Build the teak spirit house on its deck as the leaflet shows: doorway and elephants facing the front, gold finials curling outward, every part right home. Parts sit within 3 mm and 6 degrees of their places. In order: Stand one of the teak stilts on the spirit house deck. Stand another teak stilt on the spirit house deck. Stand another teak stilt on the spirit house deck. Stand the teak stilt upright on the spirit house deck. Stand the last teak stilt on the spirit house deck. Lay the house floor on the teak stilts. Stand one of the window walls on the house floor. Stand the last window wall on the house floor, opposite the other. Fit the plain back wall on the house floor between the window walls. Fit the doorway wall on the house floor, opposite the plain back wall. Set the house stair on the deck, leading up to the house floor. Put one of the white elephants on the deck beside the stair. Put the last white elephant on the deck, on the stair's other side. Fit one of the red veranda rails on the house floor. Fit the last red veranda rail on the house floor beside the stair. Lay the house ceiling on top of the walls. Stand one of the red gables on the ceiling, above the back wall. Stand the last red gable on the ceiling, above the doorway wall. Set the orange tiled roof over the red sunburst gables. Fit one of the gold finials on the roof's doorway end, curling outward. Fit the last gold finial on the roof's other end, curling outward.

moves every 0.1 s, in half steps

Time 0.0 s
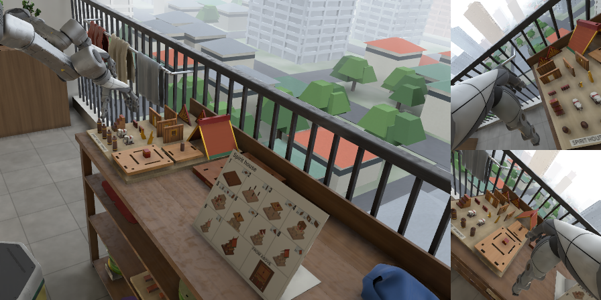C528 R413651595500600500571500571104t509490633i525612635m507613635r489613631e350560512 L370654700500600500429500429104t509510633i525388635m507387635r489387631e273607725

R496498499 L496498499
L496488499
L497472499
L498450501
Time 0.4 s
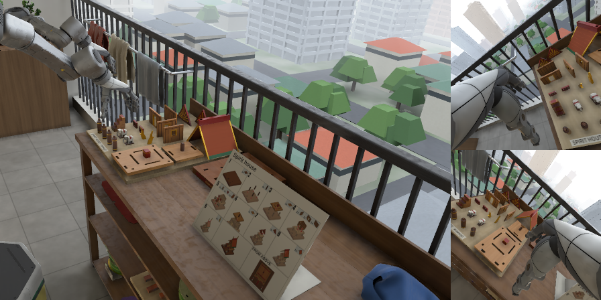C528 R413651595500600500571500571104t509490633i525612635m507613635r489613631e350560512 L370650700500600500430500429104t509510633i525388635m507387635r489387631e273606725

L496430501
L496418499
L496414499
L497416499e501450485
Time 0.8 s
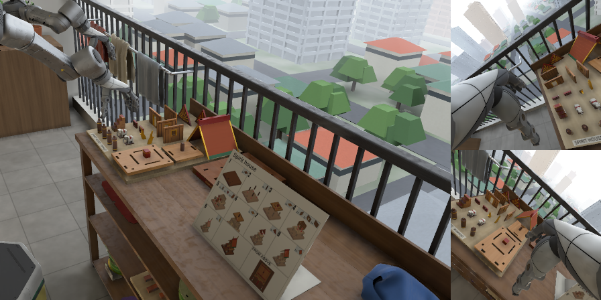C528 R413651595500600500571500571104t509490633i525612635m507613635r489613631e350560512 L370633700500600500430500429104t509510633i525388635m507387635r489387631e272597723

L496418501
L496430501
L496452499
L497474499
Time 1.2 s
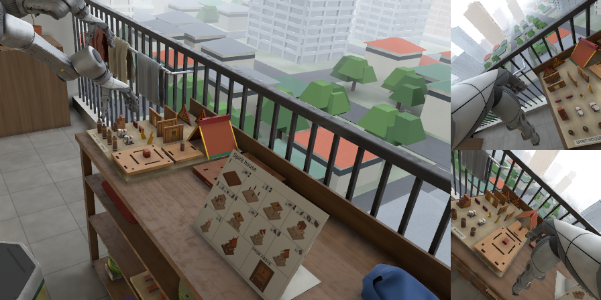C528 R413651595500600500571500571104t509490633i525612635m507613635r489613631e350560512 L370621700500600500430500429104t509510633i525388635m507387635r489387631e272589720

L497488499
hold
L496498501
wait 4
L496498499
L494496500
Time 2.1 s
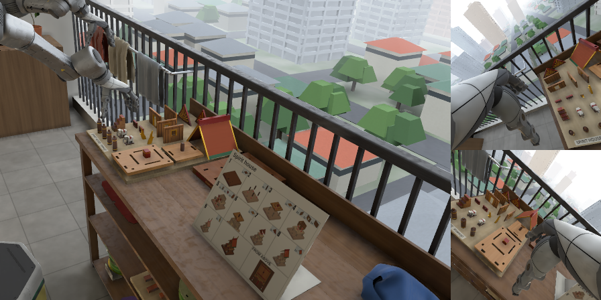C528 R413651595500600500571500571104t509490633i525612635m507613635r489613631e350560512 L370620700500600500429500429104t509510633i525388635m507387635r489387631e272588720

hold
hold
L496498499
R497494499 L496494499
R497482499e506490500 L496482499e501484497
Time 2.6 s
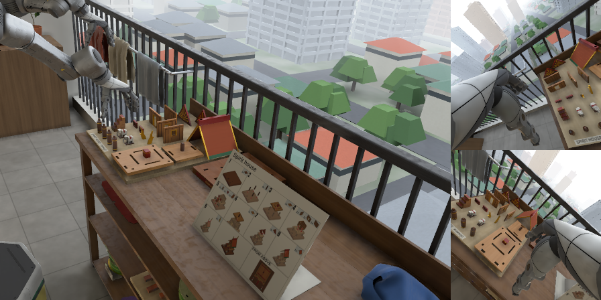C528 R413651595500600500571500571104t509490633i525612635m507613635r489613631e350560512 L370620700500600500429500429104t509510633i525388635m507387635r489387631e272588720

R496466499e506474500 L496468499e502468499
R496452499e505460503 L496454499e504458499
R496444499e500452506 L496444499e505456496
R496446499e500454506 L496444499e505456496
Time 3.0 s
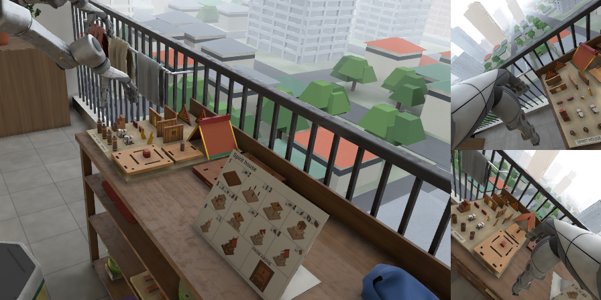C528 R413640595500600500571500571104t509490633i525612635m507613635r489613631e349551512 L370609700500600500429500429104t509510633i525388635m507387635r489387631e272580720

R496454499e505460503 L496454499e503458497
R496460499e509464501 L498460501e504460499
R497458499e509462501 L498458501e504460499
R497454499e505460503 L496454499e504458499
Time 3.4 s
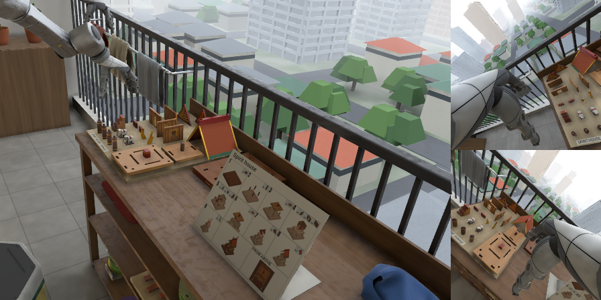C528 R413633595500600500571500571104t509490633i525612635m507613635r489613631e349541512 L370601700500600500430500429104t509510633i525388635m507387635r489387631e272570720

R496454499e506462500 L496456499e504460499
R494454500e508464499 L496456499e504460499
R496462499e512468498 L496462499e504464501
R496476499e516480497 L496474499e503472501
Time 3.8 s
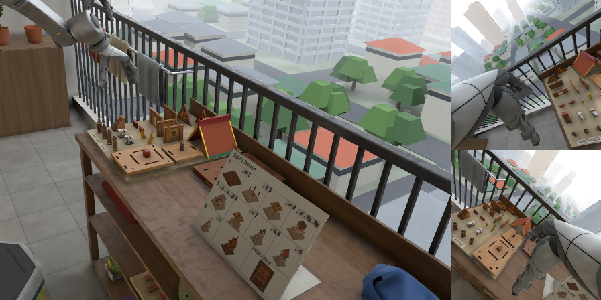C528 R413624595500600500571500571104t509490633i525612635m507613635r489613631e349533512 L370592700500600500429500429104t509510633i525388635m507387635r489387631e272561720

hold
hold
hold
hold
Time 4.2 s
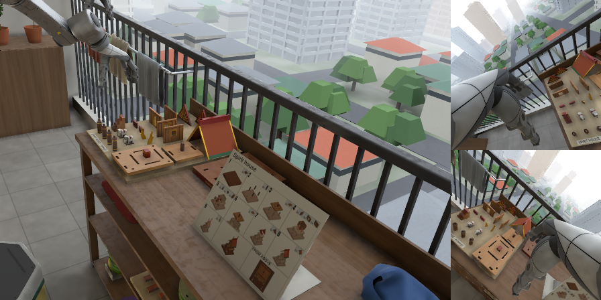C528 R413623595500600500571500571104t509490633i525612635m507613635r489613631e350532512 L370592700500600500429500429104t509510633i525388635m507387635r489387631e272560720

hold
R496496499
L496500499
L494504502496502501500
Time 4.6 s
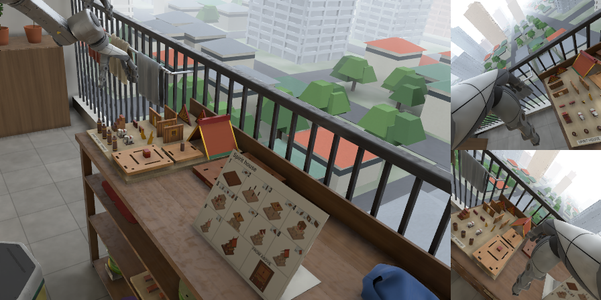C528 R413623595500600500571500571104t509490633i525612635m507613635r489613631e350531512 L370592700500600500429500429104t509510633i525388635m507387635r489387631e272560720

L489508504492504501500
L485512505490504501500e494526515
L479516507486506503500e495534516
L477518508482508504500e490542520
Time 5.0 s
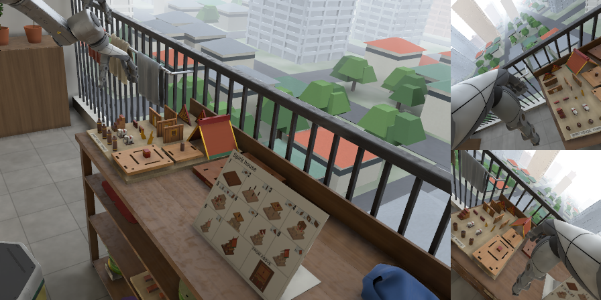C528 R413623595500600500571500571104t509490633i525612635m507613635r489613631e350531512 L367595700498600491427492433104t509510633i525388635m507387635r489387631e270564723

L474520511480510504500e484544522
L468524513478510503500e481550525
L463524517475512502500e470562531
L458524520473514501500e466564530
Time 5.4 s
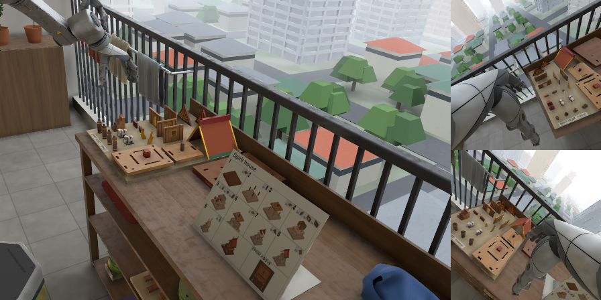C528 R413623595500600500571500571104t509490633i525612635m507613635r489613631e350531512 L361600703494597475421480441104t509510633i525388635m507387635r489387631e264575729

L454526526472514499500e460570530
L447526530472514497500e453578530
L440524535471514495500e446578529
L433524539470514491500e437582525
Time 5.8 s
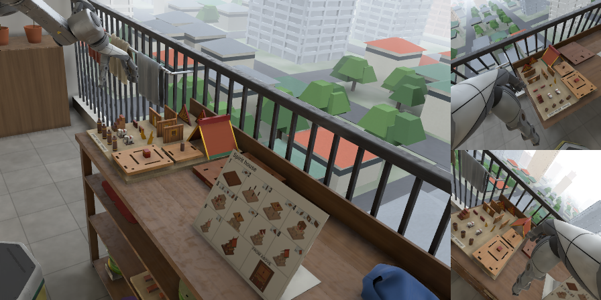C528 R413623595500600500571500571104t509490633i525612635m507613635r489613631e350531511 L351605708494591458416473453104t509510633i525388635m507387635r489387631e253590736

L426524544469514489500e431584521
L417522549470514487500e421584516
L406522555473512484500e413584510
L399520557477510482500e406582504
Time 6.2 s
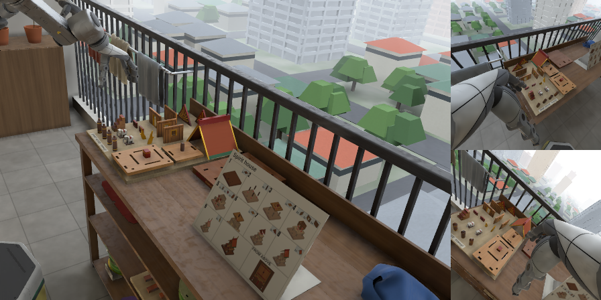C528 R413623595500600500571500571104t509490633i525612635m507613635r489613631e350531512 L332610719499580439408475469104t509510633i525388635m506387635r489387631e235609740

L391520558480508479500e400576498
L380518557484508478500e391572490
L373516555488506477500e386564481
L365514550492504475500e382554474
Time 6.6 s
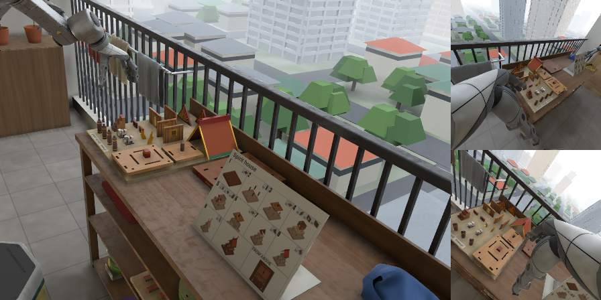C528 R413623595500600500571500571104t509490633i525612635m507613635r489613631e350531512 L307614730510572432404489474104t509510633i525388635m506387635r489387631e211624738

L359512545496504476500e379546467
L356506536501504477500
L357500527508502478500
L358496516513502481500e381508453
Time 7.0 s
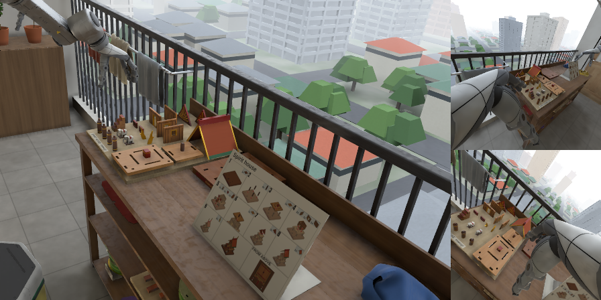C528 R412623595500600500571500571104t509490633i525612635m507613635r489613631e350531512 L281615737521571433403505475104t509510633i525388635m506387635r489387631e184633729

L361490507516502484500e382494449
L367486498518502485500e391486446
L374486496520502489500e401482443
L381494498516498492500e410484439
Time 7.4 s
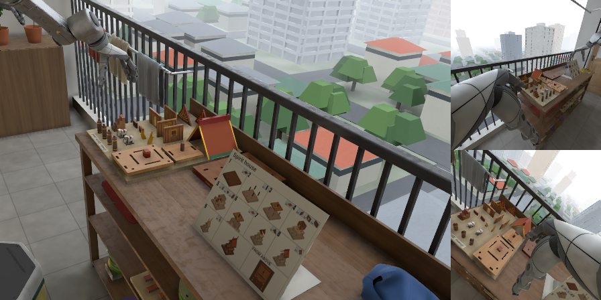C528 R412623595500600500571500571104t509490633i525612635m507613635r489613631e350532512 L250613738531578446405521476104t509510633i525388635m506387635r489387631e160631716

L383502503511494496500e417488435
L379516511508486499500e423494429
L370526520503478503500e429502420
L360536522500472506500e435506414
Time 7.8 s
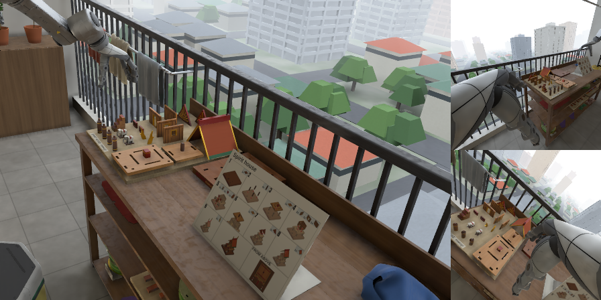C528 R412623595500600500571500571104t509490633i525612635m507613635r489613631e350532512 L228616741538580454409524467104t509510633i525388635m506387635r489387631e143631700

L350538517499470509500e438504409
L342538507497468511500e440498404
L336532496498466513500e444492401
L333528486497464516500e449486397
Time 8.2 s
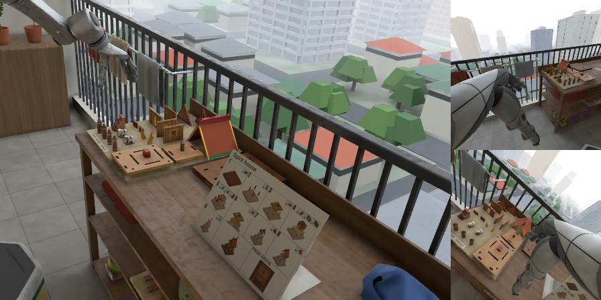C528 R412623596500600500571500571104t509490633i525612635m507613635r489613631e350532512 L190625743543583465420518443104t509510633i525388635m506387635r489387631e130632679

L331522474497464518500e455482397
L329516462497464518500e461478395
L331510449497462518500e465472396
L334504438496462518500e471470396
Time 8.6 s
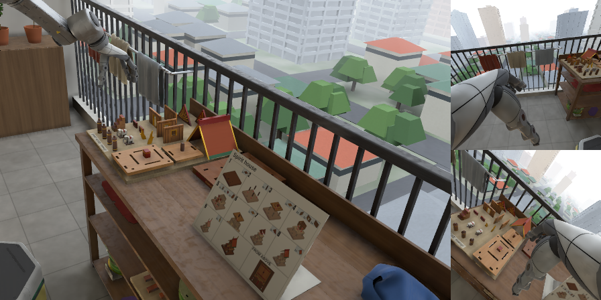C528 R412623596500600500571500571104t509490633i525612635m507613635r489613631e351532512 L155628735542587475437508423104t509510633i525388635m506387635r489387631e121628656

L339500428496462520500e479470399
L347494421496464520500e486470401
L362488415496468518500
L377484415495470516500
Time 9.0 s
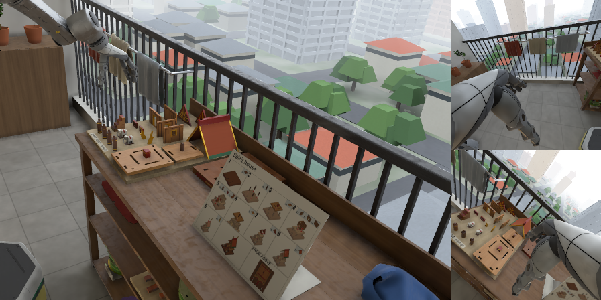C528 R412623595500600500571500571104t509490633i525612635m507613635r489613631e351532512 L123626719536592484458500409104t509510633i525388635m506387635r489387631e118622636

L394482417495472516500
L409480423496476514500
L429480433496480512500
L443484443495484510500
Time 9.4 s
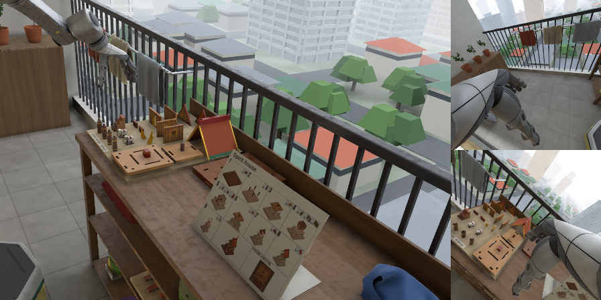C528 R412623595500600500571500571104t509490633i525612635m507613635r489613631e351532512 L107622705530595487473496404104t509510633i525388635m506387635r489387631e118616622

L458486457496488508500
L473490471497492505500
L487496485499494503500
L496498495
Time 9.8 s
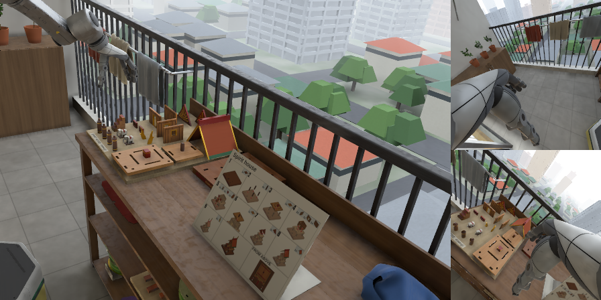C528 R412623595500600500571500571104t509490633i525612635m507613635r489613631e351532512 L100620698527595488480493402104t509510633i525388635m506387635r489387631e119613617

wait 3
L500500500
L502500499
L504500501
hold
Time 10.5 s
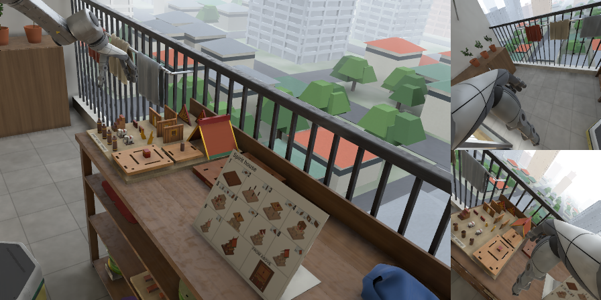C528 R412623595500600500571500571104t509490633i525612635m507613635r489613631e351532512 L101620698527595488480493402104t509510633i525388635m506387635r489387631e119613617

L502500499
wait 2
B501499499
B503496495
B507490489
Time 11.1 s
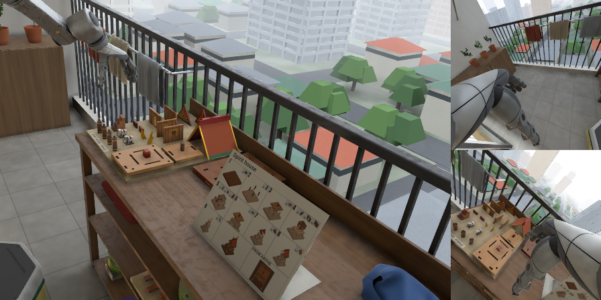C528 R413622594500600500571500570104t509490633i525612635m507613635r489613631e351532511 L102620699527595488480493402104t509510633i525388635m506387635r489387631e120613617

B512484482
B517478475
B521473468
B525467462
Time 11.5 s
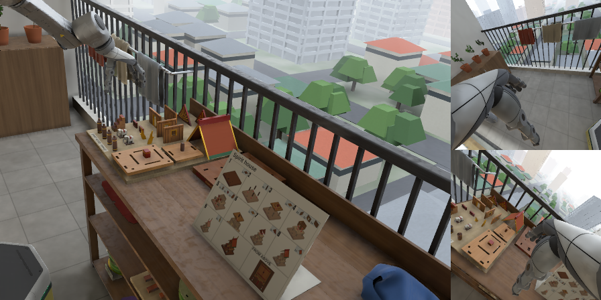C528 R423622580500600500576500565104t509490633i525612635m507613635r489613631e356532502 L121620707527595486473493404104t509510633i525388635m506387635r489387631e133613624

B529462456
B531457451
B534453446
B536449442
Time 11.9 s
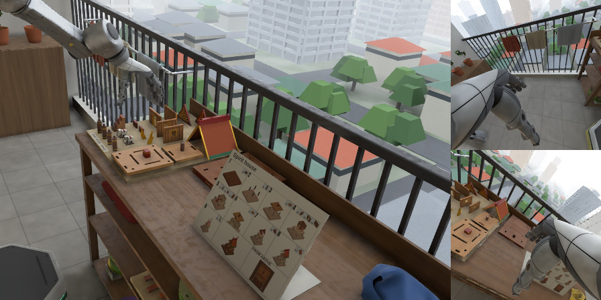C528 R442622551500600500584500554104t509490633i525612635m507613635r489613631e364532483 L161620720524595482459493409104t509510633i525388635m506387635r489387631e161613635

B538446439
B540443435
B542442433
B542441433
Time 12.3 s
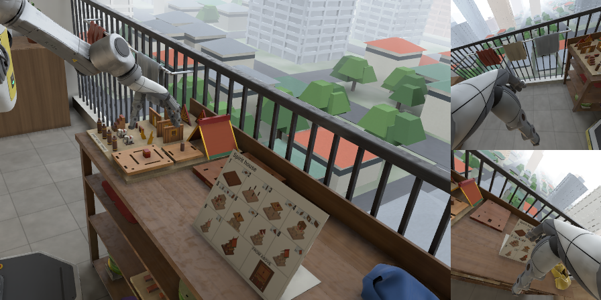C528 R458622514500600500592500539104t509490633i525612635m507613635r489613631e370532456 L208620726521595478445493417104t509510633i525388635m506387635r489387631e200613644

B542440433
B542439432
B542441433
B541442434
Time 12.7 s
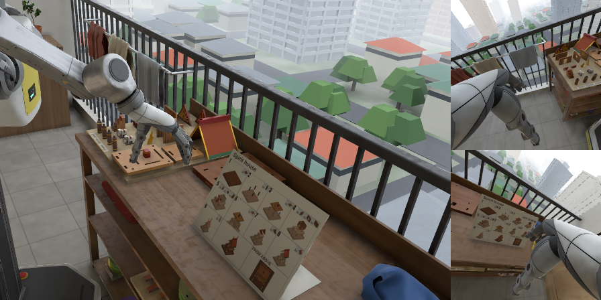C528 R470623460500600500598500518104t509490633i525612635m507613635r489613631e372532427 L274620723515595474428493431104t509510633i525388635m506387635r489387631e242613645

B539444436
B537448440
B535451444
B533454448
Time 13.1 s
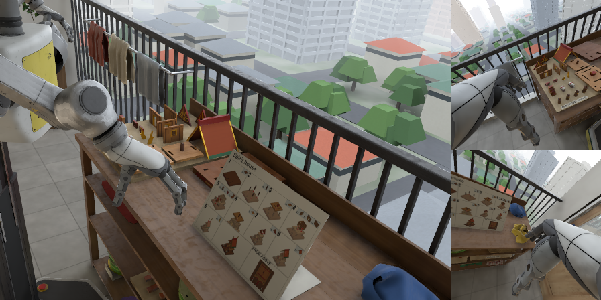C528 R471623415500600500600500500104t509490633i525612635m507613635r489613631e367532401 L325620709510595472417493445104t509510633i525388635m506387635r489387631e279613639

B530459453
B527464458
B523470465
B519475471
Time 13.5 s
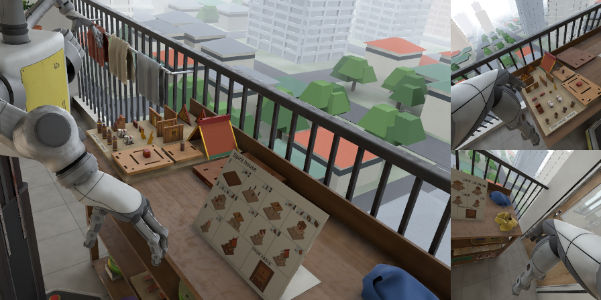C528 R467623387500600500599500488104t509490633i525612635m507613635r489613631e362532383 L356620695507596471411493455104t509510633i525388635m506387635r489387631e304613631

B515480477
B511486484
B506493491
hold
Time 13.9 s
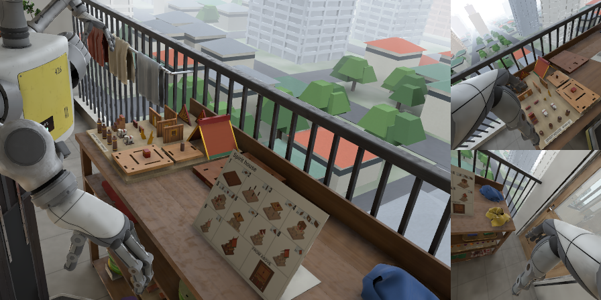C528 R463623371500600501598500482104t509490633i525612635m507613635r489613631e359532376 L372620686505596471408493461104t509510633i525388635m506387635r489387631e314613626

hold
hold
hold
hold
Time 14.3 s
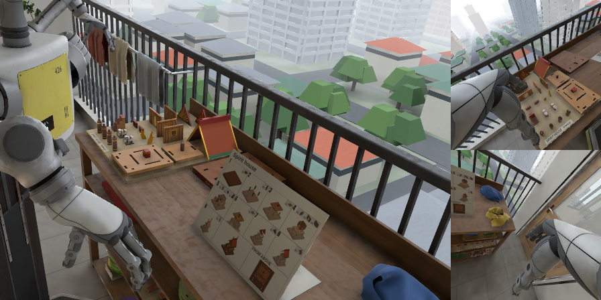C528 R462622373500600500598500482104t509490633i525612635m507613635r489613631e359532376 L371620688505595470408493461104t509510633i525388635m506387635r489387631e314613626

hold
hold
Lr500507501
Lr499535497
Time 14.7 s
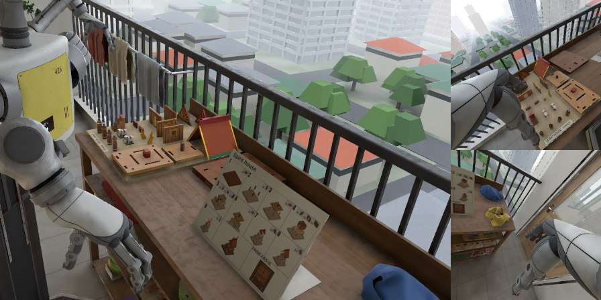C528 R463623372500600500598500482104t509490633i525612635m507613635r489613631e359532376 L371620687505595471408493461104t509510633i525388635m506387635r489389632e314613626

Li501500500r499564471
Lr500556448
Lr500528448
Lr501506474
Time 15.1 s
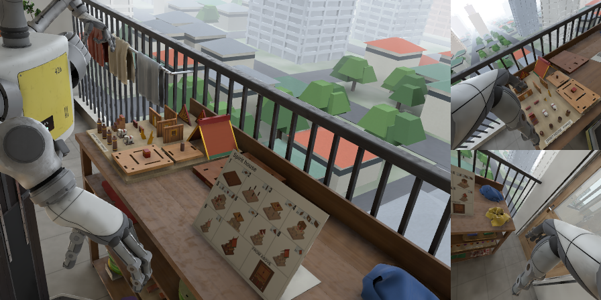C528 R463623372500600500598500482104t509490633i525612635m507613635r489613631e359532376 L371620687505595471408493461104t509510633i526388635m506387635r488456582e314613626

Lr501501493
Lr501500496
L500506500t501495501i500504501m500503500e504512501
L498522501t501492501i500507501m500507500e514534504
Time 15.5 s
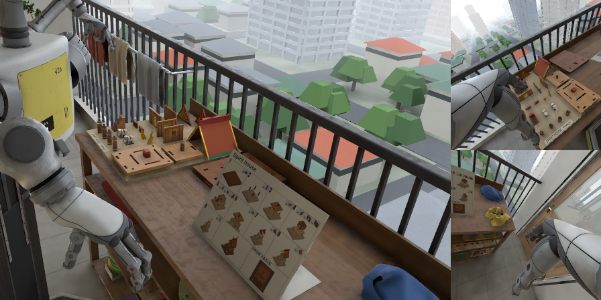C528 R463623372500600500598500482104t509490633i525612635m507613635r489613631e359532376 L371620687505595471408493461104t509510633i526388635m506387635r489457573e315614626

L498536501t502490500i500509500m500509500r500500499e517548501
L498544501t502490500i500510500m500510500e513544496
L498548501t502490500i500510500m500510500
L497550499t502490500i500510500m500511500
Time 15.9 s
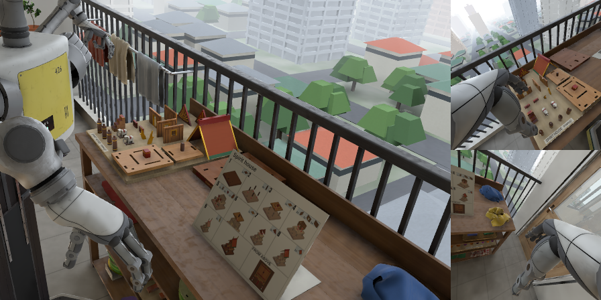C528 R463622372500600500598500482104t509490633i525612635m507613635r489613631e359532376 L371630688505595470408493461078t511495634i526402636m506401635r489457571e317623625

L496548499500500500500t502490500i500510500m500511500
L496548501t502490500i500510500m500511500
L496550501t502490500i500510500m500511500
L498550501t502491500i500510499m500511500
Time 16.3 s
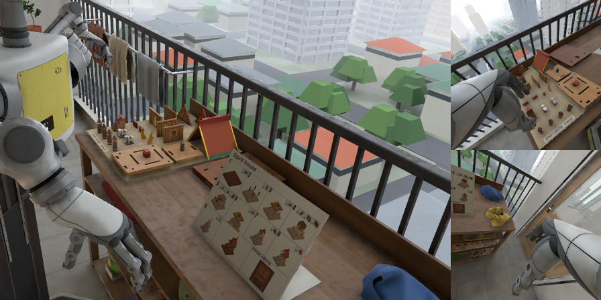C528 R462623372500600500598500482104t509490633i525612635m507613635r489613631e359532376 L370640688506595470408493461051t513483634i526415636m506415635r489457571e318629623

L498550501500500500500t501491500i500506499m500510500
L498548501t500498500i500505500m500505500
L496548501t500498500i500504500m500503500
L496548501500500500500t500501500i500501500m501500500
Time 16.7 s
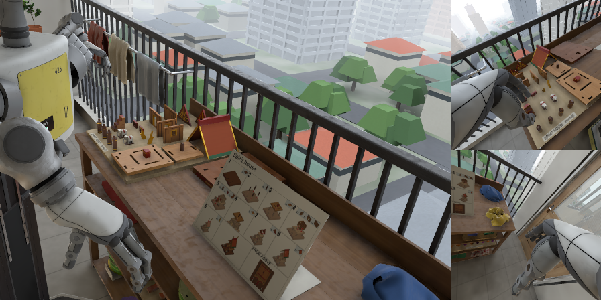C528 R463623372500600500598500482104t509490633i525612635m507613635r489613631e359532376 L369651688506595470408493461036t514476634i526423635m506424635r489457571e319635620

L498550501t500496499i500501499m500503499r500500499
L498550501t500500501i500501500m500501500r499500500
L497548499t500501500i500499500m500499500r500500501e511530488
L496548501t500497500i500501501m500501500r500500499
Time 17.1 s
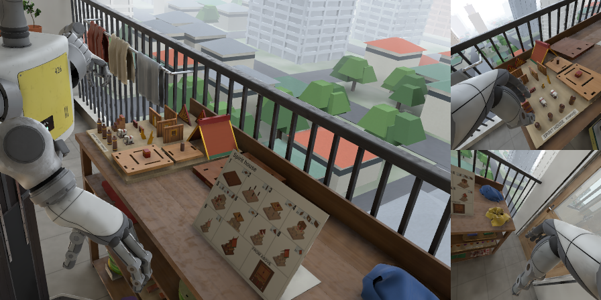C528 R463623372500600500598500482104t509490633i525612635m507613635r489613631e359532376 L369660688506595470408493461034t514475634i526424635m507426635r489457571e320640618

L496550501t500498500i500500501m500500501r501500500
L496548501500500500500t500498500m500501500
L498548501i500501500r500500501
L498550501
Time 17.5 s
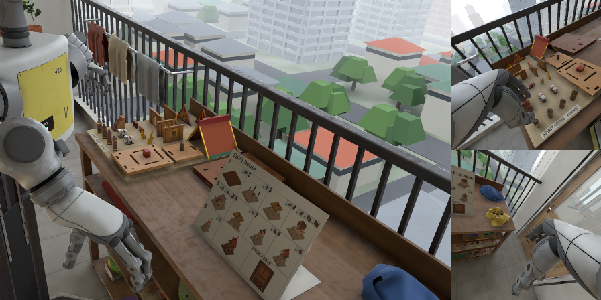C528 R463623372500600500598500482104t509490633i525612635m507613635r489613631e359532376 L368672689506595469408493461032t515473634i526424636m507426635r490457571e322645616

L496546501m500499500
L496540501
L498538501
L498546501500500500500
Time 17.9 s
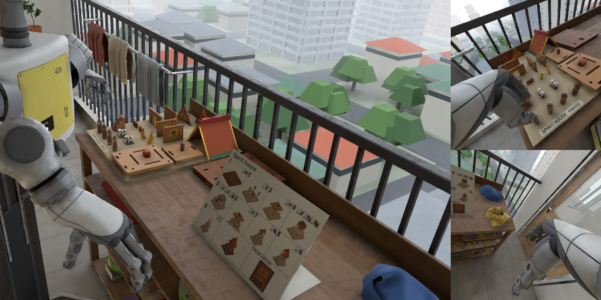C528 R463623372500600500598500482104t509490633i525612635m507613635r489613631e359532376 L367682689506595469408493461032t515473634i526425636m507425635r489457572e324648614

L498556501
L497564499
L498570501
L498578501e525530492
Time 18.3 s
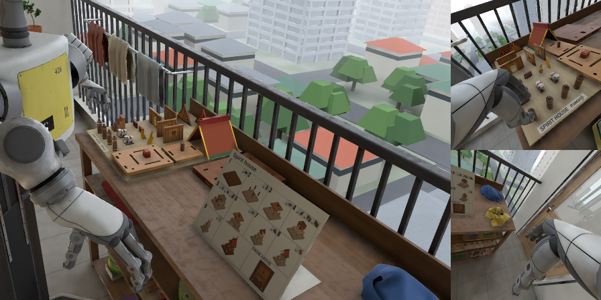C528 R463623372500600500598500482104t509490633i525612635m507613635r489613631e359532376 L367696689506595469408493461032t515473634i526425636m507425635r489457572e327653613

L498574501
L500560500
L500544500
L500532500
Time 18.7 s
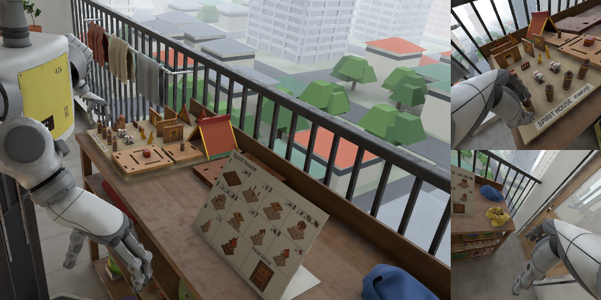C528 R463623372500600500598500482104t509490633i525612635m507613635r489613631e359532376 L367708689506595469408493461032t515473634i526425636m507425635r489457572e331657612

L499520498
L499510498
L500504500
hold
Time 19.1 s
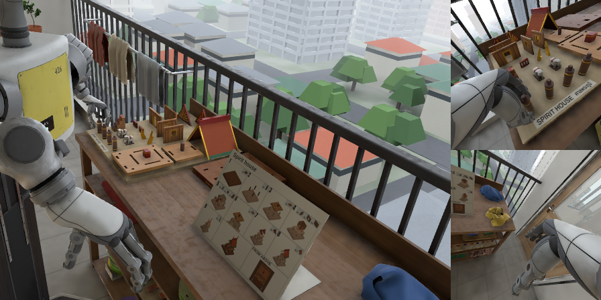C528 R463623372500600500598500482104t509490633i525612635m507613635r489613631e359532376 L367712689506595469408493461032t515473634i526425636m507425635r489457572e332658612

hold
Lt501495500i500503500m500503500
Lt501494500i501505499m500505498
Lt501493500i501506499m500505498
Lt501493500i500506499m500505498
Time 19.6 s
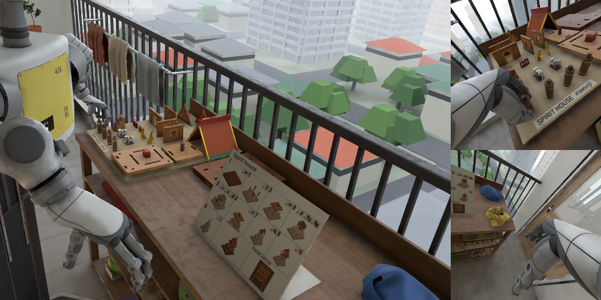C528 R463623372500600500598500482104t509490633i525612635m507613635r489613631e359532376 L367712689506595469408493461021t516467634i526430635m507430634r489457572e332658612

Lt501493499i499505498m500505498
Lt501492499i499505499m500505498
Lt502490498i499505498m500505498
Li499505498
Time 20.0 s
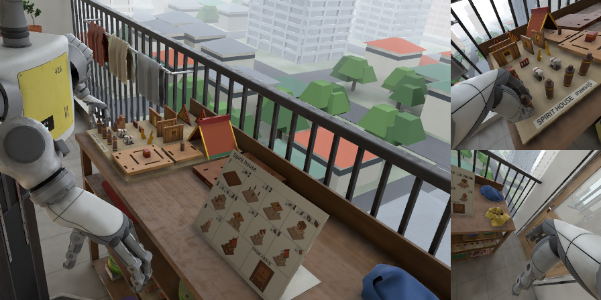C528 R463623372500600500598500482104t509490633i525612635m507613635r489613631e359532376 L367712689506595469408493461014t516464634i526433634m507433632r489457572e332658612

Lt502490498m499505498
hold
hold
L502486499
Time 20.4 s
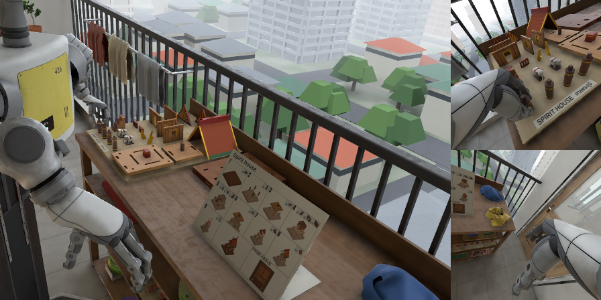C528 R463623372500600500598500482104t509490633i525612635m507613635r489613631e359532376 L367712689506595469408493461013t516463635i526433634m506433632r489457572e332658612

L502468499
L500446500
L499426498
L508414497499498498500
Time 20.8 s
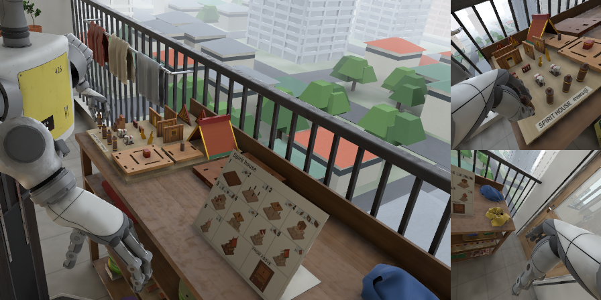C528 R463623372500600500598500482104t509490633i525612635m507613635r489613631e359532376 L367704689506595469408493461013t516463635i526433634m506433632r489457572e329655612

L521412495499496498500
L549424488500492500500e497500499
L576440481498486501500
L597460474497482499500
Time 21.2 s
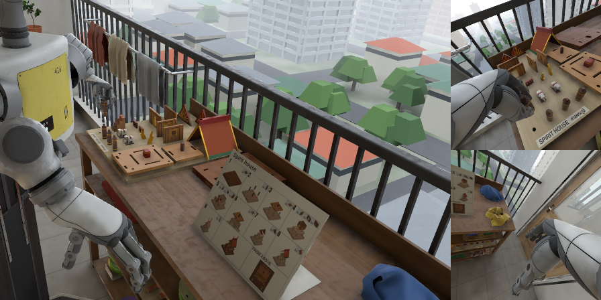C528 R462623372500600500598500482104t509490633i525612635m507613635r489613631e359532376 L377685687508595470411493455013t516463635i526433634m506433632r489457572e327654611

L605472473499482498500
L607478473499482498500e537536496
L607478473499480498500e544536500
L607476473499480498500e547534503
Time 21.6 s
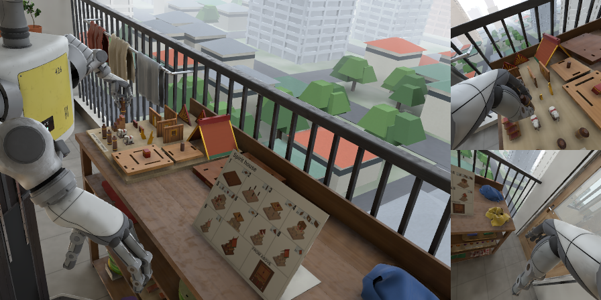C528 R463623372500600500598500482104t509490633i525612635m507613635r489613631e359532376 L399680681512595471418493443013t516463635i526433634m506433632r489457572e334661611

L606476471500482500500e551530508
L606478471500482500500
L607478473499480498500
L607478473499480498500
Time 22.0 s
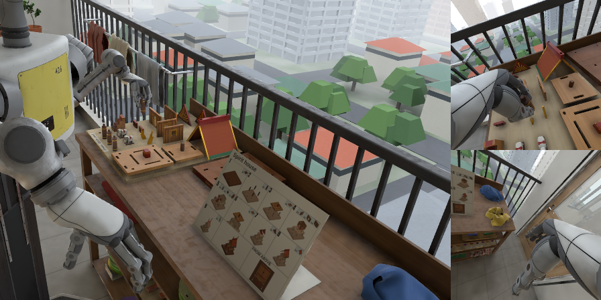C528 R463623372500600500598500482104t509490633i525612635m507613635r489613631e359532376 L420676676515595473426493433013t516463635i526433634m506433632r489457572e346667613

L605476473500482500500e576526519
L607476473500482500500
L607476473502480499500
L604478471502480499500
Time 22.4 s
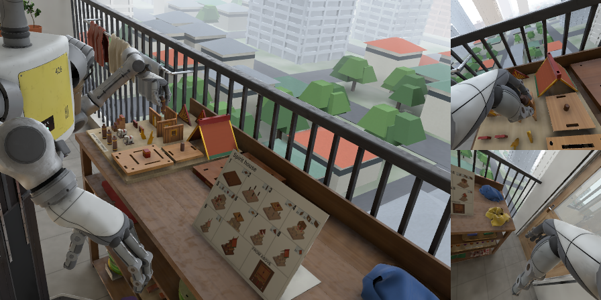C528 R463623372500600500598500482104t509490633i525612635m507613635r489613631e359532376 L443671670519595475436493423013t516463635i526433634m506433632r489457572e363671618

L604476471500482500500
L604478471500482500500
L604480471500480500500
L606486471499480498500
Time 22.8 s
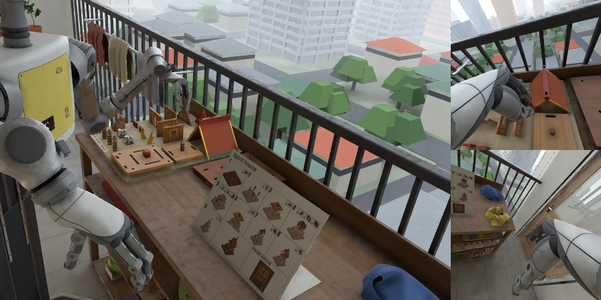C528 R463623372500600500598500482104t509490633i525612635m507613635r489613631e359532376 L469666664523595479450493414013t516463635i526433634m506433632r489457572e384673622

L607494473501480497500
L606504471502480499500
L606512471500480500500
L604522471500480500500
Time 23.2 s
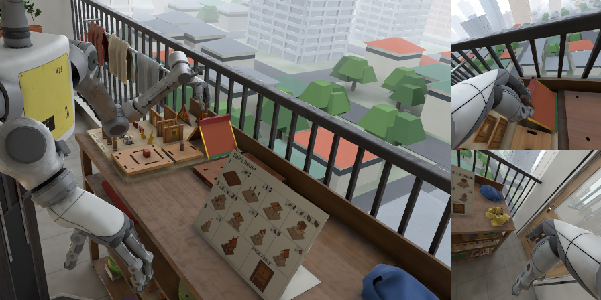C528 R463623372500600500598500482104t509490633i525612635m507613635r489613631e359532376 L492667658526595482463493407013t516463635i526433634m506433632r489457572e405673620

L602530472502480499500
L599540473502480499500
L595548475501480497500
L593556475499480498500e568496463
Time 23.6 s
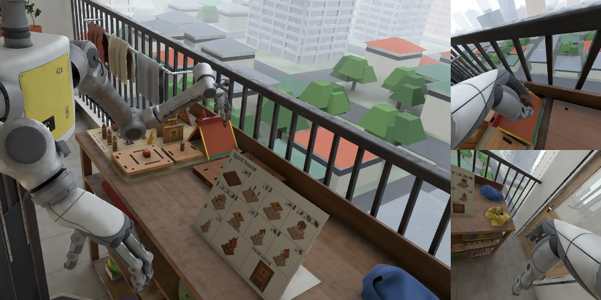C528 R463623372500600500598500482104t509490633i525612635m507613635r489613631e359532376 L512673653527595486476493403013t516463635i526433634m506433632r489457572e422672613

L590558474499482498500
L589560476502482499500
L587562475502482499500
L575568477499484498500
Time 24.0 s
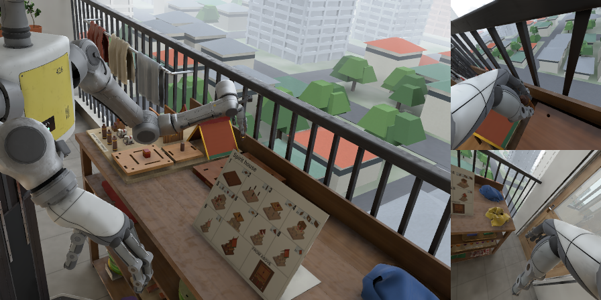C528 R463623372500600500598500482104t509490633i525612635m507613635r489613631e359531376 L534687648529595491491493401013t516463635i526433634m506433632r489457572e437670605

L558572483499486498500
L531562492
L509548497
L498534501
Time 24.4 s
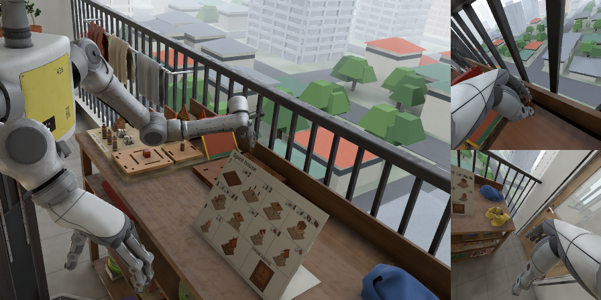C528 R463623372500600500598500482104t509490633i525612635m507613635r489613631e359531376 L543700645530595493497493400013t516463635i526433634m506433632r489457572e443669599

L496526501
L496516501
Le499500504
L498502501
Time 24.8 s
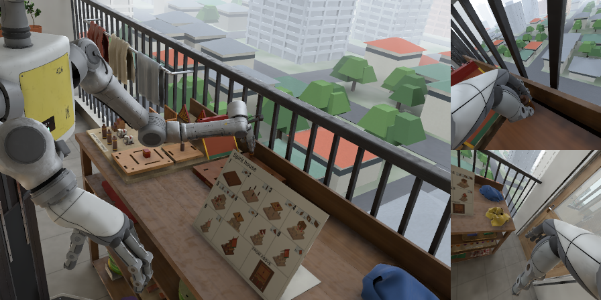C528 R463623372500600500598500482104t509490633i525612635m507613635r489613631e359531376 L543704645530595493497493400013t516463635i526433634m506433632r489457572e443669599

hold
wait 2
L497498499
hold
hold
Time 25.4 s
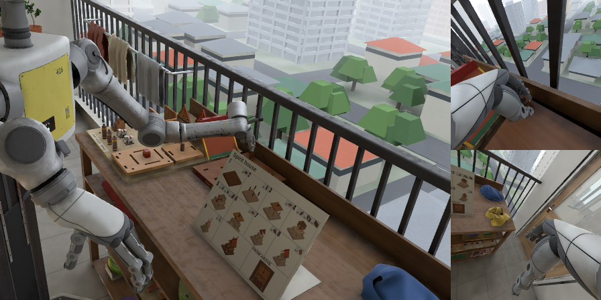C528 R463623372500600500598500482104t509490633i525612635m507613635r489613631e359531376 L543704645530595493497493400013t516463635i526433634m506433632r489457572e442669599

hold
L498498501500498500500
hold
hold
L499500503504500507500
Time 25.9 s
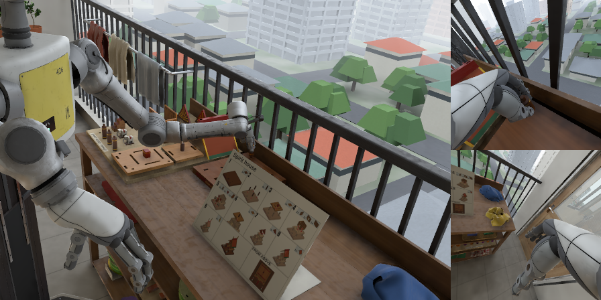C528 R463623372500600500598500482104t509490633i525612635m507613635r489613631e359531376 L543704645530595493498493400013t516463635i526433634m506433632r489457572e443669599

L497502505509500514500
L497504505506500511500
L499506503
L498504501
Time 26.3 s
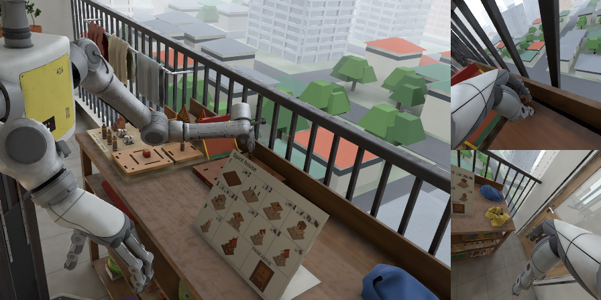C528 R463623372500600500598500482104t509490633i525612635m507613635r489613631e359531376 L543706646524597496498497400013t516463635i526433634m506433632r489457572e445668599

L497504499
L497506499
L498510501
L498514501
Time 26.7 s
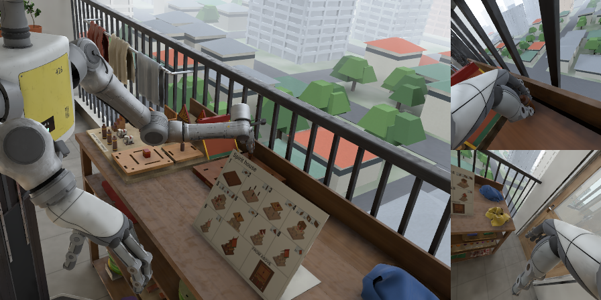C528 R463623372500600500598500482104t509490633i525612635m507613635r489613631e359531376 L543706646524597497498497400013t516463635i526434633m506434632r489457572e445668599

L498518501
L498516501
L498514501
hold
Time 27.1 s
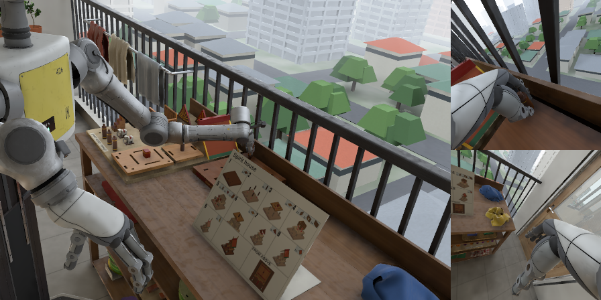C528 R463623372500600500598500482104t509490633i525612635m507613635r489613631e359531376 L543709646524597496498497400013t516463635i526434633m506434632r489457572e445668599

hold
hold
L497500499496500501500
L497498497491500503500
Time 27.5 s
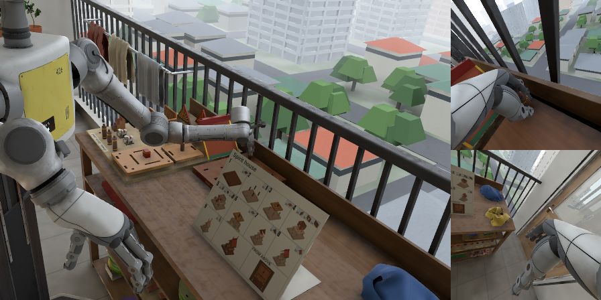C528 R463623372500600500598500482104t509490633i525612635m507613635r489613631e359531376 L543710645523597495498495400012t516462635i526434633m506434632r489457572e445668598

L497500497
L498502501
L498506501
L498508501
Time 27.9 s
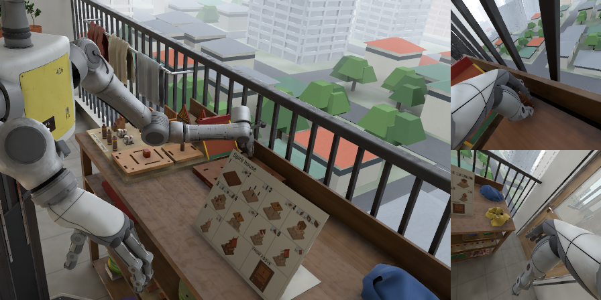C528 R463623372500600500598500482104t509490633i525612635m507613635r489613631e359531377 L542711645522597492498493400012t516462635i526434633m506434632r489457572e446668598

L497508499
L498510501
L498510501
L498508501
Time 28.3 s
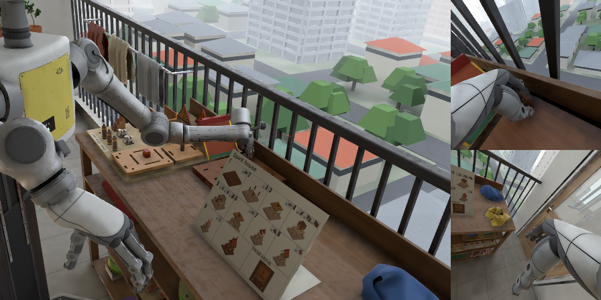C528 R463623372500600500598500482104t509490633i525612635m507613635r489613631e359531377 L542713645522597493498493400013t516463635i526434633m506434632r489457572e446668598

L497508499
hold
hold
Lt499505500i499497500m500497500
Lt500503500
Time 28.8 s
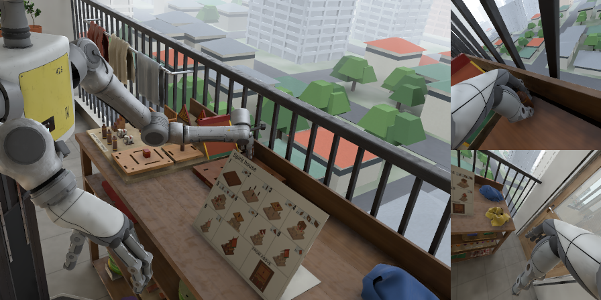C528 R463623372500600500598500482104t509490633i525612635m507613635r489613631e359531376 L542713645522597493498493400016t516464635i525432634m506433632r489457572e446668598

L496504501t500503499m499497500
Lt499504500i499497500m499497500
Lt499506500i500498500
Li501497500m501496501
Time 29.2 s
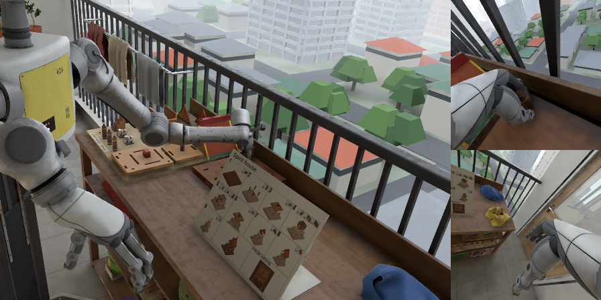C528 R463623372500600500598500482104t509490633i525612635m507613635r489613631e359531377 L542714645522597492498493400025t515470635i525429634m505429632r489457572e445668598

Li501497501
Li500499501m501499501
Li499501501m501501501
Li499501501
hold
Lt500499500i500499501m500500501
Li500499500
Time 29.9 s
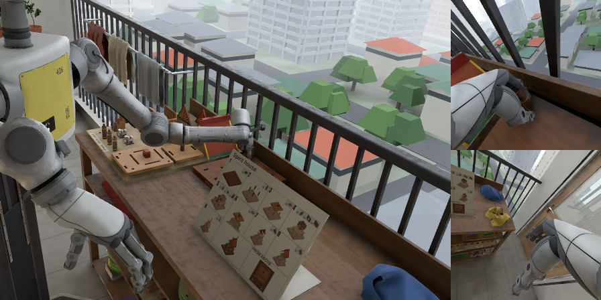C528 R463623372500600500598500482104t509490633i525612635m507613635r489613631e359531377 L542714645522597492498493400028t515471635i525427636m507428634r489457572e445668598

Lm500499501
Lm500499501
L498498501
hold
Lm499498501
Lm499497501
hold
L496488501t500503499i501499500m501498500
L496470501
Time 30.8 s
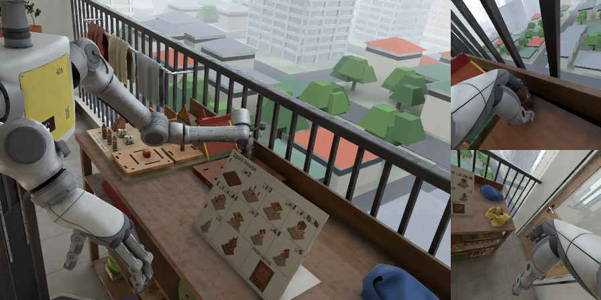C528 R463623372500600500598500482104t509490633i525612635m507613635r489613631e359531376 L542713645522597492498493400028t515471635i525426635m506426635r489457572e445668598

L498444501t500502500
L500422500
L498408501e516480516
L497404499
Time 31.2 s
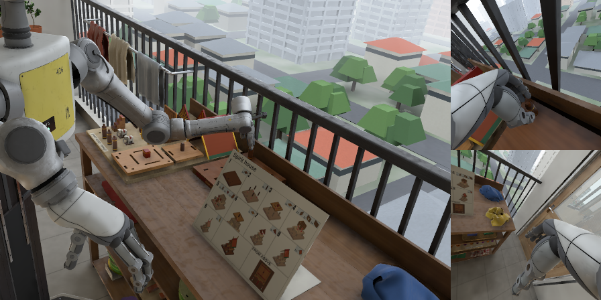C528 R463623372500600500598500482104t509490633i525612635m507613635r489613631e359531376 L542701645523597493498493400032t515473634i526425635m507425635r489457572e447666600

L489406504499502503500
L473410513498506501500
L448426526500512500500
L422448539500516500500
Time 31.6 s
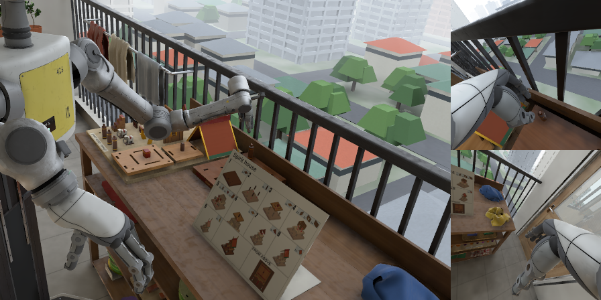C528 R463623372500600500598500482104t509490633i525612635m507613635r489613631e359531376 L537680648522597492494493400031t515473634i526425635m507425635r489457572e445664605

L404468547498518501500e426520550
L396480550497520499500
L395484552497522499500
L395486552497522499500
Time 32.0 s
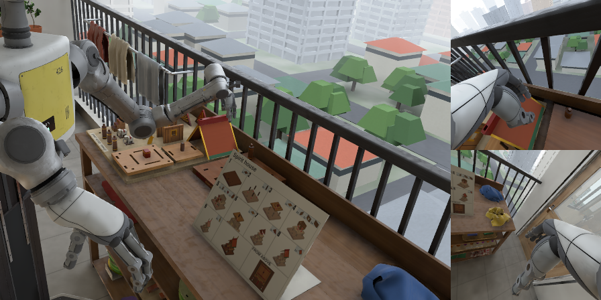C528 R463623372500600500598500482104t509490633i525612635m507613635r489613631e359531376 L516674658522597488480492402031t515473634i526425635m507425635r489457572e428669614

L394486550498522501500
L396484550500522500500e410504539
L396484550500520500500e409500537
L394484550497520499500
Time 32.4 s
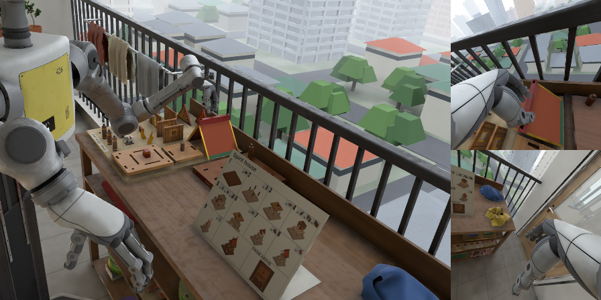C528 R463623372500600500598500482104t509490633i525612635m507613635r489613631e359532376 L494672668520597484464492407031t515473634i526425635m507425635r489457572e408671622

L393488546497522499500
L393492540499522498500
L391496534499520498500
L388500531497520499500
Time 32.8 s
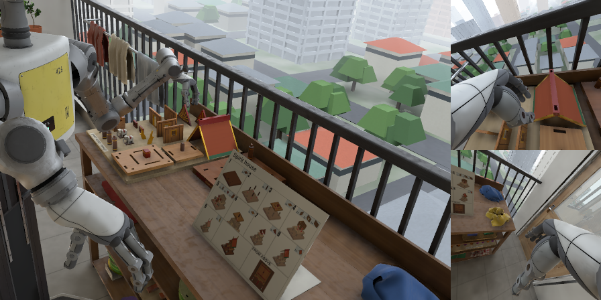C528 R463623372500600500598500482104t509490633i525612635m507613635r489613631e359532376 L474670676519596481451492413031t515473634i526425635m507425635r489457572e389670625

L386508524498522501500
L387514517500522500500
L387518510499522498500
L387522504497522499500
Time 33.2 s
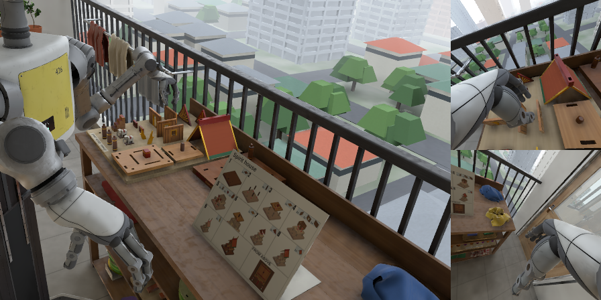C528 R463623372500600500598500482104t509490633i525612635m507613635r489613631e359532376 L447673680516596477436492423031t515473634i526425635m507425635r489457572e368670623

L388526500497520499500
L389528495499520498500
L390530493497520499500
L390532493497522499500
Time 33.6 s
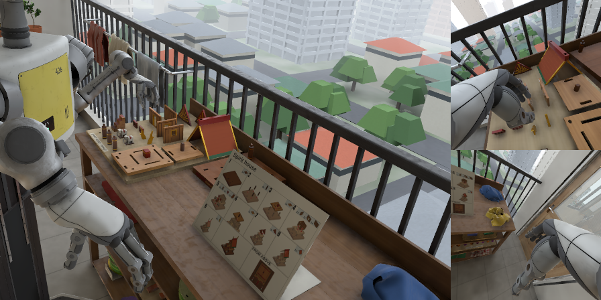C528 R463623372500600500598500482104t509490633i525612635m507613635r489613631e359532376 L424679679514596474425493434031t515473634i526425635m507425635r489457572e350668615

L390532493497522499500e432486462
L390532493497520499500e439484463
L392532492497520499500e442482467
L392532492497520499500e446478472
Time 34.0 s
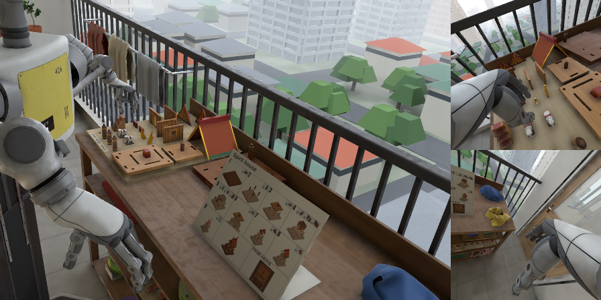C528 R463623372500600500598500482104t509490633i525612635m507613635r489613631e359532376 L403685678511595472417493445031t515473634i526425635m507425635r489457572e336664607

L394536493500520500500e453478474
L401546493500520500500e463482477
L422562494498516501500e479494482
L449578498498510501500e499508484
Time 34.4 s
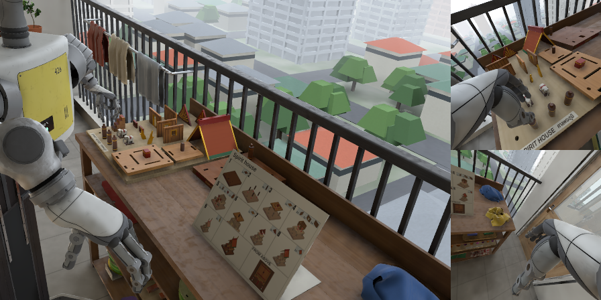C528 R462623372500600500598500482104t509490633i525612635m507613635r489613631e359532376 L381694676508595470409494458031t515473634i526425635m507425635r489457572e328661602

L473578501
L491566499
L500548500
L500532500
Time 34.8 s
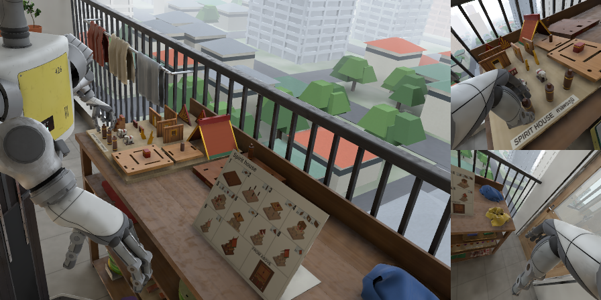C528 R463623372500600500598500482104t509490633i525612635m507613635r489613631e359532376 L376710676507595469408494461031t515473634i526425635m507425635r489457572e330664600

L500520500
L500510500
L500504500
hold
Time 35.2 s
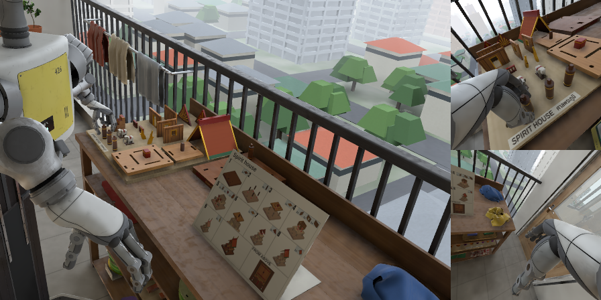C528 R463623372500600500598500482104t509490633i525612635m507613635r489613631e359532376 L376713676506595469408493461031t515473634i526425635m507425635r489457572e331665600

hold
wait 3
L501500502
L503500501
hold
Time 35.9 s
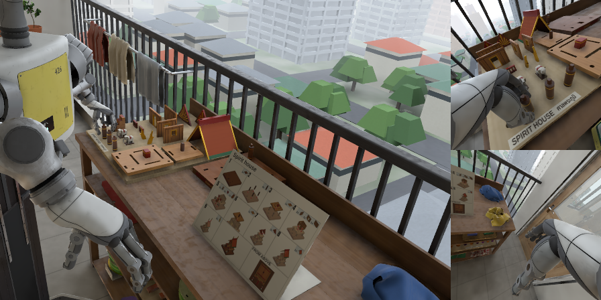C528 R463623372500600500598500482104t509490633i525612635m507613635r489613631e359532376 L377713676506595469408493461031t515473634i526425635m507425635r489457572e331665600

L500500500
hold
Lt501494500i500502500m500503500
Lt501493500i501506499m500505498
Lt501493500m500505498
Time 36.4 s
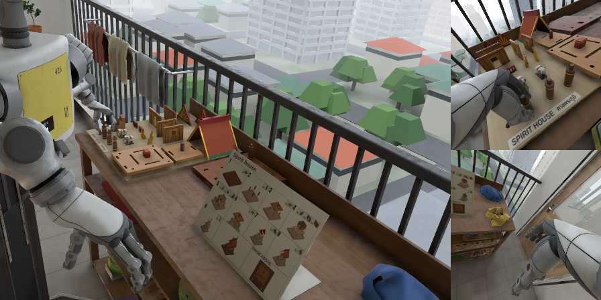C528 R463623372500600500598500482104t509490633i525612635m507613635r489613631e359532376 L377713676506595469408493461022t516467634i526429635m507429634r489457572e331665600

Lt501492499i500506499m500505498
Lt501492499i499505499m500505498
Lt501492498i499505498m500505498
Lt502490498i499505499m499505498
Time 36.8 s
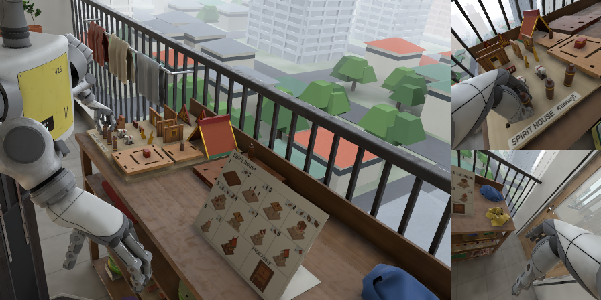C528 R463623372500600500598500482104t509490633i525612635m507613635r489613631e359532376 L377713676506595469408493461014t516463634i526433634m507433632r489457572e331665600

Li499505499
hold
hold
Lt502490497
hold
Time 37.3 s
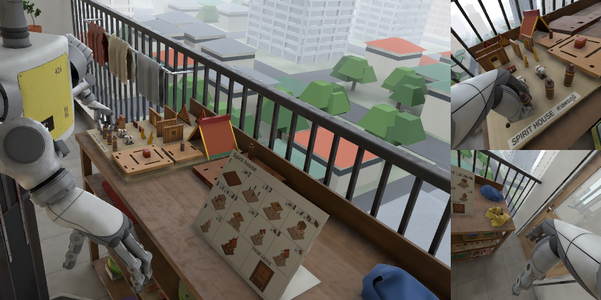C528 R463623372500600500598500482104t509490633i525612635m507613635r489613631e359532376 L377713676506595469408493461013t516462634i526433634m506433632r489457572e331665600

hold
L500486500
L500470500
L500448500
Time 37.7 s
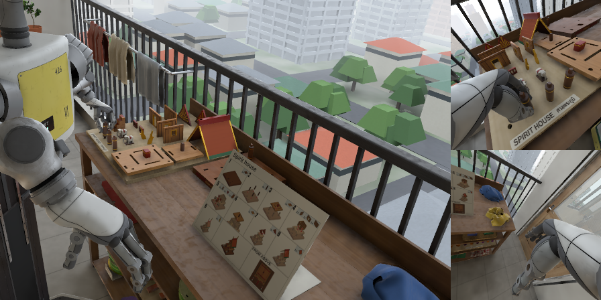C528 R463623372500600500598500482104t509490633i525612635m507613635r489613631e359532376 L377709676506595469408493461013t516462634i526433634m506433632r489457572e330664600

L500428500
L506416498e484480510
L515414495499498498500
L542426486499494498500
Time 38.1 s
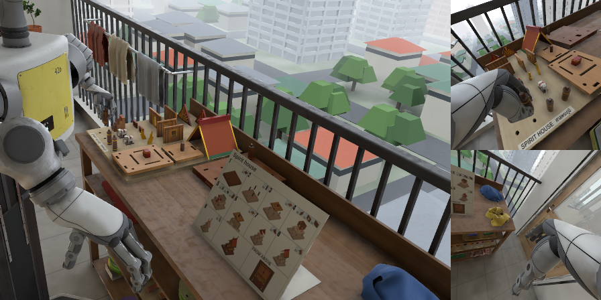C528 R462623372500600500598500482104t509490633i525612635m507613635r489613631e359532376 L378694675507595470409494460013t516462634i526433634m506433632r489457572e327660601

L568442477498488501500
L589468470498484501500
L601486468499482498500e541540490
L607494466499482498500e552546491
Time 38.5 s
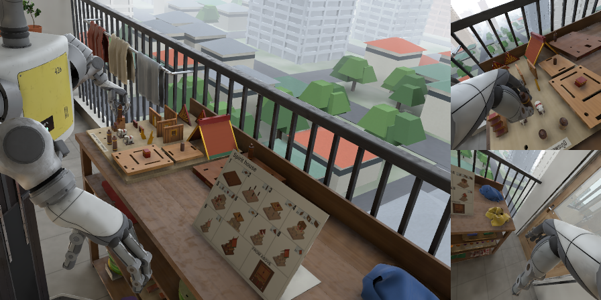C528 R463623372500600500598500482104t509490633i525612635m507613635r489613631e359532376 L398685669510595471414493449013t516462634i526433634m506433632r489457572e331664601

L606496464499482498500e554544492
L604496465499482498500e558540495
L604496465500482500500e565540497
L604494465500482500500e571540499
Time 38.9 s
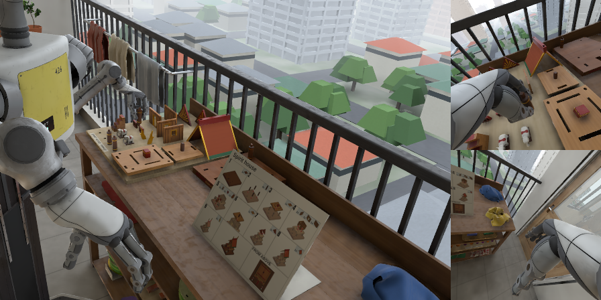C528 R463623372500600500598500482104t509490633i525612635m507613635r489613631e359532376 L421684661514595472422493438013t516462634i526433634m506433632r489457572e344673600

L604494465500482500500e577538497
L604494465500482500500e582536498
L604496465500482500500e585532497
L604496465501482497500e591530495
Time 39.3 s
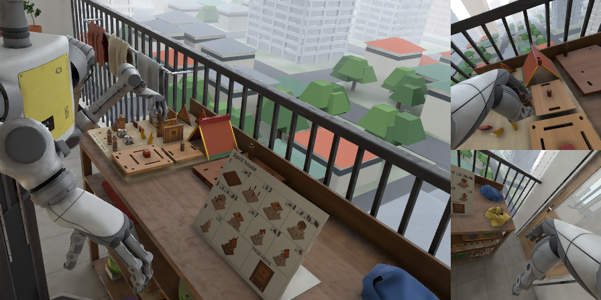C528 R463623372500600500598500482104t509490633i525612635m507613635r489613631e359532376 L441683655517595474430493429013t516462634i526433634m506433632r489457572e361681600

L604496465502482499500e594526492
L604498465500482500500e597522488
L602500466500482500500
L602502466500482500500
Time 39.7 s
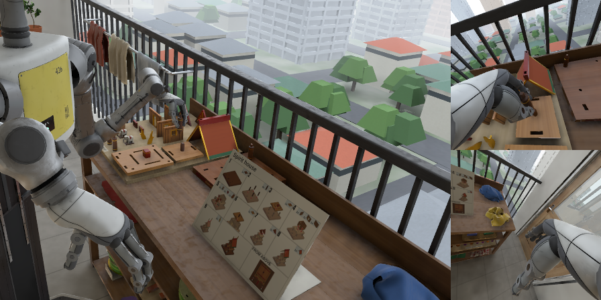C528 R463623372500600500598500482104t509490633i525612635m507613635r489613631e359532376 L467683646521595477442493419013t516462634i526433634m506433632r489457572e381685597

L602504466500482500500
L602506466502482499500
L604506463502482499500
L602508464500482500500
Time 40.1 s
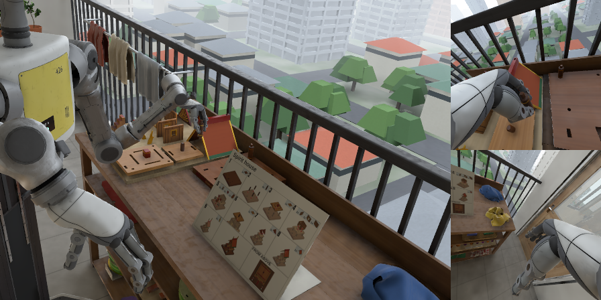C528 R463623372500600500598500482104t509490633i525612635m507613635r489613631e359532376 L487685640524595480452493412013t516462634i526433634m506433632r489457572e402687592

L602510466500482500500
L602512466500482500500
L602514464501482497500
L602514464501482497500e578482470
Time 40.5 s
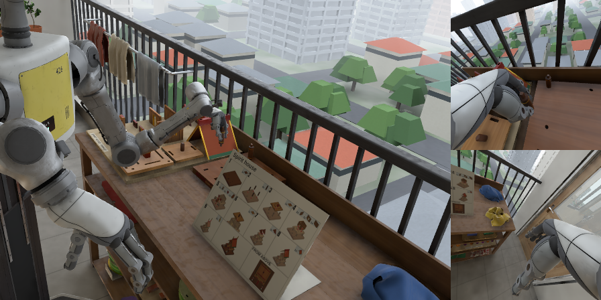C528 R463623372500600500598500482104t509490633i525612635m507613635r489613631e359531376 L512688632526595483466493406013t516462634i526433634m506433632r489457572e420685585

L602512466502482499500e580476473
L603512468500480500500e582470473
L602514466499480498500
L602514466501482497500
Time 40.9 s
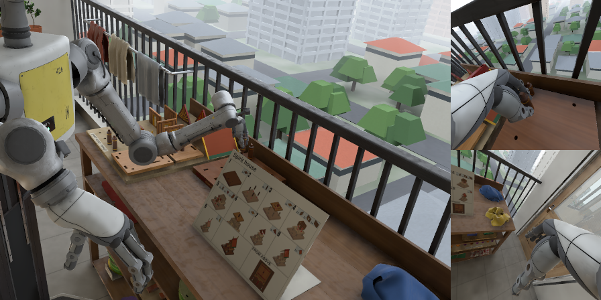C528 R463623372500600500598500482104t509490633i525612635m507613635r489613631e359531376 L535690624528595487480493402013t516462634i526433634m506433632r489457572e438678579

L602512466502482499500
L601512466500482500500
L599516467499482498500
L589530470499484498500
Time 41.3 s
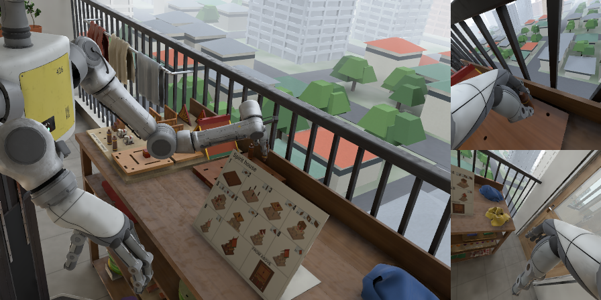C528 R463623372500600500598500482104t509490633i525612635m507613635r489613631e359531376 L557694617529595491493493401013t516462634i526433634m506433632r489457572e455667574

L572544476499486498500
L540546489
L514538497
L499532503
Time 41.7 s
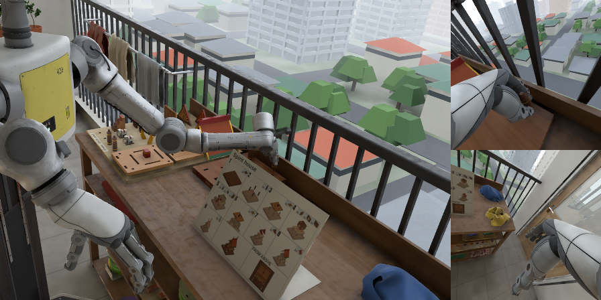C528 R463623372500600500598500482104t509490633i525612635m507613635r489613631e358531376 L565702614530595493497493400013t516462634i526433634m506433632r489457572e463660572

L495526504
L494518502
L498508501
hold
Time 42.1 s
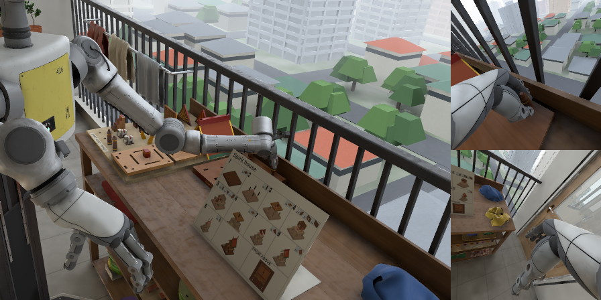C528 R463623372500600500598500482104t509490633i525612635m507613635r489613631e358531376 L565706614530595492497493400013t516462634i526433634m506433632r489457572e463660572

hold
L497498503500498500500
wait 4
L496498501
hold
hold
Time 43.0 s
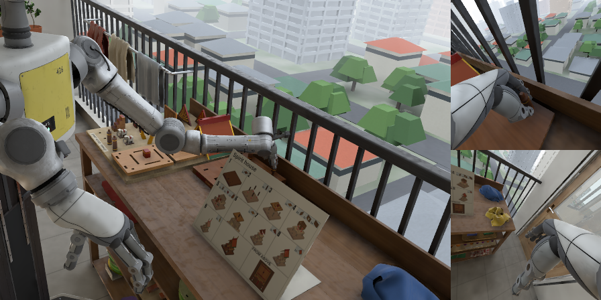C528 R463623372500600500598500482104t509490633i525612635m507613635r489613631e358531376 L565706615530595493498493400013t516462634i526433634m506433632r489457572e463660572

L496498501
hold
hold
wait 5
L498500501496500501500
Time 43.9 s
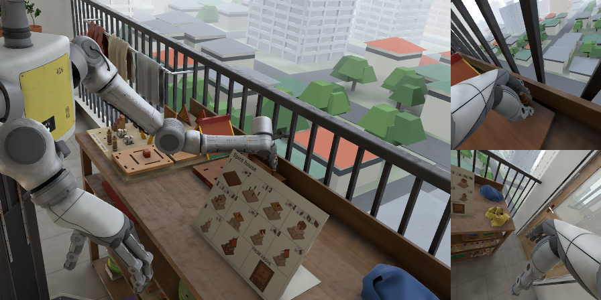C528 R463623372500600500598500482104t509490633i525612635m507613635r489613631e358531376 L564706614530595493498493400013t516462634i526433634m506433632r489457572e463660572

L498502501494500502500
L496504501
L496506501
L496508501
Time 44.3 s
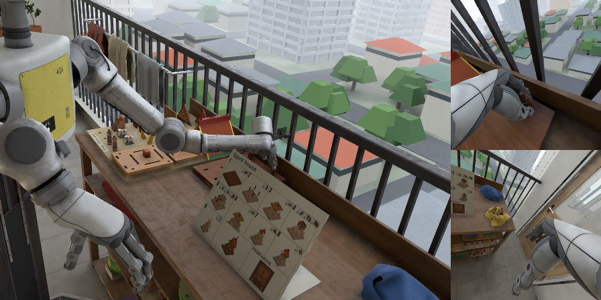C528 R463623372500600500598500482104t509490633i525612635m507613635r489613631e358531376 L564707614529595490498491400013t516462634i526433634m506433632r489457572e463660572

L498508501
L498510501
L498514501
L498516501
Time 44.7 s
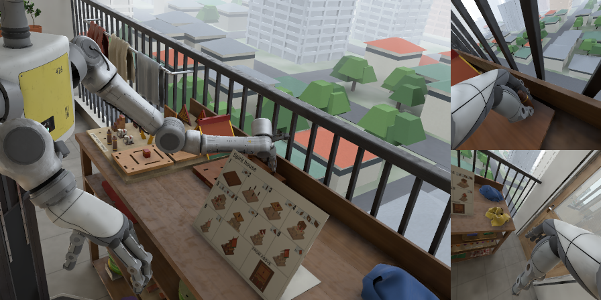C528 R463623372500600500598500482104t509490633i525612635m507613635r489613631e359531376 L564708614529595491498491400013t516462634i526433634m506433632r489457572e463660572

L498512501
L498508501
hold
hold
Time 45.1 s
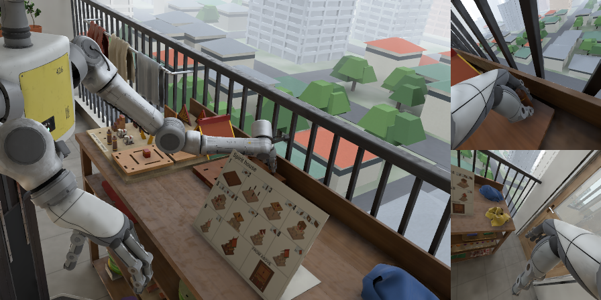C528 R463623372500600500598500482104t509490633i525612635m507613635r489613631e359531376 L564710614529595491498491400013t516462634i526433634m506433632r489457572e463660572

hold
Lt499504500i499497500m500497500
Lm499497500
hold
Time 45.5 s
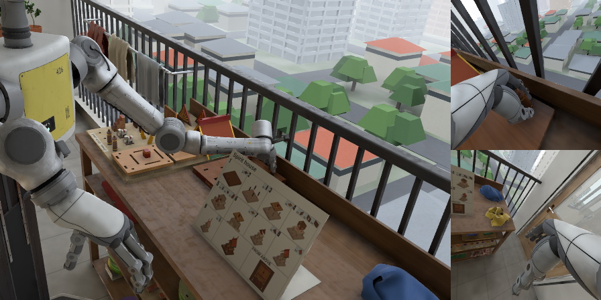C528 R463623372500600500598500482104t509490633i525612635m507613635r489613631e359531376 L564710614529595490498491400018t516465634i525431634m505430632r489457572e463660572

Lt499505500i500497500m499497500
Lm500497500
Lt500502500
Li501498500m501497500
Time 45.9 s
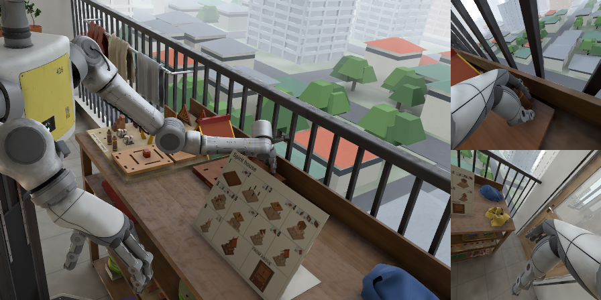C528 R463623372500600500598500482104t509490633i525612635m507613635r489613631e358531376 L564710614529595490498491400025t515469634i525428634m505427632r489457572e463660572

Li501497500m501497500
Lm500497500
Li500497500m500497500
hold
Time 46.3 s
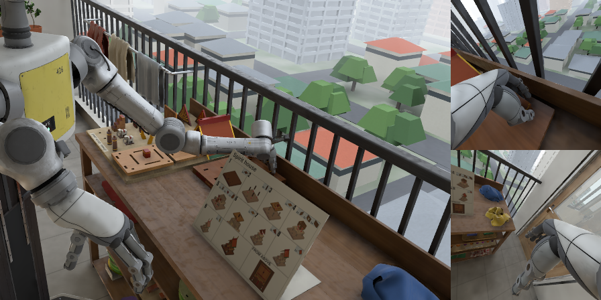C528 R463623372500600500598500482104t509490633i525612635m507613635r489613631e358531376 L564710614529595490498491400028t515469634i526425634m505424632r489457572e463660572

Lm500499500
hold
hold
L496480501t499505500i500500501m501498503
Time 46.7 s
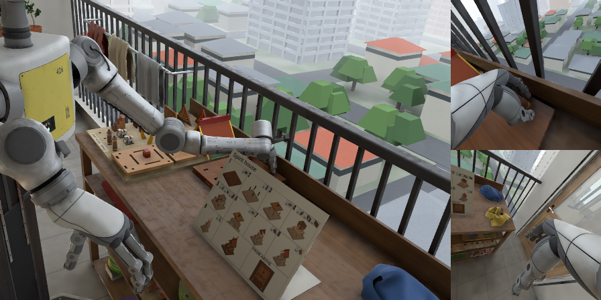C528 R463623372500600500598500482104t509490633i525612635m507613635r489613631e358531376 L564710614529595490498491400029t515469634i526424634m505422632r489457572e463660572

L496456501i500501501m501500503
L492430503500502500500m501501502
L483416506501506502500m501504500
L454424513501514502500e473526515
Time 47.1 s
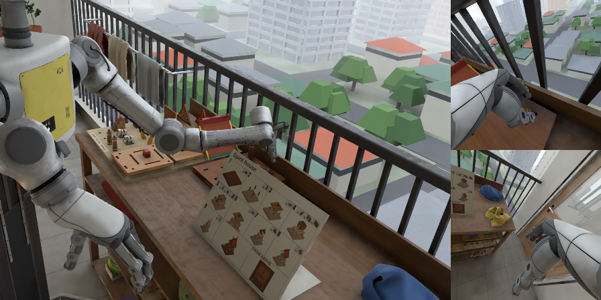C528 R463623372500600500598500482104t509490633i525612635m507613635r489613631e358531376 L562695615529595490495491401033t515473634i526425635m507424635r489457572e462661572

L425444523503524503500
L403470531505532503500
L393488532506534504500
L388498531506536504500
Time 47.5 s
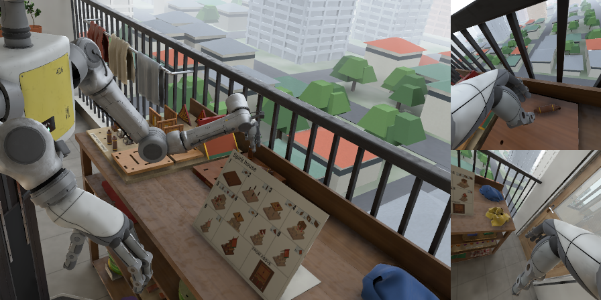C528 R463623372500600500598500482104t509490633i525612635m507613635r489613631e358531377 L544689620525596488476494403032t515473634i526425635m507425635r489457572e447673577

L390500531504536505500
L388500531504536505500e405542543
L387500534506536504500e400534548
L389500533505538503500e400528546
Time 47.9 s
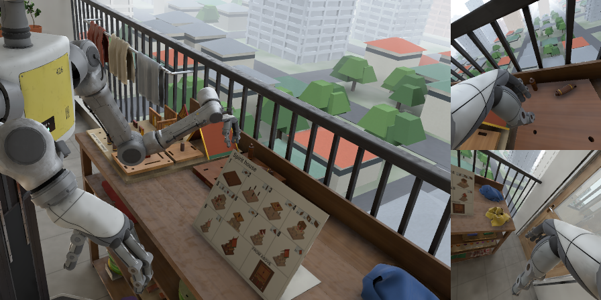C528 R463623372500600500598500482104t509490633i525612635m507613635r489613631e359531376 L518689627519597487449498414032t515473634i526425635m507425635r489457572e426683585

L389498533503538503500e400520546
L388498531504536505500e398512547
L388500531504536505500
L388502531504536505500
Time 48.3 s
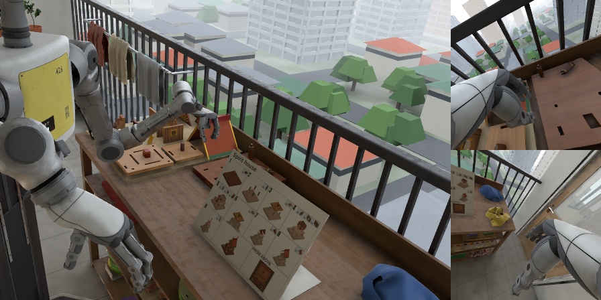C528 R463623372500600500598500482104t509490633i525612635m507613635r489613631e359531376 L494689633513598486428500431032t515473634i526425635m507425635r489457572e403686594

L388500531503536503500
L388500531505536503500
L386502532505536503500
L386502532503536503500
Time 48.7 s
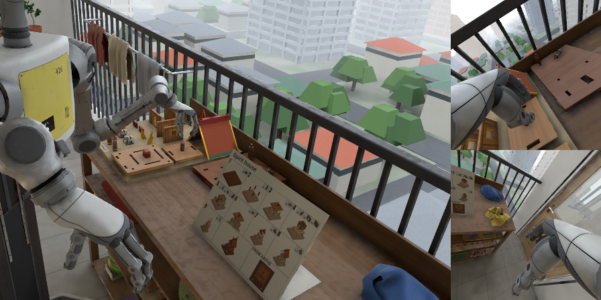C528 R463623372500600500598500482104t509490633i525612635m507613635r489613631e359531376 L471690639507599488412501452032t515473634i526425635m507425635r489457572e379684602

L386502532503538503500
L388504531503538503500
L388504531503536503500
L388504531505534503500e394448512
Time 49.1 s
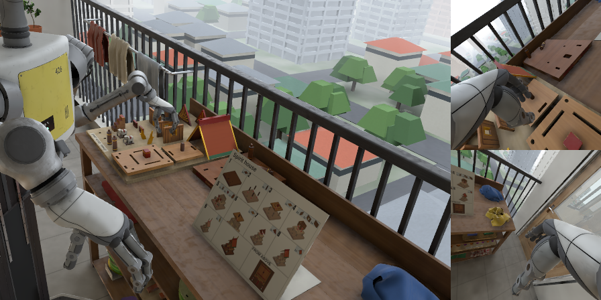C528 R463623372500600500598500482104t509490633i525612635m507613635r489613631e359532376 L447690646502600491403500477032t515473634i526425635m507425635r489457572e353674608

L388504531505536503500e401444506
L387504529503536503500e407438506
L386504532503536503500e413434504
L386506532503536503500e420436501
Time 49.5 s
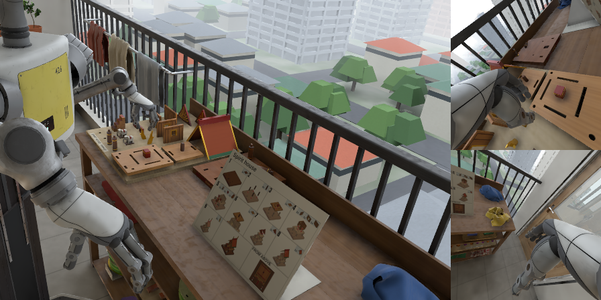C528 R463623372500600500598500482104t509490633i525612635m507613635r489613631e359532376 L423691652498600495400498503032t515473634i526425635m507425635r489457572e333662608

L386506532506536504500e430438500
L388504531506534504500e439440499
L388506531503534503500e450450496
L390514531503534503500e474480485
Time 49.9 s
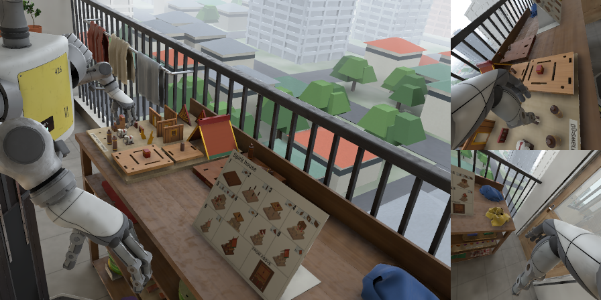C528 R463623372500600500598500482104t509490633i525612635m507613635r489613631e359532376 L400693658496600500404496529032t515473634i526425635m507425635r489457572e320650607

L399526527503532503500e486494484
L427552520503524503500e494502487
L454574513501514504500e503512491
L479574505501506504500
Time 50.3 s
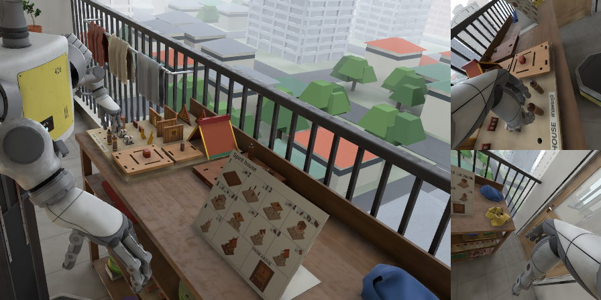C528 R462623372500600500598500482104t509490633i525612635m507613635r489613631e359532376 L386704662495600503410494543032t515473634i526425635m507425635r489457572e319650604

L494558502
L500540500
L500526500
L500514500500500500500
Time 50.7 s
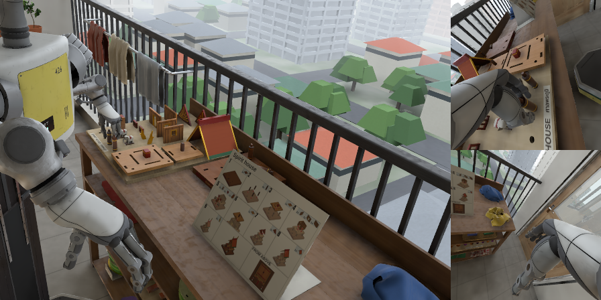C528 R463623372500600500598500482104t509490633i525612635m507613635r489613631e359532376 L385712662494600503410493543032t515473634i526425635m507425635r489457572e321654603

L500508500
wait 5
L500500500
hold
hold
Lt500497501i501503500m500503501
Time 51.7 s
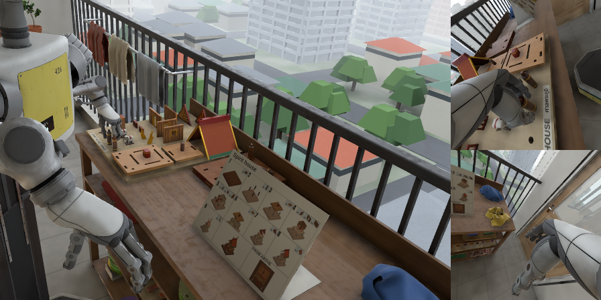C528 R463623372500600500598500482104t509490633i525612635m507613635r489613631e359532376 L386713662494600503410493543032t515473634i526425635m507425635r489457572e321654603

Lt501493500i501506499m499505498
Lt501492499m499505498
Lt502491499i499505499m500505498
Lt501492499i499505499m500505498
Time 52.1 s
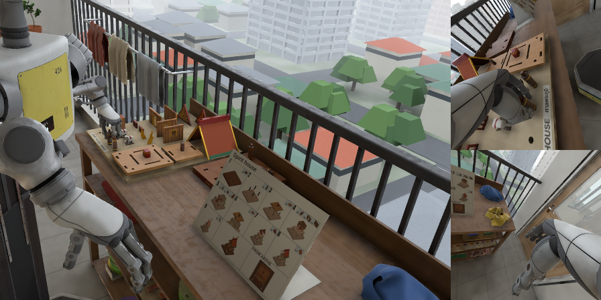C528 R463623372500600500598500482104t509490633i525612635m507613635r489613631e359532376 L386713662494600503410493543016t516464634i526432634m507432633r489457572e321654603

Lt501493499i499505498m500505498
Lt502491498i499505498m500505498
Lt502490498m500505498
hold
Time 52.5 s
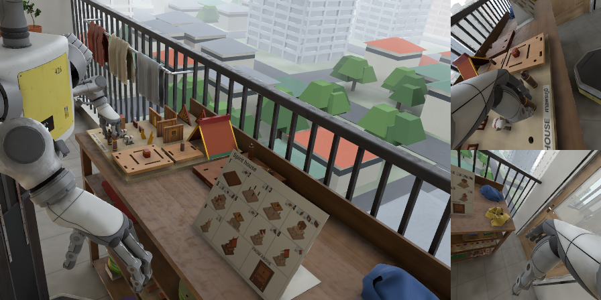C528 R463623372500600500598500482104t509490633i525612635m507613635r489613631e359532376 L386713662494600503410493543013t516463634i526433634m507434632r489457572e321654603

hold
Lt502490498
hold
L502496499
L502486499
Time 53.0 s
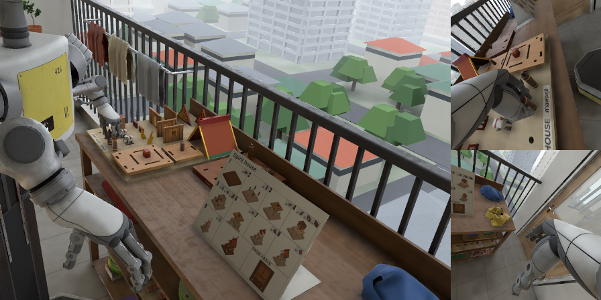C528 R463623372500600500598500482104t509490633i525612635m507613635r489613631e359532376 L386713662494600503410493543013t516463635i526433634m507434632r489457572e321654603

L500470500
L500446500
L502426499
L509414501e491476516
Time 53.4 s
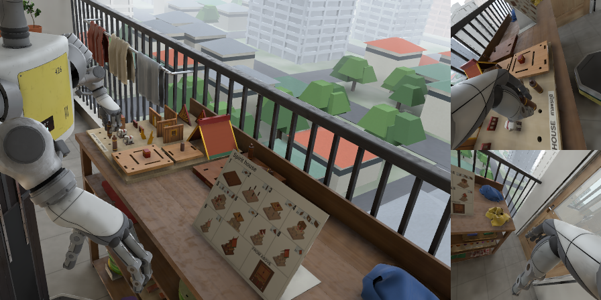C528 R463623372500600500598500482104t509490633i525612635m507613635r489613631e359532376 L386700662494600504410493543013t516463635i526433634m507434632r489457572e318649604

L522412501e511502515
L549422502498498501500e529512528
L577438504498496501500
L598456503498494501500
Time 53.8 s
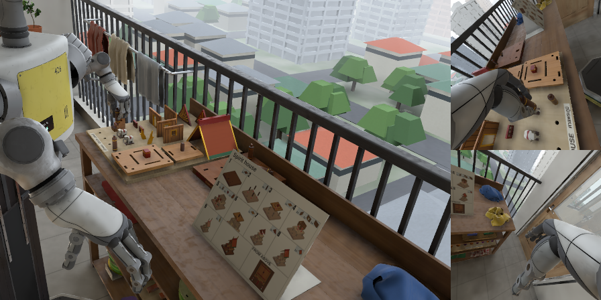C528 R462623372500600500598500482104t509490633i525612635m507613635r489613631e359532376 L395686662494600503410493542013t516462635i526433634m507434632r489457572e322650611

L609470504499494498500
L613474502499494498500e565518554
L611476503500492500500e567510556
L610474501e564496559
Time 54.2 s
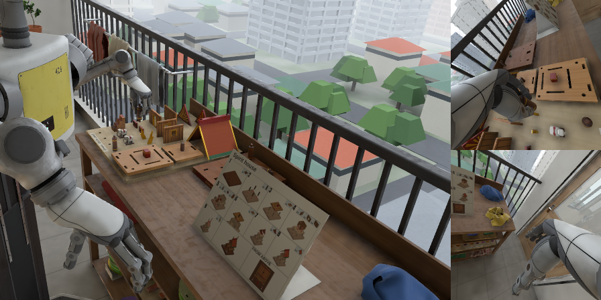C528 R463623372500600500598500482104t509490633i525612635m507613635r489613631e359532376 L422679663493600502407492537013t516462635i526433634m507434632r489457572e336652623

L609476499501494497500e566496554
L610480495501492497500e575504547
L610484488501492497500e580510538
L611488478501494497500e582512531
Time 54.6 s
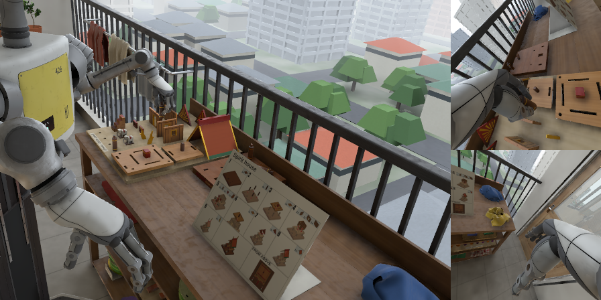C528 R463623372500600500598500482104t509490633i525612635m507613635r489613631e359532376 L446675661493600502406493532013t516462635i526433634m507434632r489457572e351651634

L610494469501494497500e584514525
L606500463501494497500e584516516
L601506456499494498500e581520509
L599512448499492498500
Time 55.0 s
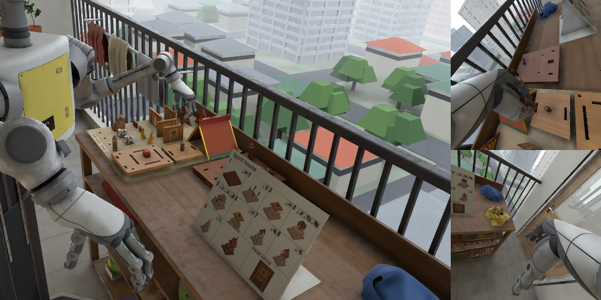C528 R463623372500600500598500482104t509490633i525612635m507613635r489613631e359532376 L466676654493600502404492528013t516462635i526433634m507434632r489457572e369654638

L595516443501494497500
L590518436501494497500
L589522432501494497500
L589524432501494497500e580532473
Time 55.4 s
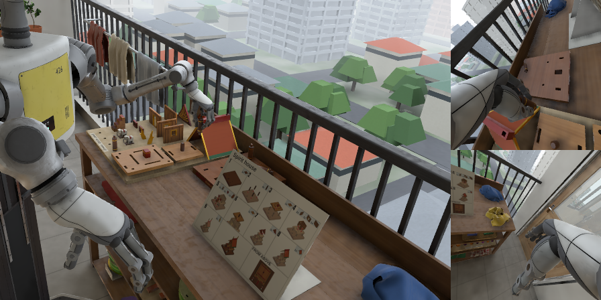C528 R463623372500600500598500482104t509490633i525612635m507613635r489613631e359532376 L489680640493600502403492523013t516462635i526433634m507434632r489457572e386658637

L587526433499494498500
L585528432499494498500
L582534437501494497500
L567552448501496497500
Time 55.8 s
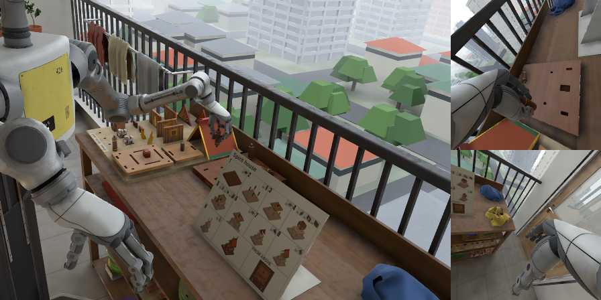C528 R463623372500600500598500482104t509490633i525612635m507613635r489613631e359532376 L507687627493600502402493519013t516462635i526433634m507434632r489457572e403664631

L548572461
L524578477499498498500
L507570489
L497550497
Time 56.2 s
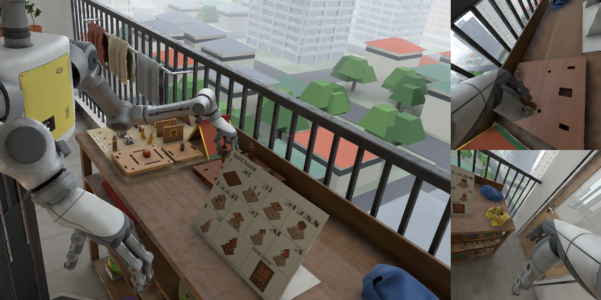C528 R463623372500600500598500482104t509490633i525612635m507613635r489613631e359531376 L512701623493600501402493517013t516462635i526433634m507434632r489457572e407669625

L496534499
L498518501
L497508499
hold
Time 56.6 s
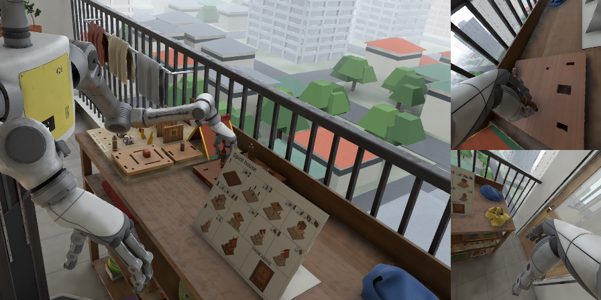C528 R463623372500600500598500482104t509490633i525612635m507613635r489613631e359531376 L512705623493600501402493517013t516462635i526433634m507434632r489457572e406670623

hold
hold
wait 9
L494500502502500499500
L492502503
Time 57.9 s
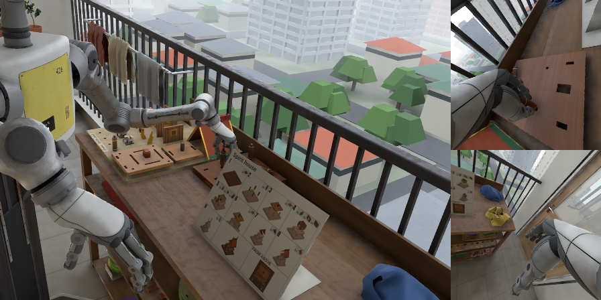C528 R463623372500600500598500482104t509490633i525612635m507613635r489613631e359531376 L512706623493600502402493517013t516462635i526433634m507434632r489457572e406670623

L494504502
L498506501
L498508501
L498508501
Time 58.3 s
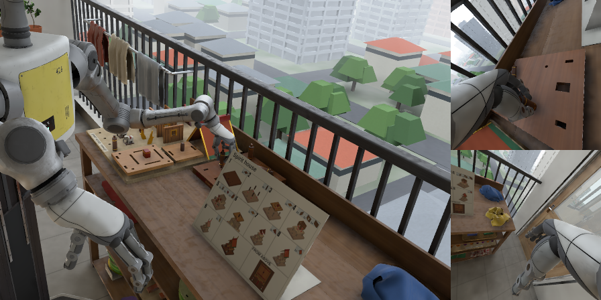C528 R463623372500600500598500482104t509490633i525612635m507613635r489613631e359531376 L511708623493600502402493517013t516462635i526433634m507434632r489457572e405671623

L498508501
L498508501
L497508499
L497508499
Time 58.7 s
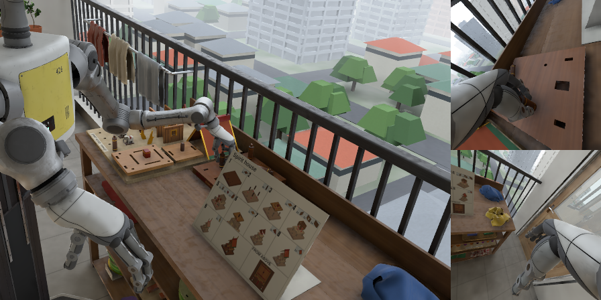C528 R463623372500600500598500482104t509490633i525612635m507613635r489613631e359531376 L511710623494600502402493517013t516462635i526433634m507434632r489457572e405671622

L498506501
hold
hold
Lt500503500i499497500m500497500
Lt500502499m499497500
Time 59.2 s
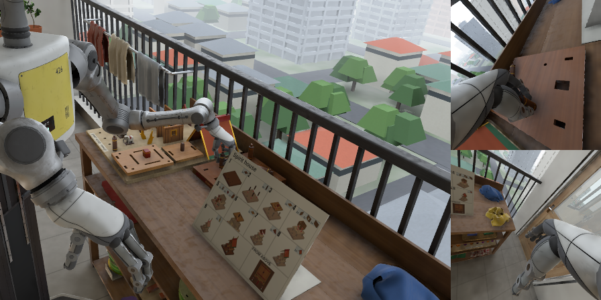C528 R463623372500600500598500482104t509490633i525612635m507613635r489613631e359531376 L511710623494600502402493517014t516463635i526432634m507433632r489457572e404671622

hold
Lt500503499i499497499m499497499
Lt499506500i500498499m500497499
Lt499507500i501496500m501496500
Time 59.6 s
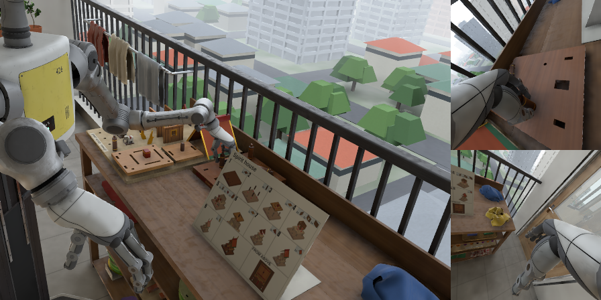C528 R463623372500600500598500482104t509490633i525612635m507613635r489613631e359531376 L511710623494600502402493517022t516467634i525428633m505429631r489457572e404672622

Li500498501m501496502
Lt500502500i500500501m501499501
Lm500500501
Lm500501501
hold
Lm500500501
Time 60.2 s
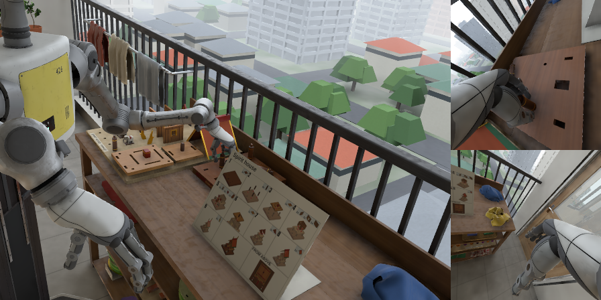C528 R463623372500600500598500482104t509490633i525612635m507613635r489613631e359531376 L511710623494600502402493517028t515472634i525427634m507427634r489457572e404672622

L498494501i500497502m500498502
L498478501i500500501m500501501e506500500
L498458501t500496499i500499500m500500501r500500499
L500432500t500500501i500501500
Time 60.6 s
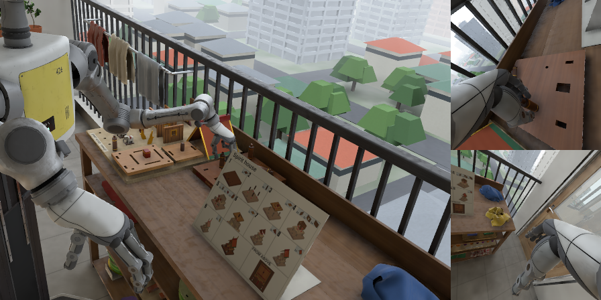C528 R463623372500600500598500482104t509490633i525612635m507613635r489613631e359531376 L511706623494600502402493517028t515471634i525426635m507427635r489457572e405671622

L504414499t500499500
L518408498t500496499i500502500m500503499r500500499
L534412499t500501500i500501500m500501500r500500501
L544432498r500500501
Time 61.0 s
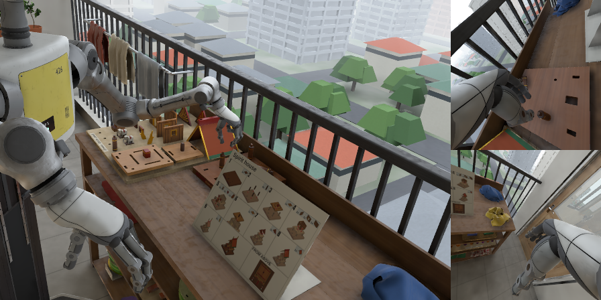C528 R463623372500600500598500482104t509490633i525612635m507613635r489613631e359531376 L517686622494600502402494517026t515469634i525427635m507428635r489457571e412665627

L548458499500500500500
L548472499
L552476497
L569472498
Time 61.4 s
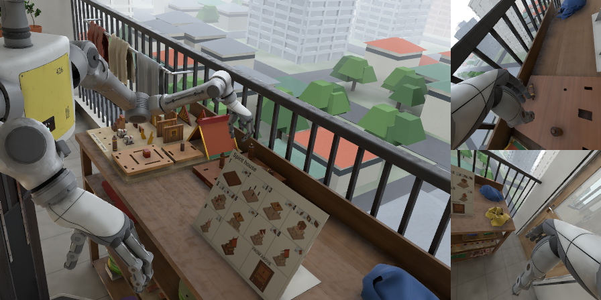C528 R463623372500600500598500482104t509490633i525612635m507613635r489613631e359531376 L526681622493600502402493517028t515471634i525427635m507427635r489457571e424660627

L583470497
L575472496
L554478497
L546480499499494496500
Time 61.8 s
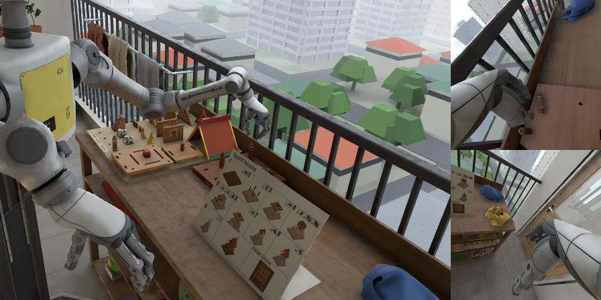C528 R463623372500600500598500482104t509490633i525612635m507613635r489613631e359531376 L543675622493600502402493517028t515471634i525427635m507427635r489457571e439654625

L548478499496488495500
L540482499491478492500
L530488501488468489500
L515494501488464489500
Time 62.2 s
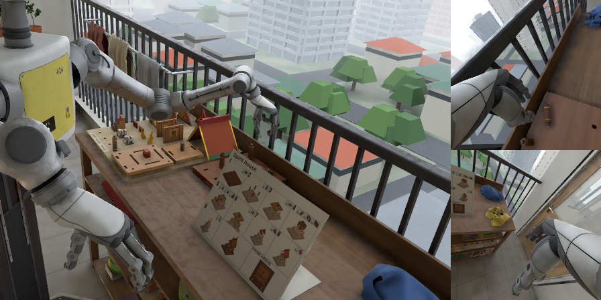C528 R463623372500600500598500482104t509490633i525612635m507613635r489613631e359531377 L552672621499600494400499499028t515471634i525427635m507427635r489457571e445652620

L504496501486464490500e497528472
L496496501486466490500
L494500502486466490500
L494500502487464492500
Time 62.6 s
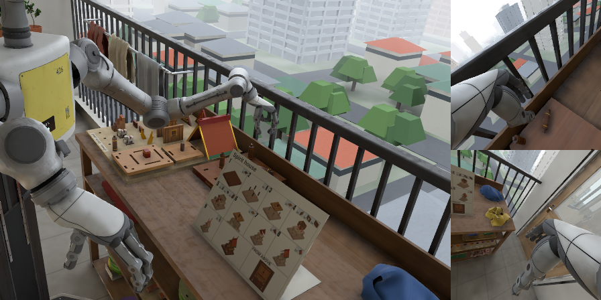C528 R463623372500600500598500482104t509490633i525612635m507613635r489613631e359531376 L552672621508598484404504473028t515471634i525427635m507427635r489457571e444658615

L496500501487464492500
L496500501489466491500
L496500499489466491500
L494500500487466492500
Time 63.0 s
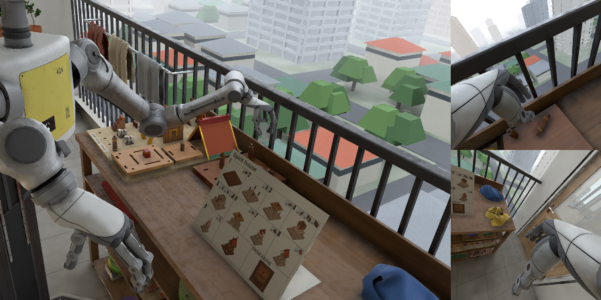C528 R463623372500600500598500482104t509490633i525612635m507613635r489613631e359531376 L552672621520596478414506449028t515471634i525427635m507427635r489457572e442664609

L494500502487464492500
L496500501487464492500
L496500499486466490500
L496500499486466490500
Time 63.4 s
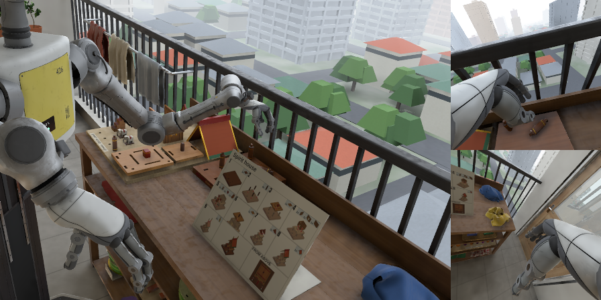C528 R463623372500600500598500482104t509490633i525612635m507613635r489613631e359531376 L552672621531592475429505430028t515471634i525427635m507427635r489457572e441669602

L496504501487466492500
L496514499487466492500
L496528499489466493500
L496548499492478496500
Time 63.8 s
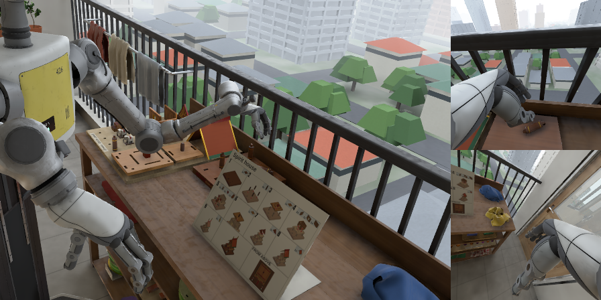C528 R463623372500600500598500482104t509490633i525612635m507613635r489613631e359531376 L552675621543587475449501414028t515471634i525427635m507427635r489457572e441673593

L497564499497490497500
L498570501499496498500
L498570501
L498568501
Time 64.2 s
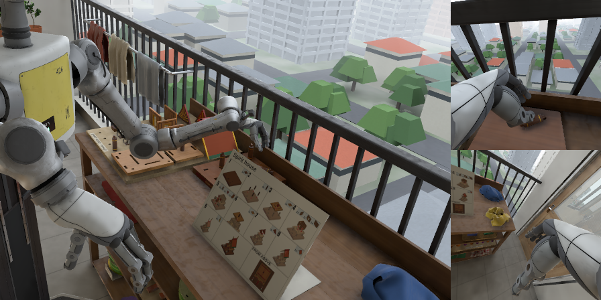C528 R463623372500600500598500482104t509490633i525612635m507613635r489613631e359531376 L552691621545586476453500412028t515471634i525427635m507427635r489457572e437677589

L498570501
L498568501
L498566501
L496554501e491506499
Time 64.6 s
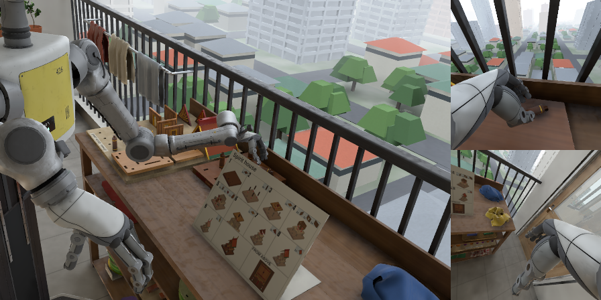C528 R463623372500600500598500482104t509490633i525612635m507613635r489613631e359531376 L552706621545586476453500412028t515471634i525427635m507427635r489457572e434679586

L496538501
L496520501
L498508501
hold
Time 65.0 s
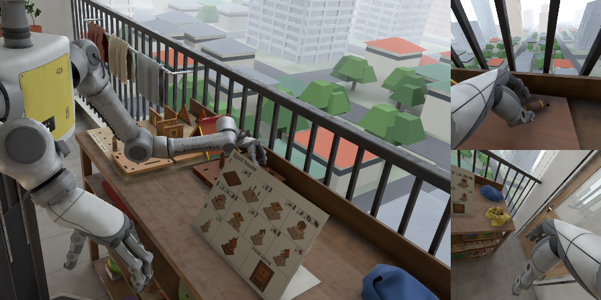C528 R463623372500600500598500482104t509490633i525612635m507613635r489613631e359531376 L552710621545586476453500412028t515471634i525427635m507427635r489457572e433680586

hold
hold
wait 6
L501504502502498506500
L503510501505498509500
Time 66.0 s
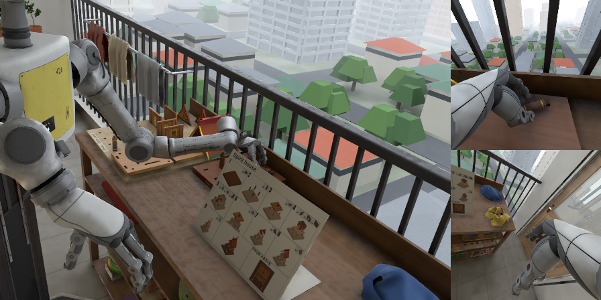C528 R463623372500600500598500482104t509490633i525612635m507613635r489613631e359531376 L552711621543588477453500411028t515471634i525427635m507427635r489457572e433679586

L503512501
L498514501
L498510501
L496508501
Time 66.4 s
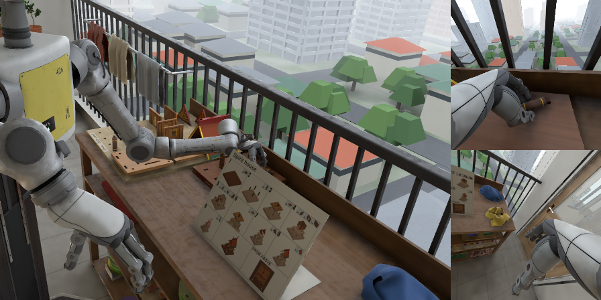C528 R463623372500600500598500482104t509490633i525612635m507613635r489613631e359531376 L552713621542588479454500411028t515471634i525427635m507428635r489457572e434679586

L498506501
L498506501
hold
hold
Lt501495500i501503500
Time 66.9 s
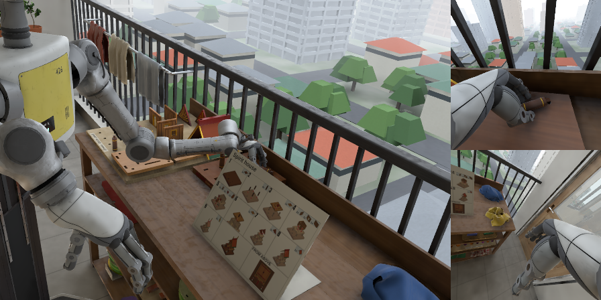C528 R463623372500600500598500482104t509490633i525612635m507613635r489613631e359531376 L552713622542588479454501411027t515471634i525427635m507428635r489457572e434679586

Lt501493500i501506499m500501501
Lt501493500
Lt501492499i500505498m500501500
Lt502491498i499505498
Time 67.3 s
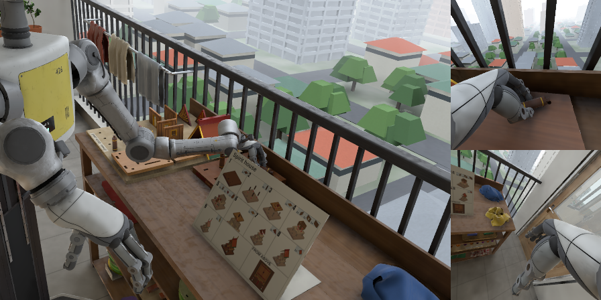C528 R463623372500600500598500482104t509490633i525612635m507613635r489613631e359531376 L552713622542588479454501411017t516463634i526433634m507428635r489457572e434679586

Lt502490498i499505498
Lt502490498
hold
Lt502490497
hold
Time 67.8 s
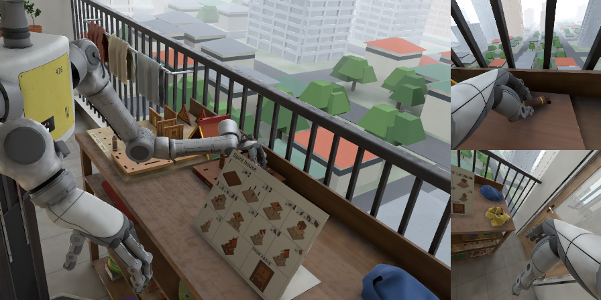C528 R463623372500600500598500482104t509490633i525612635m507613635r489613631e359531376 L552714622542588479454501411015t517461634i526432634m507428635r489457572e434679586

Li498506498
hold
hold
L498498501
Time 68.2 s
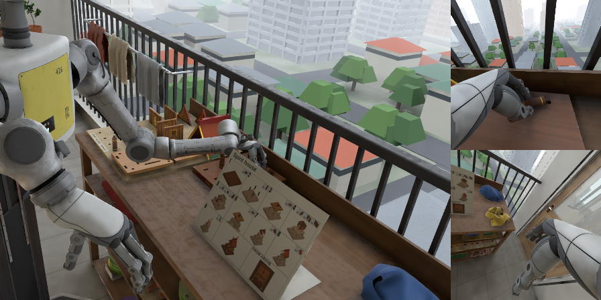C528 R463623372500600500598500482104t509490633i525612635m507613635r489613631e359531376 L552713622542588479454501411015t517461634i526432634m507428635r489457572e434679586

L498490501
L498484501
L498480501
L498478501
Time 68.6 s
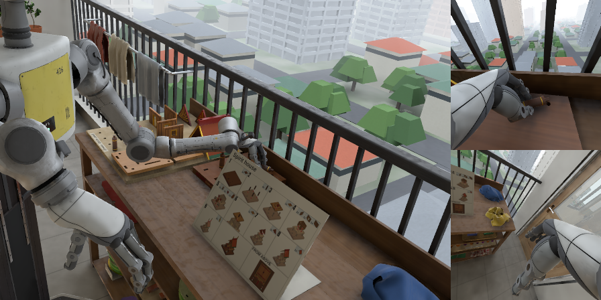C528 R463623372500600500598500482104t509490633i525612635m507613635r489613631e359531377 L552711621542588479454500411015t517461634i526432634m507427635r489457572e435679586

L498478501
L498482501
L499486503m500501500
L499490503
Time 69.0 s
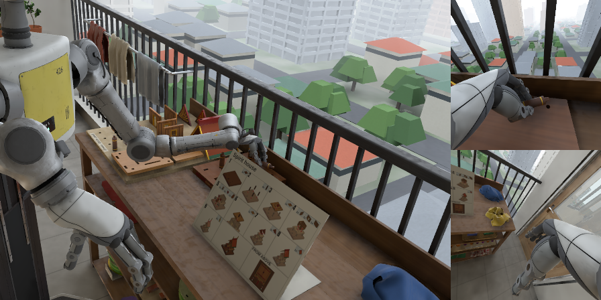C528 R463623372500600500598500482104t509490633i525612635m507613635r489613631e359531376 L552708621542588479454500411015t517461634i526432634m507427635r489457572e435678586

L498494501
hold
hold
L498498501
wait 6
L500476500501500502500
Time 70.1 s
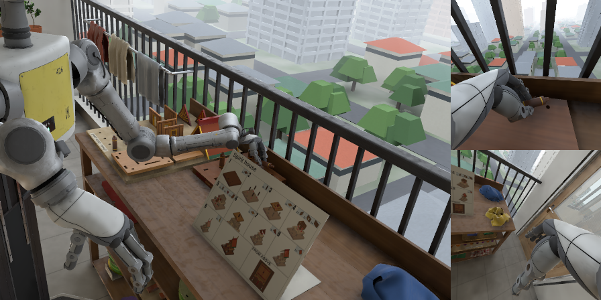C528 R463623372500600500598500482104t509490633i525612635m507613635r489613631e359531376 L552707621542588479454500411015t517461634i526432634m507427635r489457572e435678586

L500454500503502503500
L503444497513508508500
L508446493522514516500
L510458492527516518500
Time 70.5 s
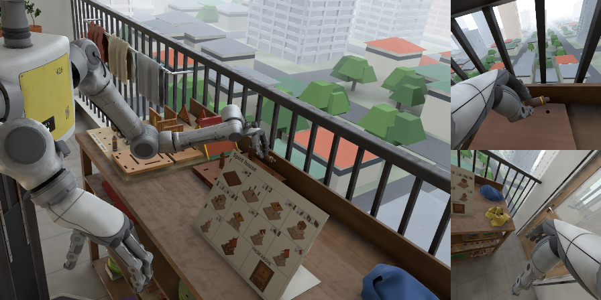C528 R463623372500600500598500482104t509490633i525612635m507613635r489613631e359531376 L553697621535592485449505414015t517461634i526432634m507427635r489457572e439676588

L510474492527516518500
L508488493522514516500
L508492493520512515500
L508494491522514516500
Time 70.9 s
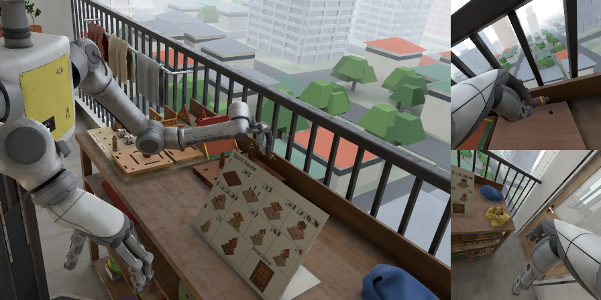C528 R463623372500600500598500482104t509490633i525612635m507613635r489613631e359531377 L555694620522597499439513422015t517461634i526432634m507427635r489457572e443672590

L508494491525516517500e521482512
L509496490527516518500e521480512
L509496490527516518500
L509496490527516518500
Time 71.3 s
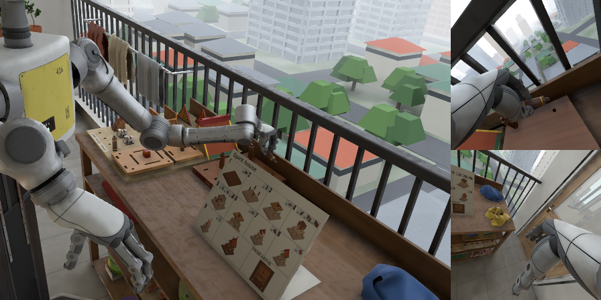C528 R463623372500600500598500482104t509490633i525612635m507613635r489613631e359531376 L556693618510598517428518433015t517461634i526432634m507427635r489457572e447669592

L509496490527516516500
L509496490527516516500
L508498491527516518500
L509496489527516518500
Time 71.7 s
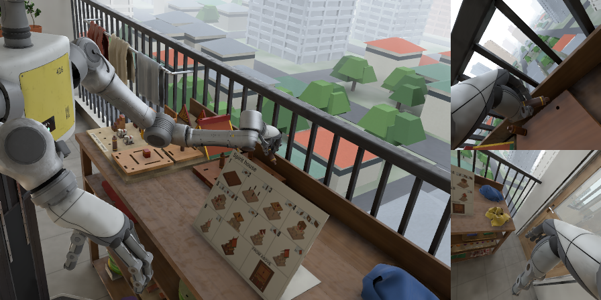C528 R463623372500600500598500482104t509490633i525612635m507613635r489613631e359531376 L558692617500593536419521446015t517461634i526432634m507427635r489457572e451666592

L509496489527516518500
L508498491527516518500
L508498491527516518500
L508500491525516519500
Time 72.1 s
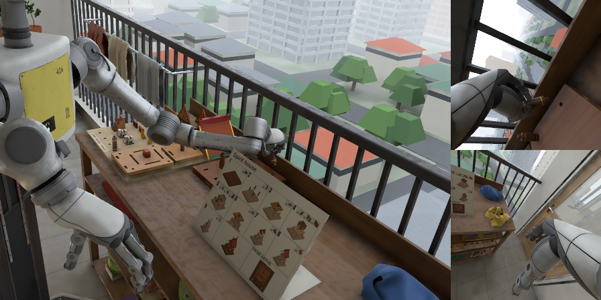C528 R463623372500600500598500482104t509490633i525612635m507613635r489613631e359531376 L560692615493585552411519458015t517461634i526432634m507427635r489457572e455663592

L508500491525516517500
L508498491524514515500
L504500492522512514500
L504502492522514514500
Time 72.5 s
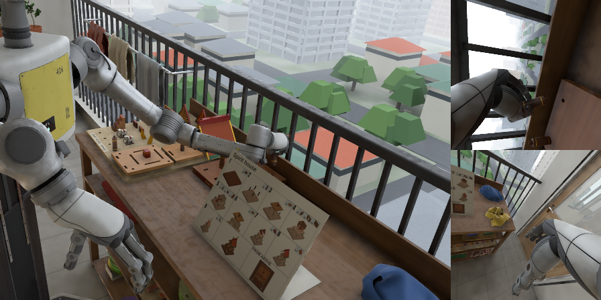C528 R463623372500600500598500482104t509490633i525612635m507613635r489613631e359531376 L562692614489571570405513472015t517461634i526432634m507427635r489457572e458661590

L506506494524516515500
L506520494525516519500
L506532492525514517500
L503536495516510509500
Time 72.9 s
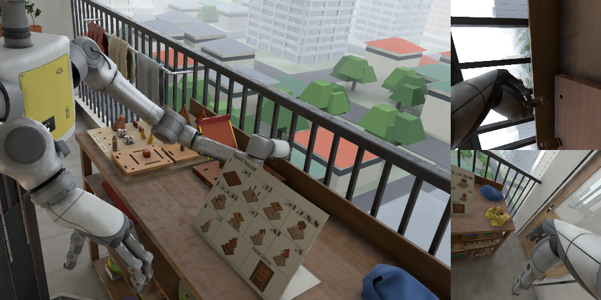C528 R463623372500600500598500482104t509490633i525612635m507613635r489613631e359531377 L564695613490555583401505485015t517461634i526432634m507427635r489457572e459660588

L499532498506506504500
L498526501501502502500
L498522501
L498514501
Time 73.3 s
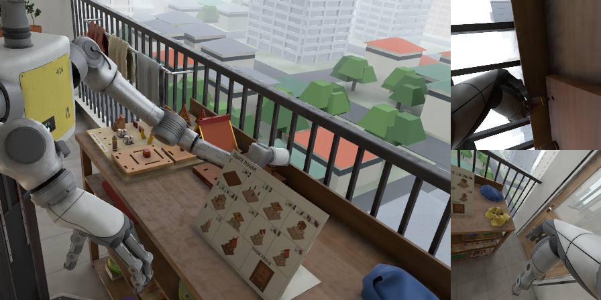C528 R463623372500600500598500482104t509490633i525612635m507613635r489613631e358531377 L564701612490552585401503487015t517461634i526432634m507427635r489457572e460660586

L496506501
hold
hold
hold
hold
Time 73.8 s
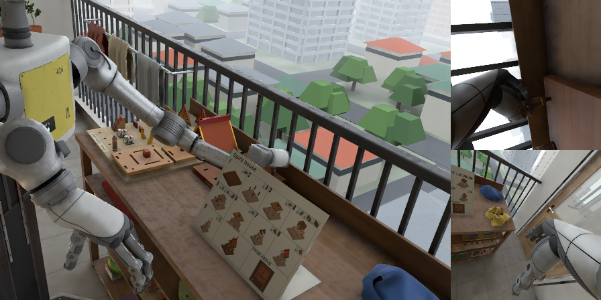C528 R463623372500600500598500482104t509490633i525612635m507613635r489613631e359531377 L564702612490553584401503487015t517461634i526432634m507427635r489457572e460660586

hold
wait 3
L497502499508500497500
L497506497514500497500
L499506498512500498500
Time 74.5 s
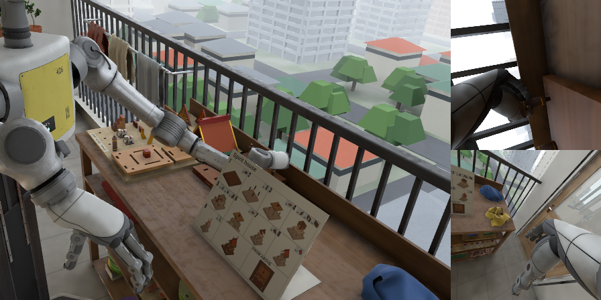C528 R463623372500600500598500482104t509490633i525612635m507613635r489613631e359531377 L564703612491547588401505487015t517461634i526432634m507427635r489457572e460661584

L498506501
L496508501
L496508501
L499508503
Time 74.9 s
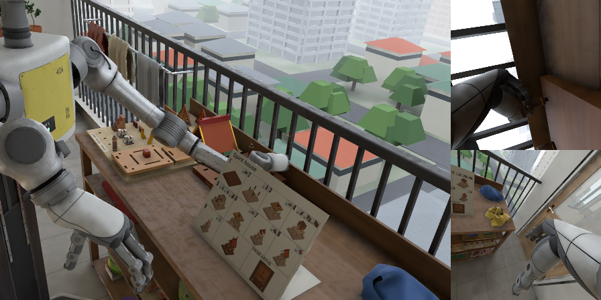C528 R463623372500600500598500482104t509490633i525612635m507613635r489613631e359531377 L564705612491546588401505487015t517461634i526432634m507427635r489457572e460661583

L498510501
L498510501
L498508501
hold
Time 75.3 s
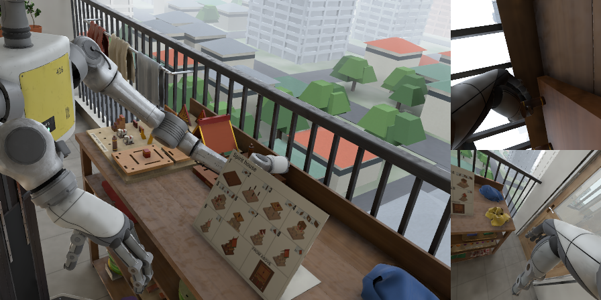C528 R463623372500600500598500482104t509490633i525612635m507613635r489613631e359531377 L564707612491546588401505487015t517461634i526432634m507427635r489457572e461660581

hold
hold
hold
Lt499504500i499497500m500497500
Lt500503499m500497499
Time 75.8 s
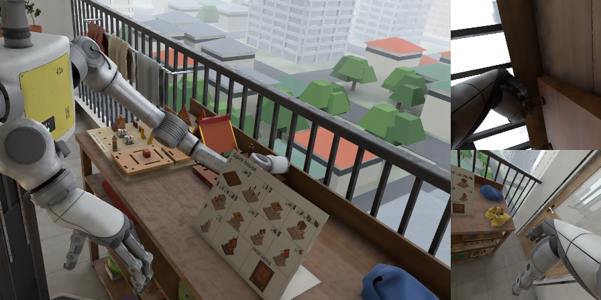C528 R463623372500600500598500482104t509490633i525612635m507613635r489613631e359531376 L564707612491546588401505487016t517461634i525431634m507427635r489457572e461660581

hold
Lt499505500i499497500m500496500
Li500496500m500495501
Li500495501
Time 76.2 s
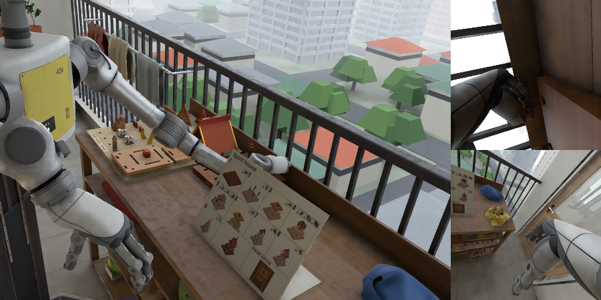C528 R463623372500600500598500482104t509490633i525612635m507613635r489613631e359531377 L564707612491546588401505487028t516467634i524426634m507421635r489457572e461660581

Li501495501
Li501495501
hold
hold
hold
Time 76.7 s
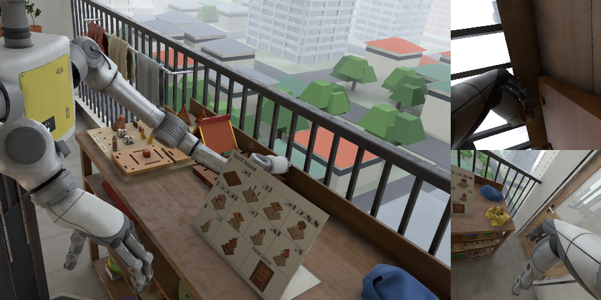C528 R463623372500600500598500482104t509490633i525612635m507613635r489613631e359531377 L564707612491546588401505487032t516468634i525420635m507420635r489457572e461660581

L497492492
L499486484
L501482477
L501476477
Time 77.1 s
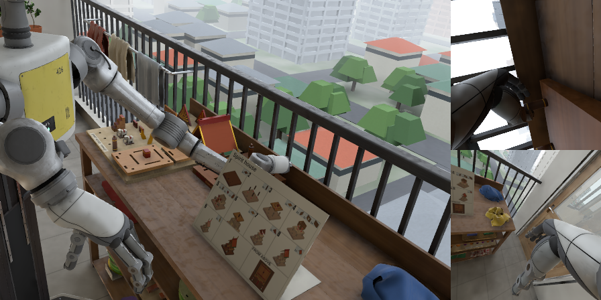C528 R463623372500600500598500482104t509490633i525612635m507613635r489613631e359531377 L564704608491546588401505487032t516468634i525420635m507420635r489457572e461660581

L499464484
L497452491
L499444496
L498440501
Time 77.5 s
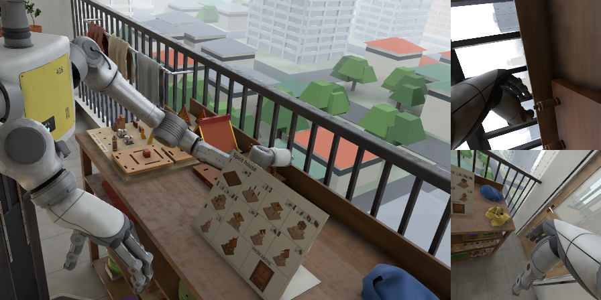C528 R463623372500600500598500482104t509490633i525612635m507613635r489613631e359531377 L565696606491547588401505488032t516468634i525420635m507420635r489457572e461660582

L499438503
L499440503e509486514
L498454501e510486511
L496468501
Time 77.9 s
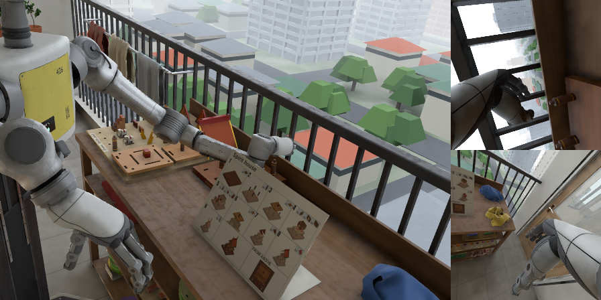C528 R463623372500600500598500482104t509490633i525612635m507613635r489613631e359531377 L565683606491547588401505488032t516468634i525420635m507420635r489457572e461658586

L499482503
L499490503
hold
hold
hold
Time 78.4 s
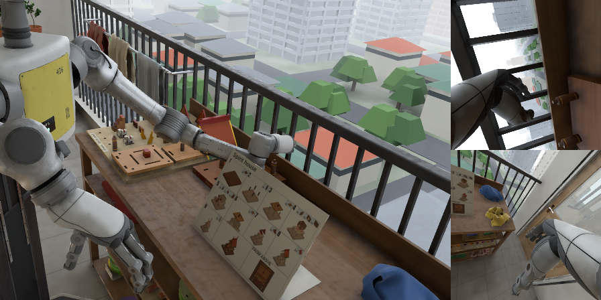C528 R463623372500600500598500482104t509490633i525612635m507613635r489613631e359531377 L565682606491546588401505487032t516468634i525420635m507420635r489457572e462658587

B498500503
B494498512
B491497519
B493498517
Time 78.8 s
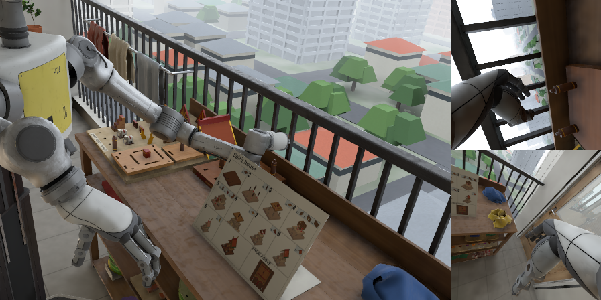C528 R465623375500600500599500486104t509490633i525612635m507613635r489613631e360531376 L558682613488546588402505483032t516468634i525420635m507420635r489457572e457658590

hold
hold
hold
hold
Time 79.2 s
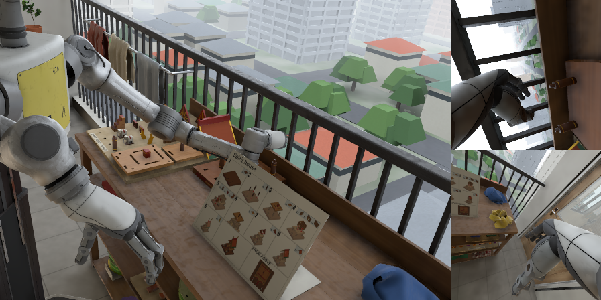C528 R466623376500600500599500486104t509490633i525612635m507613635r489613631e362531376 L558682614487546588402505483032t516468634i525420635m507420635r489457572e456658591

hold
hold
hold
hold
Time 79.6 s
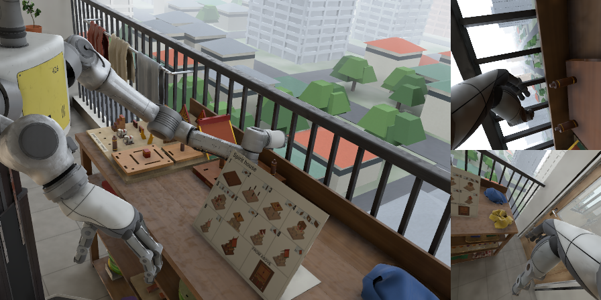C528 R466623376500600500599500486104t509490633i525612635m507613635r489613631e361531376 L557682615487546588402505483032t516468634i525420635m507420635r489457572e455658591

hold
L482496510496502501500t499506500i500501500m500502500
L461492522492504503500i500504500m500505500
L432488537488506502500m500505500
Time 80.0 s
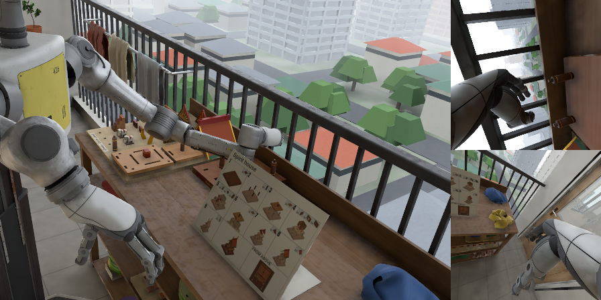C528 R466623376500600500599500486104t509490633i525612635m507613635r489613631e362531376 L554681616488549587401504484034t515472634i525422635m507422635r489457572e452660595

L410484547484508503500i500504500
L400482553480508504500t500496499i500499500m500501499r500500499
L396482556481508506500t500500501i501500500m500501500r499500500
L398484555481508506500t500499500i500501500m500501500r499500500e412512570
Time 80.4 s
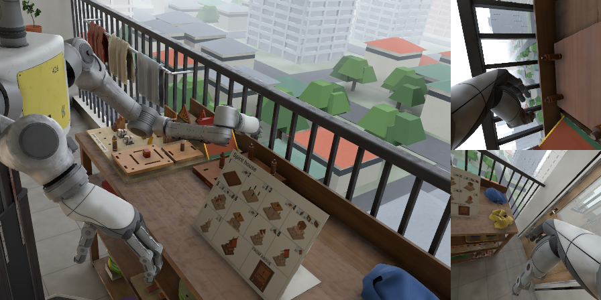C528 R466623376500600500599500486104t509490633i525612635m507613635r489613631e361531376 L531678627493561579400499493032t515472634i526424635m507425635r489457571e433667610

L398484555481508506500t500496499i500504499m500503499r500500499e411504568
L398482555479508507500t500501500i500501500m499500500r501500500e409500562
L398482555479508505500m500499500e406496555
L396484554479508505500e403492551
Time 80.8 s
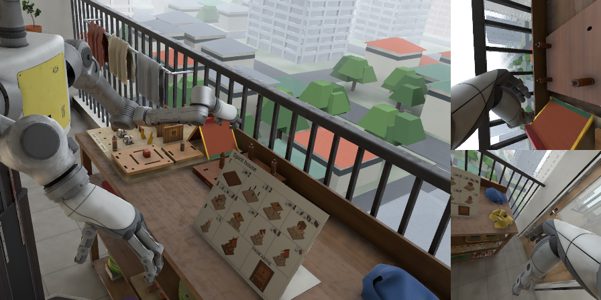C528 R466623376500600500599500486104t509490633i525612635m507613635r489613631e362531376 L513675637496570571400495499030t515472634i526425635m506426635r489457571e412667624

L395486552481508506500
L394488548479508507500
L393490546479508507500
L391496539479508507500
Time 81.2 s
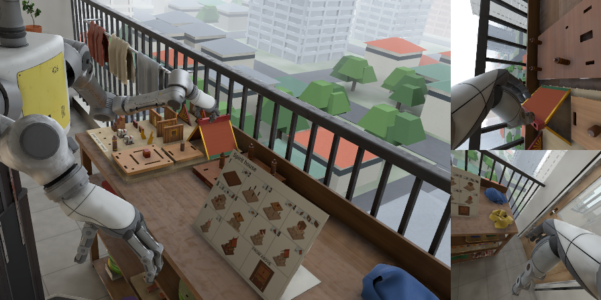C528 R466623376500600500599500486104t509490633i525612635m507613635r489613631e362531376 L488673648498581559401492509032t515473634i526425635m507425635r490457571e389664633

L389500533479508507500
L389506527479510505500
L387512521479510505500
L386516513479508507500
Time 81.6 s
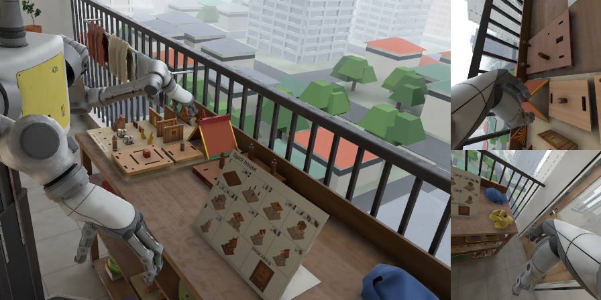C528 R466623377500600500599500486104t509490633i525612635m507613635r489613631e362531376 L465675652500589546402490518032t515473634i526425635m507425635r490457571e364660635

L386520507479508507500
L387524502479510507500e389476472
L388526500479510507500e394472466
L390526499479508505500e397466463
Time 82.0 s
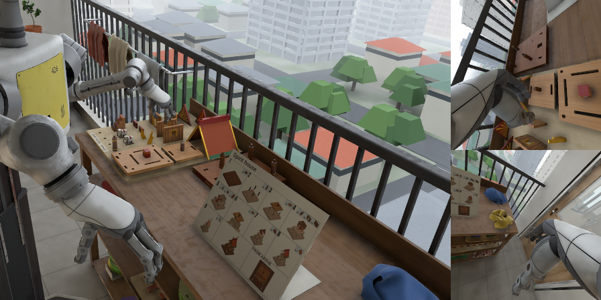C528 R466623376500600500599500486104t509490633i525612635m507613635r489613631e362532376 L441680651499594533404489527032t515473634i526425635m507425635r490457571e340654629

L388528500477508506500e401458462
L387528498477510508500e406456460
L387528498479510507500
L388528500479508505500e430472448
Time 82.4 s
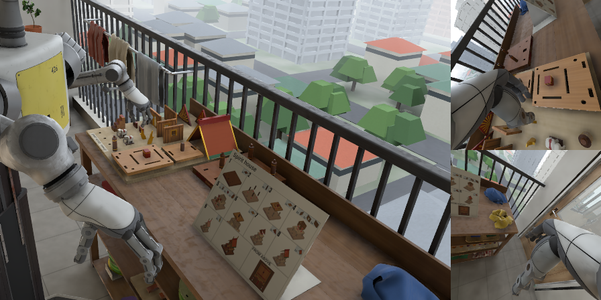C528 R466623376500600500599500486104t509490633i525612635m507613635r489613631e362532376 L418686650497598519407490535032t515473634i526425635m507425635r490457571e320645620

L391530501479508505500e454510433
L398540498479508507500e471526434
L408552497481508506500e487530441
L434570499487506504500e502540451
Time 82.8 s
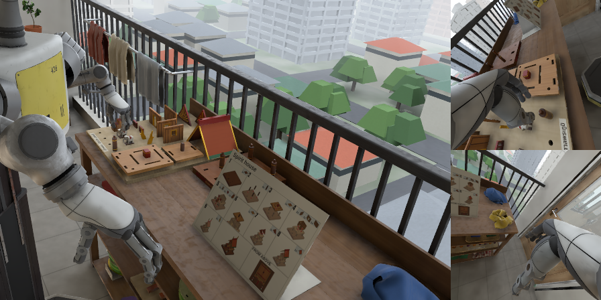C528 R466623376500600500599500486104t509490633i525612635m507613635r489613631e362532376 L397695649495600506410493542032t515473634i526425635m507425635r490457571e313648606

L462582500491504503500e513540462
L483576499e514530478
L494558500e513520487
L498540501
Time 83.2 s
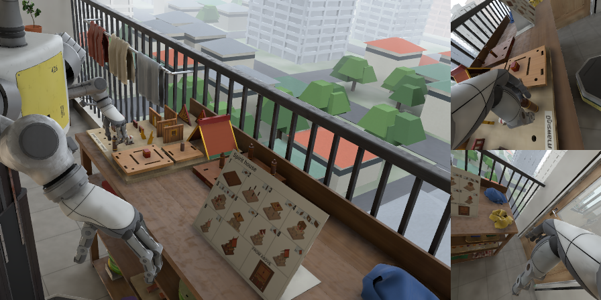C528 R466623376500600500599500486104t509490633i525612635m507613635r489613631e362532376 L394709649494600503410494543032t515473634i526425635m507425635r490457571e315655600

L500526500
L500514500
L500506500
hold
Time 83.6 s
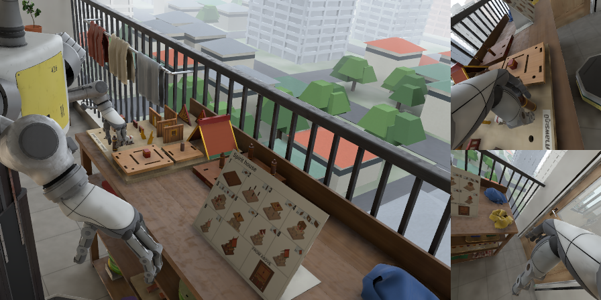C528 R466623376500600500599500486104t509490633i525612635m507613635r489613631e362532376 L394712649494600503410493543032t515473634i526425635m507425635r490457571e316656600

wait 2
L498500501t500497501i501503500m500503500
Lt501494500i501506499m500505498
Lt501493500m500505498
Lt501491499i499505499m500505498
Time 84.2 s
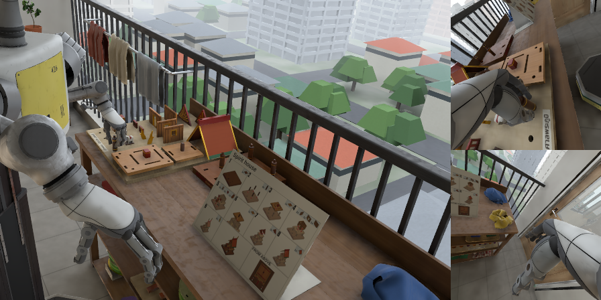C528 R466623376500600500599500486104t509490633i525612635m507613635r489613631e362532376 L394712649494600503410493543022t515468634i527430634m507430633r490457571e316656600

Lt501492499i499505498m499505498
Lt501492498i499505498m499505498
Lt502490498i499505498m499505498
Lm500505498
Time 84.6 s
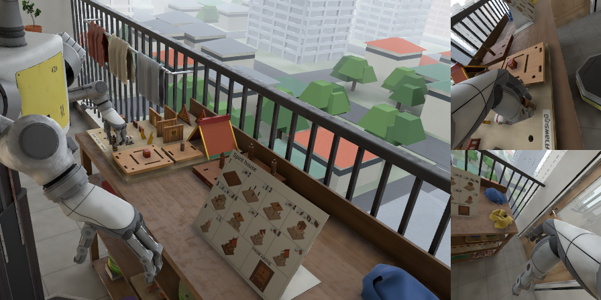C528 R466623376500600500599500486104t509490633i525612635m507613635r489613631e362532376 L394712649494600503410493543014t516463634i526434633m506433632r490457571e316656600

Lt502490498
hold
hold
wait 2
L501500502
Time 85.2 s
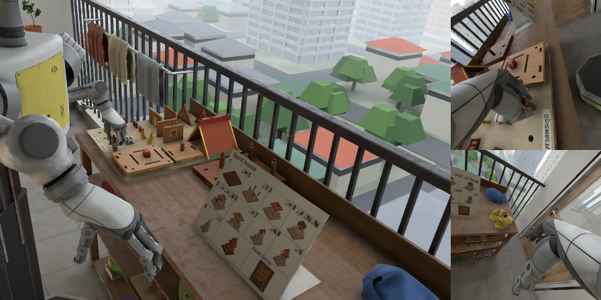C528 R466623376500600500599500486104t509490633i525612635m507613635r489613631e362532376 L394712649494600503410493543013t516463635i526434633m506433632r490457571e316656600

hold
hold
hold
L500486500
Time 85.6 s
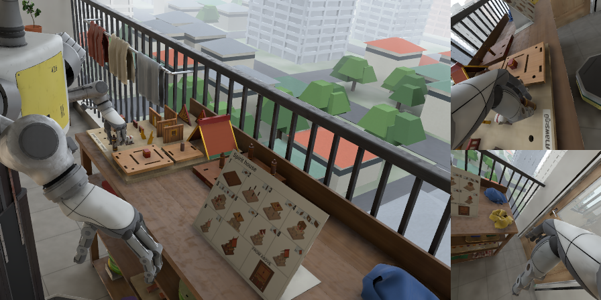C528 R466623376500600500599500486104t509490633i525612635m507613635r489613631e362532376 L394712649494600503410493543013t516463635i526434633m506433632r490457571e316656600

L500470500
L504448499
L511432496
L532428487e502486525
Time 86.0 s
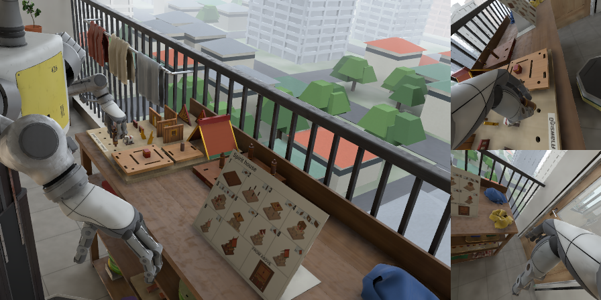C528 R466623376500600500599500486104t509490633i525612635m507613635r489613631e362532376 L395702648494600503410493543013t516463635i526434633m506433632r490457571e314652602

L550436479500502500500e515498531
L551456481e520504529
L543476483
L547486482497502499500
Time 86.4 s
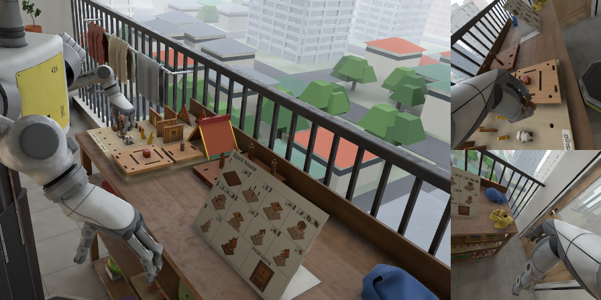C528 R466623376500600500599500486104t509490633i525612635m507613635r489613631e362532376 L405692644493600504411492544013t516463635i526434633m506433632r490457571e317653608

L559486476
L576486470500502500500
L595488462500504500500e567532537
L602490459499504498500e580536537
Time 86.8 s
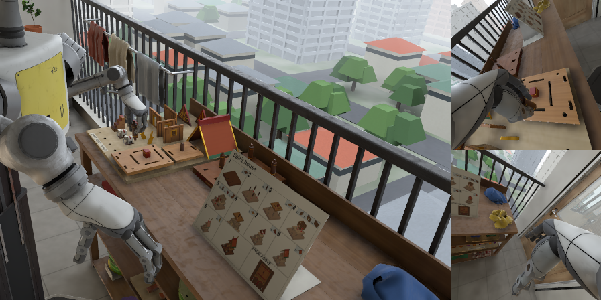C528 R466623376500600500599500486104t509490633i525612635m507613635r489613631e362532376 L418690639493600503411493546013t516463635i526434633m506433632r490457571e328657615

L604492459499504498500e584534537
L600496460e587532532
L600498460499504498500e594532528
L600500460499504498500e596528523
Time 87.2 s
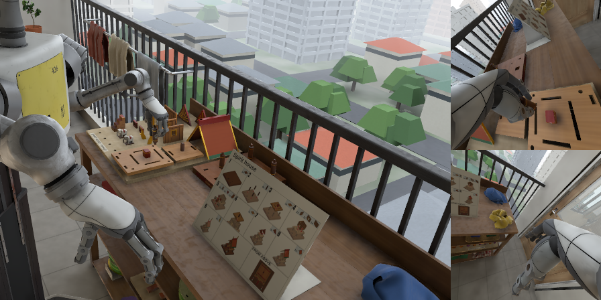C528 R466623376500600500599500486104t509490633i525612635m507613635r489613631e362532376 L441689630493600503412493548013t516463635i526434633m506433632r490457571e347664623

L602502457499504498500e599526518
L600504458e601524511
L600504460501504497500e601522506
L600504460501504497500e602518502
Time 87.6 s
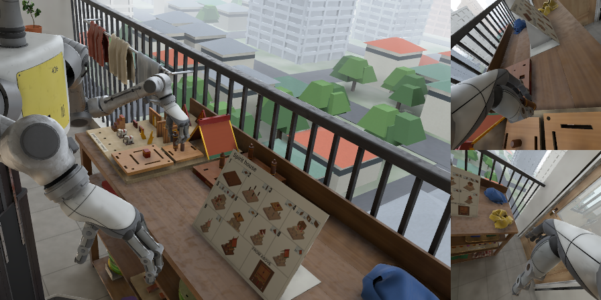C528 R466623376500600500599500486104t509490633i525612635m507613635r489613631e362532376 L463690622493600503414493550013t516463635i526434633m506433632r490457571e369669626

L600502458499504498500e602514497
L600504458499504498500e602510491
L600504458e601506487
L600504460499502496500e600504483
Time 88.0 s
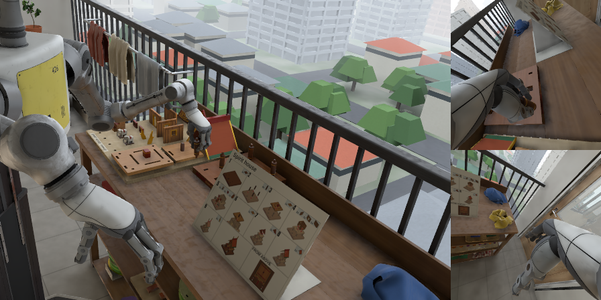C528 R466623376500600500599500486104t509490633i525612635m507613635r489613631e362531376 L488691612493600503415492553013t516463635i526434633m506433632r490457571e391671625

L600504460499504496500e600500477
L600504460501504497500e601496473
L602504457501504497500
L600504458
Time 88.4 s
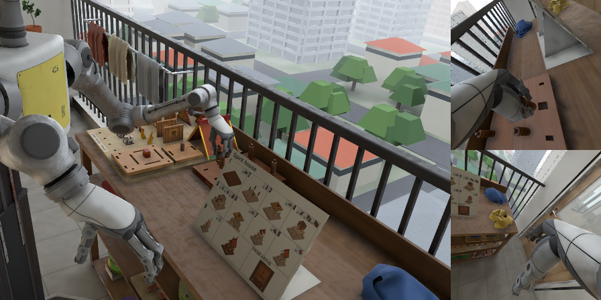C528 R466623376500600500599500486104t509490633i525612635m507613635r489613631e362531376 L507692604493600504417493555013t516463635i526434633m506433632r490457571e412670620

L598508459499504496500
L587522464
L572536470499502498500
L542540482
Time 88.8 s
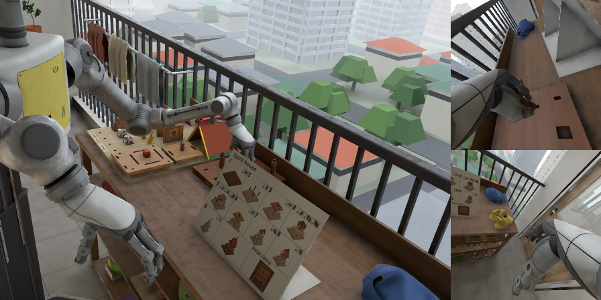C528 R466623376500600500599500486104t509490633i525612635m507613635r489613631e362531376 L529697595493600503418493557013t516463635i526434633m506433632r490457571e429667613

L515536493
L499530498
L496524501
L496516501
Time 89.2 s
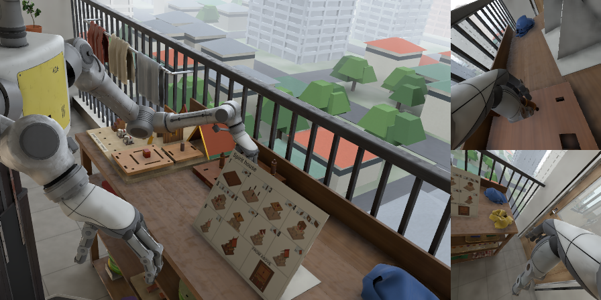C528 R466623376500600500599500486104t509490633i525612635m507613635r489613631e362531376 L531703594494600503418493557013t516463635i526434633m506433632r490457571e430668611

L498508501
hold
hold
hold
hold
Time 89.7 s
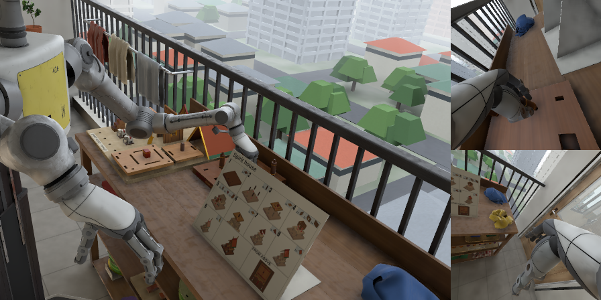C528 R466623376500600500599500486104t509490633i525612635m507613635r489613631e362531376 L531704594494600503418494557013t516463635i526434633m506433632r490457571e430668611

hold
hold
L496498501
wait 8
L501500497506502504500
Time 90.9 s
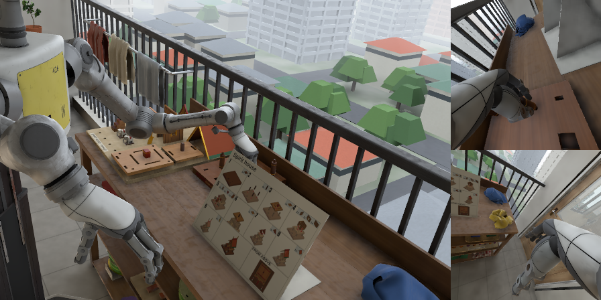C528 R466623376500600500599500486104t509490633i525612635m507613635r489613631e362531376 L531705595494600504418493557013t516463635i526434633m506433632r490457571e430668611

L504502494511502509500
L503502497509500508500
L499502498
L498504501
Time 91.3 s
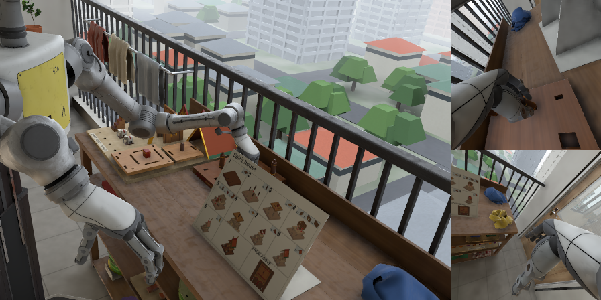C528 R466623376500600500599500486104t509490633i525612635m507613635r489613631e362531376 L532705594490599509419487557013t516463635i526434633m506433632r490457571e433667610

L496506501
L496508501
L498508501
L498508501
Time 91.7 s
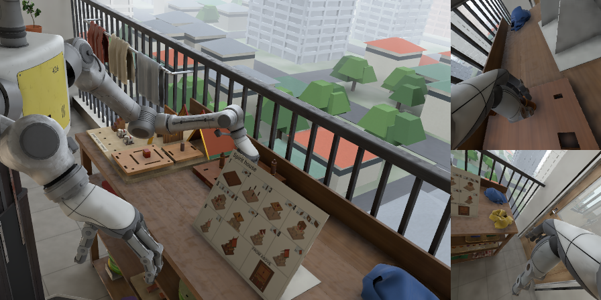C528 R466623376500600500599500486104t509490633i525612635m507613635r489613631e362531376 L532707594490599508419487557013t516463635i526434633m506433632r490457571e432667610

L498510501
L498510501
L498508501
L498504501
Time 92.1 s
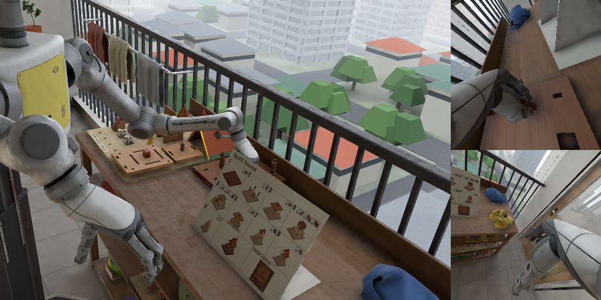C528 R466623376500600500599500486104t509490633i525612635m507613635r489613631e362531376 L532709594490599509419487557013t516463635i526434633m506433632r490457571e432668609

hold
hold
Lt499504500i499497500m500497500
Lt500503499m499497500
hold
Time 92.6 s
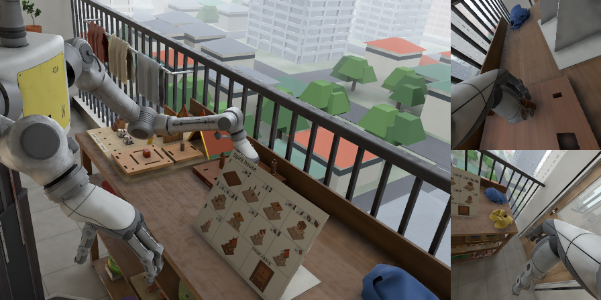C528 R466623376500600500599500486104t509490633i525612635m507613635r489613631e362531376 L532710594490599509419487557018t516465634i525431633m506431632r490457571e432668609

Lt499504499i499497499m499497499
Lt499507500i500497500m501496500
Lt499505501i500495501m501495502
Li500499501m501499502
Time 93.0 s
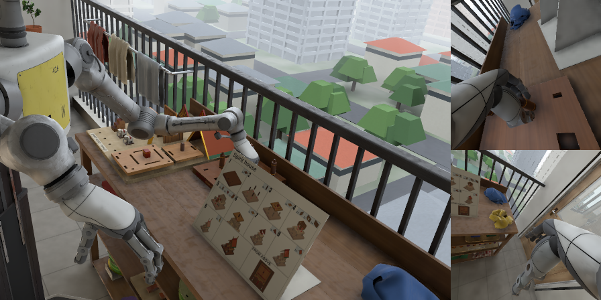C528 R466623376500600500599500486104t509490633i525612635m507613635r489613631e362531376 L532710594490599509419487557029t515472634i525427634m506426634r490457571e432668609

Lm500500501
Lm500500501
Li500500501
hold
Lm500499501
L498496501t500503500i501497501m501499501
L498480501t499506500i501494501m501495501
L498458501t499508499i501492500m500494500e509494501
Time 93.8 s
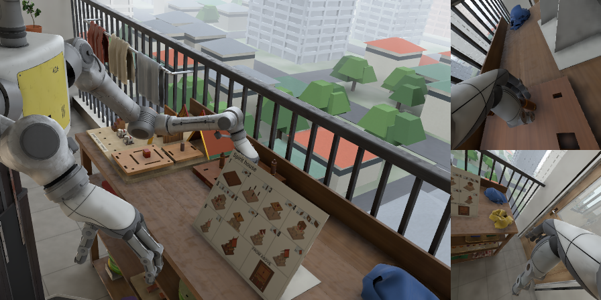C528 R466623376500600500599500486104t509490633i525612635m507613635r489613631e362531376 L532708594490599509419487557034t514474635i525424635m507424635r490457571e432667609

L494434502i500494500e511490507
L487420504e510484516
L470424512500504500500t500501500m500499500e494486525
L453444518498506501500
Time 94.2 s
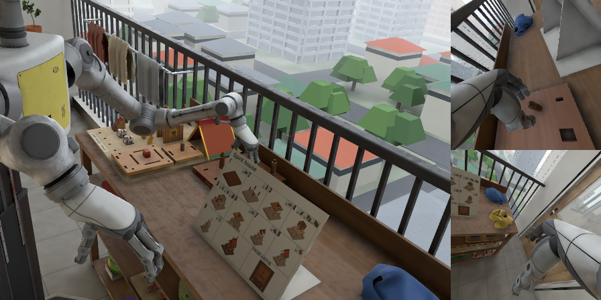C528 R466623376500600500599500486104t509490633i525612635m507613635r489613631e362531376 L530695595491599509419487557045t514480634i525418635m506419635r490457571e432665613

L453468518498504501500
L458488514498504501500
L446500520498506501500
L425504527498508501500
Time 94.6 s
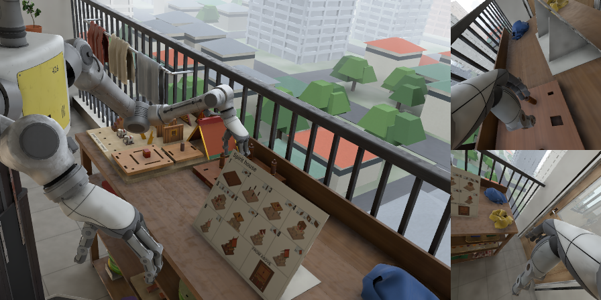C528 R466623376500600500599500486104t509490633i525612635m507613635r489613631e362531376 L519690598492599508421488561045t514480634i525418635m507418635r490457571e424666618

L406504536498510501500
L396506537498510501500e411512530
L391508539498512501500e403510526
L393510538496512501500e401504525
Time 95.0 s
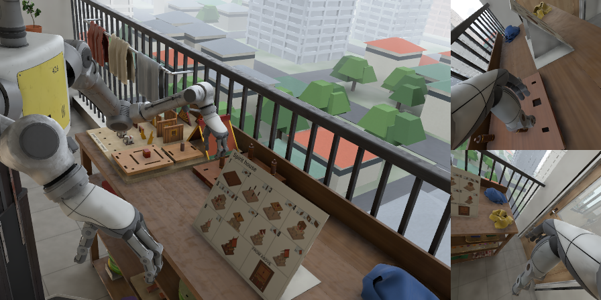C528 R466623376500600500599500486104t509490633i525612635m507613635r489613631e362531376 L501691605493599508425489565045t514480634i525418635m507418635r490457571e404669625

L393510540496510501500e400498523
L393510538498510501500e399496519
L393510538498512501500e400492517
L394508537498512501500e401486512
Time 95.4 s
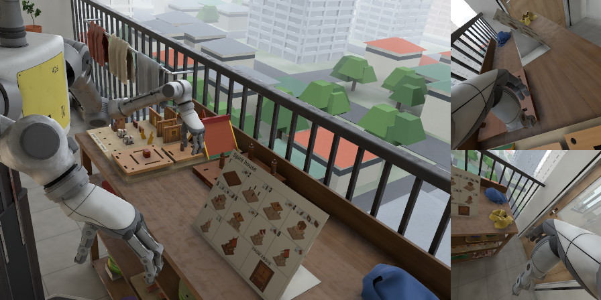C528 R466623376500600500599500486104t509490633i525612635m507613635r489613631e362531376 L479693613495600507431491572045t514480634i525418635m507418635r490457571e382668629

L393508538498512501500e399482506
L393510538498510501500e399478502
L393510538496510501500e402476497
L394510537496512501500e405474494
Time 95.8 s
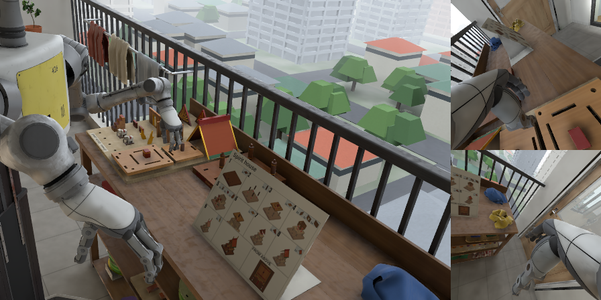C528 R466623376500600500599500486104t509490633i525612635m507613635r489613631e362531376 L454695622496600506437493578045t514480634i525418635m507418635r490457571e360664629

L397514539498512501500e412474489
L406520534498510501500
L430526525
L459530516499504503500
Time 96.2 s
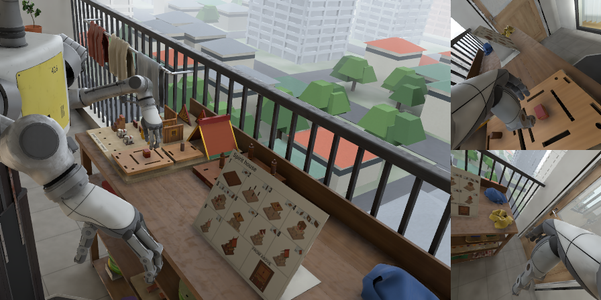C528 R466623376500600500599500486104t509490633i525612635m507613635r489613631e362532376 L435699628497600505443494582045t514480634i525418635m507418635r490457571e343659625

L481522506
hold
hold
hold
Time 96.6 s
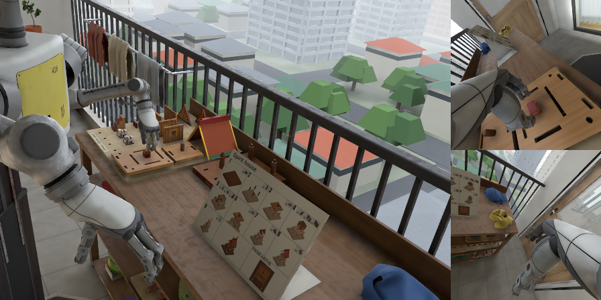C528 R466623376500600500599500486104t509490633i525612635m507613635r489613631e362532376 L433702629496600505444494582045t514480634i525418635m507418635r490457571e341659625

hold
L498510501
L498522501
L498528501
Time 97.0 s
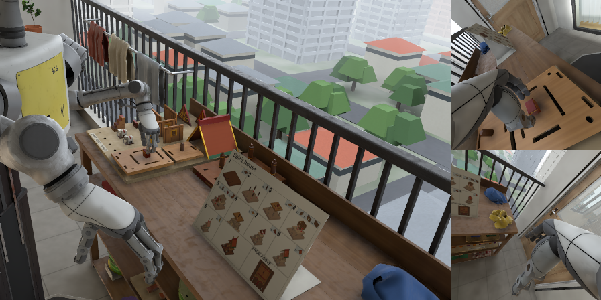C528 R466623376500600500599500486104t509490633i525612635m507613635r489613631e362532376 L433705629496600505444494582045t514480634i525418635m507418635r490457571e342660624

L496528499
L496526499502500499500
L497520499
L498510501
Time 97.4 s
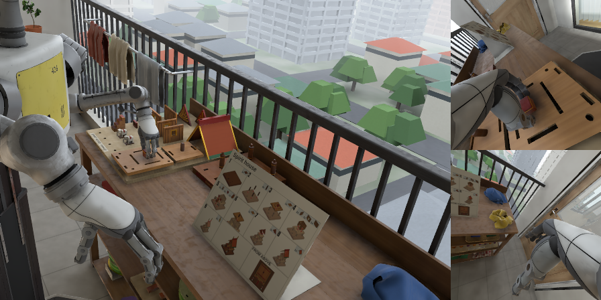C528 R466623376500600500599500486104t509490633i525612635m507613635r489613631e362532376 L433710629496600505444493582045t514480634i525418635m507418635r490457571e341661622

L498504501
L498502501
hold
hold
hold
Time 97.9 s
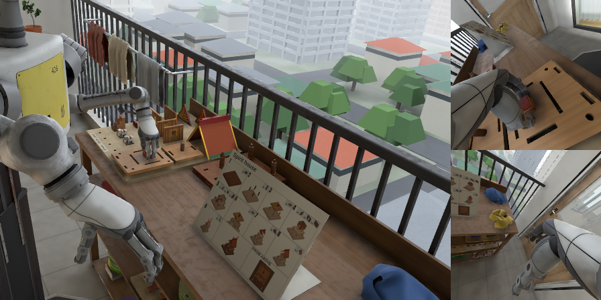C528 R466623376500600500599500486104t509490633i525612635m507613635r489613631e362532376 L433710629496600506444493582045t514480634i525418635m507418635r490457571e342662622

Lt502486500i501507501m500507501
Lt503482500i501512499m500512497
Lt503481499i500513498m500513496
Lt504480497i499514496m500513495
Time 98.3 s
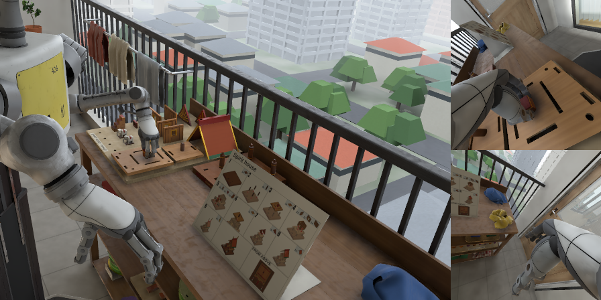C528 R466623376500600500599500486104t509490633i525612635m507613635r489613631e362532376 L433710629496600506444493582026t515468635i527427635m507426634r490457571e342662622

Lt504476495i499514496m500513495
Lt505473493i499514496
hold
Lt505472492m499513494
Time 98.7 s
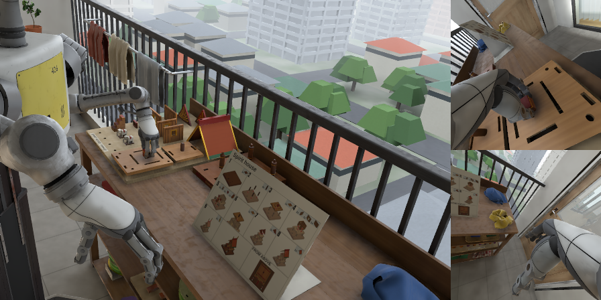C528 R466623376500600500599500486104t509490633i525612635m507613635r489613631e362532376 L433710629496600506444493582024t515467636i528427635m508427634r490457571e342662622

hold
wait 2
L498486501
L498470501e499496504
L500448500
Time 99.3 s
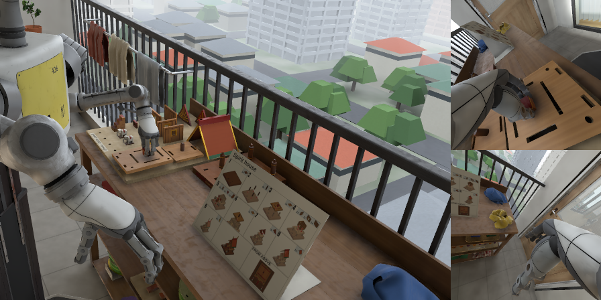C528 R466623377500600500599500486104t509490633i525612635m507613635r489613631e362532376 L432708629496600506444493582024t515468637i528428635m508427633r490457571e341661623

L504428499
L516416499
L531412498498500501500
L552416497e558484548
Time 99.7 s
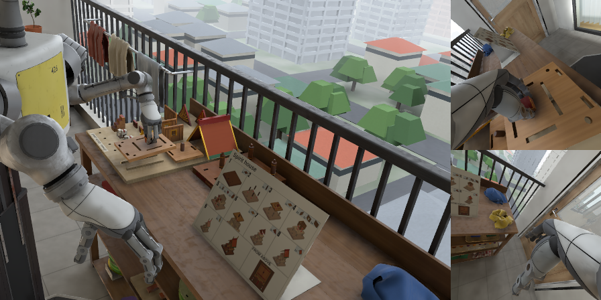C528 R466623376500600500599500486104t509490633i525612635m507613635r489613631e362532376 L436691629496600506444493582024t515468637i528428635m508427633r490457571e344656630

L568420496496500501500
L580428494497500503500
L585436495
L590442493499500503500
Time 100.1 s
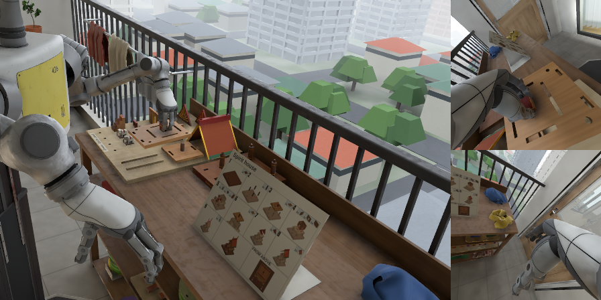C528 R466623377500600500599500486104t509490633i525612635m507613635r489613631e362532376 L453676628494600505444493583024t515468637i528428635m508427633r490457571e363652641

L594450492e608482531
L599458492498498501500
L601468492496498501500
L602480491
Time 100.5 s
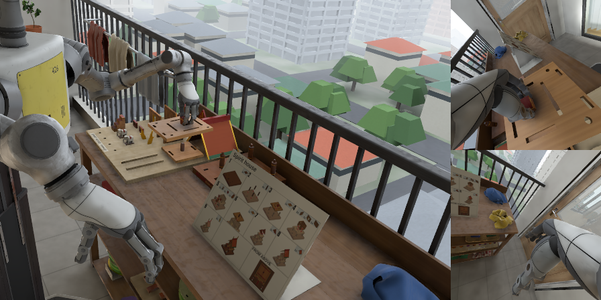C528 R466623377500600500599500486104t509490633i525612635m507613635r489613631e362531376 L474668626492600503444493582024t515468637i528428635m508427633r490457571e386647647

L605490492498500501500
L605500492e606492488
L604508490
L604514490497500499500
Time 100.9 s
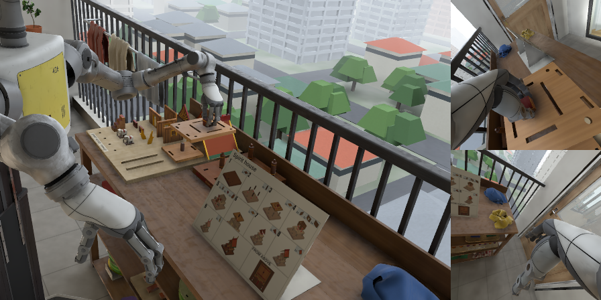C528 R466623377500600500599500486104t509490633i525612635m507613635r489613631e362531376 L497668625490600502444493582024t515468637i528428635m508427633r490457571e408645645

L604516490498500501500
L604518490
L604520490
L604520488499498498500
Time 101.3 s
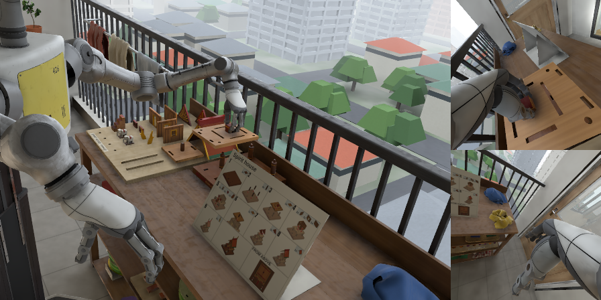C528 R466623377500600500599500486104t509490633i525612635m507613635r489613631e362531376 L520673623489599500444493582024t515468637i528428635m508427633r490457571e430641638

L600522490500498500500
L585534490500500500500
L569546492
L538546494
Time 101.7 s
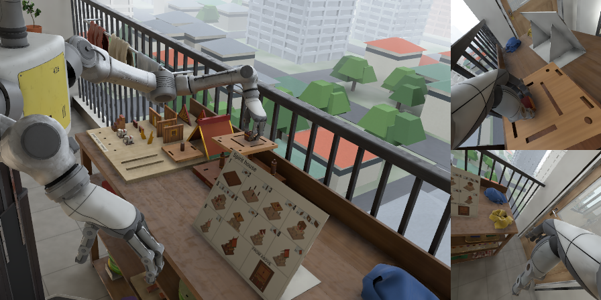C528 R466623376500600500599500486104t509490633i525612635m507613635r489613631e362531376 L539680622487599499443494582024t515468637i528428635m508427633r490457571e449636626

L513536496
L499528498
L495522497
L495514497
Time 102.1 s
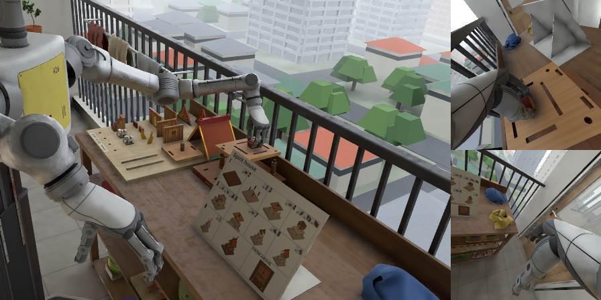C528 R466623377500600500599500486104t509490633i525612635m507613635r489613631e361531377 L541686622488599499443494582024t515468637i528428635m507427633r490457571e451637624

L497506499500500500500
hold
hold
hold
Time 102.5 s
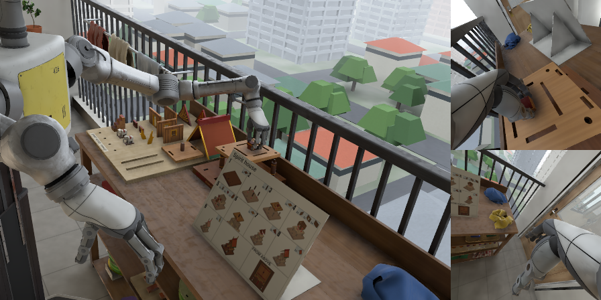C528 R466623377500600500599500486104t509490633i525612635m507613635r489613631e362531376 L541688622488599499443494582024t515468637i528428635m507427633r490457571e451638623

hold
hold
hold
L497494497
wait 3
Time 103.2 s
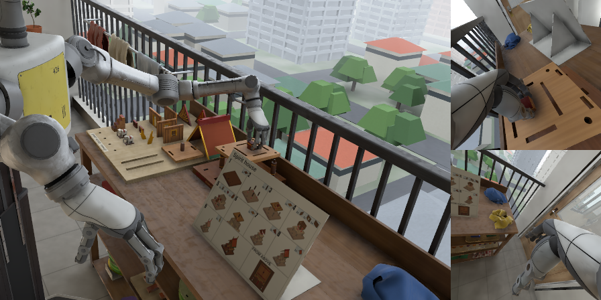C528 R466623377500600500599500486104t509490633i525612635m507613635r489613631e362531376 L541688621488599499443494582024t515468637i528428635m507427633r490457571e451638623

hold
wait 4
L499504496506496504500
L500512494513494508500
L500512494511496507500
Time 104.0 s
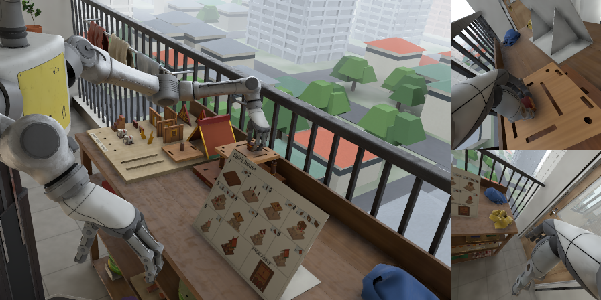C528 R466623377500600500599500486104t509490633i525612635m507613635r489613631e362531376 L541689621486599502442490581024t515468637i528428635m507427633r490457571e452638622

L499504496
L497500499
L497502499
L496504499
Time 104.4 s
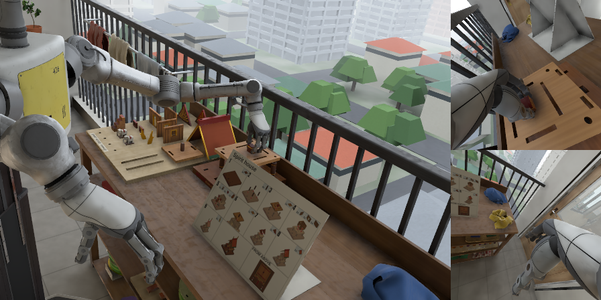C528 R466623377500600500599500486104t509490633i525612635m507613635r489613631e361531377 L541692621484599505442486580024t515468637i528428635m507427633r490457571e452638621

L497506499
L497506499
L497506499
L497506499
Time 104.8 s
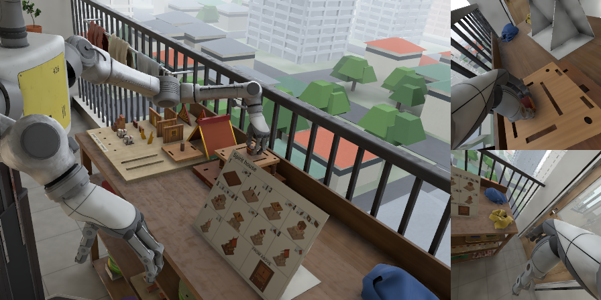C528 R466623377500600500599500486104t509490633i525612635m507613635r489613631e362531376 L541694621484599505442486580024t515468637i528428635m507427633r490457571e452639621

L497506499
hold
hold
hold
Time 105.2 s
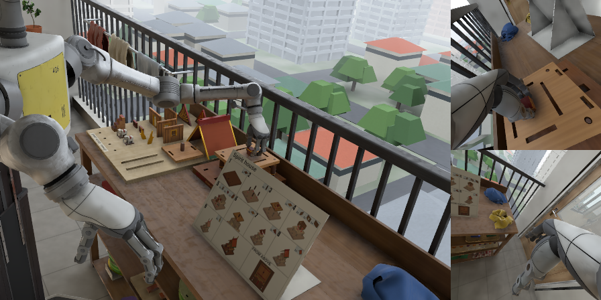C528 R466623376500600500599500486104t509490633i525612635m507613635r489613631e362531376 L541695621484599505442486580024t515468637i528428635m507428633r490457571e453639620

Lt501494498i501493500m500493500
Lt498514499i500492500m500493499
Lt498513498i499493499m500493498
Lt498516498i500493499m500492498
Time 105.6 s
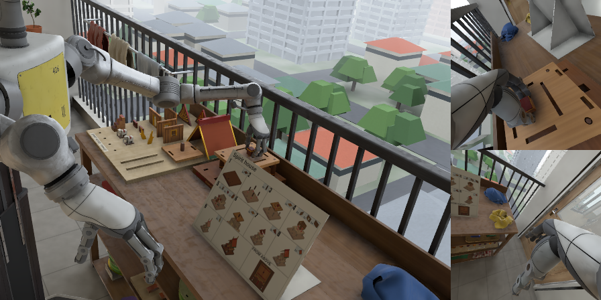C528 R466623376500600500599500486104t509490633i525612635m507613635r489613631e362531376 L541695621484599505442486580040t514477636i528421635m508421632r490457571e453639620

L498500501t499507499i499497501m500496502
Lt500498500i498500501m499501503
Lt501494500
Lt501494500i497504500m499504502
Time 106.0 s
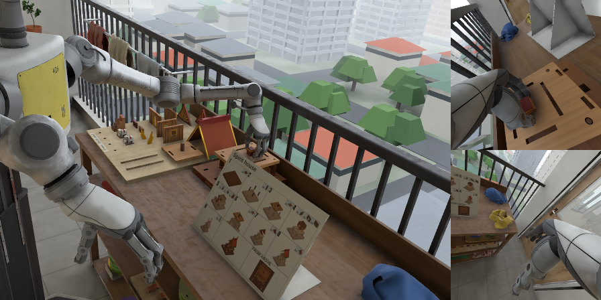C528 R466623376500600500599500486104t509490633i525612635m507613635r489613631e362531376 L541695621484599505442486580043t514479634i526419635m507419634r490457571e453639620

Li499502500m499504502
Lt500498500m499504502
Li501499500m500502502
Lm501499501
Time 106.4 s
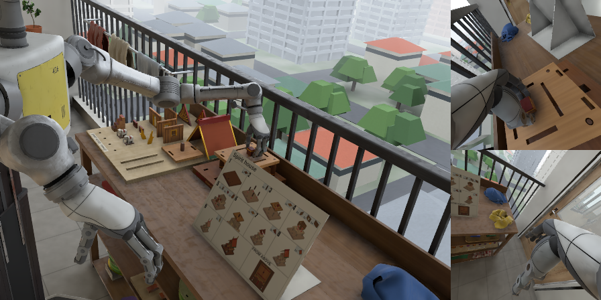C528 R466623376500600500599500486104t509490633i525612635m507613635r489613631e362531376 L541695621484599505442486580039t514476634i526420635m506423636r490457571e453639620

L494498502t500498499i500501500m501502499
L494484502t501495500i500505500m501506499
L493462504t501495500i500508500
L479438513i500504500m500502500
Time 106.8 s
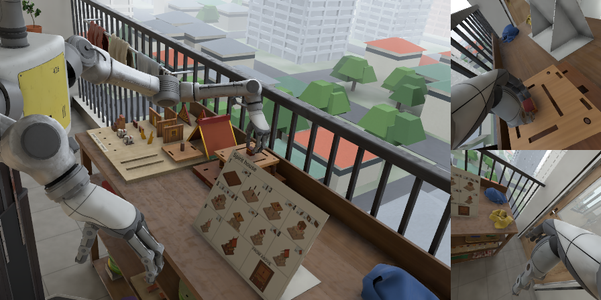C528 R466623377500600500599500486104t509490633i525612635m507613635r489613631e362531376 L540690621484599505442486580029t515472634i526426635m507427636r490457571e452638622

L460428526t501496500i500504500m499499500
L437440546499500498500t500498499i500501500m499502499
L420460558499500496500t500494499i500503500m500505499r500500498
L413474567t500500501i500501500m500501500r499500500
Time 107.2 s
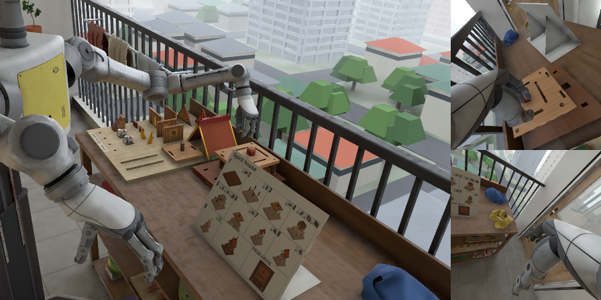C528 R466623376500600500599500486104t509490633i525612635m507613635r489613631e362531377 L529679630486599506441487580023t516468634i526428635m507429635r490456571e440638633

L411480568497502499500t500502500i500499500r500500501
L410482566497502499500t500497499i500502500m500502500r500500501
L410482566499502498500t500499500i500501500m500501500
L411480568499502498500t500498500
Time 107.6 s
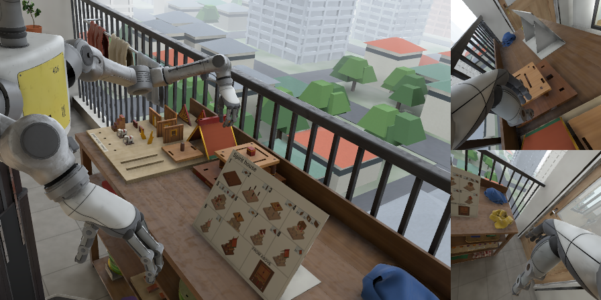C528 R466623377500600500599500486104t509490633i525612635m507613635r489613631e362531376 L509675646489599506442489581021t516467634i526430635m507430635r489457571e422638644

L409480568t500495499i499502499m500502499r500500498
L409484568499500498500t500502500i500501500m500501500r500500501
L409488568499500498500r500500501e427496520
L408496567499502498500m500499501r500500501
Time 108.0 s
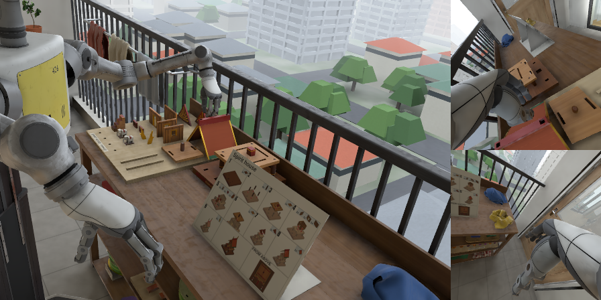C528 R466623377500600500599500486104t509490633i525612635m507613635r489613631e362531376 L492672658491599506442490581020t516467634i525431635m507431635r489457571e405636651

L408502567499502498500
L408508567499502498500
L410516566
L412524565499500498500
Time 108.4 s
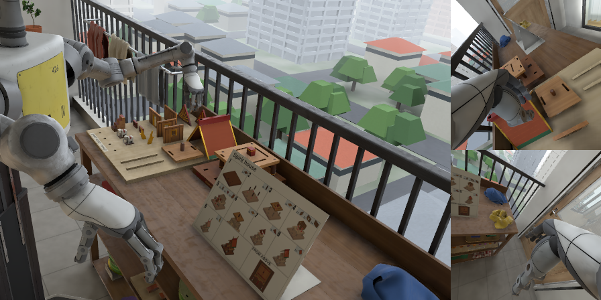C528 R466623377500600500599500486104t509490633i525612635m507613635r489613631e362531376 L471674674494600505443492582022t515469634i526431635m507430635r489457571e390635653

L412530565499500498500
L413536563499502498500
L417542561501502497500
L424552557
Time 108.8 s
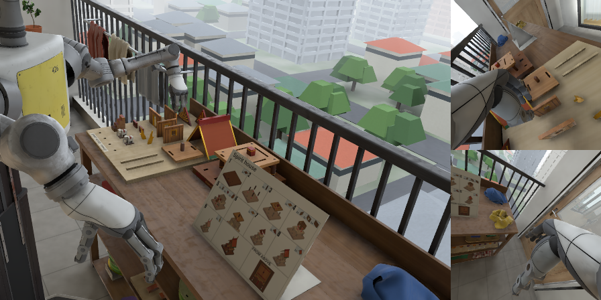C528 R466623377500600500599500486104t509490633i525612635m507613635r489613631e362531376 L454683688496600504443494582022t515469634i526431635m507430635r489457571e380636653

L431560551502500499500
L451564535
L469564521502500499500
L485552507
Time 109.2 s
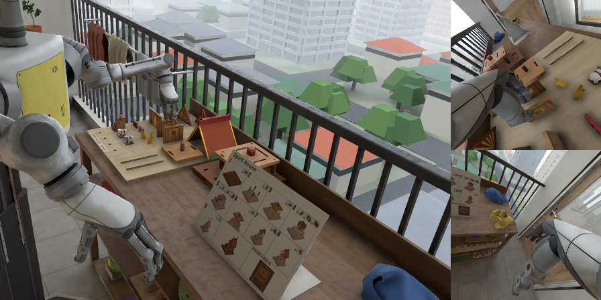C528 R466623377500600500599500486104t509490633i525612635m507613635r489613631e362531376 L445697695497600504443495582022t515469634i526431635m507430635r489457571e378639651

L494536500
L499524498
L497520499
L497512499
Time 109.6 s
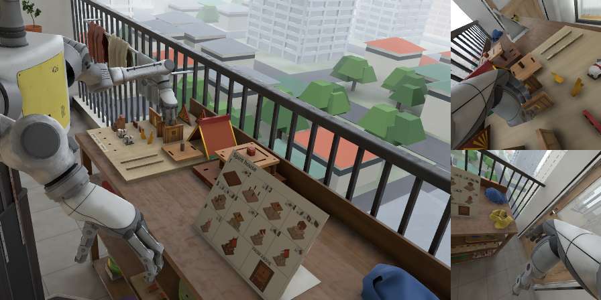C528 R466623377500600500599500486104t509490633i525612635m507613635r489613631e362531376 L445703695497600505443494582022t515469634i526431635m507430635r489457571e380641650

L497504499
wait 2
L497498499
hold
Lt500498501i500504499m500504499
Lt501496500m500504498
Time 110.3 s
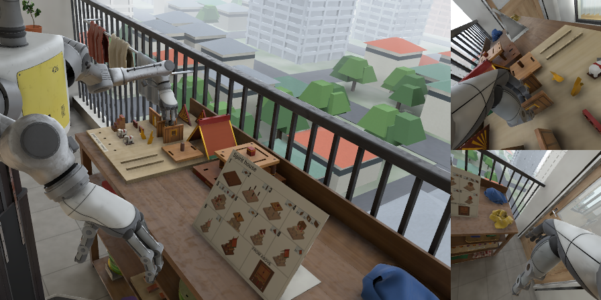C528 R466623377500600500599500486104t509490633i525612635m507613635r489613631e362531376 L445703695497600505443494582021t515468634i526432635m507431635r489457571e380641650

Lt501495500i500504499m500504498
Lt501493499i500504499m500504498
Lt501494499i499504498m500504498
Lt501494499i499504499m500504498
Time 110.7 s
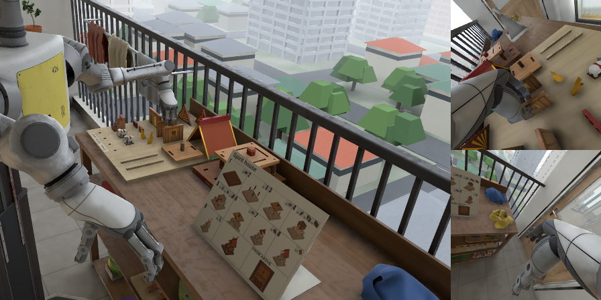C528 R466623377500600500599500486104t509490633i525612635m507613635r489613631e362531376 L445703695497600505443494582009t516462634i526437634m507436633r489457571e380641650

Lt501494499i499504498m500504498
Lt501494499i500504499m499504498
Lt501493498m499504498
Lt502492498
hold
Li499504498
hold
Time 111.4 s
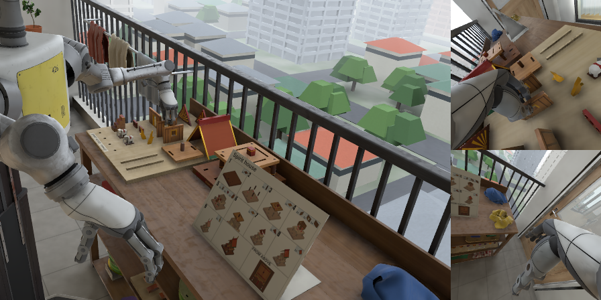C528 R466623377500600500599500486104t509490633i525612635m507613635r489613631e362531376 L445703695497600505443494582004t517459634i525439633m506439631r489457571e380641650

L499490498
L499476498
L497456499
L497434499
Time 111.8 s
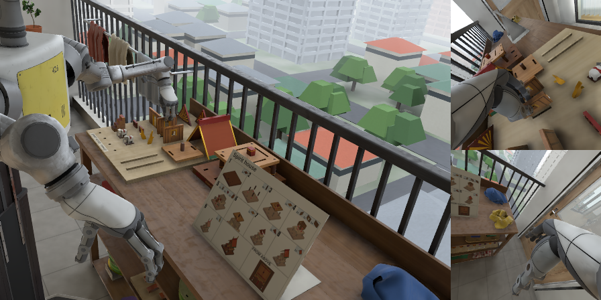C528 R466623377500600500599500486104t509490633i525612635m507613635r489613631e362531376 L445697695497600505443494582004t517459634i525439633m506439631r489457571e378640651

L499416496
L501406496
L509406490
L525408481e498454520
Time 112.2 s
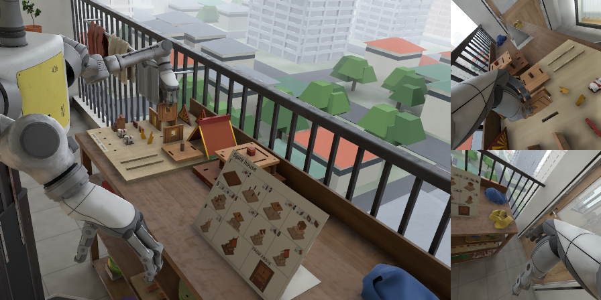C528 R466623377500600500599500486104t509490633i525612635m507613635r489613631e362531376 L447678693497600506443494582004t517459634i525439633m506439631r489457571e375633654

L545416466e505448521
L562428452e520460516
L574436444e535476509
L580444442e545482508
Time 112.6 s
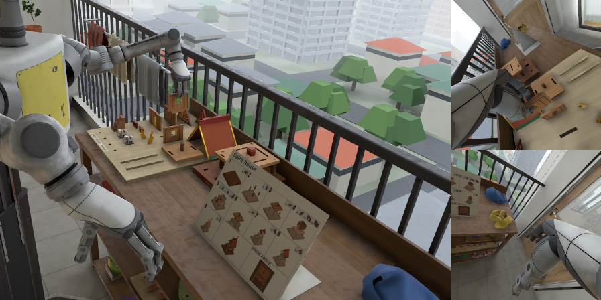C528 R466623377500600500599500486104t509490633i525612635m507613635r489613631e362531376 L459664685496600506443493582004t517459634i525439633m506439631r489457571e379625657

L583450439
L584458436
L586466435
L588474435
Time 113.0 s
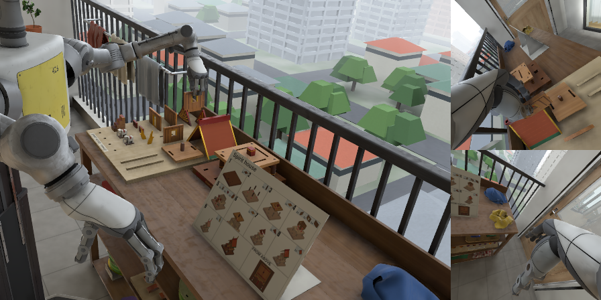C528 R466623377500600500599500486104t509490633i525612635m507613635r489613631e362531376 L479655670496600505443493582004t517459634i525439633m506439631r489457571e390622658

L592484433
L592494433
L592504433
L592512433
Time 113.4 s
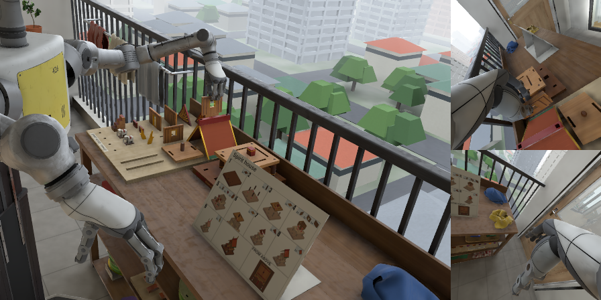C528 R466623377500600500599500486104t509490633i525612635m507613635r489613631e362531376 L499655656496600505443493582004t517459634i525439633m506439631r489457571e406621656

L590520434499500498500
L589524432
L587526433
L588528435
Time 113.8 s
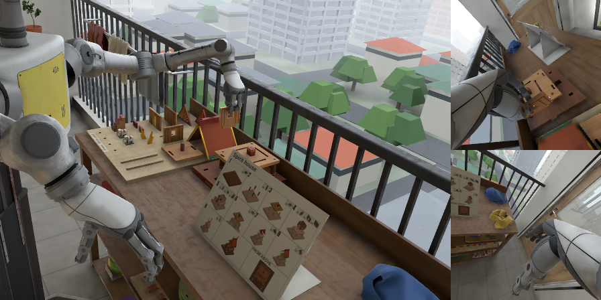C528 R466623377500600500599500486104t509490633i525612635m507613635r489613631e362531376 L519661643495600505443493582004t517459634i525439633m506439631r489457571e423624649

L581538441
L569552447
L547556463
L521548482
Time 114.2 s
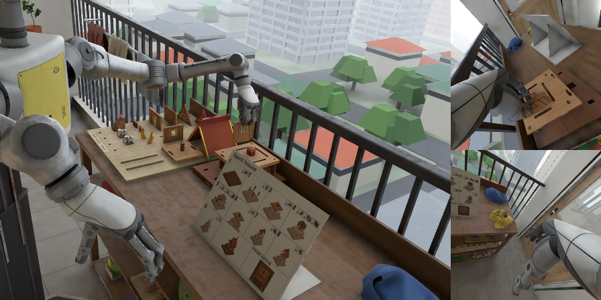C528 R466623376500600500599500486104t509490633i525612635m507613635r489613631e362531376 L532671633495600505443494582004t517459634i525439633m506439631r489457571e437629640

L504536494
L497528499
L497520499
L497510499
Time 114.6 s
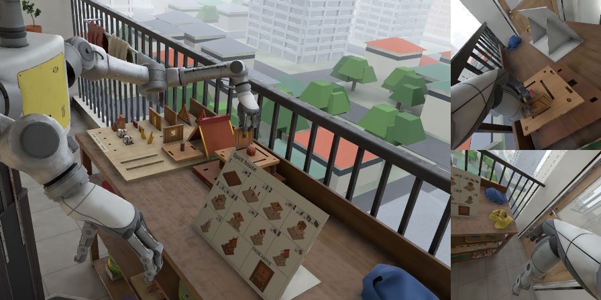C528 R466623377500600500599500486104t509490633i525612635m507613635r489613631e362531376 L532677633496600505443494582004t517459634i525439633m506439631r489457571e437632638

L499504498
hold
hold
L496496499
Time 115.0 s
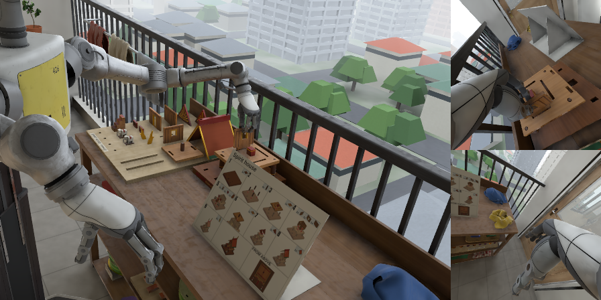C528 R466623377500600500599500486104t509490633i525612635m507613635r489613631e362531376 L532677633496600505443494582004t517459634i525439633m506439631r489457571e437633638

hold
hold
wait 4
L499498496508500506500
L502498493516500509500
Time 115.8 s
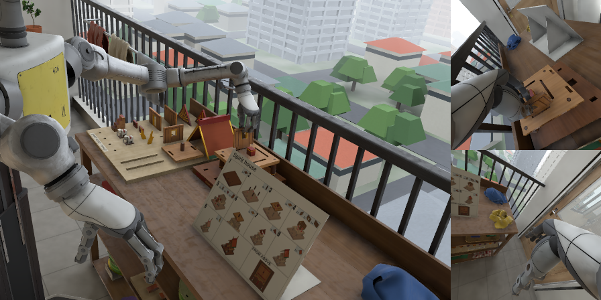C528 R466623377500600500599500486104t509490633i525612635m507613635r489613631e362531376 L532677633496600505443493582004t517459634i525439633m506439631r489457571e438632638

L502498493513500506500
L499500496
L496504499
L496506501
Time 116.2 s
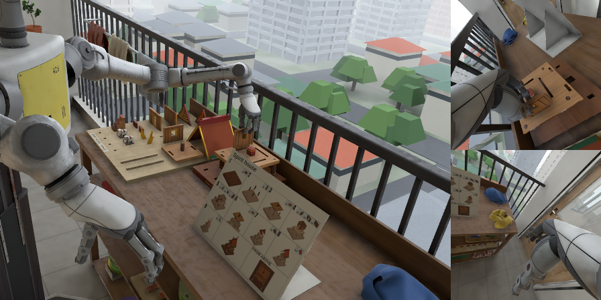C528 R466623376500600500599500486104t509490633i525612635m507613635r489613631e362531376 L533678632492599513444485581004t517459634i525439633m506439631r489457571e439632637

L498508501
L497512499
L497512499
L497512499
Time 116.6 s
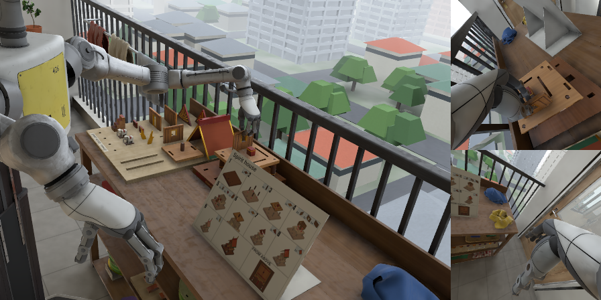C528 R466623377500600500599500486104t509490633i525612635m507613635r489613631e362531376 L532681633492599512444485581004t517459634i525439633m506439631r489457571e439633636

hold
L497500499
hold
hold
Lt500502500i500498500m500498500
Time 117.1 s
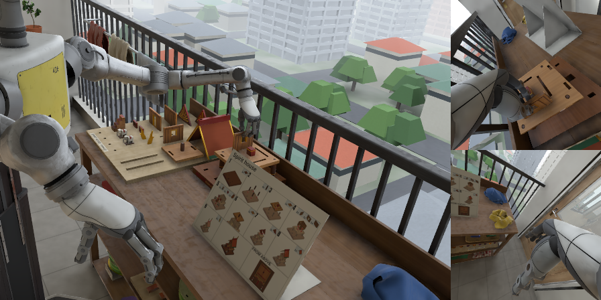C528 R466623377500600500599500486104t509490633i525612635m507613635r489613631e362531376 L532682633492599512444485581004t517459634i525439632m506439631r489457571e439633636

Lt500501499
Lt500501499m499498500
Lt500502499i499498500m499498500
Lt499504500m500498500
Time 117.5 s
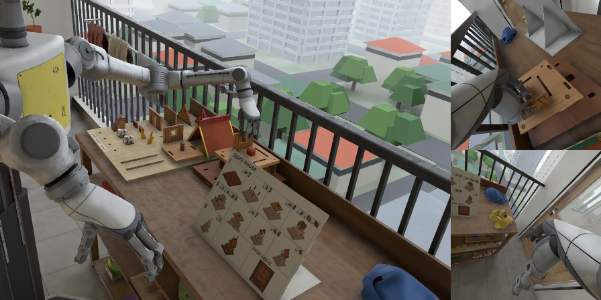C528 R466623377500600500599500486104t509490633i525612635m507613635r489613631e362531376 L532682633492599512444485581009t517462633i525436632m505436631r489457571e439633636

Lt499505501i500498500m501498500
Li500497501m501497501
Li500500501m501500501
Lt500501500i500502500
Lt500501500i500502500
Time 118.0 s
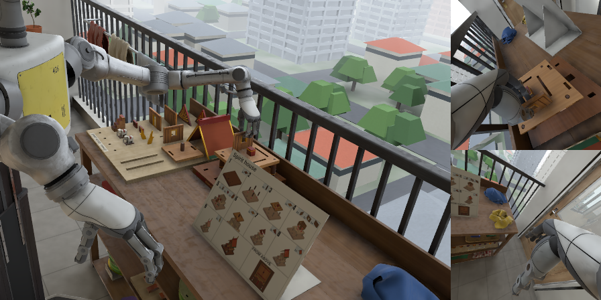C528 R466623377500600500599500486104t509490633i525612635m507613635r489613631e362531376 L532682633492599512444485581015t516466634i525435633m506435632r489457571e439633636

hold
Li500501500
L497494499t500502500i501494502m500495503
L497480499
L494462502
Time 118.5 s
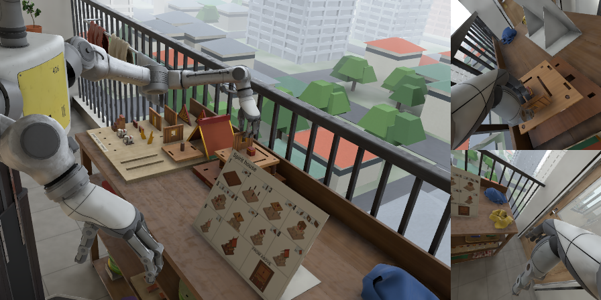C528 R466623377500600500599500486104t509490633i525612635m507613635r489613631e362531376 L532680633492599512444485581020t515468634i525432635m507431634r489457571e439633637

L479442511
L459434522
L435452539497500499500
L416480551
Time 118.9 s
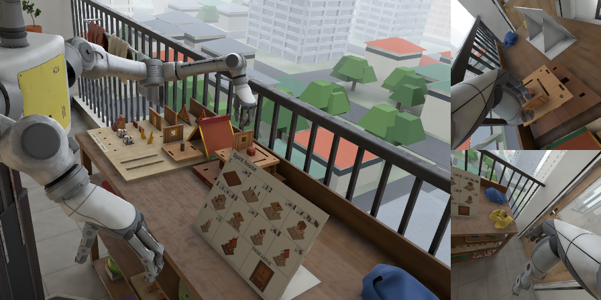C528 R466623376500600500599500486104t509490633i525612635m507613635r489613631e362531376 L527670636493599513444485581022t515468634i526430635m506430635r489457571e432629643

L407498556497500499500
L405506557496500499500
L403508558
L405508557496500501500
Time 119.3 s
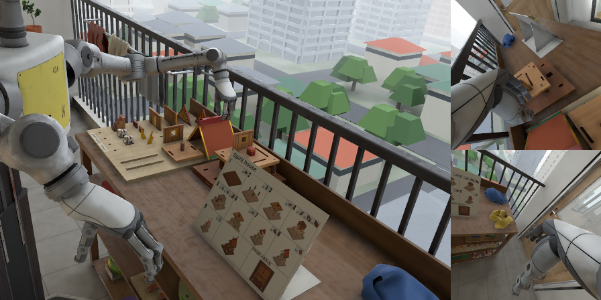C528 R466623377500600500599500486104t509490633i525612635m507613635r489613631e362531376 L506670649494599511443488582022t515468634i526430635m506430635r489457571e412628652

L405508555
L405508555497500499500
L403510558497500499500
L403514558
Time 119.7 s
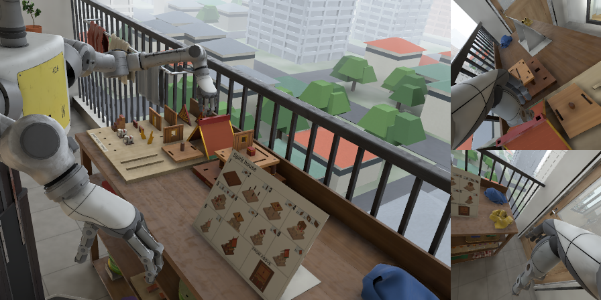C528 R466623377500600500599500486104t509490633i525612635m507613635r489613631e362531376 L486672661496600509443491582022t515468634i526430635m506430635r489457571e394627656

L407520556498500501500
L408526554496500501500
L417534549496500501500
L429536541
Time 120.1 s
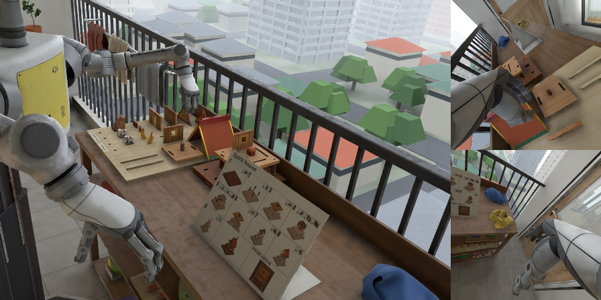C528 R466623377500600500599500486104t509490633i525612635m507613635r489613631e362531376 L468677672496600506443493582022t515468634i526430635m506430635r489457571e380629656

L449534530500500500500
L468528517500500500500
L472540516
L466554518500500500500
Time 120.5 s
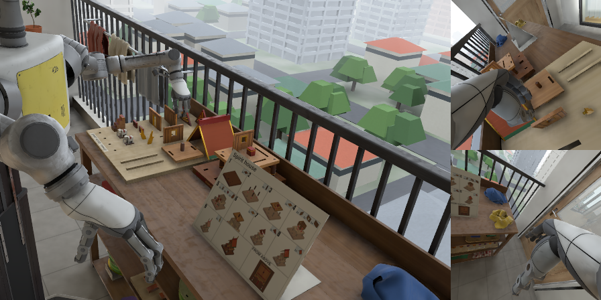C528 R466623377500600500599500486104t509490633i525612635m507613635r489613631e362531376 L459685677497600506443493582022t515468634i526430635m506430635r489457571e375632654

L469564515
L477564512499500498500
L487550506
L496534501
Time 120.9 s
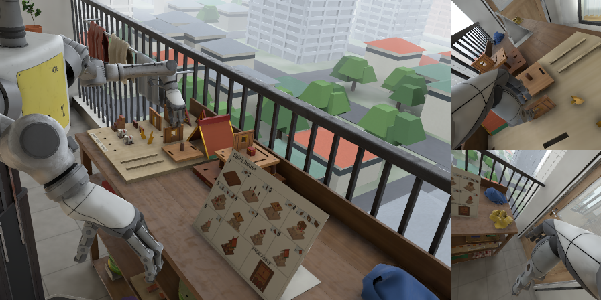C528 R466623377500600500599500486104t509490633i525612635m507613635r489613631e362531376 L455697680498600505443495582022t515468634i526430635m506430635r489457571e374637652

L499524496
L497520497
L497510499
L498504501
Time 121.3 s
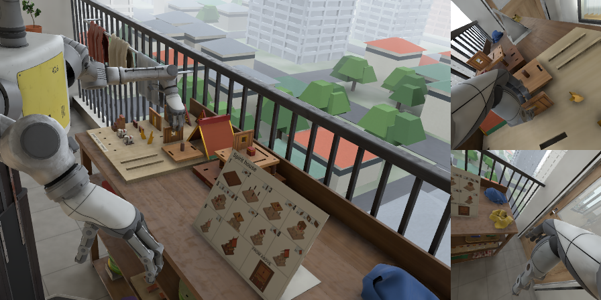C528 R466623377500600500599500486104t509490633i525612635m507613635r489613631e362531376 L455703680498600505443494582022t515468634i526430635m506430635r489457571e375639651

hold
hold
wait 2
Lt500498501i500502500m500502500
Lt501496500i500504499m500504498
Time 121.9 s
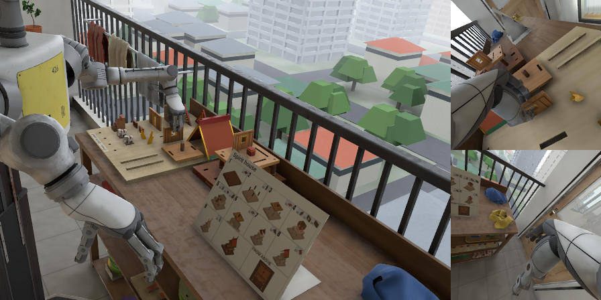C528 R466623377500600500599500486104t509490633i525612635m507613635r489613631e362531376 L455703680498600505443494582021t515468634i526431635m506431635r489457571e375639651

Lt501495500i500504499
Lt501493499i500504499m500504498
Lt501494499i500504499m500504498
Lt501493499i500504499m500504498
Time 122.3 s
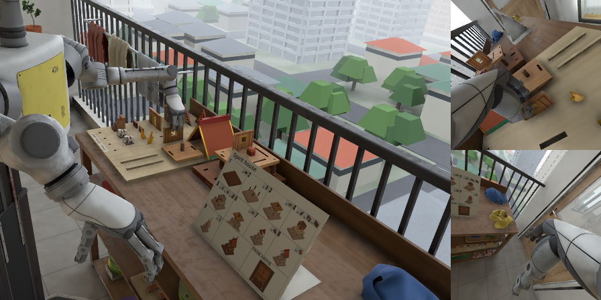C528 R466623377500600500599500486104t509490633i525612635m507613635r489613631e362531376 L455703680498600505443494582010t517462634i526435634m506435633r489457571e375639651

Lt501494499i499504499m500504498
Lt501493499i499504499m500504498
Lt502492497
Lt502491497i499504498
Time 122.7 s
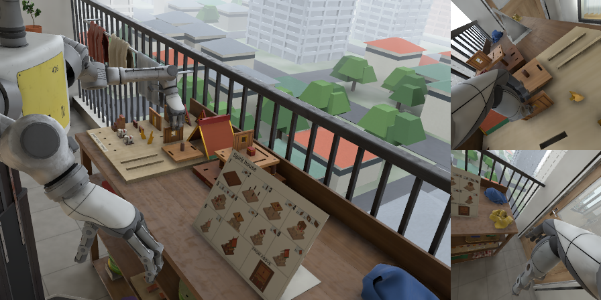C528 R466623377500600500599500486104t509490633i525612635m507613635r489613631e362531376 L455703680498600505443494582004t517458634i525438634m507438631r489457571e375639651

hold
hold
L497484499t501492498
L497466499
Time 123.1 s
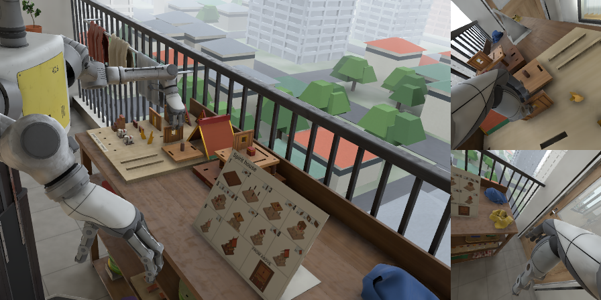C528 R466623377500600500599500486104t509490633i525612635m507613635r489613631e362531376 L455701680497600505443494582004t517458634i525438633m507438631r489457571e375639651

L497444499
L497428499
L497416497
L497410499
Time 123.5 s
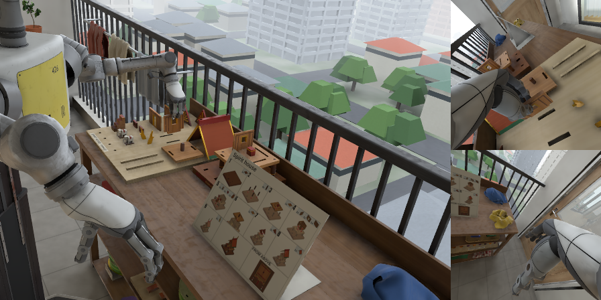C528 R466623377500600500599500486104t509490633i525612635m507613635r489613631e362531376 L455686680498600506443494582004t517458634i525438633m507438631r489457571e372633654

L499410498e495456516
L499408498e497452518
L504408494
L514412485
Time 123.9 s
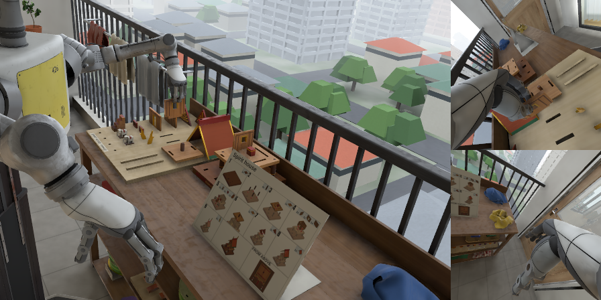C528 R466623377500600500599500486104t509490633i525612635m507613635r489613631e362531376 L456666679498600506443494582004t517458634i525438633m507438631r489457571e371624657

L536426469
L558442453
L575462441
L583478434
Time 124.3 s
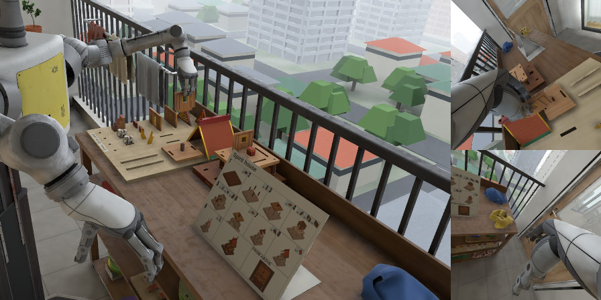C528 R466623377500600500599500486104t509490633i525612635m507613635r489613631e362532376 L467656671497600506443494582004t517458634i525438633m507438631r489457571e378618659

L585486432
L585486432e564484502
L585484433
L585484433
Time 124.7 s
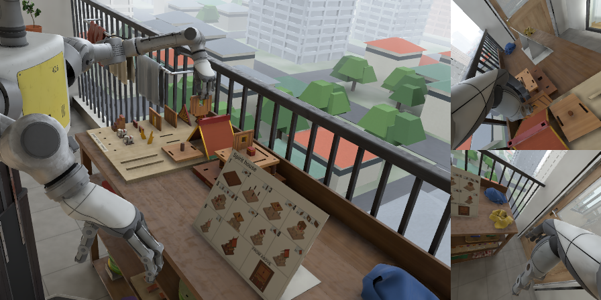C528 R466623377500600500599500486104t509490633i525612635m507613635r489613631e362531376 L486654657496600506443493582004t517458634i525438633m507438631r489457571e392615659

L585486432
L587486431
L587486431
L587484431
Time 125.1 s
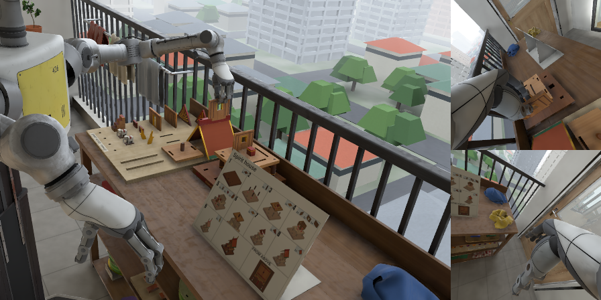C528 R466623377500600500599500486104t509490633i525612635m507613635r489613631e362531376 L507651641496600506443493582004t517458634i525438633m507438631r489457571e409614657

L585488432
L585492432499498496500
L587498431
L587504431
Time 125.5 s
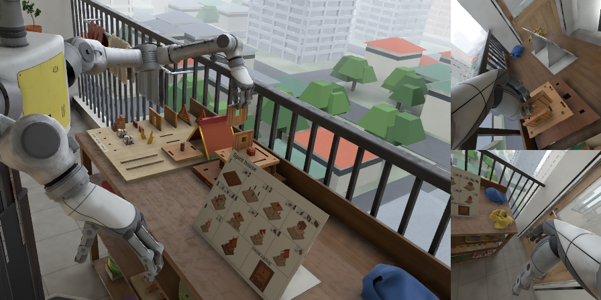C528 R466623377500600500599500486104t509490633i525612635m507613635r489613631e362531376 L525650627497600505443494582004t517458634i525438633m507438631r489457571e428616649

L583516434499500498500
L576524439
L557526451
L537526466
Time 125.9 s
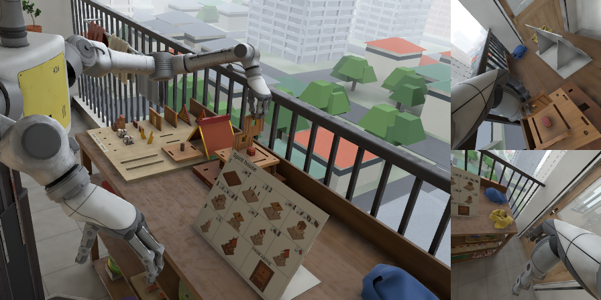C528 R466623376500600500599500486104t509490633i525612635m507613635r489613631e362531376 L540655616496600504443494582004t517458634i525438633m507438631r489457571e444620639

L527534474
L530544475
L532560475
L530572475
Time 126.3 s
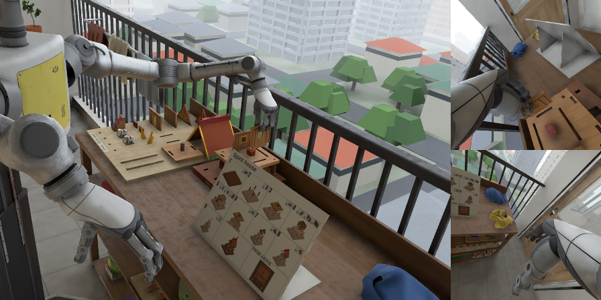C528 R466623377500600500599500486104t509490633i525612635m507613635r489613631e362531376 L546664611497600504443495582004t517458634i525438633m507438631r489457571e450625632

L518562484
L504542492
L496528499
L496522499
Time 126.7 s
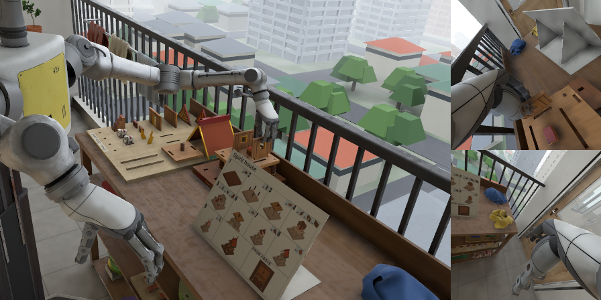C528 R466623376500600500599500486104t509490633i525612635m507613635r489613631e362531376 L549675609497600505442495582004t517458634i525438633m507438631r489457571e451629628

L498514501
hold
L499500498
L497498499
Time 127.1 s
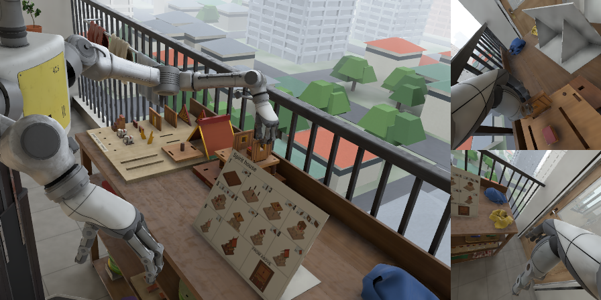C528 R466623376500600500599500486104t509490633i525612635m507613635r489613631e362531376 L549677609497600505443495582004t517458634i525438633m507438631r489457571e451630628

hold
hold
hold
hold
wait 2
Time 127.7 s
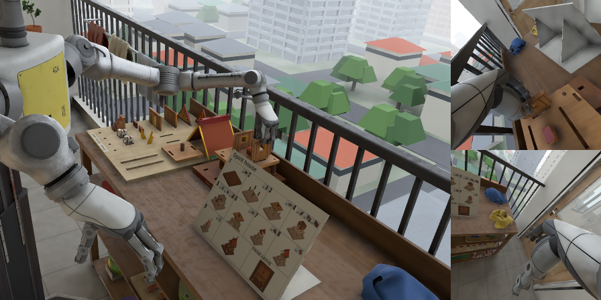C528 R466623376500600500599500486104t509490633i525612635m507613635r489613631e362531376 L549677609497600505443495582004t517458634i525438633m507438631r489457571e451630628

hold
L497498499506502504500
L498500501511506509500
L499502498511506507500
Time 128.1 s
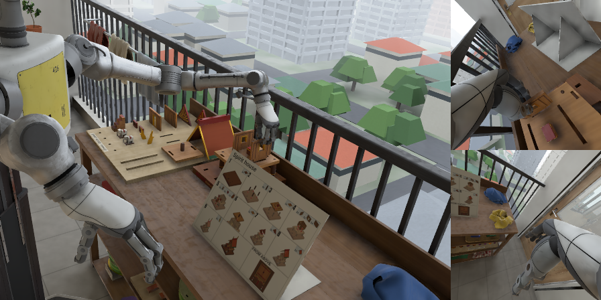C528 R466623377500600500599500486104t509490633i525612635m507613635r489613631e362531376 L549677609494599510445489583004t517458634i525438633m507438631r489457571e453629626

L499502498
L497502499
L496504501
L496508501
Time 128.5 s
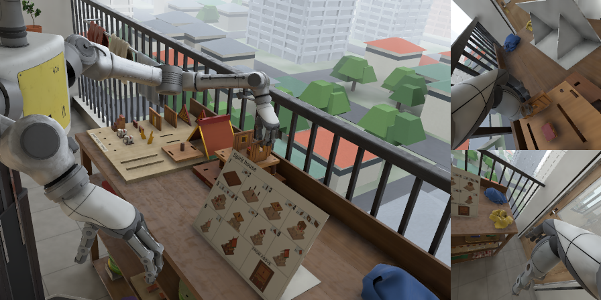C528 R466623376500600500599500486104t509490633i525612635m507613635r489613631e362531376 L549679609493599511445487583004t517458634i525438633m507438631r489457571e454629625

L496512501
L497514499
L497512499
L497506499
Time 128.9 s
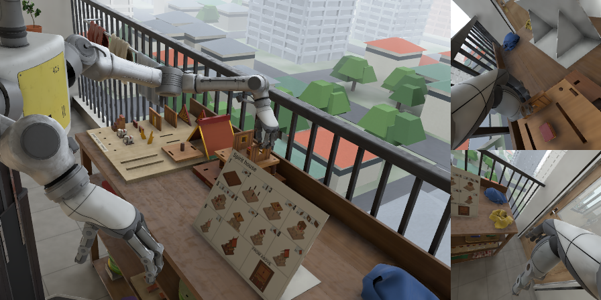C528 R466623376500600500599500486104t509490633i525612635m507613635r489613631e362531376 L549682609493599511446487583004t517458634i525438633m507438631r489457571e454630625

hold
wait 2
Lt500503500i499498500m500498500
Lt500502499
Lm499498500
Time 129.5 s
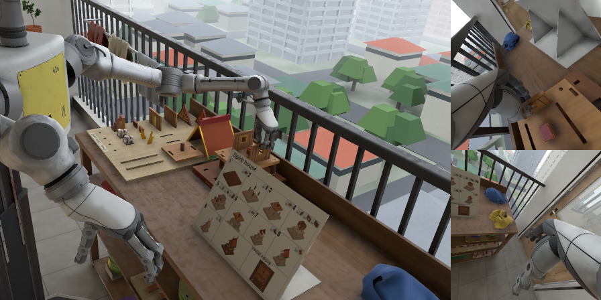C528 R466623376500600500599500486104t509490633i525612635m507613635r489613631e362531376 L549682609493599511446487583008t517460633i524436633m507436631r489457571e454630625

Lt500503500i500498500m499498500
Lt499504501i500498500m500498500
Lm501497501
Lt500503501i501498501m501499501
Li501501500m500501500
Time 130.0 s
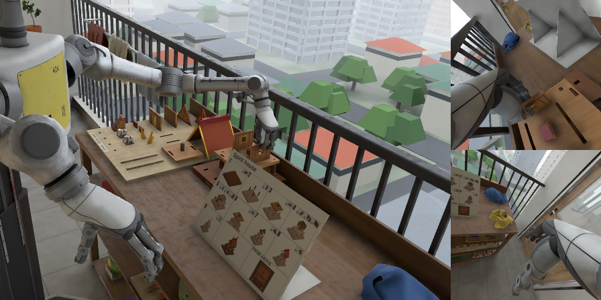C528 R466623376500600500599500486104t509490633i525612635m507613635r489613631e362531376 L549682609493599511446487583014t516464634i524434633m507434632r489457571e454630625

Li500502500m500502500
Lt500501500i500502500
Li500502500m500501501
hold
L498494501t500503500i501495502m500495503
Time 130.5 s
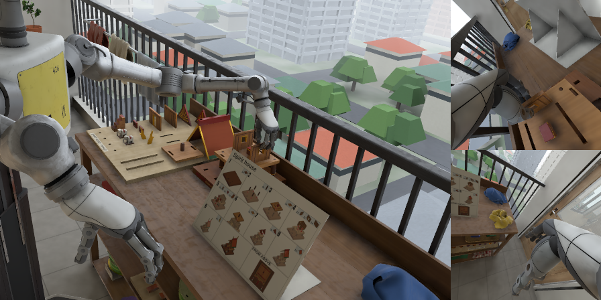C528 R466623376500600500599500486104t509490633i525612635m507613635r489613631e362531376 L549682609493599511446487583014t516465634i525436633m507435632r489457571e454630625

L496478501
L493460504500498500500
L479442520500492500500
L463436540499484498500
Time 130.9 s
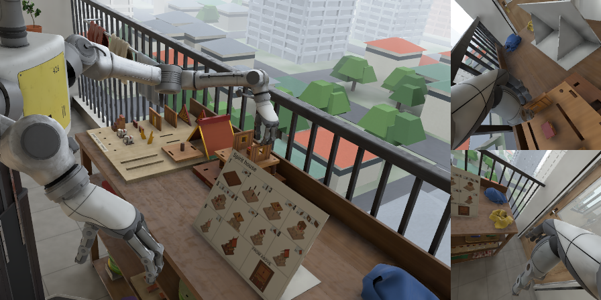C528 R466623376500600500599500486104t509490633i525612635m507613635r489613631e362531376 L547674611493599511443487581021t515468634i526431635m507430635r489457571e452628628

L444454561499478498500
L433478577497472499500
L429494583498470501500
L427498586498470501500
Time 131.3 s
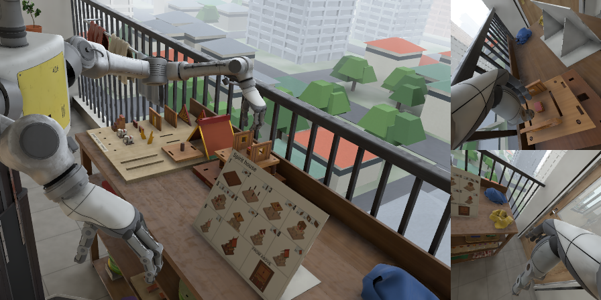C528 R466623377500600500599500486104t509490633i525612635m507613635r489613631e362531376 L534668626493599509429488569021t515468634i526431636m507430635r489457571e436626642

L427500584500470500500e413482555
L426498582499470498500
L428498581499470498500
L426498582500470500500
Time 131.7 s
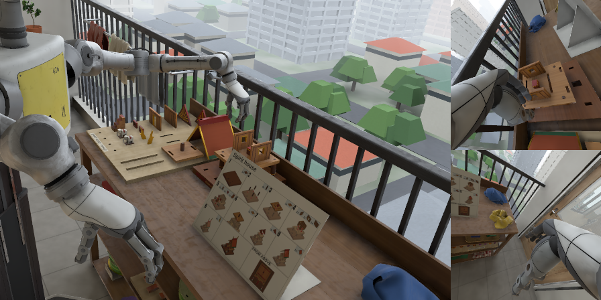C528 R466623377500600500599500486104t509490633i525612635m507613635r489613631e362531377 L519668643492599507415490552021t515468634i526431636m507430635r489457571e416622653

L426498582500470500500
L428498581500470500500
L429502583500468500500
L428506581500468500500
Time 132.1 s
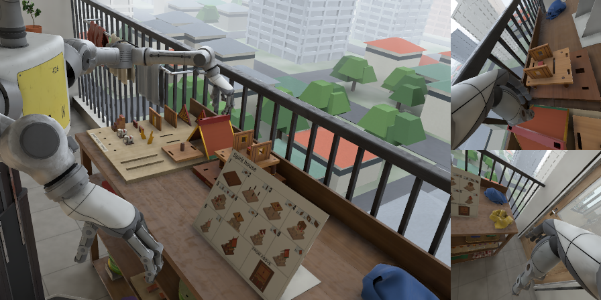C528 R466623377500600500599500486104t509490633i525612635m507613635r489613631e362531376 L506668659492600505406491534021t515468634i526431636m507430635r489457571e398618658

L426508582500470500500
L426512582502470499500
L428516581502470499500
L430518580500470500500
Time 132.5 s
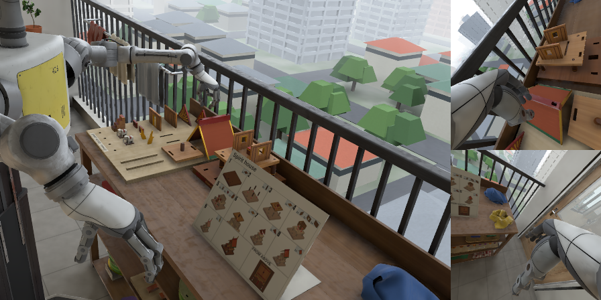C528 R466623377500600500599500486104t509490633i525612635m507613635r489613631e362531376 L489671679492600502401492509021t515468634i526431636m507430635r489457571e384618659

L429522579500470500500
L429526579502468499500
L429528579502468499500
L429528579501470497500
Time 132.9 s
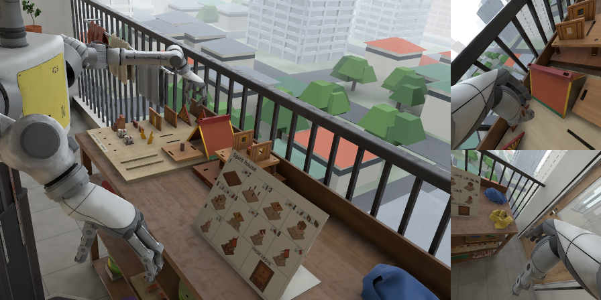C528 R466623377500600500599500486104t509490633i525612635m507613635r489613631e362531376 L474677696493600500401493485021t515468634i526431636m507430635r489457571e373621658

L431530578501470497500
L431532576500470500500
L431530578502470499500
L431532576502470499500
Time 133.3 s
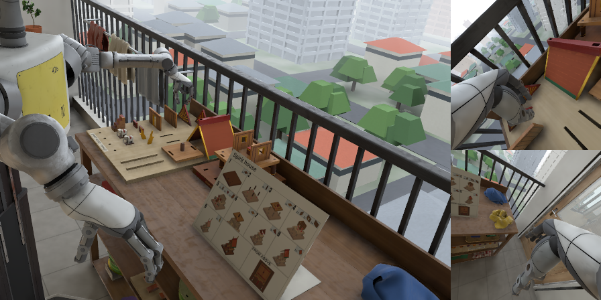C528 R466623377500600500599500486104t509490633i525612635m507613635r489613631e362531376 L460683713494600498407494464021t515468634i526431636m507430635r489457571e367625656

L432534575502470499500
L437538570502472499500
L452548552502478499500
L471552533502486499500
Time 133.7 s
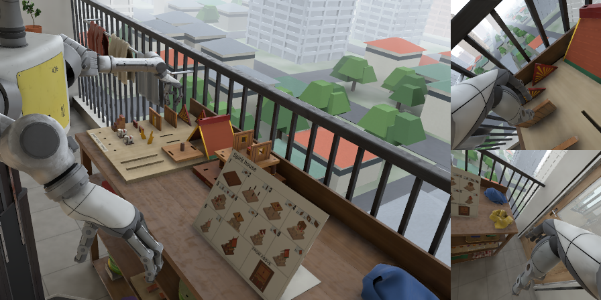C528 R466623377500600500599500486104t509490633i525612635m507613635r489613631e362532376 L448691726495600497415494448021t515468634i526431636m507430635r489457571e367629654

L486546515
L495534504
L499524498
L499520496
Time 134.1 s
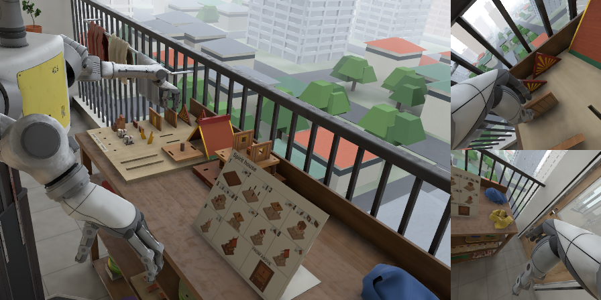C528 R466623377500600500599500486104t509490633i525612635m507613635r489613631e362532376 L445701730495600497417495444021t515468634i526431636m507430635r489457571e369633653

L499512496
L499504498
hold
hold
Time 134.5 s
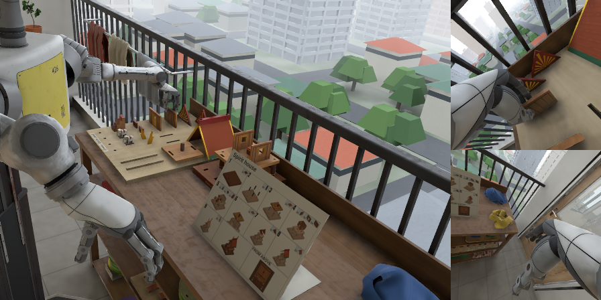C528 R466623377500600500599500486104t509490633i525612635m507613635r489613631e362531376 L445703729495600498417495444021t515468634i526431636m507430635r489457571e370634653

hold
L497498499
Lt500498501i500502500m500502500
Lt501494500i500504499m500504499
Lt501493499i500504499m500504498
Lt502491498i500504499m500504498
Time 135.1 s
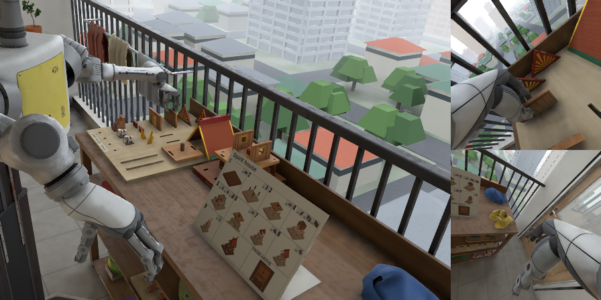C528 R466623377500600500599500486104t509490633i525612635m507613635r489613631e362531376 L445703729495600498417495444013t516463634i526434635m507434634r489457571e370634653

Lt502492498i500504499m500504498
Lt501493498i499504498m500504498
Lt501493498i499504498m499504498
Lm499504498
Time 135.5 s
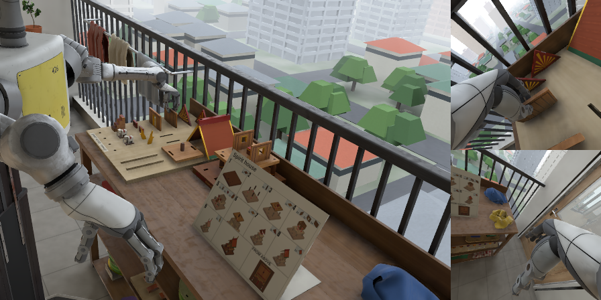C528 R466623377500600500599500486104t509490633i525612635m507613635r489613631e362531376 L445703729495600498417495444005t517458633i525437634m507437632r489457571e370634653

Lt501493498i499504498
hold
Lt501493498
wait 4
L499496498
hold
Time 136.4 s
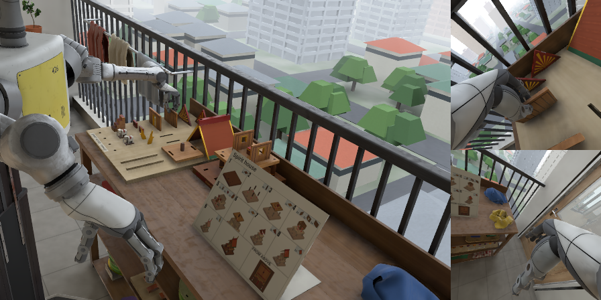C528 R466623377500600500599500486104t509490633i525612635m507613635r489613631e362531376 L445703729495600498417495444004t517458633i525437633m506437632r489457571e370634653

hold
hold
L497482497
L497464497
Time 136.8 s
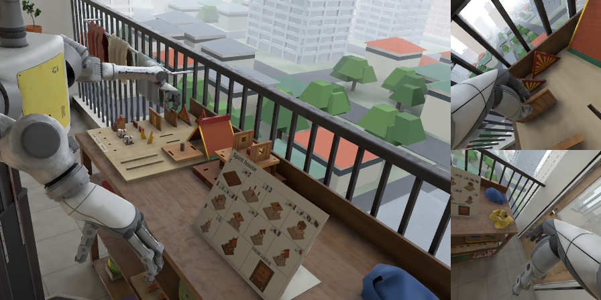C528 R466623377500600500599500486104t509490633i525612635m507613635r489613631e362531376 L445702729495600498417495444004t517458633i525437633m506437632r489457571e369634653

L499442498
L497426499
L499410498
L501406496
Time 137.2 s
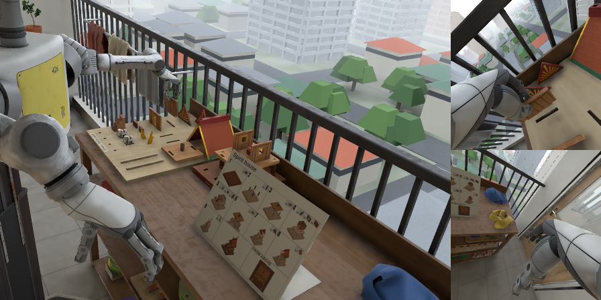C528 R466623377500600500599500486104t509490633i525612635m507613635r489613631e362531376 L446685729495600498417495444004t517458633i525437633m506437632r489457571e365627655

L510406486
L523410475
L544426456
L564446439e514472510
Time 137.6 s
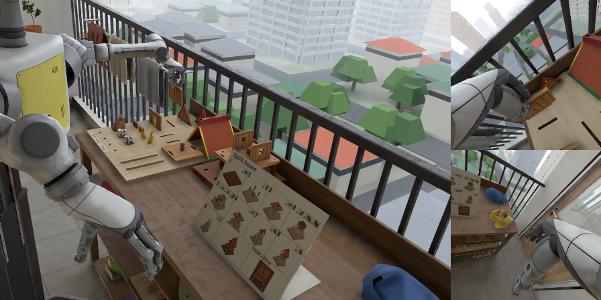C528 R466623377500600500599500486104t509490633i525612635m507613635r489613631e362532376 L453668722495600498417495444004t517458633i525437633m506438632r489457571e363619657

L575462428
L578468425
L580472423
L580472423
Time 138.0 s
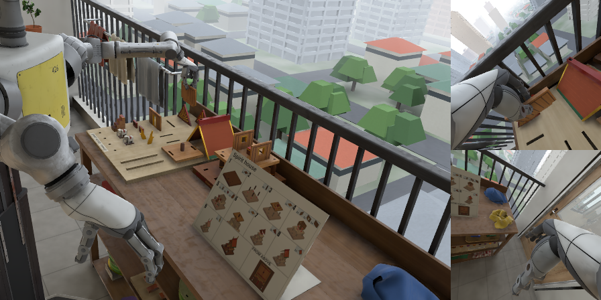C528 R466623377500600500599500486104t509490633i525612635m507613635r489613631e362531376 L470662707495600498417495444004t517458633i525437633m506438632r489457571e369616659

L578470423
L578470423
L580472423
L580474423
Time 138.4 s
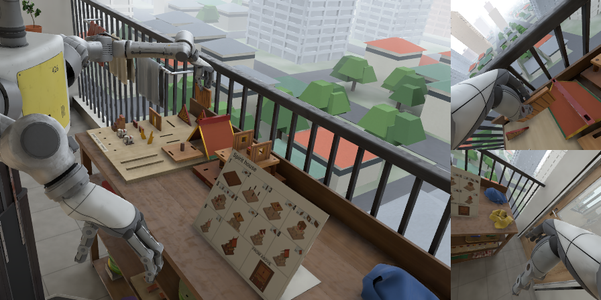C528 R466623377500600500599500486104t509490633i525612635m507613635r489613631e362531376 L488657691495600498417495444004t517458633i525437633m506438632r489457571e380613660

L580476423e566476503
L580478423
L580480425
L580482423497498499500
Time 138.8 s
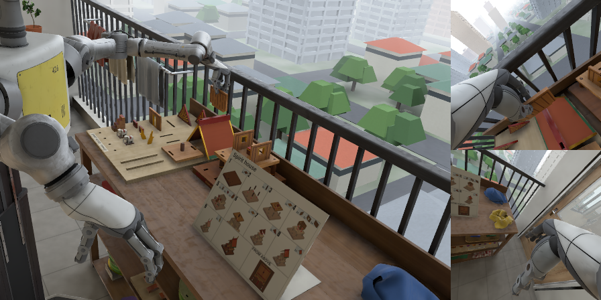C528 R466623377500600500599500486104t509490633i525612635m507613635r489613631e362531376 L506653675495600498417494444004t517458633i525437633m506438632r489457571e396609660

L580486423
L581488422499500498500
L581492422
L581496422
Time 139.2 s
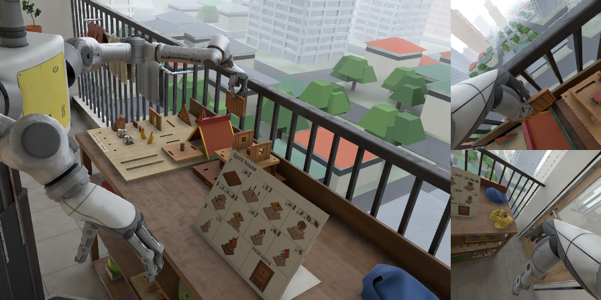C528 R466623377500600500599500486104t509490633i525612635m507613635r489613631e362531376 L523652658495600497418494443004t517458633i525437633m506438632r489457571e414611656

L579496421
L579496421
L581498420
L580502423
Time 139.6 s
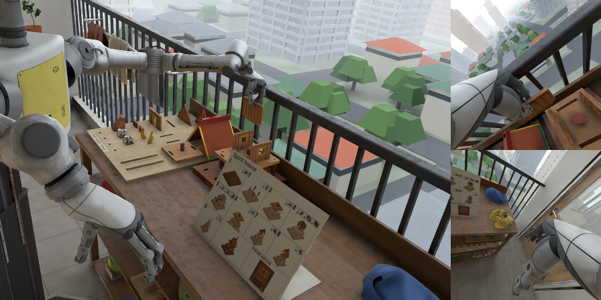C528 R466623377500600500599500486104t509490633i525612635m507613635r489613631e362531376 L539652644495600497418494443004t517458633i525437633m506438632r489457571e434618646

L575516428
L565536436
L542562456
L518580479
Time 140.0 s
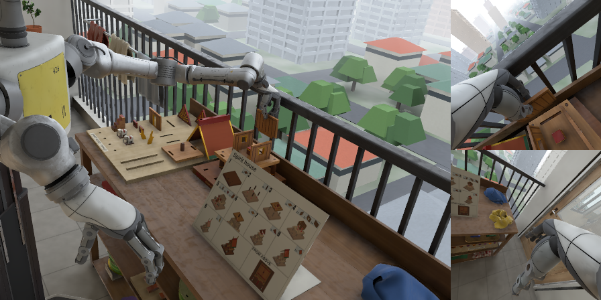C528 R466623376500600500599500486104t509490633i525612635m507613635r489613631e362531376 L554662630494600497418494443004t517458633i525437633m506438632r489457571e448624634

L501582497
L495570504
L494548502
L496530501
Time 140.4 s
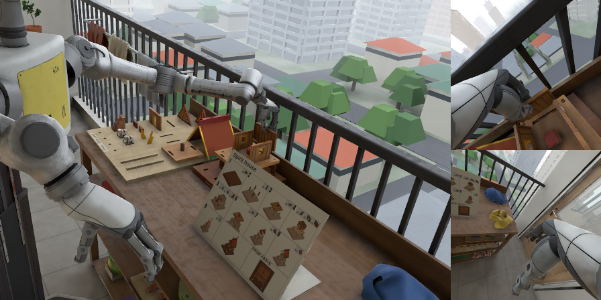C528 R466623377500600500599500486104t509490633i525612635m507613635r489613631e362531376 L554675630495600497418494443004t517458633i525437633m506438632r489457571e447631631

L497516499500500500500
L497506499
hold
hold
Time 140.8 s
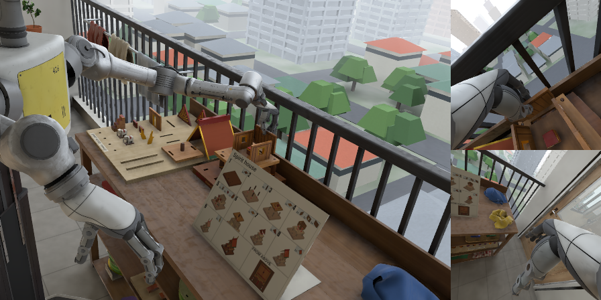C528 R466623376500600500599500486104t509490633i525612635m507613635r489613631e362531376 L554677630495600497418494444004t517458633i525437633m506438632r489457571e447632631

hold
hold
hold
hold
L498498501
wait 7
L491498497499502503500
L485500492497504505500
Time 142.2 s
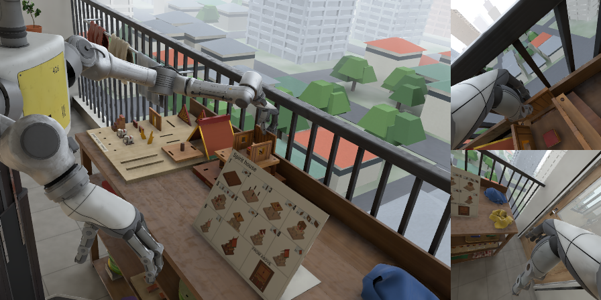C528 R466623376500600500599500486104t509490633i525612635m507613635r489613631e362531376 L554677630495600497418494444004t517458633i525437633m506438632r489457571e447632631

L485500492497504503500e497496505
L490500495497502503500e499494503
L493502498
L498502501
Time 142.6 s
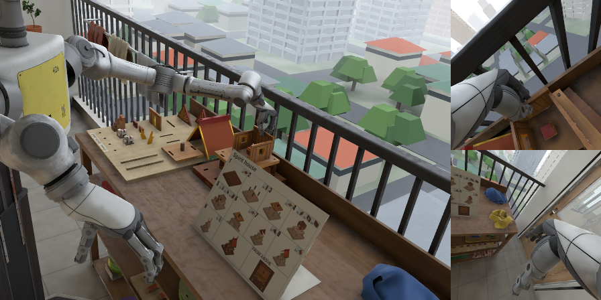C528 R466623377500600500599500486104t509490633i525612635m507613635r489613631e362531376 L552677629491600495417490446004t517458633i525437633m506438632r489457571e446631632

L498504501
L498504501
L496508499
L496510499
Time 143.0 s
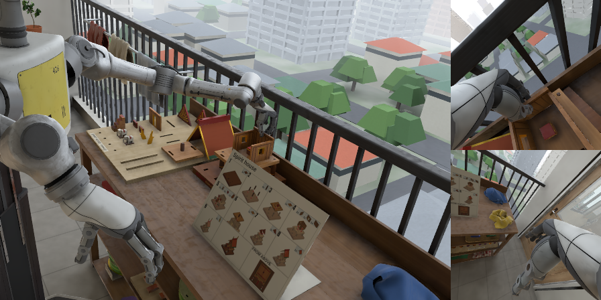C528 R466623376500600500599500486104t509490633i525612635m507613635r489613631e362531376 L552679629491600495417490446004t517458633i525437633m506438632r489457571e446632632

L498512501
L498512501
L497508499
hold
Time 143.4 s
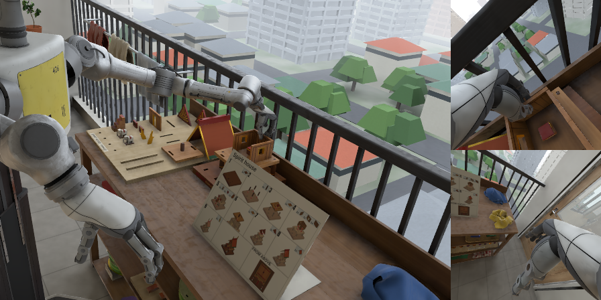C528 R466623376500600500599500486104t509490633i525612635m507613635r489613631e362531376 L552682629491600495417490446004t517458633i525437633m506438632r489457571e446633631

hold
Lt500503500i499498500m500498500
Lt500501499m499498500
Lt500501499
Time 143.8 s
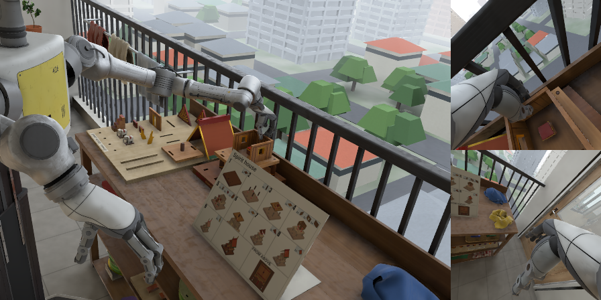C528 R466623376500600500599500486104t509490633i525612635m507613635r489613631e362531376 L552682629491600495417490446006t517459633i524436633m506437632r489457571e446633631

Lt500503500i499498500m500498500
Lt499504501i500498500
Lt499504501m501498500
Lt499503501i501497501m501496502
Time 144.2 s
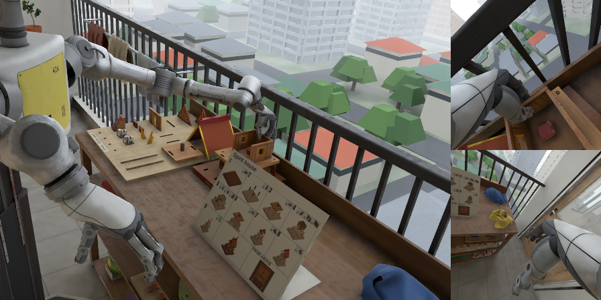C528 R466623376500600500599500486104t509490633i525612635m507613635r489613631e362531376 L552682629491600495417490446013t516463633i524434633m506434632r489457571e446633631

Li501500501m501499501
Lt500502500i500502500
Lt500501500i500502500m500501500
hold
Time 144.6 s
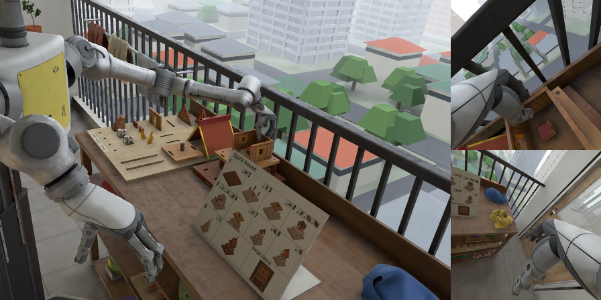C528 R466623376500600500599500486104t509490633i525612635m507613635r489613631e362531376 L552682629491600495417490446016t516465634i524434634m507433633r489457571e446633631

Lm500501501
L498494501t499503500i501496501m500497502
L496478501i501496502
L491458505
L472442518499500498500
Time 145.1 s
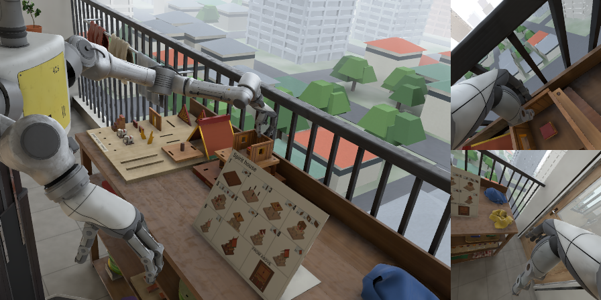C528 R466623376500600500599500486104t509490633i525612635m507613635r489613631e362531376 L551678629492600495417490446022t515468634i525430636m507430635r489457571e445631632

L450438534497500499500
L428454549497500497500
L413478563497500497500
L407492567496500499500e409470562
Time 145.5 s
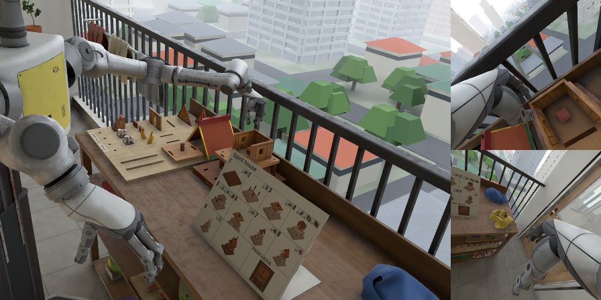C528 R466623376500600500599500486104t509490633i525612635m507613635r489613631e362531376 L538669638494600494416492446022t515468634i525430636m507430635r489457571e431627644

L407498567496500499500
L407498567495500497500
L407498567495498497500
L406498565
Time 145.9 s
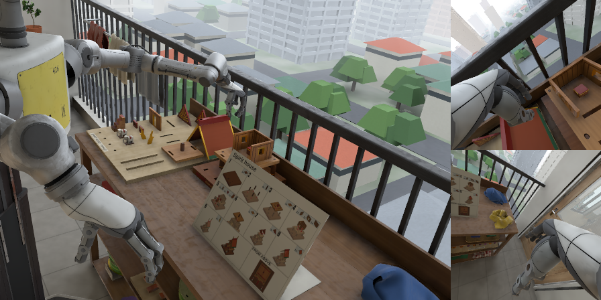C528 R466623377500600500599500486104t509490633i525612635m507613635r489613631e362531376 L519668653497600491416492446022t515468634i525430636m507430635r489457571e410619656

L406500565496500499500
L406502565495500497500
L406504565
L408508565497498499500
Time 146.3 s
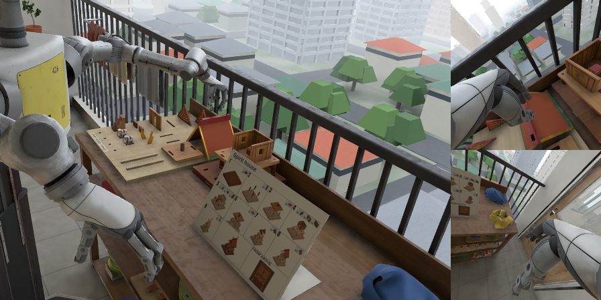C528 R466623377500600500599500486104t509490633i525612635m507613635r489613631e362531376 L499669667499599488416492446022t515468634i525430636m507430635r489457571e389612660

L408512565497500499500
L408516565497500499500
L408520565497498497500
L410522564497498497500
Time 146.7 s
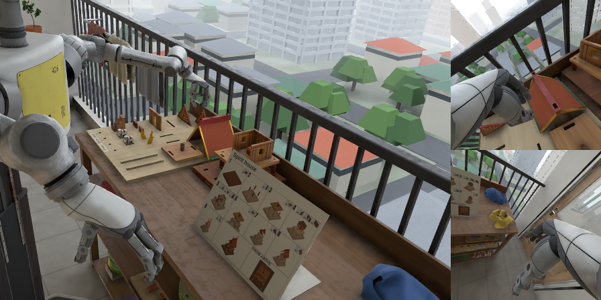C528 R466623377500600500599500486104t509490633i525612635m507613635r489613631e362531376 L480672680501599486417493445022t515468634i525430636m507430635r489457571e370614659

L410524564497500499500
L411528561497500499500
L411530561497498497500e445498487
L410530564497498497500e451498487
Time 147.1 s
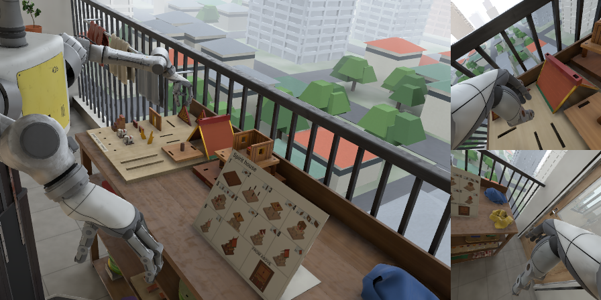C528 R466623377500600500599500486104t509490633i525612635m507613635r489613631e362531376 L461679694503599483417494445022t515468634i525430636m507430635r489457571e356615656

L411528561497500499500
L411530561497500499500
L411528561497498497500
L411532561497498497500
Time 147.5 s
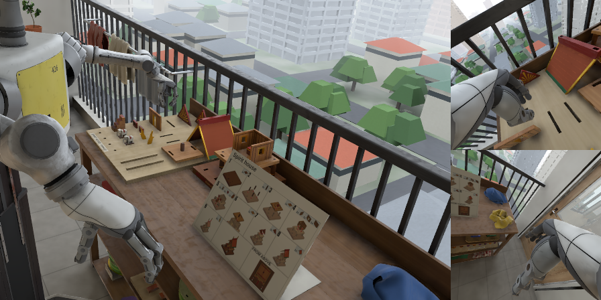C528 R466623377500600500599500486104t509490633i525612635m507613635r489613631e362531376 L442685707505598481417494445022t515468634i525430636m507430635r489457571e348616653

L418536557
L435548545497500499500
L455554530
L478546516
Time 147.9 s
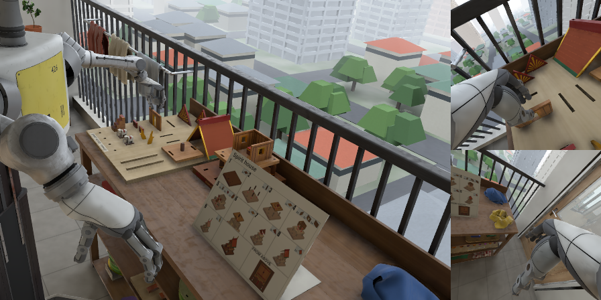C528 R466623377500600500599500486104t509490633i525612635m507613635r489613631e362531376 L428695717507597479417494445022t515468634i525430636m507430635r489457571e348623651

L491534505
L497526499
L499520496
L499512498
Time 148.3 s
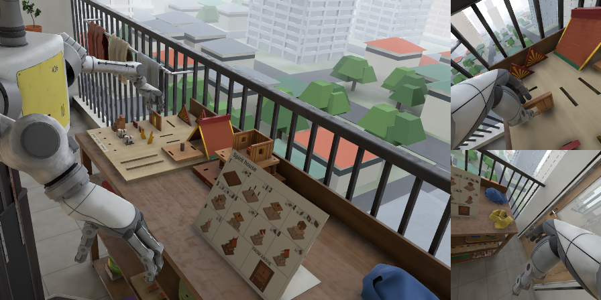C528 R466623377500600500599500486104t509490633i525612635m507613635r489613631e362531376 L428702718507597479417494445022t515468634i525430636m507430635r489457571e350627651

hold
L497500499
hold
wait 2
Lt501497500i501504499m500503499
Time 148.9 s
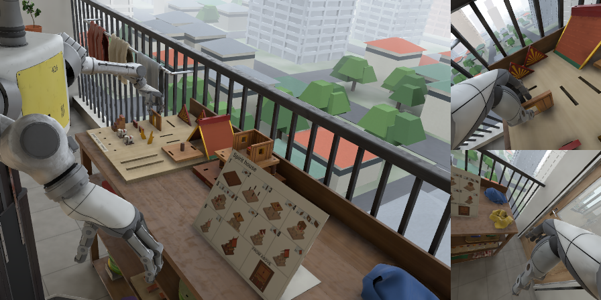C528 R466623377500600500599500486104t509490633i525612635m507613635r489613631e362531376 L428703718507598479417494445022t515468634i525430636m507430635r489457571e350627650

Lt501496500i500505499m500504498
Lt501496500m500504498
Lt501495500i499504499m500504499
Lt501494499i500504498m500504498
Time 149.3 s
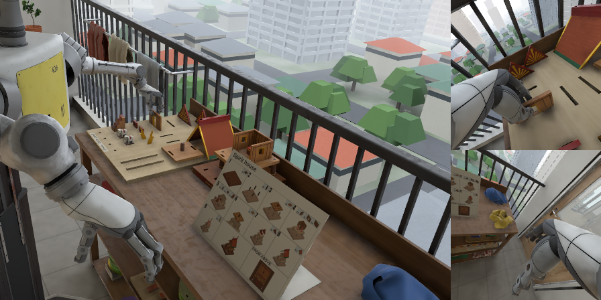C528 R466623377500600500599500486104t509490633i525612635m507613635r489613631e362531376 L428703718507598479417494445010t516462634i525436634m506435633r489457571e350627650

Lt501494499i500504499m500504498
Lt501494499i499504499m500504498
Lt501494499i499504499m500504498
Lt501493498
Lt502492497
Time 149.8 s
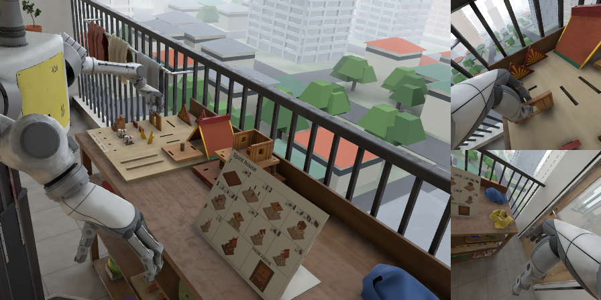C528 R466623377500600500599500486104t509490633i525612635m507613635r489613631e362531376 L428703718507598479417494445005t517459634i525439634m507438631r489457571e350627650

Lm499503498
hold
L499496498
L499484498
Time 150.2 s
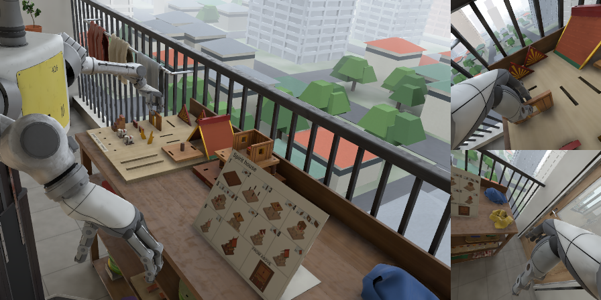C528 R466623377500600500599500486104t509490633i525612635m507613635r489613631e362531376 L428703718507598479417494445004t517459633i525438634m506439631r489457571e350627650

L497470499
L499460496
L505450490
L521436474
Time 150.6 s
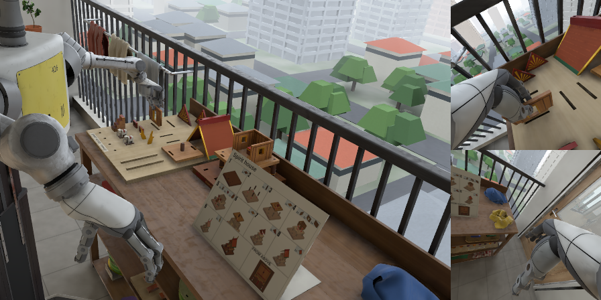C528 R466623377500600500599500486104t509490633i525612635m507613635r489613631e362531376 L429694717507598479417494445004t517459633i525438634m506439631r489457571e347623651

L537426458e479450507
L552428440e484470503
L561436429e491496497
L564440426e501516496
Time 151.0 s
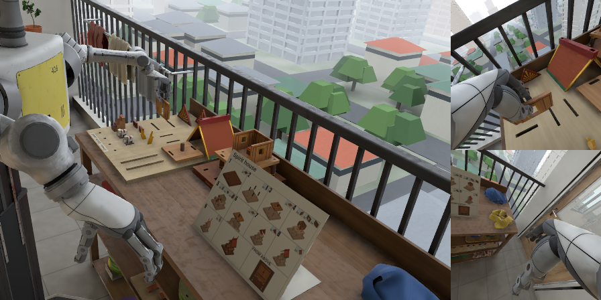C528 R466623377500600500599500486104t509490633i525612635m507613635r489613631e362531376 L440679704506598480417494445004t517459633i525438634m506439631r489457571e344617651

L564440428e509524497
L564442428e516508505
L564442428
L566442425
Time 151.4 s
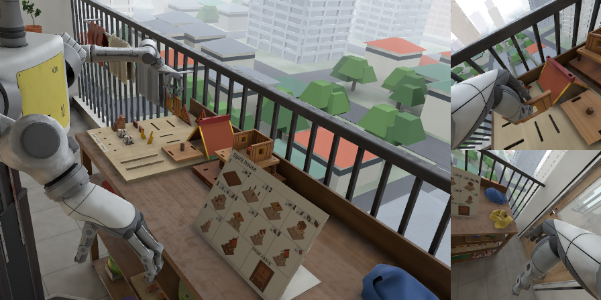C528 R466623377500600500599500486104t509490633i525612635m507613635r489613631e362531376 L453669691506598480417494444004t517459633i525438634m506439631r489457571e347618652

L568444425
L567450423
L568454420
L568460420
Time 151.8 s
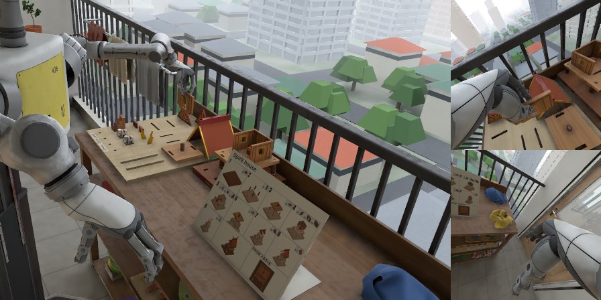C528 R466623377500600500599500486104t509490633i525612635m507613635r489613631e362531376 L470657672506598480417494445004t517459633i525438634m506439631r489457571e356615656

L570466420
L572474419
L573480416
L573484416e578472514
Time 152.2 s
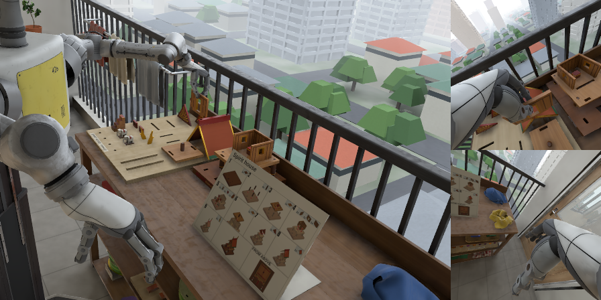C528 R466623377500600500599500486104t509490633i525612635m507613635r489613631e362531376 L484653657506598479417494445004t517459633i525438634m506439631r489457571e370612660

L573490416500498500500e586464511
L573494414e589466506
L574496414e597464501
L574498414e595474495
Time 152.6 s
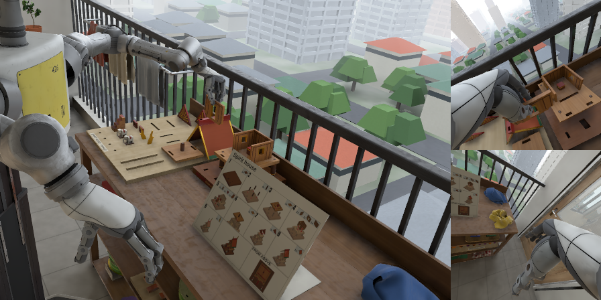C528 R466623377500600500599500486104t509490633i525612635m507613635r489613631e362531376 L502652637506598480418493444004t517459633i525438634m506439631r489457571e390604661

L573500416
L574498418
L572502419
L569516422
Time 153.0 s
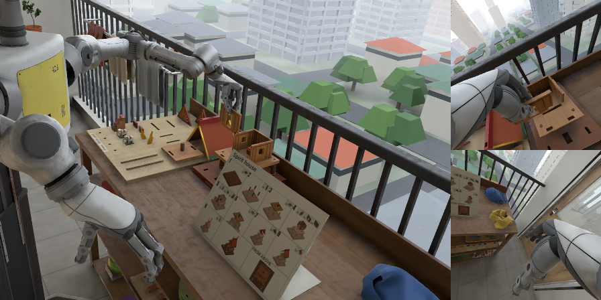C528 R466623377500600500599500486104t509490633i525612635m507613635r489613631e362531376 L516653622506598480418493443004t517459633i525438634m506439631r489457571e411606657

L559536430
L538562451
L519580475
L504580492
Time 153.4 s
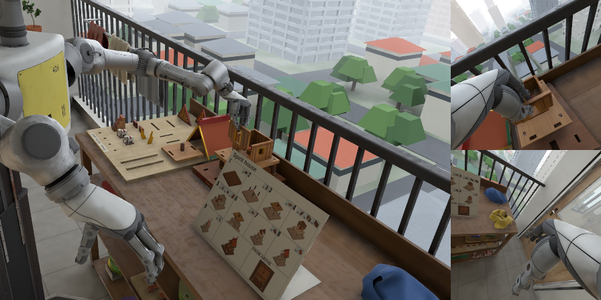C528 R466623376500600500599500486104t509490633i525612635m507613635r489613631e362531376 L526667611506598480418493444004t517459633i525438634m506439631r489457571e423621650

L496568499
L496550499
L496532501
L497516499
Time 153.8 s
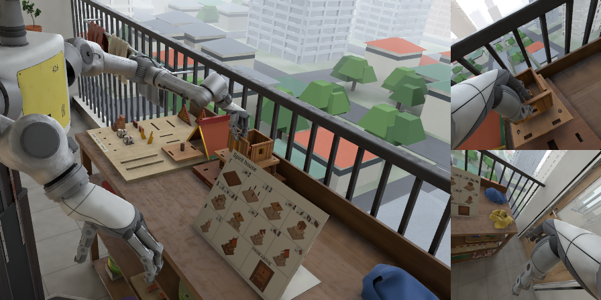C528 R466623377500600500599500486104t509490633i525612635m507613635r489613631e362531376 L526676611506598479417493444004t517459633i525438634m506439631r489457571e421628648

L498504501
L498500501
hold
hold
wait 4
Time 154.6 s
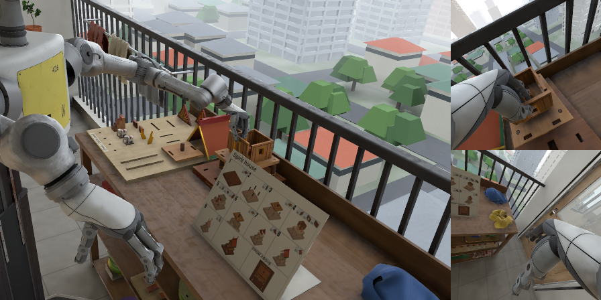C528 R466623376500600500599500486104t509490633i525612635m507613635r489613631e362531376 L526677611506598479417493444004t517459633i525438634m506439631r489457571e421629648

hold
L504498507497502497500
L513498515496504495500
L513498515497504497500
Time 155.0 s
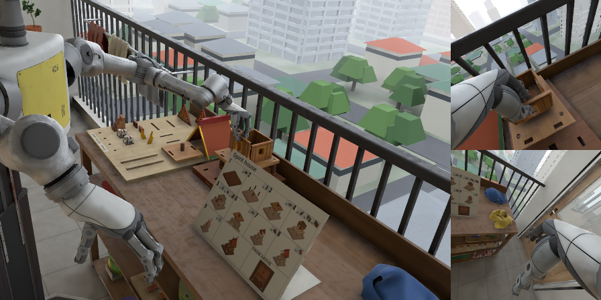C528 R466623376500600500599500486104t509490633i525612635m507613635r489613631e362531376 L528677613508597478416494446004t517459633i525438634m506439631r489457571e421629648

L509500508497504497500
L503502503
L498502501
L497502499
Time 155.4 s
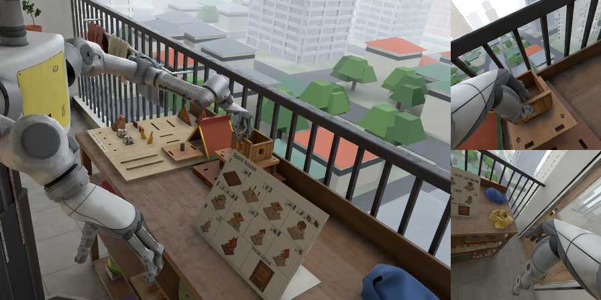C528 R466623377500600500599500486104t509490633i525612635m507613635r489613631e362531376 L529678613508597476416494447004t517459633i525438634m506439631r489457571e421629648

L497504499
L498508501
L498512501
L498514501
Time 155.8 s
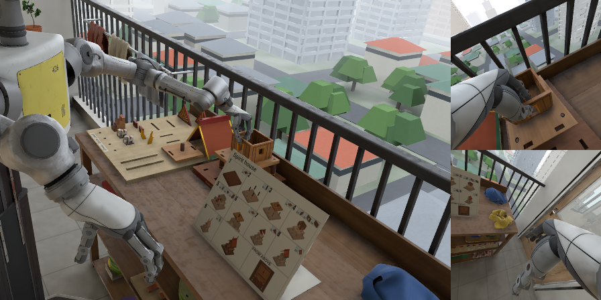C528 R466623376500600500599500486104t509490633i525612635m507613635r489613631e362531376 L529680613508597476416494447004t517459633i525438634m506439631r489457571e421630648

L497512499
L497506499
hold
hold
Lt500503500i499498500m500498500
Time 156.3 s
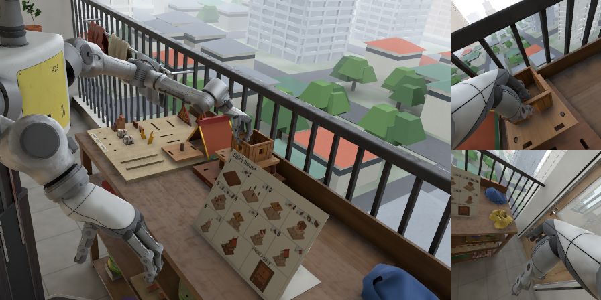C528 R466623376500600500599500486104t509490633i525612635m507613635r489613631e362531376 L529682613508597476416494447004t517459633i525438634m506439630r489457571e420631647

Lt500501499m499498500
Lt500501499m499498500
Lt500502499i499498500m500498500
Lt499505501i500498500m500498500
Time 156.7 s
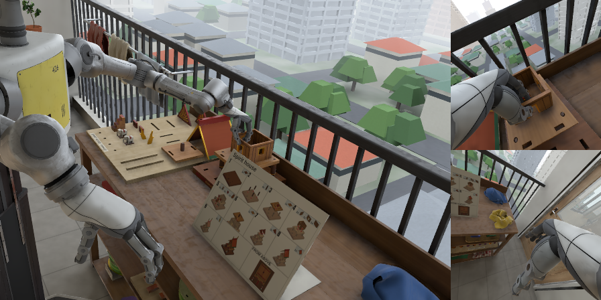C528 R466623376500600500599500486104t509490633i525612635m507613635r489613631e362531376 L529682613508597476416494447010t517461632i524436634m505436630r489457571e420631647

Lt499505501m501498500
Lt499504501i501497500m501496501
Lt499503501i501497501m501499501
Li500499501m500501501
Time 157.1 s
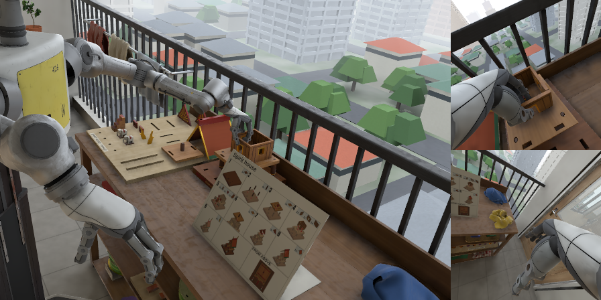C528 R466623376500600500599500486104t509490633i525612635m507613635r489613631e362531376 L529682613508597476416494447018t516467634i525432634m506433631r489457571e420631647

Li500501500
Lt500501500i500501500
Lm500500501
L496496501t499503500i501495501m501493504
L496480501t499506500i501492501m501490503
L493460504t499509500i501489501m501488502
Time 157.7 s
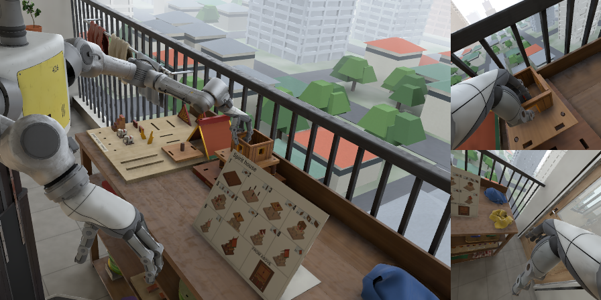C528 R466623377500600500599500486104t509490633i525612635m507613635r489613631e362531376 L529680613508597476416494447026t515471634i525429635m507428635r489457571e420630648

L478440522504506499500t498510500i500489500m500489500e486446528
L461436541508514499500t498509500i500491500m500491500
L443454561512520498500t499506500i500494500
L428478575514524497500
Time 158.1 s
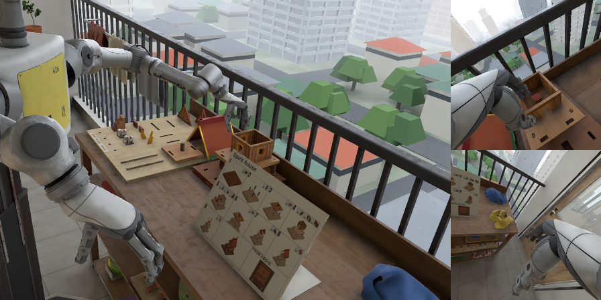C528 R466623376500600500599500486104t509490633i525612635m507613635r489613631e362531376 L524670619508598480412497452048t513481634i526417635m507417635r489457571e412617655

L422492581514526497500m500499500
L422496581514528497500
L423498579514528497500
L424498576516526497500
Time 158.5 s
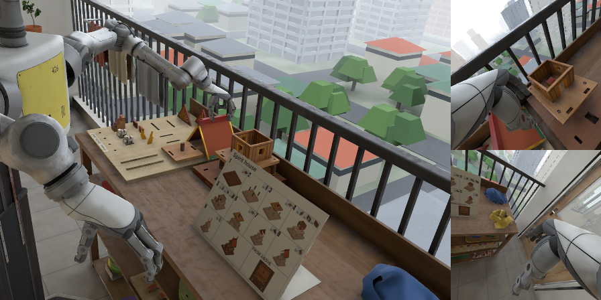C528 R466623377500600500599500486104t509490633i525612635m507613635r489613631e362531376 L505668639507599490404504473051t513483634i526415636m507415635r489457571e394597661

L423500579516526497500
L421500579514526497500
L419500580514526497500e423476498
L417502580516526497500e423492496
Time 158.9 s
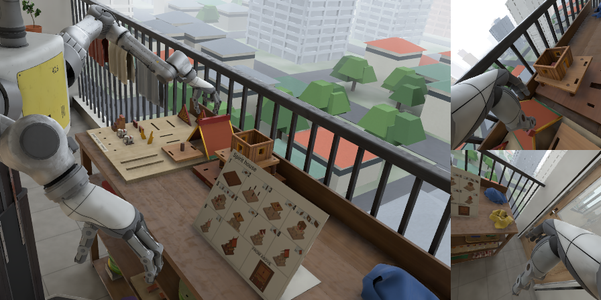C528 R466623377500600500599500486104t509490633i525612635m507613635r489613631e362531376 L492668654509600498401509491051t513483634i526415636m507415635r489457571e378587661

L416504577516526497500e424496494
L413506574516526497500e432492491
L408510567516526497500e429498488
Re499504496 L405514562516526499500e419526485
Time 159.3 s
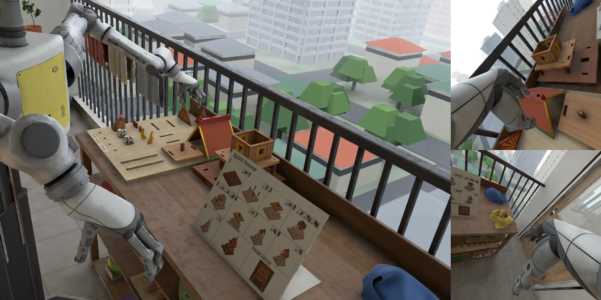C528 R466623377500600500599500486104t509490633i525612635m507613635r489613631e362531376 L474669670513599508401512512051t513483634i526415636m507415635r489457571e361586659

L402518554516528499500e411568479
L400520546516528497500e403602467
L395526539514528497500e407622455
L396530535515528499500e423626446
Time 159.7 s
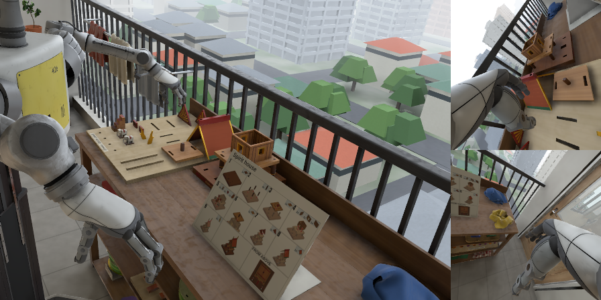C528 R466623377500600500599500486104t509490633i525612635m507613635r489613631e362532376 L451674683519597518407512535051t513483634i526415636m507415635r489457571e341605652

L396534531515528499500e440622440
L396536529515528499500e452608438
L393536527515526499500e464590444
L395536527513526500500e473566452
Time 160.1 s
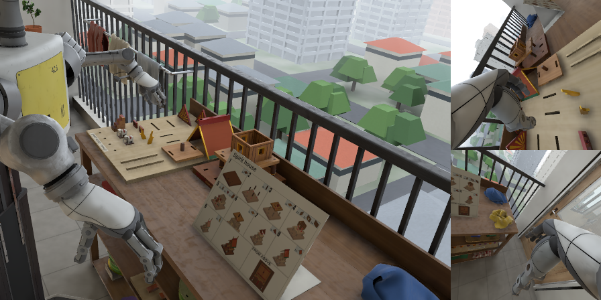C528 R466623377500600500599500486104t509490633i525612635m507613635r489613631e362532376 L429680690526593524416509554051t513483634i526415636m507415635r489457571e330628640

L395538527513528500500
L396536529514528497500
L394536529514526497500
L396538529513526500500
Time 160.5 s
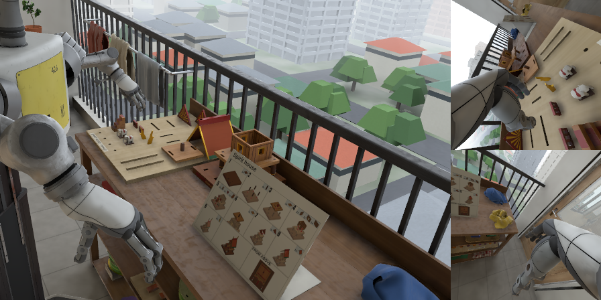C528 R466623377500600500599500486104t509490633i525612635m507613635r489613631e362532376 L407687697534589529429505570051t513483634i526415636m507415635r489457571e324633633

L403546526513526500500
L415554524513522500500
L440566516509516501500
L465572508503510503500
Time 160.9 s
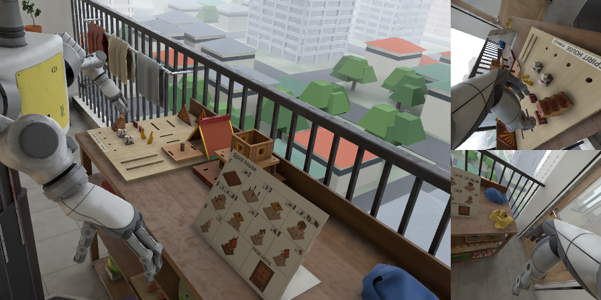C528 R466623377500600500599500486104t509490633i525612635m507613635r489613631e362532376 L389697702540586531441499581051t513483634i526415636m507415635r489457571e325636631

L485562501
L497542499
L501530497501500502500
L499524496
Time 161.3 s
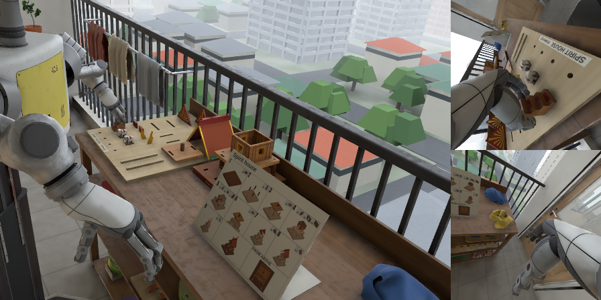C528 R466623377500600500599500486104t509490633i525612635m507613635r489613631e362532376 L388707703540586530442498582051t513483634i526415636m507415635r489457571e329641632

L499514496
L499506498
hold
hold
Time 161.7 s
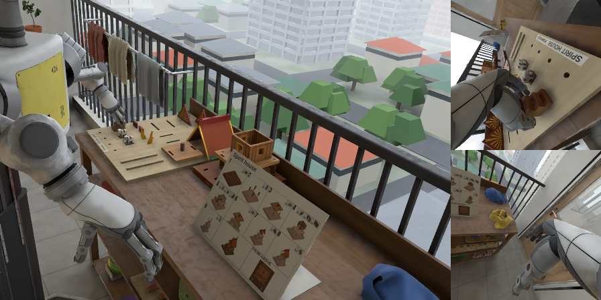C528 R466623377500600500599500486104t509490633i525612635m507613635r489613631e362532376 L388710703540586531442498582051t513483634i526415636m507415635r489457571e330642631

L500498500
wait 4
L501500497
hold
hold
hold
Lt501492501i501503501m500503501
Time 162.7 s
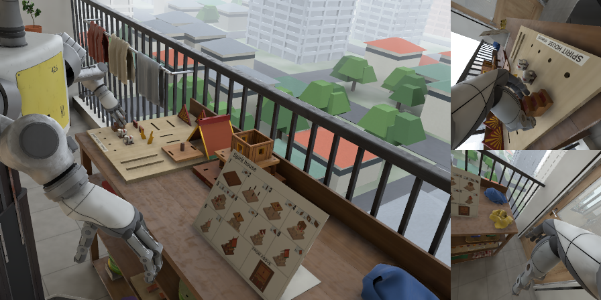C528 R466623377500600500599500486104t509490633i525612635m507613635r489613631e362532376 L388710702540586531442498582051t513483634i526415636m507415635r489457571e330642631

Lt501492500i501504500m500504500
Lt501491500i501506500m500505499
Lt502490499i501506499m500505498
Lt502490499i501506499m500505498
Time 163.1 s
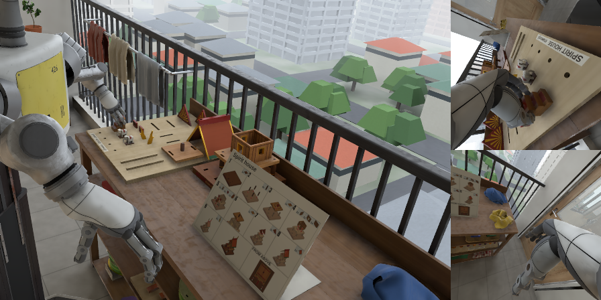C528 R466623377500600500599500486104t509490633i525612635m507613635r489613631e362532376 L388710702540586531442498582037t514474635i527421636m507420635r489457571e330642631

Lt502490499i501506499m500505498
Lm500505498
Lm500505498
Li499505499
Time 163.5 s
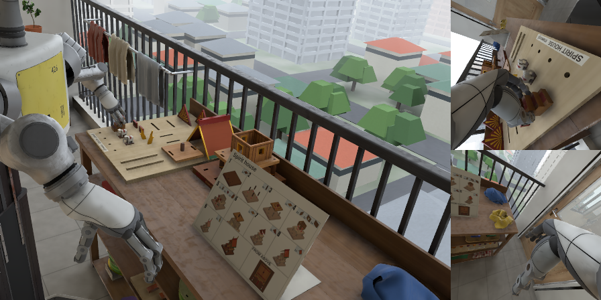C528 R466623377500600500599500486104t509490633i525612635m507613635r489613631e362532376 L388710703540586531442498582036t514474635i529422635m507422634r489457571e330642631

hold
hold
L499486498
L499472498
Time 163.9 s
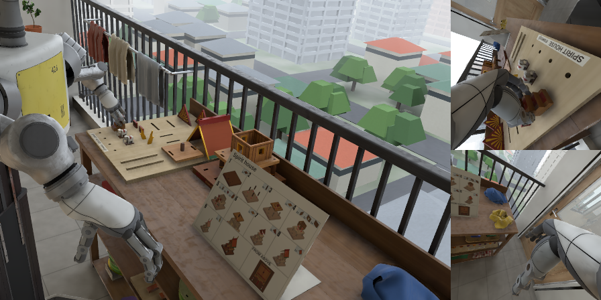C528 R466623377500600500599500486104t509490633i525612635m507613635r489613631e362532376 L388709702540587531442498582036t514474635i528423635m507422633r489457571e329641631

L501460497e482476504
L504452494
L520436483
L535428471
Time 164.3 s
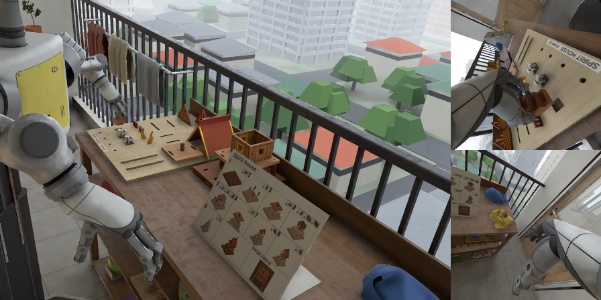C528 R466622377500600500599500486104t509490633i525612635m507613635r489613631e362532376 L391697700540587531442497582036t514474635i528423635m507422633r489457571e324636631

L539444466
R499500498 L537464465
L537476466e496514487
L539482466e506530485
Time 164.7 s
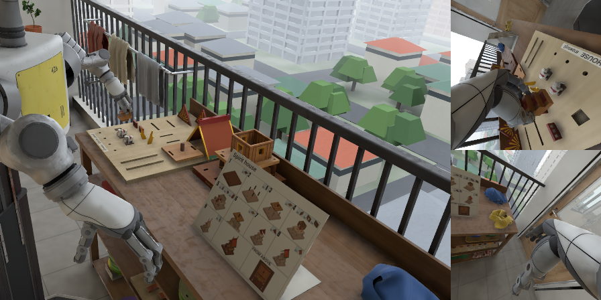C528 R466623376500600500599500486104t509490633i525612635m507613635r489613631e362531376 L398690694539587531442497582036t514474635i528423635m507422633r489457571e321635629

L554480454e503526484
L571474440
L578472432
L581474428
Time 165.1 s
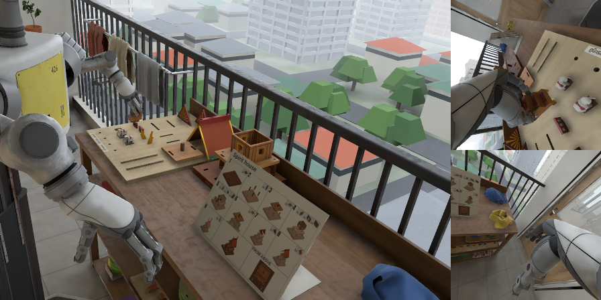C528 R466623377500600500599500486104t509490633i525612635m507613635r489613631e362531376 L414685680539587531442497581036t514474635i528423635m507422633r489457571e322639627

L583480428499500498500
L584484430
L582486430
L581490428
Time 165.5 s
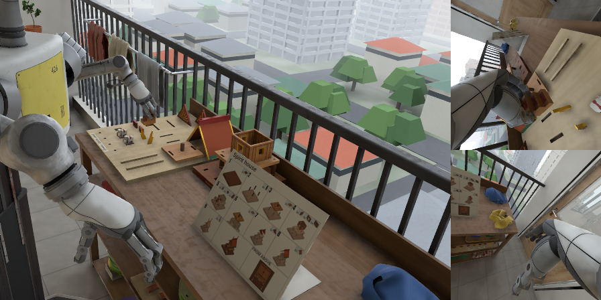C528 R466623377500600500599500486104t509490633i525612635m507613635r489613631e362531376 L432682665539587531442497581036t514474635i528423635m507422633r489457571e326642628

L583494426499500498500
L583494428
L581496428500500500500
L581498428
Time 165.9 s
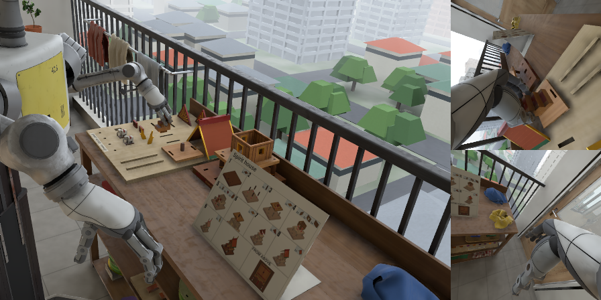C528 R466623376500600500599500486104t509490633i525612635m507613635r489613631e362531376 L448681652539587531442497581036t514474635i528423635m507422633r489457571e335647631

L583498428e563526519
L583496428499500498500
L581496428
L581498427
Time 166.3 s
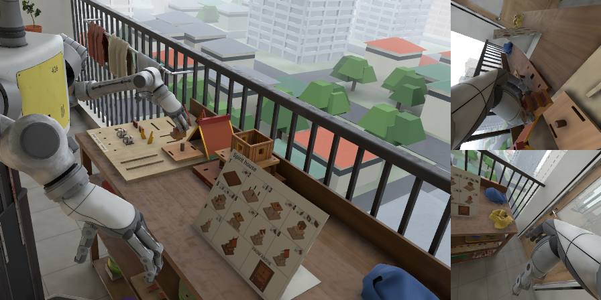C528 R466623377500600500599500486104t509490633i525612635m507613635r489613631e362531376 L469681635539587531441497581036t514474635i528423635m507422633r489457571e350654635

L581498427e590542497
L581496428e594542492
L581496428e597538488
L581496428500500500500e601534485
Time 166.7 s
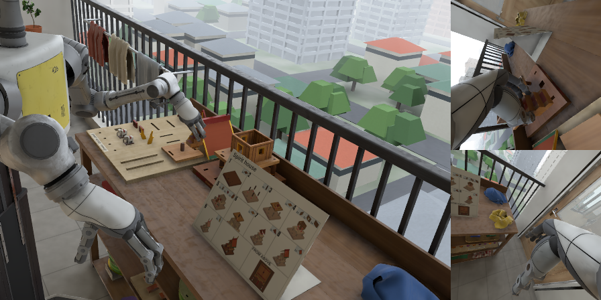C528 R466623376500600500599500486104t509490633i525612635m507613635r489613631e362531376 L487681619539587531441497581036t514474635i528423635m507422633r489457571e371662634

L581496428e602530478
L580498429
L576508430499500498500
L569524437
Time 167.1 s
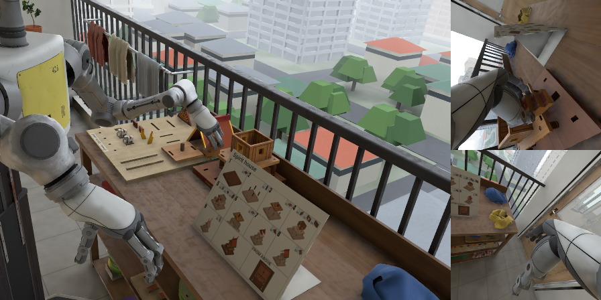C528 R466623376500600500599500486104t509490633i525612635m507613635r489613631e362531376 L502682606538587532441496581036t514474635i528423635m507422633r489457571e392668629

L551550456
L529572473
L509576489e492530465
L499566498e486524471
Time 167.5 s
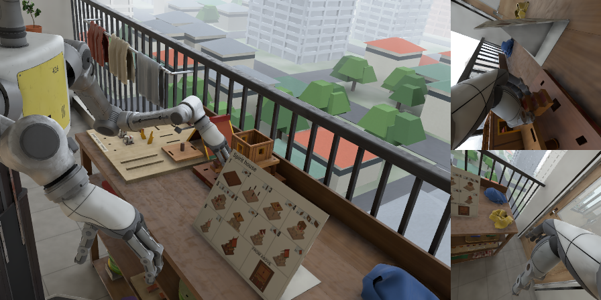C528 R466623376500600500599500486104t509490633i525612635m507613635r489613631e362531376 L510695599538587532441497581036t514474635i528423635m507422633r489457571e397673621

L494546502
L496530501
L496516501
L496506501
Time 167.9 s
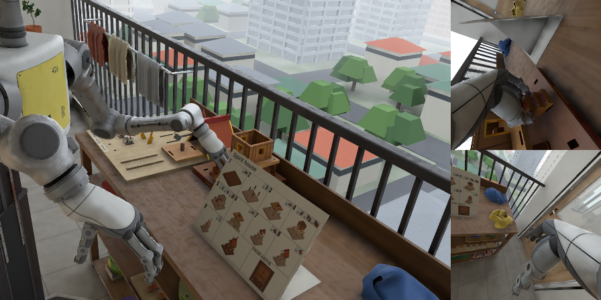C528 R466623376500600500599500486104t509490633i525612635m507613635r489613631e362531376 L510702599539587531441497581036t514474635i528423635m507422633r489457571e395675618

L498500501
hold
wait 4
L497498503
hold
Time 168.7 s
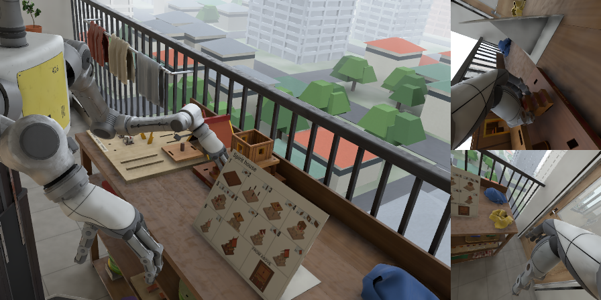C528 R466623376500600500599500486104t509490633i525612635m507613635r489613631e362531376 L510703599539587531441497581036t514474635i528423635m507422633r489457571e394675618

hold
hold
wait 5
L504500505499494503500
L510502509497492505500
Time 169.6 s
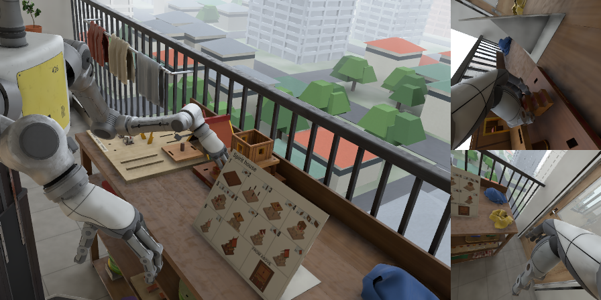C528 R466623376500600500599500486104t509490633i525612635m507613635r489613631e362531376 L511703600537587532439497579036t514474635i528423635m507422633r489457571e395675618

L509502508499494504500
L503502503
L498504501
L496504501
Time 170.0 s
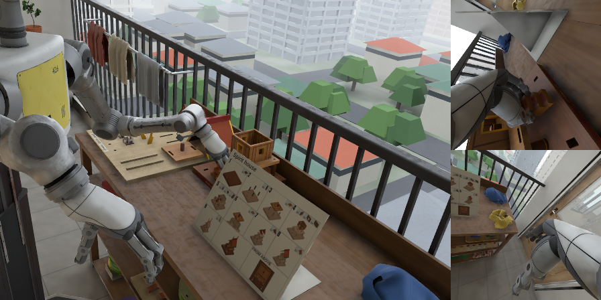C528 R466623376500600500599500486104t509490633i525612635m507613635r489613631e362531376 L512704601535588532438496578036t514474635i528423635m507422633r489457571e397676618

L496506501
L498508501
L498510501
L498510501
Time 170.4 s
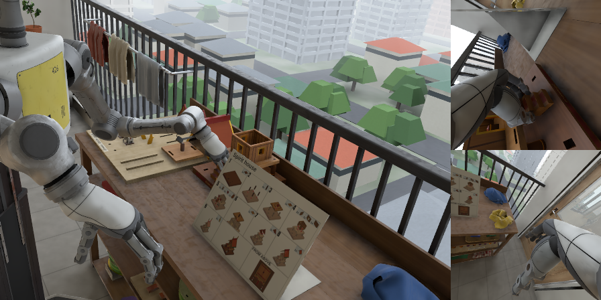C528 R466623376500600500599500486104t509490633i525612635m507613635r489613631e362531376 L511706601535588532438496578036t514474635i528423635m507422633r489457571e396676617

L498510501
L498508501
L498504501
hold
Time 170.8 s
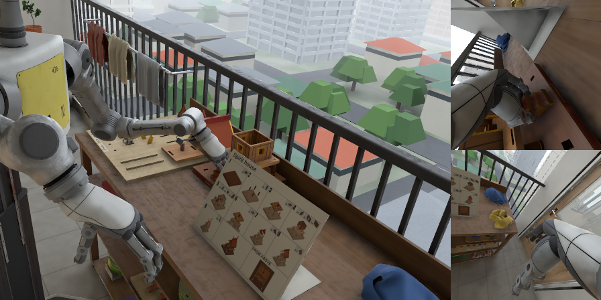C528 R466623376500600500599500486104t509490633i525612635m507613635r489613631e362531376 L511707601535588532438496578036t514474635i528423635m507422633r489457571e396676617

hold
Lt499507500i500496500m500497500
Lt499508500i499496500
Lt498509500i499496500m500497499
Lt499507499i499495500m500496500
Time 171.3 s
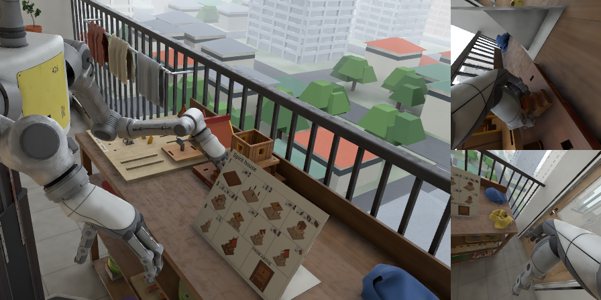C528 R466623376500600500599500486104t509490633i525612635m507613635r489613631e362531376 L511708601535588532438496578045t513480635i528419635m507420633r489457571e396676617

Lt500501499i499495500m500495501
Lt500498499i498497500m499498501
Lt501496500m499499501
hold
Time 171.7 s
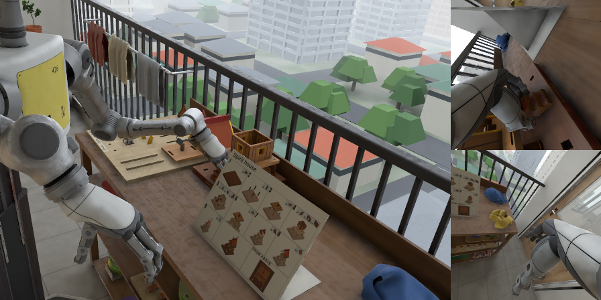C528 R466623376500600500599500486104t509490633i525612635m507613635r489613631e362531376 L511708601535588532438496578051t513482634i525415635m506416634r489457571e396676617

hold
Lm500499501
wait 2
L498480501t501497499i500503500m500503500
L496458501t501495500i500505500m500504500
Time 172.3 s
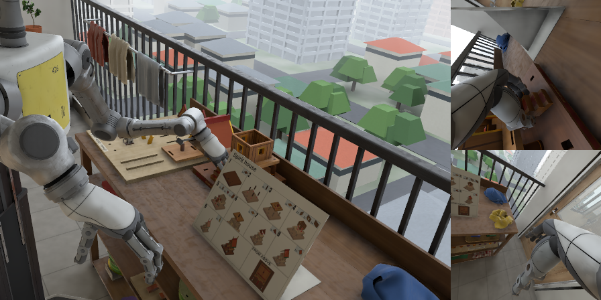C528 R466623376500600500599500486104t509490633i525612635m507613635r489613631e362531376 L511706601535588532438496578048t514480634i525415635m506415635r489457571e396676617

L492432507m500504500e513486519
L482420515i500505500m500504500e507480527
L460430530499500503500i500504500m500504500e482474540
L434450548497500505500m500504500e453470548
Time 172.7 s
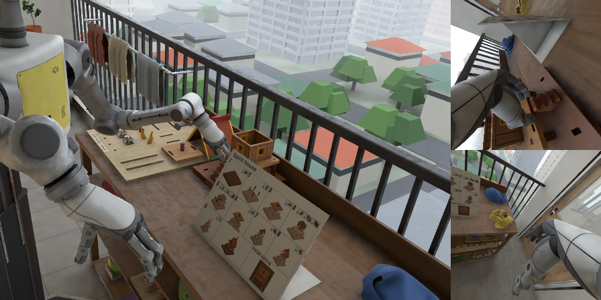C528 R466623376500600500599500486104t509490633i525612635m507613635r489613631e362531376 L507692604535588532438496578038t514476634i525422635m506420635r489457571e395672623

L417472560496502506500t500496499m500501500r500500499e426470544
L408488567t500499500r499500500
L405498570497500505500t500501500m501501500r500500501
L407500567496500506500r500500501
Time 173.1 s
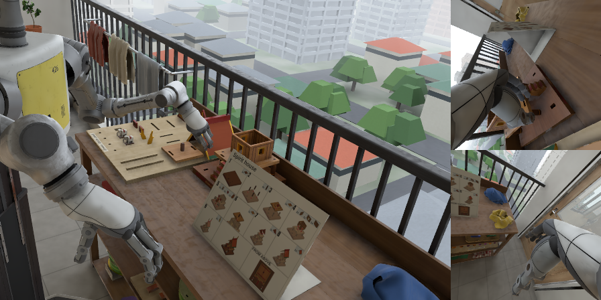C528 R466623377500600500599500486104t509490633i525612635m507613635r489613631e362531376 L489688617533590530439496579036t514474634i525423635m507422635r489457571e377665631

L408498567496502506500t500501500e408462522
L408498567497502505500
L407500569497500505500
L405498570497500505500
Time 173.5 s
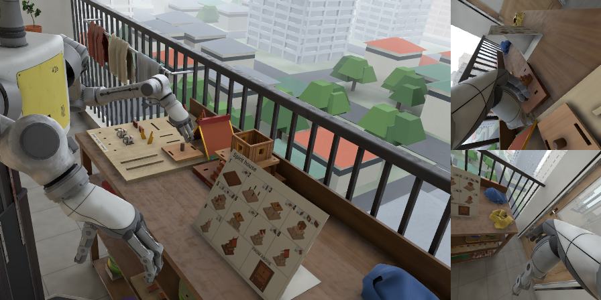C528 R466623376500600500599500486104t509490633i525612635m507613635r489613631e362531376 L472688629531591528440496580036t514475634i525423635m507423635r489457572e357656635

L407498567497500505500e421456503
L407498567497500505500e425458498
L408498567497500505500e431456496
L408498567498502507500e437456494
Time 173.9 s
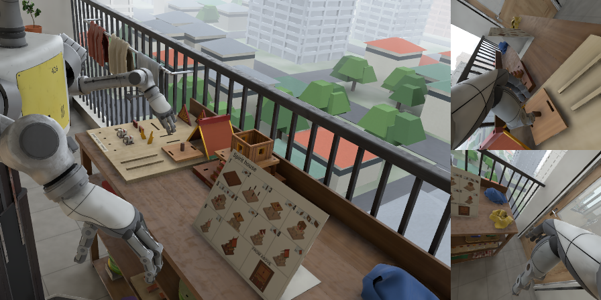C528 R466623377500600500599500486104t509490633i525612635m507613635r489613631e362531376 L452688643528592526440496580036t514475634i525423635m507423635r489457572e339647635

L408500567496502508500
L407500567
L407502567497500505500
L408504567497500505500
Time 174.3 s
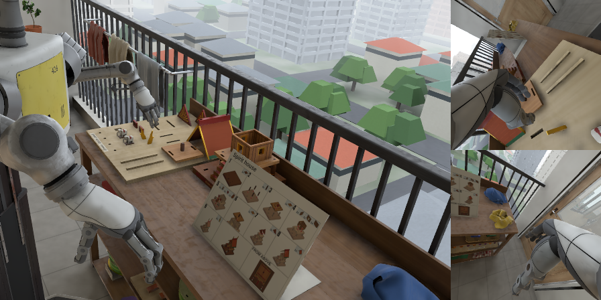C528 R466623377500600500599500486104t509490633i525612635m507613635r489613631e362531376 L433688657525594523441496581036t514475634i525423635m507423635r489457572e328638632

L410508566496500506500
L412512565497500505500e480496485
L419516559498500507500e494518481
L432520548e498514488
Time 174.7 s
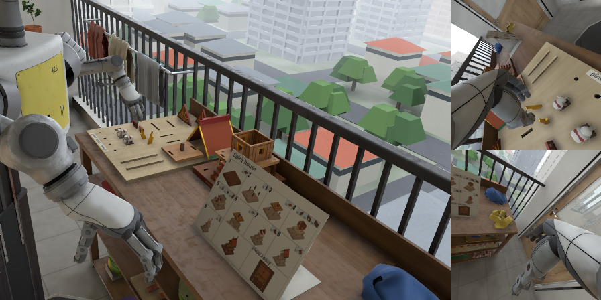C528 R466623377500600500599500486104t509490633i525612635m507613635r489613631e362531376 L412690672522595520442496581036t514475634i525423635m507423635r489457572e323637629

L451520535499500504500e499502498
L467520526499502504500
L463534527
L456552532499500504500
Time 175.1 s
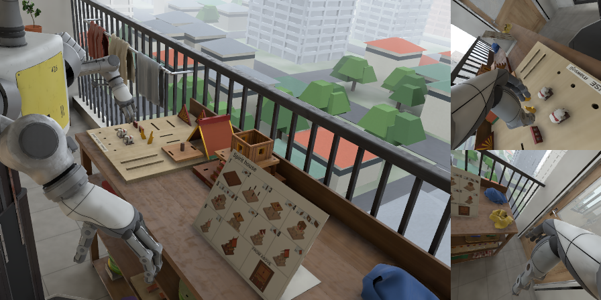C528 R466623377500600500599500486104t509490633i525612635m507613635r489613631e362531376 L402696679521596519443496582036t514475634i525423635m507423635r489457572e323638629

L462566525
L476570516
L488556508
L497538503
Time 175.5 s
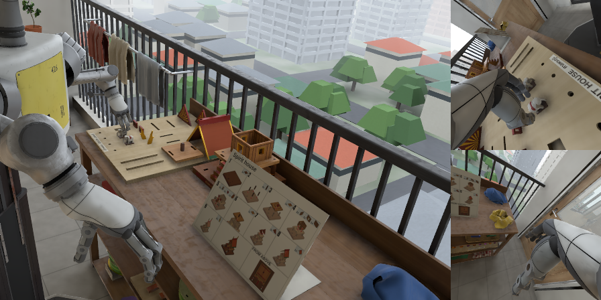C528 R466623377500600500599500486104t509490633i525612635m507613635r489613631e362531376 L396708683520596518442496582036t514475634i525423635m507423635r489457572e326642628

L499528498
L499522496
L499512498500500500500
L500506500
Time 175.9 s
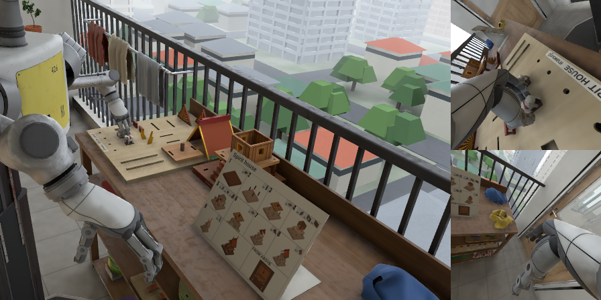C528 R466623377500600500599500486104t509490633i525612635m507613635r489613631e362531376 L396714683519596519442496582036t514475634i525423635m507423635r489457572e328645628

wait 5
L499500498
hold
hold
hold
Lt500497501i501502501m500502501
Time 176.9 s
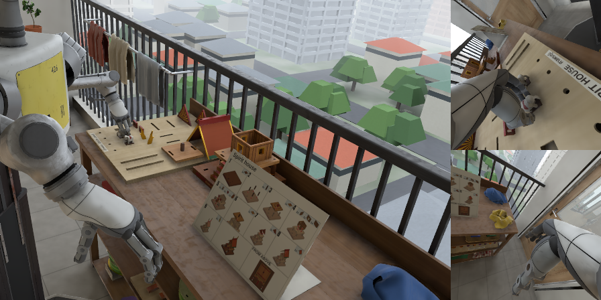C528 R466623377500600500599500486104t509490633i525612635m507613635r489613631e362531376 L397715683519596519442496582036t514475634i525423635m507423635r489457572e328645627

Lt501494500i501505499m500504499
Lt501494500m500504499
Lt501492499i501505499m499504498
Lt501493499i500504499m499504498
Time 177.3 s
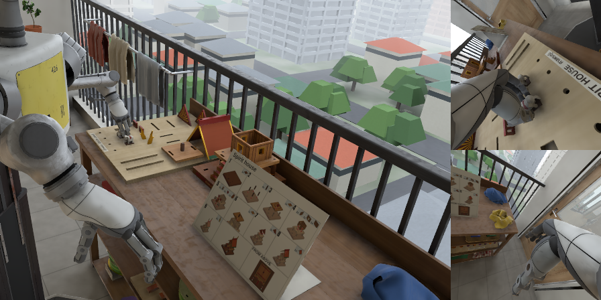C528 R466623377500600500599500486104t509490633i525612635m507613635r489613631e362531376 L397715683519596519442496582024t515468634i526428634m507428634r489457572e328645627

Lt501493499i500504499m500504498
Lt501493499i499504499m500504499
Lt501492499i499504499m500504499
hold
Lm500504498
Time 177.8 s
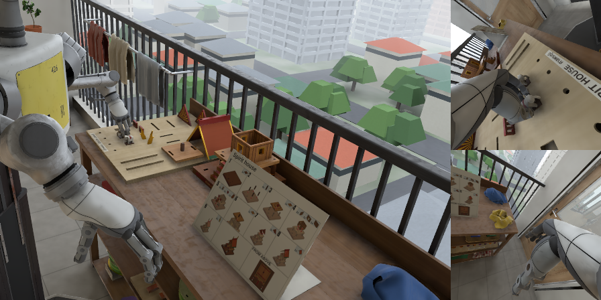C528 R466623377500600500599500486104t509490633i525612635m507613635r489613631e362531376 L396715683519596519442496582018t516465635i526431634m507430633r489457572e328645628

hold
hold
L499484498
L499468498
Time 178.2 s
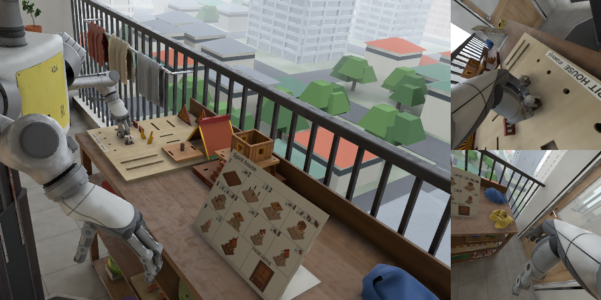C528 R466623377500600500599500486104t509490633i525612635m507613635r489613631e362531376 L396714683519596519442495582018t516465635i526431634m507431633r489457572e327644628

L501446497
L505430496
L515420489
L530418482
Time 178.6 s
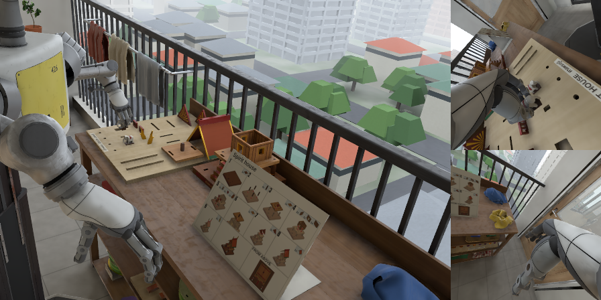C528 R466623377500600500599500486104t509490633i525612635m507613635r489613631e362531376 L397702682519596519442495582018t516465635i526431634m507431632r489457572e324639629

L536434475
L538458475
L536474475
L540480474
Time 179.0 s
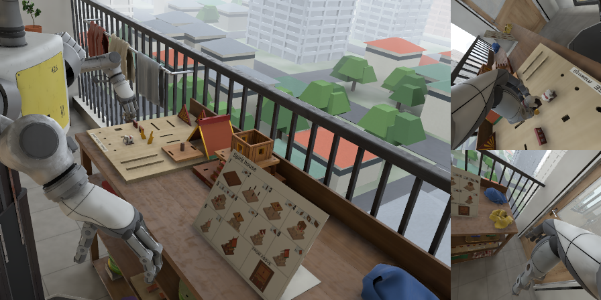C528 R466623376500600500599500486104t509490633i525612635m507613635r489613631e362531376 L406690677519596519442495582018t516465635i526431634m507431632r489457572e323636630

L557480462
L576480449
L586484442
L590488440
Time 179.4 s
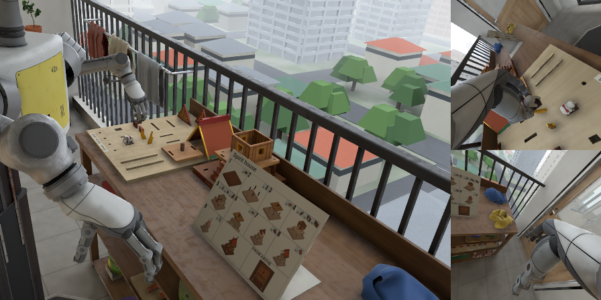C528 R466623377500600500599500486104t509490633i525612635m507613635r489613631e362531376 L421686667519596519442495582018t516465635i526431634m507431632r489457572e328637633

L589492439500498500500
L591494438
L591496438
L589496439
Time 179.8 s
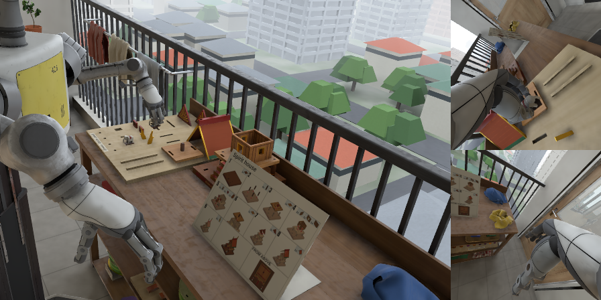C528 R466623377500600500599500486104t509490633i525612635m507613635r489613631e362531376 L441685654518596519442494581018t516465635i526431634m507431632r489457572e339641638

L589498439
L589498439
L589498439
L591496438e586528511
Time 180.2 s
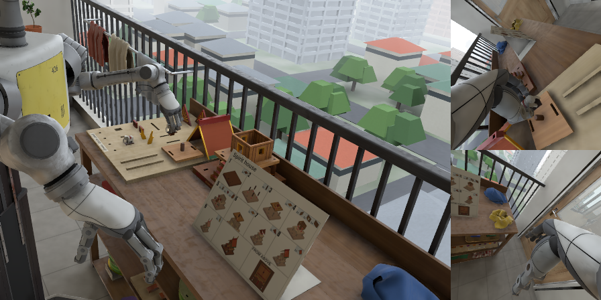C528 R466623377500600500599500486104t509490633i525612635m507613635r489613631e362531376 L460685641518597519442494581018t516465635i526431634m507431632r489457572e354645643

L591496438499500498500e589530506
L589496439e592524505
L589498439e595522500
L588500441e595524494
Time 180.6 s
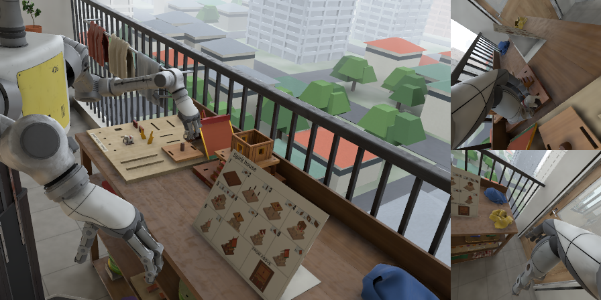C528 R466623377500600500599500486104t509490633i525612635m507613635r489613631e362531376 L480685628518597519441495581018t516465635i526431634m507431632r489457572e374651644

L585514444e590526485
L574532450e576530476
L549556465e547536470
L525574481
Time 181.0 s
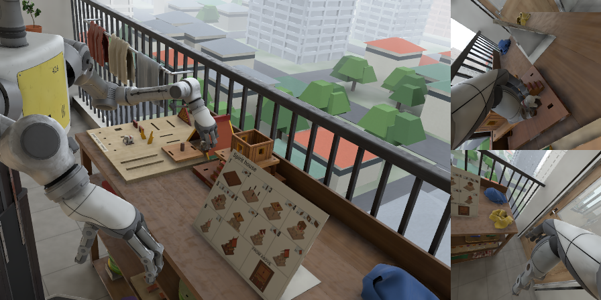C528 R466623376500600500599500486104t509490633i525612635m507613635r489613631e362531376 L496691617518597519441495581018t516465635i526431634m507431632r489457572e390657640

L506576494
L497566499
L496548501500500500500
L498530501
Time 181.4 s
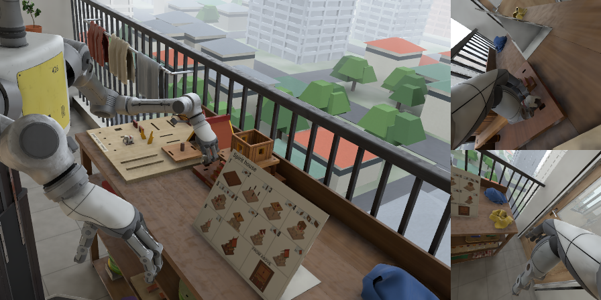C528 R466623377500600500599500486104t509490633i525612635m507613635r489613631e362531376 L497705616518597519441495581018t516465635i526431634m507431632r489457572e390662635

L498514501
L497506499
hold
hold
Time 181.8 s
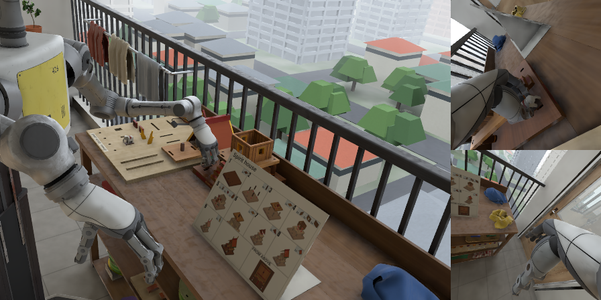C528 R466623376500600500599500486104t509490633i525612635m507613635r489613631e362531376 L497707616518597519441495581018t516465635i526431634m507431632r489457572e390662635

hold
hold
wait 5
L498502501502498506500
L499506503504498511500
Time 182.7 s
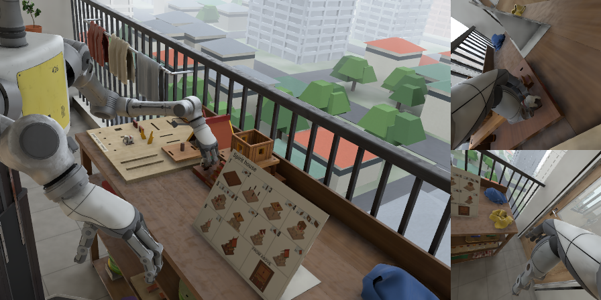C528 R466623376500600500599500486104t509490633i525612635m507613635r489613631e362531376 L497708616515597520441492580018t516465635i526431634m507431632r489457572e390662635

L499506503
L498504501
L496508499
L496512501
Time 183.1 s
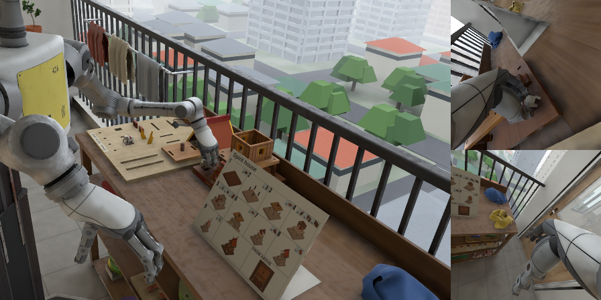C528 R466623376500600500599500486104t509490633i525612635m507613635r489613631e362531376 L497710617513597521441490580018t516465635i526431634m507431632r489457572e392662635

L498514501
L500512500
L500506500
L498502501
hold
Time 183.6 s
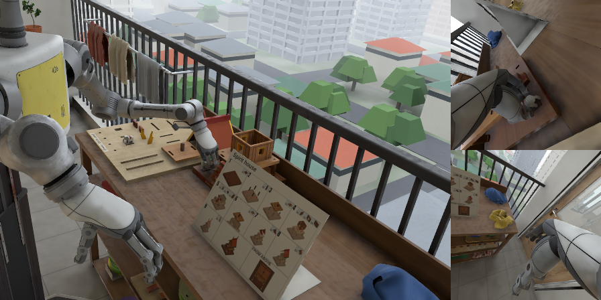C528 R466623376500600500599500486104t509490633i525612635m507613635r489613631e362531376 L497712617513597521441490580018t516465635i526431634m507431632r489457572e392663634

hold
Lt499504500i499498500m500498500
hold
Lm499498500
Lt499504500i500498500m499498500
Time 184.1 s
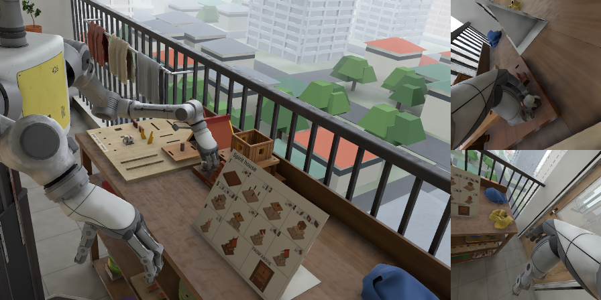C528 R466623376500600500599500486104t509490633i525612635m507613635r489613631e362531376 L497712617513597521441490580024t515469635i525429634m507429632r489457572e392663634

Lt499505500m500498500
Li501498500
Lt500502500i501498500m501498500
hold
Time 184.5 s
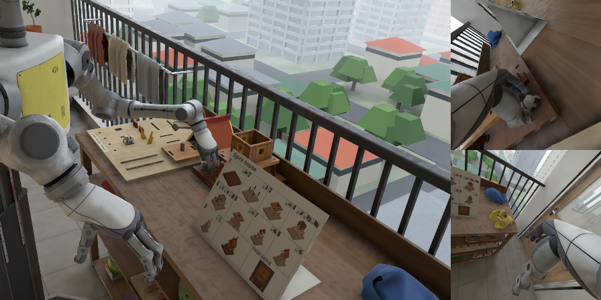C528 R466623376500600500599500486104t509490633i525612635m507613635r489613631e362531376 L497712617513597521441490580030t515474635i526427634m507427632r489457572e392663634

Li500498500m500498500
Li500498500m500498500
Li500498500
Li500498500m500498500
L498496501t500502499i499499501m500499503
L498480501
L498458501i500500501e507490508
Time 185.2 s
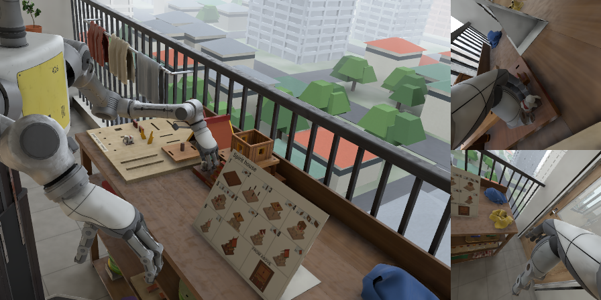C528 R466623376500600500599500486104t509490633i525612635m507613635r489613631e362531376 L497711617513597521441490580035t514475634i525423635m507423635r489457572e392662635

L498434501m500500501e508482516
L492418503e506474523
L475416513e489468529
L455424523
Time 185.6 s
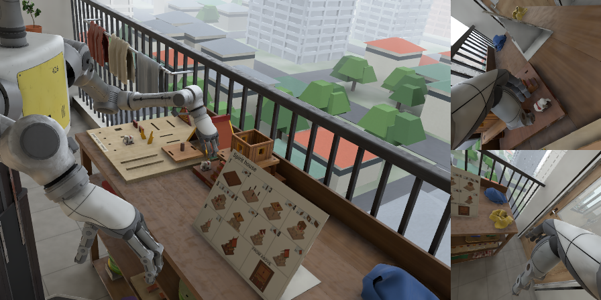C528 R466623376500600500599500486104t509490633i525612635m507613635r489613631e362531376 L496697617513597521441490580036t514475634i526423635m507423636r489457572e391657639

L448450528
L451478529500502500500
L453494529
L450498527
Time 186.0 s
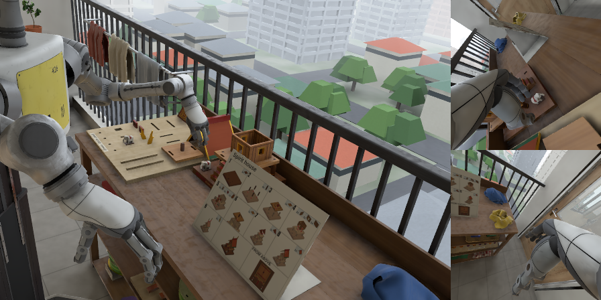C528 R466623377500600500599500486104t509490633i525612635m507613635r489613631e362531376 L486689623514597521442491581036t514475634i526423635m507423636r489457572e381652643

L432500537499500498500
L413502548e410488496
L402504554499500498500
L400506555
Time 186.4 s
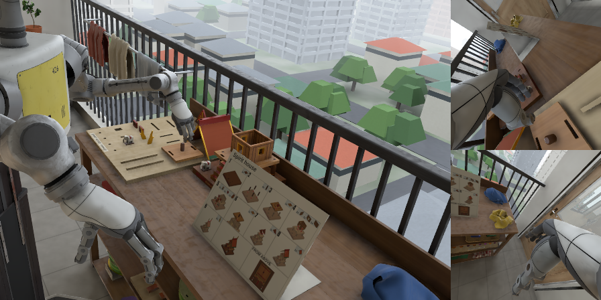C528 R466623377500600500599500486104t509490633i525612635m507613635r489613631e362531376 L468689633515597520442492581036t514475634i526423635m507423636r489457572e362649643

L400506555500500500500
L403508556500500500500
L403510556499500498500e415478474
L401510556e423480471
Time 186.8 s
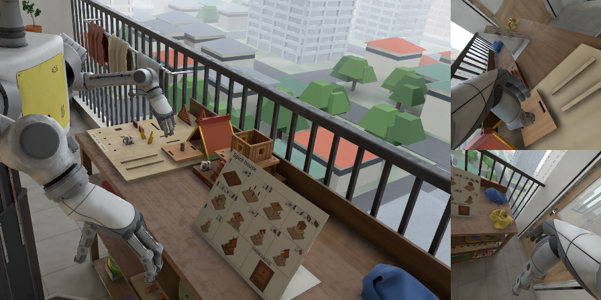C528 R466623377500600500599500486104t509490633i525612635m507613635r489613631e362531376 L447691645517596520442493581036t514475634i526423635m507423636r489457572e342644638

L400510555500502500500e427476472
L402508554500502500500e436476473
L403510556
L402512554499500498500
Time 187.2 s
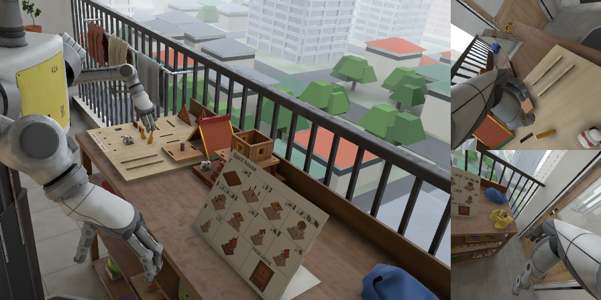C528 R466623376500600500599500486104t509490633i525612635m507613635r489613631e362531376 L426693656518596520442494582036t514475634i526423635m507423636r489457572e328639632

L406520553
L415534548
L438556536
L463572521
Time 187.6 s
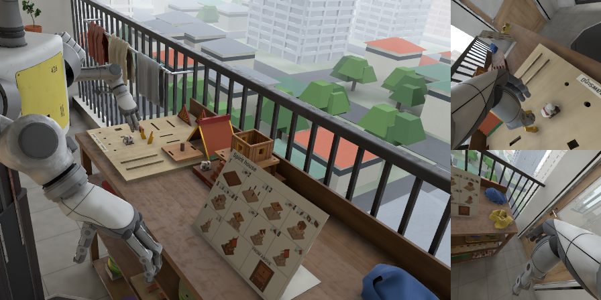C528 R466623376500600500599500486104t509490633i525612635m507613635r489613631e362531376 L410698665520596519442495582036t514475634i526423635m507423636r489457572e321638627

L484570510
L496554501500500500500
L500536500
L499524498
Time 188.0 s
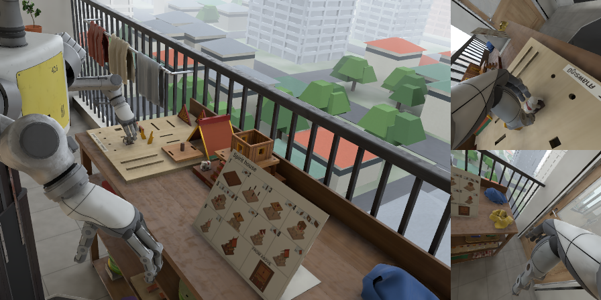C528 R466623377500600500599500486104t509490633i525612635m507613635r489613631e362531376 L407712667520596519443496582036t514475634i526423635m507423636r489457572e323643625

L497514499
L498506501
hold
hold
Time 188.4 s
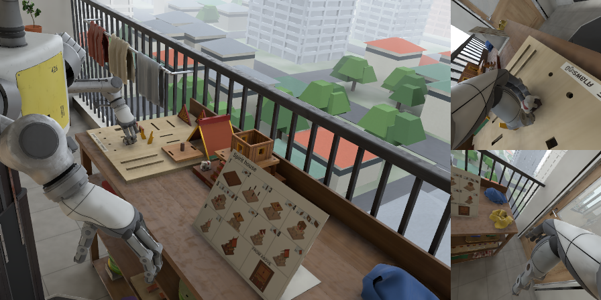C528 R466623377500600500599500486104t509490633i525612635m507613635r489613631e362531376 L407715667520596519443496582036t514475634i526423635m507423636r489457572e323644624

hold
Lt500498501i501502500m500502500
Lt501495500i501505499m500504499
Lt501495500m500504499
Lt501494500i500504499m500504499
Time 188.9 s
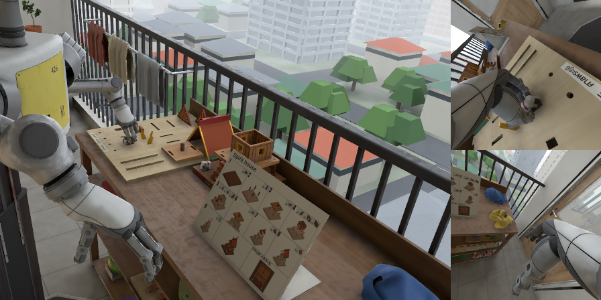C528 R466623377500600500599500486104t509490633i525612635m507613635r489613631e362531376 L407715667520596519443496582028t515472634i527427634m507427635r489457572e323644624

Lt501494500i500504500m500504499
Lt501494499i500503499m500504498
Lt501494499i499504499m500504498
Lt501493499i499504499m499504498
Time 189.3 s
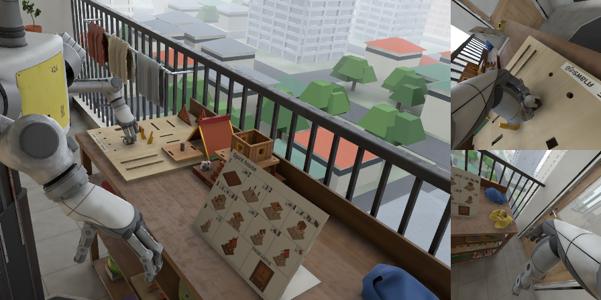C528 R466623377500600500599500486104t509490633i525612635m507613635r489613631e362531376 L407715667520596519443496582019t516466634i527431634m507431633r489457572e323644624

Lm499504498
Lt501492498
Lt501492499i499504499
hold
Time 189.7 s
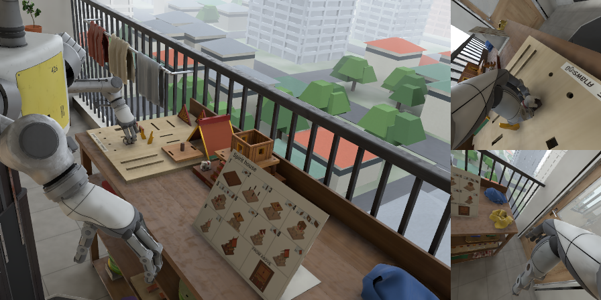C528 R466623377500600500599500486104t509490633i525612635m507613635r489613631e362531376 L407715667520596519443496582018t516466635i526431634m506431633r489457572e323644624

L500498500
L499486498
L499470498
L500448500
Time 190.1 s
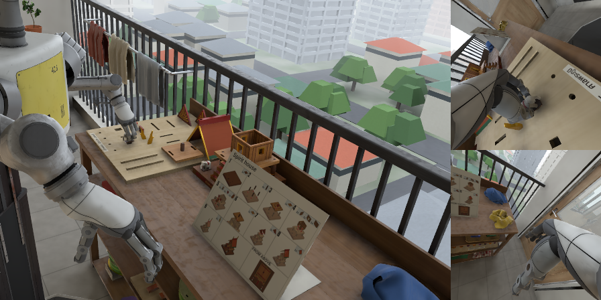C528 R466623377500600500599500486104t509490633i525612635m507613635r489613631e362531376 L407710667519596519442495582018t516466635i526431634m506431633r489457572e323643625

L502430499
L508418493e489472510
L520418483e498498501
L542434467e513514502
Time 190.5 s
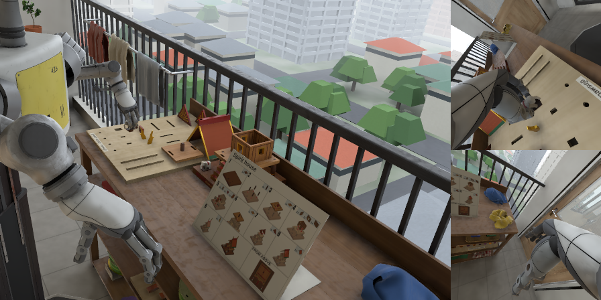C528 R466623376500600500599500486104t509490633i525612635m507613635r489613631e362531376 L410694665519596519442495582018t516466635i526431634m506431633r489457572e320638626

L566454451e525516511
L581474439
L586488435
L588492435
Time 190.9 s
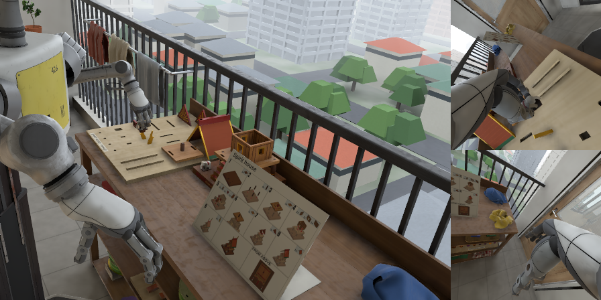C528 R466623376500600500599500486104t509490633i525612635m507613635r489613631e362531376 L427689652519596519442495582018t516466635i526431634m506431633r489457572e326642629

L589492432
L585494433
L585492433e564520527
L585492433e568518528
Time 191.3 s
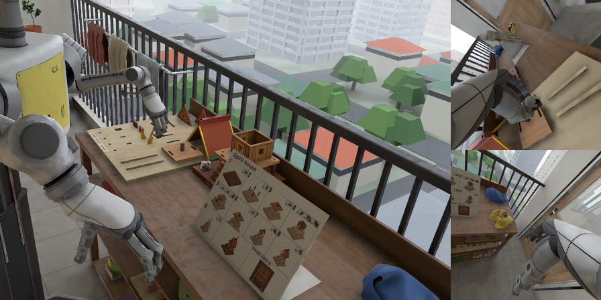C528 R466623376500600500599500486104t509490633i525612635m507613635r489613631e362531376 L444688640519596519442495582018t516466635i526431634m506432633r489457572e339647634

L587492433500500500500e577524523
L587492433
L585492433497498499500
L585492433
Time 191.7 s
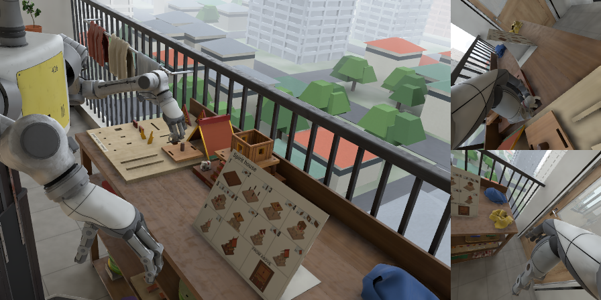C528 R466623376500600500599500486104t509490633i525612635m507613635r489613631e362531376 L465686624518597519442495581018t516466635i526431634m506432633r489457572e357652639

L585490433499500498500
L585490433e602532495
L585492433e603534487
L585494433e606528481
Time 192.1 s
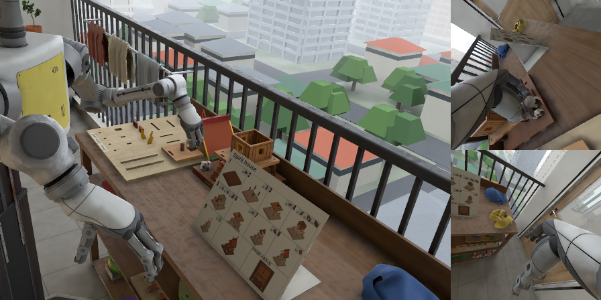C528 R466623376500600500599500486104t509490633i525612635m507613635r489613631e362531376 L484685609518597519442495581018t516466635i526431634m506432633r489457572e379658638

L587494431e604522478
L585494432e604520471
L583496434e601518466
L577498440e593514463
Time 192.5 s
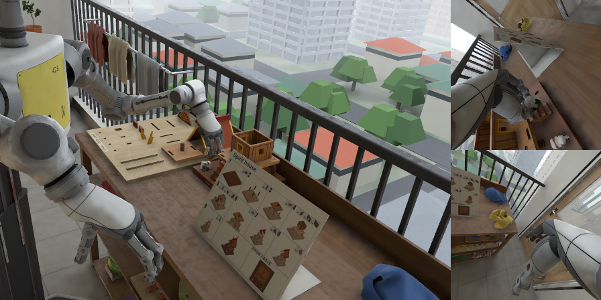C528 R466623376500600500599500486104t509490633i525612635m507613635r489613631e362531376 L501684597518597519442495581018t516466635i526431634m506432633r489457572e401662633

L569498447
L550498460
L535502471
L537516471
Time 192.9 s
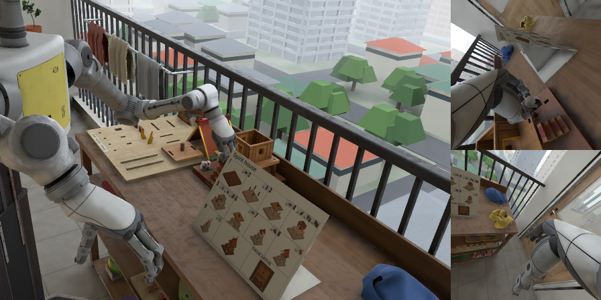C528 R466623376500600500599500486104t509490633i525612635m507613635r489613631e362531376 L514685587518596519442495581018t516466635i526431634m506432633r489457572e414663627

L545532464
L540556468500498500500
L525574479
L510576492499500498500
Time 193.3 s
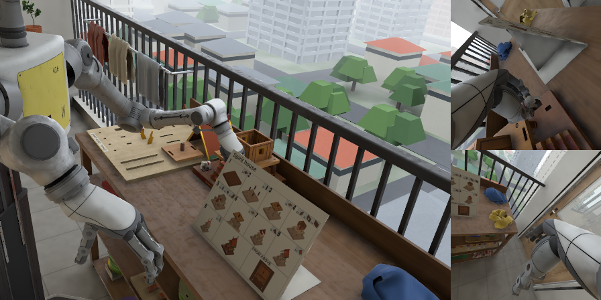C528 R466623376500600500599500486104t509490633i525612635m507613635r489613631e362531376 L521698581517597519441494581018t516466635i526431634m506432633r489457572e420667620

L500564500
L495546504
L494530502e491514486
L496516501
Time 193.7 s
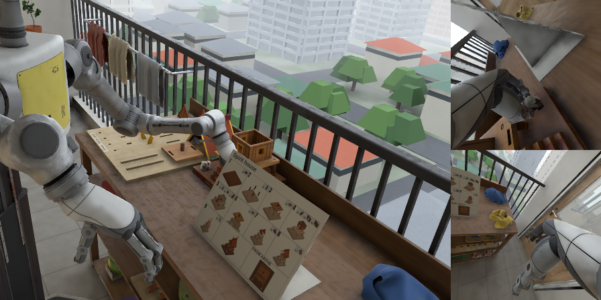C528 R466623376500600500599500486104t509490633i525612635m507613635r489613631e362531376 L521707581518597519441495581018t516466635i526431634m506432633r489457572e418670617

L498508501
hold
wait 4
L499498503
hold
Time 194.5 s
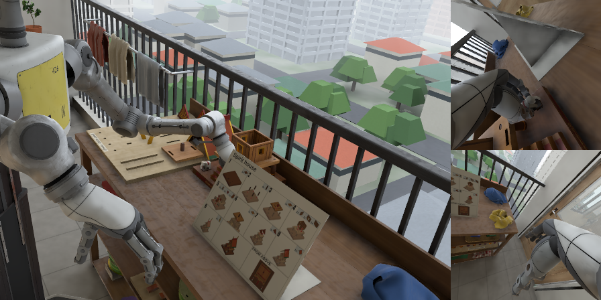C528 R466623376500600500599500486104t509490633i525612635m507613635r489613631e362531376 L521707581518596519441495581018t516466635i526431634m506432633r489457572e417671616

hold
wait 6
L499498503504500507500
L501498502506502513500
L501500502506502511500
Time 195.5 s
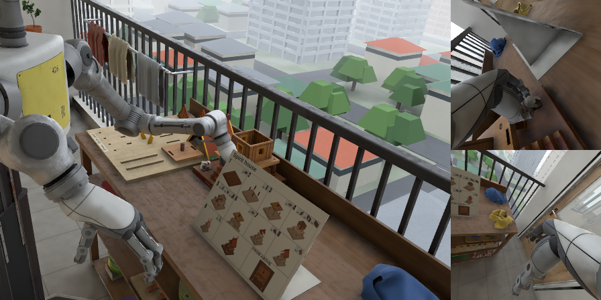C528 R466623376500600500599500486104t509490633i525612635m507613635r489613631e362531376 L521707581515597521442492581018t516466635i526431634m506432633r489457572e420669617

L498502501
L498504501
L496506501
L496508501
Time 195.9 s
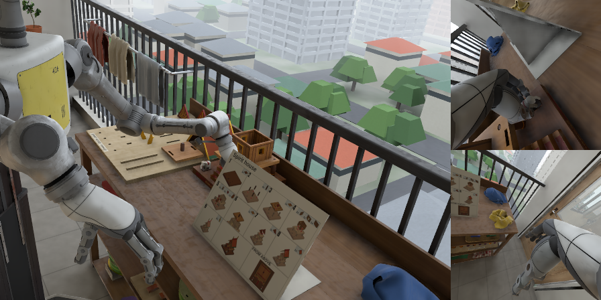C528 R466623376500600500599500486104t509490633i525612635m507613635r489613631e362531376 L521708582512597522442488581018t516466635i526431634m506432633r489457572e421669616

L498512501
L498514501
L498514501
hold
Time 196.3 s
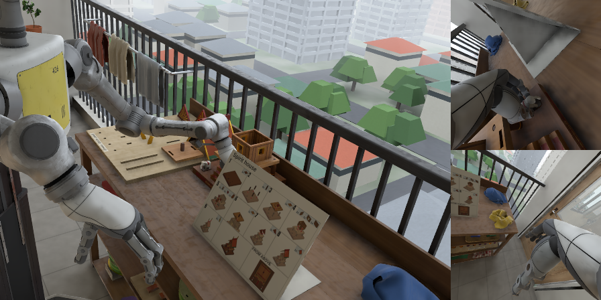C528 R466623376500600500599500486104t509490633i525612635m507613635r489613631e362531376 L521711581512597522442488581018t516466635i526431634m506432632r489457572e420670616

hold
hold
hold
Lt499504500i499498500m500498500
Lt500503500m499498500
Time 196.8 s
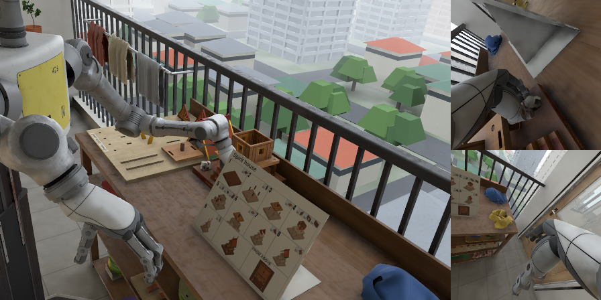C528 R466623376500600500599500486104t509490633i525612635m507613635r489613631e362531376 L521712581512597522442488581021t515468635i525431634m506431632r489457572e420670616

Li499498500
Lt500503500i500498500m500498500
Li500497500m501496501
Lt500503499i500496501
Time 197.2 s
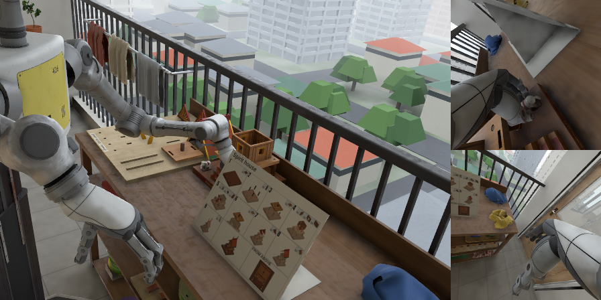C528 R466623376500600500599500486104t509490633i525612635m507613635r489613631e362531376 L521712581512597522442488581027t515471635i525427634m506427633r489457572e420670616

Lt500503499i500498501
Lm500500501
hold
Lm500500501
Lm500499501
hold
L498496501t500498500i501499501m501500501
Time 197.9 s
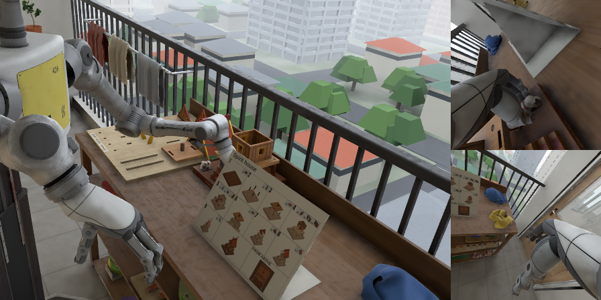C528 R466623376500600500599500486104t509490633i525612635m507613635r489613631e362531376 L521712581512597522442488581031t515473634i525426635m506426635r489457572e420670616

L498480501t501497500i501503501m501503501
L499460503t500499500i500499500m501500500r500500499
L497436503t500494499i499502499m500503499r500500498
L494418506498498501500t500499500i500502500m500502500r500500499
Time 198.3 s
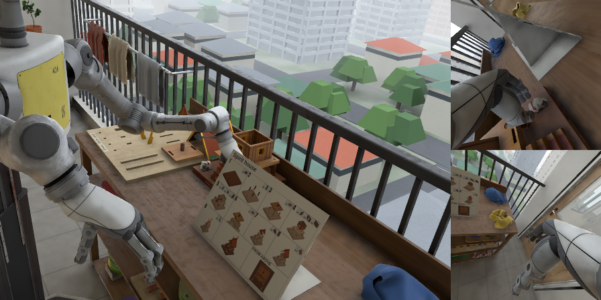C528 R466623376500600500599500486104t509490633i525612635m507613635r489613631e362531376 L521704582512597522442488581027t515470634i525426635m507427635r489457571e421668618

L480416522497492499500t500499500i500502500m500501500
L463426542497486497500t500496499i500503499m500503499r500500499e474490530
L443454563495480497500t500501500i500501500m499500500r500500501e443500532
L429478577495476497500m500500501e418506532
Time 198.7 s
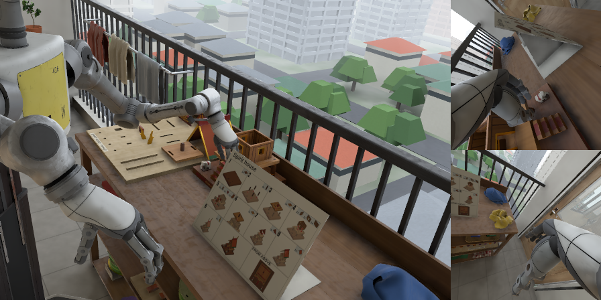C528 R466623376500600500599500486104t509490633i525612635m507613635r489613631e362531377 L512689591512597521433492574022t516468633i525429635m507430635r489457571e415665624

L423494585494472496500i500499501m500499501
L423498585494472496500
L423500585494472496500
L423500585494472496500
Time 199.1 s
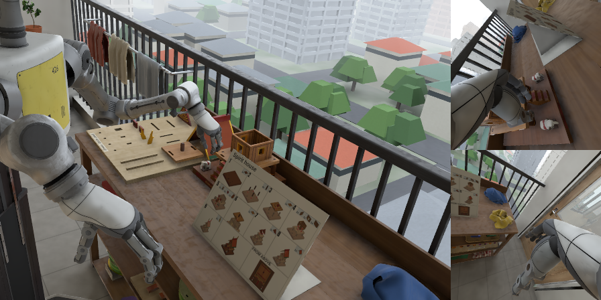C528 R466623376500600500599500486104t509490633i525612635m507613635r489613631e362531376 L496688609512598519419499559025t515470634i525429636m507429636r489457571e393667630

L423500585497472497500e404502503
L423498585497472497500e408502495
L423500585494472496500
L424500582494472496500
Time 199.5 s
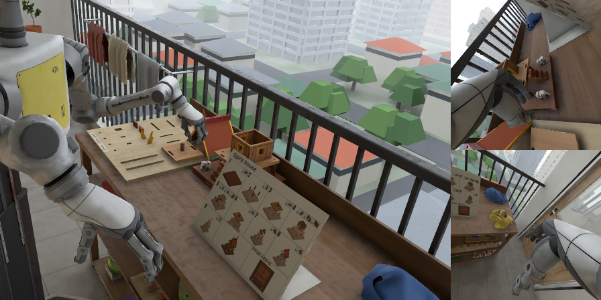C528 R466623376500600500599500486104t509490633i525612635m507613635r489613631e362531376 L480688627512598517409504541025t515470634i525429636m507429636r489457571e372667629

L424498582497472497500
L422498583497472497500
L422500583494472496500
L425500584494472496500e433494476
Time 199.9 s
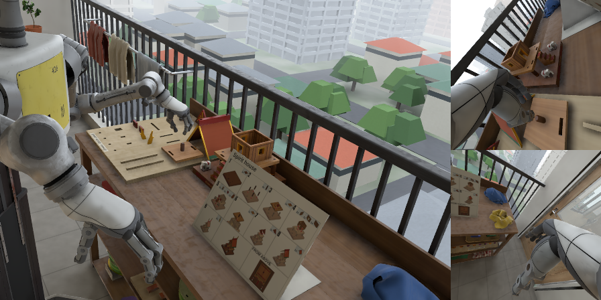C528 R466623376500600500599500486104t509490633i525612635m507613635r489613631e362531376 L466688642512598515403508524025t515470634i525429636m507429636r489457571e355664627

L425498584496472495500e439494476
L424498582496472495500e444492477
L422500583496472495500e449490479
L422502583494472496500e453488480
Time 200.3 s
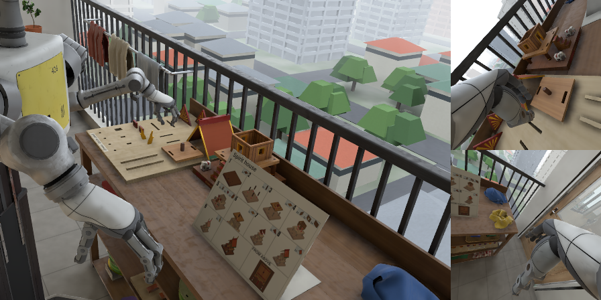C528 R466623376500600500599500486104t509490633i525612635m507613635r489613631e362531376 L448688662513598514401513501025t515470634i525429636m507429636r489457571e342662622

L422506583494472496500e460490482
L424508582496474495500e466492482
L424512582496472495500
L424516582497472497500
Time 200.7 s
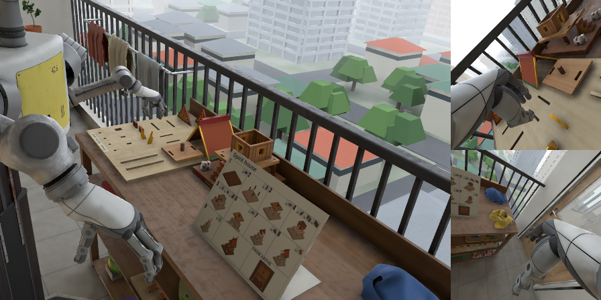C528 R466623376500600500599500486104t509490633i525612635m507613635r489613631e362531376 L432690680514598512403516480025t515470634i525429636m507429636r489457571e334660618

L426520582495472497500
L427524579494472496500
L427530579496472495500
L427534579496472495500
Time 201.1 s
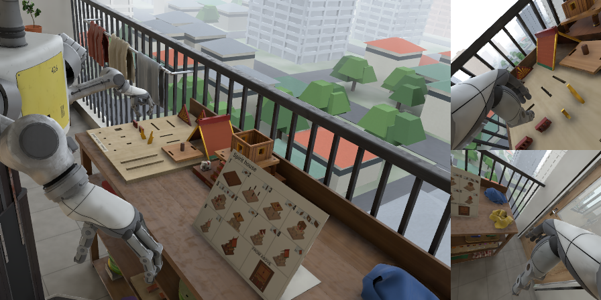C528 R466623377500600500599500486104t509490633i525612635m507613635r489613631e362531376 L417696697515598511410518461025t515470634i525429636m507429636r489457571e331659616

L430538574496472495500e507508496
L435542570497474497500e515512499
L451552554497480499500
L468558536499488498500
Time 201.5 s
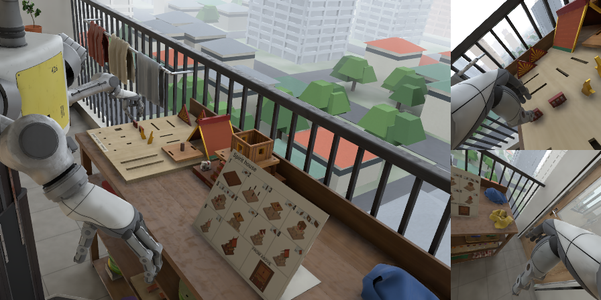C528 R466623377500600500599500486104t509490633i525612635m507613635r489613631e362531376 L404706710516598510418519446025t515470634i525429636m507429636r489457571e333660617

L485550518502494499500
L495538504
L501528497501498502500
L501522497
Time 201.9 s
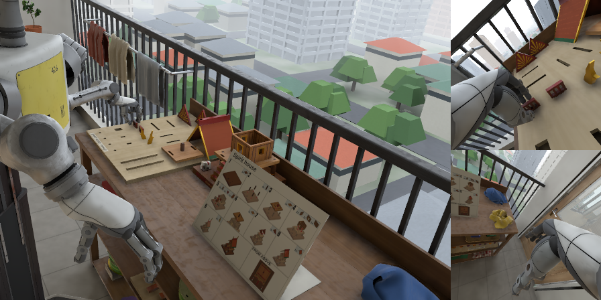C528 R466623377500600500599500486104t509490633i525612635m507613635r489613631e362531376 L403714711516598510419519444025t515470634i525429636m507429636r489457571e336663616

L502512499
L500506500
hold
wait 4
L499500498
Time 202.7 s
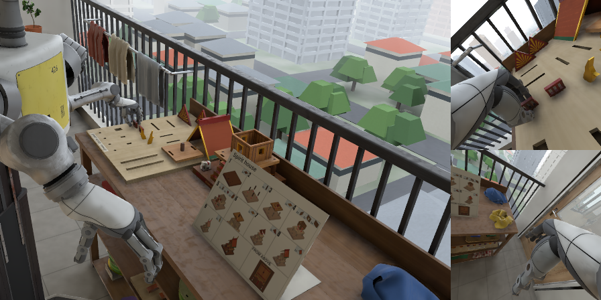C528 R466623377500600500599500486104t509490633i525612635m507613635r489613631e362531376 L403715711516598510419519444025t515470634i525429636m507429636r489457571e337663616

hold
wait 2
Lt500498501i501502500m500503500
Lt502490498i500505499m500504499
Li500505499m500504499
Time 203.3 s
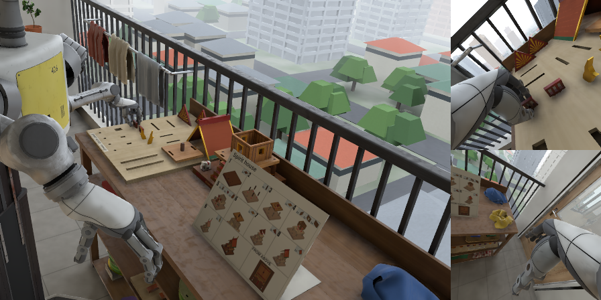C528 R466623377500600500599500486104t509490633i525612635m507613635r489613631e362531376 L403715711516598510419519444016t516464633i526432635m507432635r489457571e337663616

Lt502490497i500504499m500504498
Lt502490497i500504499m499504498
Lt502491496i499504498m499504498
Lt502491496i499504499m500504498
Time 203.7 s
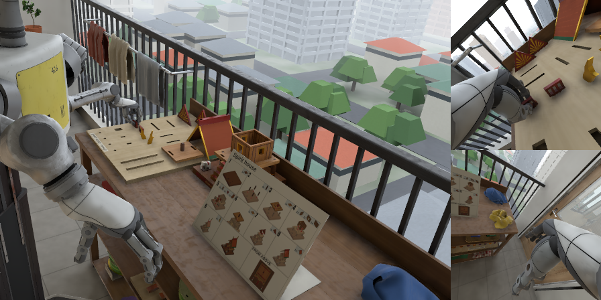C528 R466623377500600500599500486104t509490633i525612635m507613635r489613631e362531376 L403715711516598510419519444003t518455630i525435634m506436633r489457571e337663616

Lt502491496i499504499m500504498
Lt502491496i500504498
hold
Li499505498
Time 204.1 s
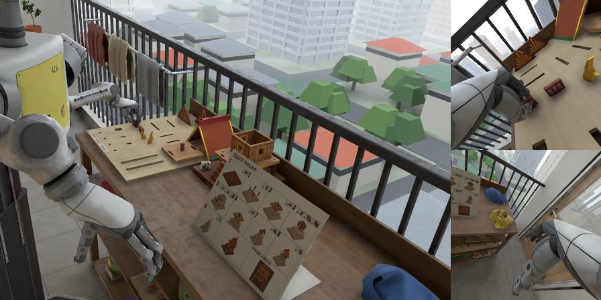C528 R466623377500600500599500486104t509490633i525612635m507613635r489613631e362531376 L403715711516598510419519444002t518454629i526435634m506436633r489457571e337663616

hold
L499496498t502493497
L499484498
L497470499
L501448497
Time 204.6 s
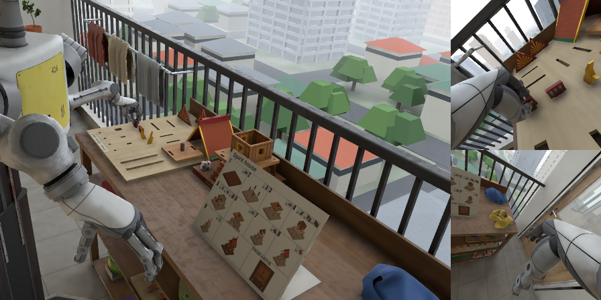C528 R466623377500600500599500486104t509490633i525612635m507613635r489613631e362531376 L403713711516598510419519444002t518454629i526435634m506436633r489457571e336663616

L508430493
L524422477
L544428460e497504492
L561444444e511518484
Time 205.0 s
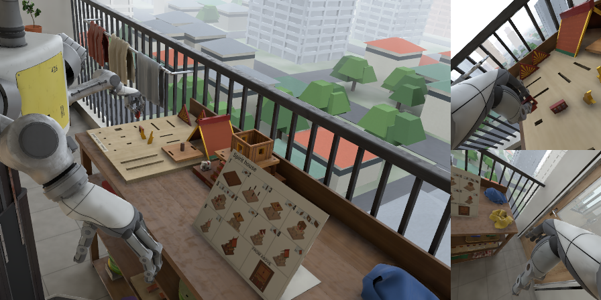C528 R466623377500600500599500486104t509490633i525612635m507613635r489613631e362531376 L408697707516598511419519444002t518454629i526435634m506436633r489457571e333661616

L573460433e521528480
L577470428
L579472427
L579472427
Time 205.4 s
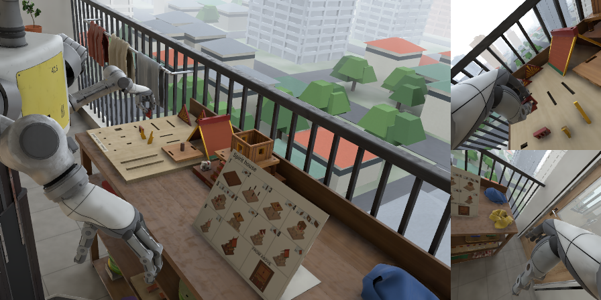C528 R466623376500600500599500486104t509490633i525612635m507613635r489613631e362531376 L424690692516598511419519444002t518454629i526435634m506436633r489457571e338667612

L578472430
L578472430
L577472428e556532490
L579472427499500498500
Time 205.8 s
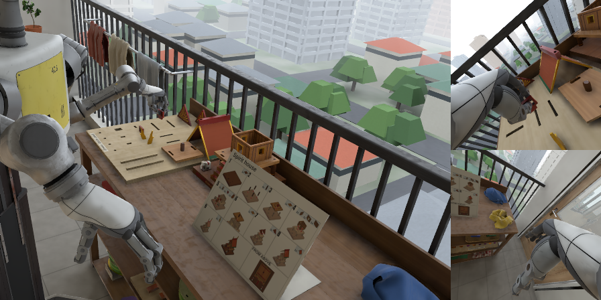C528 R466623376500600500599500486104t509490633i525612635m507613635r489613631e362531376 L441684676516598511419519444002t518454629i526435634m506437633r489457571e349674610

L579474427
L577474428
L577474428
L577474428
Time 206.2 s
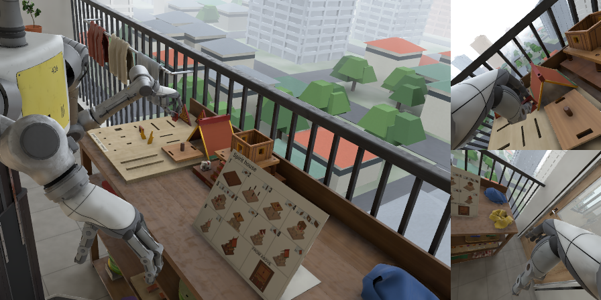C528 R466623376500600500599500486104t509490633i525612635m507613635r489613631e362531376 L459679661516598511420520444002t518454629i526435634m506437633r489457571e363679608

L577476428
L577476428
L577476428
L577476428
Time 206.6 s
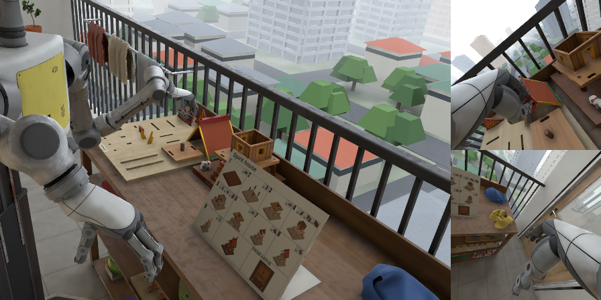C528 R466623376500600500599500486104t509490633i525612635m507613635r489613631e362531376 L476674645516598511420520444002t518454629i526435634m506437633r489457571e381682607

L578476430
L580476429
L579476427
L577476428
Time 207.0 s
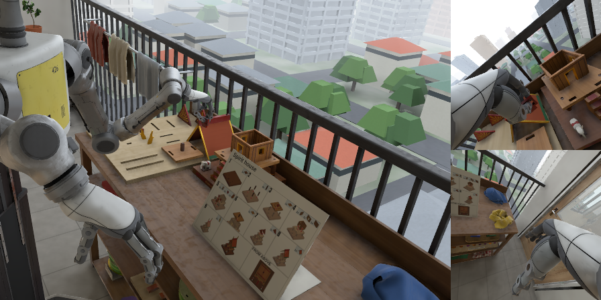C528 R466623376500600500599500486104t509490633i525612635m507613635r489613631e362531376 L493669630516598511420520444002t518454629i526435634m506437633r489457571e400683603

L575482428
L571502434
L561530442
L537558465499500498500
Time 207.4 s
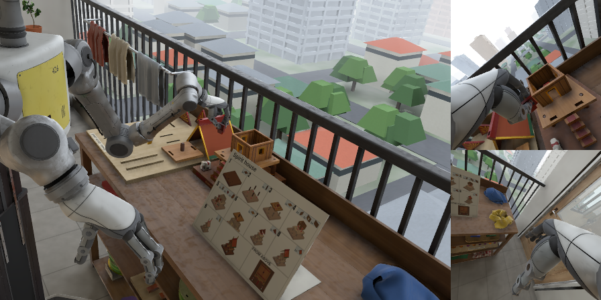C528 R466623376500600500599500486104t509490633i525612635m507613635r489613631e362531376 L508670615516598511420519444002t518454629i526435634m506437633r489457571e414682596

L514578485
L501578497
L497566503
L497546503
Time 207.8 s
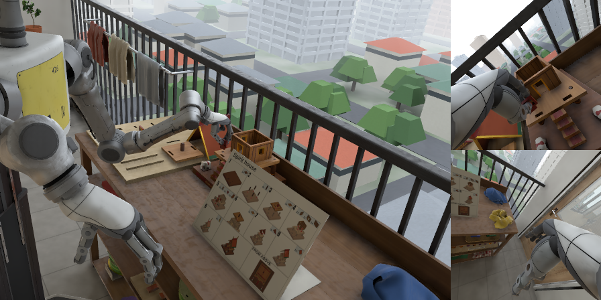C528 R466623376500600500599500486104t509490633i525612635m507613635r489613631e362531376 L510685613516598511420520444002t518454629i526435634m506437633r489457571e407686591

L498530501
L498516501e492502503
L499506503e497500505
L497500503e501500502
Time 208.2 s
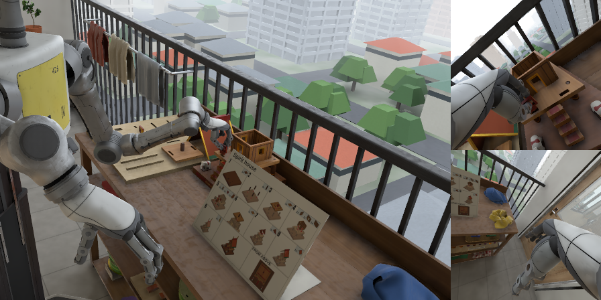C528 R466623376500600500599500486104t509490633i525612635m507613635r489613631e362531376 L511689613517598511420520444002t518454629i526435634m506437633r489457571e405686591

Le502500499
hold
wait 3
L497500503
hold
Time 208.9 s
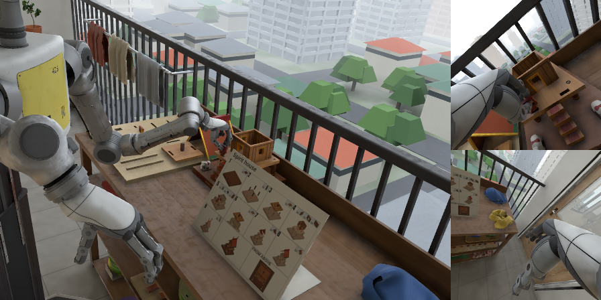C528 R466623376500600500599500486104t509490633i525612635m507613635r489613631e362531376 L510690613517598511420520444002t518454629i526435634m506437633r489457571e404686591

hold
L499498503
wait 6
L498498501500510500500
L496498501502520499500
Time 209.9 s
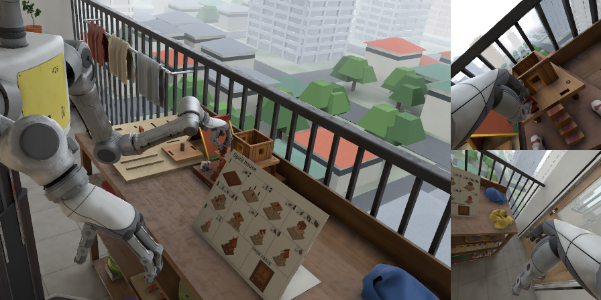C528 R466623376500600500599500486104t509490633i525612635m507613635r489613631e362531376 L510689613517598510418520446002t518454629i526435634m506437633r489457571e404686592

L496500501502522499500
L497500503502518499500
L499498503499512498500
hold
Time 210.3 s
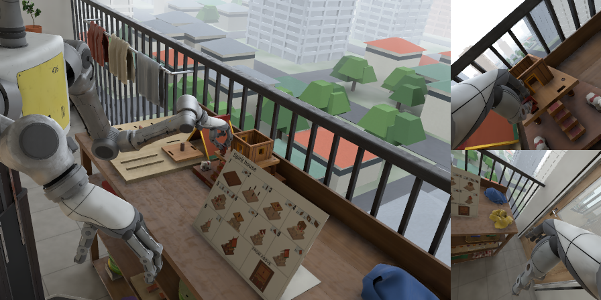C528 R466623376500600500599500486104t509490633i525612635m507613635r489613631e362531376 L510689613518598510412521457002t518454629i526435634m506437633r489457571e401685596

L498500501500502500500
hold
hold
hold
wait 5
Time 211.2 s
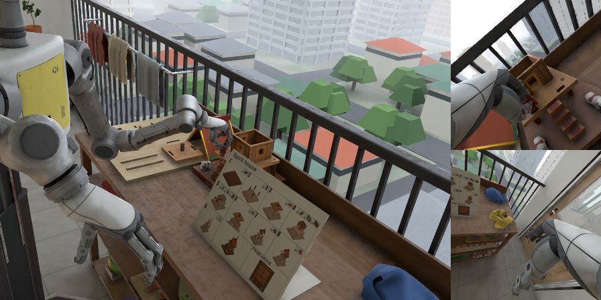C528 R466623376500600500599500486104t509490633i525612635m507613635r489613631e362531376 L510690613519598509412521458002t518454629i526435634m506437633r489457571e401685597

L499502503498502501500
L501508504497504503500
L499508504
L499506503
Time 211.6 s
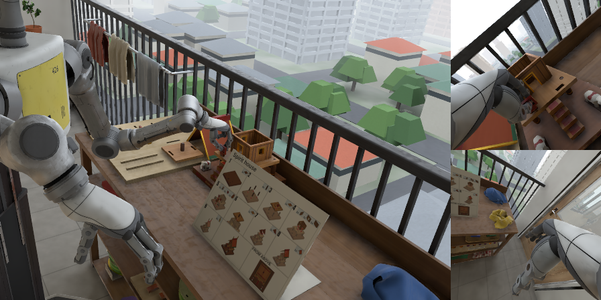C528 R466623376500600500599500486104t509490633i525612635m507613635r489613631e362531376 L511691614517598508411519459002t518454629i526435634m506437633r489457571e401685598

L499510503
L498512501
L498514501
L498514501
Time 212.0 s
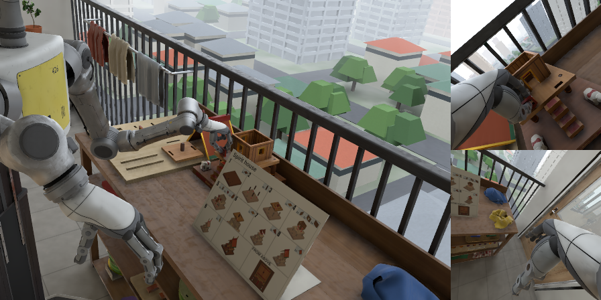C528 R466623376500600500599500486104t509490633i525612635m507613635r489613631e362531376 L511694614517598508411519459002t518454629i526435634m506437633r489457571e400685597

hold
hold
hold
Lt500501502i499498500m500498500
hold
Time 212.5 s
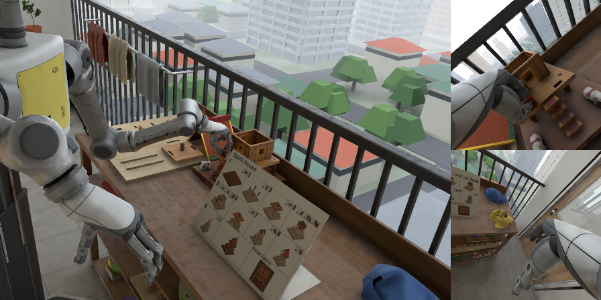C528 R466623376500600500599500486104t509490633i525612635m507613635r489613631e362531376 L511694614517598508411519459004t518455631i525433634m506435633r489457571e399686597

Lt500501501i499498500m499498500
Li500498500m499498500
Lm500498500
Lt500500501i501498500m501498500
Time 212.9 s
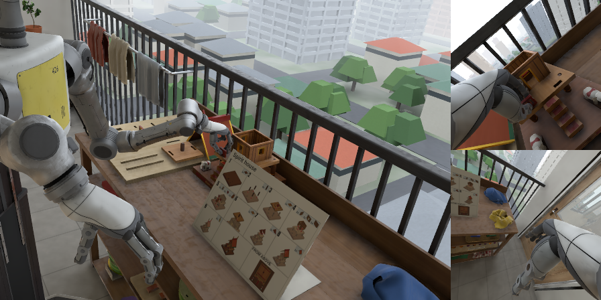C528 R466623376500600500599500486104t509490633i525612635m507613635r489613631e362531376 L511695614517598508411519459007t518455631i525431634m506433633r489457571e399686597

Li501498500m501498500
Li500498501m500496502
Li499500501m500498502
Lm500499501
Lm500499501
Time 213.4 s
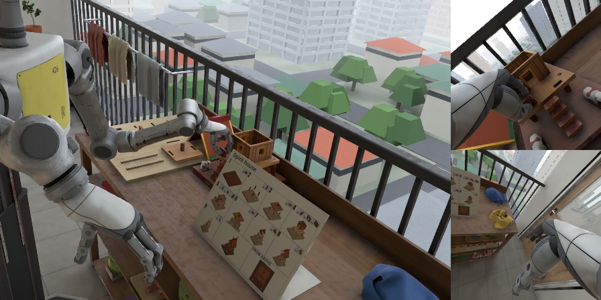C528 R466623376500600500599500486104t509490633i525612635m507613635r489613631e362531376 L511695614517598508411519459009t518455632i524430635m506430634r489457571e399686597

Li500500501m500499501
Lt500499501i500497500m500497500
Lt498508502i500498500
Lt499507502i500498500m500497500
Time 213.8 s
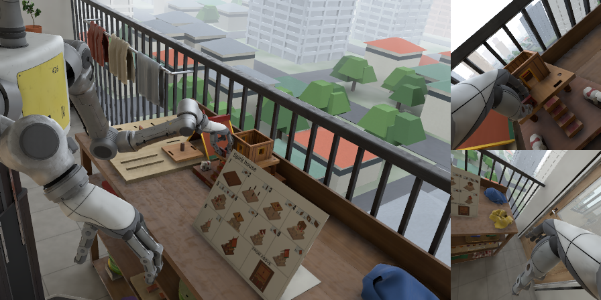C528 R466623376500600500599500486104t509490633i525612635m507613635r489613631e362531376 L511695614517598508411519459013t517457633i524428635m506427635r489457571e399686597

Li500497500m500497501
Lt499505501
Li500497500m500498500
hold
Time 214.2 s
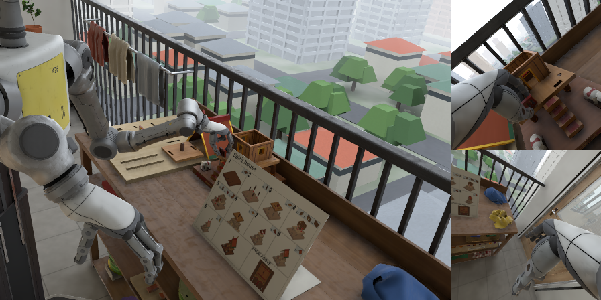C528 R466623376500600500599500486104t509490633i525612635m507613635r489613631e362531376 L511695614517598508411519459024t516465635i525424635m506424635r489457571e399686597

Lt500501500
hold
hold
L498482501t499505500i501505500m500505500
L498460501
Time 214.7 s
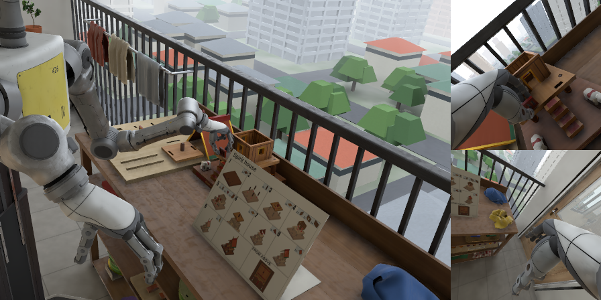C528 R466623376500600500599500486104t509490633i525612635m507613635r489613631e362531376 L511693614517598508411519459025t516466635i525425635m506425635r489457571e400685597

L499434503
L497420503
L489412510
L477416520500498500500e526478533
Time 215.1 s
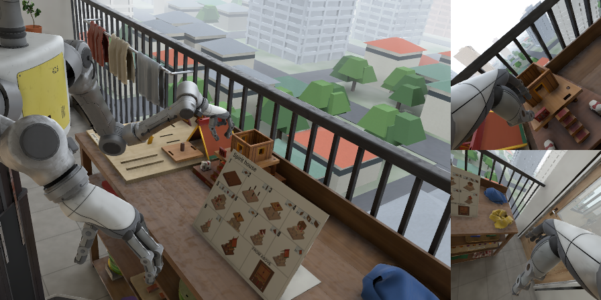C528 R466623376500600500599500486104t509490633i525612635m507613635r489613631e362531376 L510678615518598508411519459025t515470635i526429635m506429635r489457571e406683601

L464438531
L456464538500498500500
L459486535
L464498531499498503500
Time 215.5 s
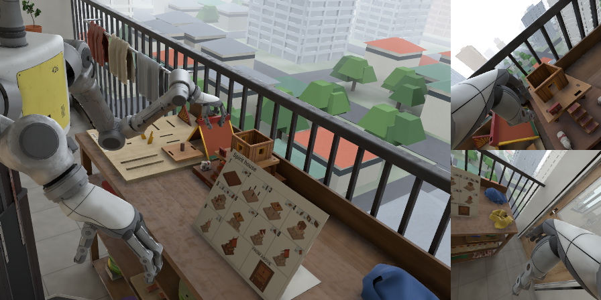C528 R466623376500600500599500486104t509490633i525612635m507613635r489613631e362531376 L501669622518598508411520458025t515470635i526429635m506429635r489457571e404680607

L451506542499496503500
L432512556500496500500
L421516567500496500500
L416520570500496500500
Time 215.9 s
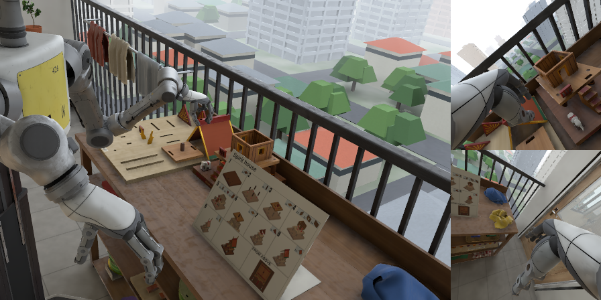C528 R466623376500600500599500486104t509490633i525612635m507613635r489613631e362531376 L489671632517598508412519456025t515470635i526429635m506429635r489457571e390681610

L416522570500496500500
L418524570500496500500
L420524569500494500500
L418524570500494500500
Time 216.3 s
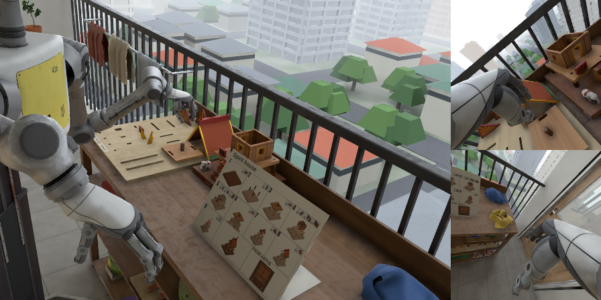C528 R466623376500600500599500486104t509490633i525612635m507613635r489613631e362531376 L470677649517598509414519452025t515470635i526429635m506429635r489457571e371679611

L416524570500496500500
L416526570500496500500
L418526570500494500500
L418526570500494500500
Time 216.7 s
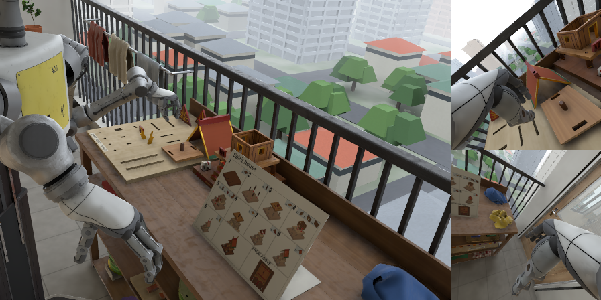C528 R466623376500600500599500486104t509490633i525612635m507613635r489613631e362531376 L452682664517598509416519450025t515470635i526429635m506429635r489457571e354675611

L418526570
L418526570502496499500
L418526570500494500500
L417524568500494500500
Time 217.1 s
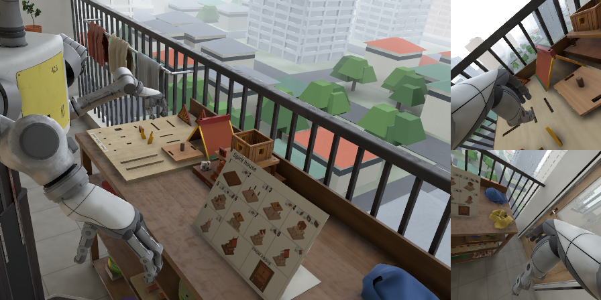C528 R466623376500600500599500486104t509490633i525612635m507613635r489613631e362531376 L435688678516598509417519447025t515470635i526429635m506429635r489457571e341670610

L416524570
L417528568500496500500e462476500
L424538563500494500500
L436552553
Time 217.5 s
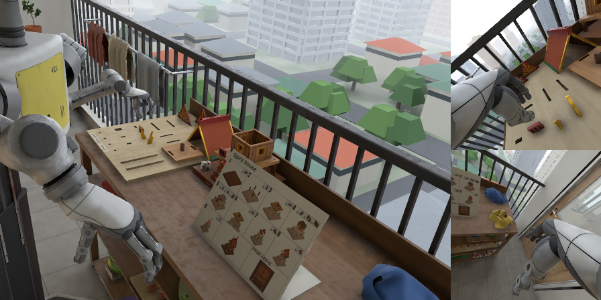C528 R466623376500600500599500486104t509490633i525612635m507613635r489613631e362531376 L419696692516598509419519445025t515470635i526429635m506429635r489457571e333664611

L456568538
L475578521503498501500
L490570508
L498552501
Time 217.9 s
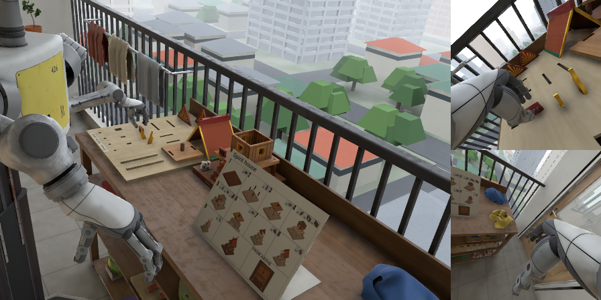C528 R466623377500600500599500486104t509490633i525612635m507613635r489613631e362531376 L414710696516598510419519444025t515470635i526429635m506429635r489457571e333665609

L499534498
L499524498
L498514501
L498506501
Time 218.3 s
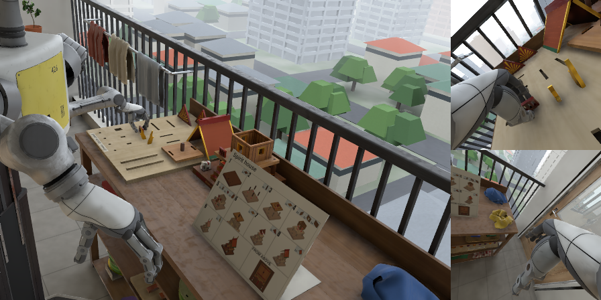C528 R466623376500600500599500486104t509490633i525612635m507613635r489613631e362531376 L414715696516598510419519444025t515470635i526429635m506429635r489457571e334667608

hold
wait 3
L499500498
L501500497
hold
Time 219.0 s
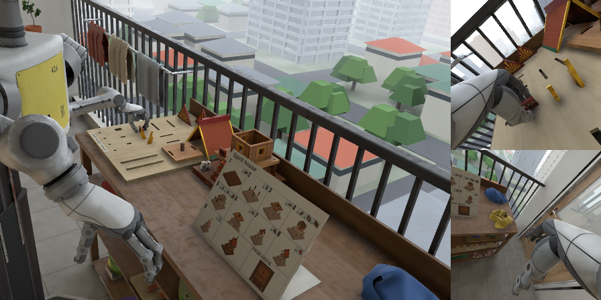C528 R466623376500600500599500486104t509490633i525612635m507613635r489613631e362531376 L414715696516598510419519444025t515470635i526429635m506429635r489457571e334667608

hold
hold
Lt501495499i501502500m501502500
Lt502490498i500505499m500504499
Lt502490498
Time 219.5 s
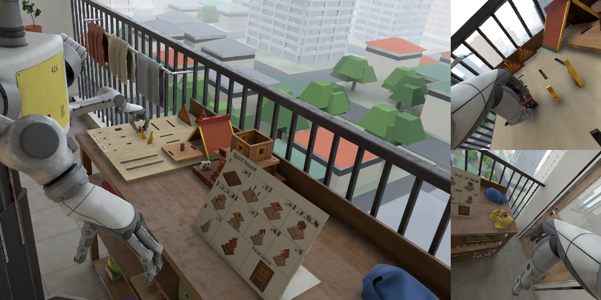C528 R466623376500600500599500486104t509490633i525612635m507613635r489613631e362531376 L414715696516598510419519444015t516464633i526432635m507431635r489457571e334667608

Lt502490497i500504499m500504498
Lt502490497i500504499m500504498
Lt502491496i499504498m500504498
Lt502491496i499504498m500504498
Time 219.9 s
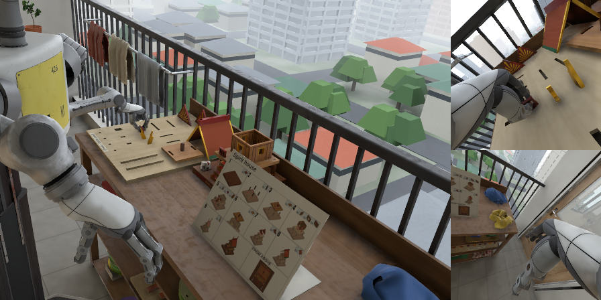C528 R466623376500600500599500486104t509490633i525612635m507613635r489613631e362531376 L414715696516598510419519444003t518455630i526435634m507435633r489457571e334667608

Lt502491496m500504498
Lt502491496
hold
hold
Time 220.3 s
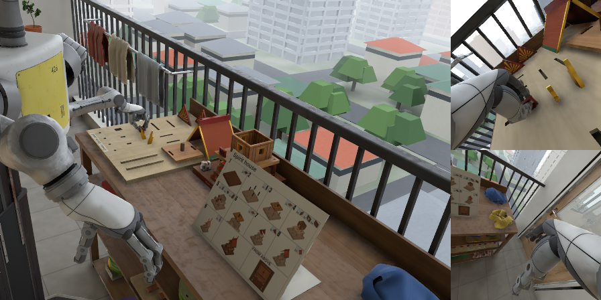C528 R466623376500600500599500486104t509490633i525612635m507613635r489613631e362531376 L414715696516598510419519444002t518454630i526435634m507435632r489457571e334667608

L498484501
L498468501
L500446500e492490507
L501430497
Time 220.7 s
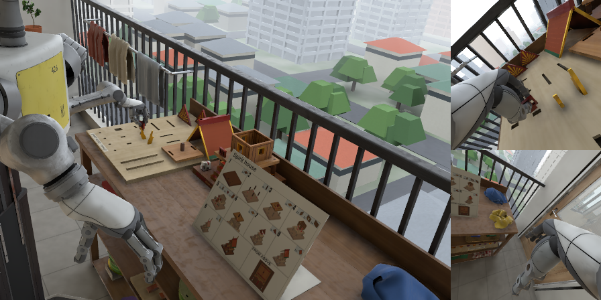C528 R466623377500600500599500486104t509490633i525612635m507613635r489613631e362531376 L414707696516598510419519444002t518453630i526434634m507436632r489457571e333666608

L508420491
L516416484
L530424471
L540440463
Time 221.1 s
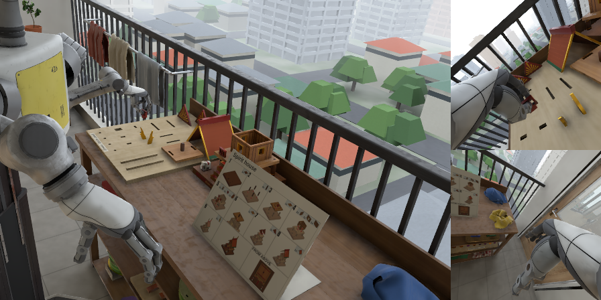C528 R466623376500600500599500486104t509490633i525612635m507613635r489613631e362531376 L419691691516598511419519444002t518453630i526434634m507436632r489457571e331663611

L537462466
L531478473
L539482464
L553478451
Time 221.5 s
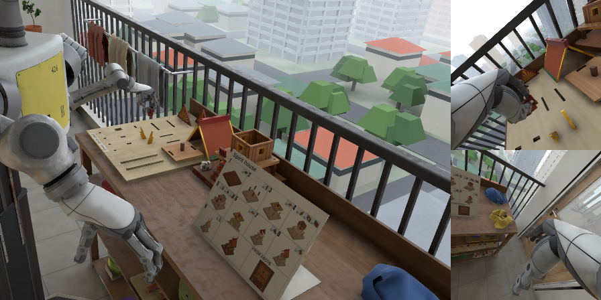C528 R466623377500600500599500486104t509490633i525612635m507613635r489613631e362531376 L427685684516598510419519444002t518453630i526434634m507436632r489457571e334665611

L566474438e544532494
L575474428
L578476425
L579478427
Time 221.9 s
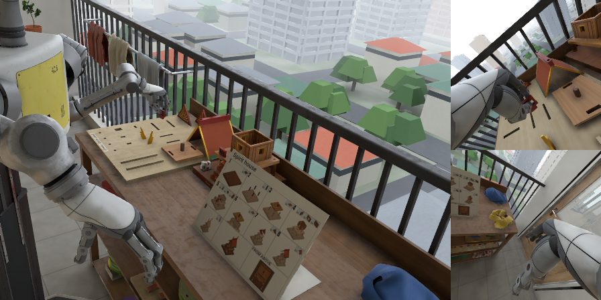C528 R466623376500600500599500486104t509490633i525612635m507613635r489613631e362531376 L441681671516598511419519444002t518453630i526434634m507436632r489457571e345671610

L579480427499500498500
L579482427
L579482427
L579482427
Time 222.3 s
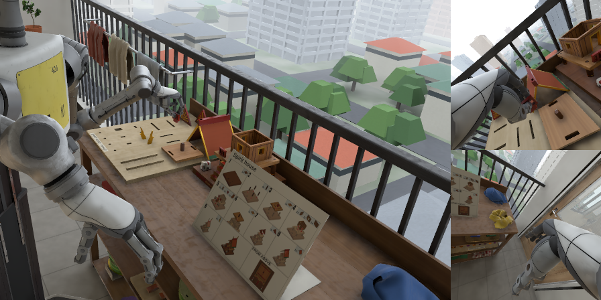C528 R466623376500600500599500486104t509490633i525612635m507613635r489613631e362531376 L461676653516598511420520444002t518453630i526434634m507436632r489457571e360678609

L578482425
L576482426
L577482428
L579484427
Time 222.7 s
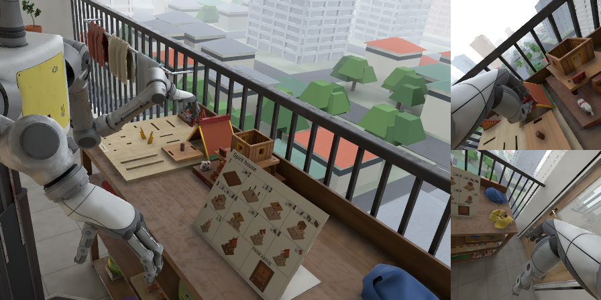C528 R466623376500600500599500486104t509490633i525612635m507613635r489613631e362531376 L476673639516598511420520444002t518453630i526434634m507436632r489457571e379682608

L579484427
L578482425500502500500
L577482428
L577482428
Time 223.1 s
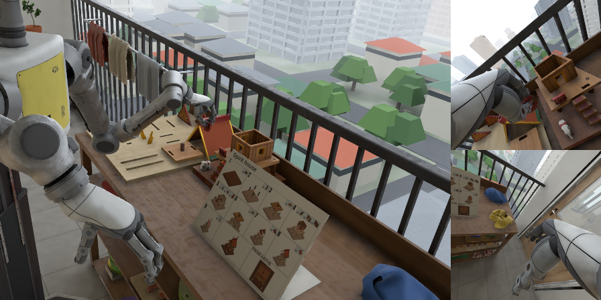C528 R466623376500600500599500486104t509490633i525612635m507613635r489613631e362531376 L493670623516598511419520444002t518453630i526434634m507436632r489457571e399683603

L579482427
L578482425
L578484425
L575488428
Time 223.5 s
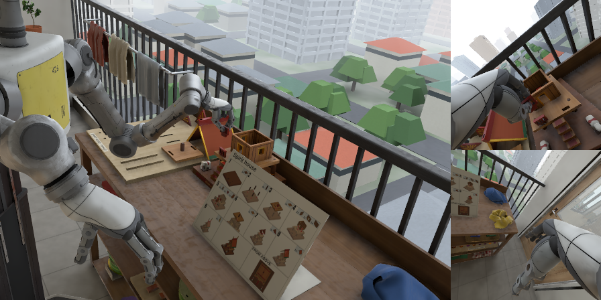C528 R466623376500600500599500486104t509490633i525612635m507613635r489613631e362531376 L513666605516598511419519444002t518453630i526434634m507436632r489457571e418681595

L569510435
L557536445
L535564467
L513580487e466518492
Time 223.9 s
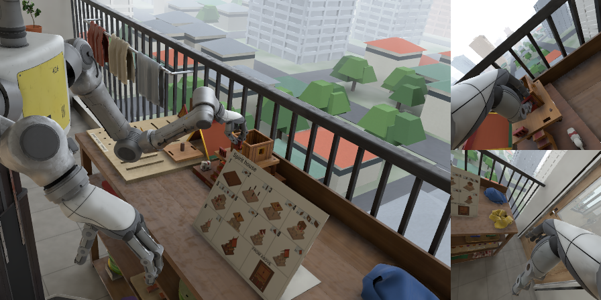C528 R466623376500600500599500486104t509490633i525612635m507613635r489613631e362531376 L523675595515598511419519444002t518453630i526434634m507436632r489457571e425680587

L500578500
L497566503
L497548503
L497530503499500498500
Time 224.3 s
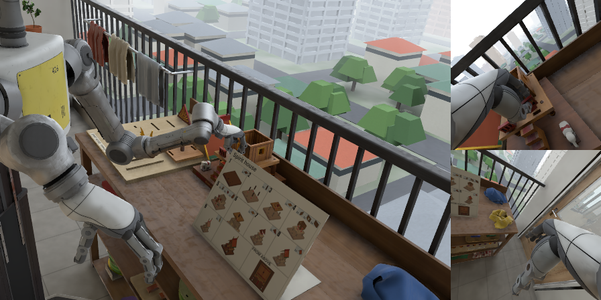C528 R466623376500600500599500486104t509490633i525612635m507613635r489613631e362531376 L523688595516598511419519444002t518453630i526434634m507436632r489457571e418684587

L497516503
L498506501
L498502501
hold
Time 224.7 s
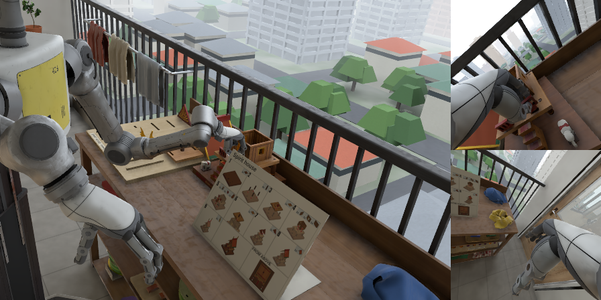C528 R466623376500600500599500486104t509490633i525612635m507613635r489613631e362531376 L523690595516598511419520444002t518453630i526434634m507436632r489457571e417684586

hold
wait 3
L497498505
hold
L497498503
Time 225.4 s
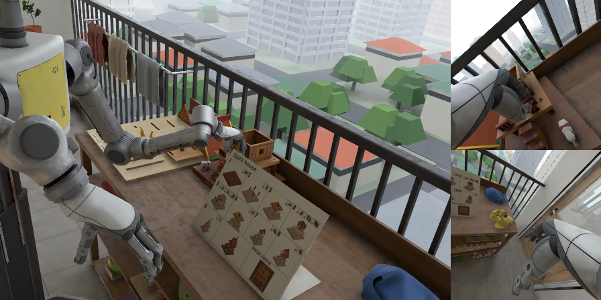C528 R466623376500600500599500486104t509490633i525612635m507613635r489613631e362531376 L523690595517598511419520444002t518453630i526434634m507436632r489457571e416684587

hold
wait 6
L499500503500510500500
L499500503500518500500
L497500503498520501500
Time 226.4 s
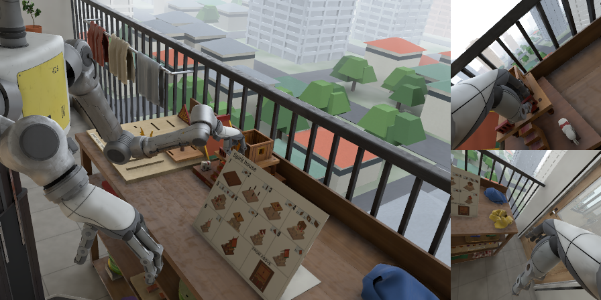C528 R466623376500600500599500486104t509490633i525612635m507613635r489613631e362531376 L523690595517598510416520450002t518453630i526434634m507436632r489457571e415684589

L497500503497518499500
L497500503497512499500
L499500503
L499500503500502500500
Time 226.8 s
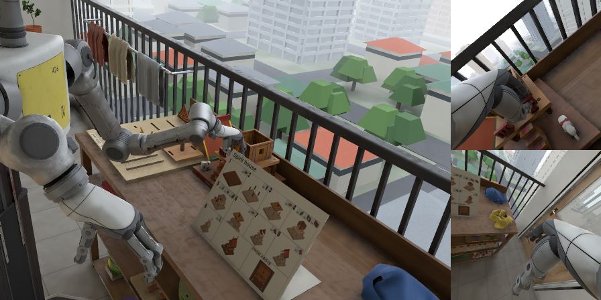C528 R466623376500600500599500486104t509490633i525612635m507613635r489613631e362531376 L523690595518598507412519457002t518453630i526434634m507436632r489457571e413684592

hold
hold
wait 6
L498502501
L498504501
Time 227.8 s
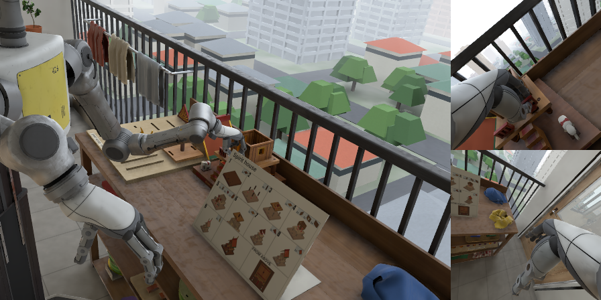C528 R466623376500600500599500486104t509490633i525612635m507613635r489613631e362531376 L523690596518598507412519458002t518453630i526434634m507436632r489457571e413684592

L498506501
L498506501
L498510501
L498512501
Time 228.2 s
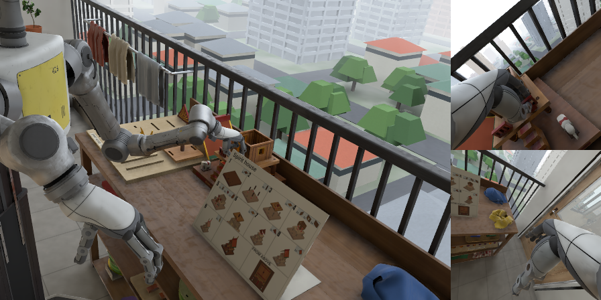C528 R466623376500600500599500486104t509490633i525612635m507613635r489613631e362531376 L523692595518598507412519458002t518453630i526434634m507436632r489457571e412684592

L498514501
L498512501
L498508501
hold
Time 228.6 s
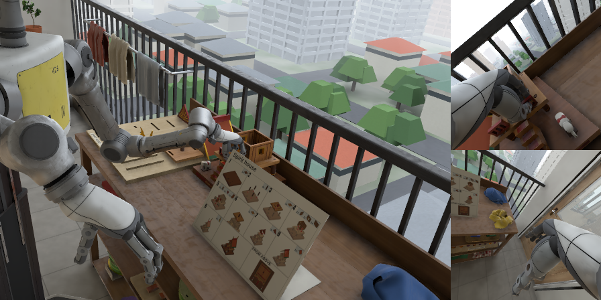C528 R466623376500600500599500486104t509490633i525612635m507613635r489613631e362531376 L523694595518598507412519458002t518453630i526434634m507436632r489457571e411684591

hold
Lt499503502i499498500m500498500
Lm499498500
Li499498500m499498500
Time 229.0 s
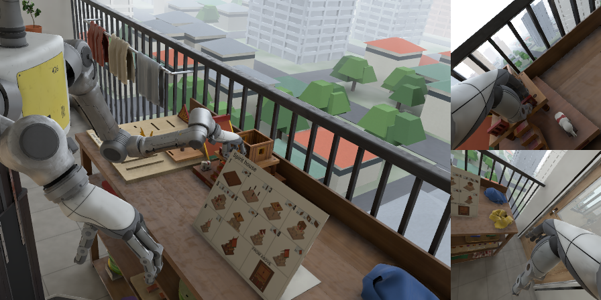C528 R466623376500600500599500486104t509490633i525612635m507613635r489613631e362531376 L523695595518598507412519458006t518455631i525432634m507434632r489457571e411685591

Li500498500m500498500
hold
Li500496501m500496501
Li500496501m500496502
Lm500496502
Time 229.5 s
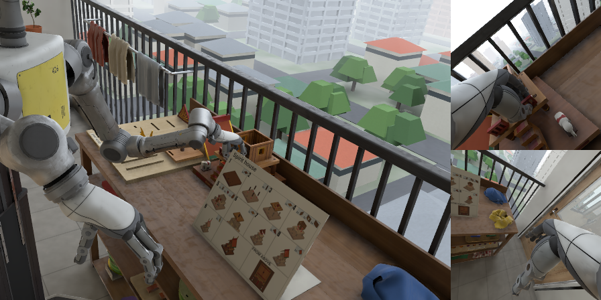C528 R466623376500600500599500486104t509490633i525612635m507613635r489613631e362531376 L523695595518598507412519458011t518456632i525428635m506430633r489457571e411685591

L499498503
Lm500498501
hold
Lm500499501
L498496501t497515503i501501501m500500501
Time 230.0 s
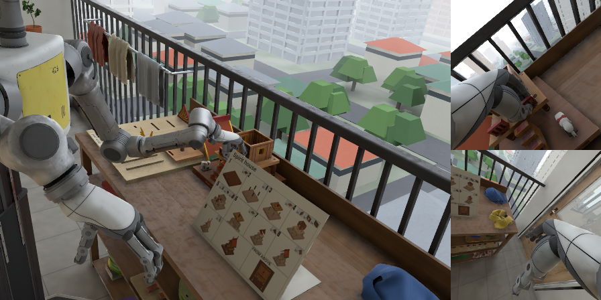C528 R466623376500600500599500486104t509490633i525612635m507613635r489613631e362531376 L523695595518598507412519458014t518457632i525427635m506427635r489457571e411685591

L498480501t497517503i501499501m500498501
L499458503e518490511
L499432503e530486515
L495416504i500499500
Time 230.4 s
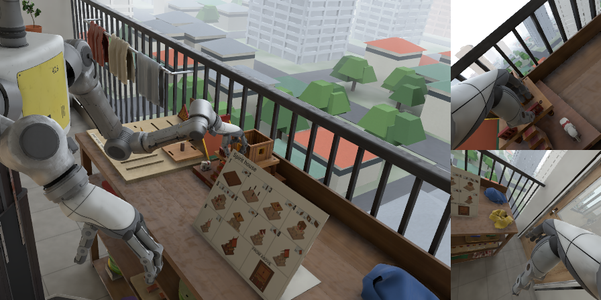C528 R466623376500600500599500486104t509490633i525612635m507613635r489613631e362531376 L523687595518598507412520458031t515473634i526426636m506425636r489457571e415683593

L485410513501504502500
L475416525499506504500
L466440537499508504500
L460468543499512504500
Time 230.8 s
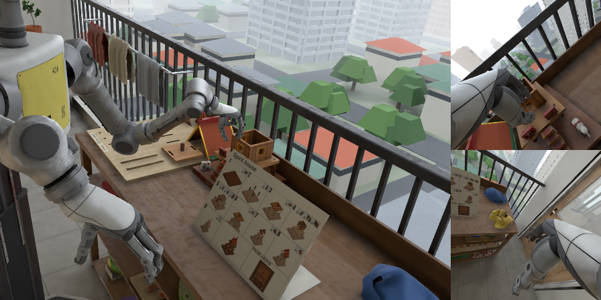C528 R466623376500600500599500486104t509490633i525612635m507613635r489613631e362531376 L519670600517598507410518461032t515473635i526425636m506425636r489457571e420679598

L461488541499510504500
L462498538499510504500
L451510550498512507500
L437518565499518509500
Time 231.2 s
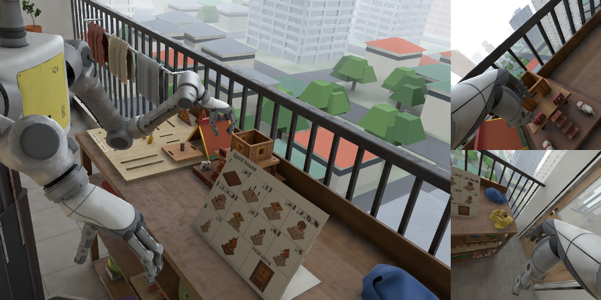C528 R466623376500600500599500486104t509490633i525612635m507613635r489613631e362531376 L510670609514599505406515469032t515473635i526425636m506425636r489457571e412679606

L426524575499520509500
L423530579499520509500
L423532579497520511500
L424536576497522511500
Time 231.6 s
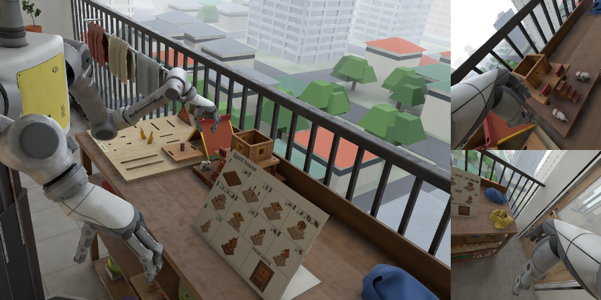C528 R466623377500600500599500486104t509490633i525612635m507613635r489613631e362531376 L492677627506600502401506486032t515473635i526425636m506425636r489457571e393676617

L426538575499522509500
L426540575499520509500
L425540573499520509500
L431542570499520509500
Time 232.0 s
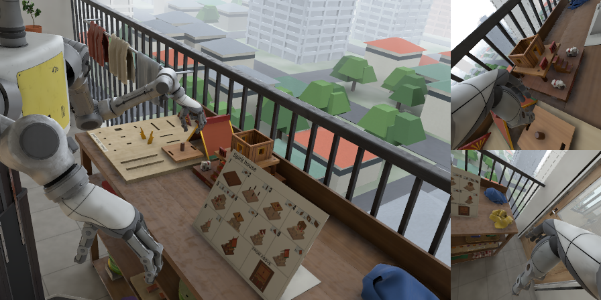C528 R466623376500600500599500486104t509490633i525612635m507613635r489613631e362531376 L476686642500600501400500502032t515473635i526425636m506425636r489457571e375671625

L442554560499516509500
L456562544500512506500
L473560526
L485548511501502502500
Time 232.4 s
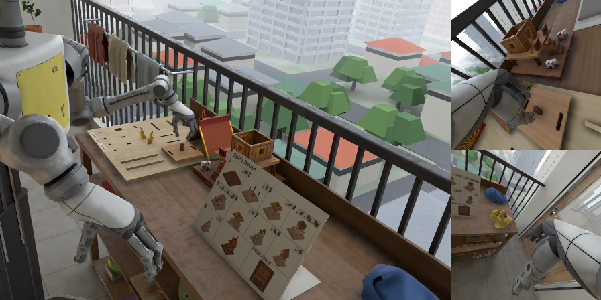C528 R466623377500600500599500486104t509490633i525612635m507613635r489613631e362531376 L468699650496600500401496509032t515473635i526425636m506425636r489457571e366668627

L494528502
L498510501
L498502501
hold
hold
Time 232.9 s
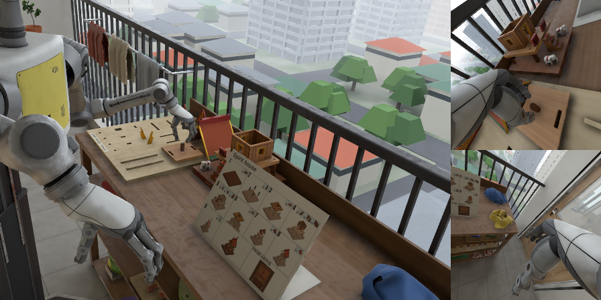C528 R466623377500600500599500486104t509490633i525612635m507613635r489613631e362531376 L468701651495600501401495509032t515473635i526425636m506425636r489457571e366669626

hold
hold
hold
L499498498
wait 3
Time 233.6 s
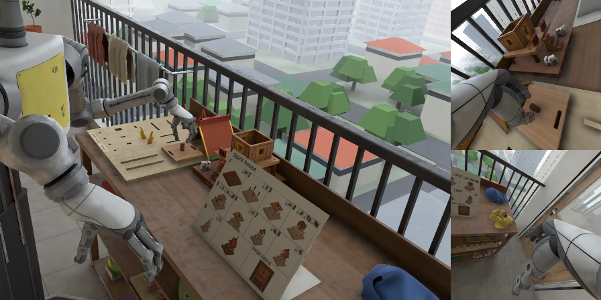C528 R466623376500600500599500486104t509490633i525612635m507613635r489613631e362531376 L468701650495600501401495509032t515473635i526425636m506425636r489457571e366669626

L497510499e503508491
L497520499
L497528497
L497530499
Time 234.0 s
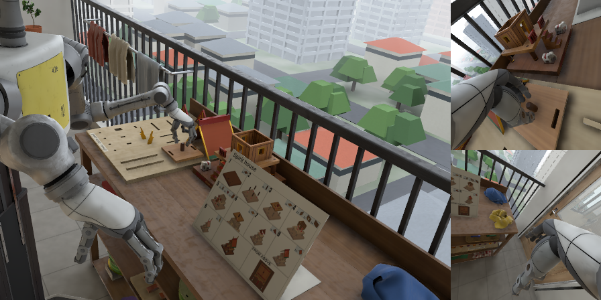C528 R466623376500600500599500486104t509490633i525612635m507613635r489613631e362531376 L468706650495600501401495509032t515473635i526425636m506425636r489457571e366670623

L497526499
L497520499501500497500
L497512499
hold
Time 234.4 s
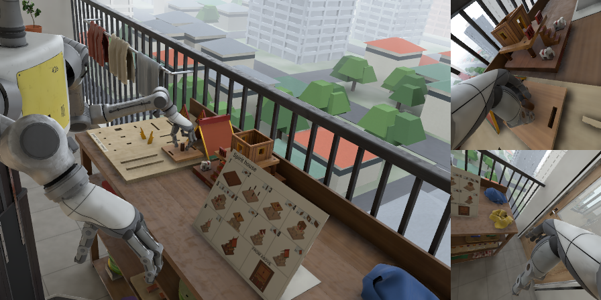C528 R466623376500600500599500486104t509490633i525612635m507613635r489613631e362531376 L468710650496600501401496509032t515473635i526425636m506425636r489457571e365672622

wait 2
L498500501t501494501i501503501m501503501
Lt502491500i500507499m500507498
Lt502489499
Lt502487497i499507498m500507497
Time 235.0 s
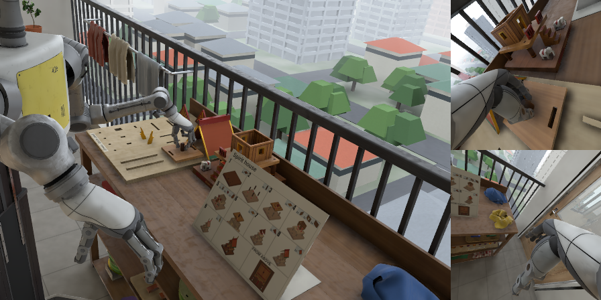C528 R466623376500600500599500486104t509490633i525612635m507613635r489613631e362531376 L468710650496600501401496509020t516466635i526430635m507430635r489457571e365672621

Lt502488497i499507498m500507497
Lt502488497i499507498m500507497
Lt502487497i499507498
hold
hold
Lt503487496
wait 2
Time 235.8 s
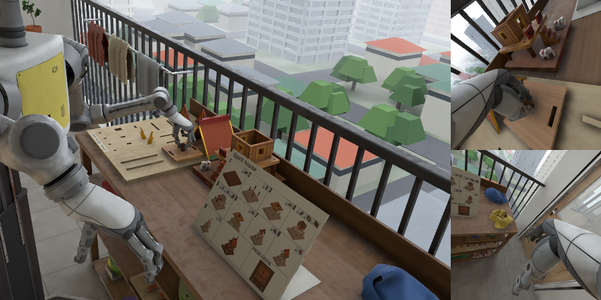C528 R466623376500600500599500486104t509490633i525612635m507613635r489613631e362531376 L468710650496600501401496509009t517460634i526434634m507434633r489457571e365672621

L499484498
L499468498
L498448501
L498430501
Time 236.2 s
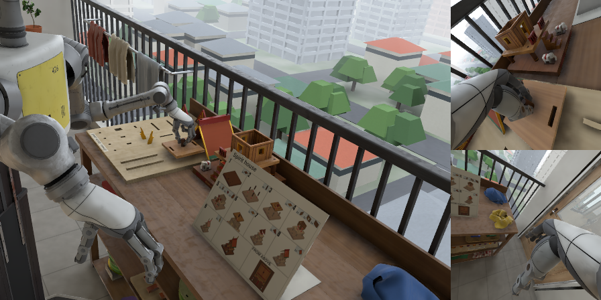C528 R466623377500600500599500486104t509490633i525612635m507613635r489613631e362531376 L468704650496600501401496509010t517460634i526434635m507434633r489457571e365670624

L498416501e510480528
L498410501e512478530
L497408499
L499408498
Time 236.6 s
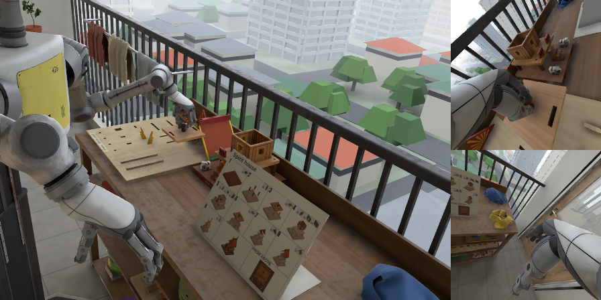C528 R466623377500600500599500486104t509490633i525612635m507613635r489613631e362531376 L468684650497600502400497509009t517460634i526434635m507434633r489457571e367665630

L507408496
L521410493498500501500
L547424482
L571442472
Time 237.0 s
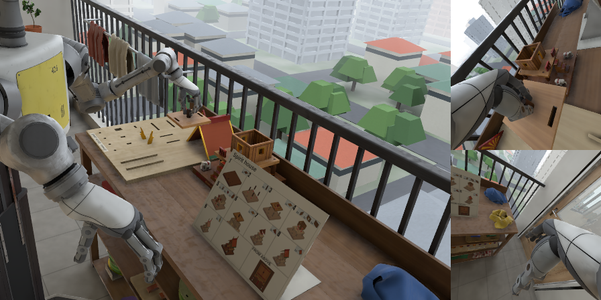C528 R466623377500600500599500486104t509490633i525612635m507613635r489613631e362531376 L475667647496600501401496509009t517460634i526434635m507434633r489457571e375658638

L587462464e594486515
L594474460e599490505
L596478459e597488501
L596478459e598486497
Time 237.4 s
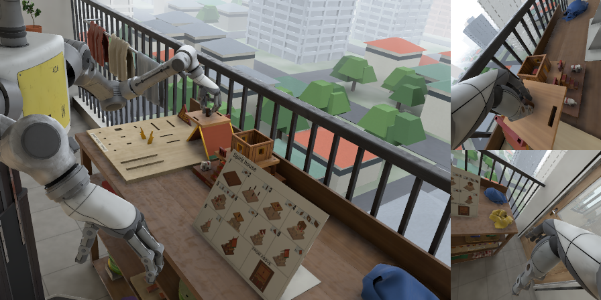C528 R466623377500600500599500486104t509490633i525612635m507613635r489613631e362531376 L495662639495600501401495509009t517460634i526434635m507434633r489457571e395655640

L596478459
L598478459
L597480457
L594480460
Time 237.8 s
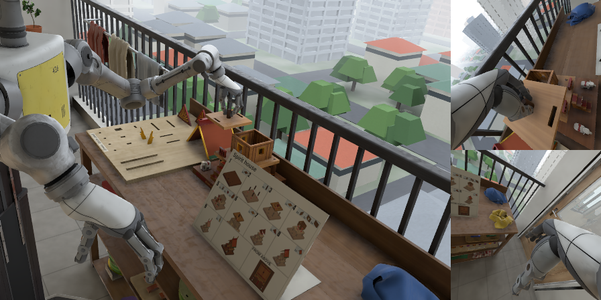C528 R466623377500600500599500486104t509490633i525612635m507613635r489613631e362531376 L514659631495600501401495509009t517460634i526434635m507434633r489457571e416650638

L581482464
L564484470
L547490478499498496500
L540494482
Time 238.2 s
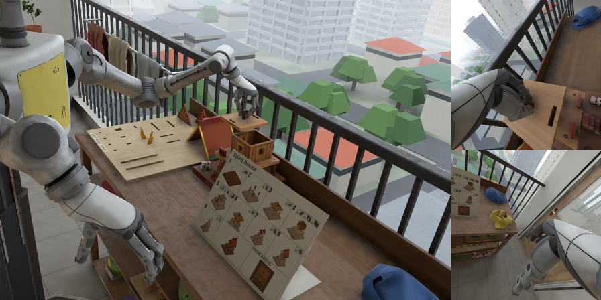C528 R466623376500600500599500486104t509490633i525612635m507613635r489613631e362531376 L530656625496600500400496509009t517460634i526434635m507434633r489457571e430646634

L548508480
L555522475
L540530480
L516532490
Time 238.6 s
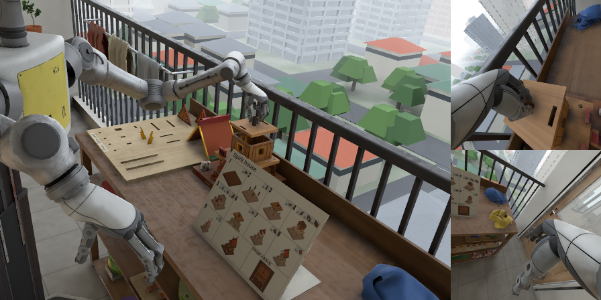C528 R466623376500600500599500486104t509490633i525612635m507613635r489613631e362531376 L540660621496600500400496508009t517460634i526434635m507434633r489457571e438646629

L499526498
L494520502
L496512501
hold
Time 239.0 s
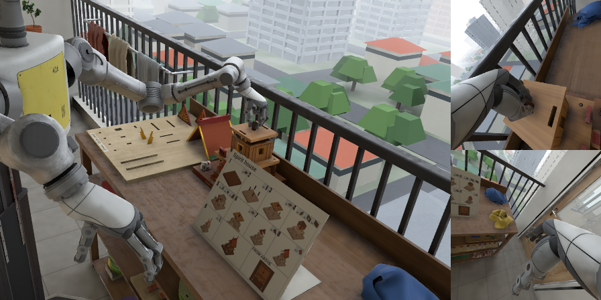C528 R466622377500600500599500486104t509490633i525612635m507613635r489613631e362531377 L540665621496600500400496508009t517460634i526434635m507434633r489457571e436648628

L499500498
hold
hold
hold
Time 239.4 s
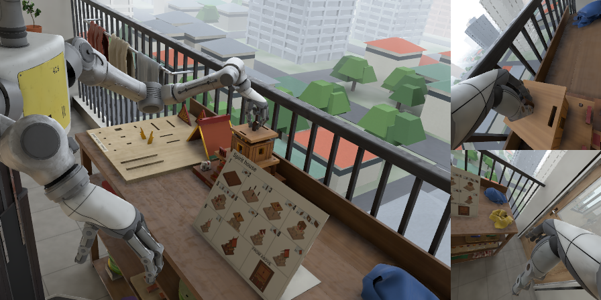C528 R466623376500600500599500486104t509490633i525612635m507613635r489613631e362531376 L540666621496600500400496508009t517460634i526434635m507434633r489457571e436649628

hold
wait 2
L496496499
hold
hold
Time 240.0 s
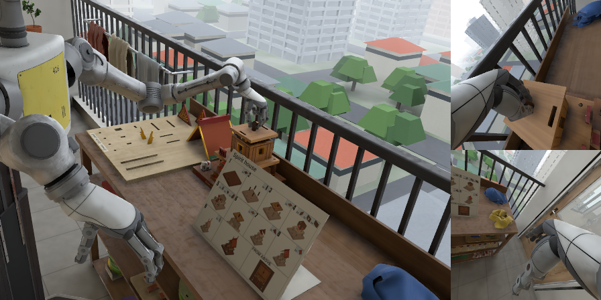C528 R466623377500600500599500486104t509490633i525612635m507613635r489613631e362531376 L540666621496600500400496508009t517460634i526434635m507434633r489457571e436649628

L498496501
hold
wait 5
L497502499503500501500
L497508499503500503500
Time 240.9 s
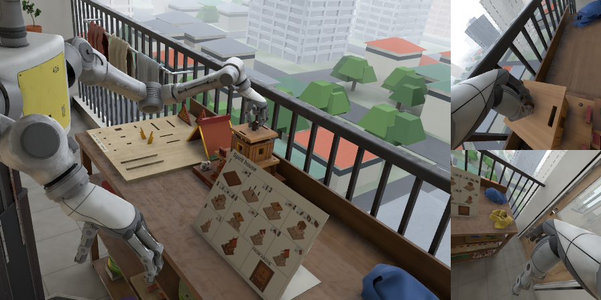C528 R466623377500600500599500486104t509490633i525612635m507613635r489613631e362531376 L540666621496600501400496508009t517460634i526434635m507434633r489457571e436649628

L497508499
L497504499
L496502499
L496504499
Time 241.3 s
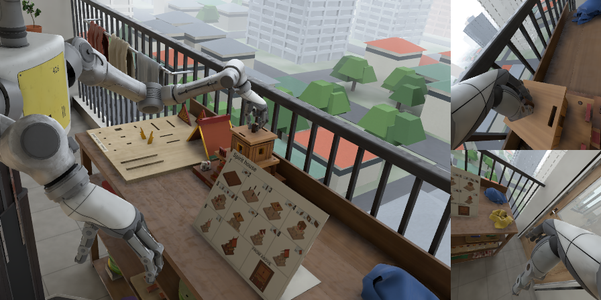C528 R466623376500600500599500486104t509490633i525612635m507613635r489613631e362531376 L540668621495600502400495508009t517460634i526434635m507434633r489457571e436649628

L497506499
L497506499
L498506501
L498506501
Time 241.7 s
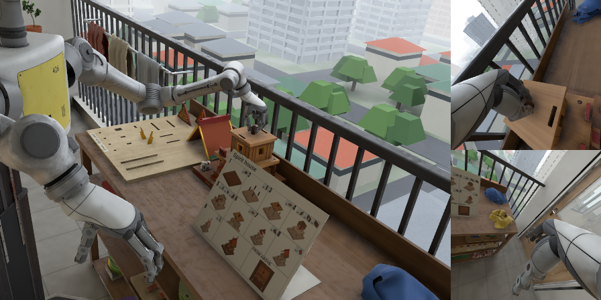C528 R466623377500600500599500486104t509490633i525612635m507613635r489613631e362531376 L540670621495600501400495508009t517460634i526434635m507434633r489457571e436650627

hold
hold
hold
Lt499505500i499497500m500497500
Lt500504499
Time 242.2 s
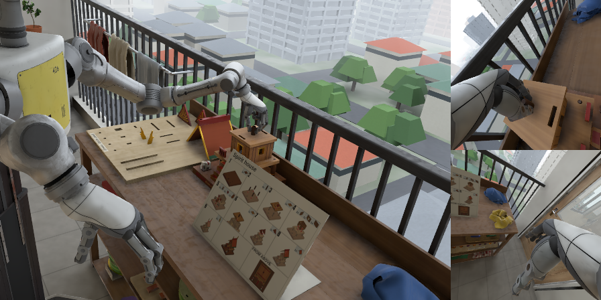C528 R466623376500600500599500486104t509490633i525612635m507613635r489613631e362531376 L540671621495600502400495508010t517460634i526434635m507434633r489457571e436650627

Li499497500m499497500
L496500501t499506499i499497499m499497499
Lt499505501i500497500m500496500
Li501496501m501496501
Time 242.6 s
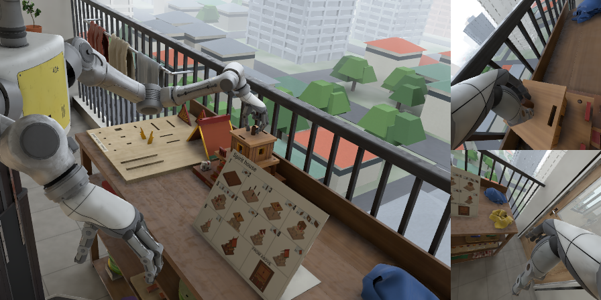C528 R466623376500600500599500486104t509490633i525612635m507613635r489613631e362531376 L539671621495600502400495508022t516467634i525429634m506429633r489457571e435650627

Li501497501
Lm500499501
Lm500500501
Li499500500
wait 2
L498478501i501502501m500502501
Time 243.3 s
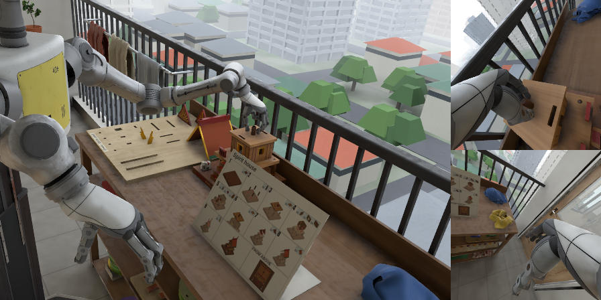C528 R466623376500600500599500486104t509490633i525612635m507613635r489613631e362531376 L539671621495600502400495508026t515468635i525426635m507426635r489457571e435650627

L495458504i501503501m500504501
L487438517500496500500t500499499i501500500m500499500
L475432532500494500500t500501500i500503500m500502500
L468446544503494501500t500501500
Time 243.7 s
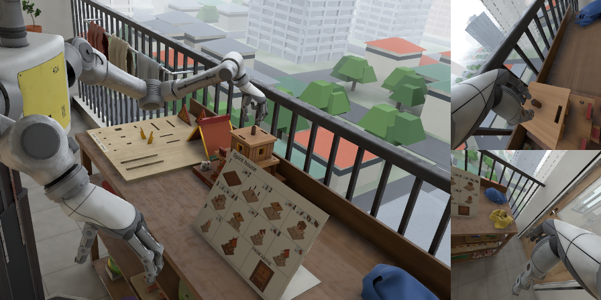C528 R466623376500600500599500486104t509490633i525612635m507613635r489613631e362531376 L538661623495600502400495507023t516468634i526428636m507428635r489457571e436646631

L467472547503494501500i500502500
L472490543503494501500
L474496541501492502500e482502510
L463504554503490501500
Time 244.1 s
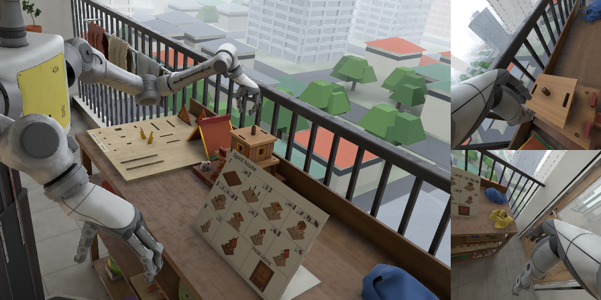C528 R466623377500600500599500486104t509490633i525612635m507613635r489613631e362531376 L532656633494600503400494502022t515469634i526430636m507430636r489457571e431644635

L450508572504488501500
L440512585504486501500
L439518590503486501500
L439522590505486503500
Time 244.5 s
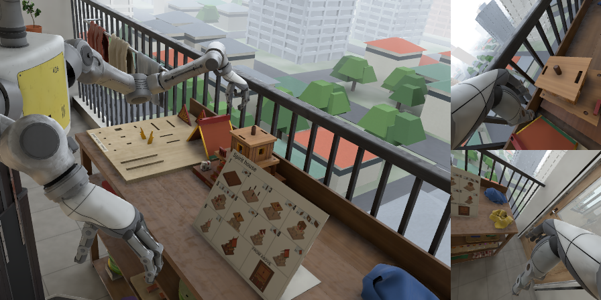C528 R466623377500600500599500486104t509490633i525612635m507613635r489613631e362531376 L520659651494600504401494491022t515469634i526430636m507430636r489457571e420645640

L441524587505486503500
L443524587505486503500
L443524587505484503500
L443524587505484503500
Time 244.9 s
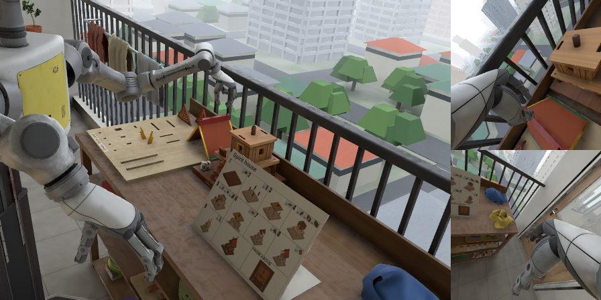C528 R466623377500600500599500486104t509490633i525612635m507613635r489613631e362531376 L508665670491599507402493480022t515469634i526430636m507430636r489457571e409645644

L440526585504486501500
L441526587506486500500
L441526587507486502500
L441524587505486503500
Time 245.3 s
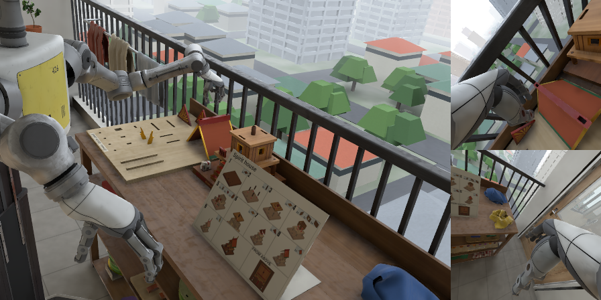C528 R466623377500600500599500486104t509490633i525612635m507613635r489613631e362531376 L495671689490599509405493470022t515469634i526430636m507430636r489457571e400645646

L442524585505484503500
L440524585507484502500
L442524585506486500500
L443524587504486501500
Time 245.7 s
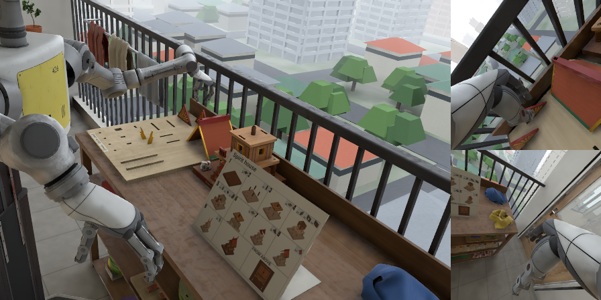C528 R466623377500600500599500486104t509490633i525612635m507613635r489613631e362531376 L484676706488599510408493461022t515469634i526430636m507430636r489457571e394644648

L443526587505486503500
L441526587507486502500
L442526585506484500500
L445530582506486500500
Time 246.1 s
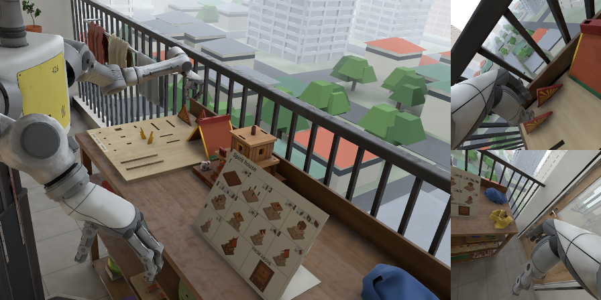C528 R466623377500600500599500486104t509490633i525612635m507613635r489613631e362531376 L471682727485598511414493450022t515469634i526430636m507430636r489457571e393641650

L449540574506488500500
L460558558504490501500
L474570536504492501500
L489564516
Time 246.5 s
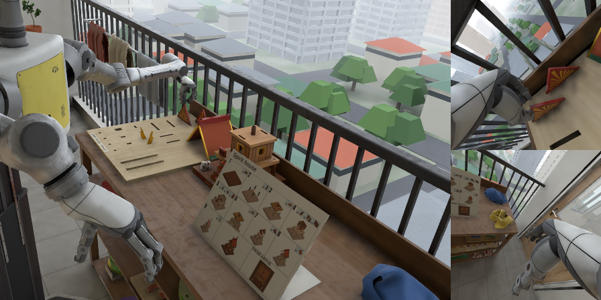C528 R466623377500600500599500486104t509490633i525612635m507613635r489613631e362531376 L462692739484598512418493444022t515469634i526430636m507430636r489457571e398640650

L497548503
L499532498
L499522496
L499514498
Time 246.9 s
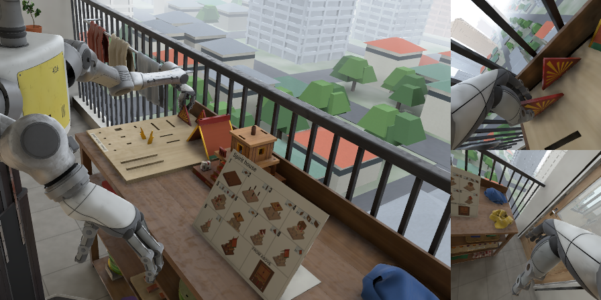C528 R466623377500600500599500486104t509490633i525612635m507613635r489613631e362531376 L462703741484598513418494443022t515469634i526430636m507430636r489457571e402641648

hold
L499498498
hold
hold
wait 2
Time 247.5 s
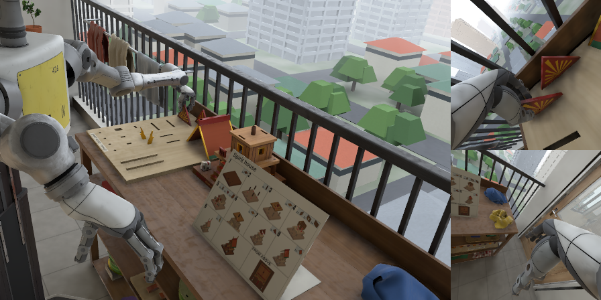C528 R466623377500600500599500486104t509490633i525612635m507613635r489613631e362531376 L462704741484598513418494443022t515469634i526430636m507430636r489457571e402642648

hold
L499496496
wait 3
Lt501494500i500504499m500505498
Lt501493500i500506499
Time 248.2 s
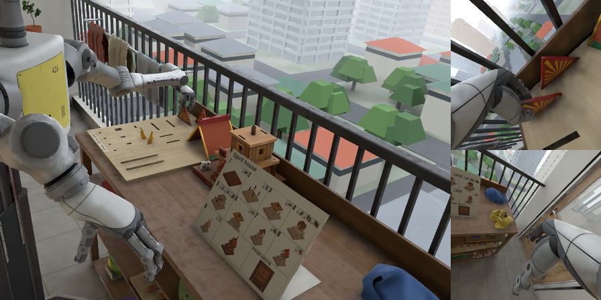C528 R466623377500600500599500486104t509490633i525612635m507613635r489613631e362531376 L462704740484598513418494443022t515468634i526430636m507430636r489457571e402642648

Lt501492499i500505499m500505498
Lt502491498i499505498m500505497
Lt502491498i499505498m499505498
Lt501492498i499505498m499505497
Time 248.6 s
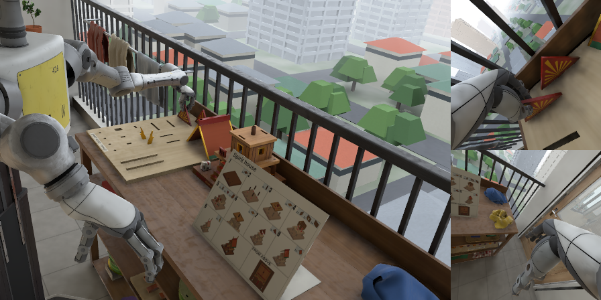C528 R466623377500600500599500486104t509490633i525612635m507613635r489613631e362531376 L462704740484598513418494443005t517459633i525437634m507437632r489457571e402642648

Lt502491498i499505498m499505498
Lt502490497
Lt502489496
hold
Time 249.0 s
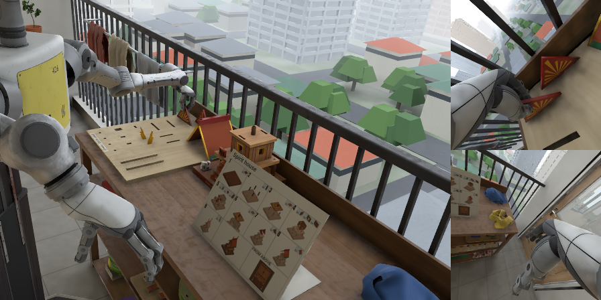C528 R466623377500600500599500486104t509490633i525612635m507613635r489613631e362531376 L462704740484598513418494443004t517458634i525437634m506438632r489457571e402642648

hold
L497484499t502491497m500505497
L497466499
L497444499
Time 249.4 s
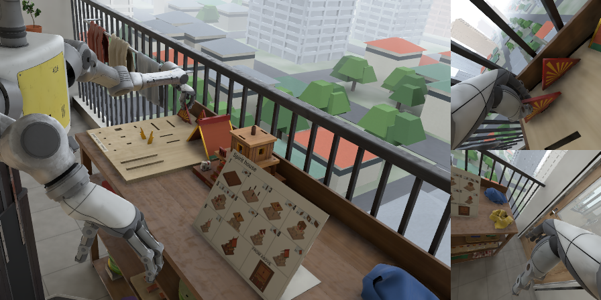C528 R466623377500600500599500486104t509490633i525612635m507613635r489613631e362531376 L462702740484598513418494443004t517457633i525437634m506438632r489457571e400641649

L497428499
L497414497
L499408496
L506408487
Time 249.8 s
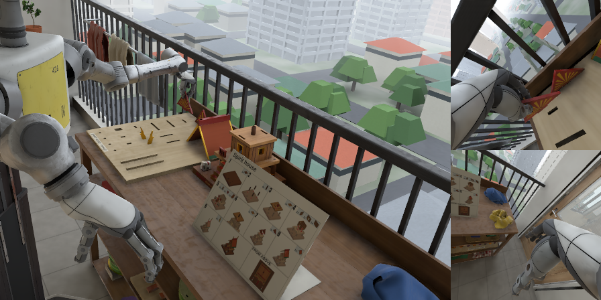C528 R466623377500600500599500486104t509490633i525612635m507613635r489613631e362531376 L462684740484598514418495443004t517458633i525437634m506438632r489457571e395637652

L517412475
L533422455
L548438435
L559454423
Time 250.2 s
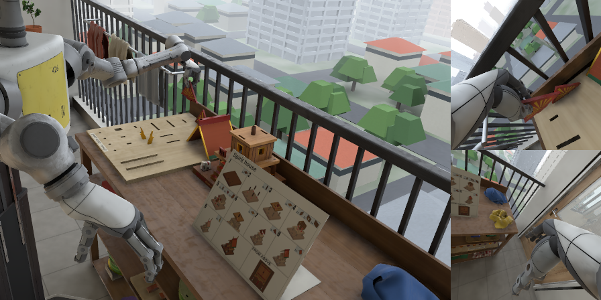C528 R466623377500600500599500486104t509490633i525612635m507613635r489613631e362531376 L469668732484598514418495443004t517458633i525437634m506438631r489457571e393635653

L563464418498500501500
L566468415
L566468415
L566466415
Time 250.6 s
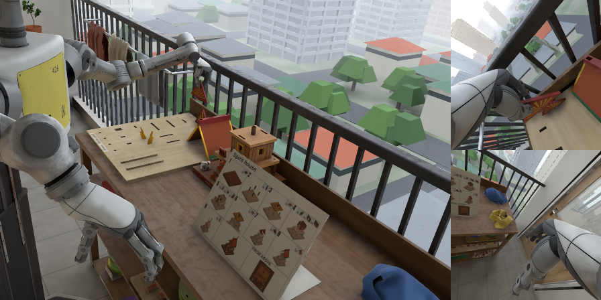C528 R466623377500600500599500486104t509490633i525612635m507613635r489613631e362531376 L481662717484598514418494443004t517458633i525437634m506438631r489457571e398637651

L564466415
L566468413
L566468413
L564466415
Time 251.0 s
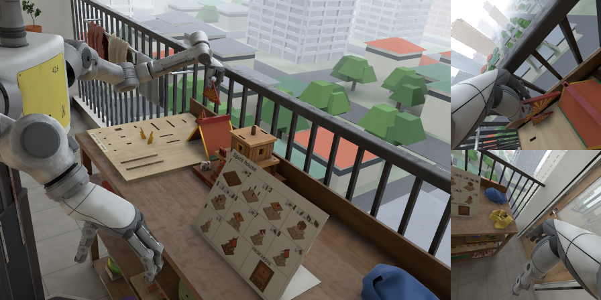C528 R466623377500600500599500486104t509490633i525612635m507613635r489613631e362531376 L497655696484598514418494443004t517458633i525437634m506438631r489457571e408638649

L565466417498498501500
L564466415
L564466415
L562468416
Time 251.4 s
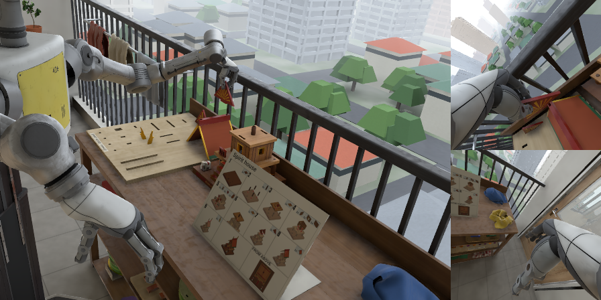C528 R466623377500600500599500486104t509490633i525612635m507613635r489613631e362531376 L512648679483598513419494442004t517458633i525437634m506438631r489457571e422636645

L562468416
L564470415
L566472415
L566474415
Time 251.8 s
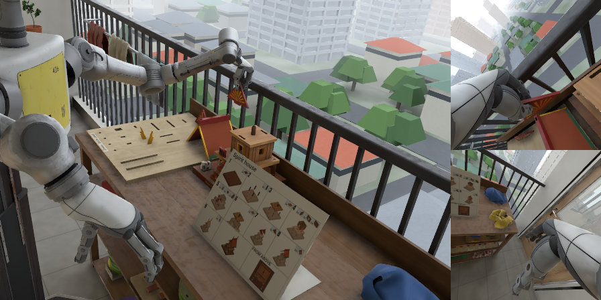C528 R466623377500600500599500486104t509490633i525612635m507613635r489613631e362531376 L524643663483598513419494442004t517458633i525437634m506438631r489457571e437633638

L564478415
L562482416
L560488421499500498500
L545492439
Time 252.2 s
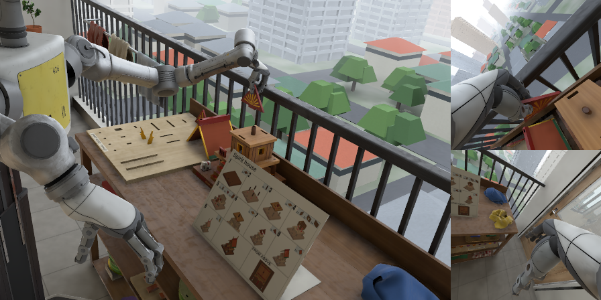C528 R466623376500600500599500486104t509490633i525612635m507613635r489613631e362531377 L539639645483598513419493442004t517458633i525437634m506438631r489457571e451631628

L532496456
L527504461
L532514458
L532540458
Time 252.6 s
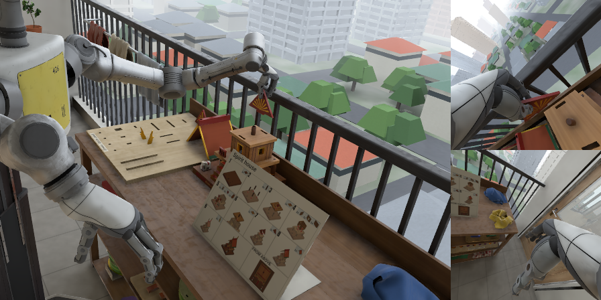C528 R466623377500600500599500486104t509490633i525612635m507613635r489613631e362531377 L548641633483598513419493442004t517458633i525437634m506438631r489457571e458630621

L529560461
L515558476
L504542492
L496528501
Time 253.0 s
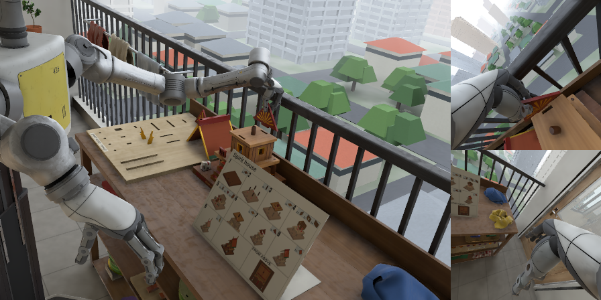C528 R466623376500600500599500486104t509490633i525612635m507613635r489613631e362531377 L552652628483598513419493442004t517458633i525437634m506438631r489457571e459635616

L496522501
L496514501
L498506501
hold
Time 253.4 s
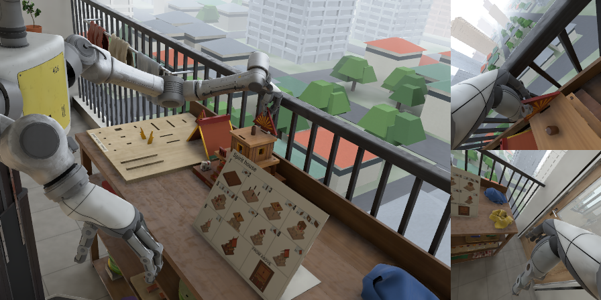C528 R466623376500600500599500486104t509490633i525612635m507613635r489613631e362531377 L552656628483598513419494442004t517458633i525437634m506438631r489457571e458636616

L497498499
hold
hold
hold
hold
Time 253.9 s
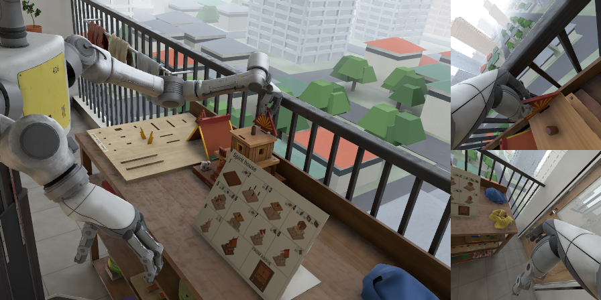C528 R466623376500600500599500486104t509490633i525612635m507613635r489613631e362531377 L552656628483598513419494442004t517458633i525437634m506438631r489457571e458637616

L499498503
hold
L496498501
hold
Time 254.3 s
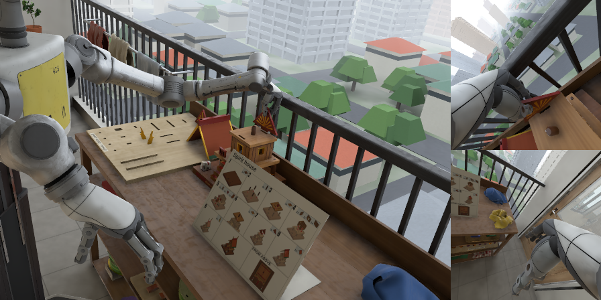C528 R466623376500600500599500486104t509490633i525612635m507613635r489613631e362531377 L552656628483598513419494442004t517458633i525437634m506438631r489457571e458637616

hold
L498498501
hold
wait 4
L497498499497506503500
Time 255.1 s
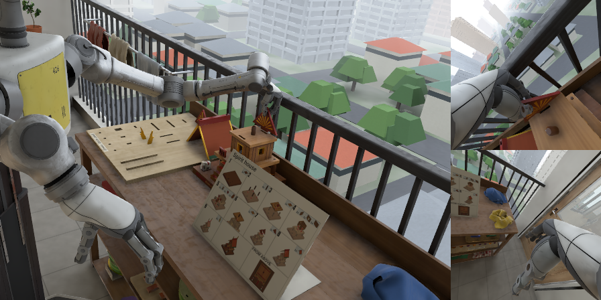C528 R466623376500600500599500486104t509490633i525612635m507613635r489613631e362531377 L552656628483598513419494442004t517458633i525437634m506438631r489457571e458637616

L497500499493512504500
L498500501
L496502501498504501500
L496504501
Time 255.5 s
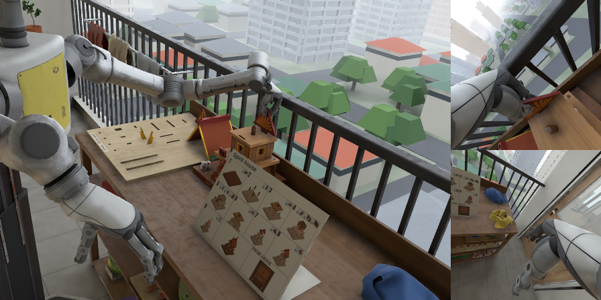C528 R466623376500600500599500486104t509490633i525612635m507613635r489613631e362531377 L552656628482598511416490447004t517458633i525437634m506438631r489457571e457636617

L498504501
L497506499
L497508499
L498510501
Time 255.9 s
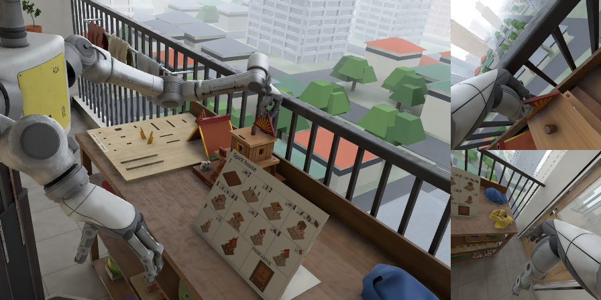C528 R466623376500600500599500486104t509490633i525612635m507613635r489613631e362531377 L552658628482598511416490447004t517458633i525437634m506438631r489457571e457637616

L498508501
L498504501
hold
hold
Lt499503500i499497500m499497500
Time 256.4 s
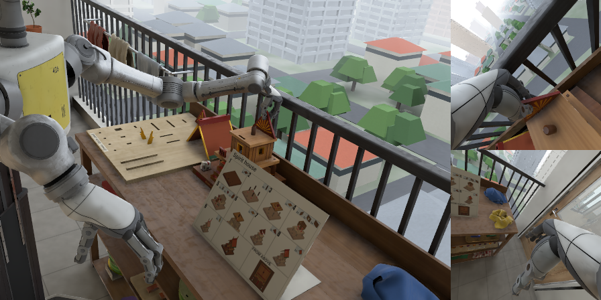C528 R466623376500600500599500486104t509490633i525612635m507613635r489613631e362531377 L552660628482598511416490447003t517458633i525437634m506438631r489457571e457638616

Lt500502499
Lt500502499
Lt500503500i499497500m500497500
Lt499505501i500498500m501497500
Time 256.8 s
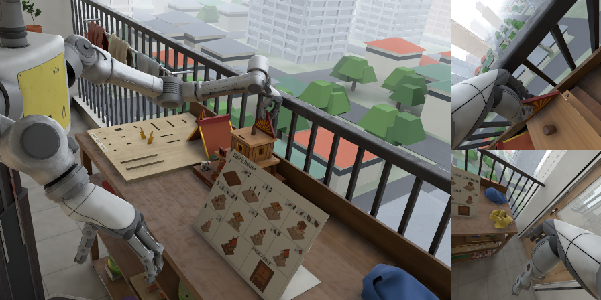C528 R466623376500600500599500486104t509490633i525612635m507613635r489613631e362531377 L552660628482598511416490447010t517460633i524434633m505435631r489457571e457638616

Li501496501m501495502
Li501498501m501498502
Lt500502501i501500501
Lm501500501
Li500500501
Lm500500501
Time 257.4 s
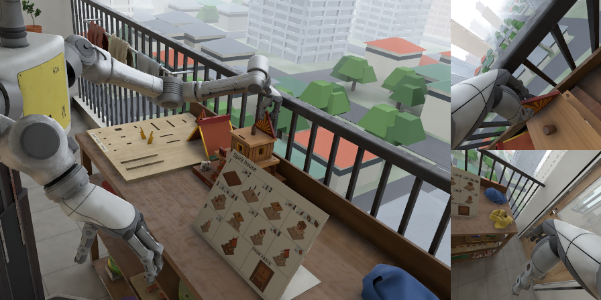C528 R466623376500600500599500486104t509490633i525612635m507613635r489613631e362531377 L552660628482598511416490447018t516466634i525431635m507431634r489457571e457638616

Lm500500501
L496496499t500503500i501499500m500499501
L496480499
L496460501
L494436508
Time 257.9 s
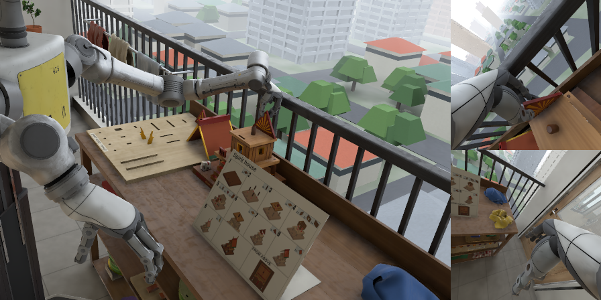C528 R466623376500600500599500486104t509490633i525612635m507613635r489613631e362531377 L552654628482598511416490447022t515469634i526430635m507430635r489457571e457636617

L488422515
L477432531497500499500e500466525
L468450544
L468476544
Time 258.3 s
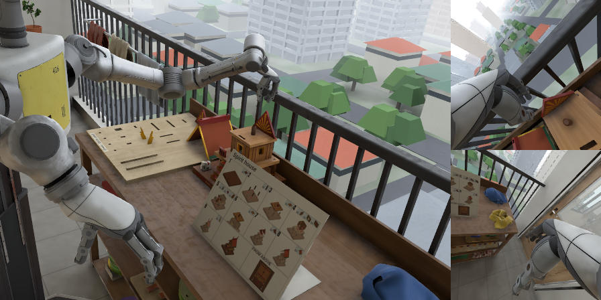C528 R466623376500600500599500486104t509490633i525612635m507613635r489613631e362531377 L548642634483598510416491447022t515469634i526430635m507430635r489457571e457630622

L474492536497498499500
L467506547
L456514563497498499500
L444522580497498497500
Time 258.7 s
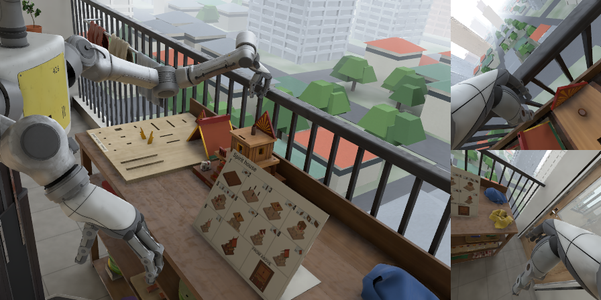C528 R466623376500600500599500486104t509490633i525612635m507613635r489613631e362531376 L540644647484598508416491446022t515469634i526430635m507430635r489457571e450632628

L440530585497500497500
L440536585497500497500
L442540585497498497500
L443542582497498497500
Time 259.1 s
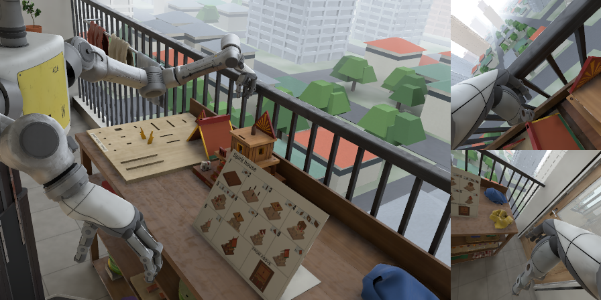C528 R466622377500600500599500486104t509490633i525612635m507613635r489613631e362531376 L529651663486599505416491446022t515469634i526430635m507430635r489457571e436636637

L443542582497498497500
L443544580497498497500
L441544583497498497500
L441542583
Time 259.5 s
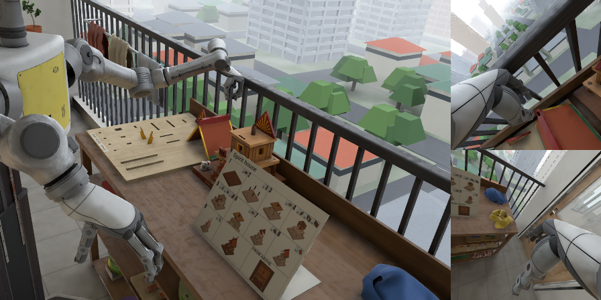C528 R466623377500600500599500486104t509490633i525612635m507613635r489613631e362531376 L516662682488599502417491445022t515469634i526430635m507430635r489457571e423639642

L441542583499498496500
L443542580499498496500
L443544580497498497500
L443542580497498497500
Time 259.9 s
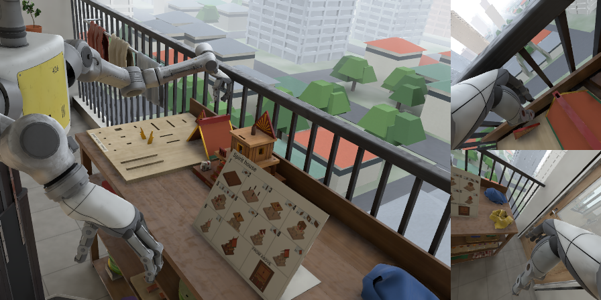C528 R466623377500600500599500486104t509490633i525612635m507613635r489613631e362531376 L504671700491600499417492445022t515469634i526430635m507430635r489457571e414640646

L443542580499498496500
L443542580499498496500
L444544580499500496500
L448550577499500496500
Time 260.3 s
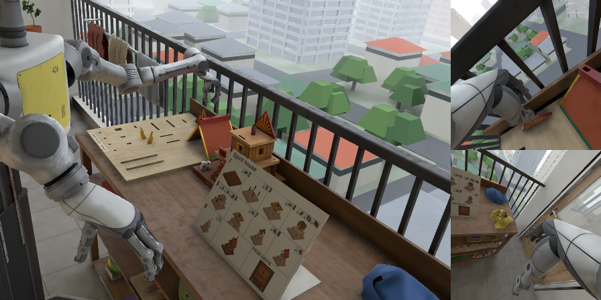C528 R466623377500600500599500486104t509490633i525612635m507613635r489613631e362531376 L493682718493600497417492444022t515469634i526430635m507430635r489457571e410639648

L453556566499498496500
L463568548
L477574531
L490564514
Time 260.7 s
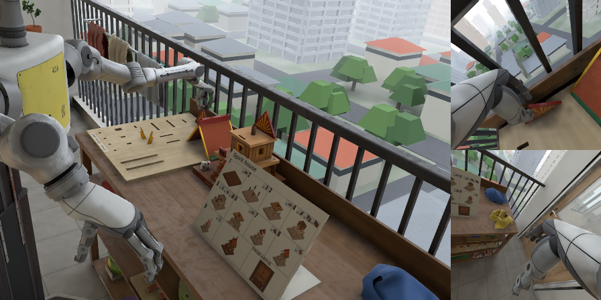C528 R466623377500600500599500486104t509490633i525612635m507613635r489613631e362531376 L486696727494600495418493444022t515469634i526430635m507430635r489457571e414636648

L496548501
L499532496
L499522496
L497512499
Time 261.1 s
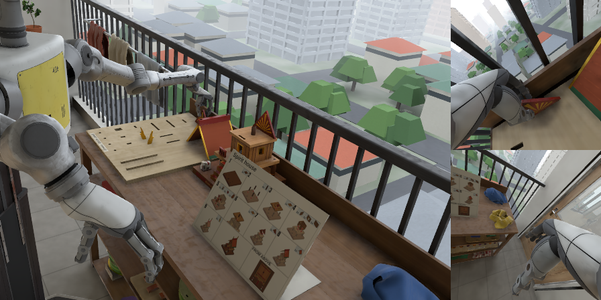C528 R466623377500600500599500486104t509490633i525612635m507613635r489613631e362531376 L486704727494600496418493444022t515469634i526430635m507430635r489457571e418637646

L499504498
hold
hold
hold
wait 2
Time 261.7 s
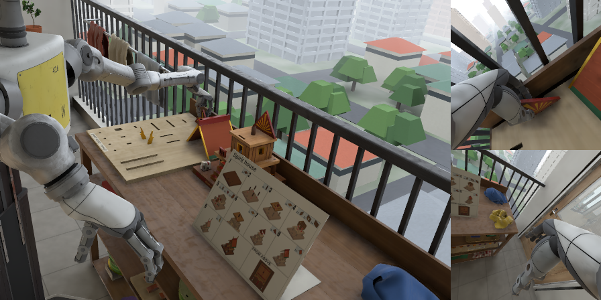C528 R466623377500600500599500486104t509490633i525612635m507613635r489613631e362531376 L486704727494600496418493444022t515469634i526430635m507430635r489457571e419637645

L497496497
hold
hold
hold
Lt501493499i500504499m500504498
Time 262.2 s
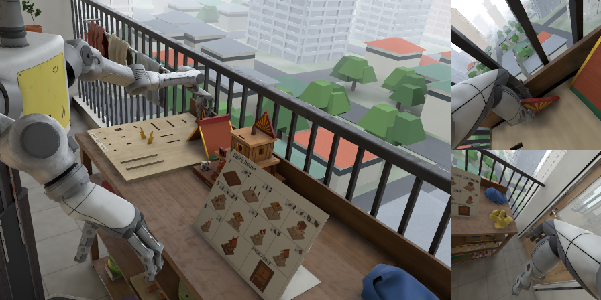C528 R466623377500600500599500486104t509490633i525612635m507613635r489613631e362531376 L486704727494600496418493444022t515469634i526430635m507430635r489457571e419637645

Li500506498m500505498
Lt501493499m500505498
Lt501493499i499505498m500505498
Lt501493499i499505498m500505498
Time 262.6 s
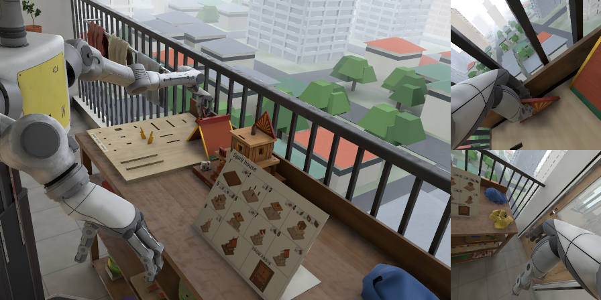C528 R466623377500600500599500486104t509490633i525612635m507613635r489613631e362531376 L486704727494600496418493444006t517460633i525437633m507437632r489457571e419637645

Lt501493499i499505498m500505498
Lt501492498i499505498m499505497
Lt502491498i499505498
Lt502490497
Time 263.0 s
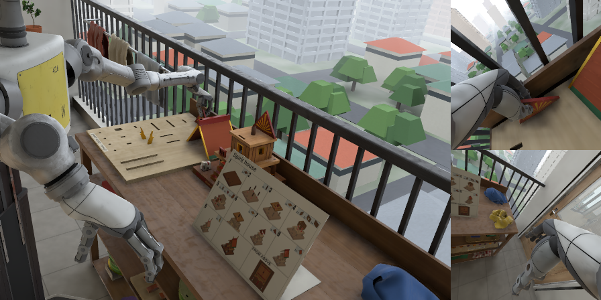C528 R466623377500600500599500486104t509490633i525612635m507613635r489613631e362531376 L486704727494600496418493444004t517459634i525438632m506439631r489457571e419637645

hold
hold
L497484497
L497470497
L497460497
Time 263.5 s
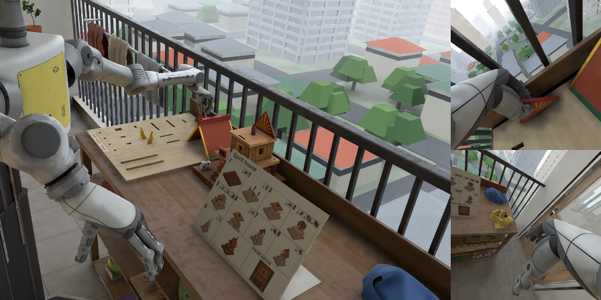C528 R466623377500600500599500486104t509490633i525612635m507613635r489613631e362531376 L486702727494600496418493444004t517458634i525438632m506438631r489457571e417638646

L500450494
L504432482
L508418468
L513412451
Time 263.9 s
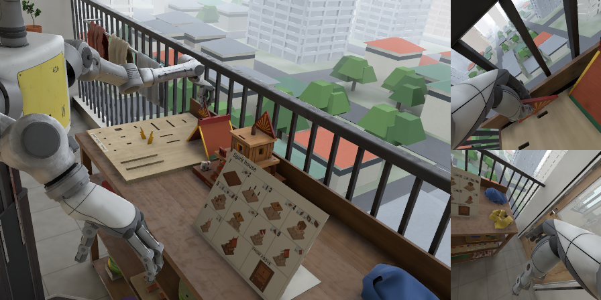C528 R466623377500600500599500486104t509490633i525612635m507613635r489613631e362531376 L487688724494600497418494444004t517458634i525438632m506439631r489457571e409638648

L520412439
L523416431
L526422426
L528426421
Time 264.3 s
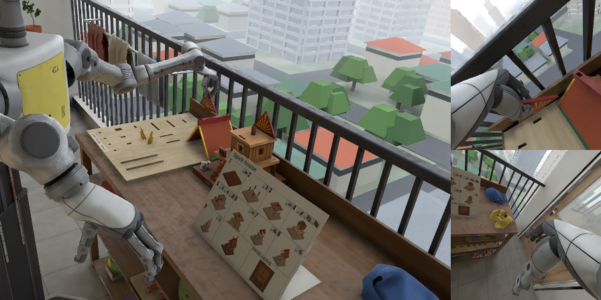C528 R466623377500600500599500486104t509490633i525612635m507613635r489613631e362531376 L492673712494600497418494443004t517458634i525438632m506439631r489457571e404639649

L529430416e505494503
L530436412
L529442410
L532448407
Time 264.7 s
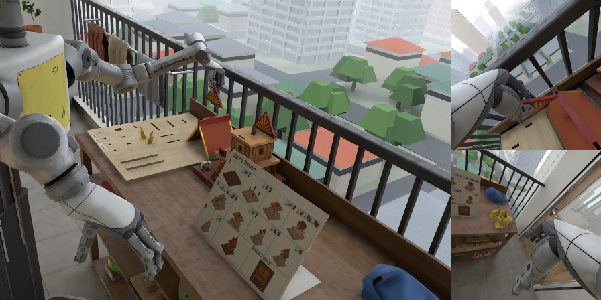C528 R466623377500600500599500486104t509490633i525612635m507613635r489613631e362531376 L499658692495600497418494443004t517458634i525438632m506439631r489457571e405639649

L535454404
L537460401498500501500
L536466399
L535470397
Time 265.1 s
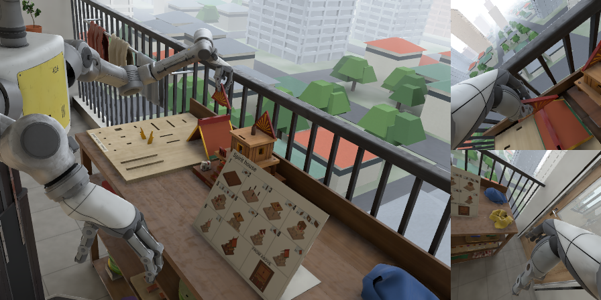C528 R466623377500600500599500486104t509490633i525612635m507613635r489613631e362531376 L506650674495600497418494443004t517458634i525438632m506439631r489457571e412640647

L535472397498500501500
L535474397
L537474397
L538472399
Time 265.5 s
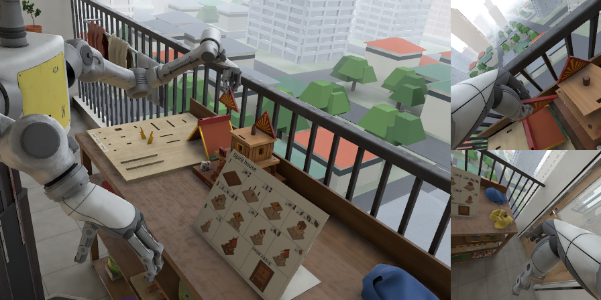C528 R466623377500600500599500486104t509490633i525612635m507613635r489613631e362531376 L515644650494600497418494443004t517458634i525438632m506439631r489457571e423640642

L536470399498500501500e556478483
L534472400e544454500
L534474400e540440508
L532482401e542434507
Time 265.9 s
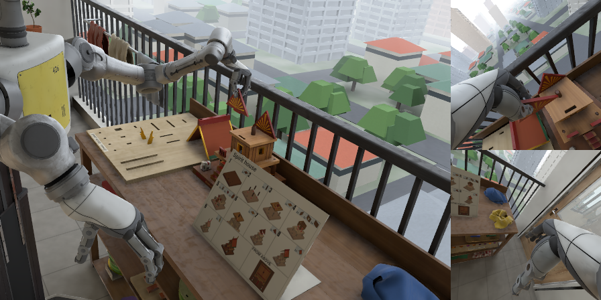C528 R466623376500600500599500486104t509490633i525612635m507613635r489613631e362531376 L522639631494600497418493443004t517458634i525438632m506439631r489457571e433632641

L532496407e539438504
L525528430e523466499
L515560457497500499500e508508491
L504570480e495530491
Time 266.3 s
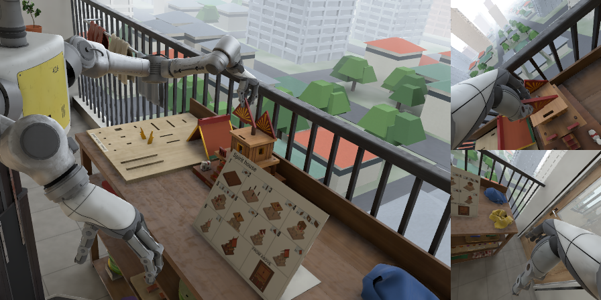C528 R466623376500600500599500486104t509490633i525612635m507613635r489613631e362531376 L529644613494600497418493442004t517458634i525438632m506439631r489457571e438625641

L498562494
L498544501
L498528501
L498514501
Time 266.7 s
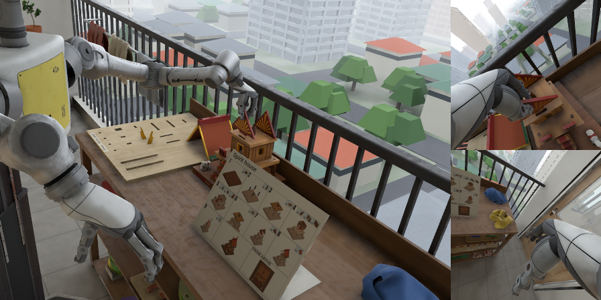C528 R466623377500600500599500486104t509490633i525612635m507613635r489613631e362531377 L529655613494600496418493443004t517458634i525438632m506439631r489457571e436630640

L497506499
hold
hold
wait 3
L497498503
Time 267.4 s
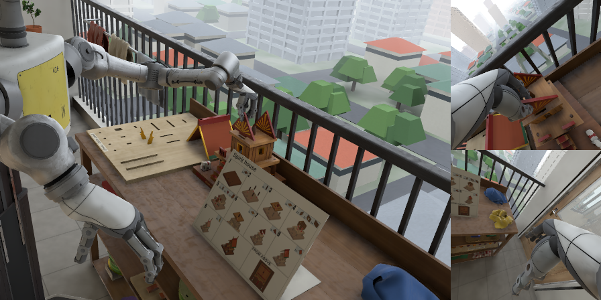C528 R466623376500600500599500486104t509490633i525612635m507613635r489613631e362531376 L529656612494600496418493443004t517458634i525438632m506439631r489457571e436631640

hold
hold
L498498501
hold
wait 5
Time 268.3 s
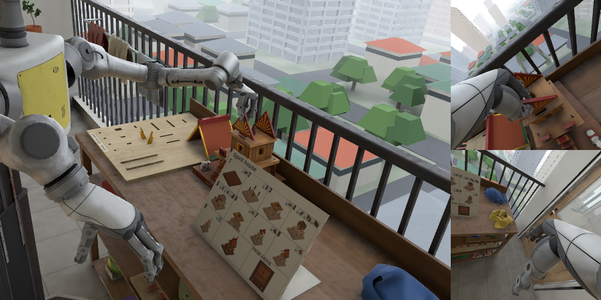C528 R466623376500600500599500486104t509490633i525612635m507613635r489613631e362531376 L529656613494600496418493443004t517458634i525438632m506439631r489457571e435631640

L499500503493504504500
L499500504487508511500
L499500503488506508500
L498502501
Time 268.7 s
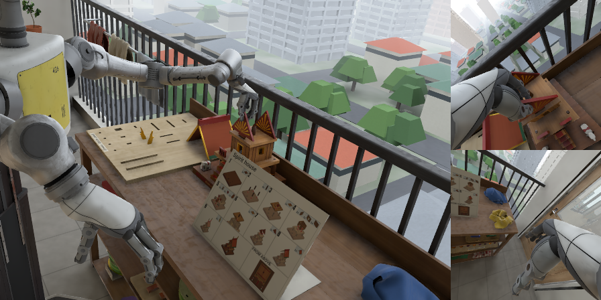C528 R466623377500600500599500486104t509490633i525612635m507613635r489613631e362531376 L529656613489599490417485447004t517458634i525438632m506439631r489457571e436630640

L498504501
L498504501
L497506499
L496510499
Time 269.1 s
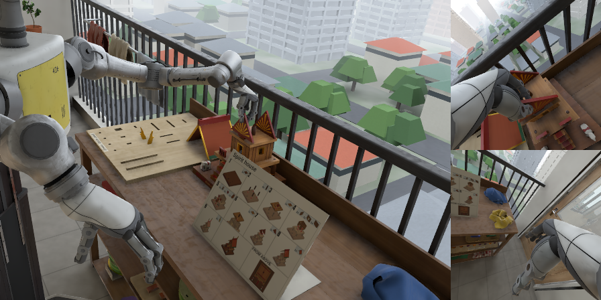C528 R466623376500600500599500486104t509490633i525612635m507613635r489613631e362531376 L529658613489599490417485446004t517458634i525438632m506439631r489457571e435631640

L498510501
L498508501
hold
L496500499
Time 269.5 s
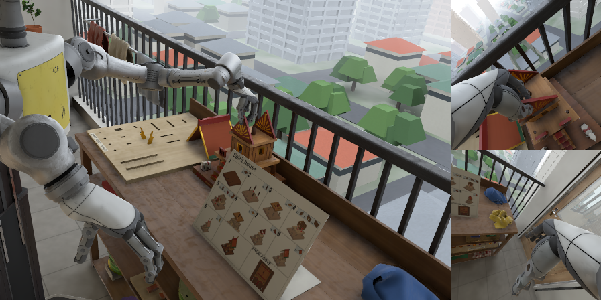C528 R466623376500600500599500486104t509490633i525612635m507613635r489613631e362531376 L529660613489599490417485447004t517458634i525438632m506439631r489457571e435632640

hold
L498500501
hold
hold
Lt499504500i499497500m500497500
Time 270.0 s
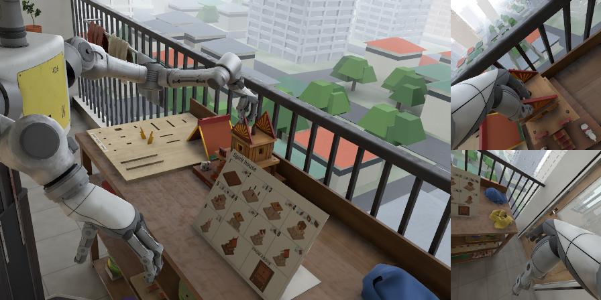C528 R466623376500600500599500486104t509490633i525612635m507613635r489613631e362531376 L529660613489599490417485446004t517458634i525438632m506439631r489457571e435632640

Lt500503500
Lt500503499
Lt499504500i500498500m500497500
Lt499504500i501497501m500497502
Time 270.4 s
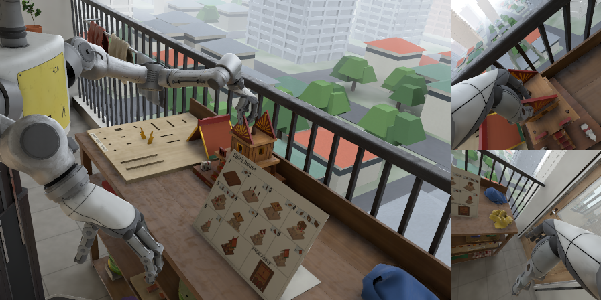C528 R466623376500600500599500486104t509490633i525612635m507613635r489613631e362531376 L529660613489599490417485446010t517461633i524435632m506436631r489457571e435632640

Lt499503501i500500501m500499501
Li500502500m500502501
Li500502500m500502500
Li500502500m501501501
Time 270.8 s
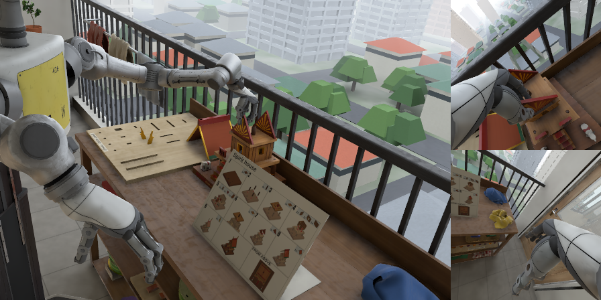C528 R466623376500600500599500486104t509490633i525612635m507613635r489613631e362531376 L529660613489599490417485446014t516465634i524435633m506435632r489457571e435632640

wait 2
Li500500501m500499501
L498496501t499503500i501494502m500495502
L498480501t499507500i501491502m500492502
L496458501500502500500t499507500i501491501m500492501
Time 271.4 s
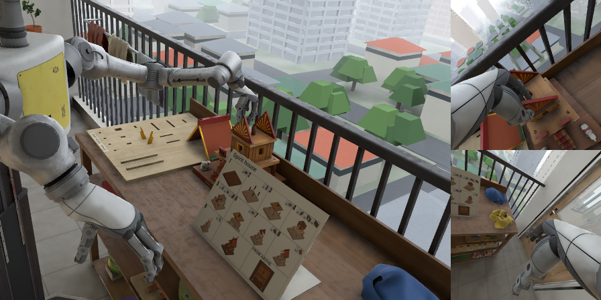C528 R466623377500600500599500486104t509490633i525612635m507613635r489613631e362531376 L529657613489599490417485447024t515470634i525429635m507429635r489457571e435631640

L494432506500506500500t499505500
L491418516502510499500
L483432531502520499500i500499500
L478458541499526498500
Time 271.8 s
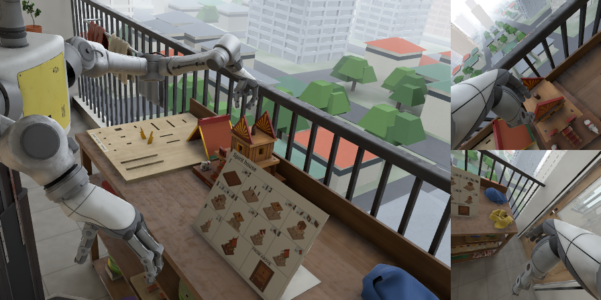C528 R466623376500600500599500486104t509490633i525612635m507613635r489613631e362531377 L527643618488599492411486456031t515473634i525426635m507426635r489457571e435624643

L479482539497524499500
L484496533499522498500
L481506538499526498500
L476512548499532498500
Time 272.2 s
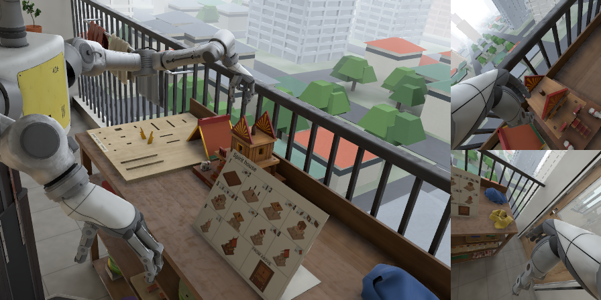C528 R466623377500600500599500486104t509490633i525612635m507613635r489613631e362531376 L523643626488599493404487474031t515473634i525426635m507426635r489457571e427621649

L473518551501536497500
L474522553501536497500
L474526553499536498500
L473526551499538498500
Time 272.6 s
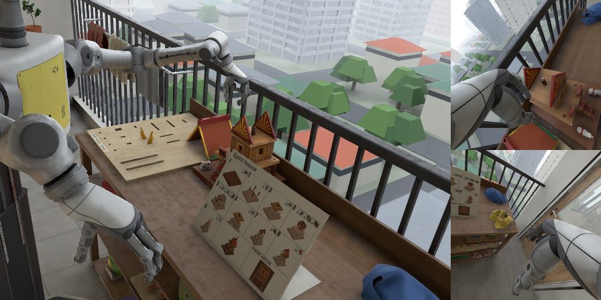C528 R466623377500600500599500486104t509490633i525612635m507613635r489613631e362531376 L518649638488599497401488501031t515473634i525426635m507426635r489457571e416620653

L474528549501538497500
L474530549501536497500
L474532549499538498500
L474532549499538498500
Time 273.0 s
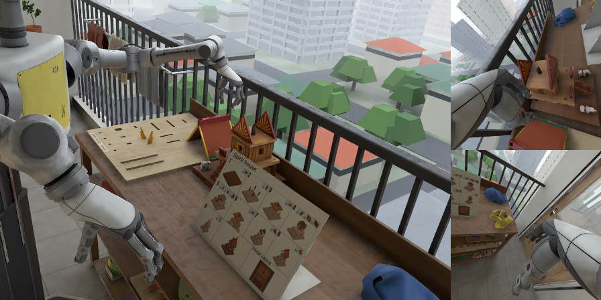C528 R466623377500600500599500486104t509490633i525612635m507613635r489613631e362531376 L513655647489599500404490525031t515473634i525426635m507426635r489457571e409621655

L474532549501538497500
L475532551501536497500
L474530549501536497500
L474530549502538499500
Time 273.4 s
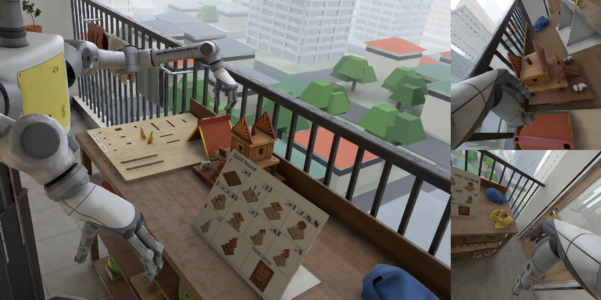C528 R466623377500600500599500486104t509490633i525612635m507613635r489613631e362531376 L508663659492600503416492554031t515473634i525426635m507426635r489457571e408622655

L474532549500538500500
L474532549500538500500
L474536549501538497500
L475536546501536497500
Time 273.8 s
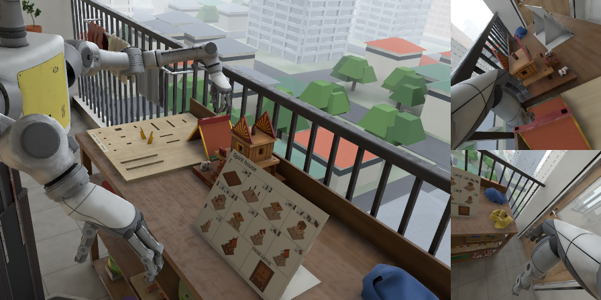C528 R466623377500600500599500486104t509490633i525612635m507613635r489613631e362531376 L504670669494600504432493573031t515473634i525426635m507426635r489457571e412623654

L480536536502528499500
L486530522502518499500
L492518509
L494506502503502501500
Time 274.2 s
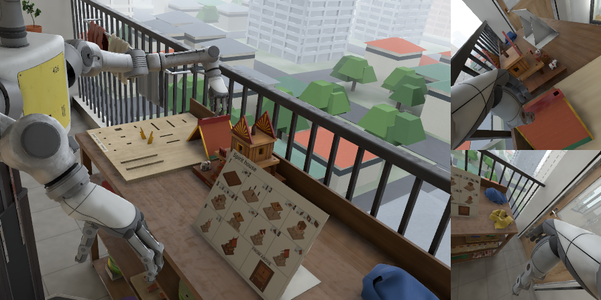C528 R466623377500600500599500486104t509490633i525612635m507613635r489613631e362531376 L501677674496600505443493582031t515473634i525426635m507426635r489457571e416624652

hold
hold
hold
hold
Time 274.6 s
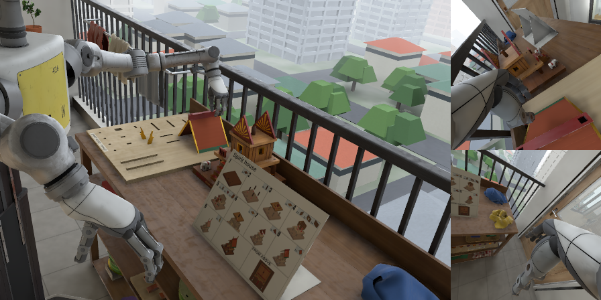C528 R466623377500600500599500486104t509490633i525612635m507613635r489613631e362531376 L501677674495600506443492582031t515473634i525426635m507426635r489457571e416624652

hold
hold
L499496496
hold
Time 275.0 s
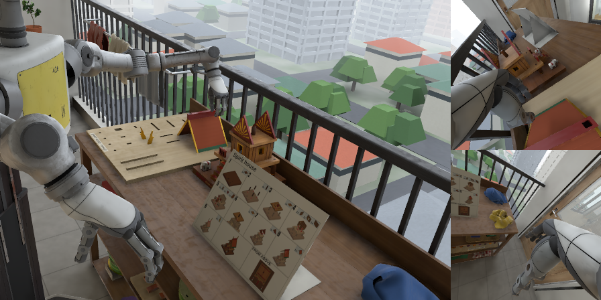C528 R466623377500600500599500486104t509490633i525612635m507613635r489613631e362531376 L501677674495600506443492582031t515473634i525426635m507426635r489457571e416624652

hold
hold
L487498511500502500500
L472500524
L461500536
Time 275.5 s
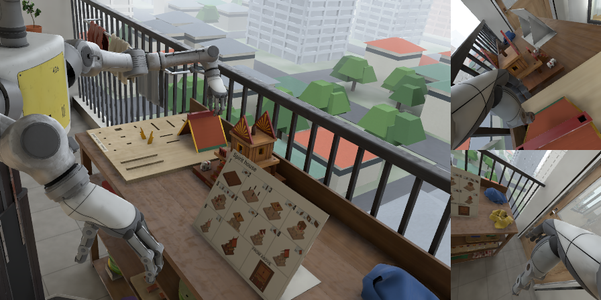C528 R466623377500600500599500486104t509490633i525612635m507613635r489613631e362531376 L498677677495600506444492582031t515473634i525426635m507426635r489457571e415623653

L457500542
L456502544500502500500
L457506542
L471518527
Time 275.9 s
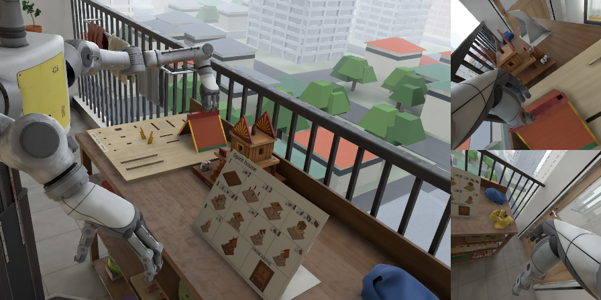C528 R466622377500600500599500486104t509490633i525612635m507613635r489613631e362531376 L490678686496600506445493583031t515473634i525426635m507426635r489457571e413622654

L485528511
L494530502
L497522499
L499512498
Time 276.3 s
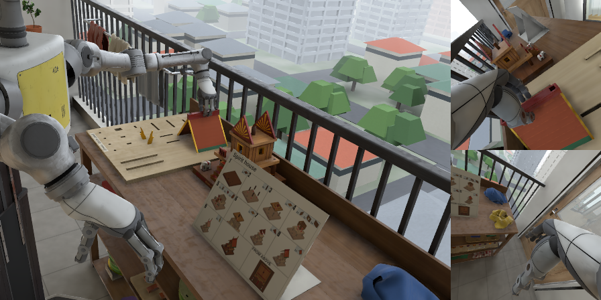C528 R466623377500600500599500486104t509490633i525612635m507613635r489613631e362531376 L488684688495600506445493583031t515473634i525426635m507426635r489457571e414624653

L497504499
hold
hold
hold
Lt501491501i501505501m500505501
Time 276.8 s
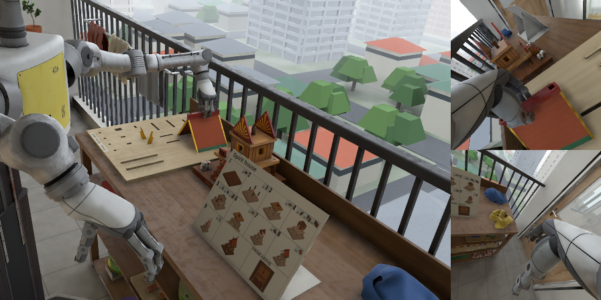C528 R466623377500600500599500486104t509490633i525612635m507613635r489613631e362531376 L488685688495600506445492583031t515473634i525426635m507426635r489457571e414624653

Lt502487499i500510497m500509496
Lt503485498i500510497m500509496
Lt503483496i499509497m499509496
Lt503483496i499508498m499508497
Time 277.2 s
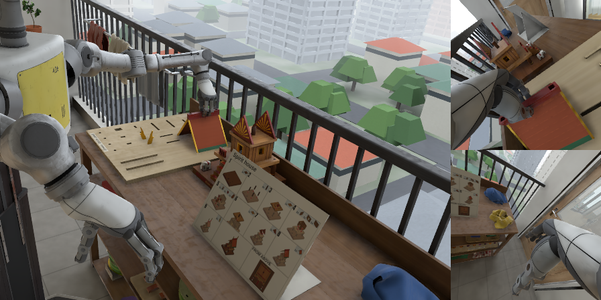C528 R466623377500600500599500486104t509490633i525612635m507613635r489613631e362531376 L488685688495600506445492583012t516462634i526434634m507434632r489457571e414624653

Lt503482495i498509497m499509496
Lt504481494
hold
hold
L499484496
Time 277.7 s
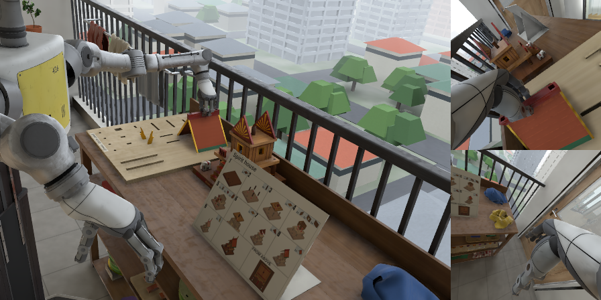C528 R466623377500600500599500486104t509490633i525612635m507613635r489613631e362531376 L488685688495600506445492583011t517461635i525434634m506434632r489457571e414624653

L499470496
L499456496
L500444494
L509426482
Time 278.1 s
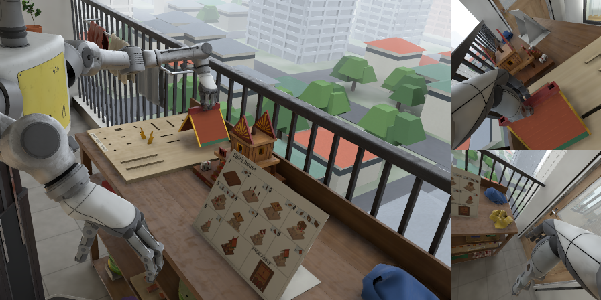C528 R466623377500600500599500486104t509490633i525612635m507613635r489613631e362531376 L489676687495600506445492583011t516461635i525434634m506435632r489457571e412621654

L519410468
L530402456e503458509
L535404448
L540406444
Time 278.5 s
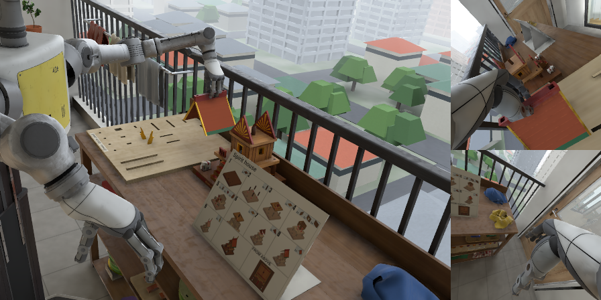C528 R466623377500600500599500486104t509490633i525612635m507613635r489613631e362531376 L495659679495600507445492583011t516461635i525434634m506435632r489457571e412613656

L540406442
L540406442
L540406444499498498500
L540406442
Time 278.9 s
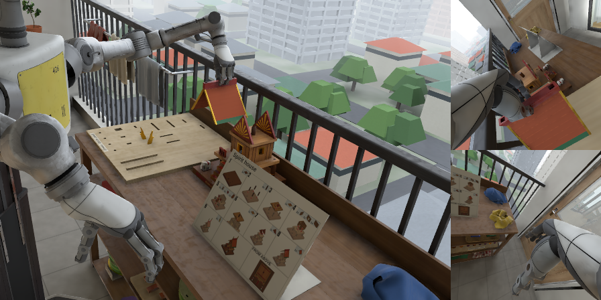C528 R466623377500600500599500486104t509490633i525612635m507613635r489613631e362531376 L504640668495600507444492583011t516461635i525434634m506435632r489457571e417607656

L540406442
L542412437
L547418434
L552426428
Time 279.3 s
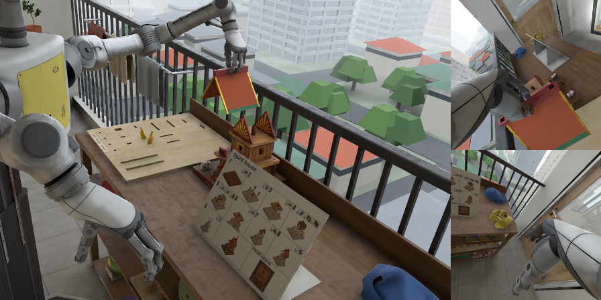C528 R466623377500600500599500486104t509490633i525612635m507613635r489613631e362531376 L516620653495600507444492582011t516461635i525434634m506435632r489457571e428600652

L555436425497498499500
L557448420
L561462416
L551478426
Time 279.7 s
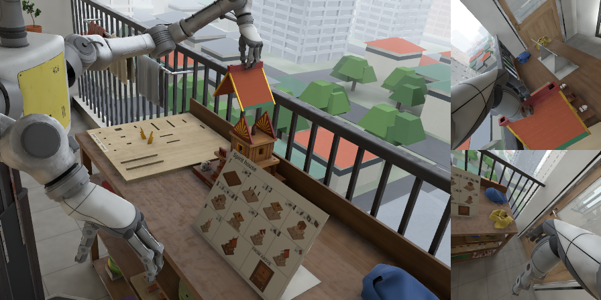C528 R466623377500600500599500486104t509490633i525612635m507613635r489613631e362531377 L529611636495600506443493582011t517461635i525434634m506435632r489457571e442597644

L541488440
L531498454
L526506459
L530528456
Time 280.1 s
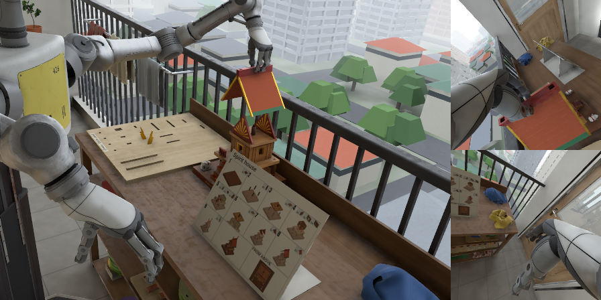C528 R466623377500600500599500486104t509490633i525612635m507613635r489613631e362531377 L536612626495600506443493582011t516461635i525434634m506435632r489457571e450598639

L533554453
L522576465
L508584485
L497578497
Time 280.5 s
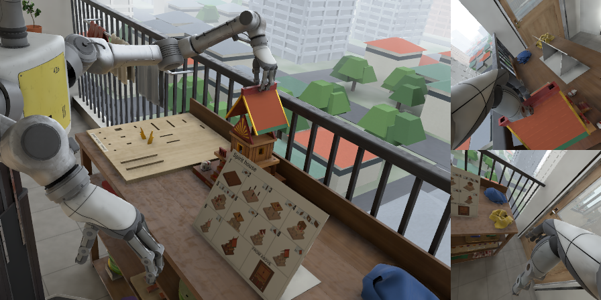C528 R466623376500600500599500486104t509490633i525612635m507613635r489613631e362531377 L541626620495600506443492582011t516461635i525434634m506435632r489457571e451607636

L494562502
L496544501
L497528499
L497512497
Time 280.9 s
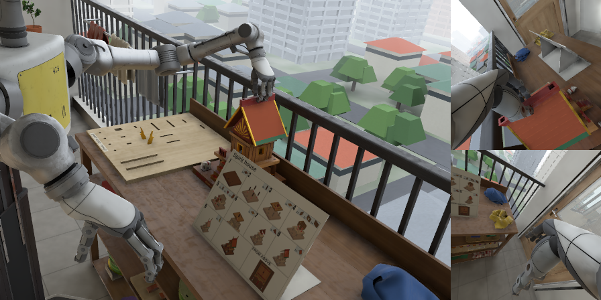C528 R466623377500600500599500486104t509490633i525612635m507613635r489613631e362531377 L541638621495600505443493582011t516461635i525434634m506435632r489457571e449613637

L497502497
hold
hold
hold
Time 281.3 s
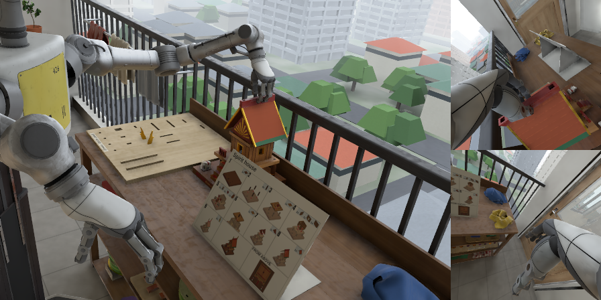C528 R466623377500600500599500486104t509490633i525612635m507613635r489613631e362531377 L541638621496600505443493582011t516461635i525434634m506435632r489457571e449613637

hold
hold
hold
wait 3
L496502499503502503500
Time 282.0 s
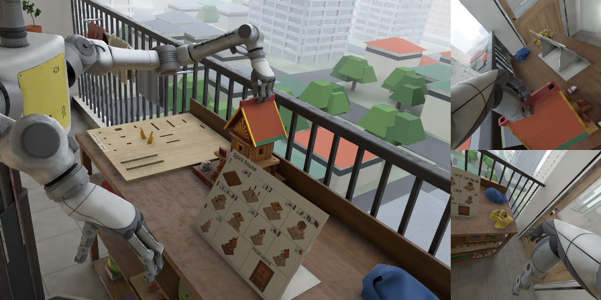C528 R466623377500600500599500486104t509490633i525612635m507613635r489613631e362531377 L541638621495600506443493582011t516461635i525434634m506435632r489457571e449613637

L496506501506504506500
L498506501
L497502499
L496502499501500502500
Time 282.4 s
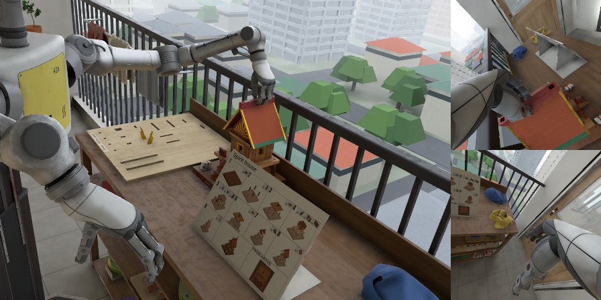C528 R466623377500600500599500486104t509490633i525612635m507613635r489613631e362531377 L541640621493599508445489583011t516461635i525434634m506435632r489457571e450613636

L496502499
L497506499
L497510499
L497510499
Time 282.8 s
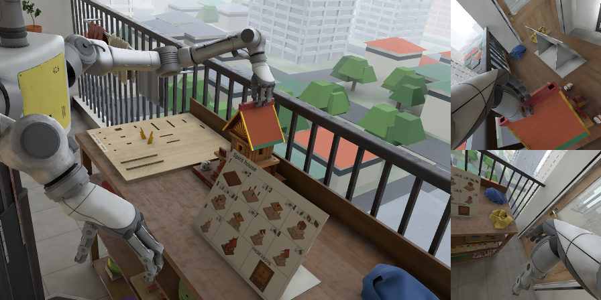C528 R466623377500600500599500486104t509490633i525612635m507613635r489613631e362531377 L541643621492599508445488583011t516461635i525434634m506435632r489457571e450614635

L497510499
L496510499
L496512499
L497512499
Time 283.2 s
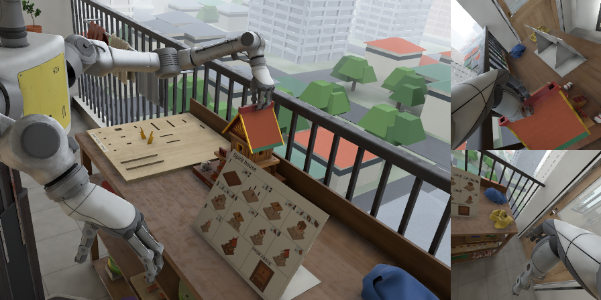C528 R466623377500600500599500486104t509490633i525612635m507613635r489613631e362531377 L541645621492599508445488583011t516461635i525434634m506435632r489457571e450615635

L497510499
hold
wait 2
Lt499508499i499495499m500495499
Lt499507499i498495500m499495499
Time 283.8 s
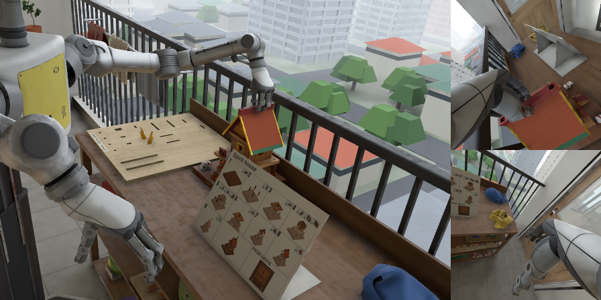C528 R466623377500600500599500486104t509490633i525612635m507613635r489613631e362531377 L541647621492599508445488583011t516462635i525434634m506434632r489457571e450616635

Lt499507499i498495500
L496500499t499508500i500494500m500494500
Lt499504500i501496501m501495502
L497500499t500501500i501499501m501498502
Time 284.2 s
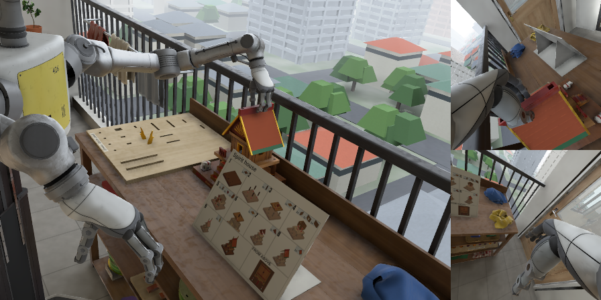C528 R466623377500600500599500486104t509490633i525612635m507613635r489613631e362531377 L540647621492599508445488583029t515472634i524426634m505426632r489457571e449616635

Lt500498501i501502501m501502502
Li500501501m501501502
Lt500499500i500500501
hold
hold
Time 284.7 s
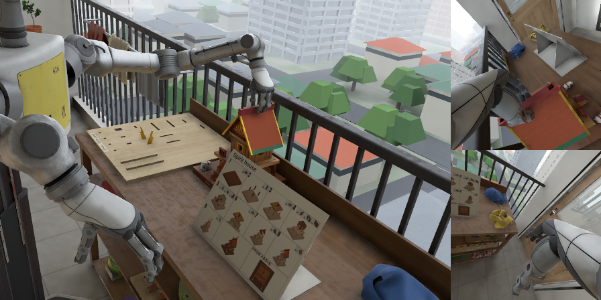C528 R466623377500600500599500486104t509490633i525612635m507613635r489613631e362531377 L540647621492599508445488583027t515470634i525427635m507427635r489457571e450616635

L497486499
L497472499
L497456499
L496450499
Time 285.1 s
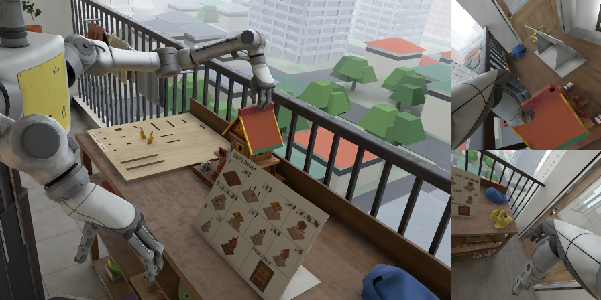C528 R466623377500600500599500486104t509490633i525612635m507613635r489613631e362531377 L541642621492599508445488583027t515470634i525427635m507426635r489457571e450614635

L496458501
L498474501e508482497
L497486499
L497492499
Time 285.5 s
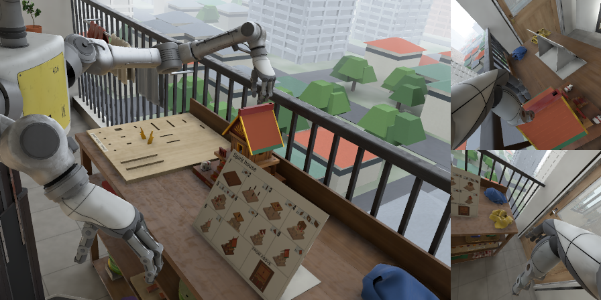C528 R466623376500600500599500486104t509490633i525612635m507613635r489613631e362531377 L540636621492599509445488583027t515470634i525427635m507426635r489457571e451610636

hold
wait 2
Lt500501501i500498501m500501500
Lt498509502i499488502m499508496
Lt496523502i496476502m499523476
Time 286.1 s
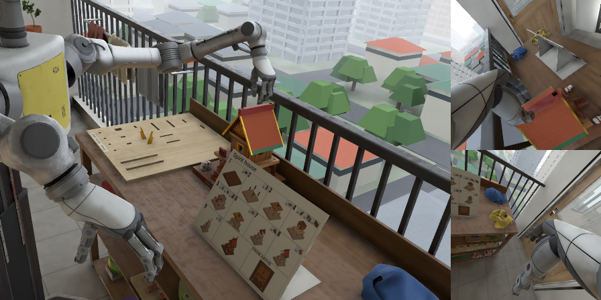C528 R466623377500600500599500486104t509490633i525612635m507613635r489613631e362531377 L540636621492599508445488583031t515473635i524422637m506429634r489457571e451610636

Lt495532499i495472499m500524459
Lt495530497i494475497m502512458
Li495485497m502503472
Lm500500488
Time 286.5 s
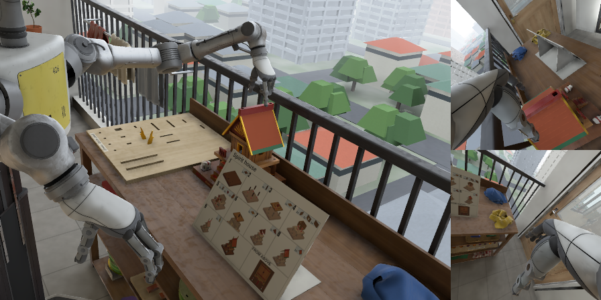C528 R466623377500600500599500486104t509490633i525612635m507613635r489613631e362531377 L540636621492599508445488583071t509508634i518389635m507452585r489457571e451610636

Lm500501495
hold
L496486501t501495501i500503501
L492466503501500497500t501491501i500507501
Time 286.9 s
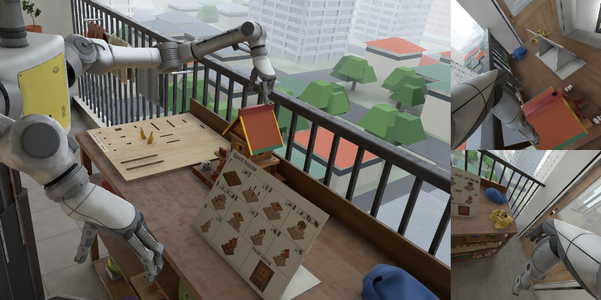C528 R466623377500600500599500486104t509490633i525612635m507613635r489613631e362531377 L540635621492599508445488583071t509509633i516390635m507453580r489457571e451610636

L478456510503500495500t502489500i500509500
L452464520505500490500t502490500i500510500
L430486530506500487500t502491500i500509500
L418516534508500487500t502491500i500510500
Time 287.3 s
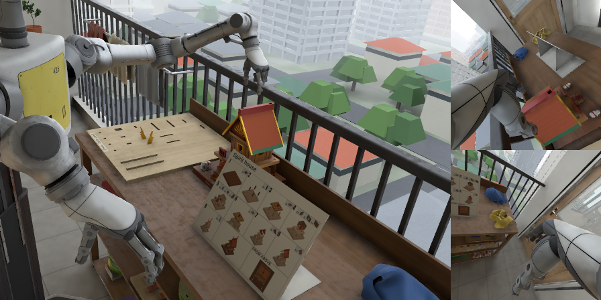C528 R466623376500600500599500486104t509490633i525612635m507613635r489613631e362531377 L532629625499599512444489582051t511495634i516403636m507453580r489457571e441609644

L417536536508500487500t502490500i500510500
L419542536508500485500t502489500i500509499
L419544536508500485500t502490500i500510500
L419544536508500487500t502491500i500510500
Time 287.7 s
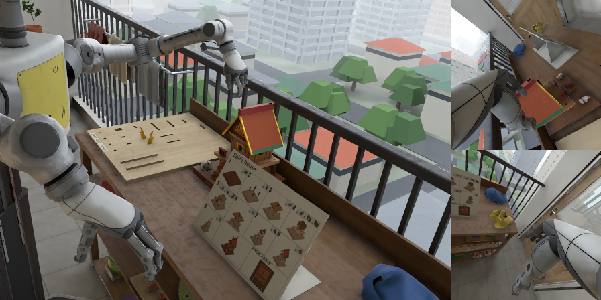C528 R466623377500600500599500486104t509490633i525612635m507613635r489613631e362531377 L516637633510598519443490581032t513482634i516416635m507453580r489457571e417612655

L419542536510500486500t501493500i500511500
L420542533510500486500t501493500i500511500
L420544533508500487500t501492500i499505500
L421544535508500487500t500499500i500501500
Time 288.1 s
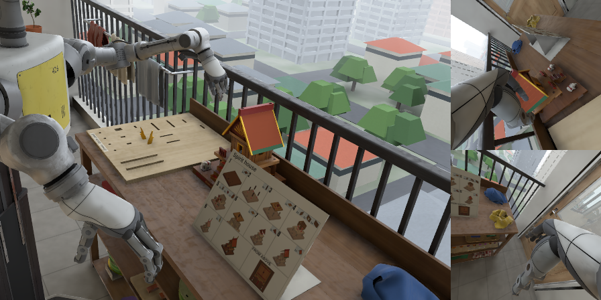C528 R466623377500600500599500486104t509490633i525612635m507613635r489613631e362531376 L502645640520595525442491581018t515474634i517428636m507453580r489457571e394621658

L421544535510500486500t500497499i501506498m500500499r500500499
L421546535510500486500t500501500i500503500m500501500r501500500e404562477
L420546533510500486500t500497500m500500501r501500500
L420546533510500486500t500497501m500500501r500500501
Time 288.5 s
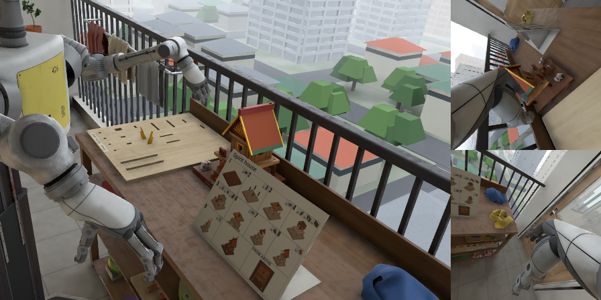C528 R466623377500600500599500486104t509490633i525612635m507613635r489613631e362531376 L483656648532589532441493580013t515471634i517431636m507453580r490457571e372633653

L421546535510500486500t500496500i500504499m500500499r499500499
L421546535510500486500t500498500i500500499m500500499r499500500
L421546535508500487500i500499500m499500500
L421546535510500486500m500500501
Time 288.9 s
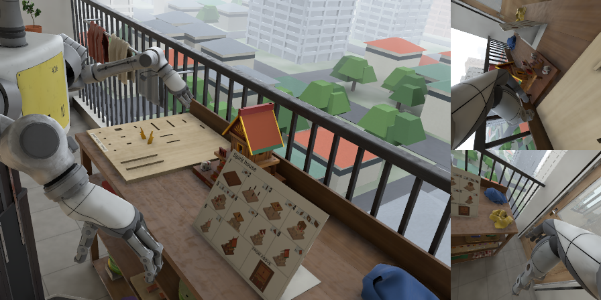C528 R466623377500600500599500486104t509490633i525612635m507613635r489613631e362531376 L469664655540584537440493580009t515468634i517432635m507453580r489457571e351642644

L421546535510500486500
L421546535509500484500e421528436
L421546535509500484500e429526433
L423546534510500486500
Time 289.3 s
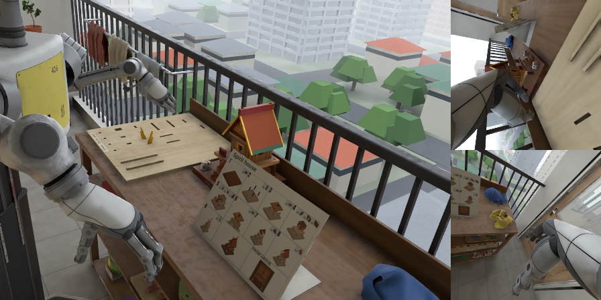C528 R466623377500600500599500486104t509490633i525612635m507613635r489613631e362531376 L453674663549576542440495580010t515468634i517431635m507453580r489457571e334648630

L423546534510498486500
L423548534508498485500
L421548535508500485500
L424546536510500486500
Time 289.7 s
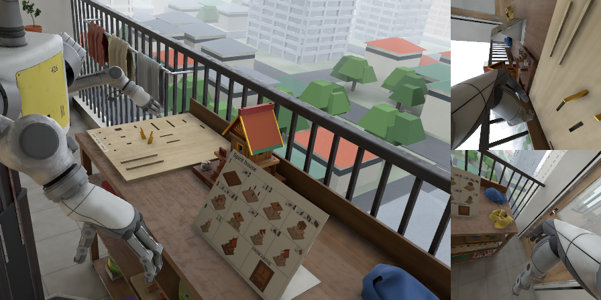C528 R466623376500600500599500486104t509490633i525612635m507613635r489613631e362531376 L435685671558566548439497579010t515468634i517431635m507453580r489457571e323650618

L427552535510500486500
L432558531508500487500e490530453
L444568527507500489500
L462578519504500492500
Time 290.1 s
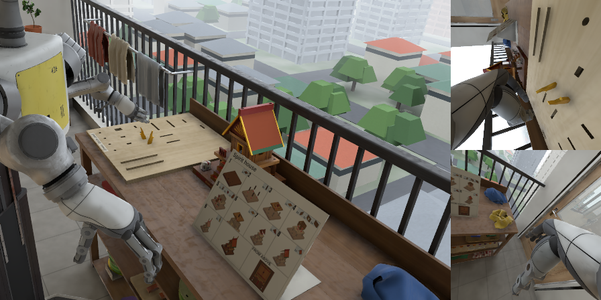C528 R466623376500600500599500486104t509490633i525612635m507613635r489613631e362531376 L422695677564557551439498579010t515468634i517431635m507453580r489457571e320656607

L479576511503500497500
L491560503
L496544501
L498530501
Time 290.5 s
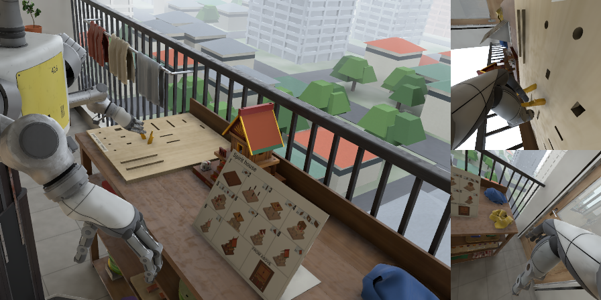C528 R466623377500600500599500486104t509490633i525612635m507613635r489613631e362531376 L418710680566554552439498579010t515468634i517431635m507453580r489457571e324661605

L498520501
L500510500
L500504500
hold
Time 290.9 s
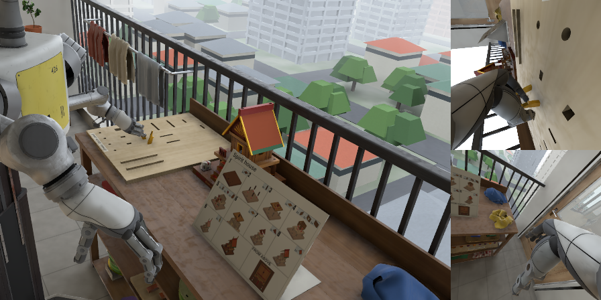C528 R466623376500600500599500486104t509490633i525612635m507613635r489613631e362531376 L418713680565555552439498579010t515468634i517431635m507453580r489457571e325662604

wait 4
L501500502
hold
hold
hold
L501502502
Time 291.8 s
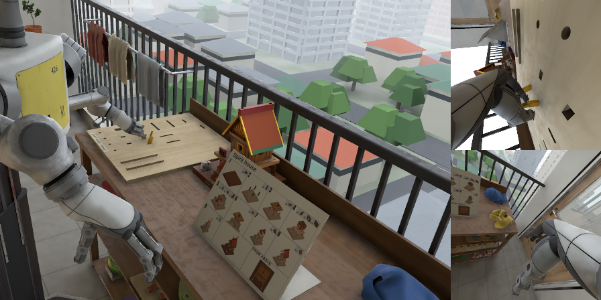C528 R466623376500600500599500486104t509490633i525612635m507613635r489613631e362531376 L418713680565555552439498579010t515468634i517431635m507453580r489457571e325662605

L501502504
L501500502499502498500
hold
L498500501500500500500
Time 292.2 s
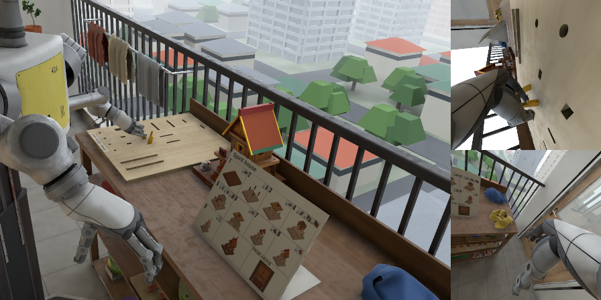C528 R466623376500600500599500486104t509490633i525612635m507613635r489613631e362531376 L419713680566554552439498579010t515468634i517431635m507453580r489457571e326663605

hold
Lt500498501i501502500
Lt501496500i502504499
Lt501495499
Lt501493499i501504499
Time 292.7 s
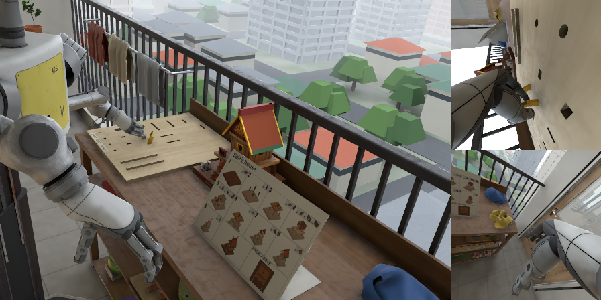C528 R466623376500600500599500486104t509490633i525612635m507613635r489613631e362531376 L419713680566555552439498579005t516465634i518434635m507453580r489457571e326663605

Li501504499
Lt501495499i501504499
Lt501494499i501504499
Lt501494499i501504499
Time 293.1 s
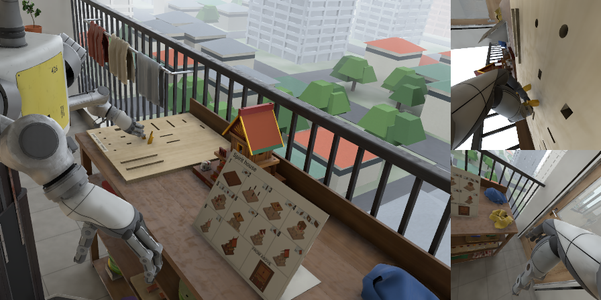C528 R466623376500600500599500486104t509490633i525612635m507613635r489613631e362531376 L418713680566555552439498579000t517459633i520437634m507453580r489457571e326663605

Lt501494499
Lt502492498
hold
Lt501494498
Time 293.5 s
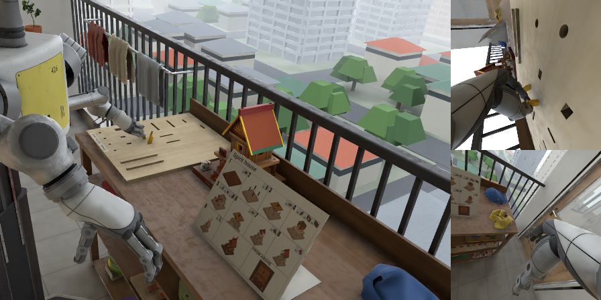C528 R466623376500600500599500486104t509490633i525612635m507613635r489613631e362531376 L418713680566555552439498579000t517457634i520437634m507453580r489457571e326663605

Li500505498
L500498500
L500486500
L500470500
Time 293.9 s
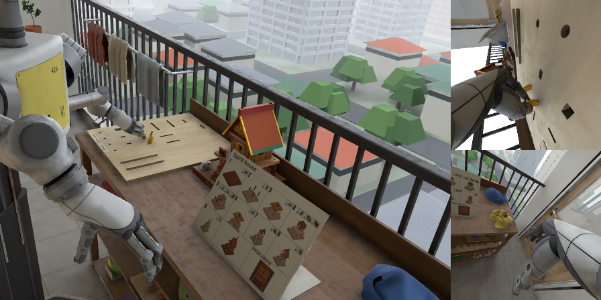C528 R466623376500600500599500486104t509490633i525612635m507613635r489613631e362531376 L419712680566555552439498579000t517457633i520436634m507453580r489457571e326662605

L500450500
L500434500
L504420499
L514414497
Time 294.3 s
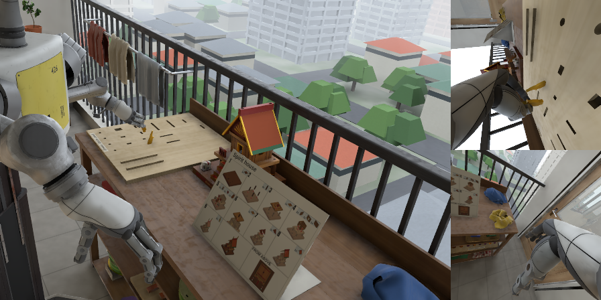C528 R466623376500600500599500486104t509490633i525612635m507613635r489613631e362531376 L419699680565555552439498579000t517457633i520436634m507453580r489457571e321657607

L535416492
L556424485497500499500
L576436481497500497500e514486535
L589444476
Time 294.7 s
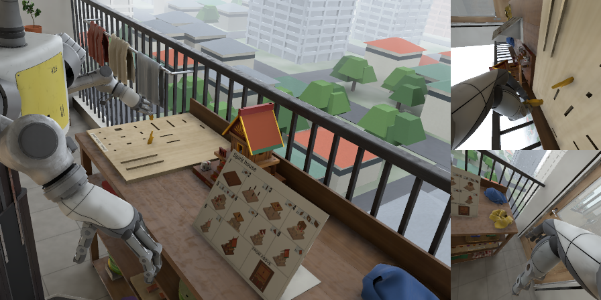C528 R466623376500600500599500486104t509490633i525612635m507613635r489613631e362531376 L430683677565555551439499579000t517457633i520436634m507453580r489457571e321653613

L593450475499500496500
L593452475497500497500
L593452475
L593450475499500496500
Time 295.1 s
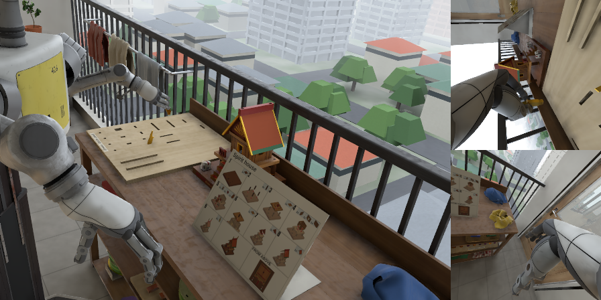C528 R466623376500600500599500486104t509490633i525612635m507613635r489613631e362531376 L450673672566556550439501579000t517457633i520436634m507453580r489457571e330653622

L592450473499500496500e566518535
L590450468497500497500e572520531
L587450464e575518530
L585448459499498496500
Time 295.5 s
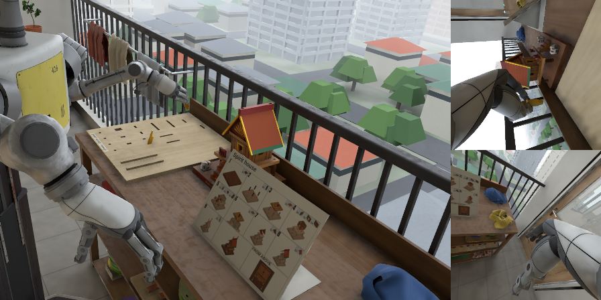C528 R466623377500600500599500486104t509490633i525612635m507613635r489613631e362531376 L470662666567555550438504579000t517457633i520436634m507453580r489457571e346656630

L581450452
L577448447497500497500
L571448442
L568448437497500497500e587518507
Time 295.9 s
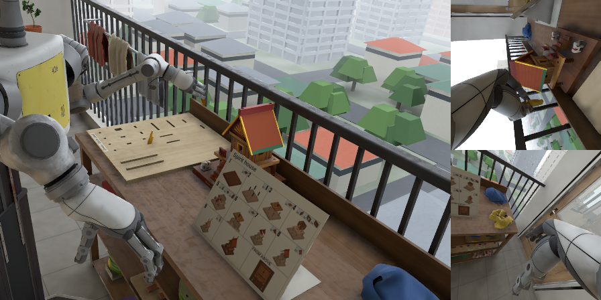C528 R466623376500600500599500486104t509490633i525612635m507613635r489613631e362531376 L488652655567555549438506578000t517457633i520436634m507453580r489457571e363659635

L564448432
L562450427497500497500
L558448421
L554450423499500496500e595508494
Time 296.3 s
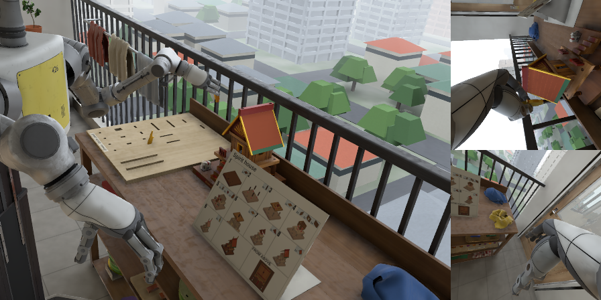C528 R466623376500600500599500486104t509490633i525612635m507613635r489613631e362531376 L500643641568555548438508578000t517457633i520436634m507453580r489457571e382661636

L554450421497500497500
L554450421497500497500
L556450420497500497500
L554454423
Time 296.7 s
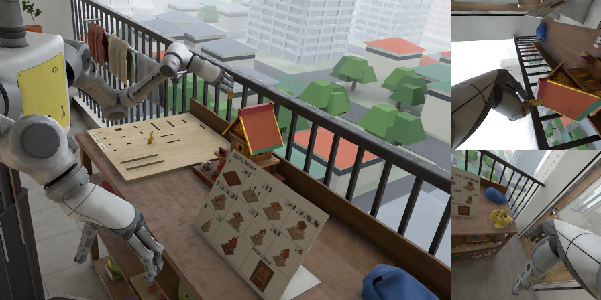C528 R466623376500600500599500486104t509490633i525612635m507613635r489613631e362531376 L512632625568555548437510577000t517457633i520436634m507453580r489457571e403661634

L550472428e589498470
L544492435497500499500e570508462
L526512458
L509524484
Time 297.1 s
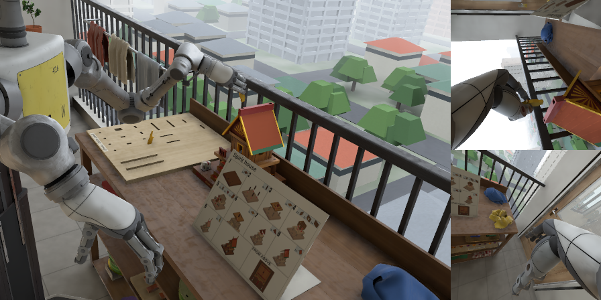C528 R466623376500600500599500486104t509490633i525612635m507613635r489613631e362531376 L523629609568555548437512577000t517457633i520436634m507453580r489457571e417662628

L497528499499502498500
L495522504
L497514503
L500508500
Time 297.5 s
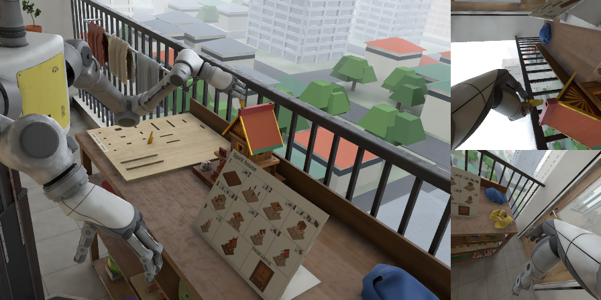C528 R466623377500600500599500486104t509490633i525612635m507613635r489613631e362531376 L523633609569555547438512577000t517457633i520436634m507453580r489457571e414664626

hold
hold
hold
hold
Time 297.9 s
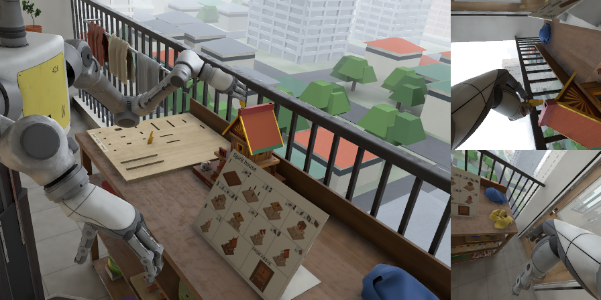C528 R466623376500600500599500486104t509490633i525612635m507613635r489613631e362531376 L524634609569555547438512577000t517457633i520436634m507453580r489457571e414665626

hold
hold
L496498501
hold
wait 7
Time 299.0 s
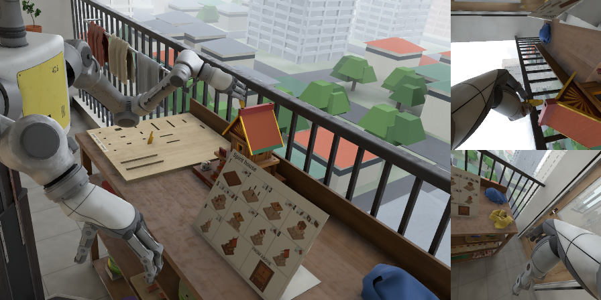C528 R466623376500600500599500486104t509490633i525612635m507613635r489613631e362531376 L523634609569555547438512577000t517457633i520436634m507453580r489457571e413665626

L500498506506500506500
L504498511510502511500
L503500509507502508500
L499502504
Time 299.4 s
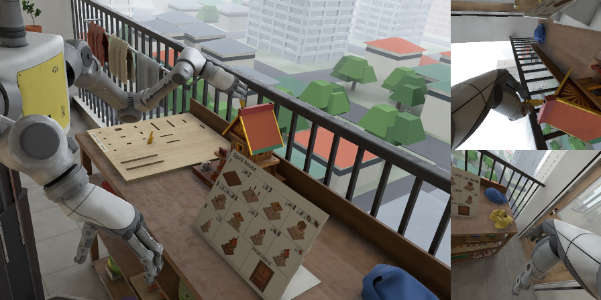C528 R466623376500600500599500486104t509490633i525612635m507613635r489613631e362531376 L524634611567556549438505578000t517457633i520436634m507453580r489457571e415661629

L498504501
L497504499
L497508499
L498512501
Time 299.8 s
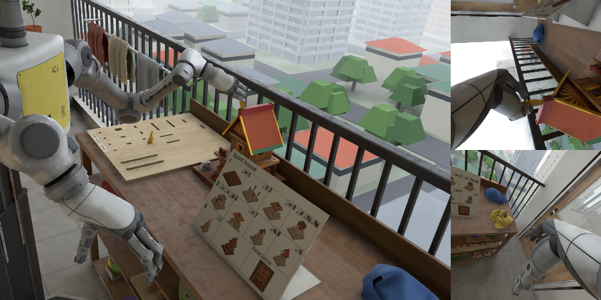C528 R466623376500600500599500486104t509490633i525612635m507613635r489613631e362531376 L524636610567556549438505578000t517457633i520436634m507453580r489457571e415662628

L498514501
L496514501
hold
hold
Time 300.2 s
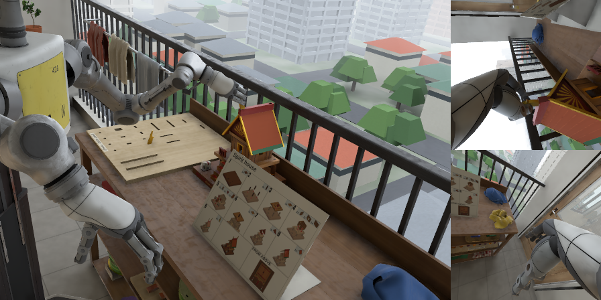C528 R466623376500600500599500486104t509490633i525612635m507613635r489613631e362531376 L524638611567556549438505578000t517456633i520436634m507453580r489457571e413663628

L498500501
hold
hold
Lt500502500i499498500
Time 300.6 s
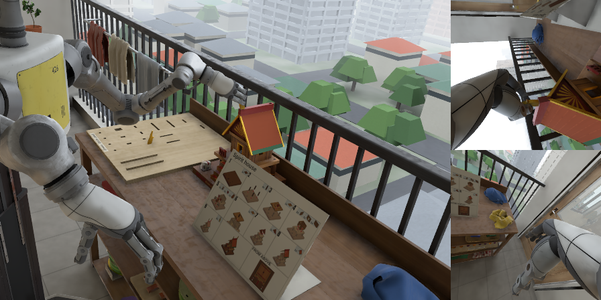C528 R466623376500600500599500486104t509490633i525612635m507613635r489613631e362531376 L524638610567556549438505578000t517456633i520436634m507453580r489457571e413663628

Lt500501499
Lt500501499
Lt500502500i499498500
Lt499503501
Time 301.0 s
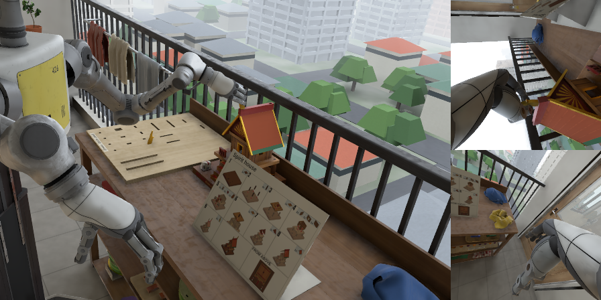C528 R466623376500600500599500486104t509490633i525612635m507613635r489613631e362531376 L524639610567556549438505578000t517459633i518433634m507453580r489457571e413663628

Li501498500
Lt500503501i501498500
Lt500503501i501497501
Li501497501
Lt500502500
hold
Lt500501500i501500500
L498496501t499505500i496501500
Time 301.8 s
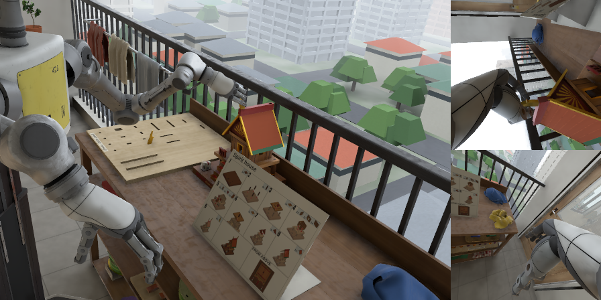C528 R466623376500600500599500486104t509490633i525612635m507613635r489613631e362531376 L524639610567556549438505578006t516464634i520429635m507453580r489457571e413663628

L498480501
L498460501
L496436501e539468514
L494420506e543456521
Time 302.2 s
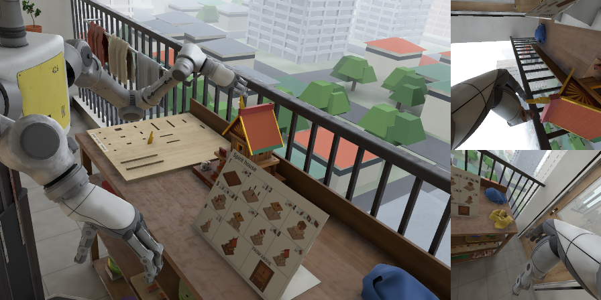C528 R466623376500600500599500486104t509490633i525612635m507613635r489613631e362531376 L524631611567556549438505578011t515468634i516430635m507453580r489457571e417659630

L479424526501500502500e523454532
L464440550e492460539
L448474570499500503500e455480536
L439506584499500504500e429500528
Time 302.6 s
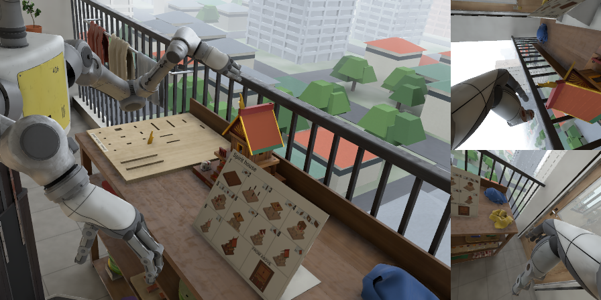C528 R466623376500600500599500486104t509490633i525612635m507613635r489613631e362531377 L516620622566557549438504578011t515468634i516430635m507453580r489457571e415652637

L437524589499498504500
L438528586499498504500
L438532584499498504500
L437534582499498504500
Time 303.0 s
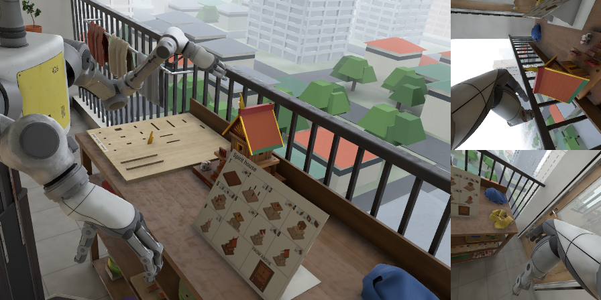C528 R466623377500600500599500486104t509490633i525612635m507613635r489613631e362531376 L504625638564559549438503578011t515469634i516430635m507453580r489457571e397654641

L433538577499498504500e423514496
L429542570499498504500e425516489
L427550565500498506500e423518486
L426556556
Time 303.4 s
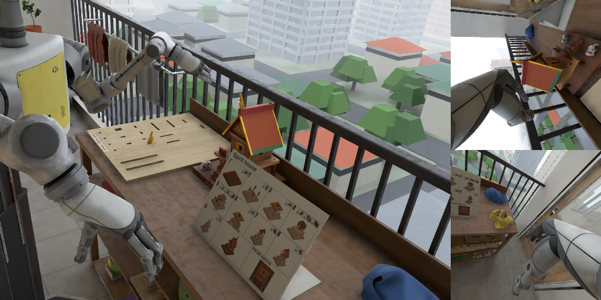C528 R466623377500600500599500486104t509490633i525612635m507613635r489613631e362531376 L488636655562562549437501578011t515469634i516430635m507453580r489457571e380658639

L425560548499498504500
L425564540499498504500
L422570532500498506500
L424572524e428520455
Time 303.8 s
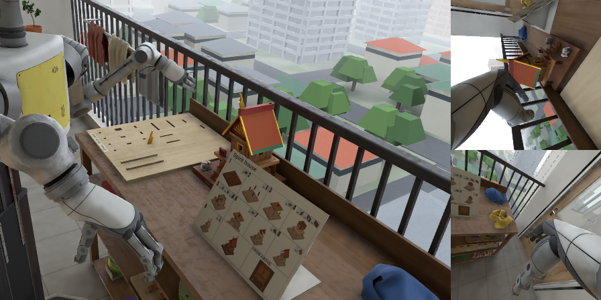C528 R466623377500600500599500486104t509490633i525612635m507613635r489613631e362531376 L474649662560563549436500577011t515469634i516430635m507453580r489457571e362661632

L424576517499500504500e432522449
L423576515499500504500e432518449
L425578515497498505500e435512450
L425576515497498505500e439508451
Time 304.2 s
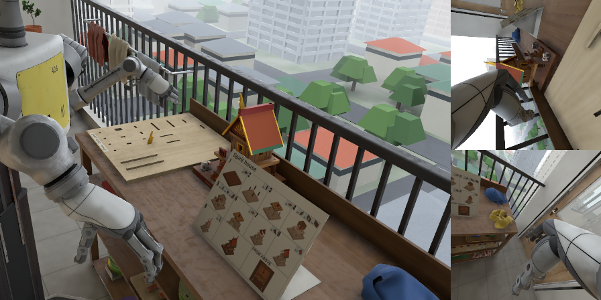C528 R466623376500600500599500486104t509490633i525612635m507613635r489613631e362531376 L458666666558565549436499577011t515469634i516430635m507453580r489457571e347665621

L425576515499498504500e444506451
L425576515499500504500e449504454
L425578515499500504500e454500456
L427578514499500504500e459500459
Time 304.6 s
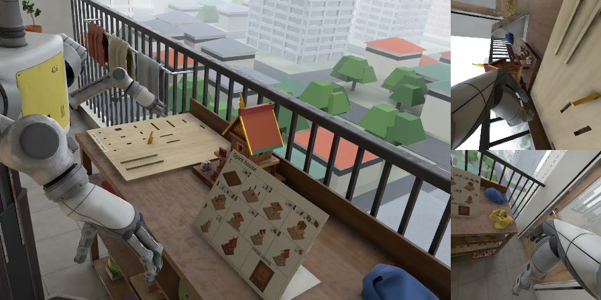C528 R466623376500600500599500486104t509490633i525612635m507613635r489613631e362531376 L442682669556567549436498577011t515469634i516430635m507453580r489457571e336666611

L437582513499498504500e470504461
L449584511499498504500e484508465
L465588508e497512472
L480586503e507516477
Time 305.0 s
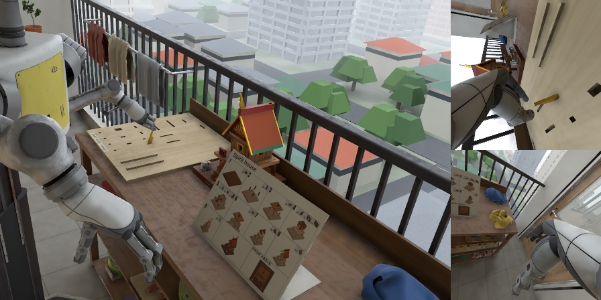C528 R466623376500600500599500486104t509490633i525612635m507613635r489613631e362531376 L431700671554568549435496576011t515469634i516430635m507453580r489457571e332668603

L492570501e511516484
L496550501e511512490
L497536499e509508495
L497524499e507506496
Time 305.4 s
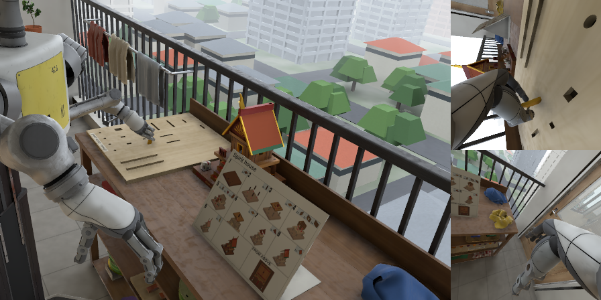C528 R466623376500600500599500486104t509490633i525612635m507613635r489613631e362531376 L430714671554569549435496576011t515469634i516430635m507453580r489457571e334671600

L498512501
L498506501
L500502500
hold
hold
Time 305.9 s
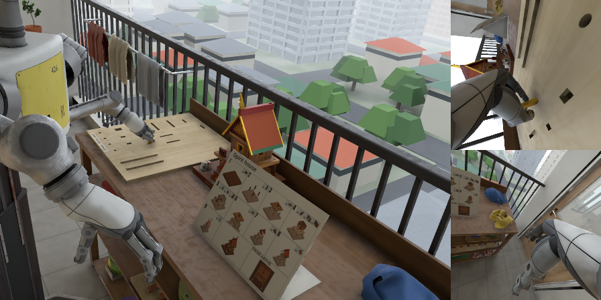C528 R466623376500600500599500486104t509490633i525612635m507613635r489613631e362531376 L430715671554569549435496576011t515469634i516430635m507453580r489457571e335671600

hold
hold
hold
L500500500
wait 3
Lt500497500i501503499
Lt501496500i502504499
Lt501496500
Lt501495499i501504499
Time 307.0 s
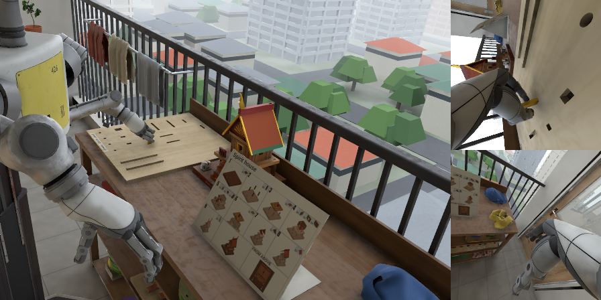C528 R466623376500600500599500486104t509490633i525612635m507613635r489613631e362531376 L430715671554569549435496576005t516465634i518433634m507453580r489457571e335671600

Lt501495499i501504499
Lt501495499i501504499
Lt501496500i501504499
Lt501496500i501504499
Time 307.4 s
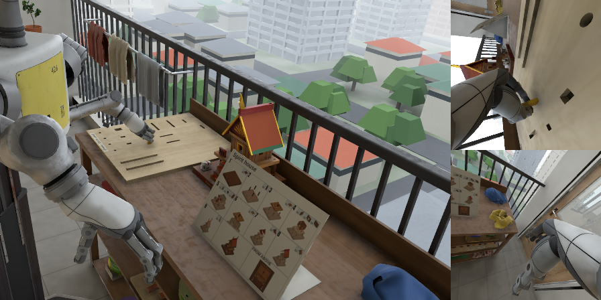C528 R466623376500600500599500486104t509490633i525612635m507613635r489613631e362531376 L430715671554569549435496576000t517460633i519437633m507453580r489457571e335671600

hold
Lt501494499i501504499
Lt501493498
hold
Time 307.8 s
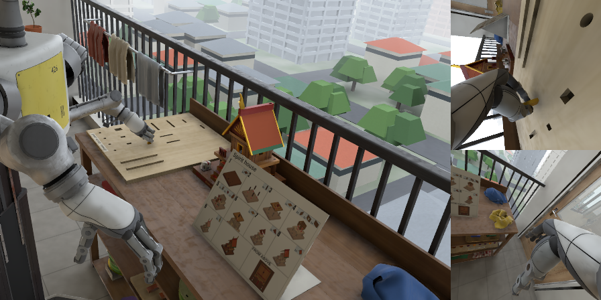C528 R466623376500600500599500486104t509490633i525612635m507613635r489613631e362531376 L430715671554569549435496576000t517458634i520438634m507453580r489457571e335671600

L498498501t501495498
L498488501
L500474500
L502460499
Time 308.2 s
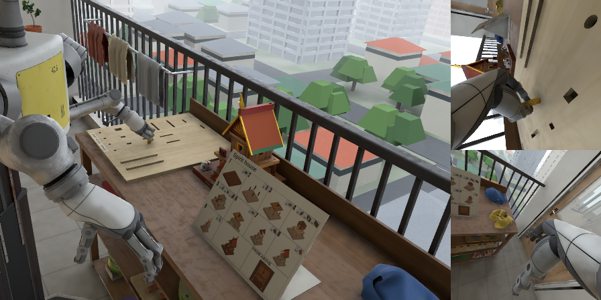C528 R466623376500600500599500486104t509490633i525612635m507613635r489613631e362531376 L430712671553569549435496576000t517458633i520437634m507453580r489457571e334671600

L508450497
L529436492
L552428485497502499500e518500523
L573428478e537508528
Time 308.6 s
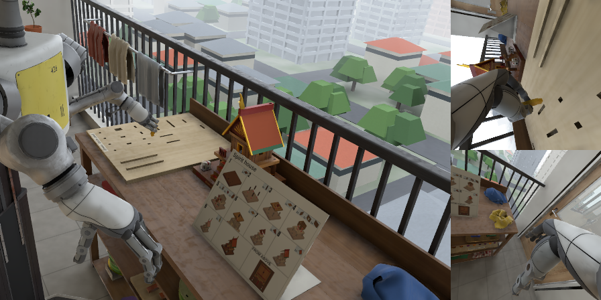C528 R466623376500600500599500486104t509490633i525612635m507613635r489613631e362531376 L436699669554569549435497576000t517458633i520437634m507453580r489457571e335669604

L586434473499500496500
L592436471499500496500
L590436472
L590436472499500496500e570512533
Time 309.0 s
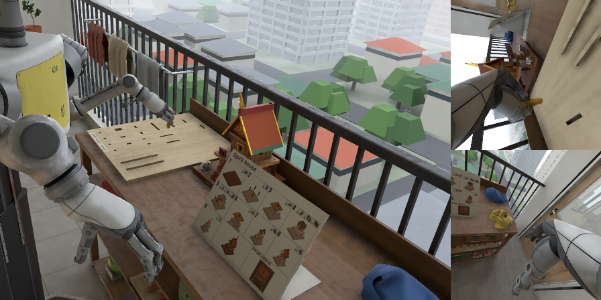C528 R466623376500600500599500486104t509490633i525612635m507613635r489613631e362531376 L452687664555569548435498576000t517458633i520437634m507453580r489457571e346671611

L589438470e578514531
L589436470499500496500e583510533
L590438472497500497500e585504535
L590438472499500496500e589498533
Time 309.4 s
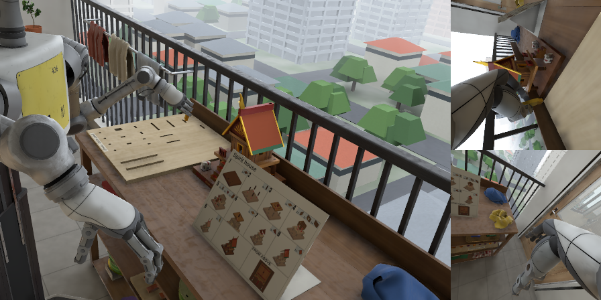C528 R466623376500600500599500486104t509490633i525612635m507613635r489613631e362531376 L475672657556569547435501576000t517458633i520437634m507453580r489457571e363673619

L590436472499502496500e592494530
L587436471499502496500e596490529
L587436471499500496500e597486526
L589436470499500496500e600482521
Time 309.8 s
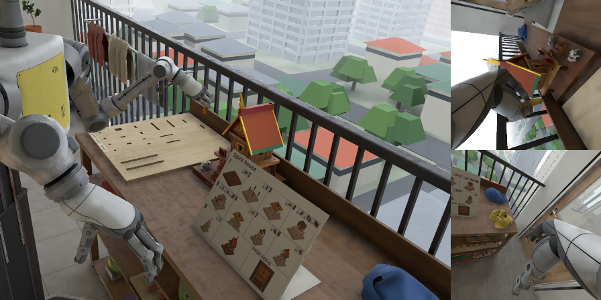C528 R466623376500600500599500486104t509490633i525612635m507613635r489613631e362531376 L492661652557568546436502577000t517458633i520437634m507453580r489457571e384671625

L589436470499500496500e601476519
L587436471499500496500e600472515
L587436471499500496500e601470511
L587436471499500496500e601464506
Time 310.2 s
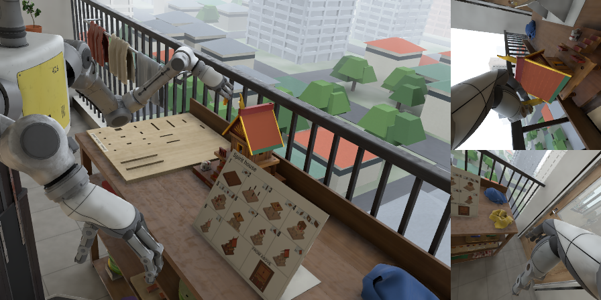C528 R466623376500600500599500486104t509490633i525612635m507613635r489613631e362531376 L514646645558567545436504576000t517458633i520437634m507453580r489457571e405665629

L589438470497500497500e599462500
L591440469496502495500e597458495
L589442470e594456490
L585448471499500496500e588458485
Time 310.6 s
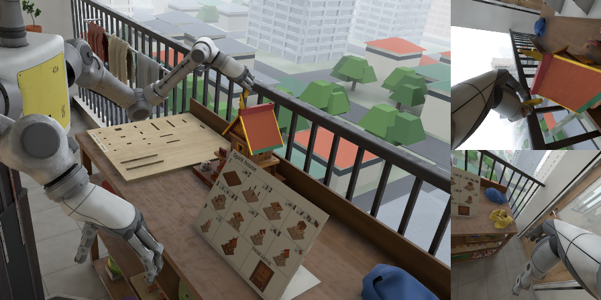C528 R466623376500600500599500486104t509490633i525612635m507613635r489613631e362531376 L534634638560568543436507577000t517458633i520437634m507453580r489457571e426656628

L576456475501500496500e575462483
L557470481e554474484
L539484485499500496500
L545498483
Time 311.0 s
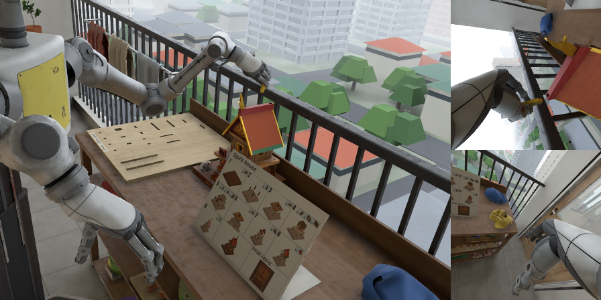C528 R466623376500600500599500486104t509490633i525612635m507613635r489613631e362531377 L548627634560567544436508576000t517458633i520437634m507453580r489457571e438650625

L557506481
L546520485
L520532491499502498500
L501532497
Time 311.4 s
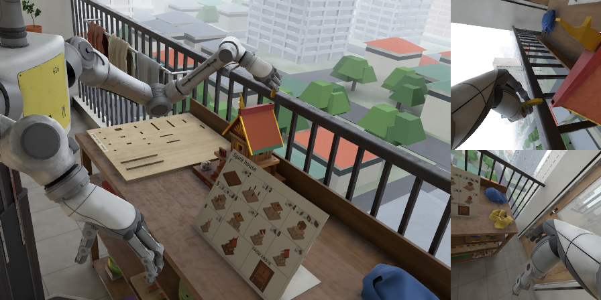C528 R466623376500600500599500486104t509490633i525612635m507613635r489613631e362531377 L557630631561567543436509576000t517458633i520437634m507453580r489457571e443649622

L494524502
L496514501
L498506501
hold
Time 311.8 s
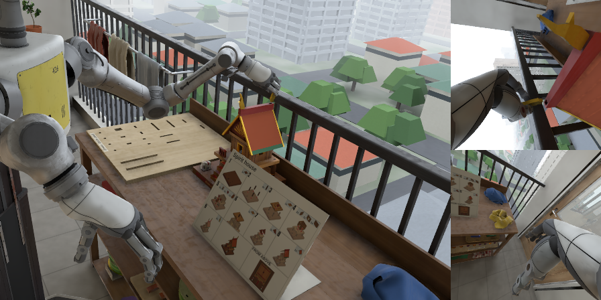C528 R466623377500600500599500486104t509490633i525612635m507613635r489613631e362531377 L557635631561566543437509577000t517458633i520437634m507453580r489457571e442651621

hold
hold
hold
hold
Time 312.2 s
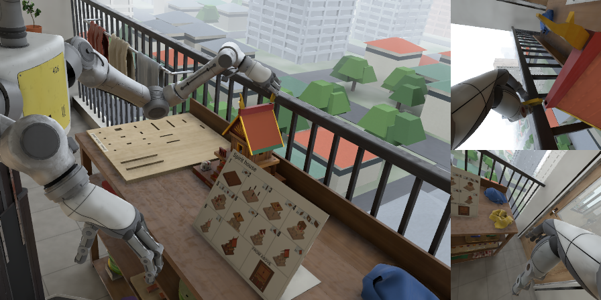C528 R466623376500600500599500486104t509490633i525612635m507613635r489613631e362531377 L557635631561566543437509577000t517458633i520437634m507453580r489457571e442651621

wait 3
L496498499
hold
hold
L498496501
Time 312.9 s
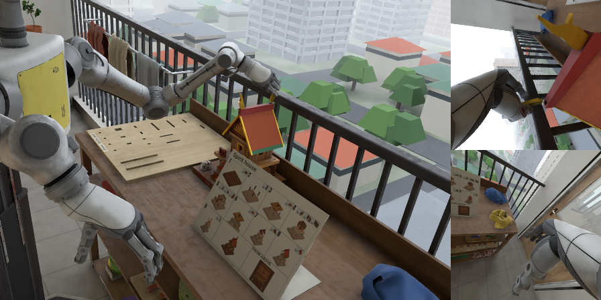C528 R466623376500600500599500486104t509490633i525612635m507613635r489613631e362531377 L557635631561566543437509577000t517458633i520437634m507453580r489457571e441651621

hold
hold
hold
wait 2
L495502504499496504500
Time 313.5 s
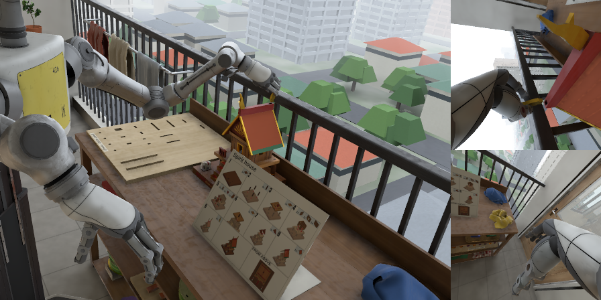C528 R466623376500600500599500486104t509490633i525612635m507613635r489613631e362531377 L557635631561567543436509577000t517458633i520437634m507453580r489457571e441651621

L494504506498496507500
L494504506499498504500
L497504503
L498504501
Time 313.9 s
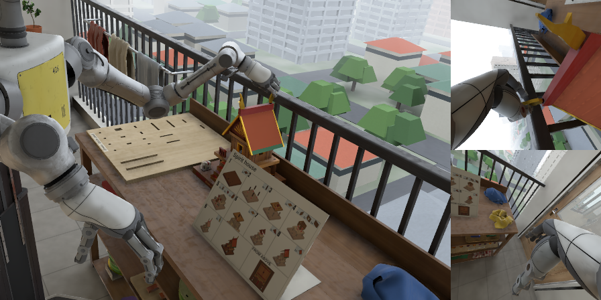C528 R466623376500600500599500486104t509490633i525612635m507613635r489613631e362531377 L556636632558569544435508575000t517458633i520437634m507453580r489457571e442650622

L497504499
L496508499
L496512501
L498514501e503510489
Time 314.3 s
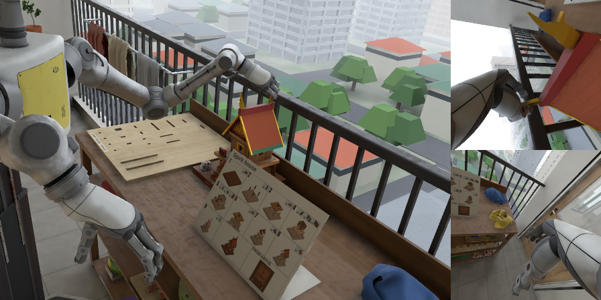C528 R466623376500600500599500486104t509490633i525612635m507613635r489613631e362531377 L556638632558569544435508575000t517458633i520437634m507453580r489457571e441652621

L498512501e503508489
L497506499
hold
hold
hold
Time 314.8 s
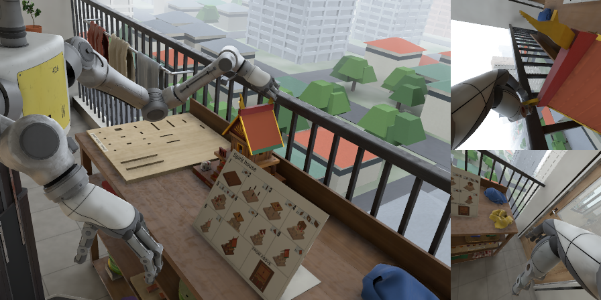C528 R466623376500600500599500486104t509490633i525612635m507613635r489613631e362531376 L556640632558568544435508575000t517458633i520437634m507453580r489457571e441653620

Lt499503500i499498500
L498500501t500502500
Lt500502500
L498498501t500502500i499498500
Lt500503500i501498500
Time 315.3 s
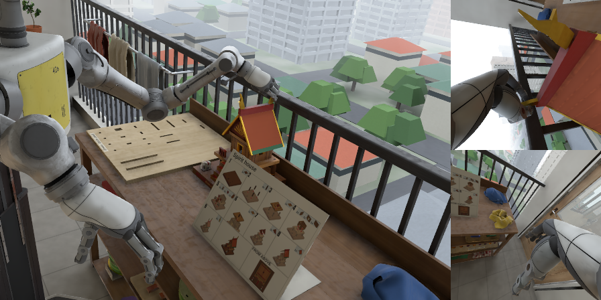C528 R466623376500600500599500486104t509490633i525612635m507613635r489613631e362531377 L556640632558569544435508575000t517460633i519436634m507453580r489457571e441653620

Lt500503501i501497501
hold
Lt500502501i501499501
hold
Li501499500
Li501499500
hold
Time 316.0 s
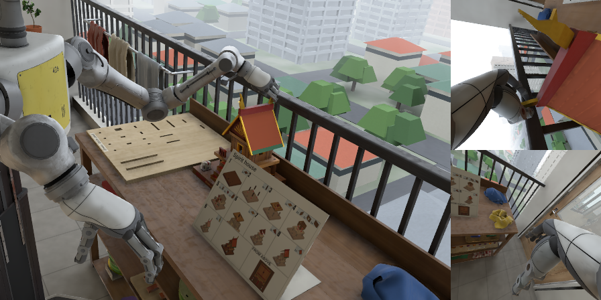C528 R466623376500600500599500486104t509490633i525612635m507613635r489613631e362531377 L556640632558569544435508575006t516464634i522432635m507453580r489457571e441653620

L498494501t499506500i496498501
L498480501t499509500i496494501
L497462499t498511500i496491501
L497438497t499508500i498493500
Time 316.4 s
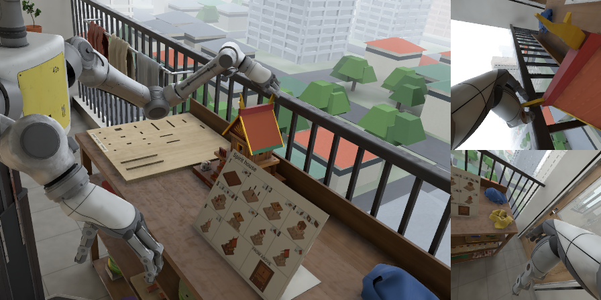C528 R466623376500600500599500486104t509490633i525612635m507613635r489613631e362531377 L556635632558569544435508575019t514474634i517424636m507453580r489457571e442651621

L495422491
L492422469
L490432446
L488452426e531492473
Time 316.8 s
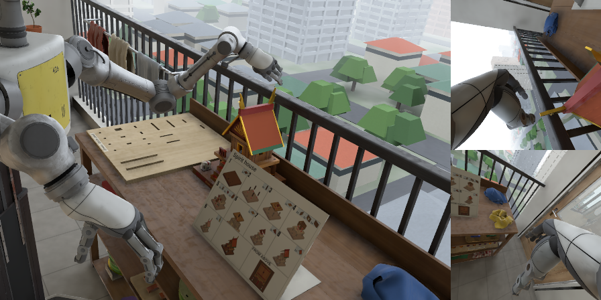C528 R466623377500600500599500486104t509490633i525612635m507613635r489613631e362531377 L555620624558568544435508575023t514477634i517422636m507453580r489457571e447644622

L487466411e530502465
L485474406e528506463
L484476408e528502463
L485476412
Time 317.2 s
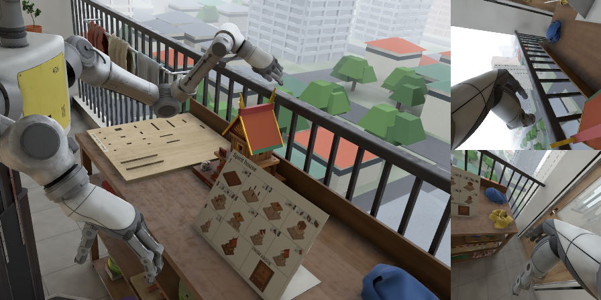C528 R466623376500600500599500486104t509490633i525612635m507613635r489613631e362531377 L552614604558568544435507575023t514477634i517422636m507453580r489457571e453645614

L487476416
L489482436
L493490460
L494494483
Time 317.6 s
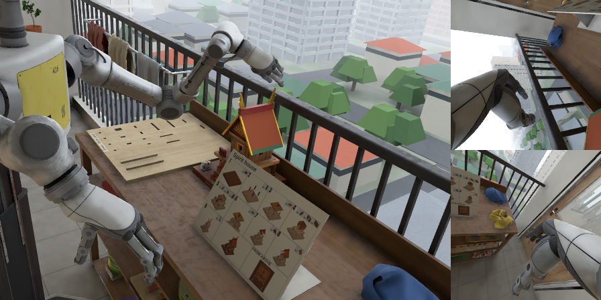C528 R466623376500600500599500486104t509490633i525612635m507613635r489613631e362531377 L551612592558568544435507575023t514477634i517422636m507453580r489457571e457645609

L496496495
hold
hold
hold
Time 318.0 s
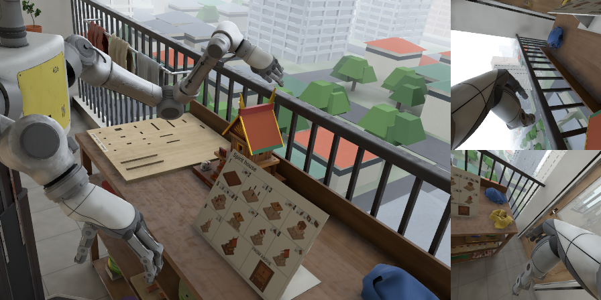C528 R466623376500600500599500486104t509490633i525612635m507613635r489613631e362531377 L550611592558569544435507575023t514477634i517422636m507453580r489457571e457644609

hold
hold
hold
hold
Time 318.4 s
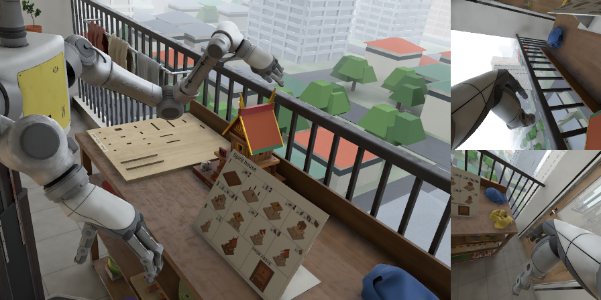C528 R466623376500600500599500486104t509490633i525612635m507613635r489613631e362531376 L551611592558569544435507575023t514477634i517422636m507453580r489457571e457644609

hold
hold
hold
hold
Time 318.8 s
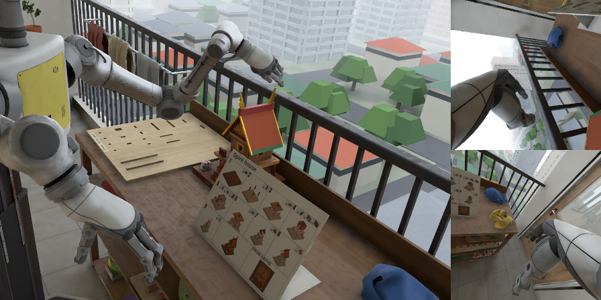C528 R466623376500600500599500486104t509490633i525612635m507613635r489613631e362531376 L551611592558569544435507575023t514477634i517422636m507453580r489457571e457644609

done
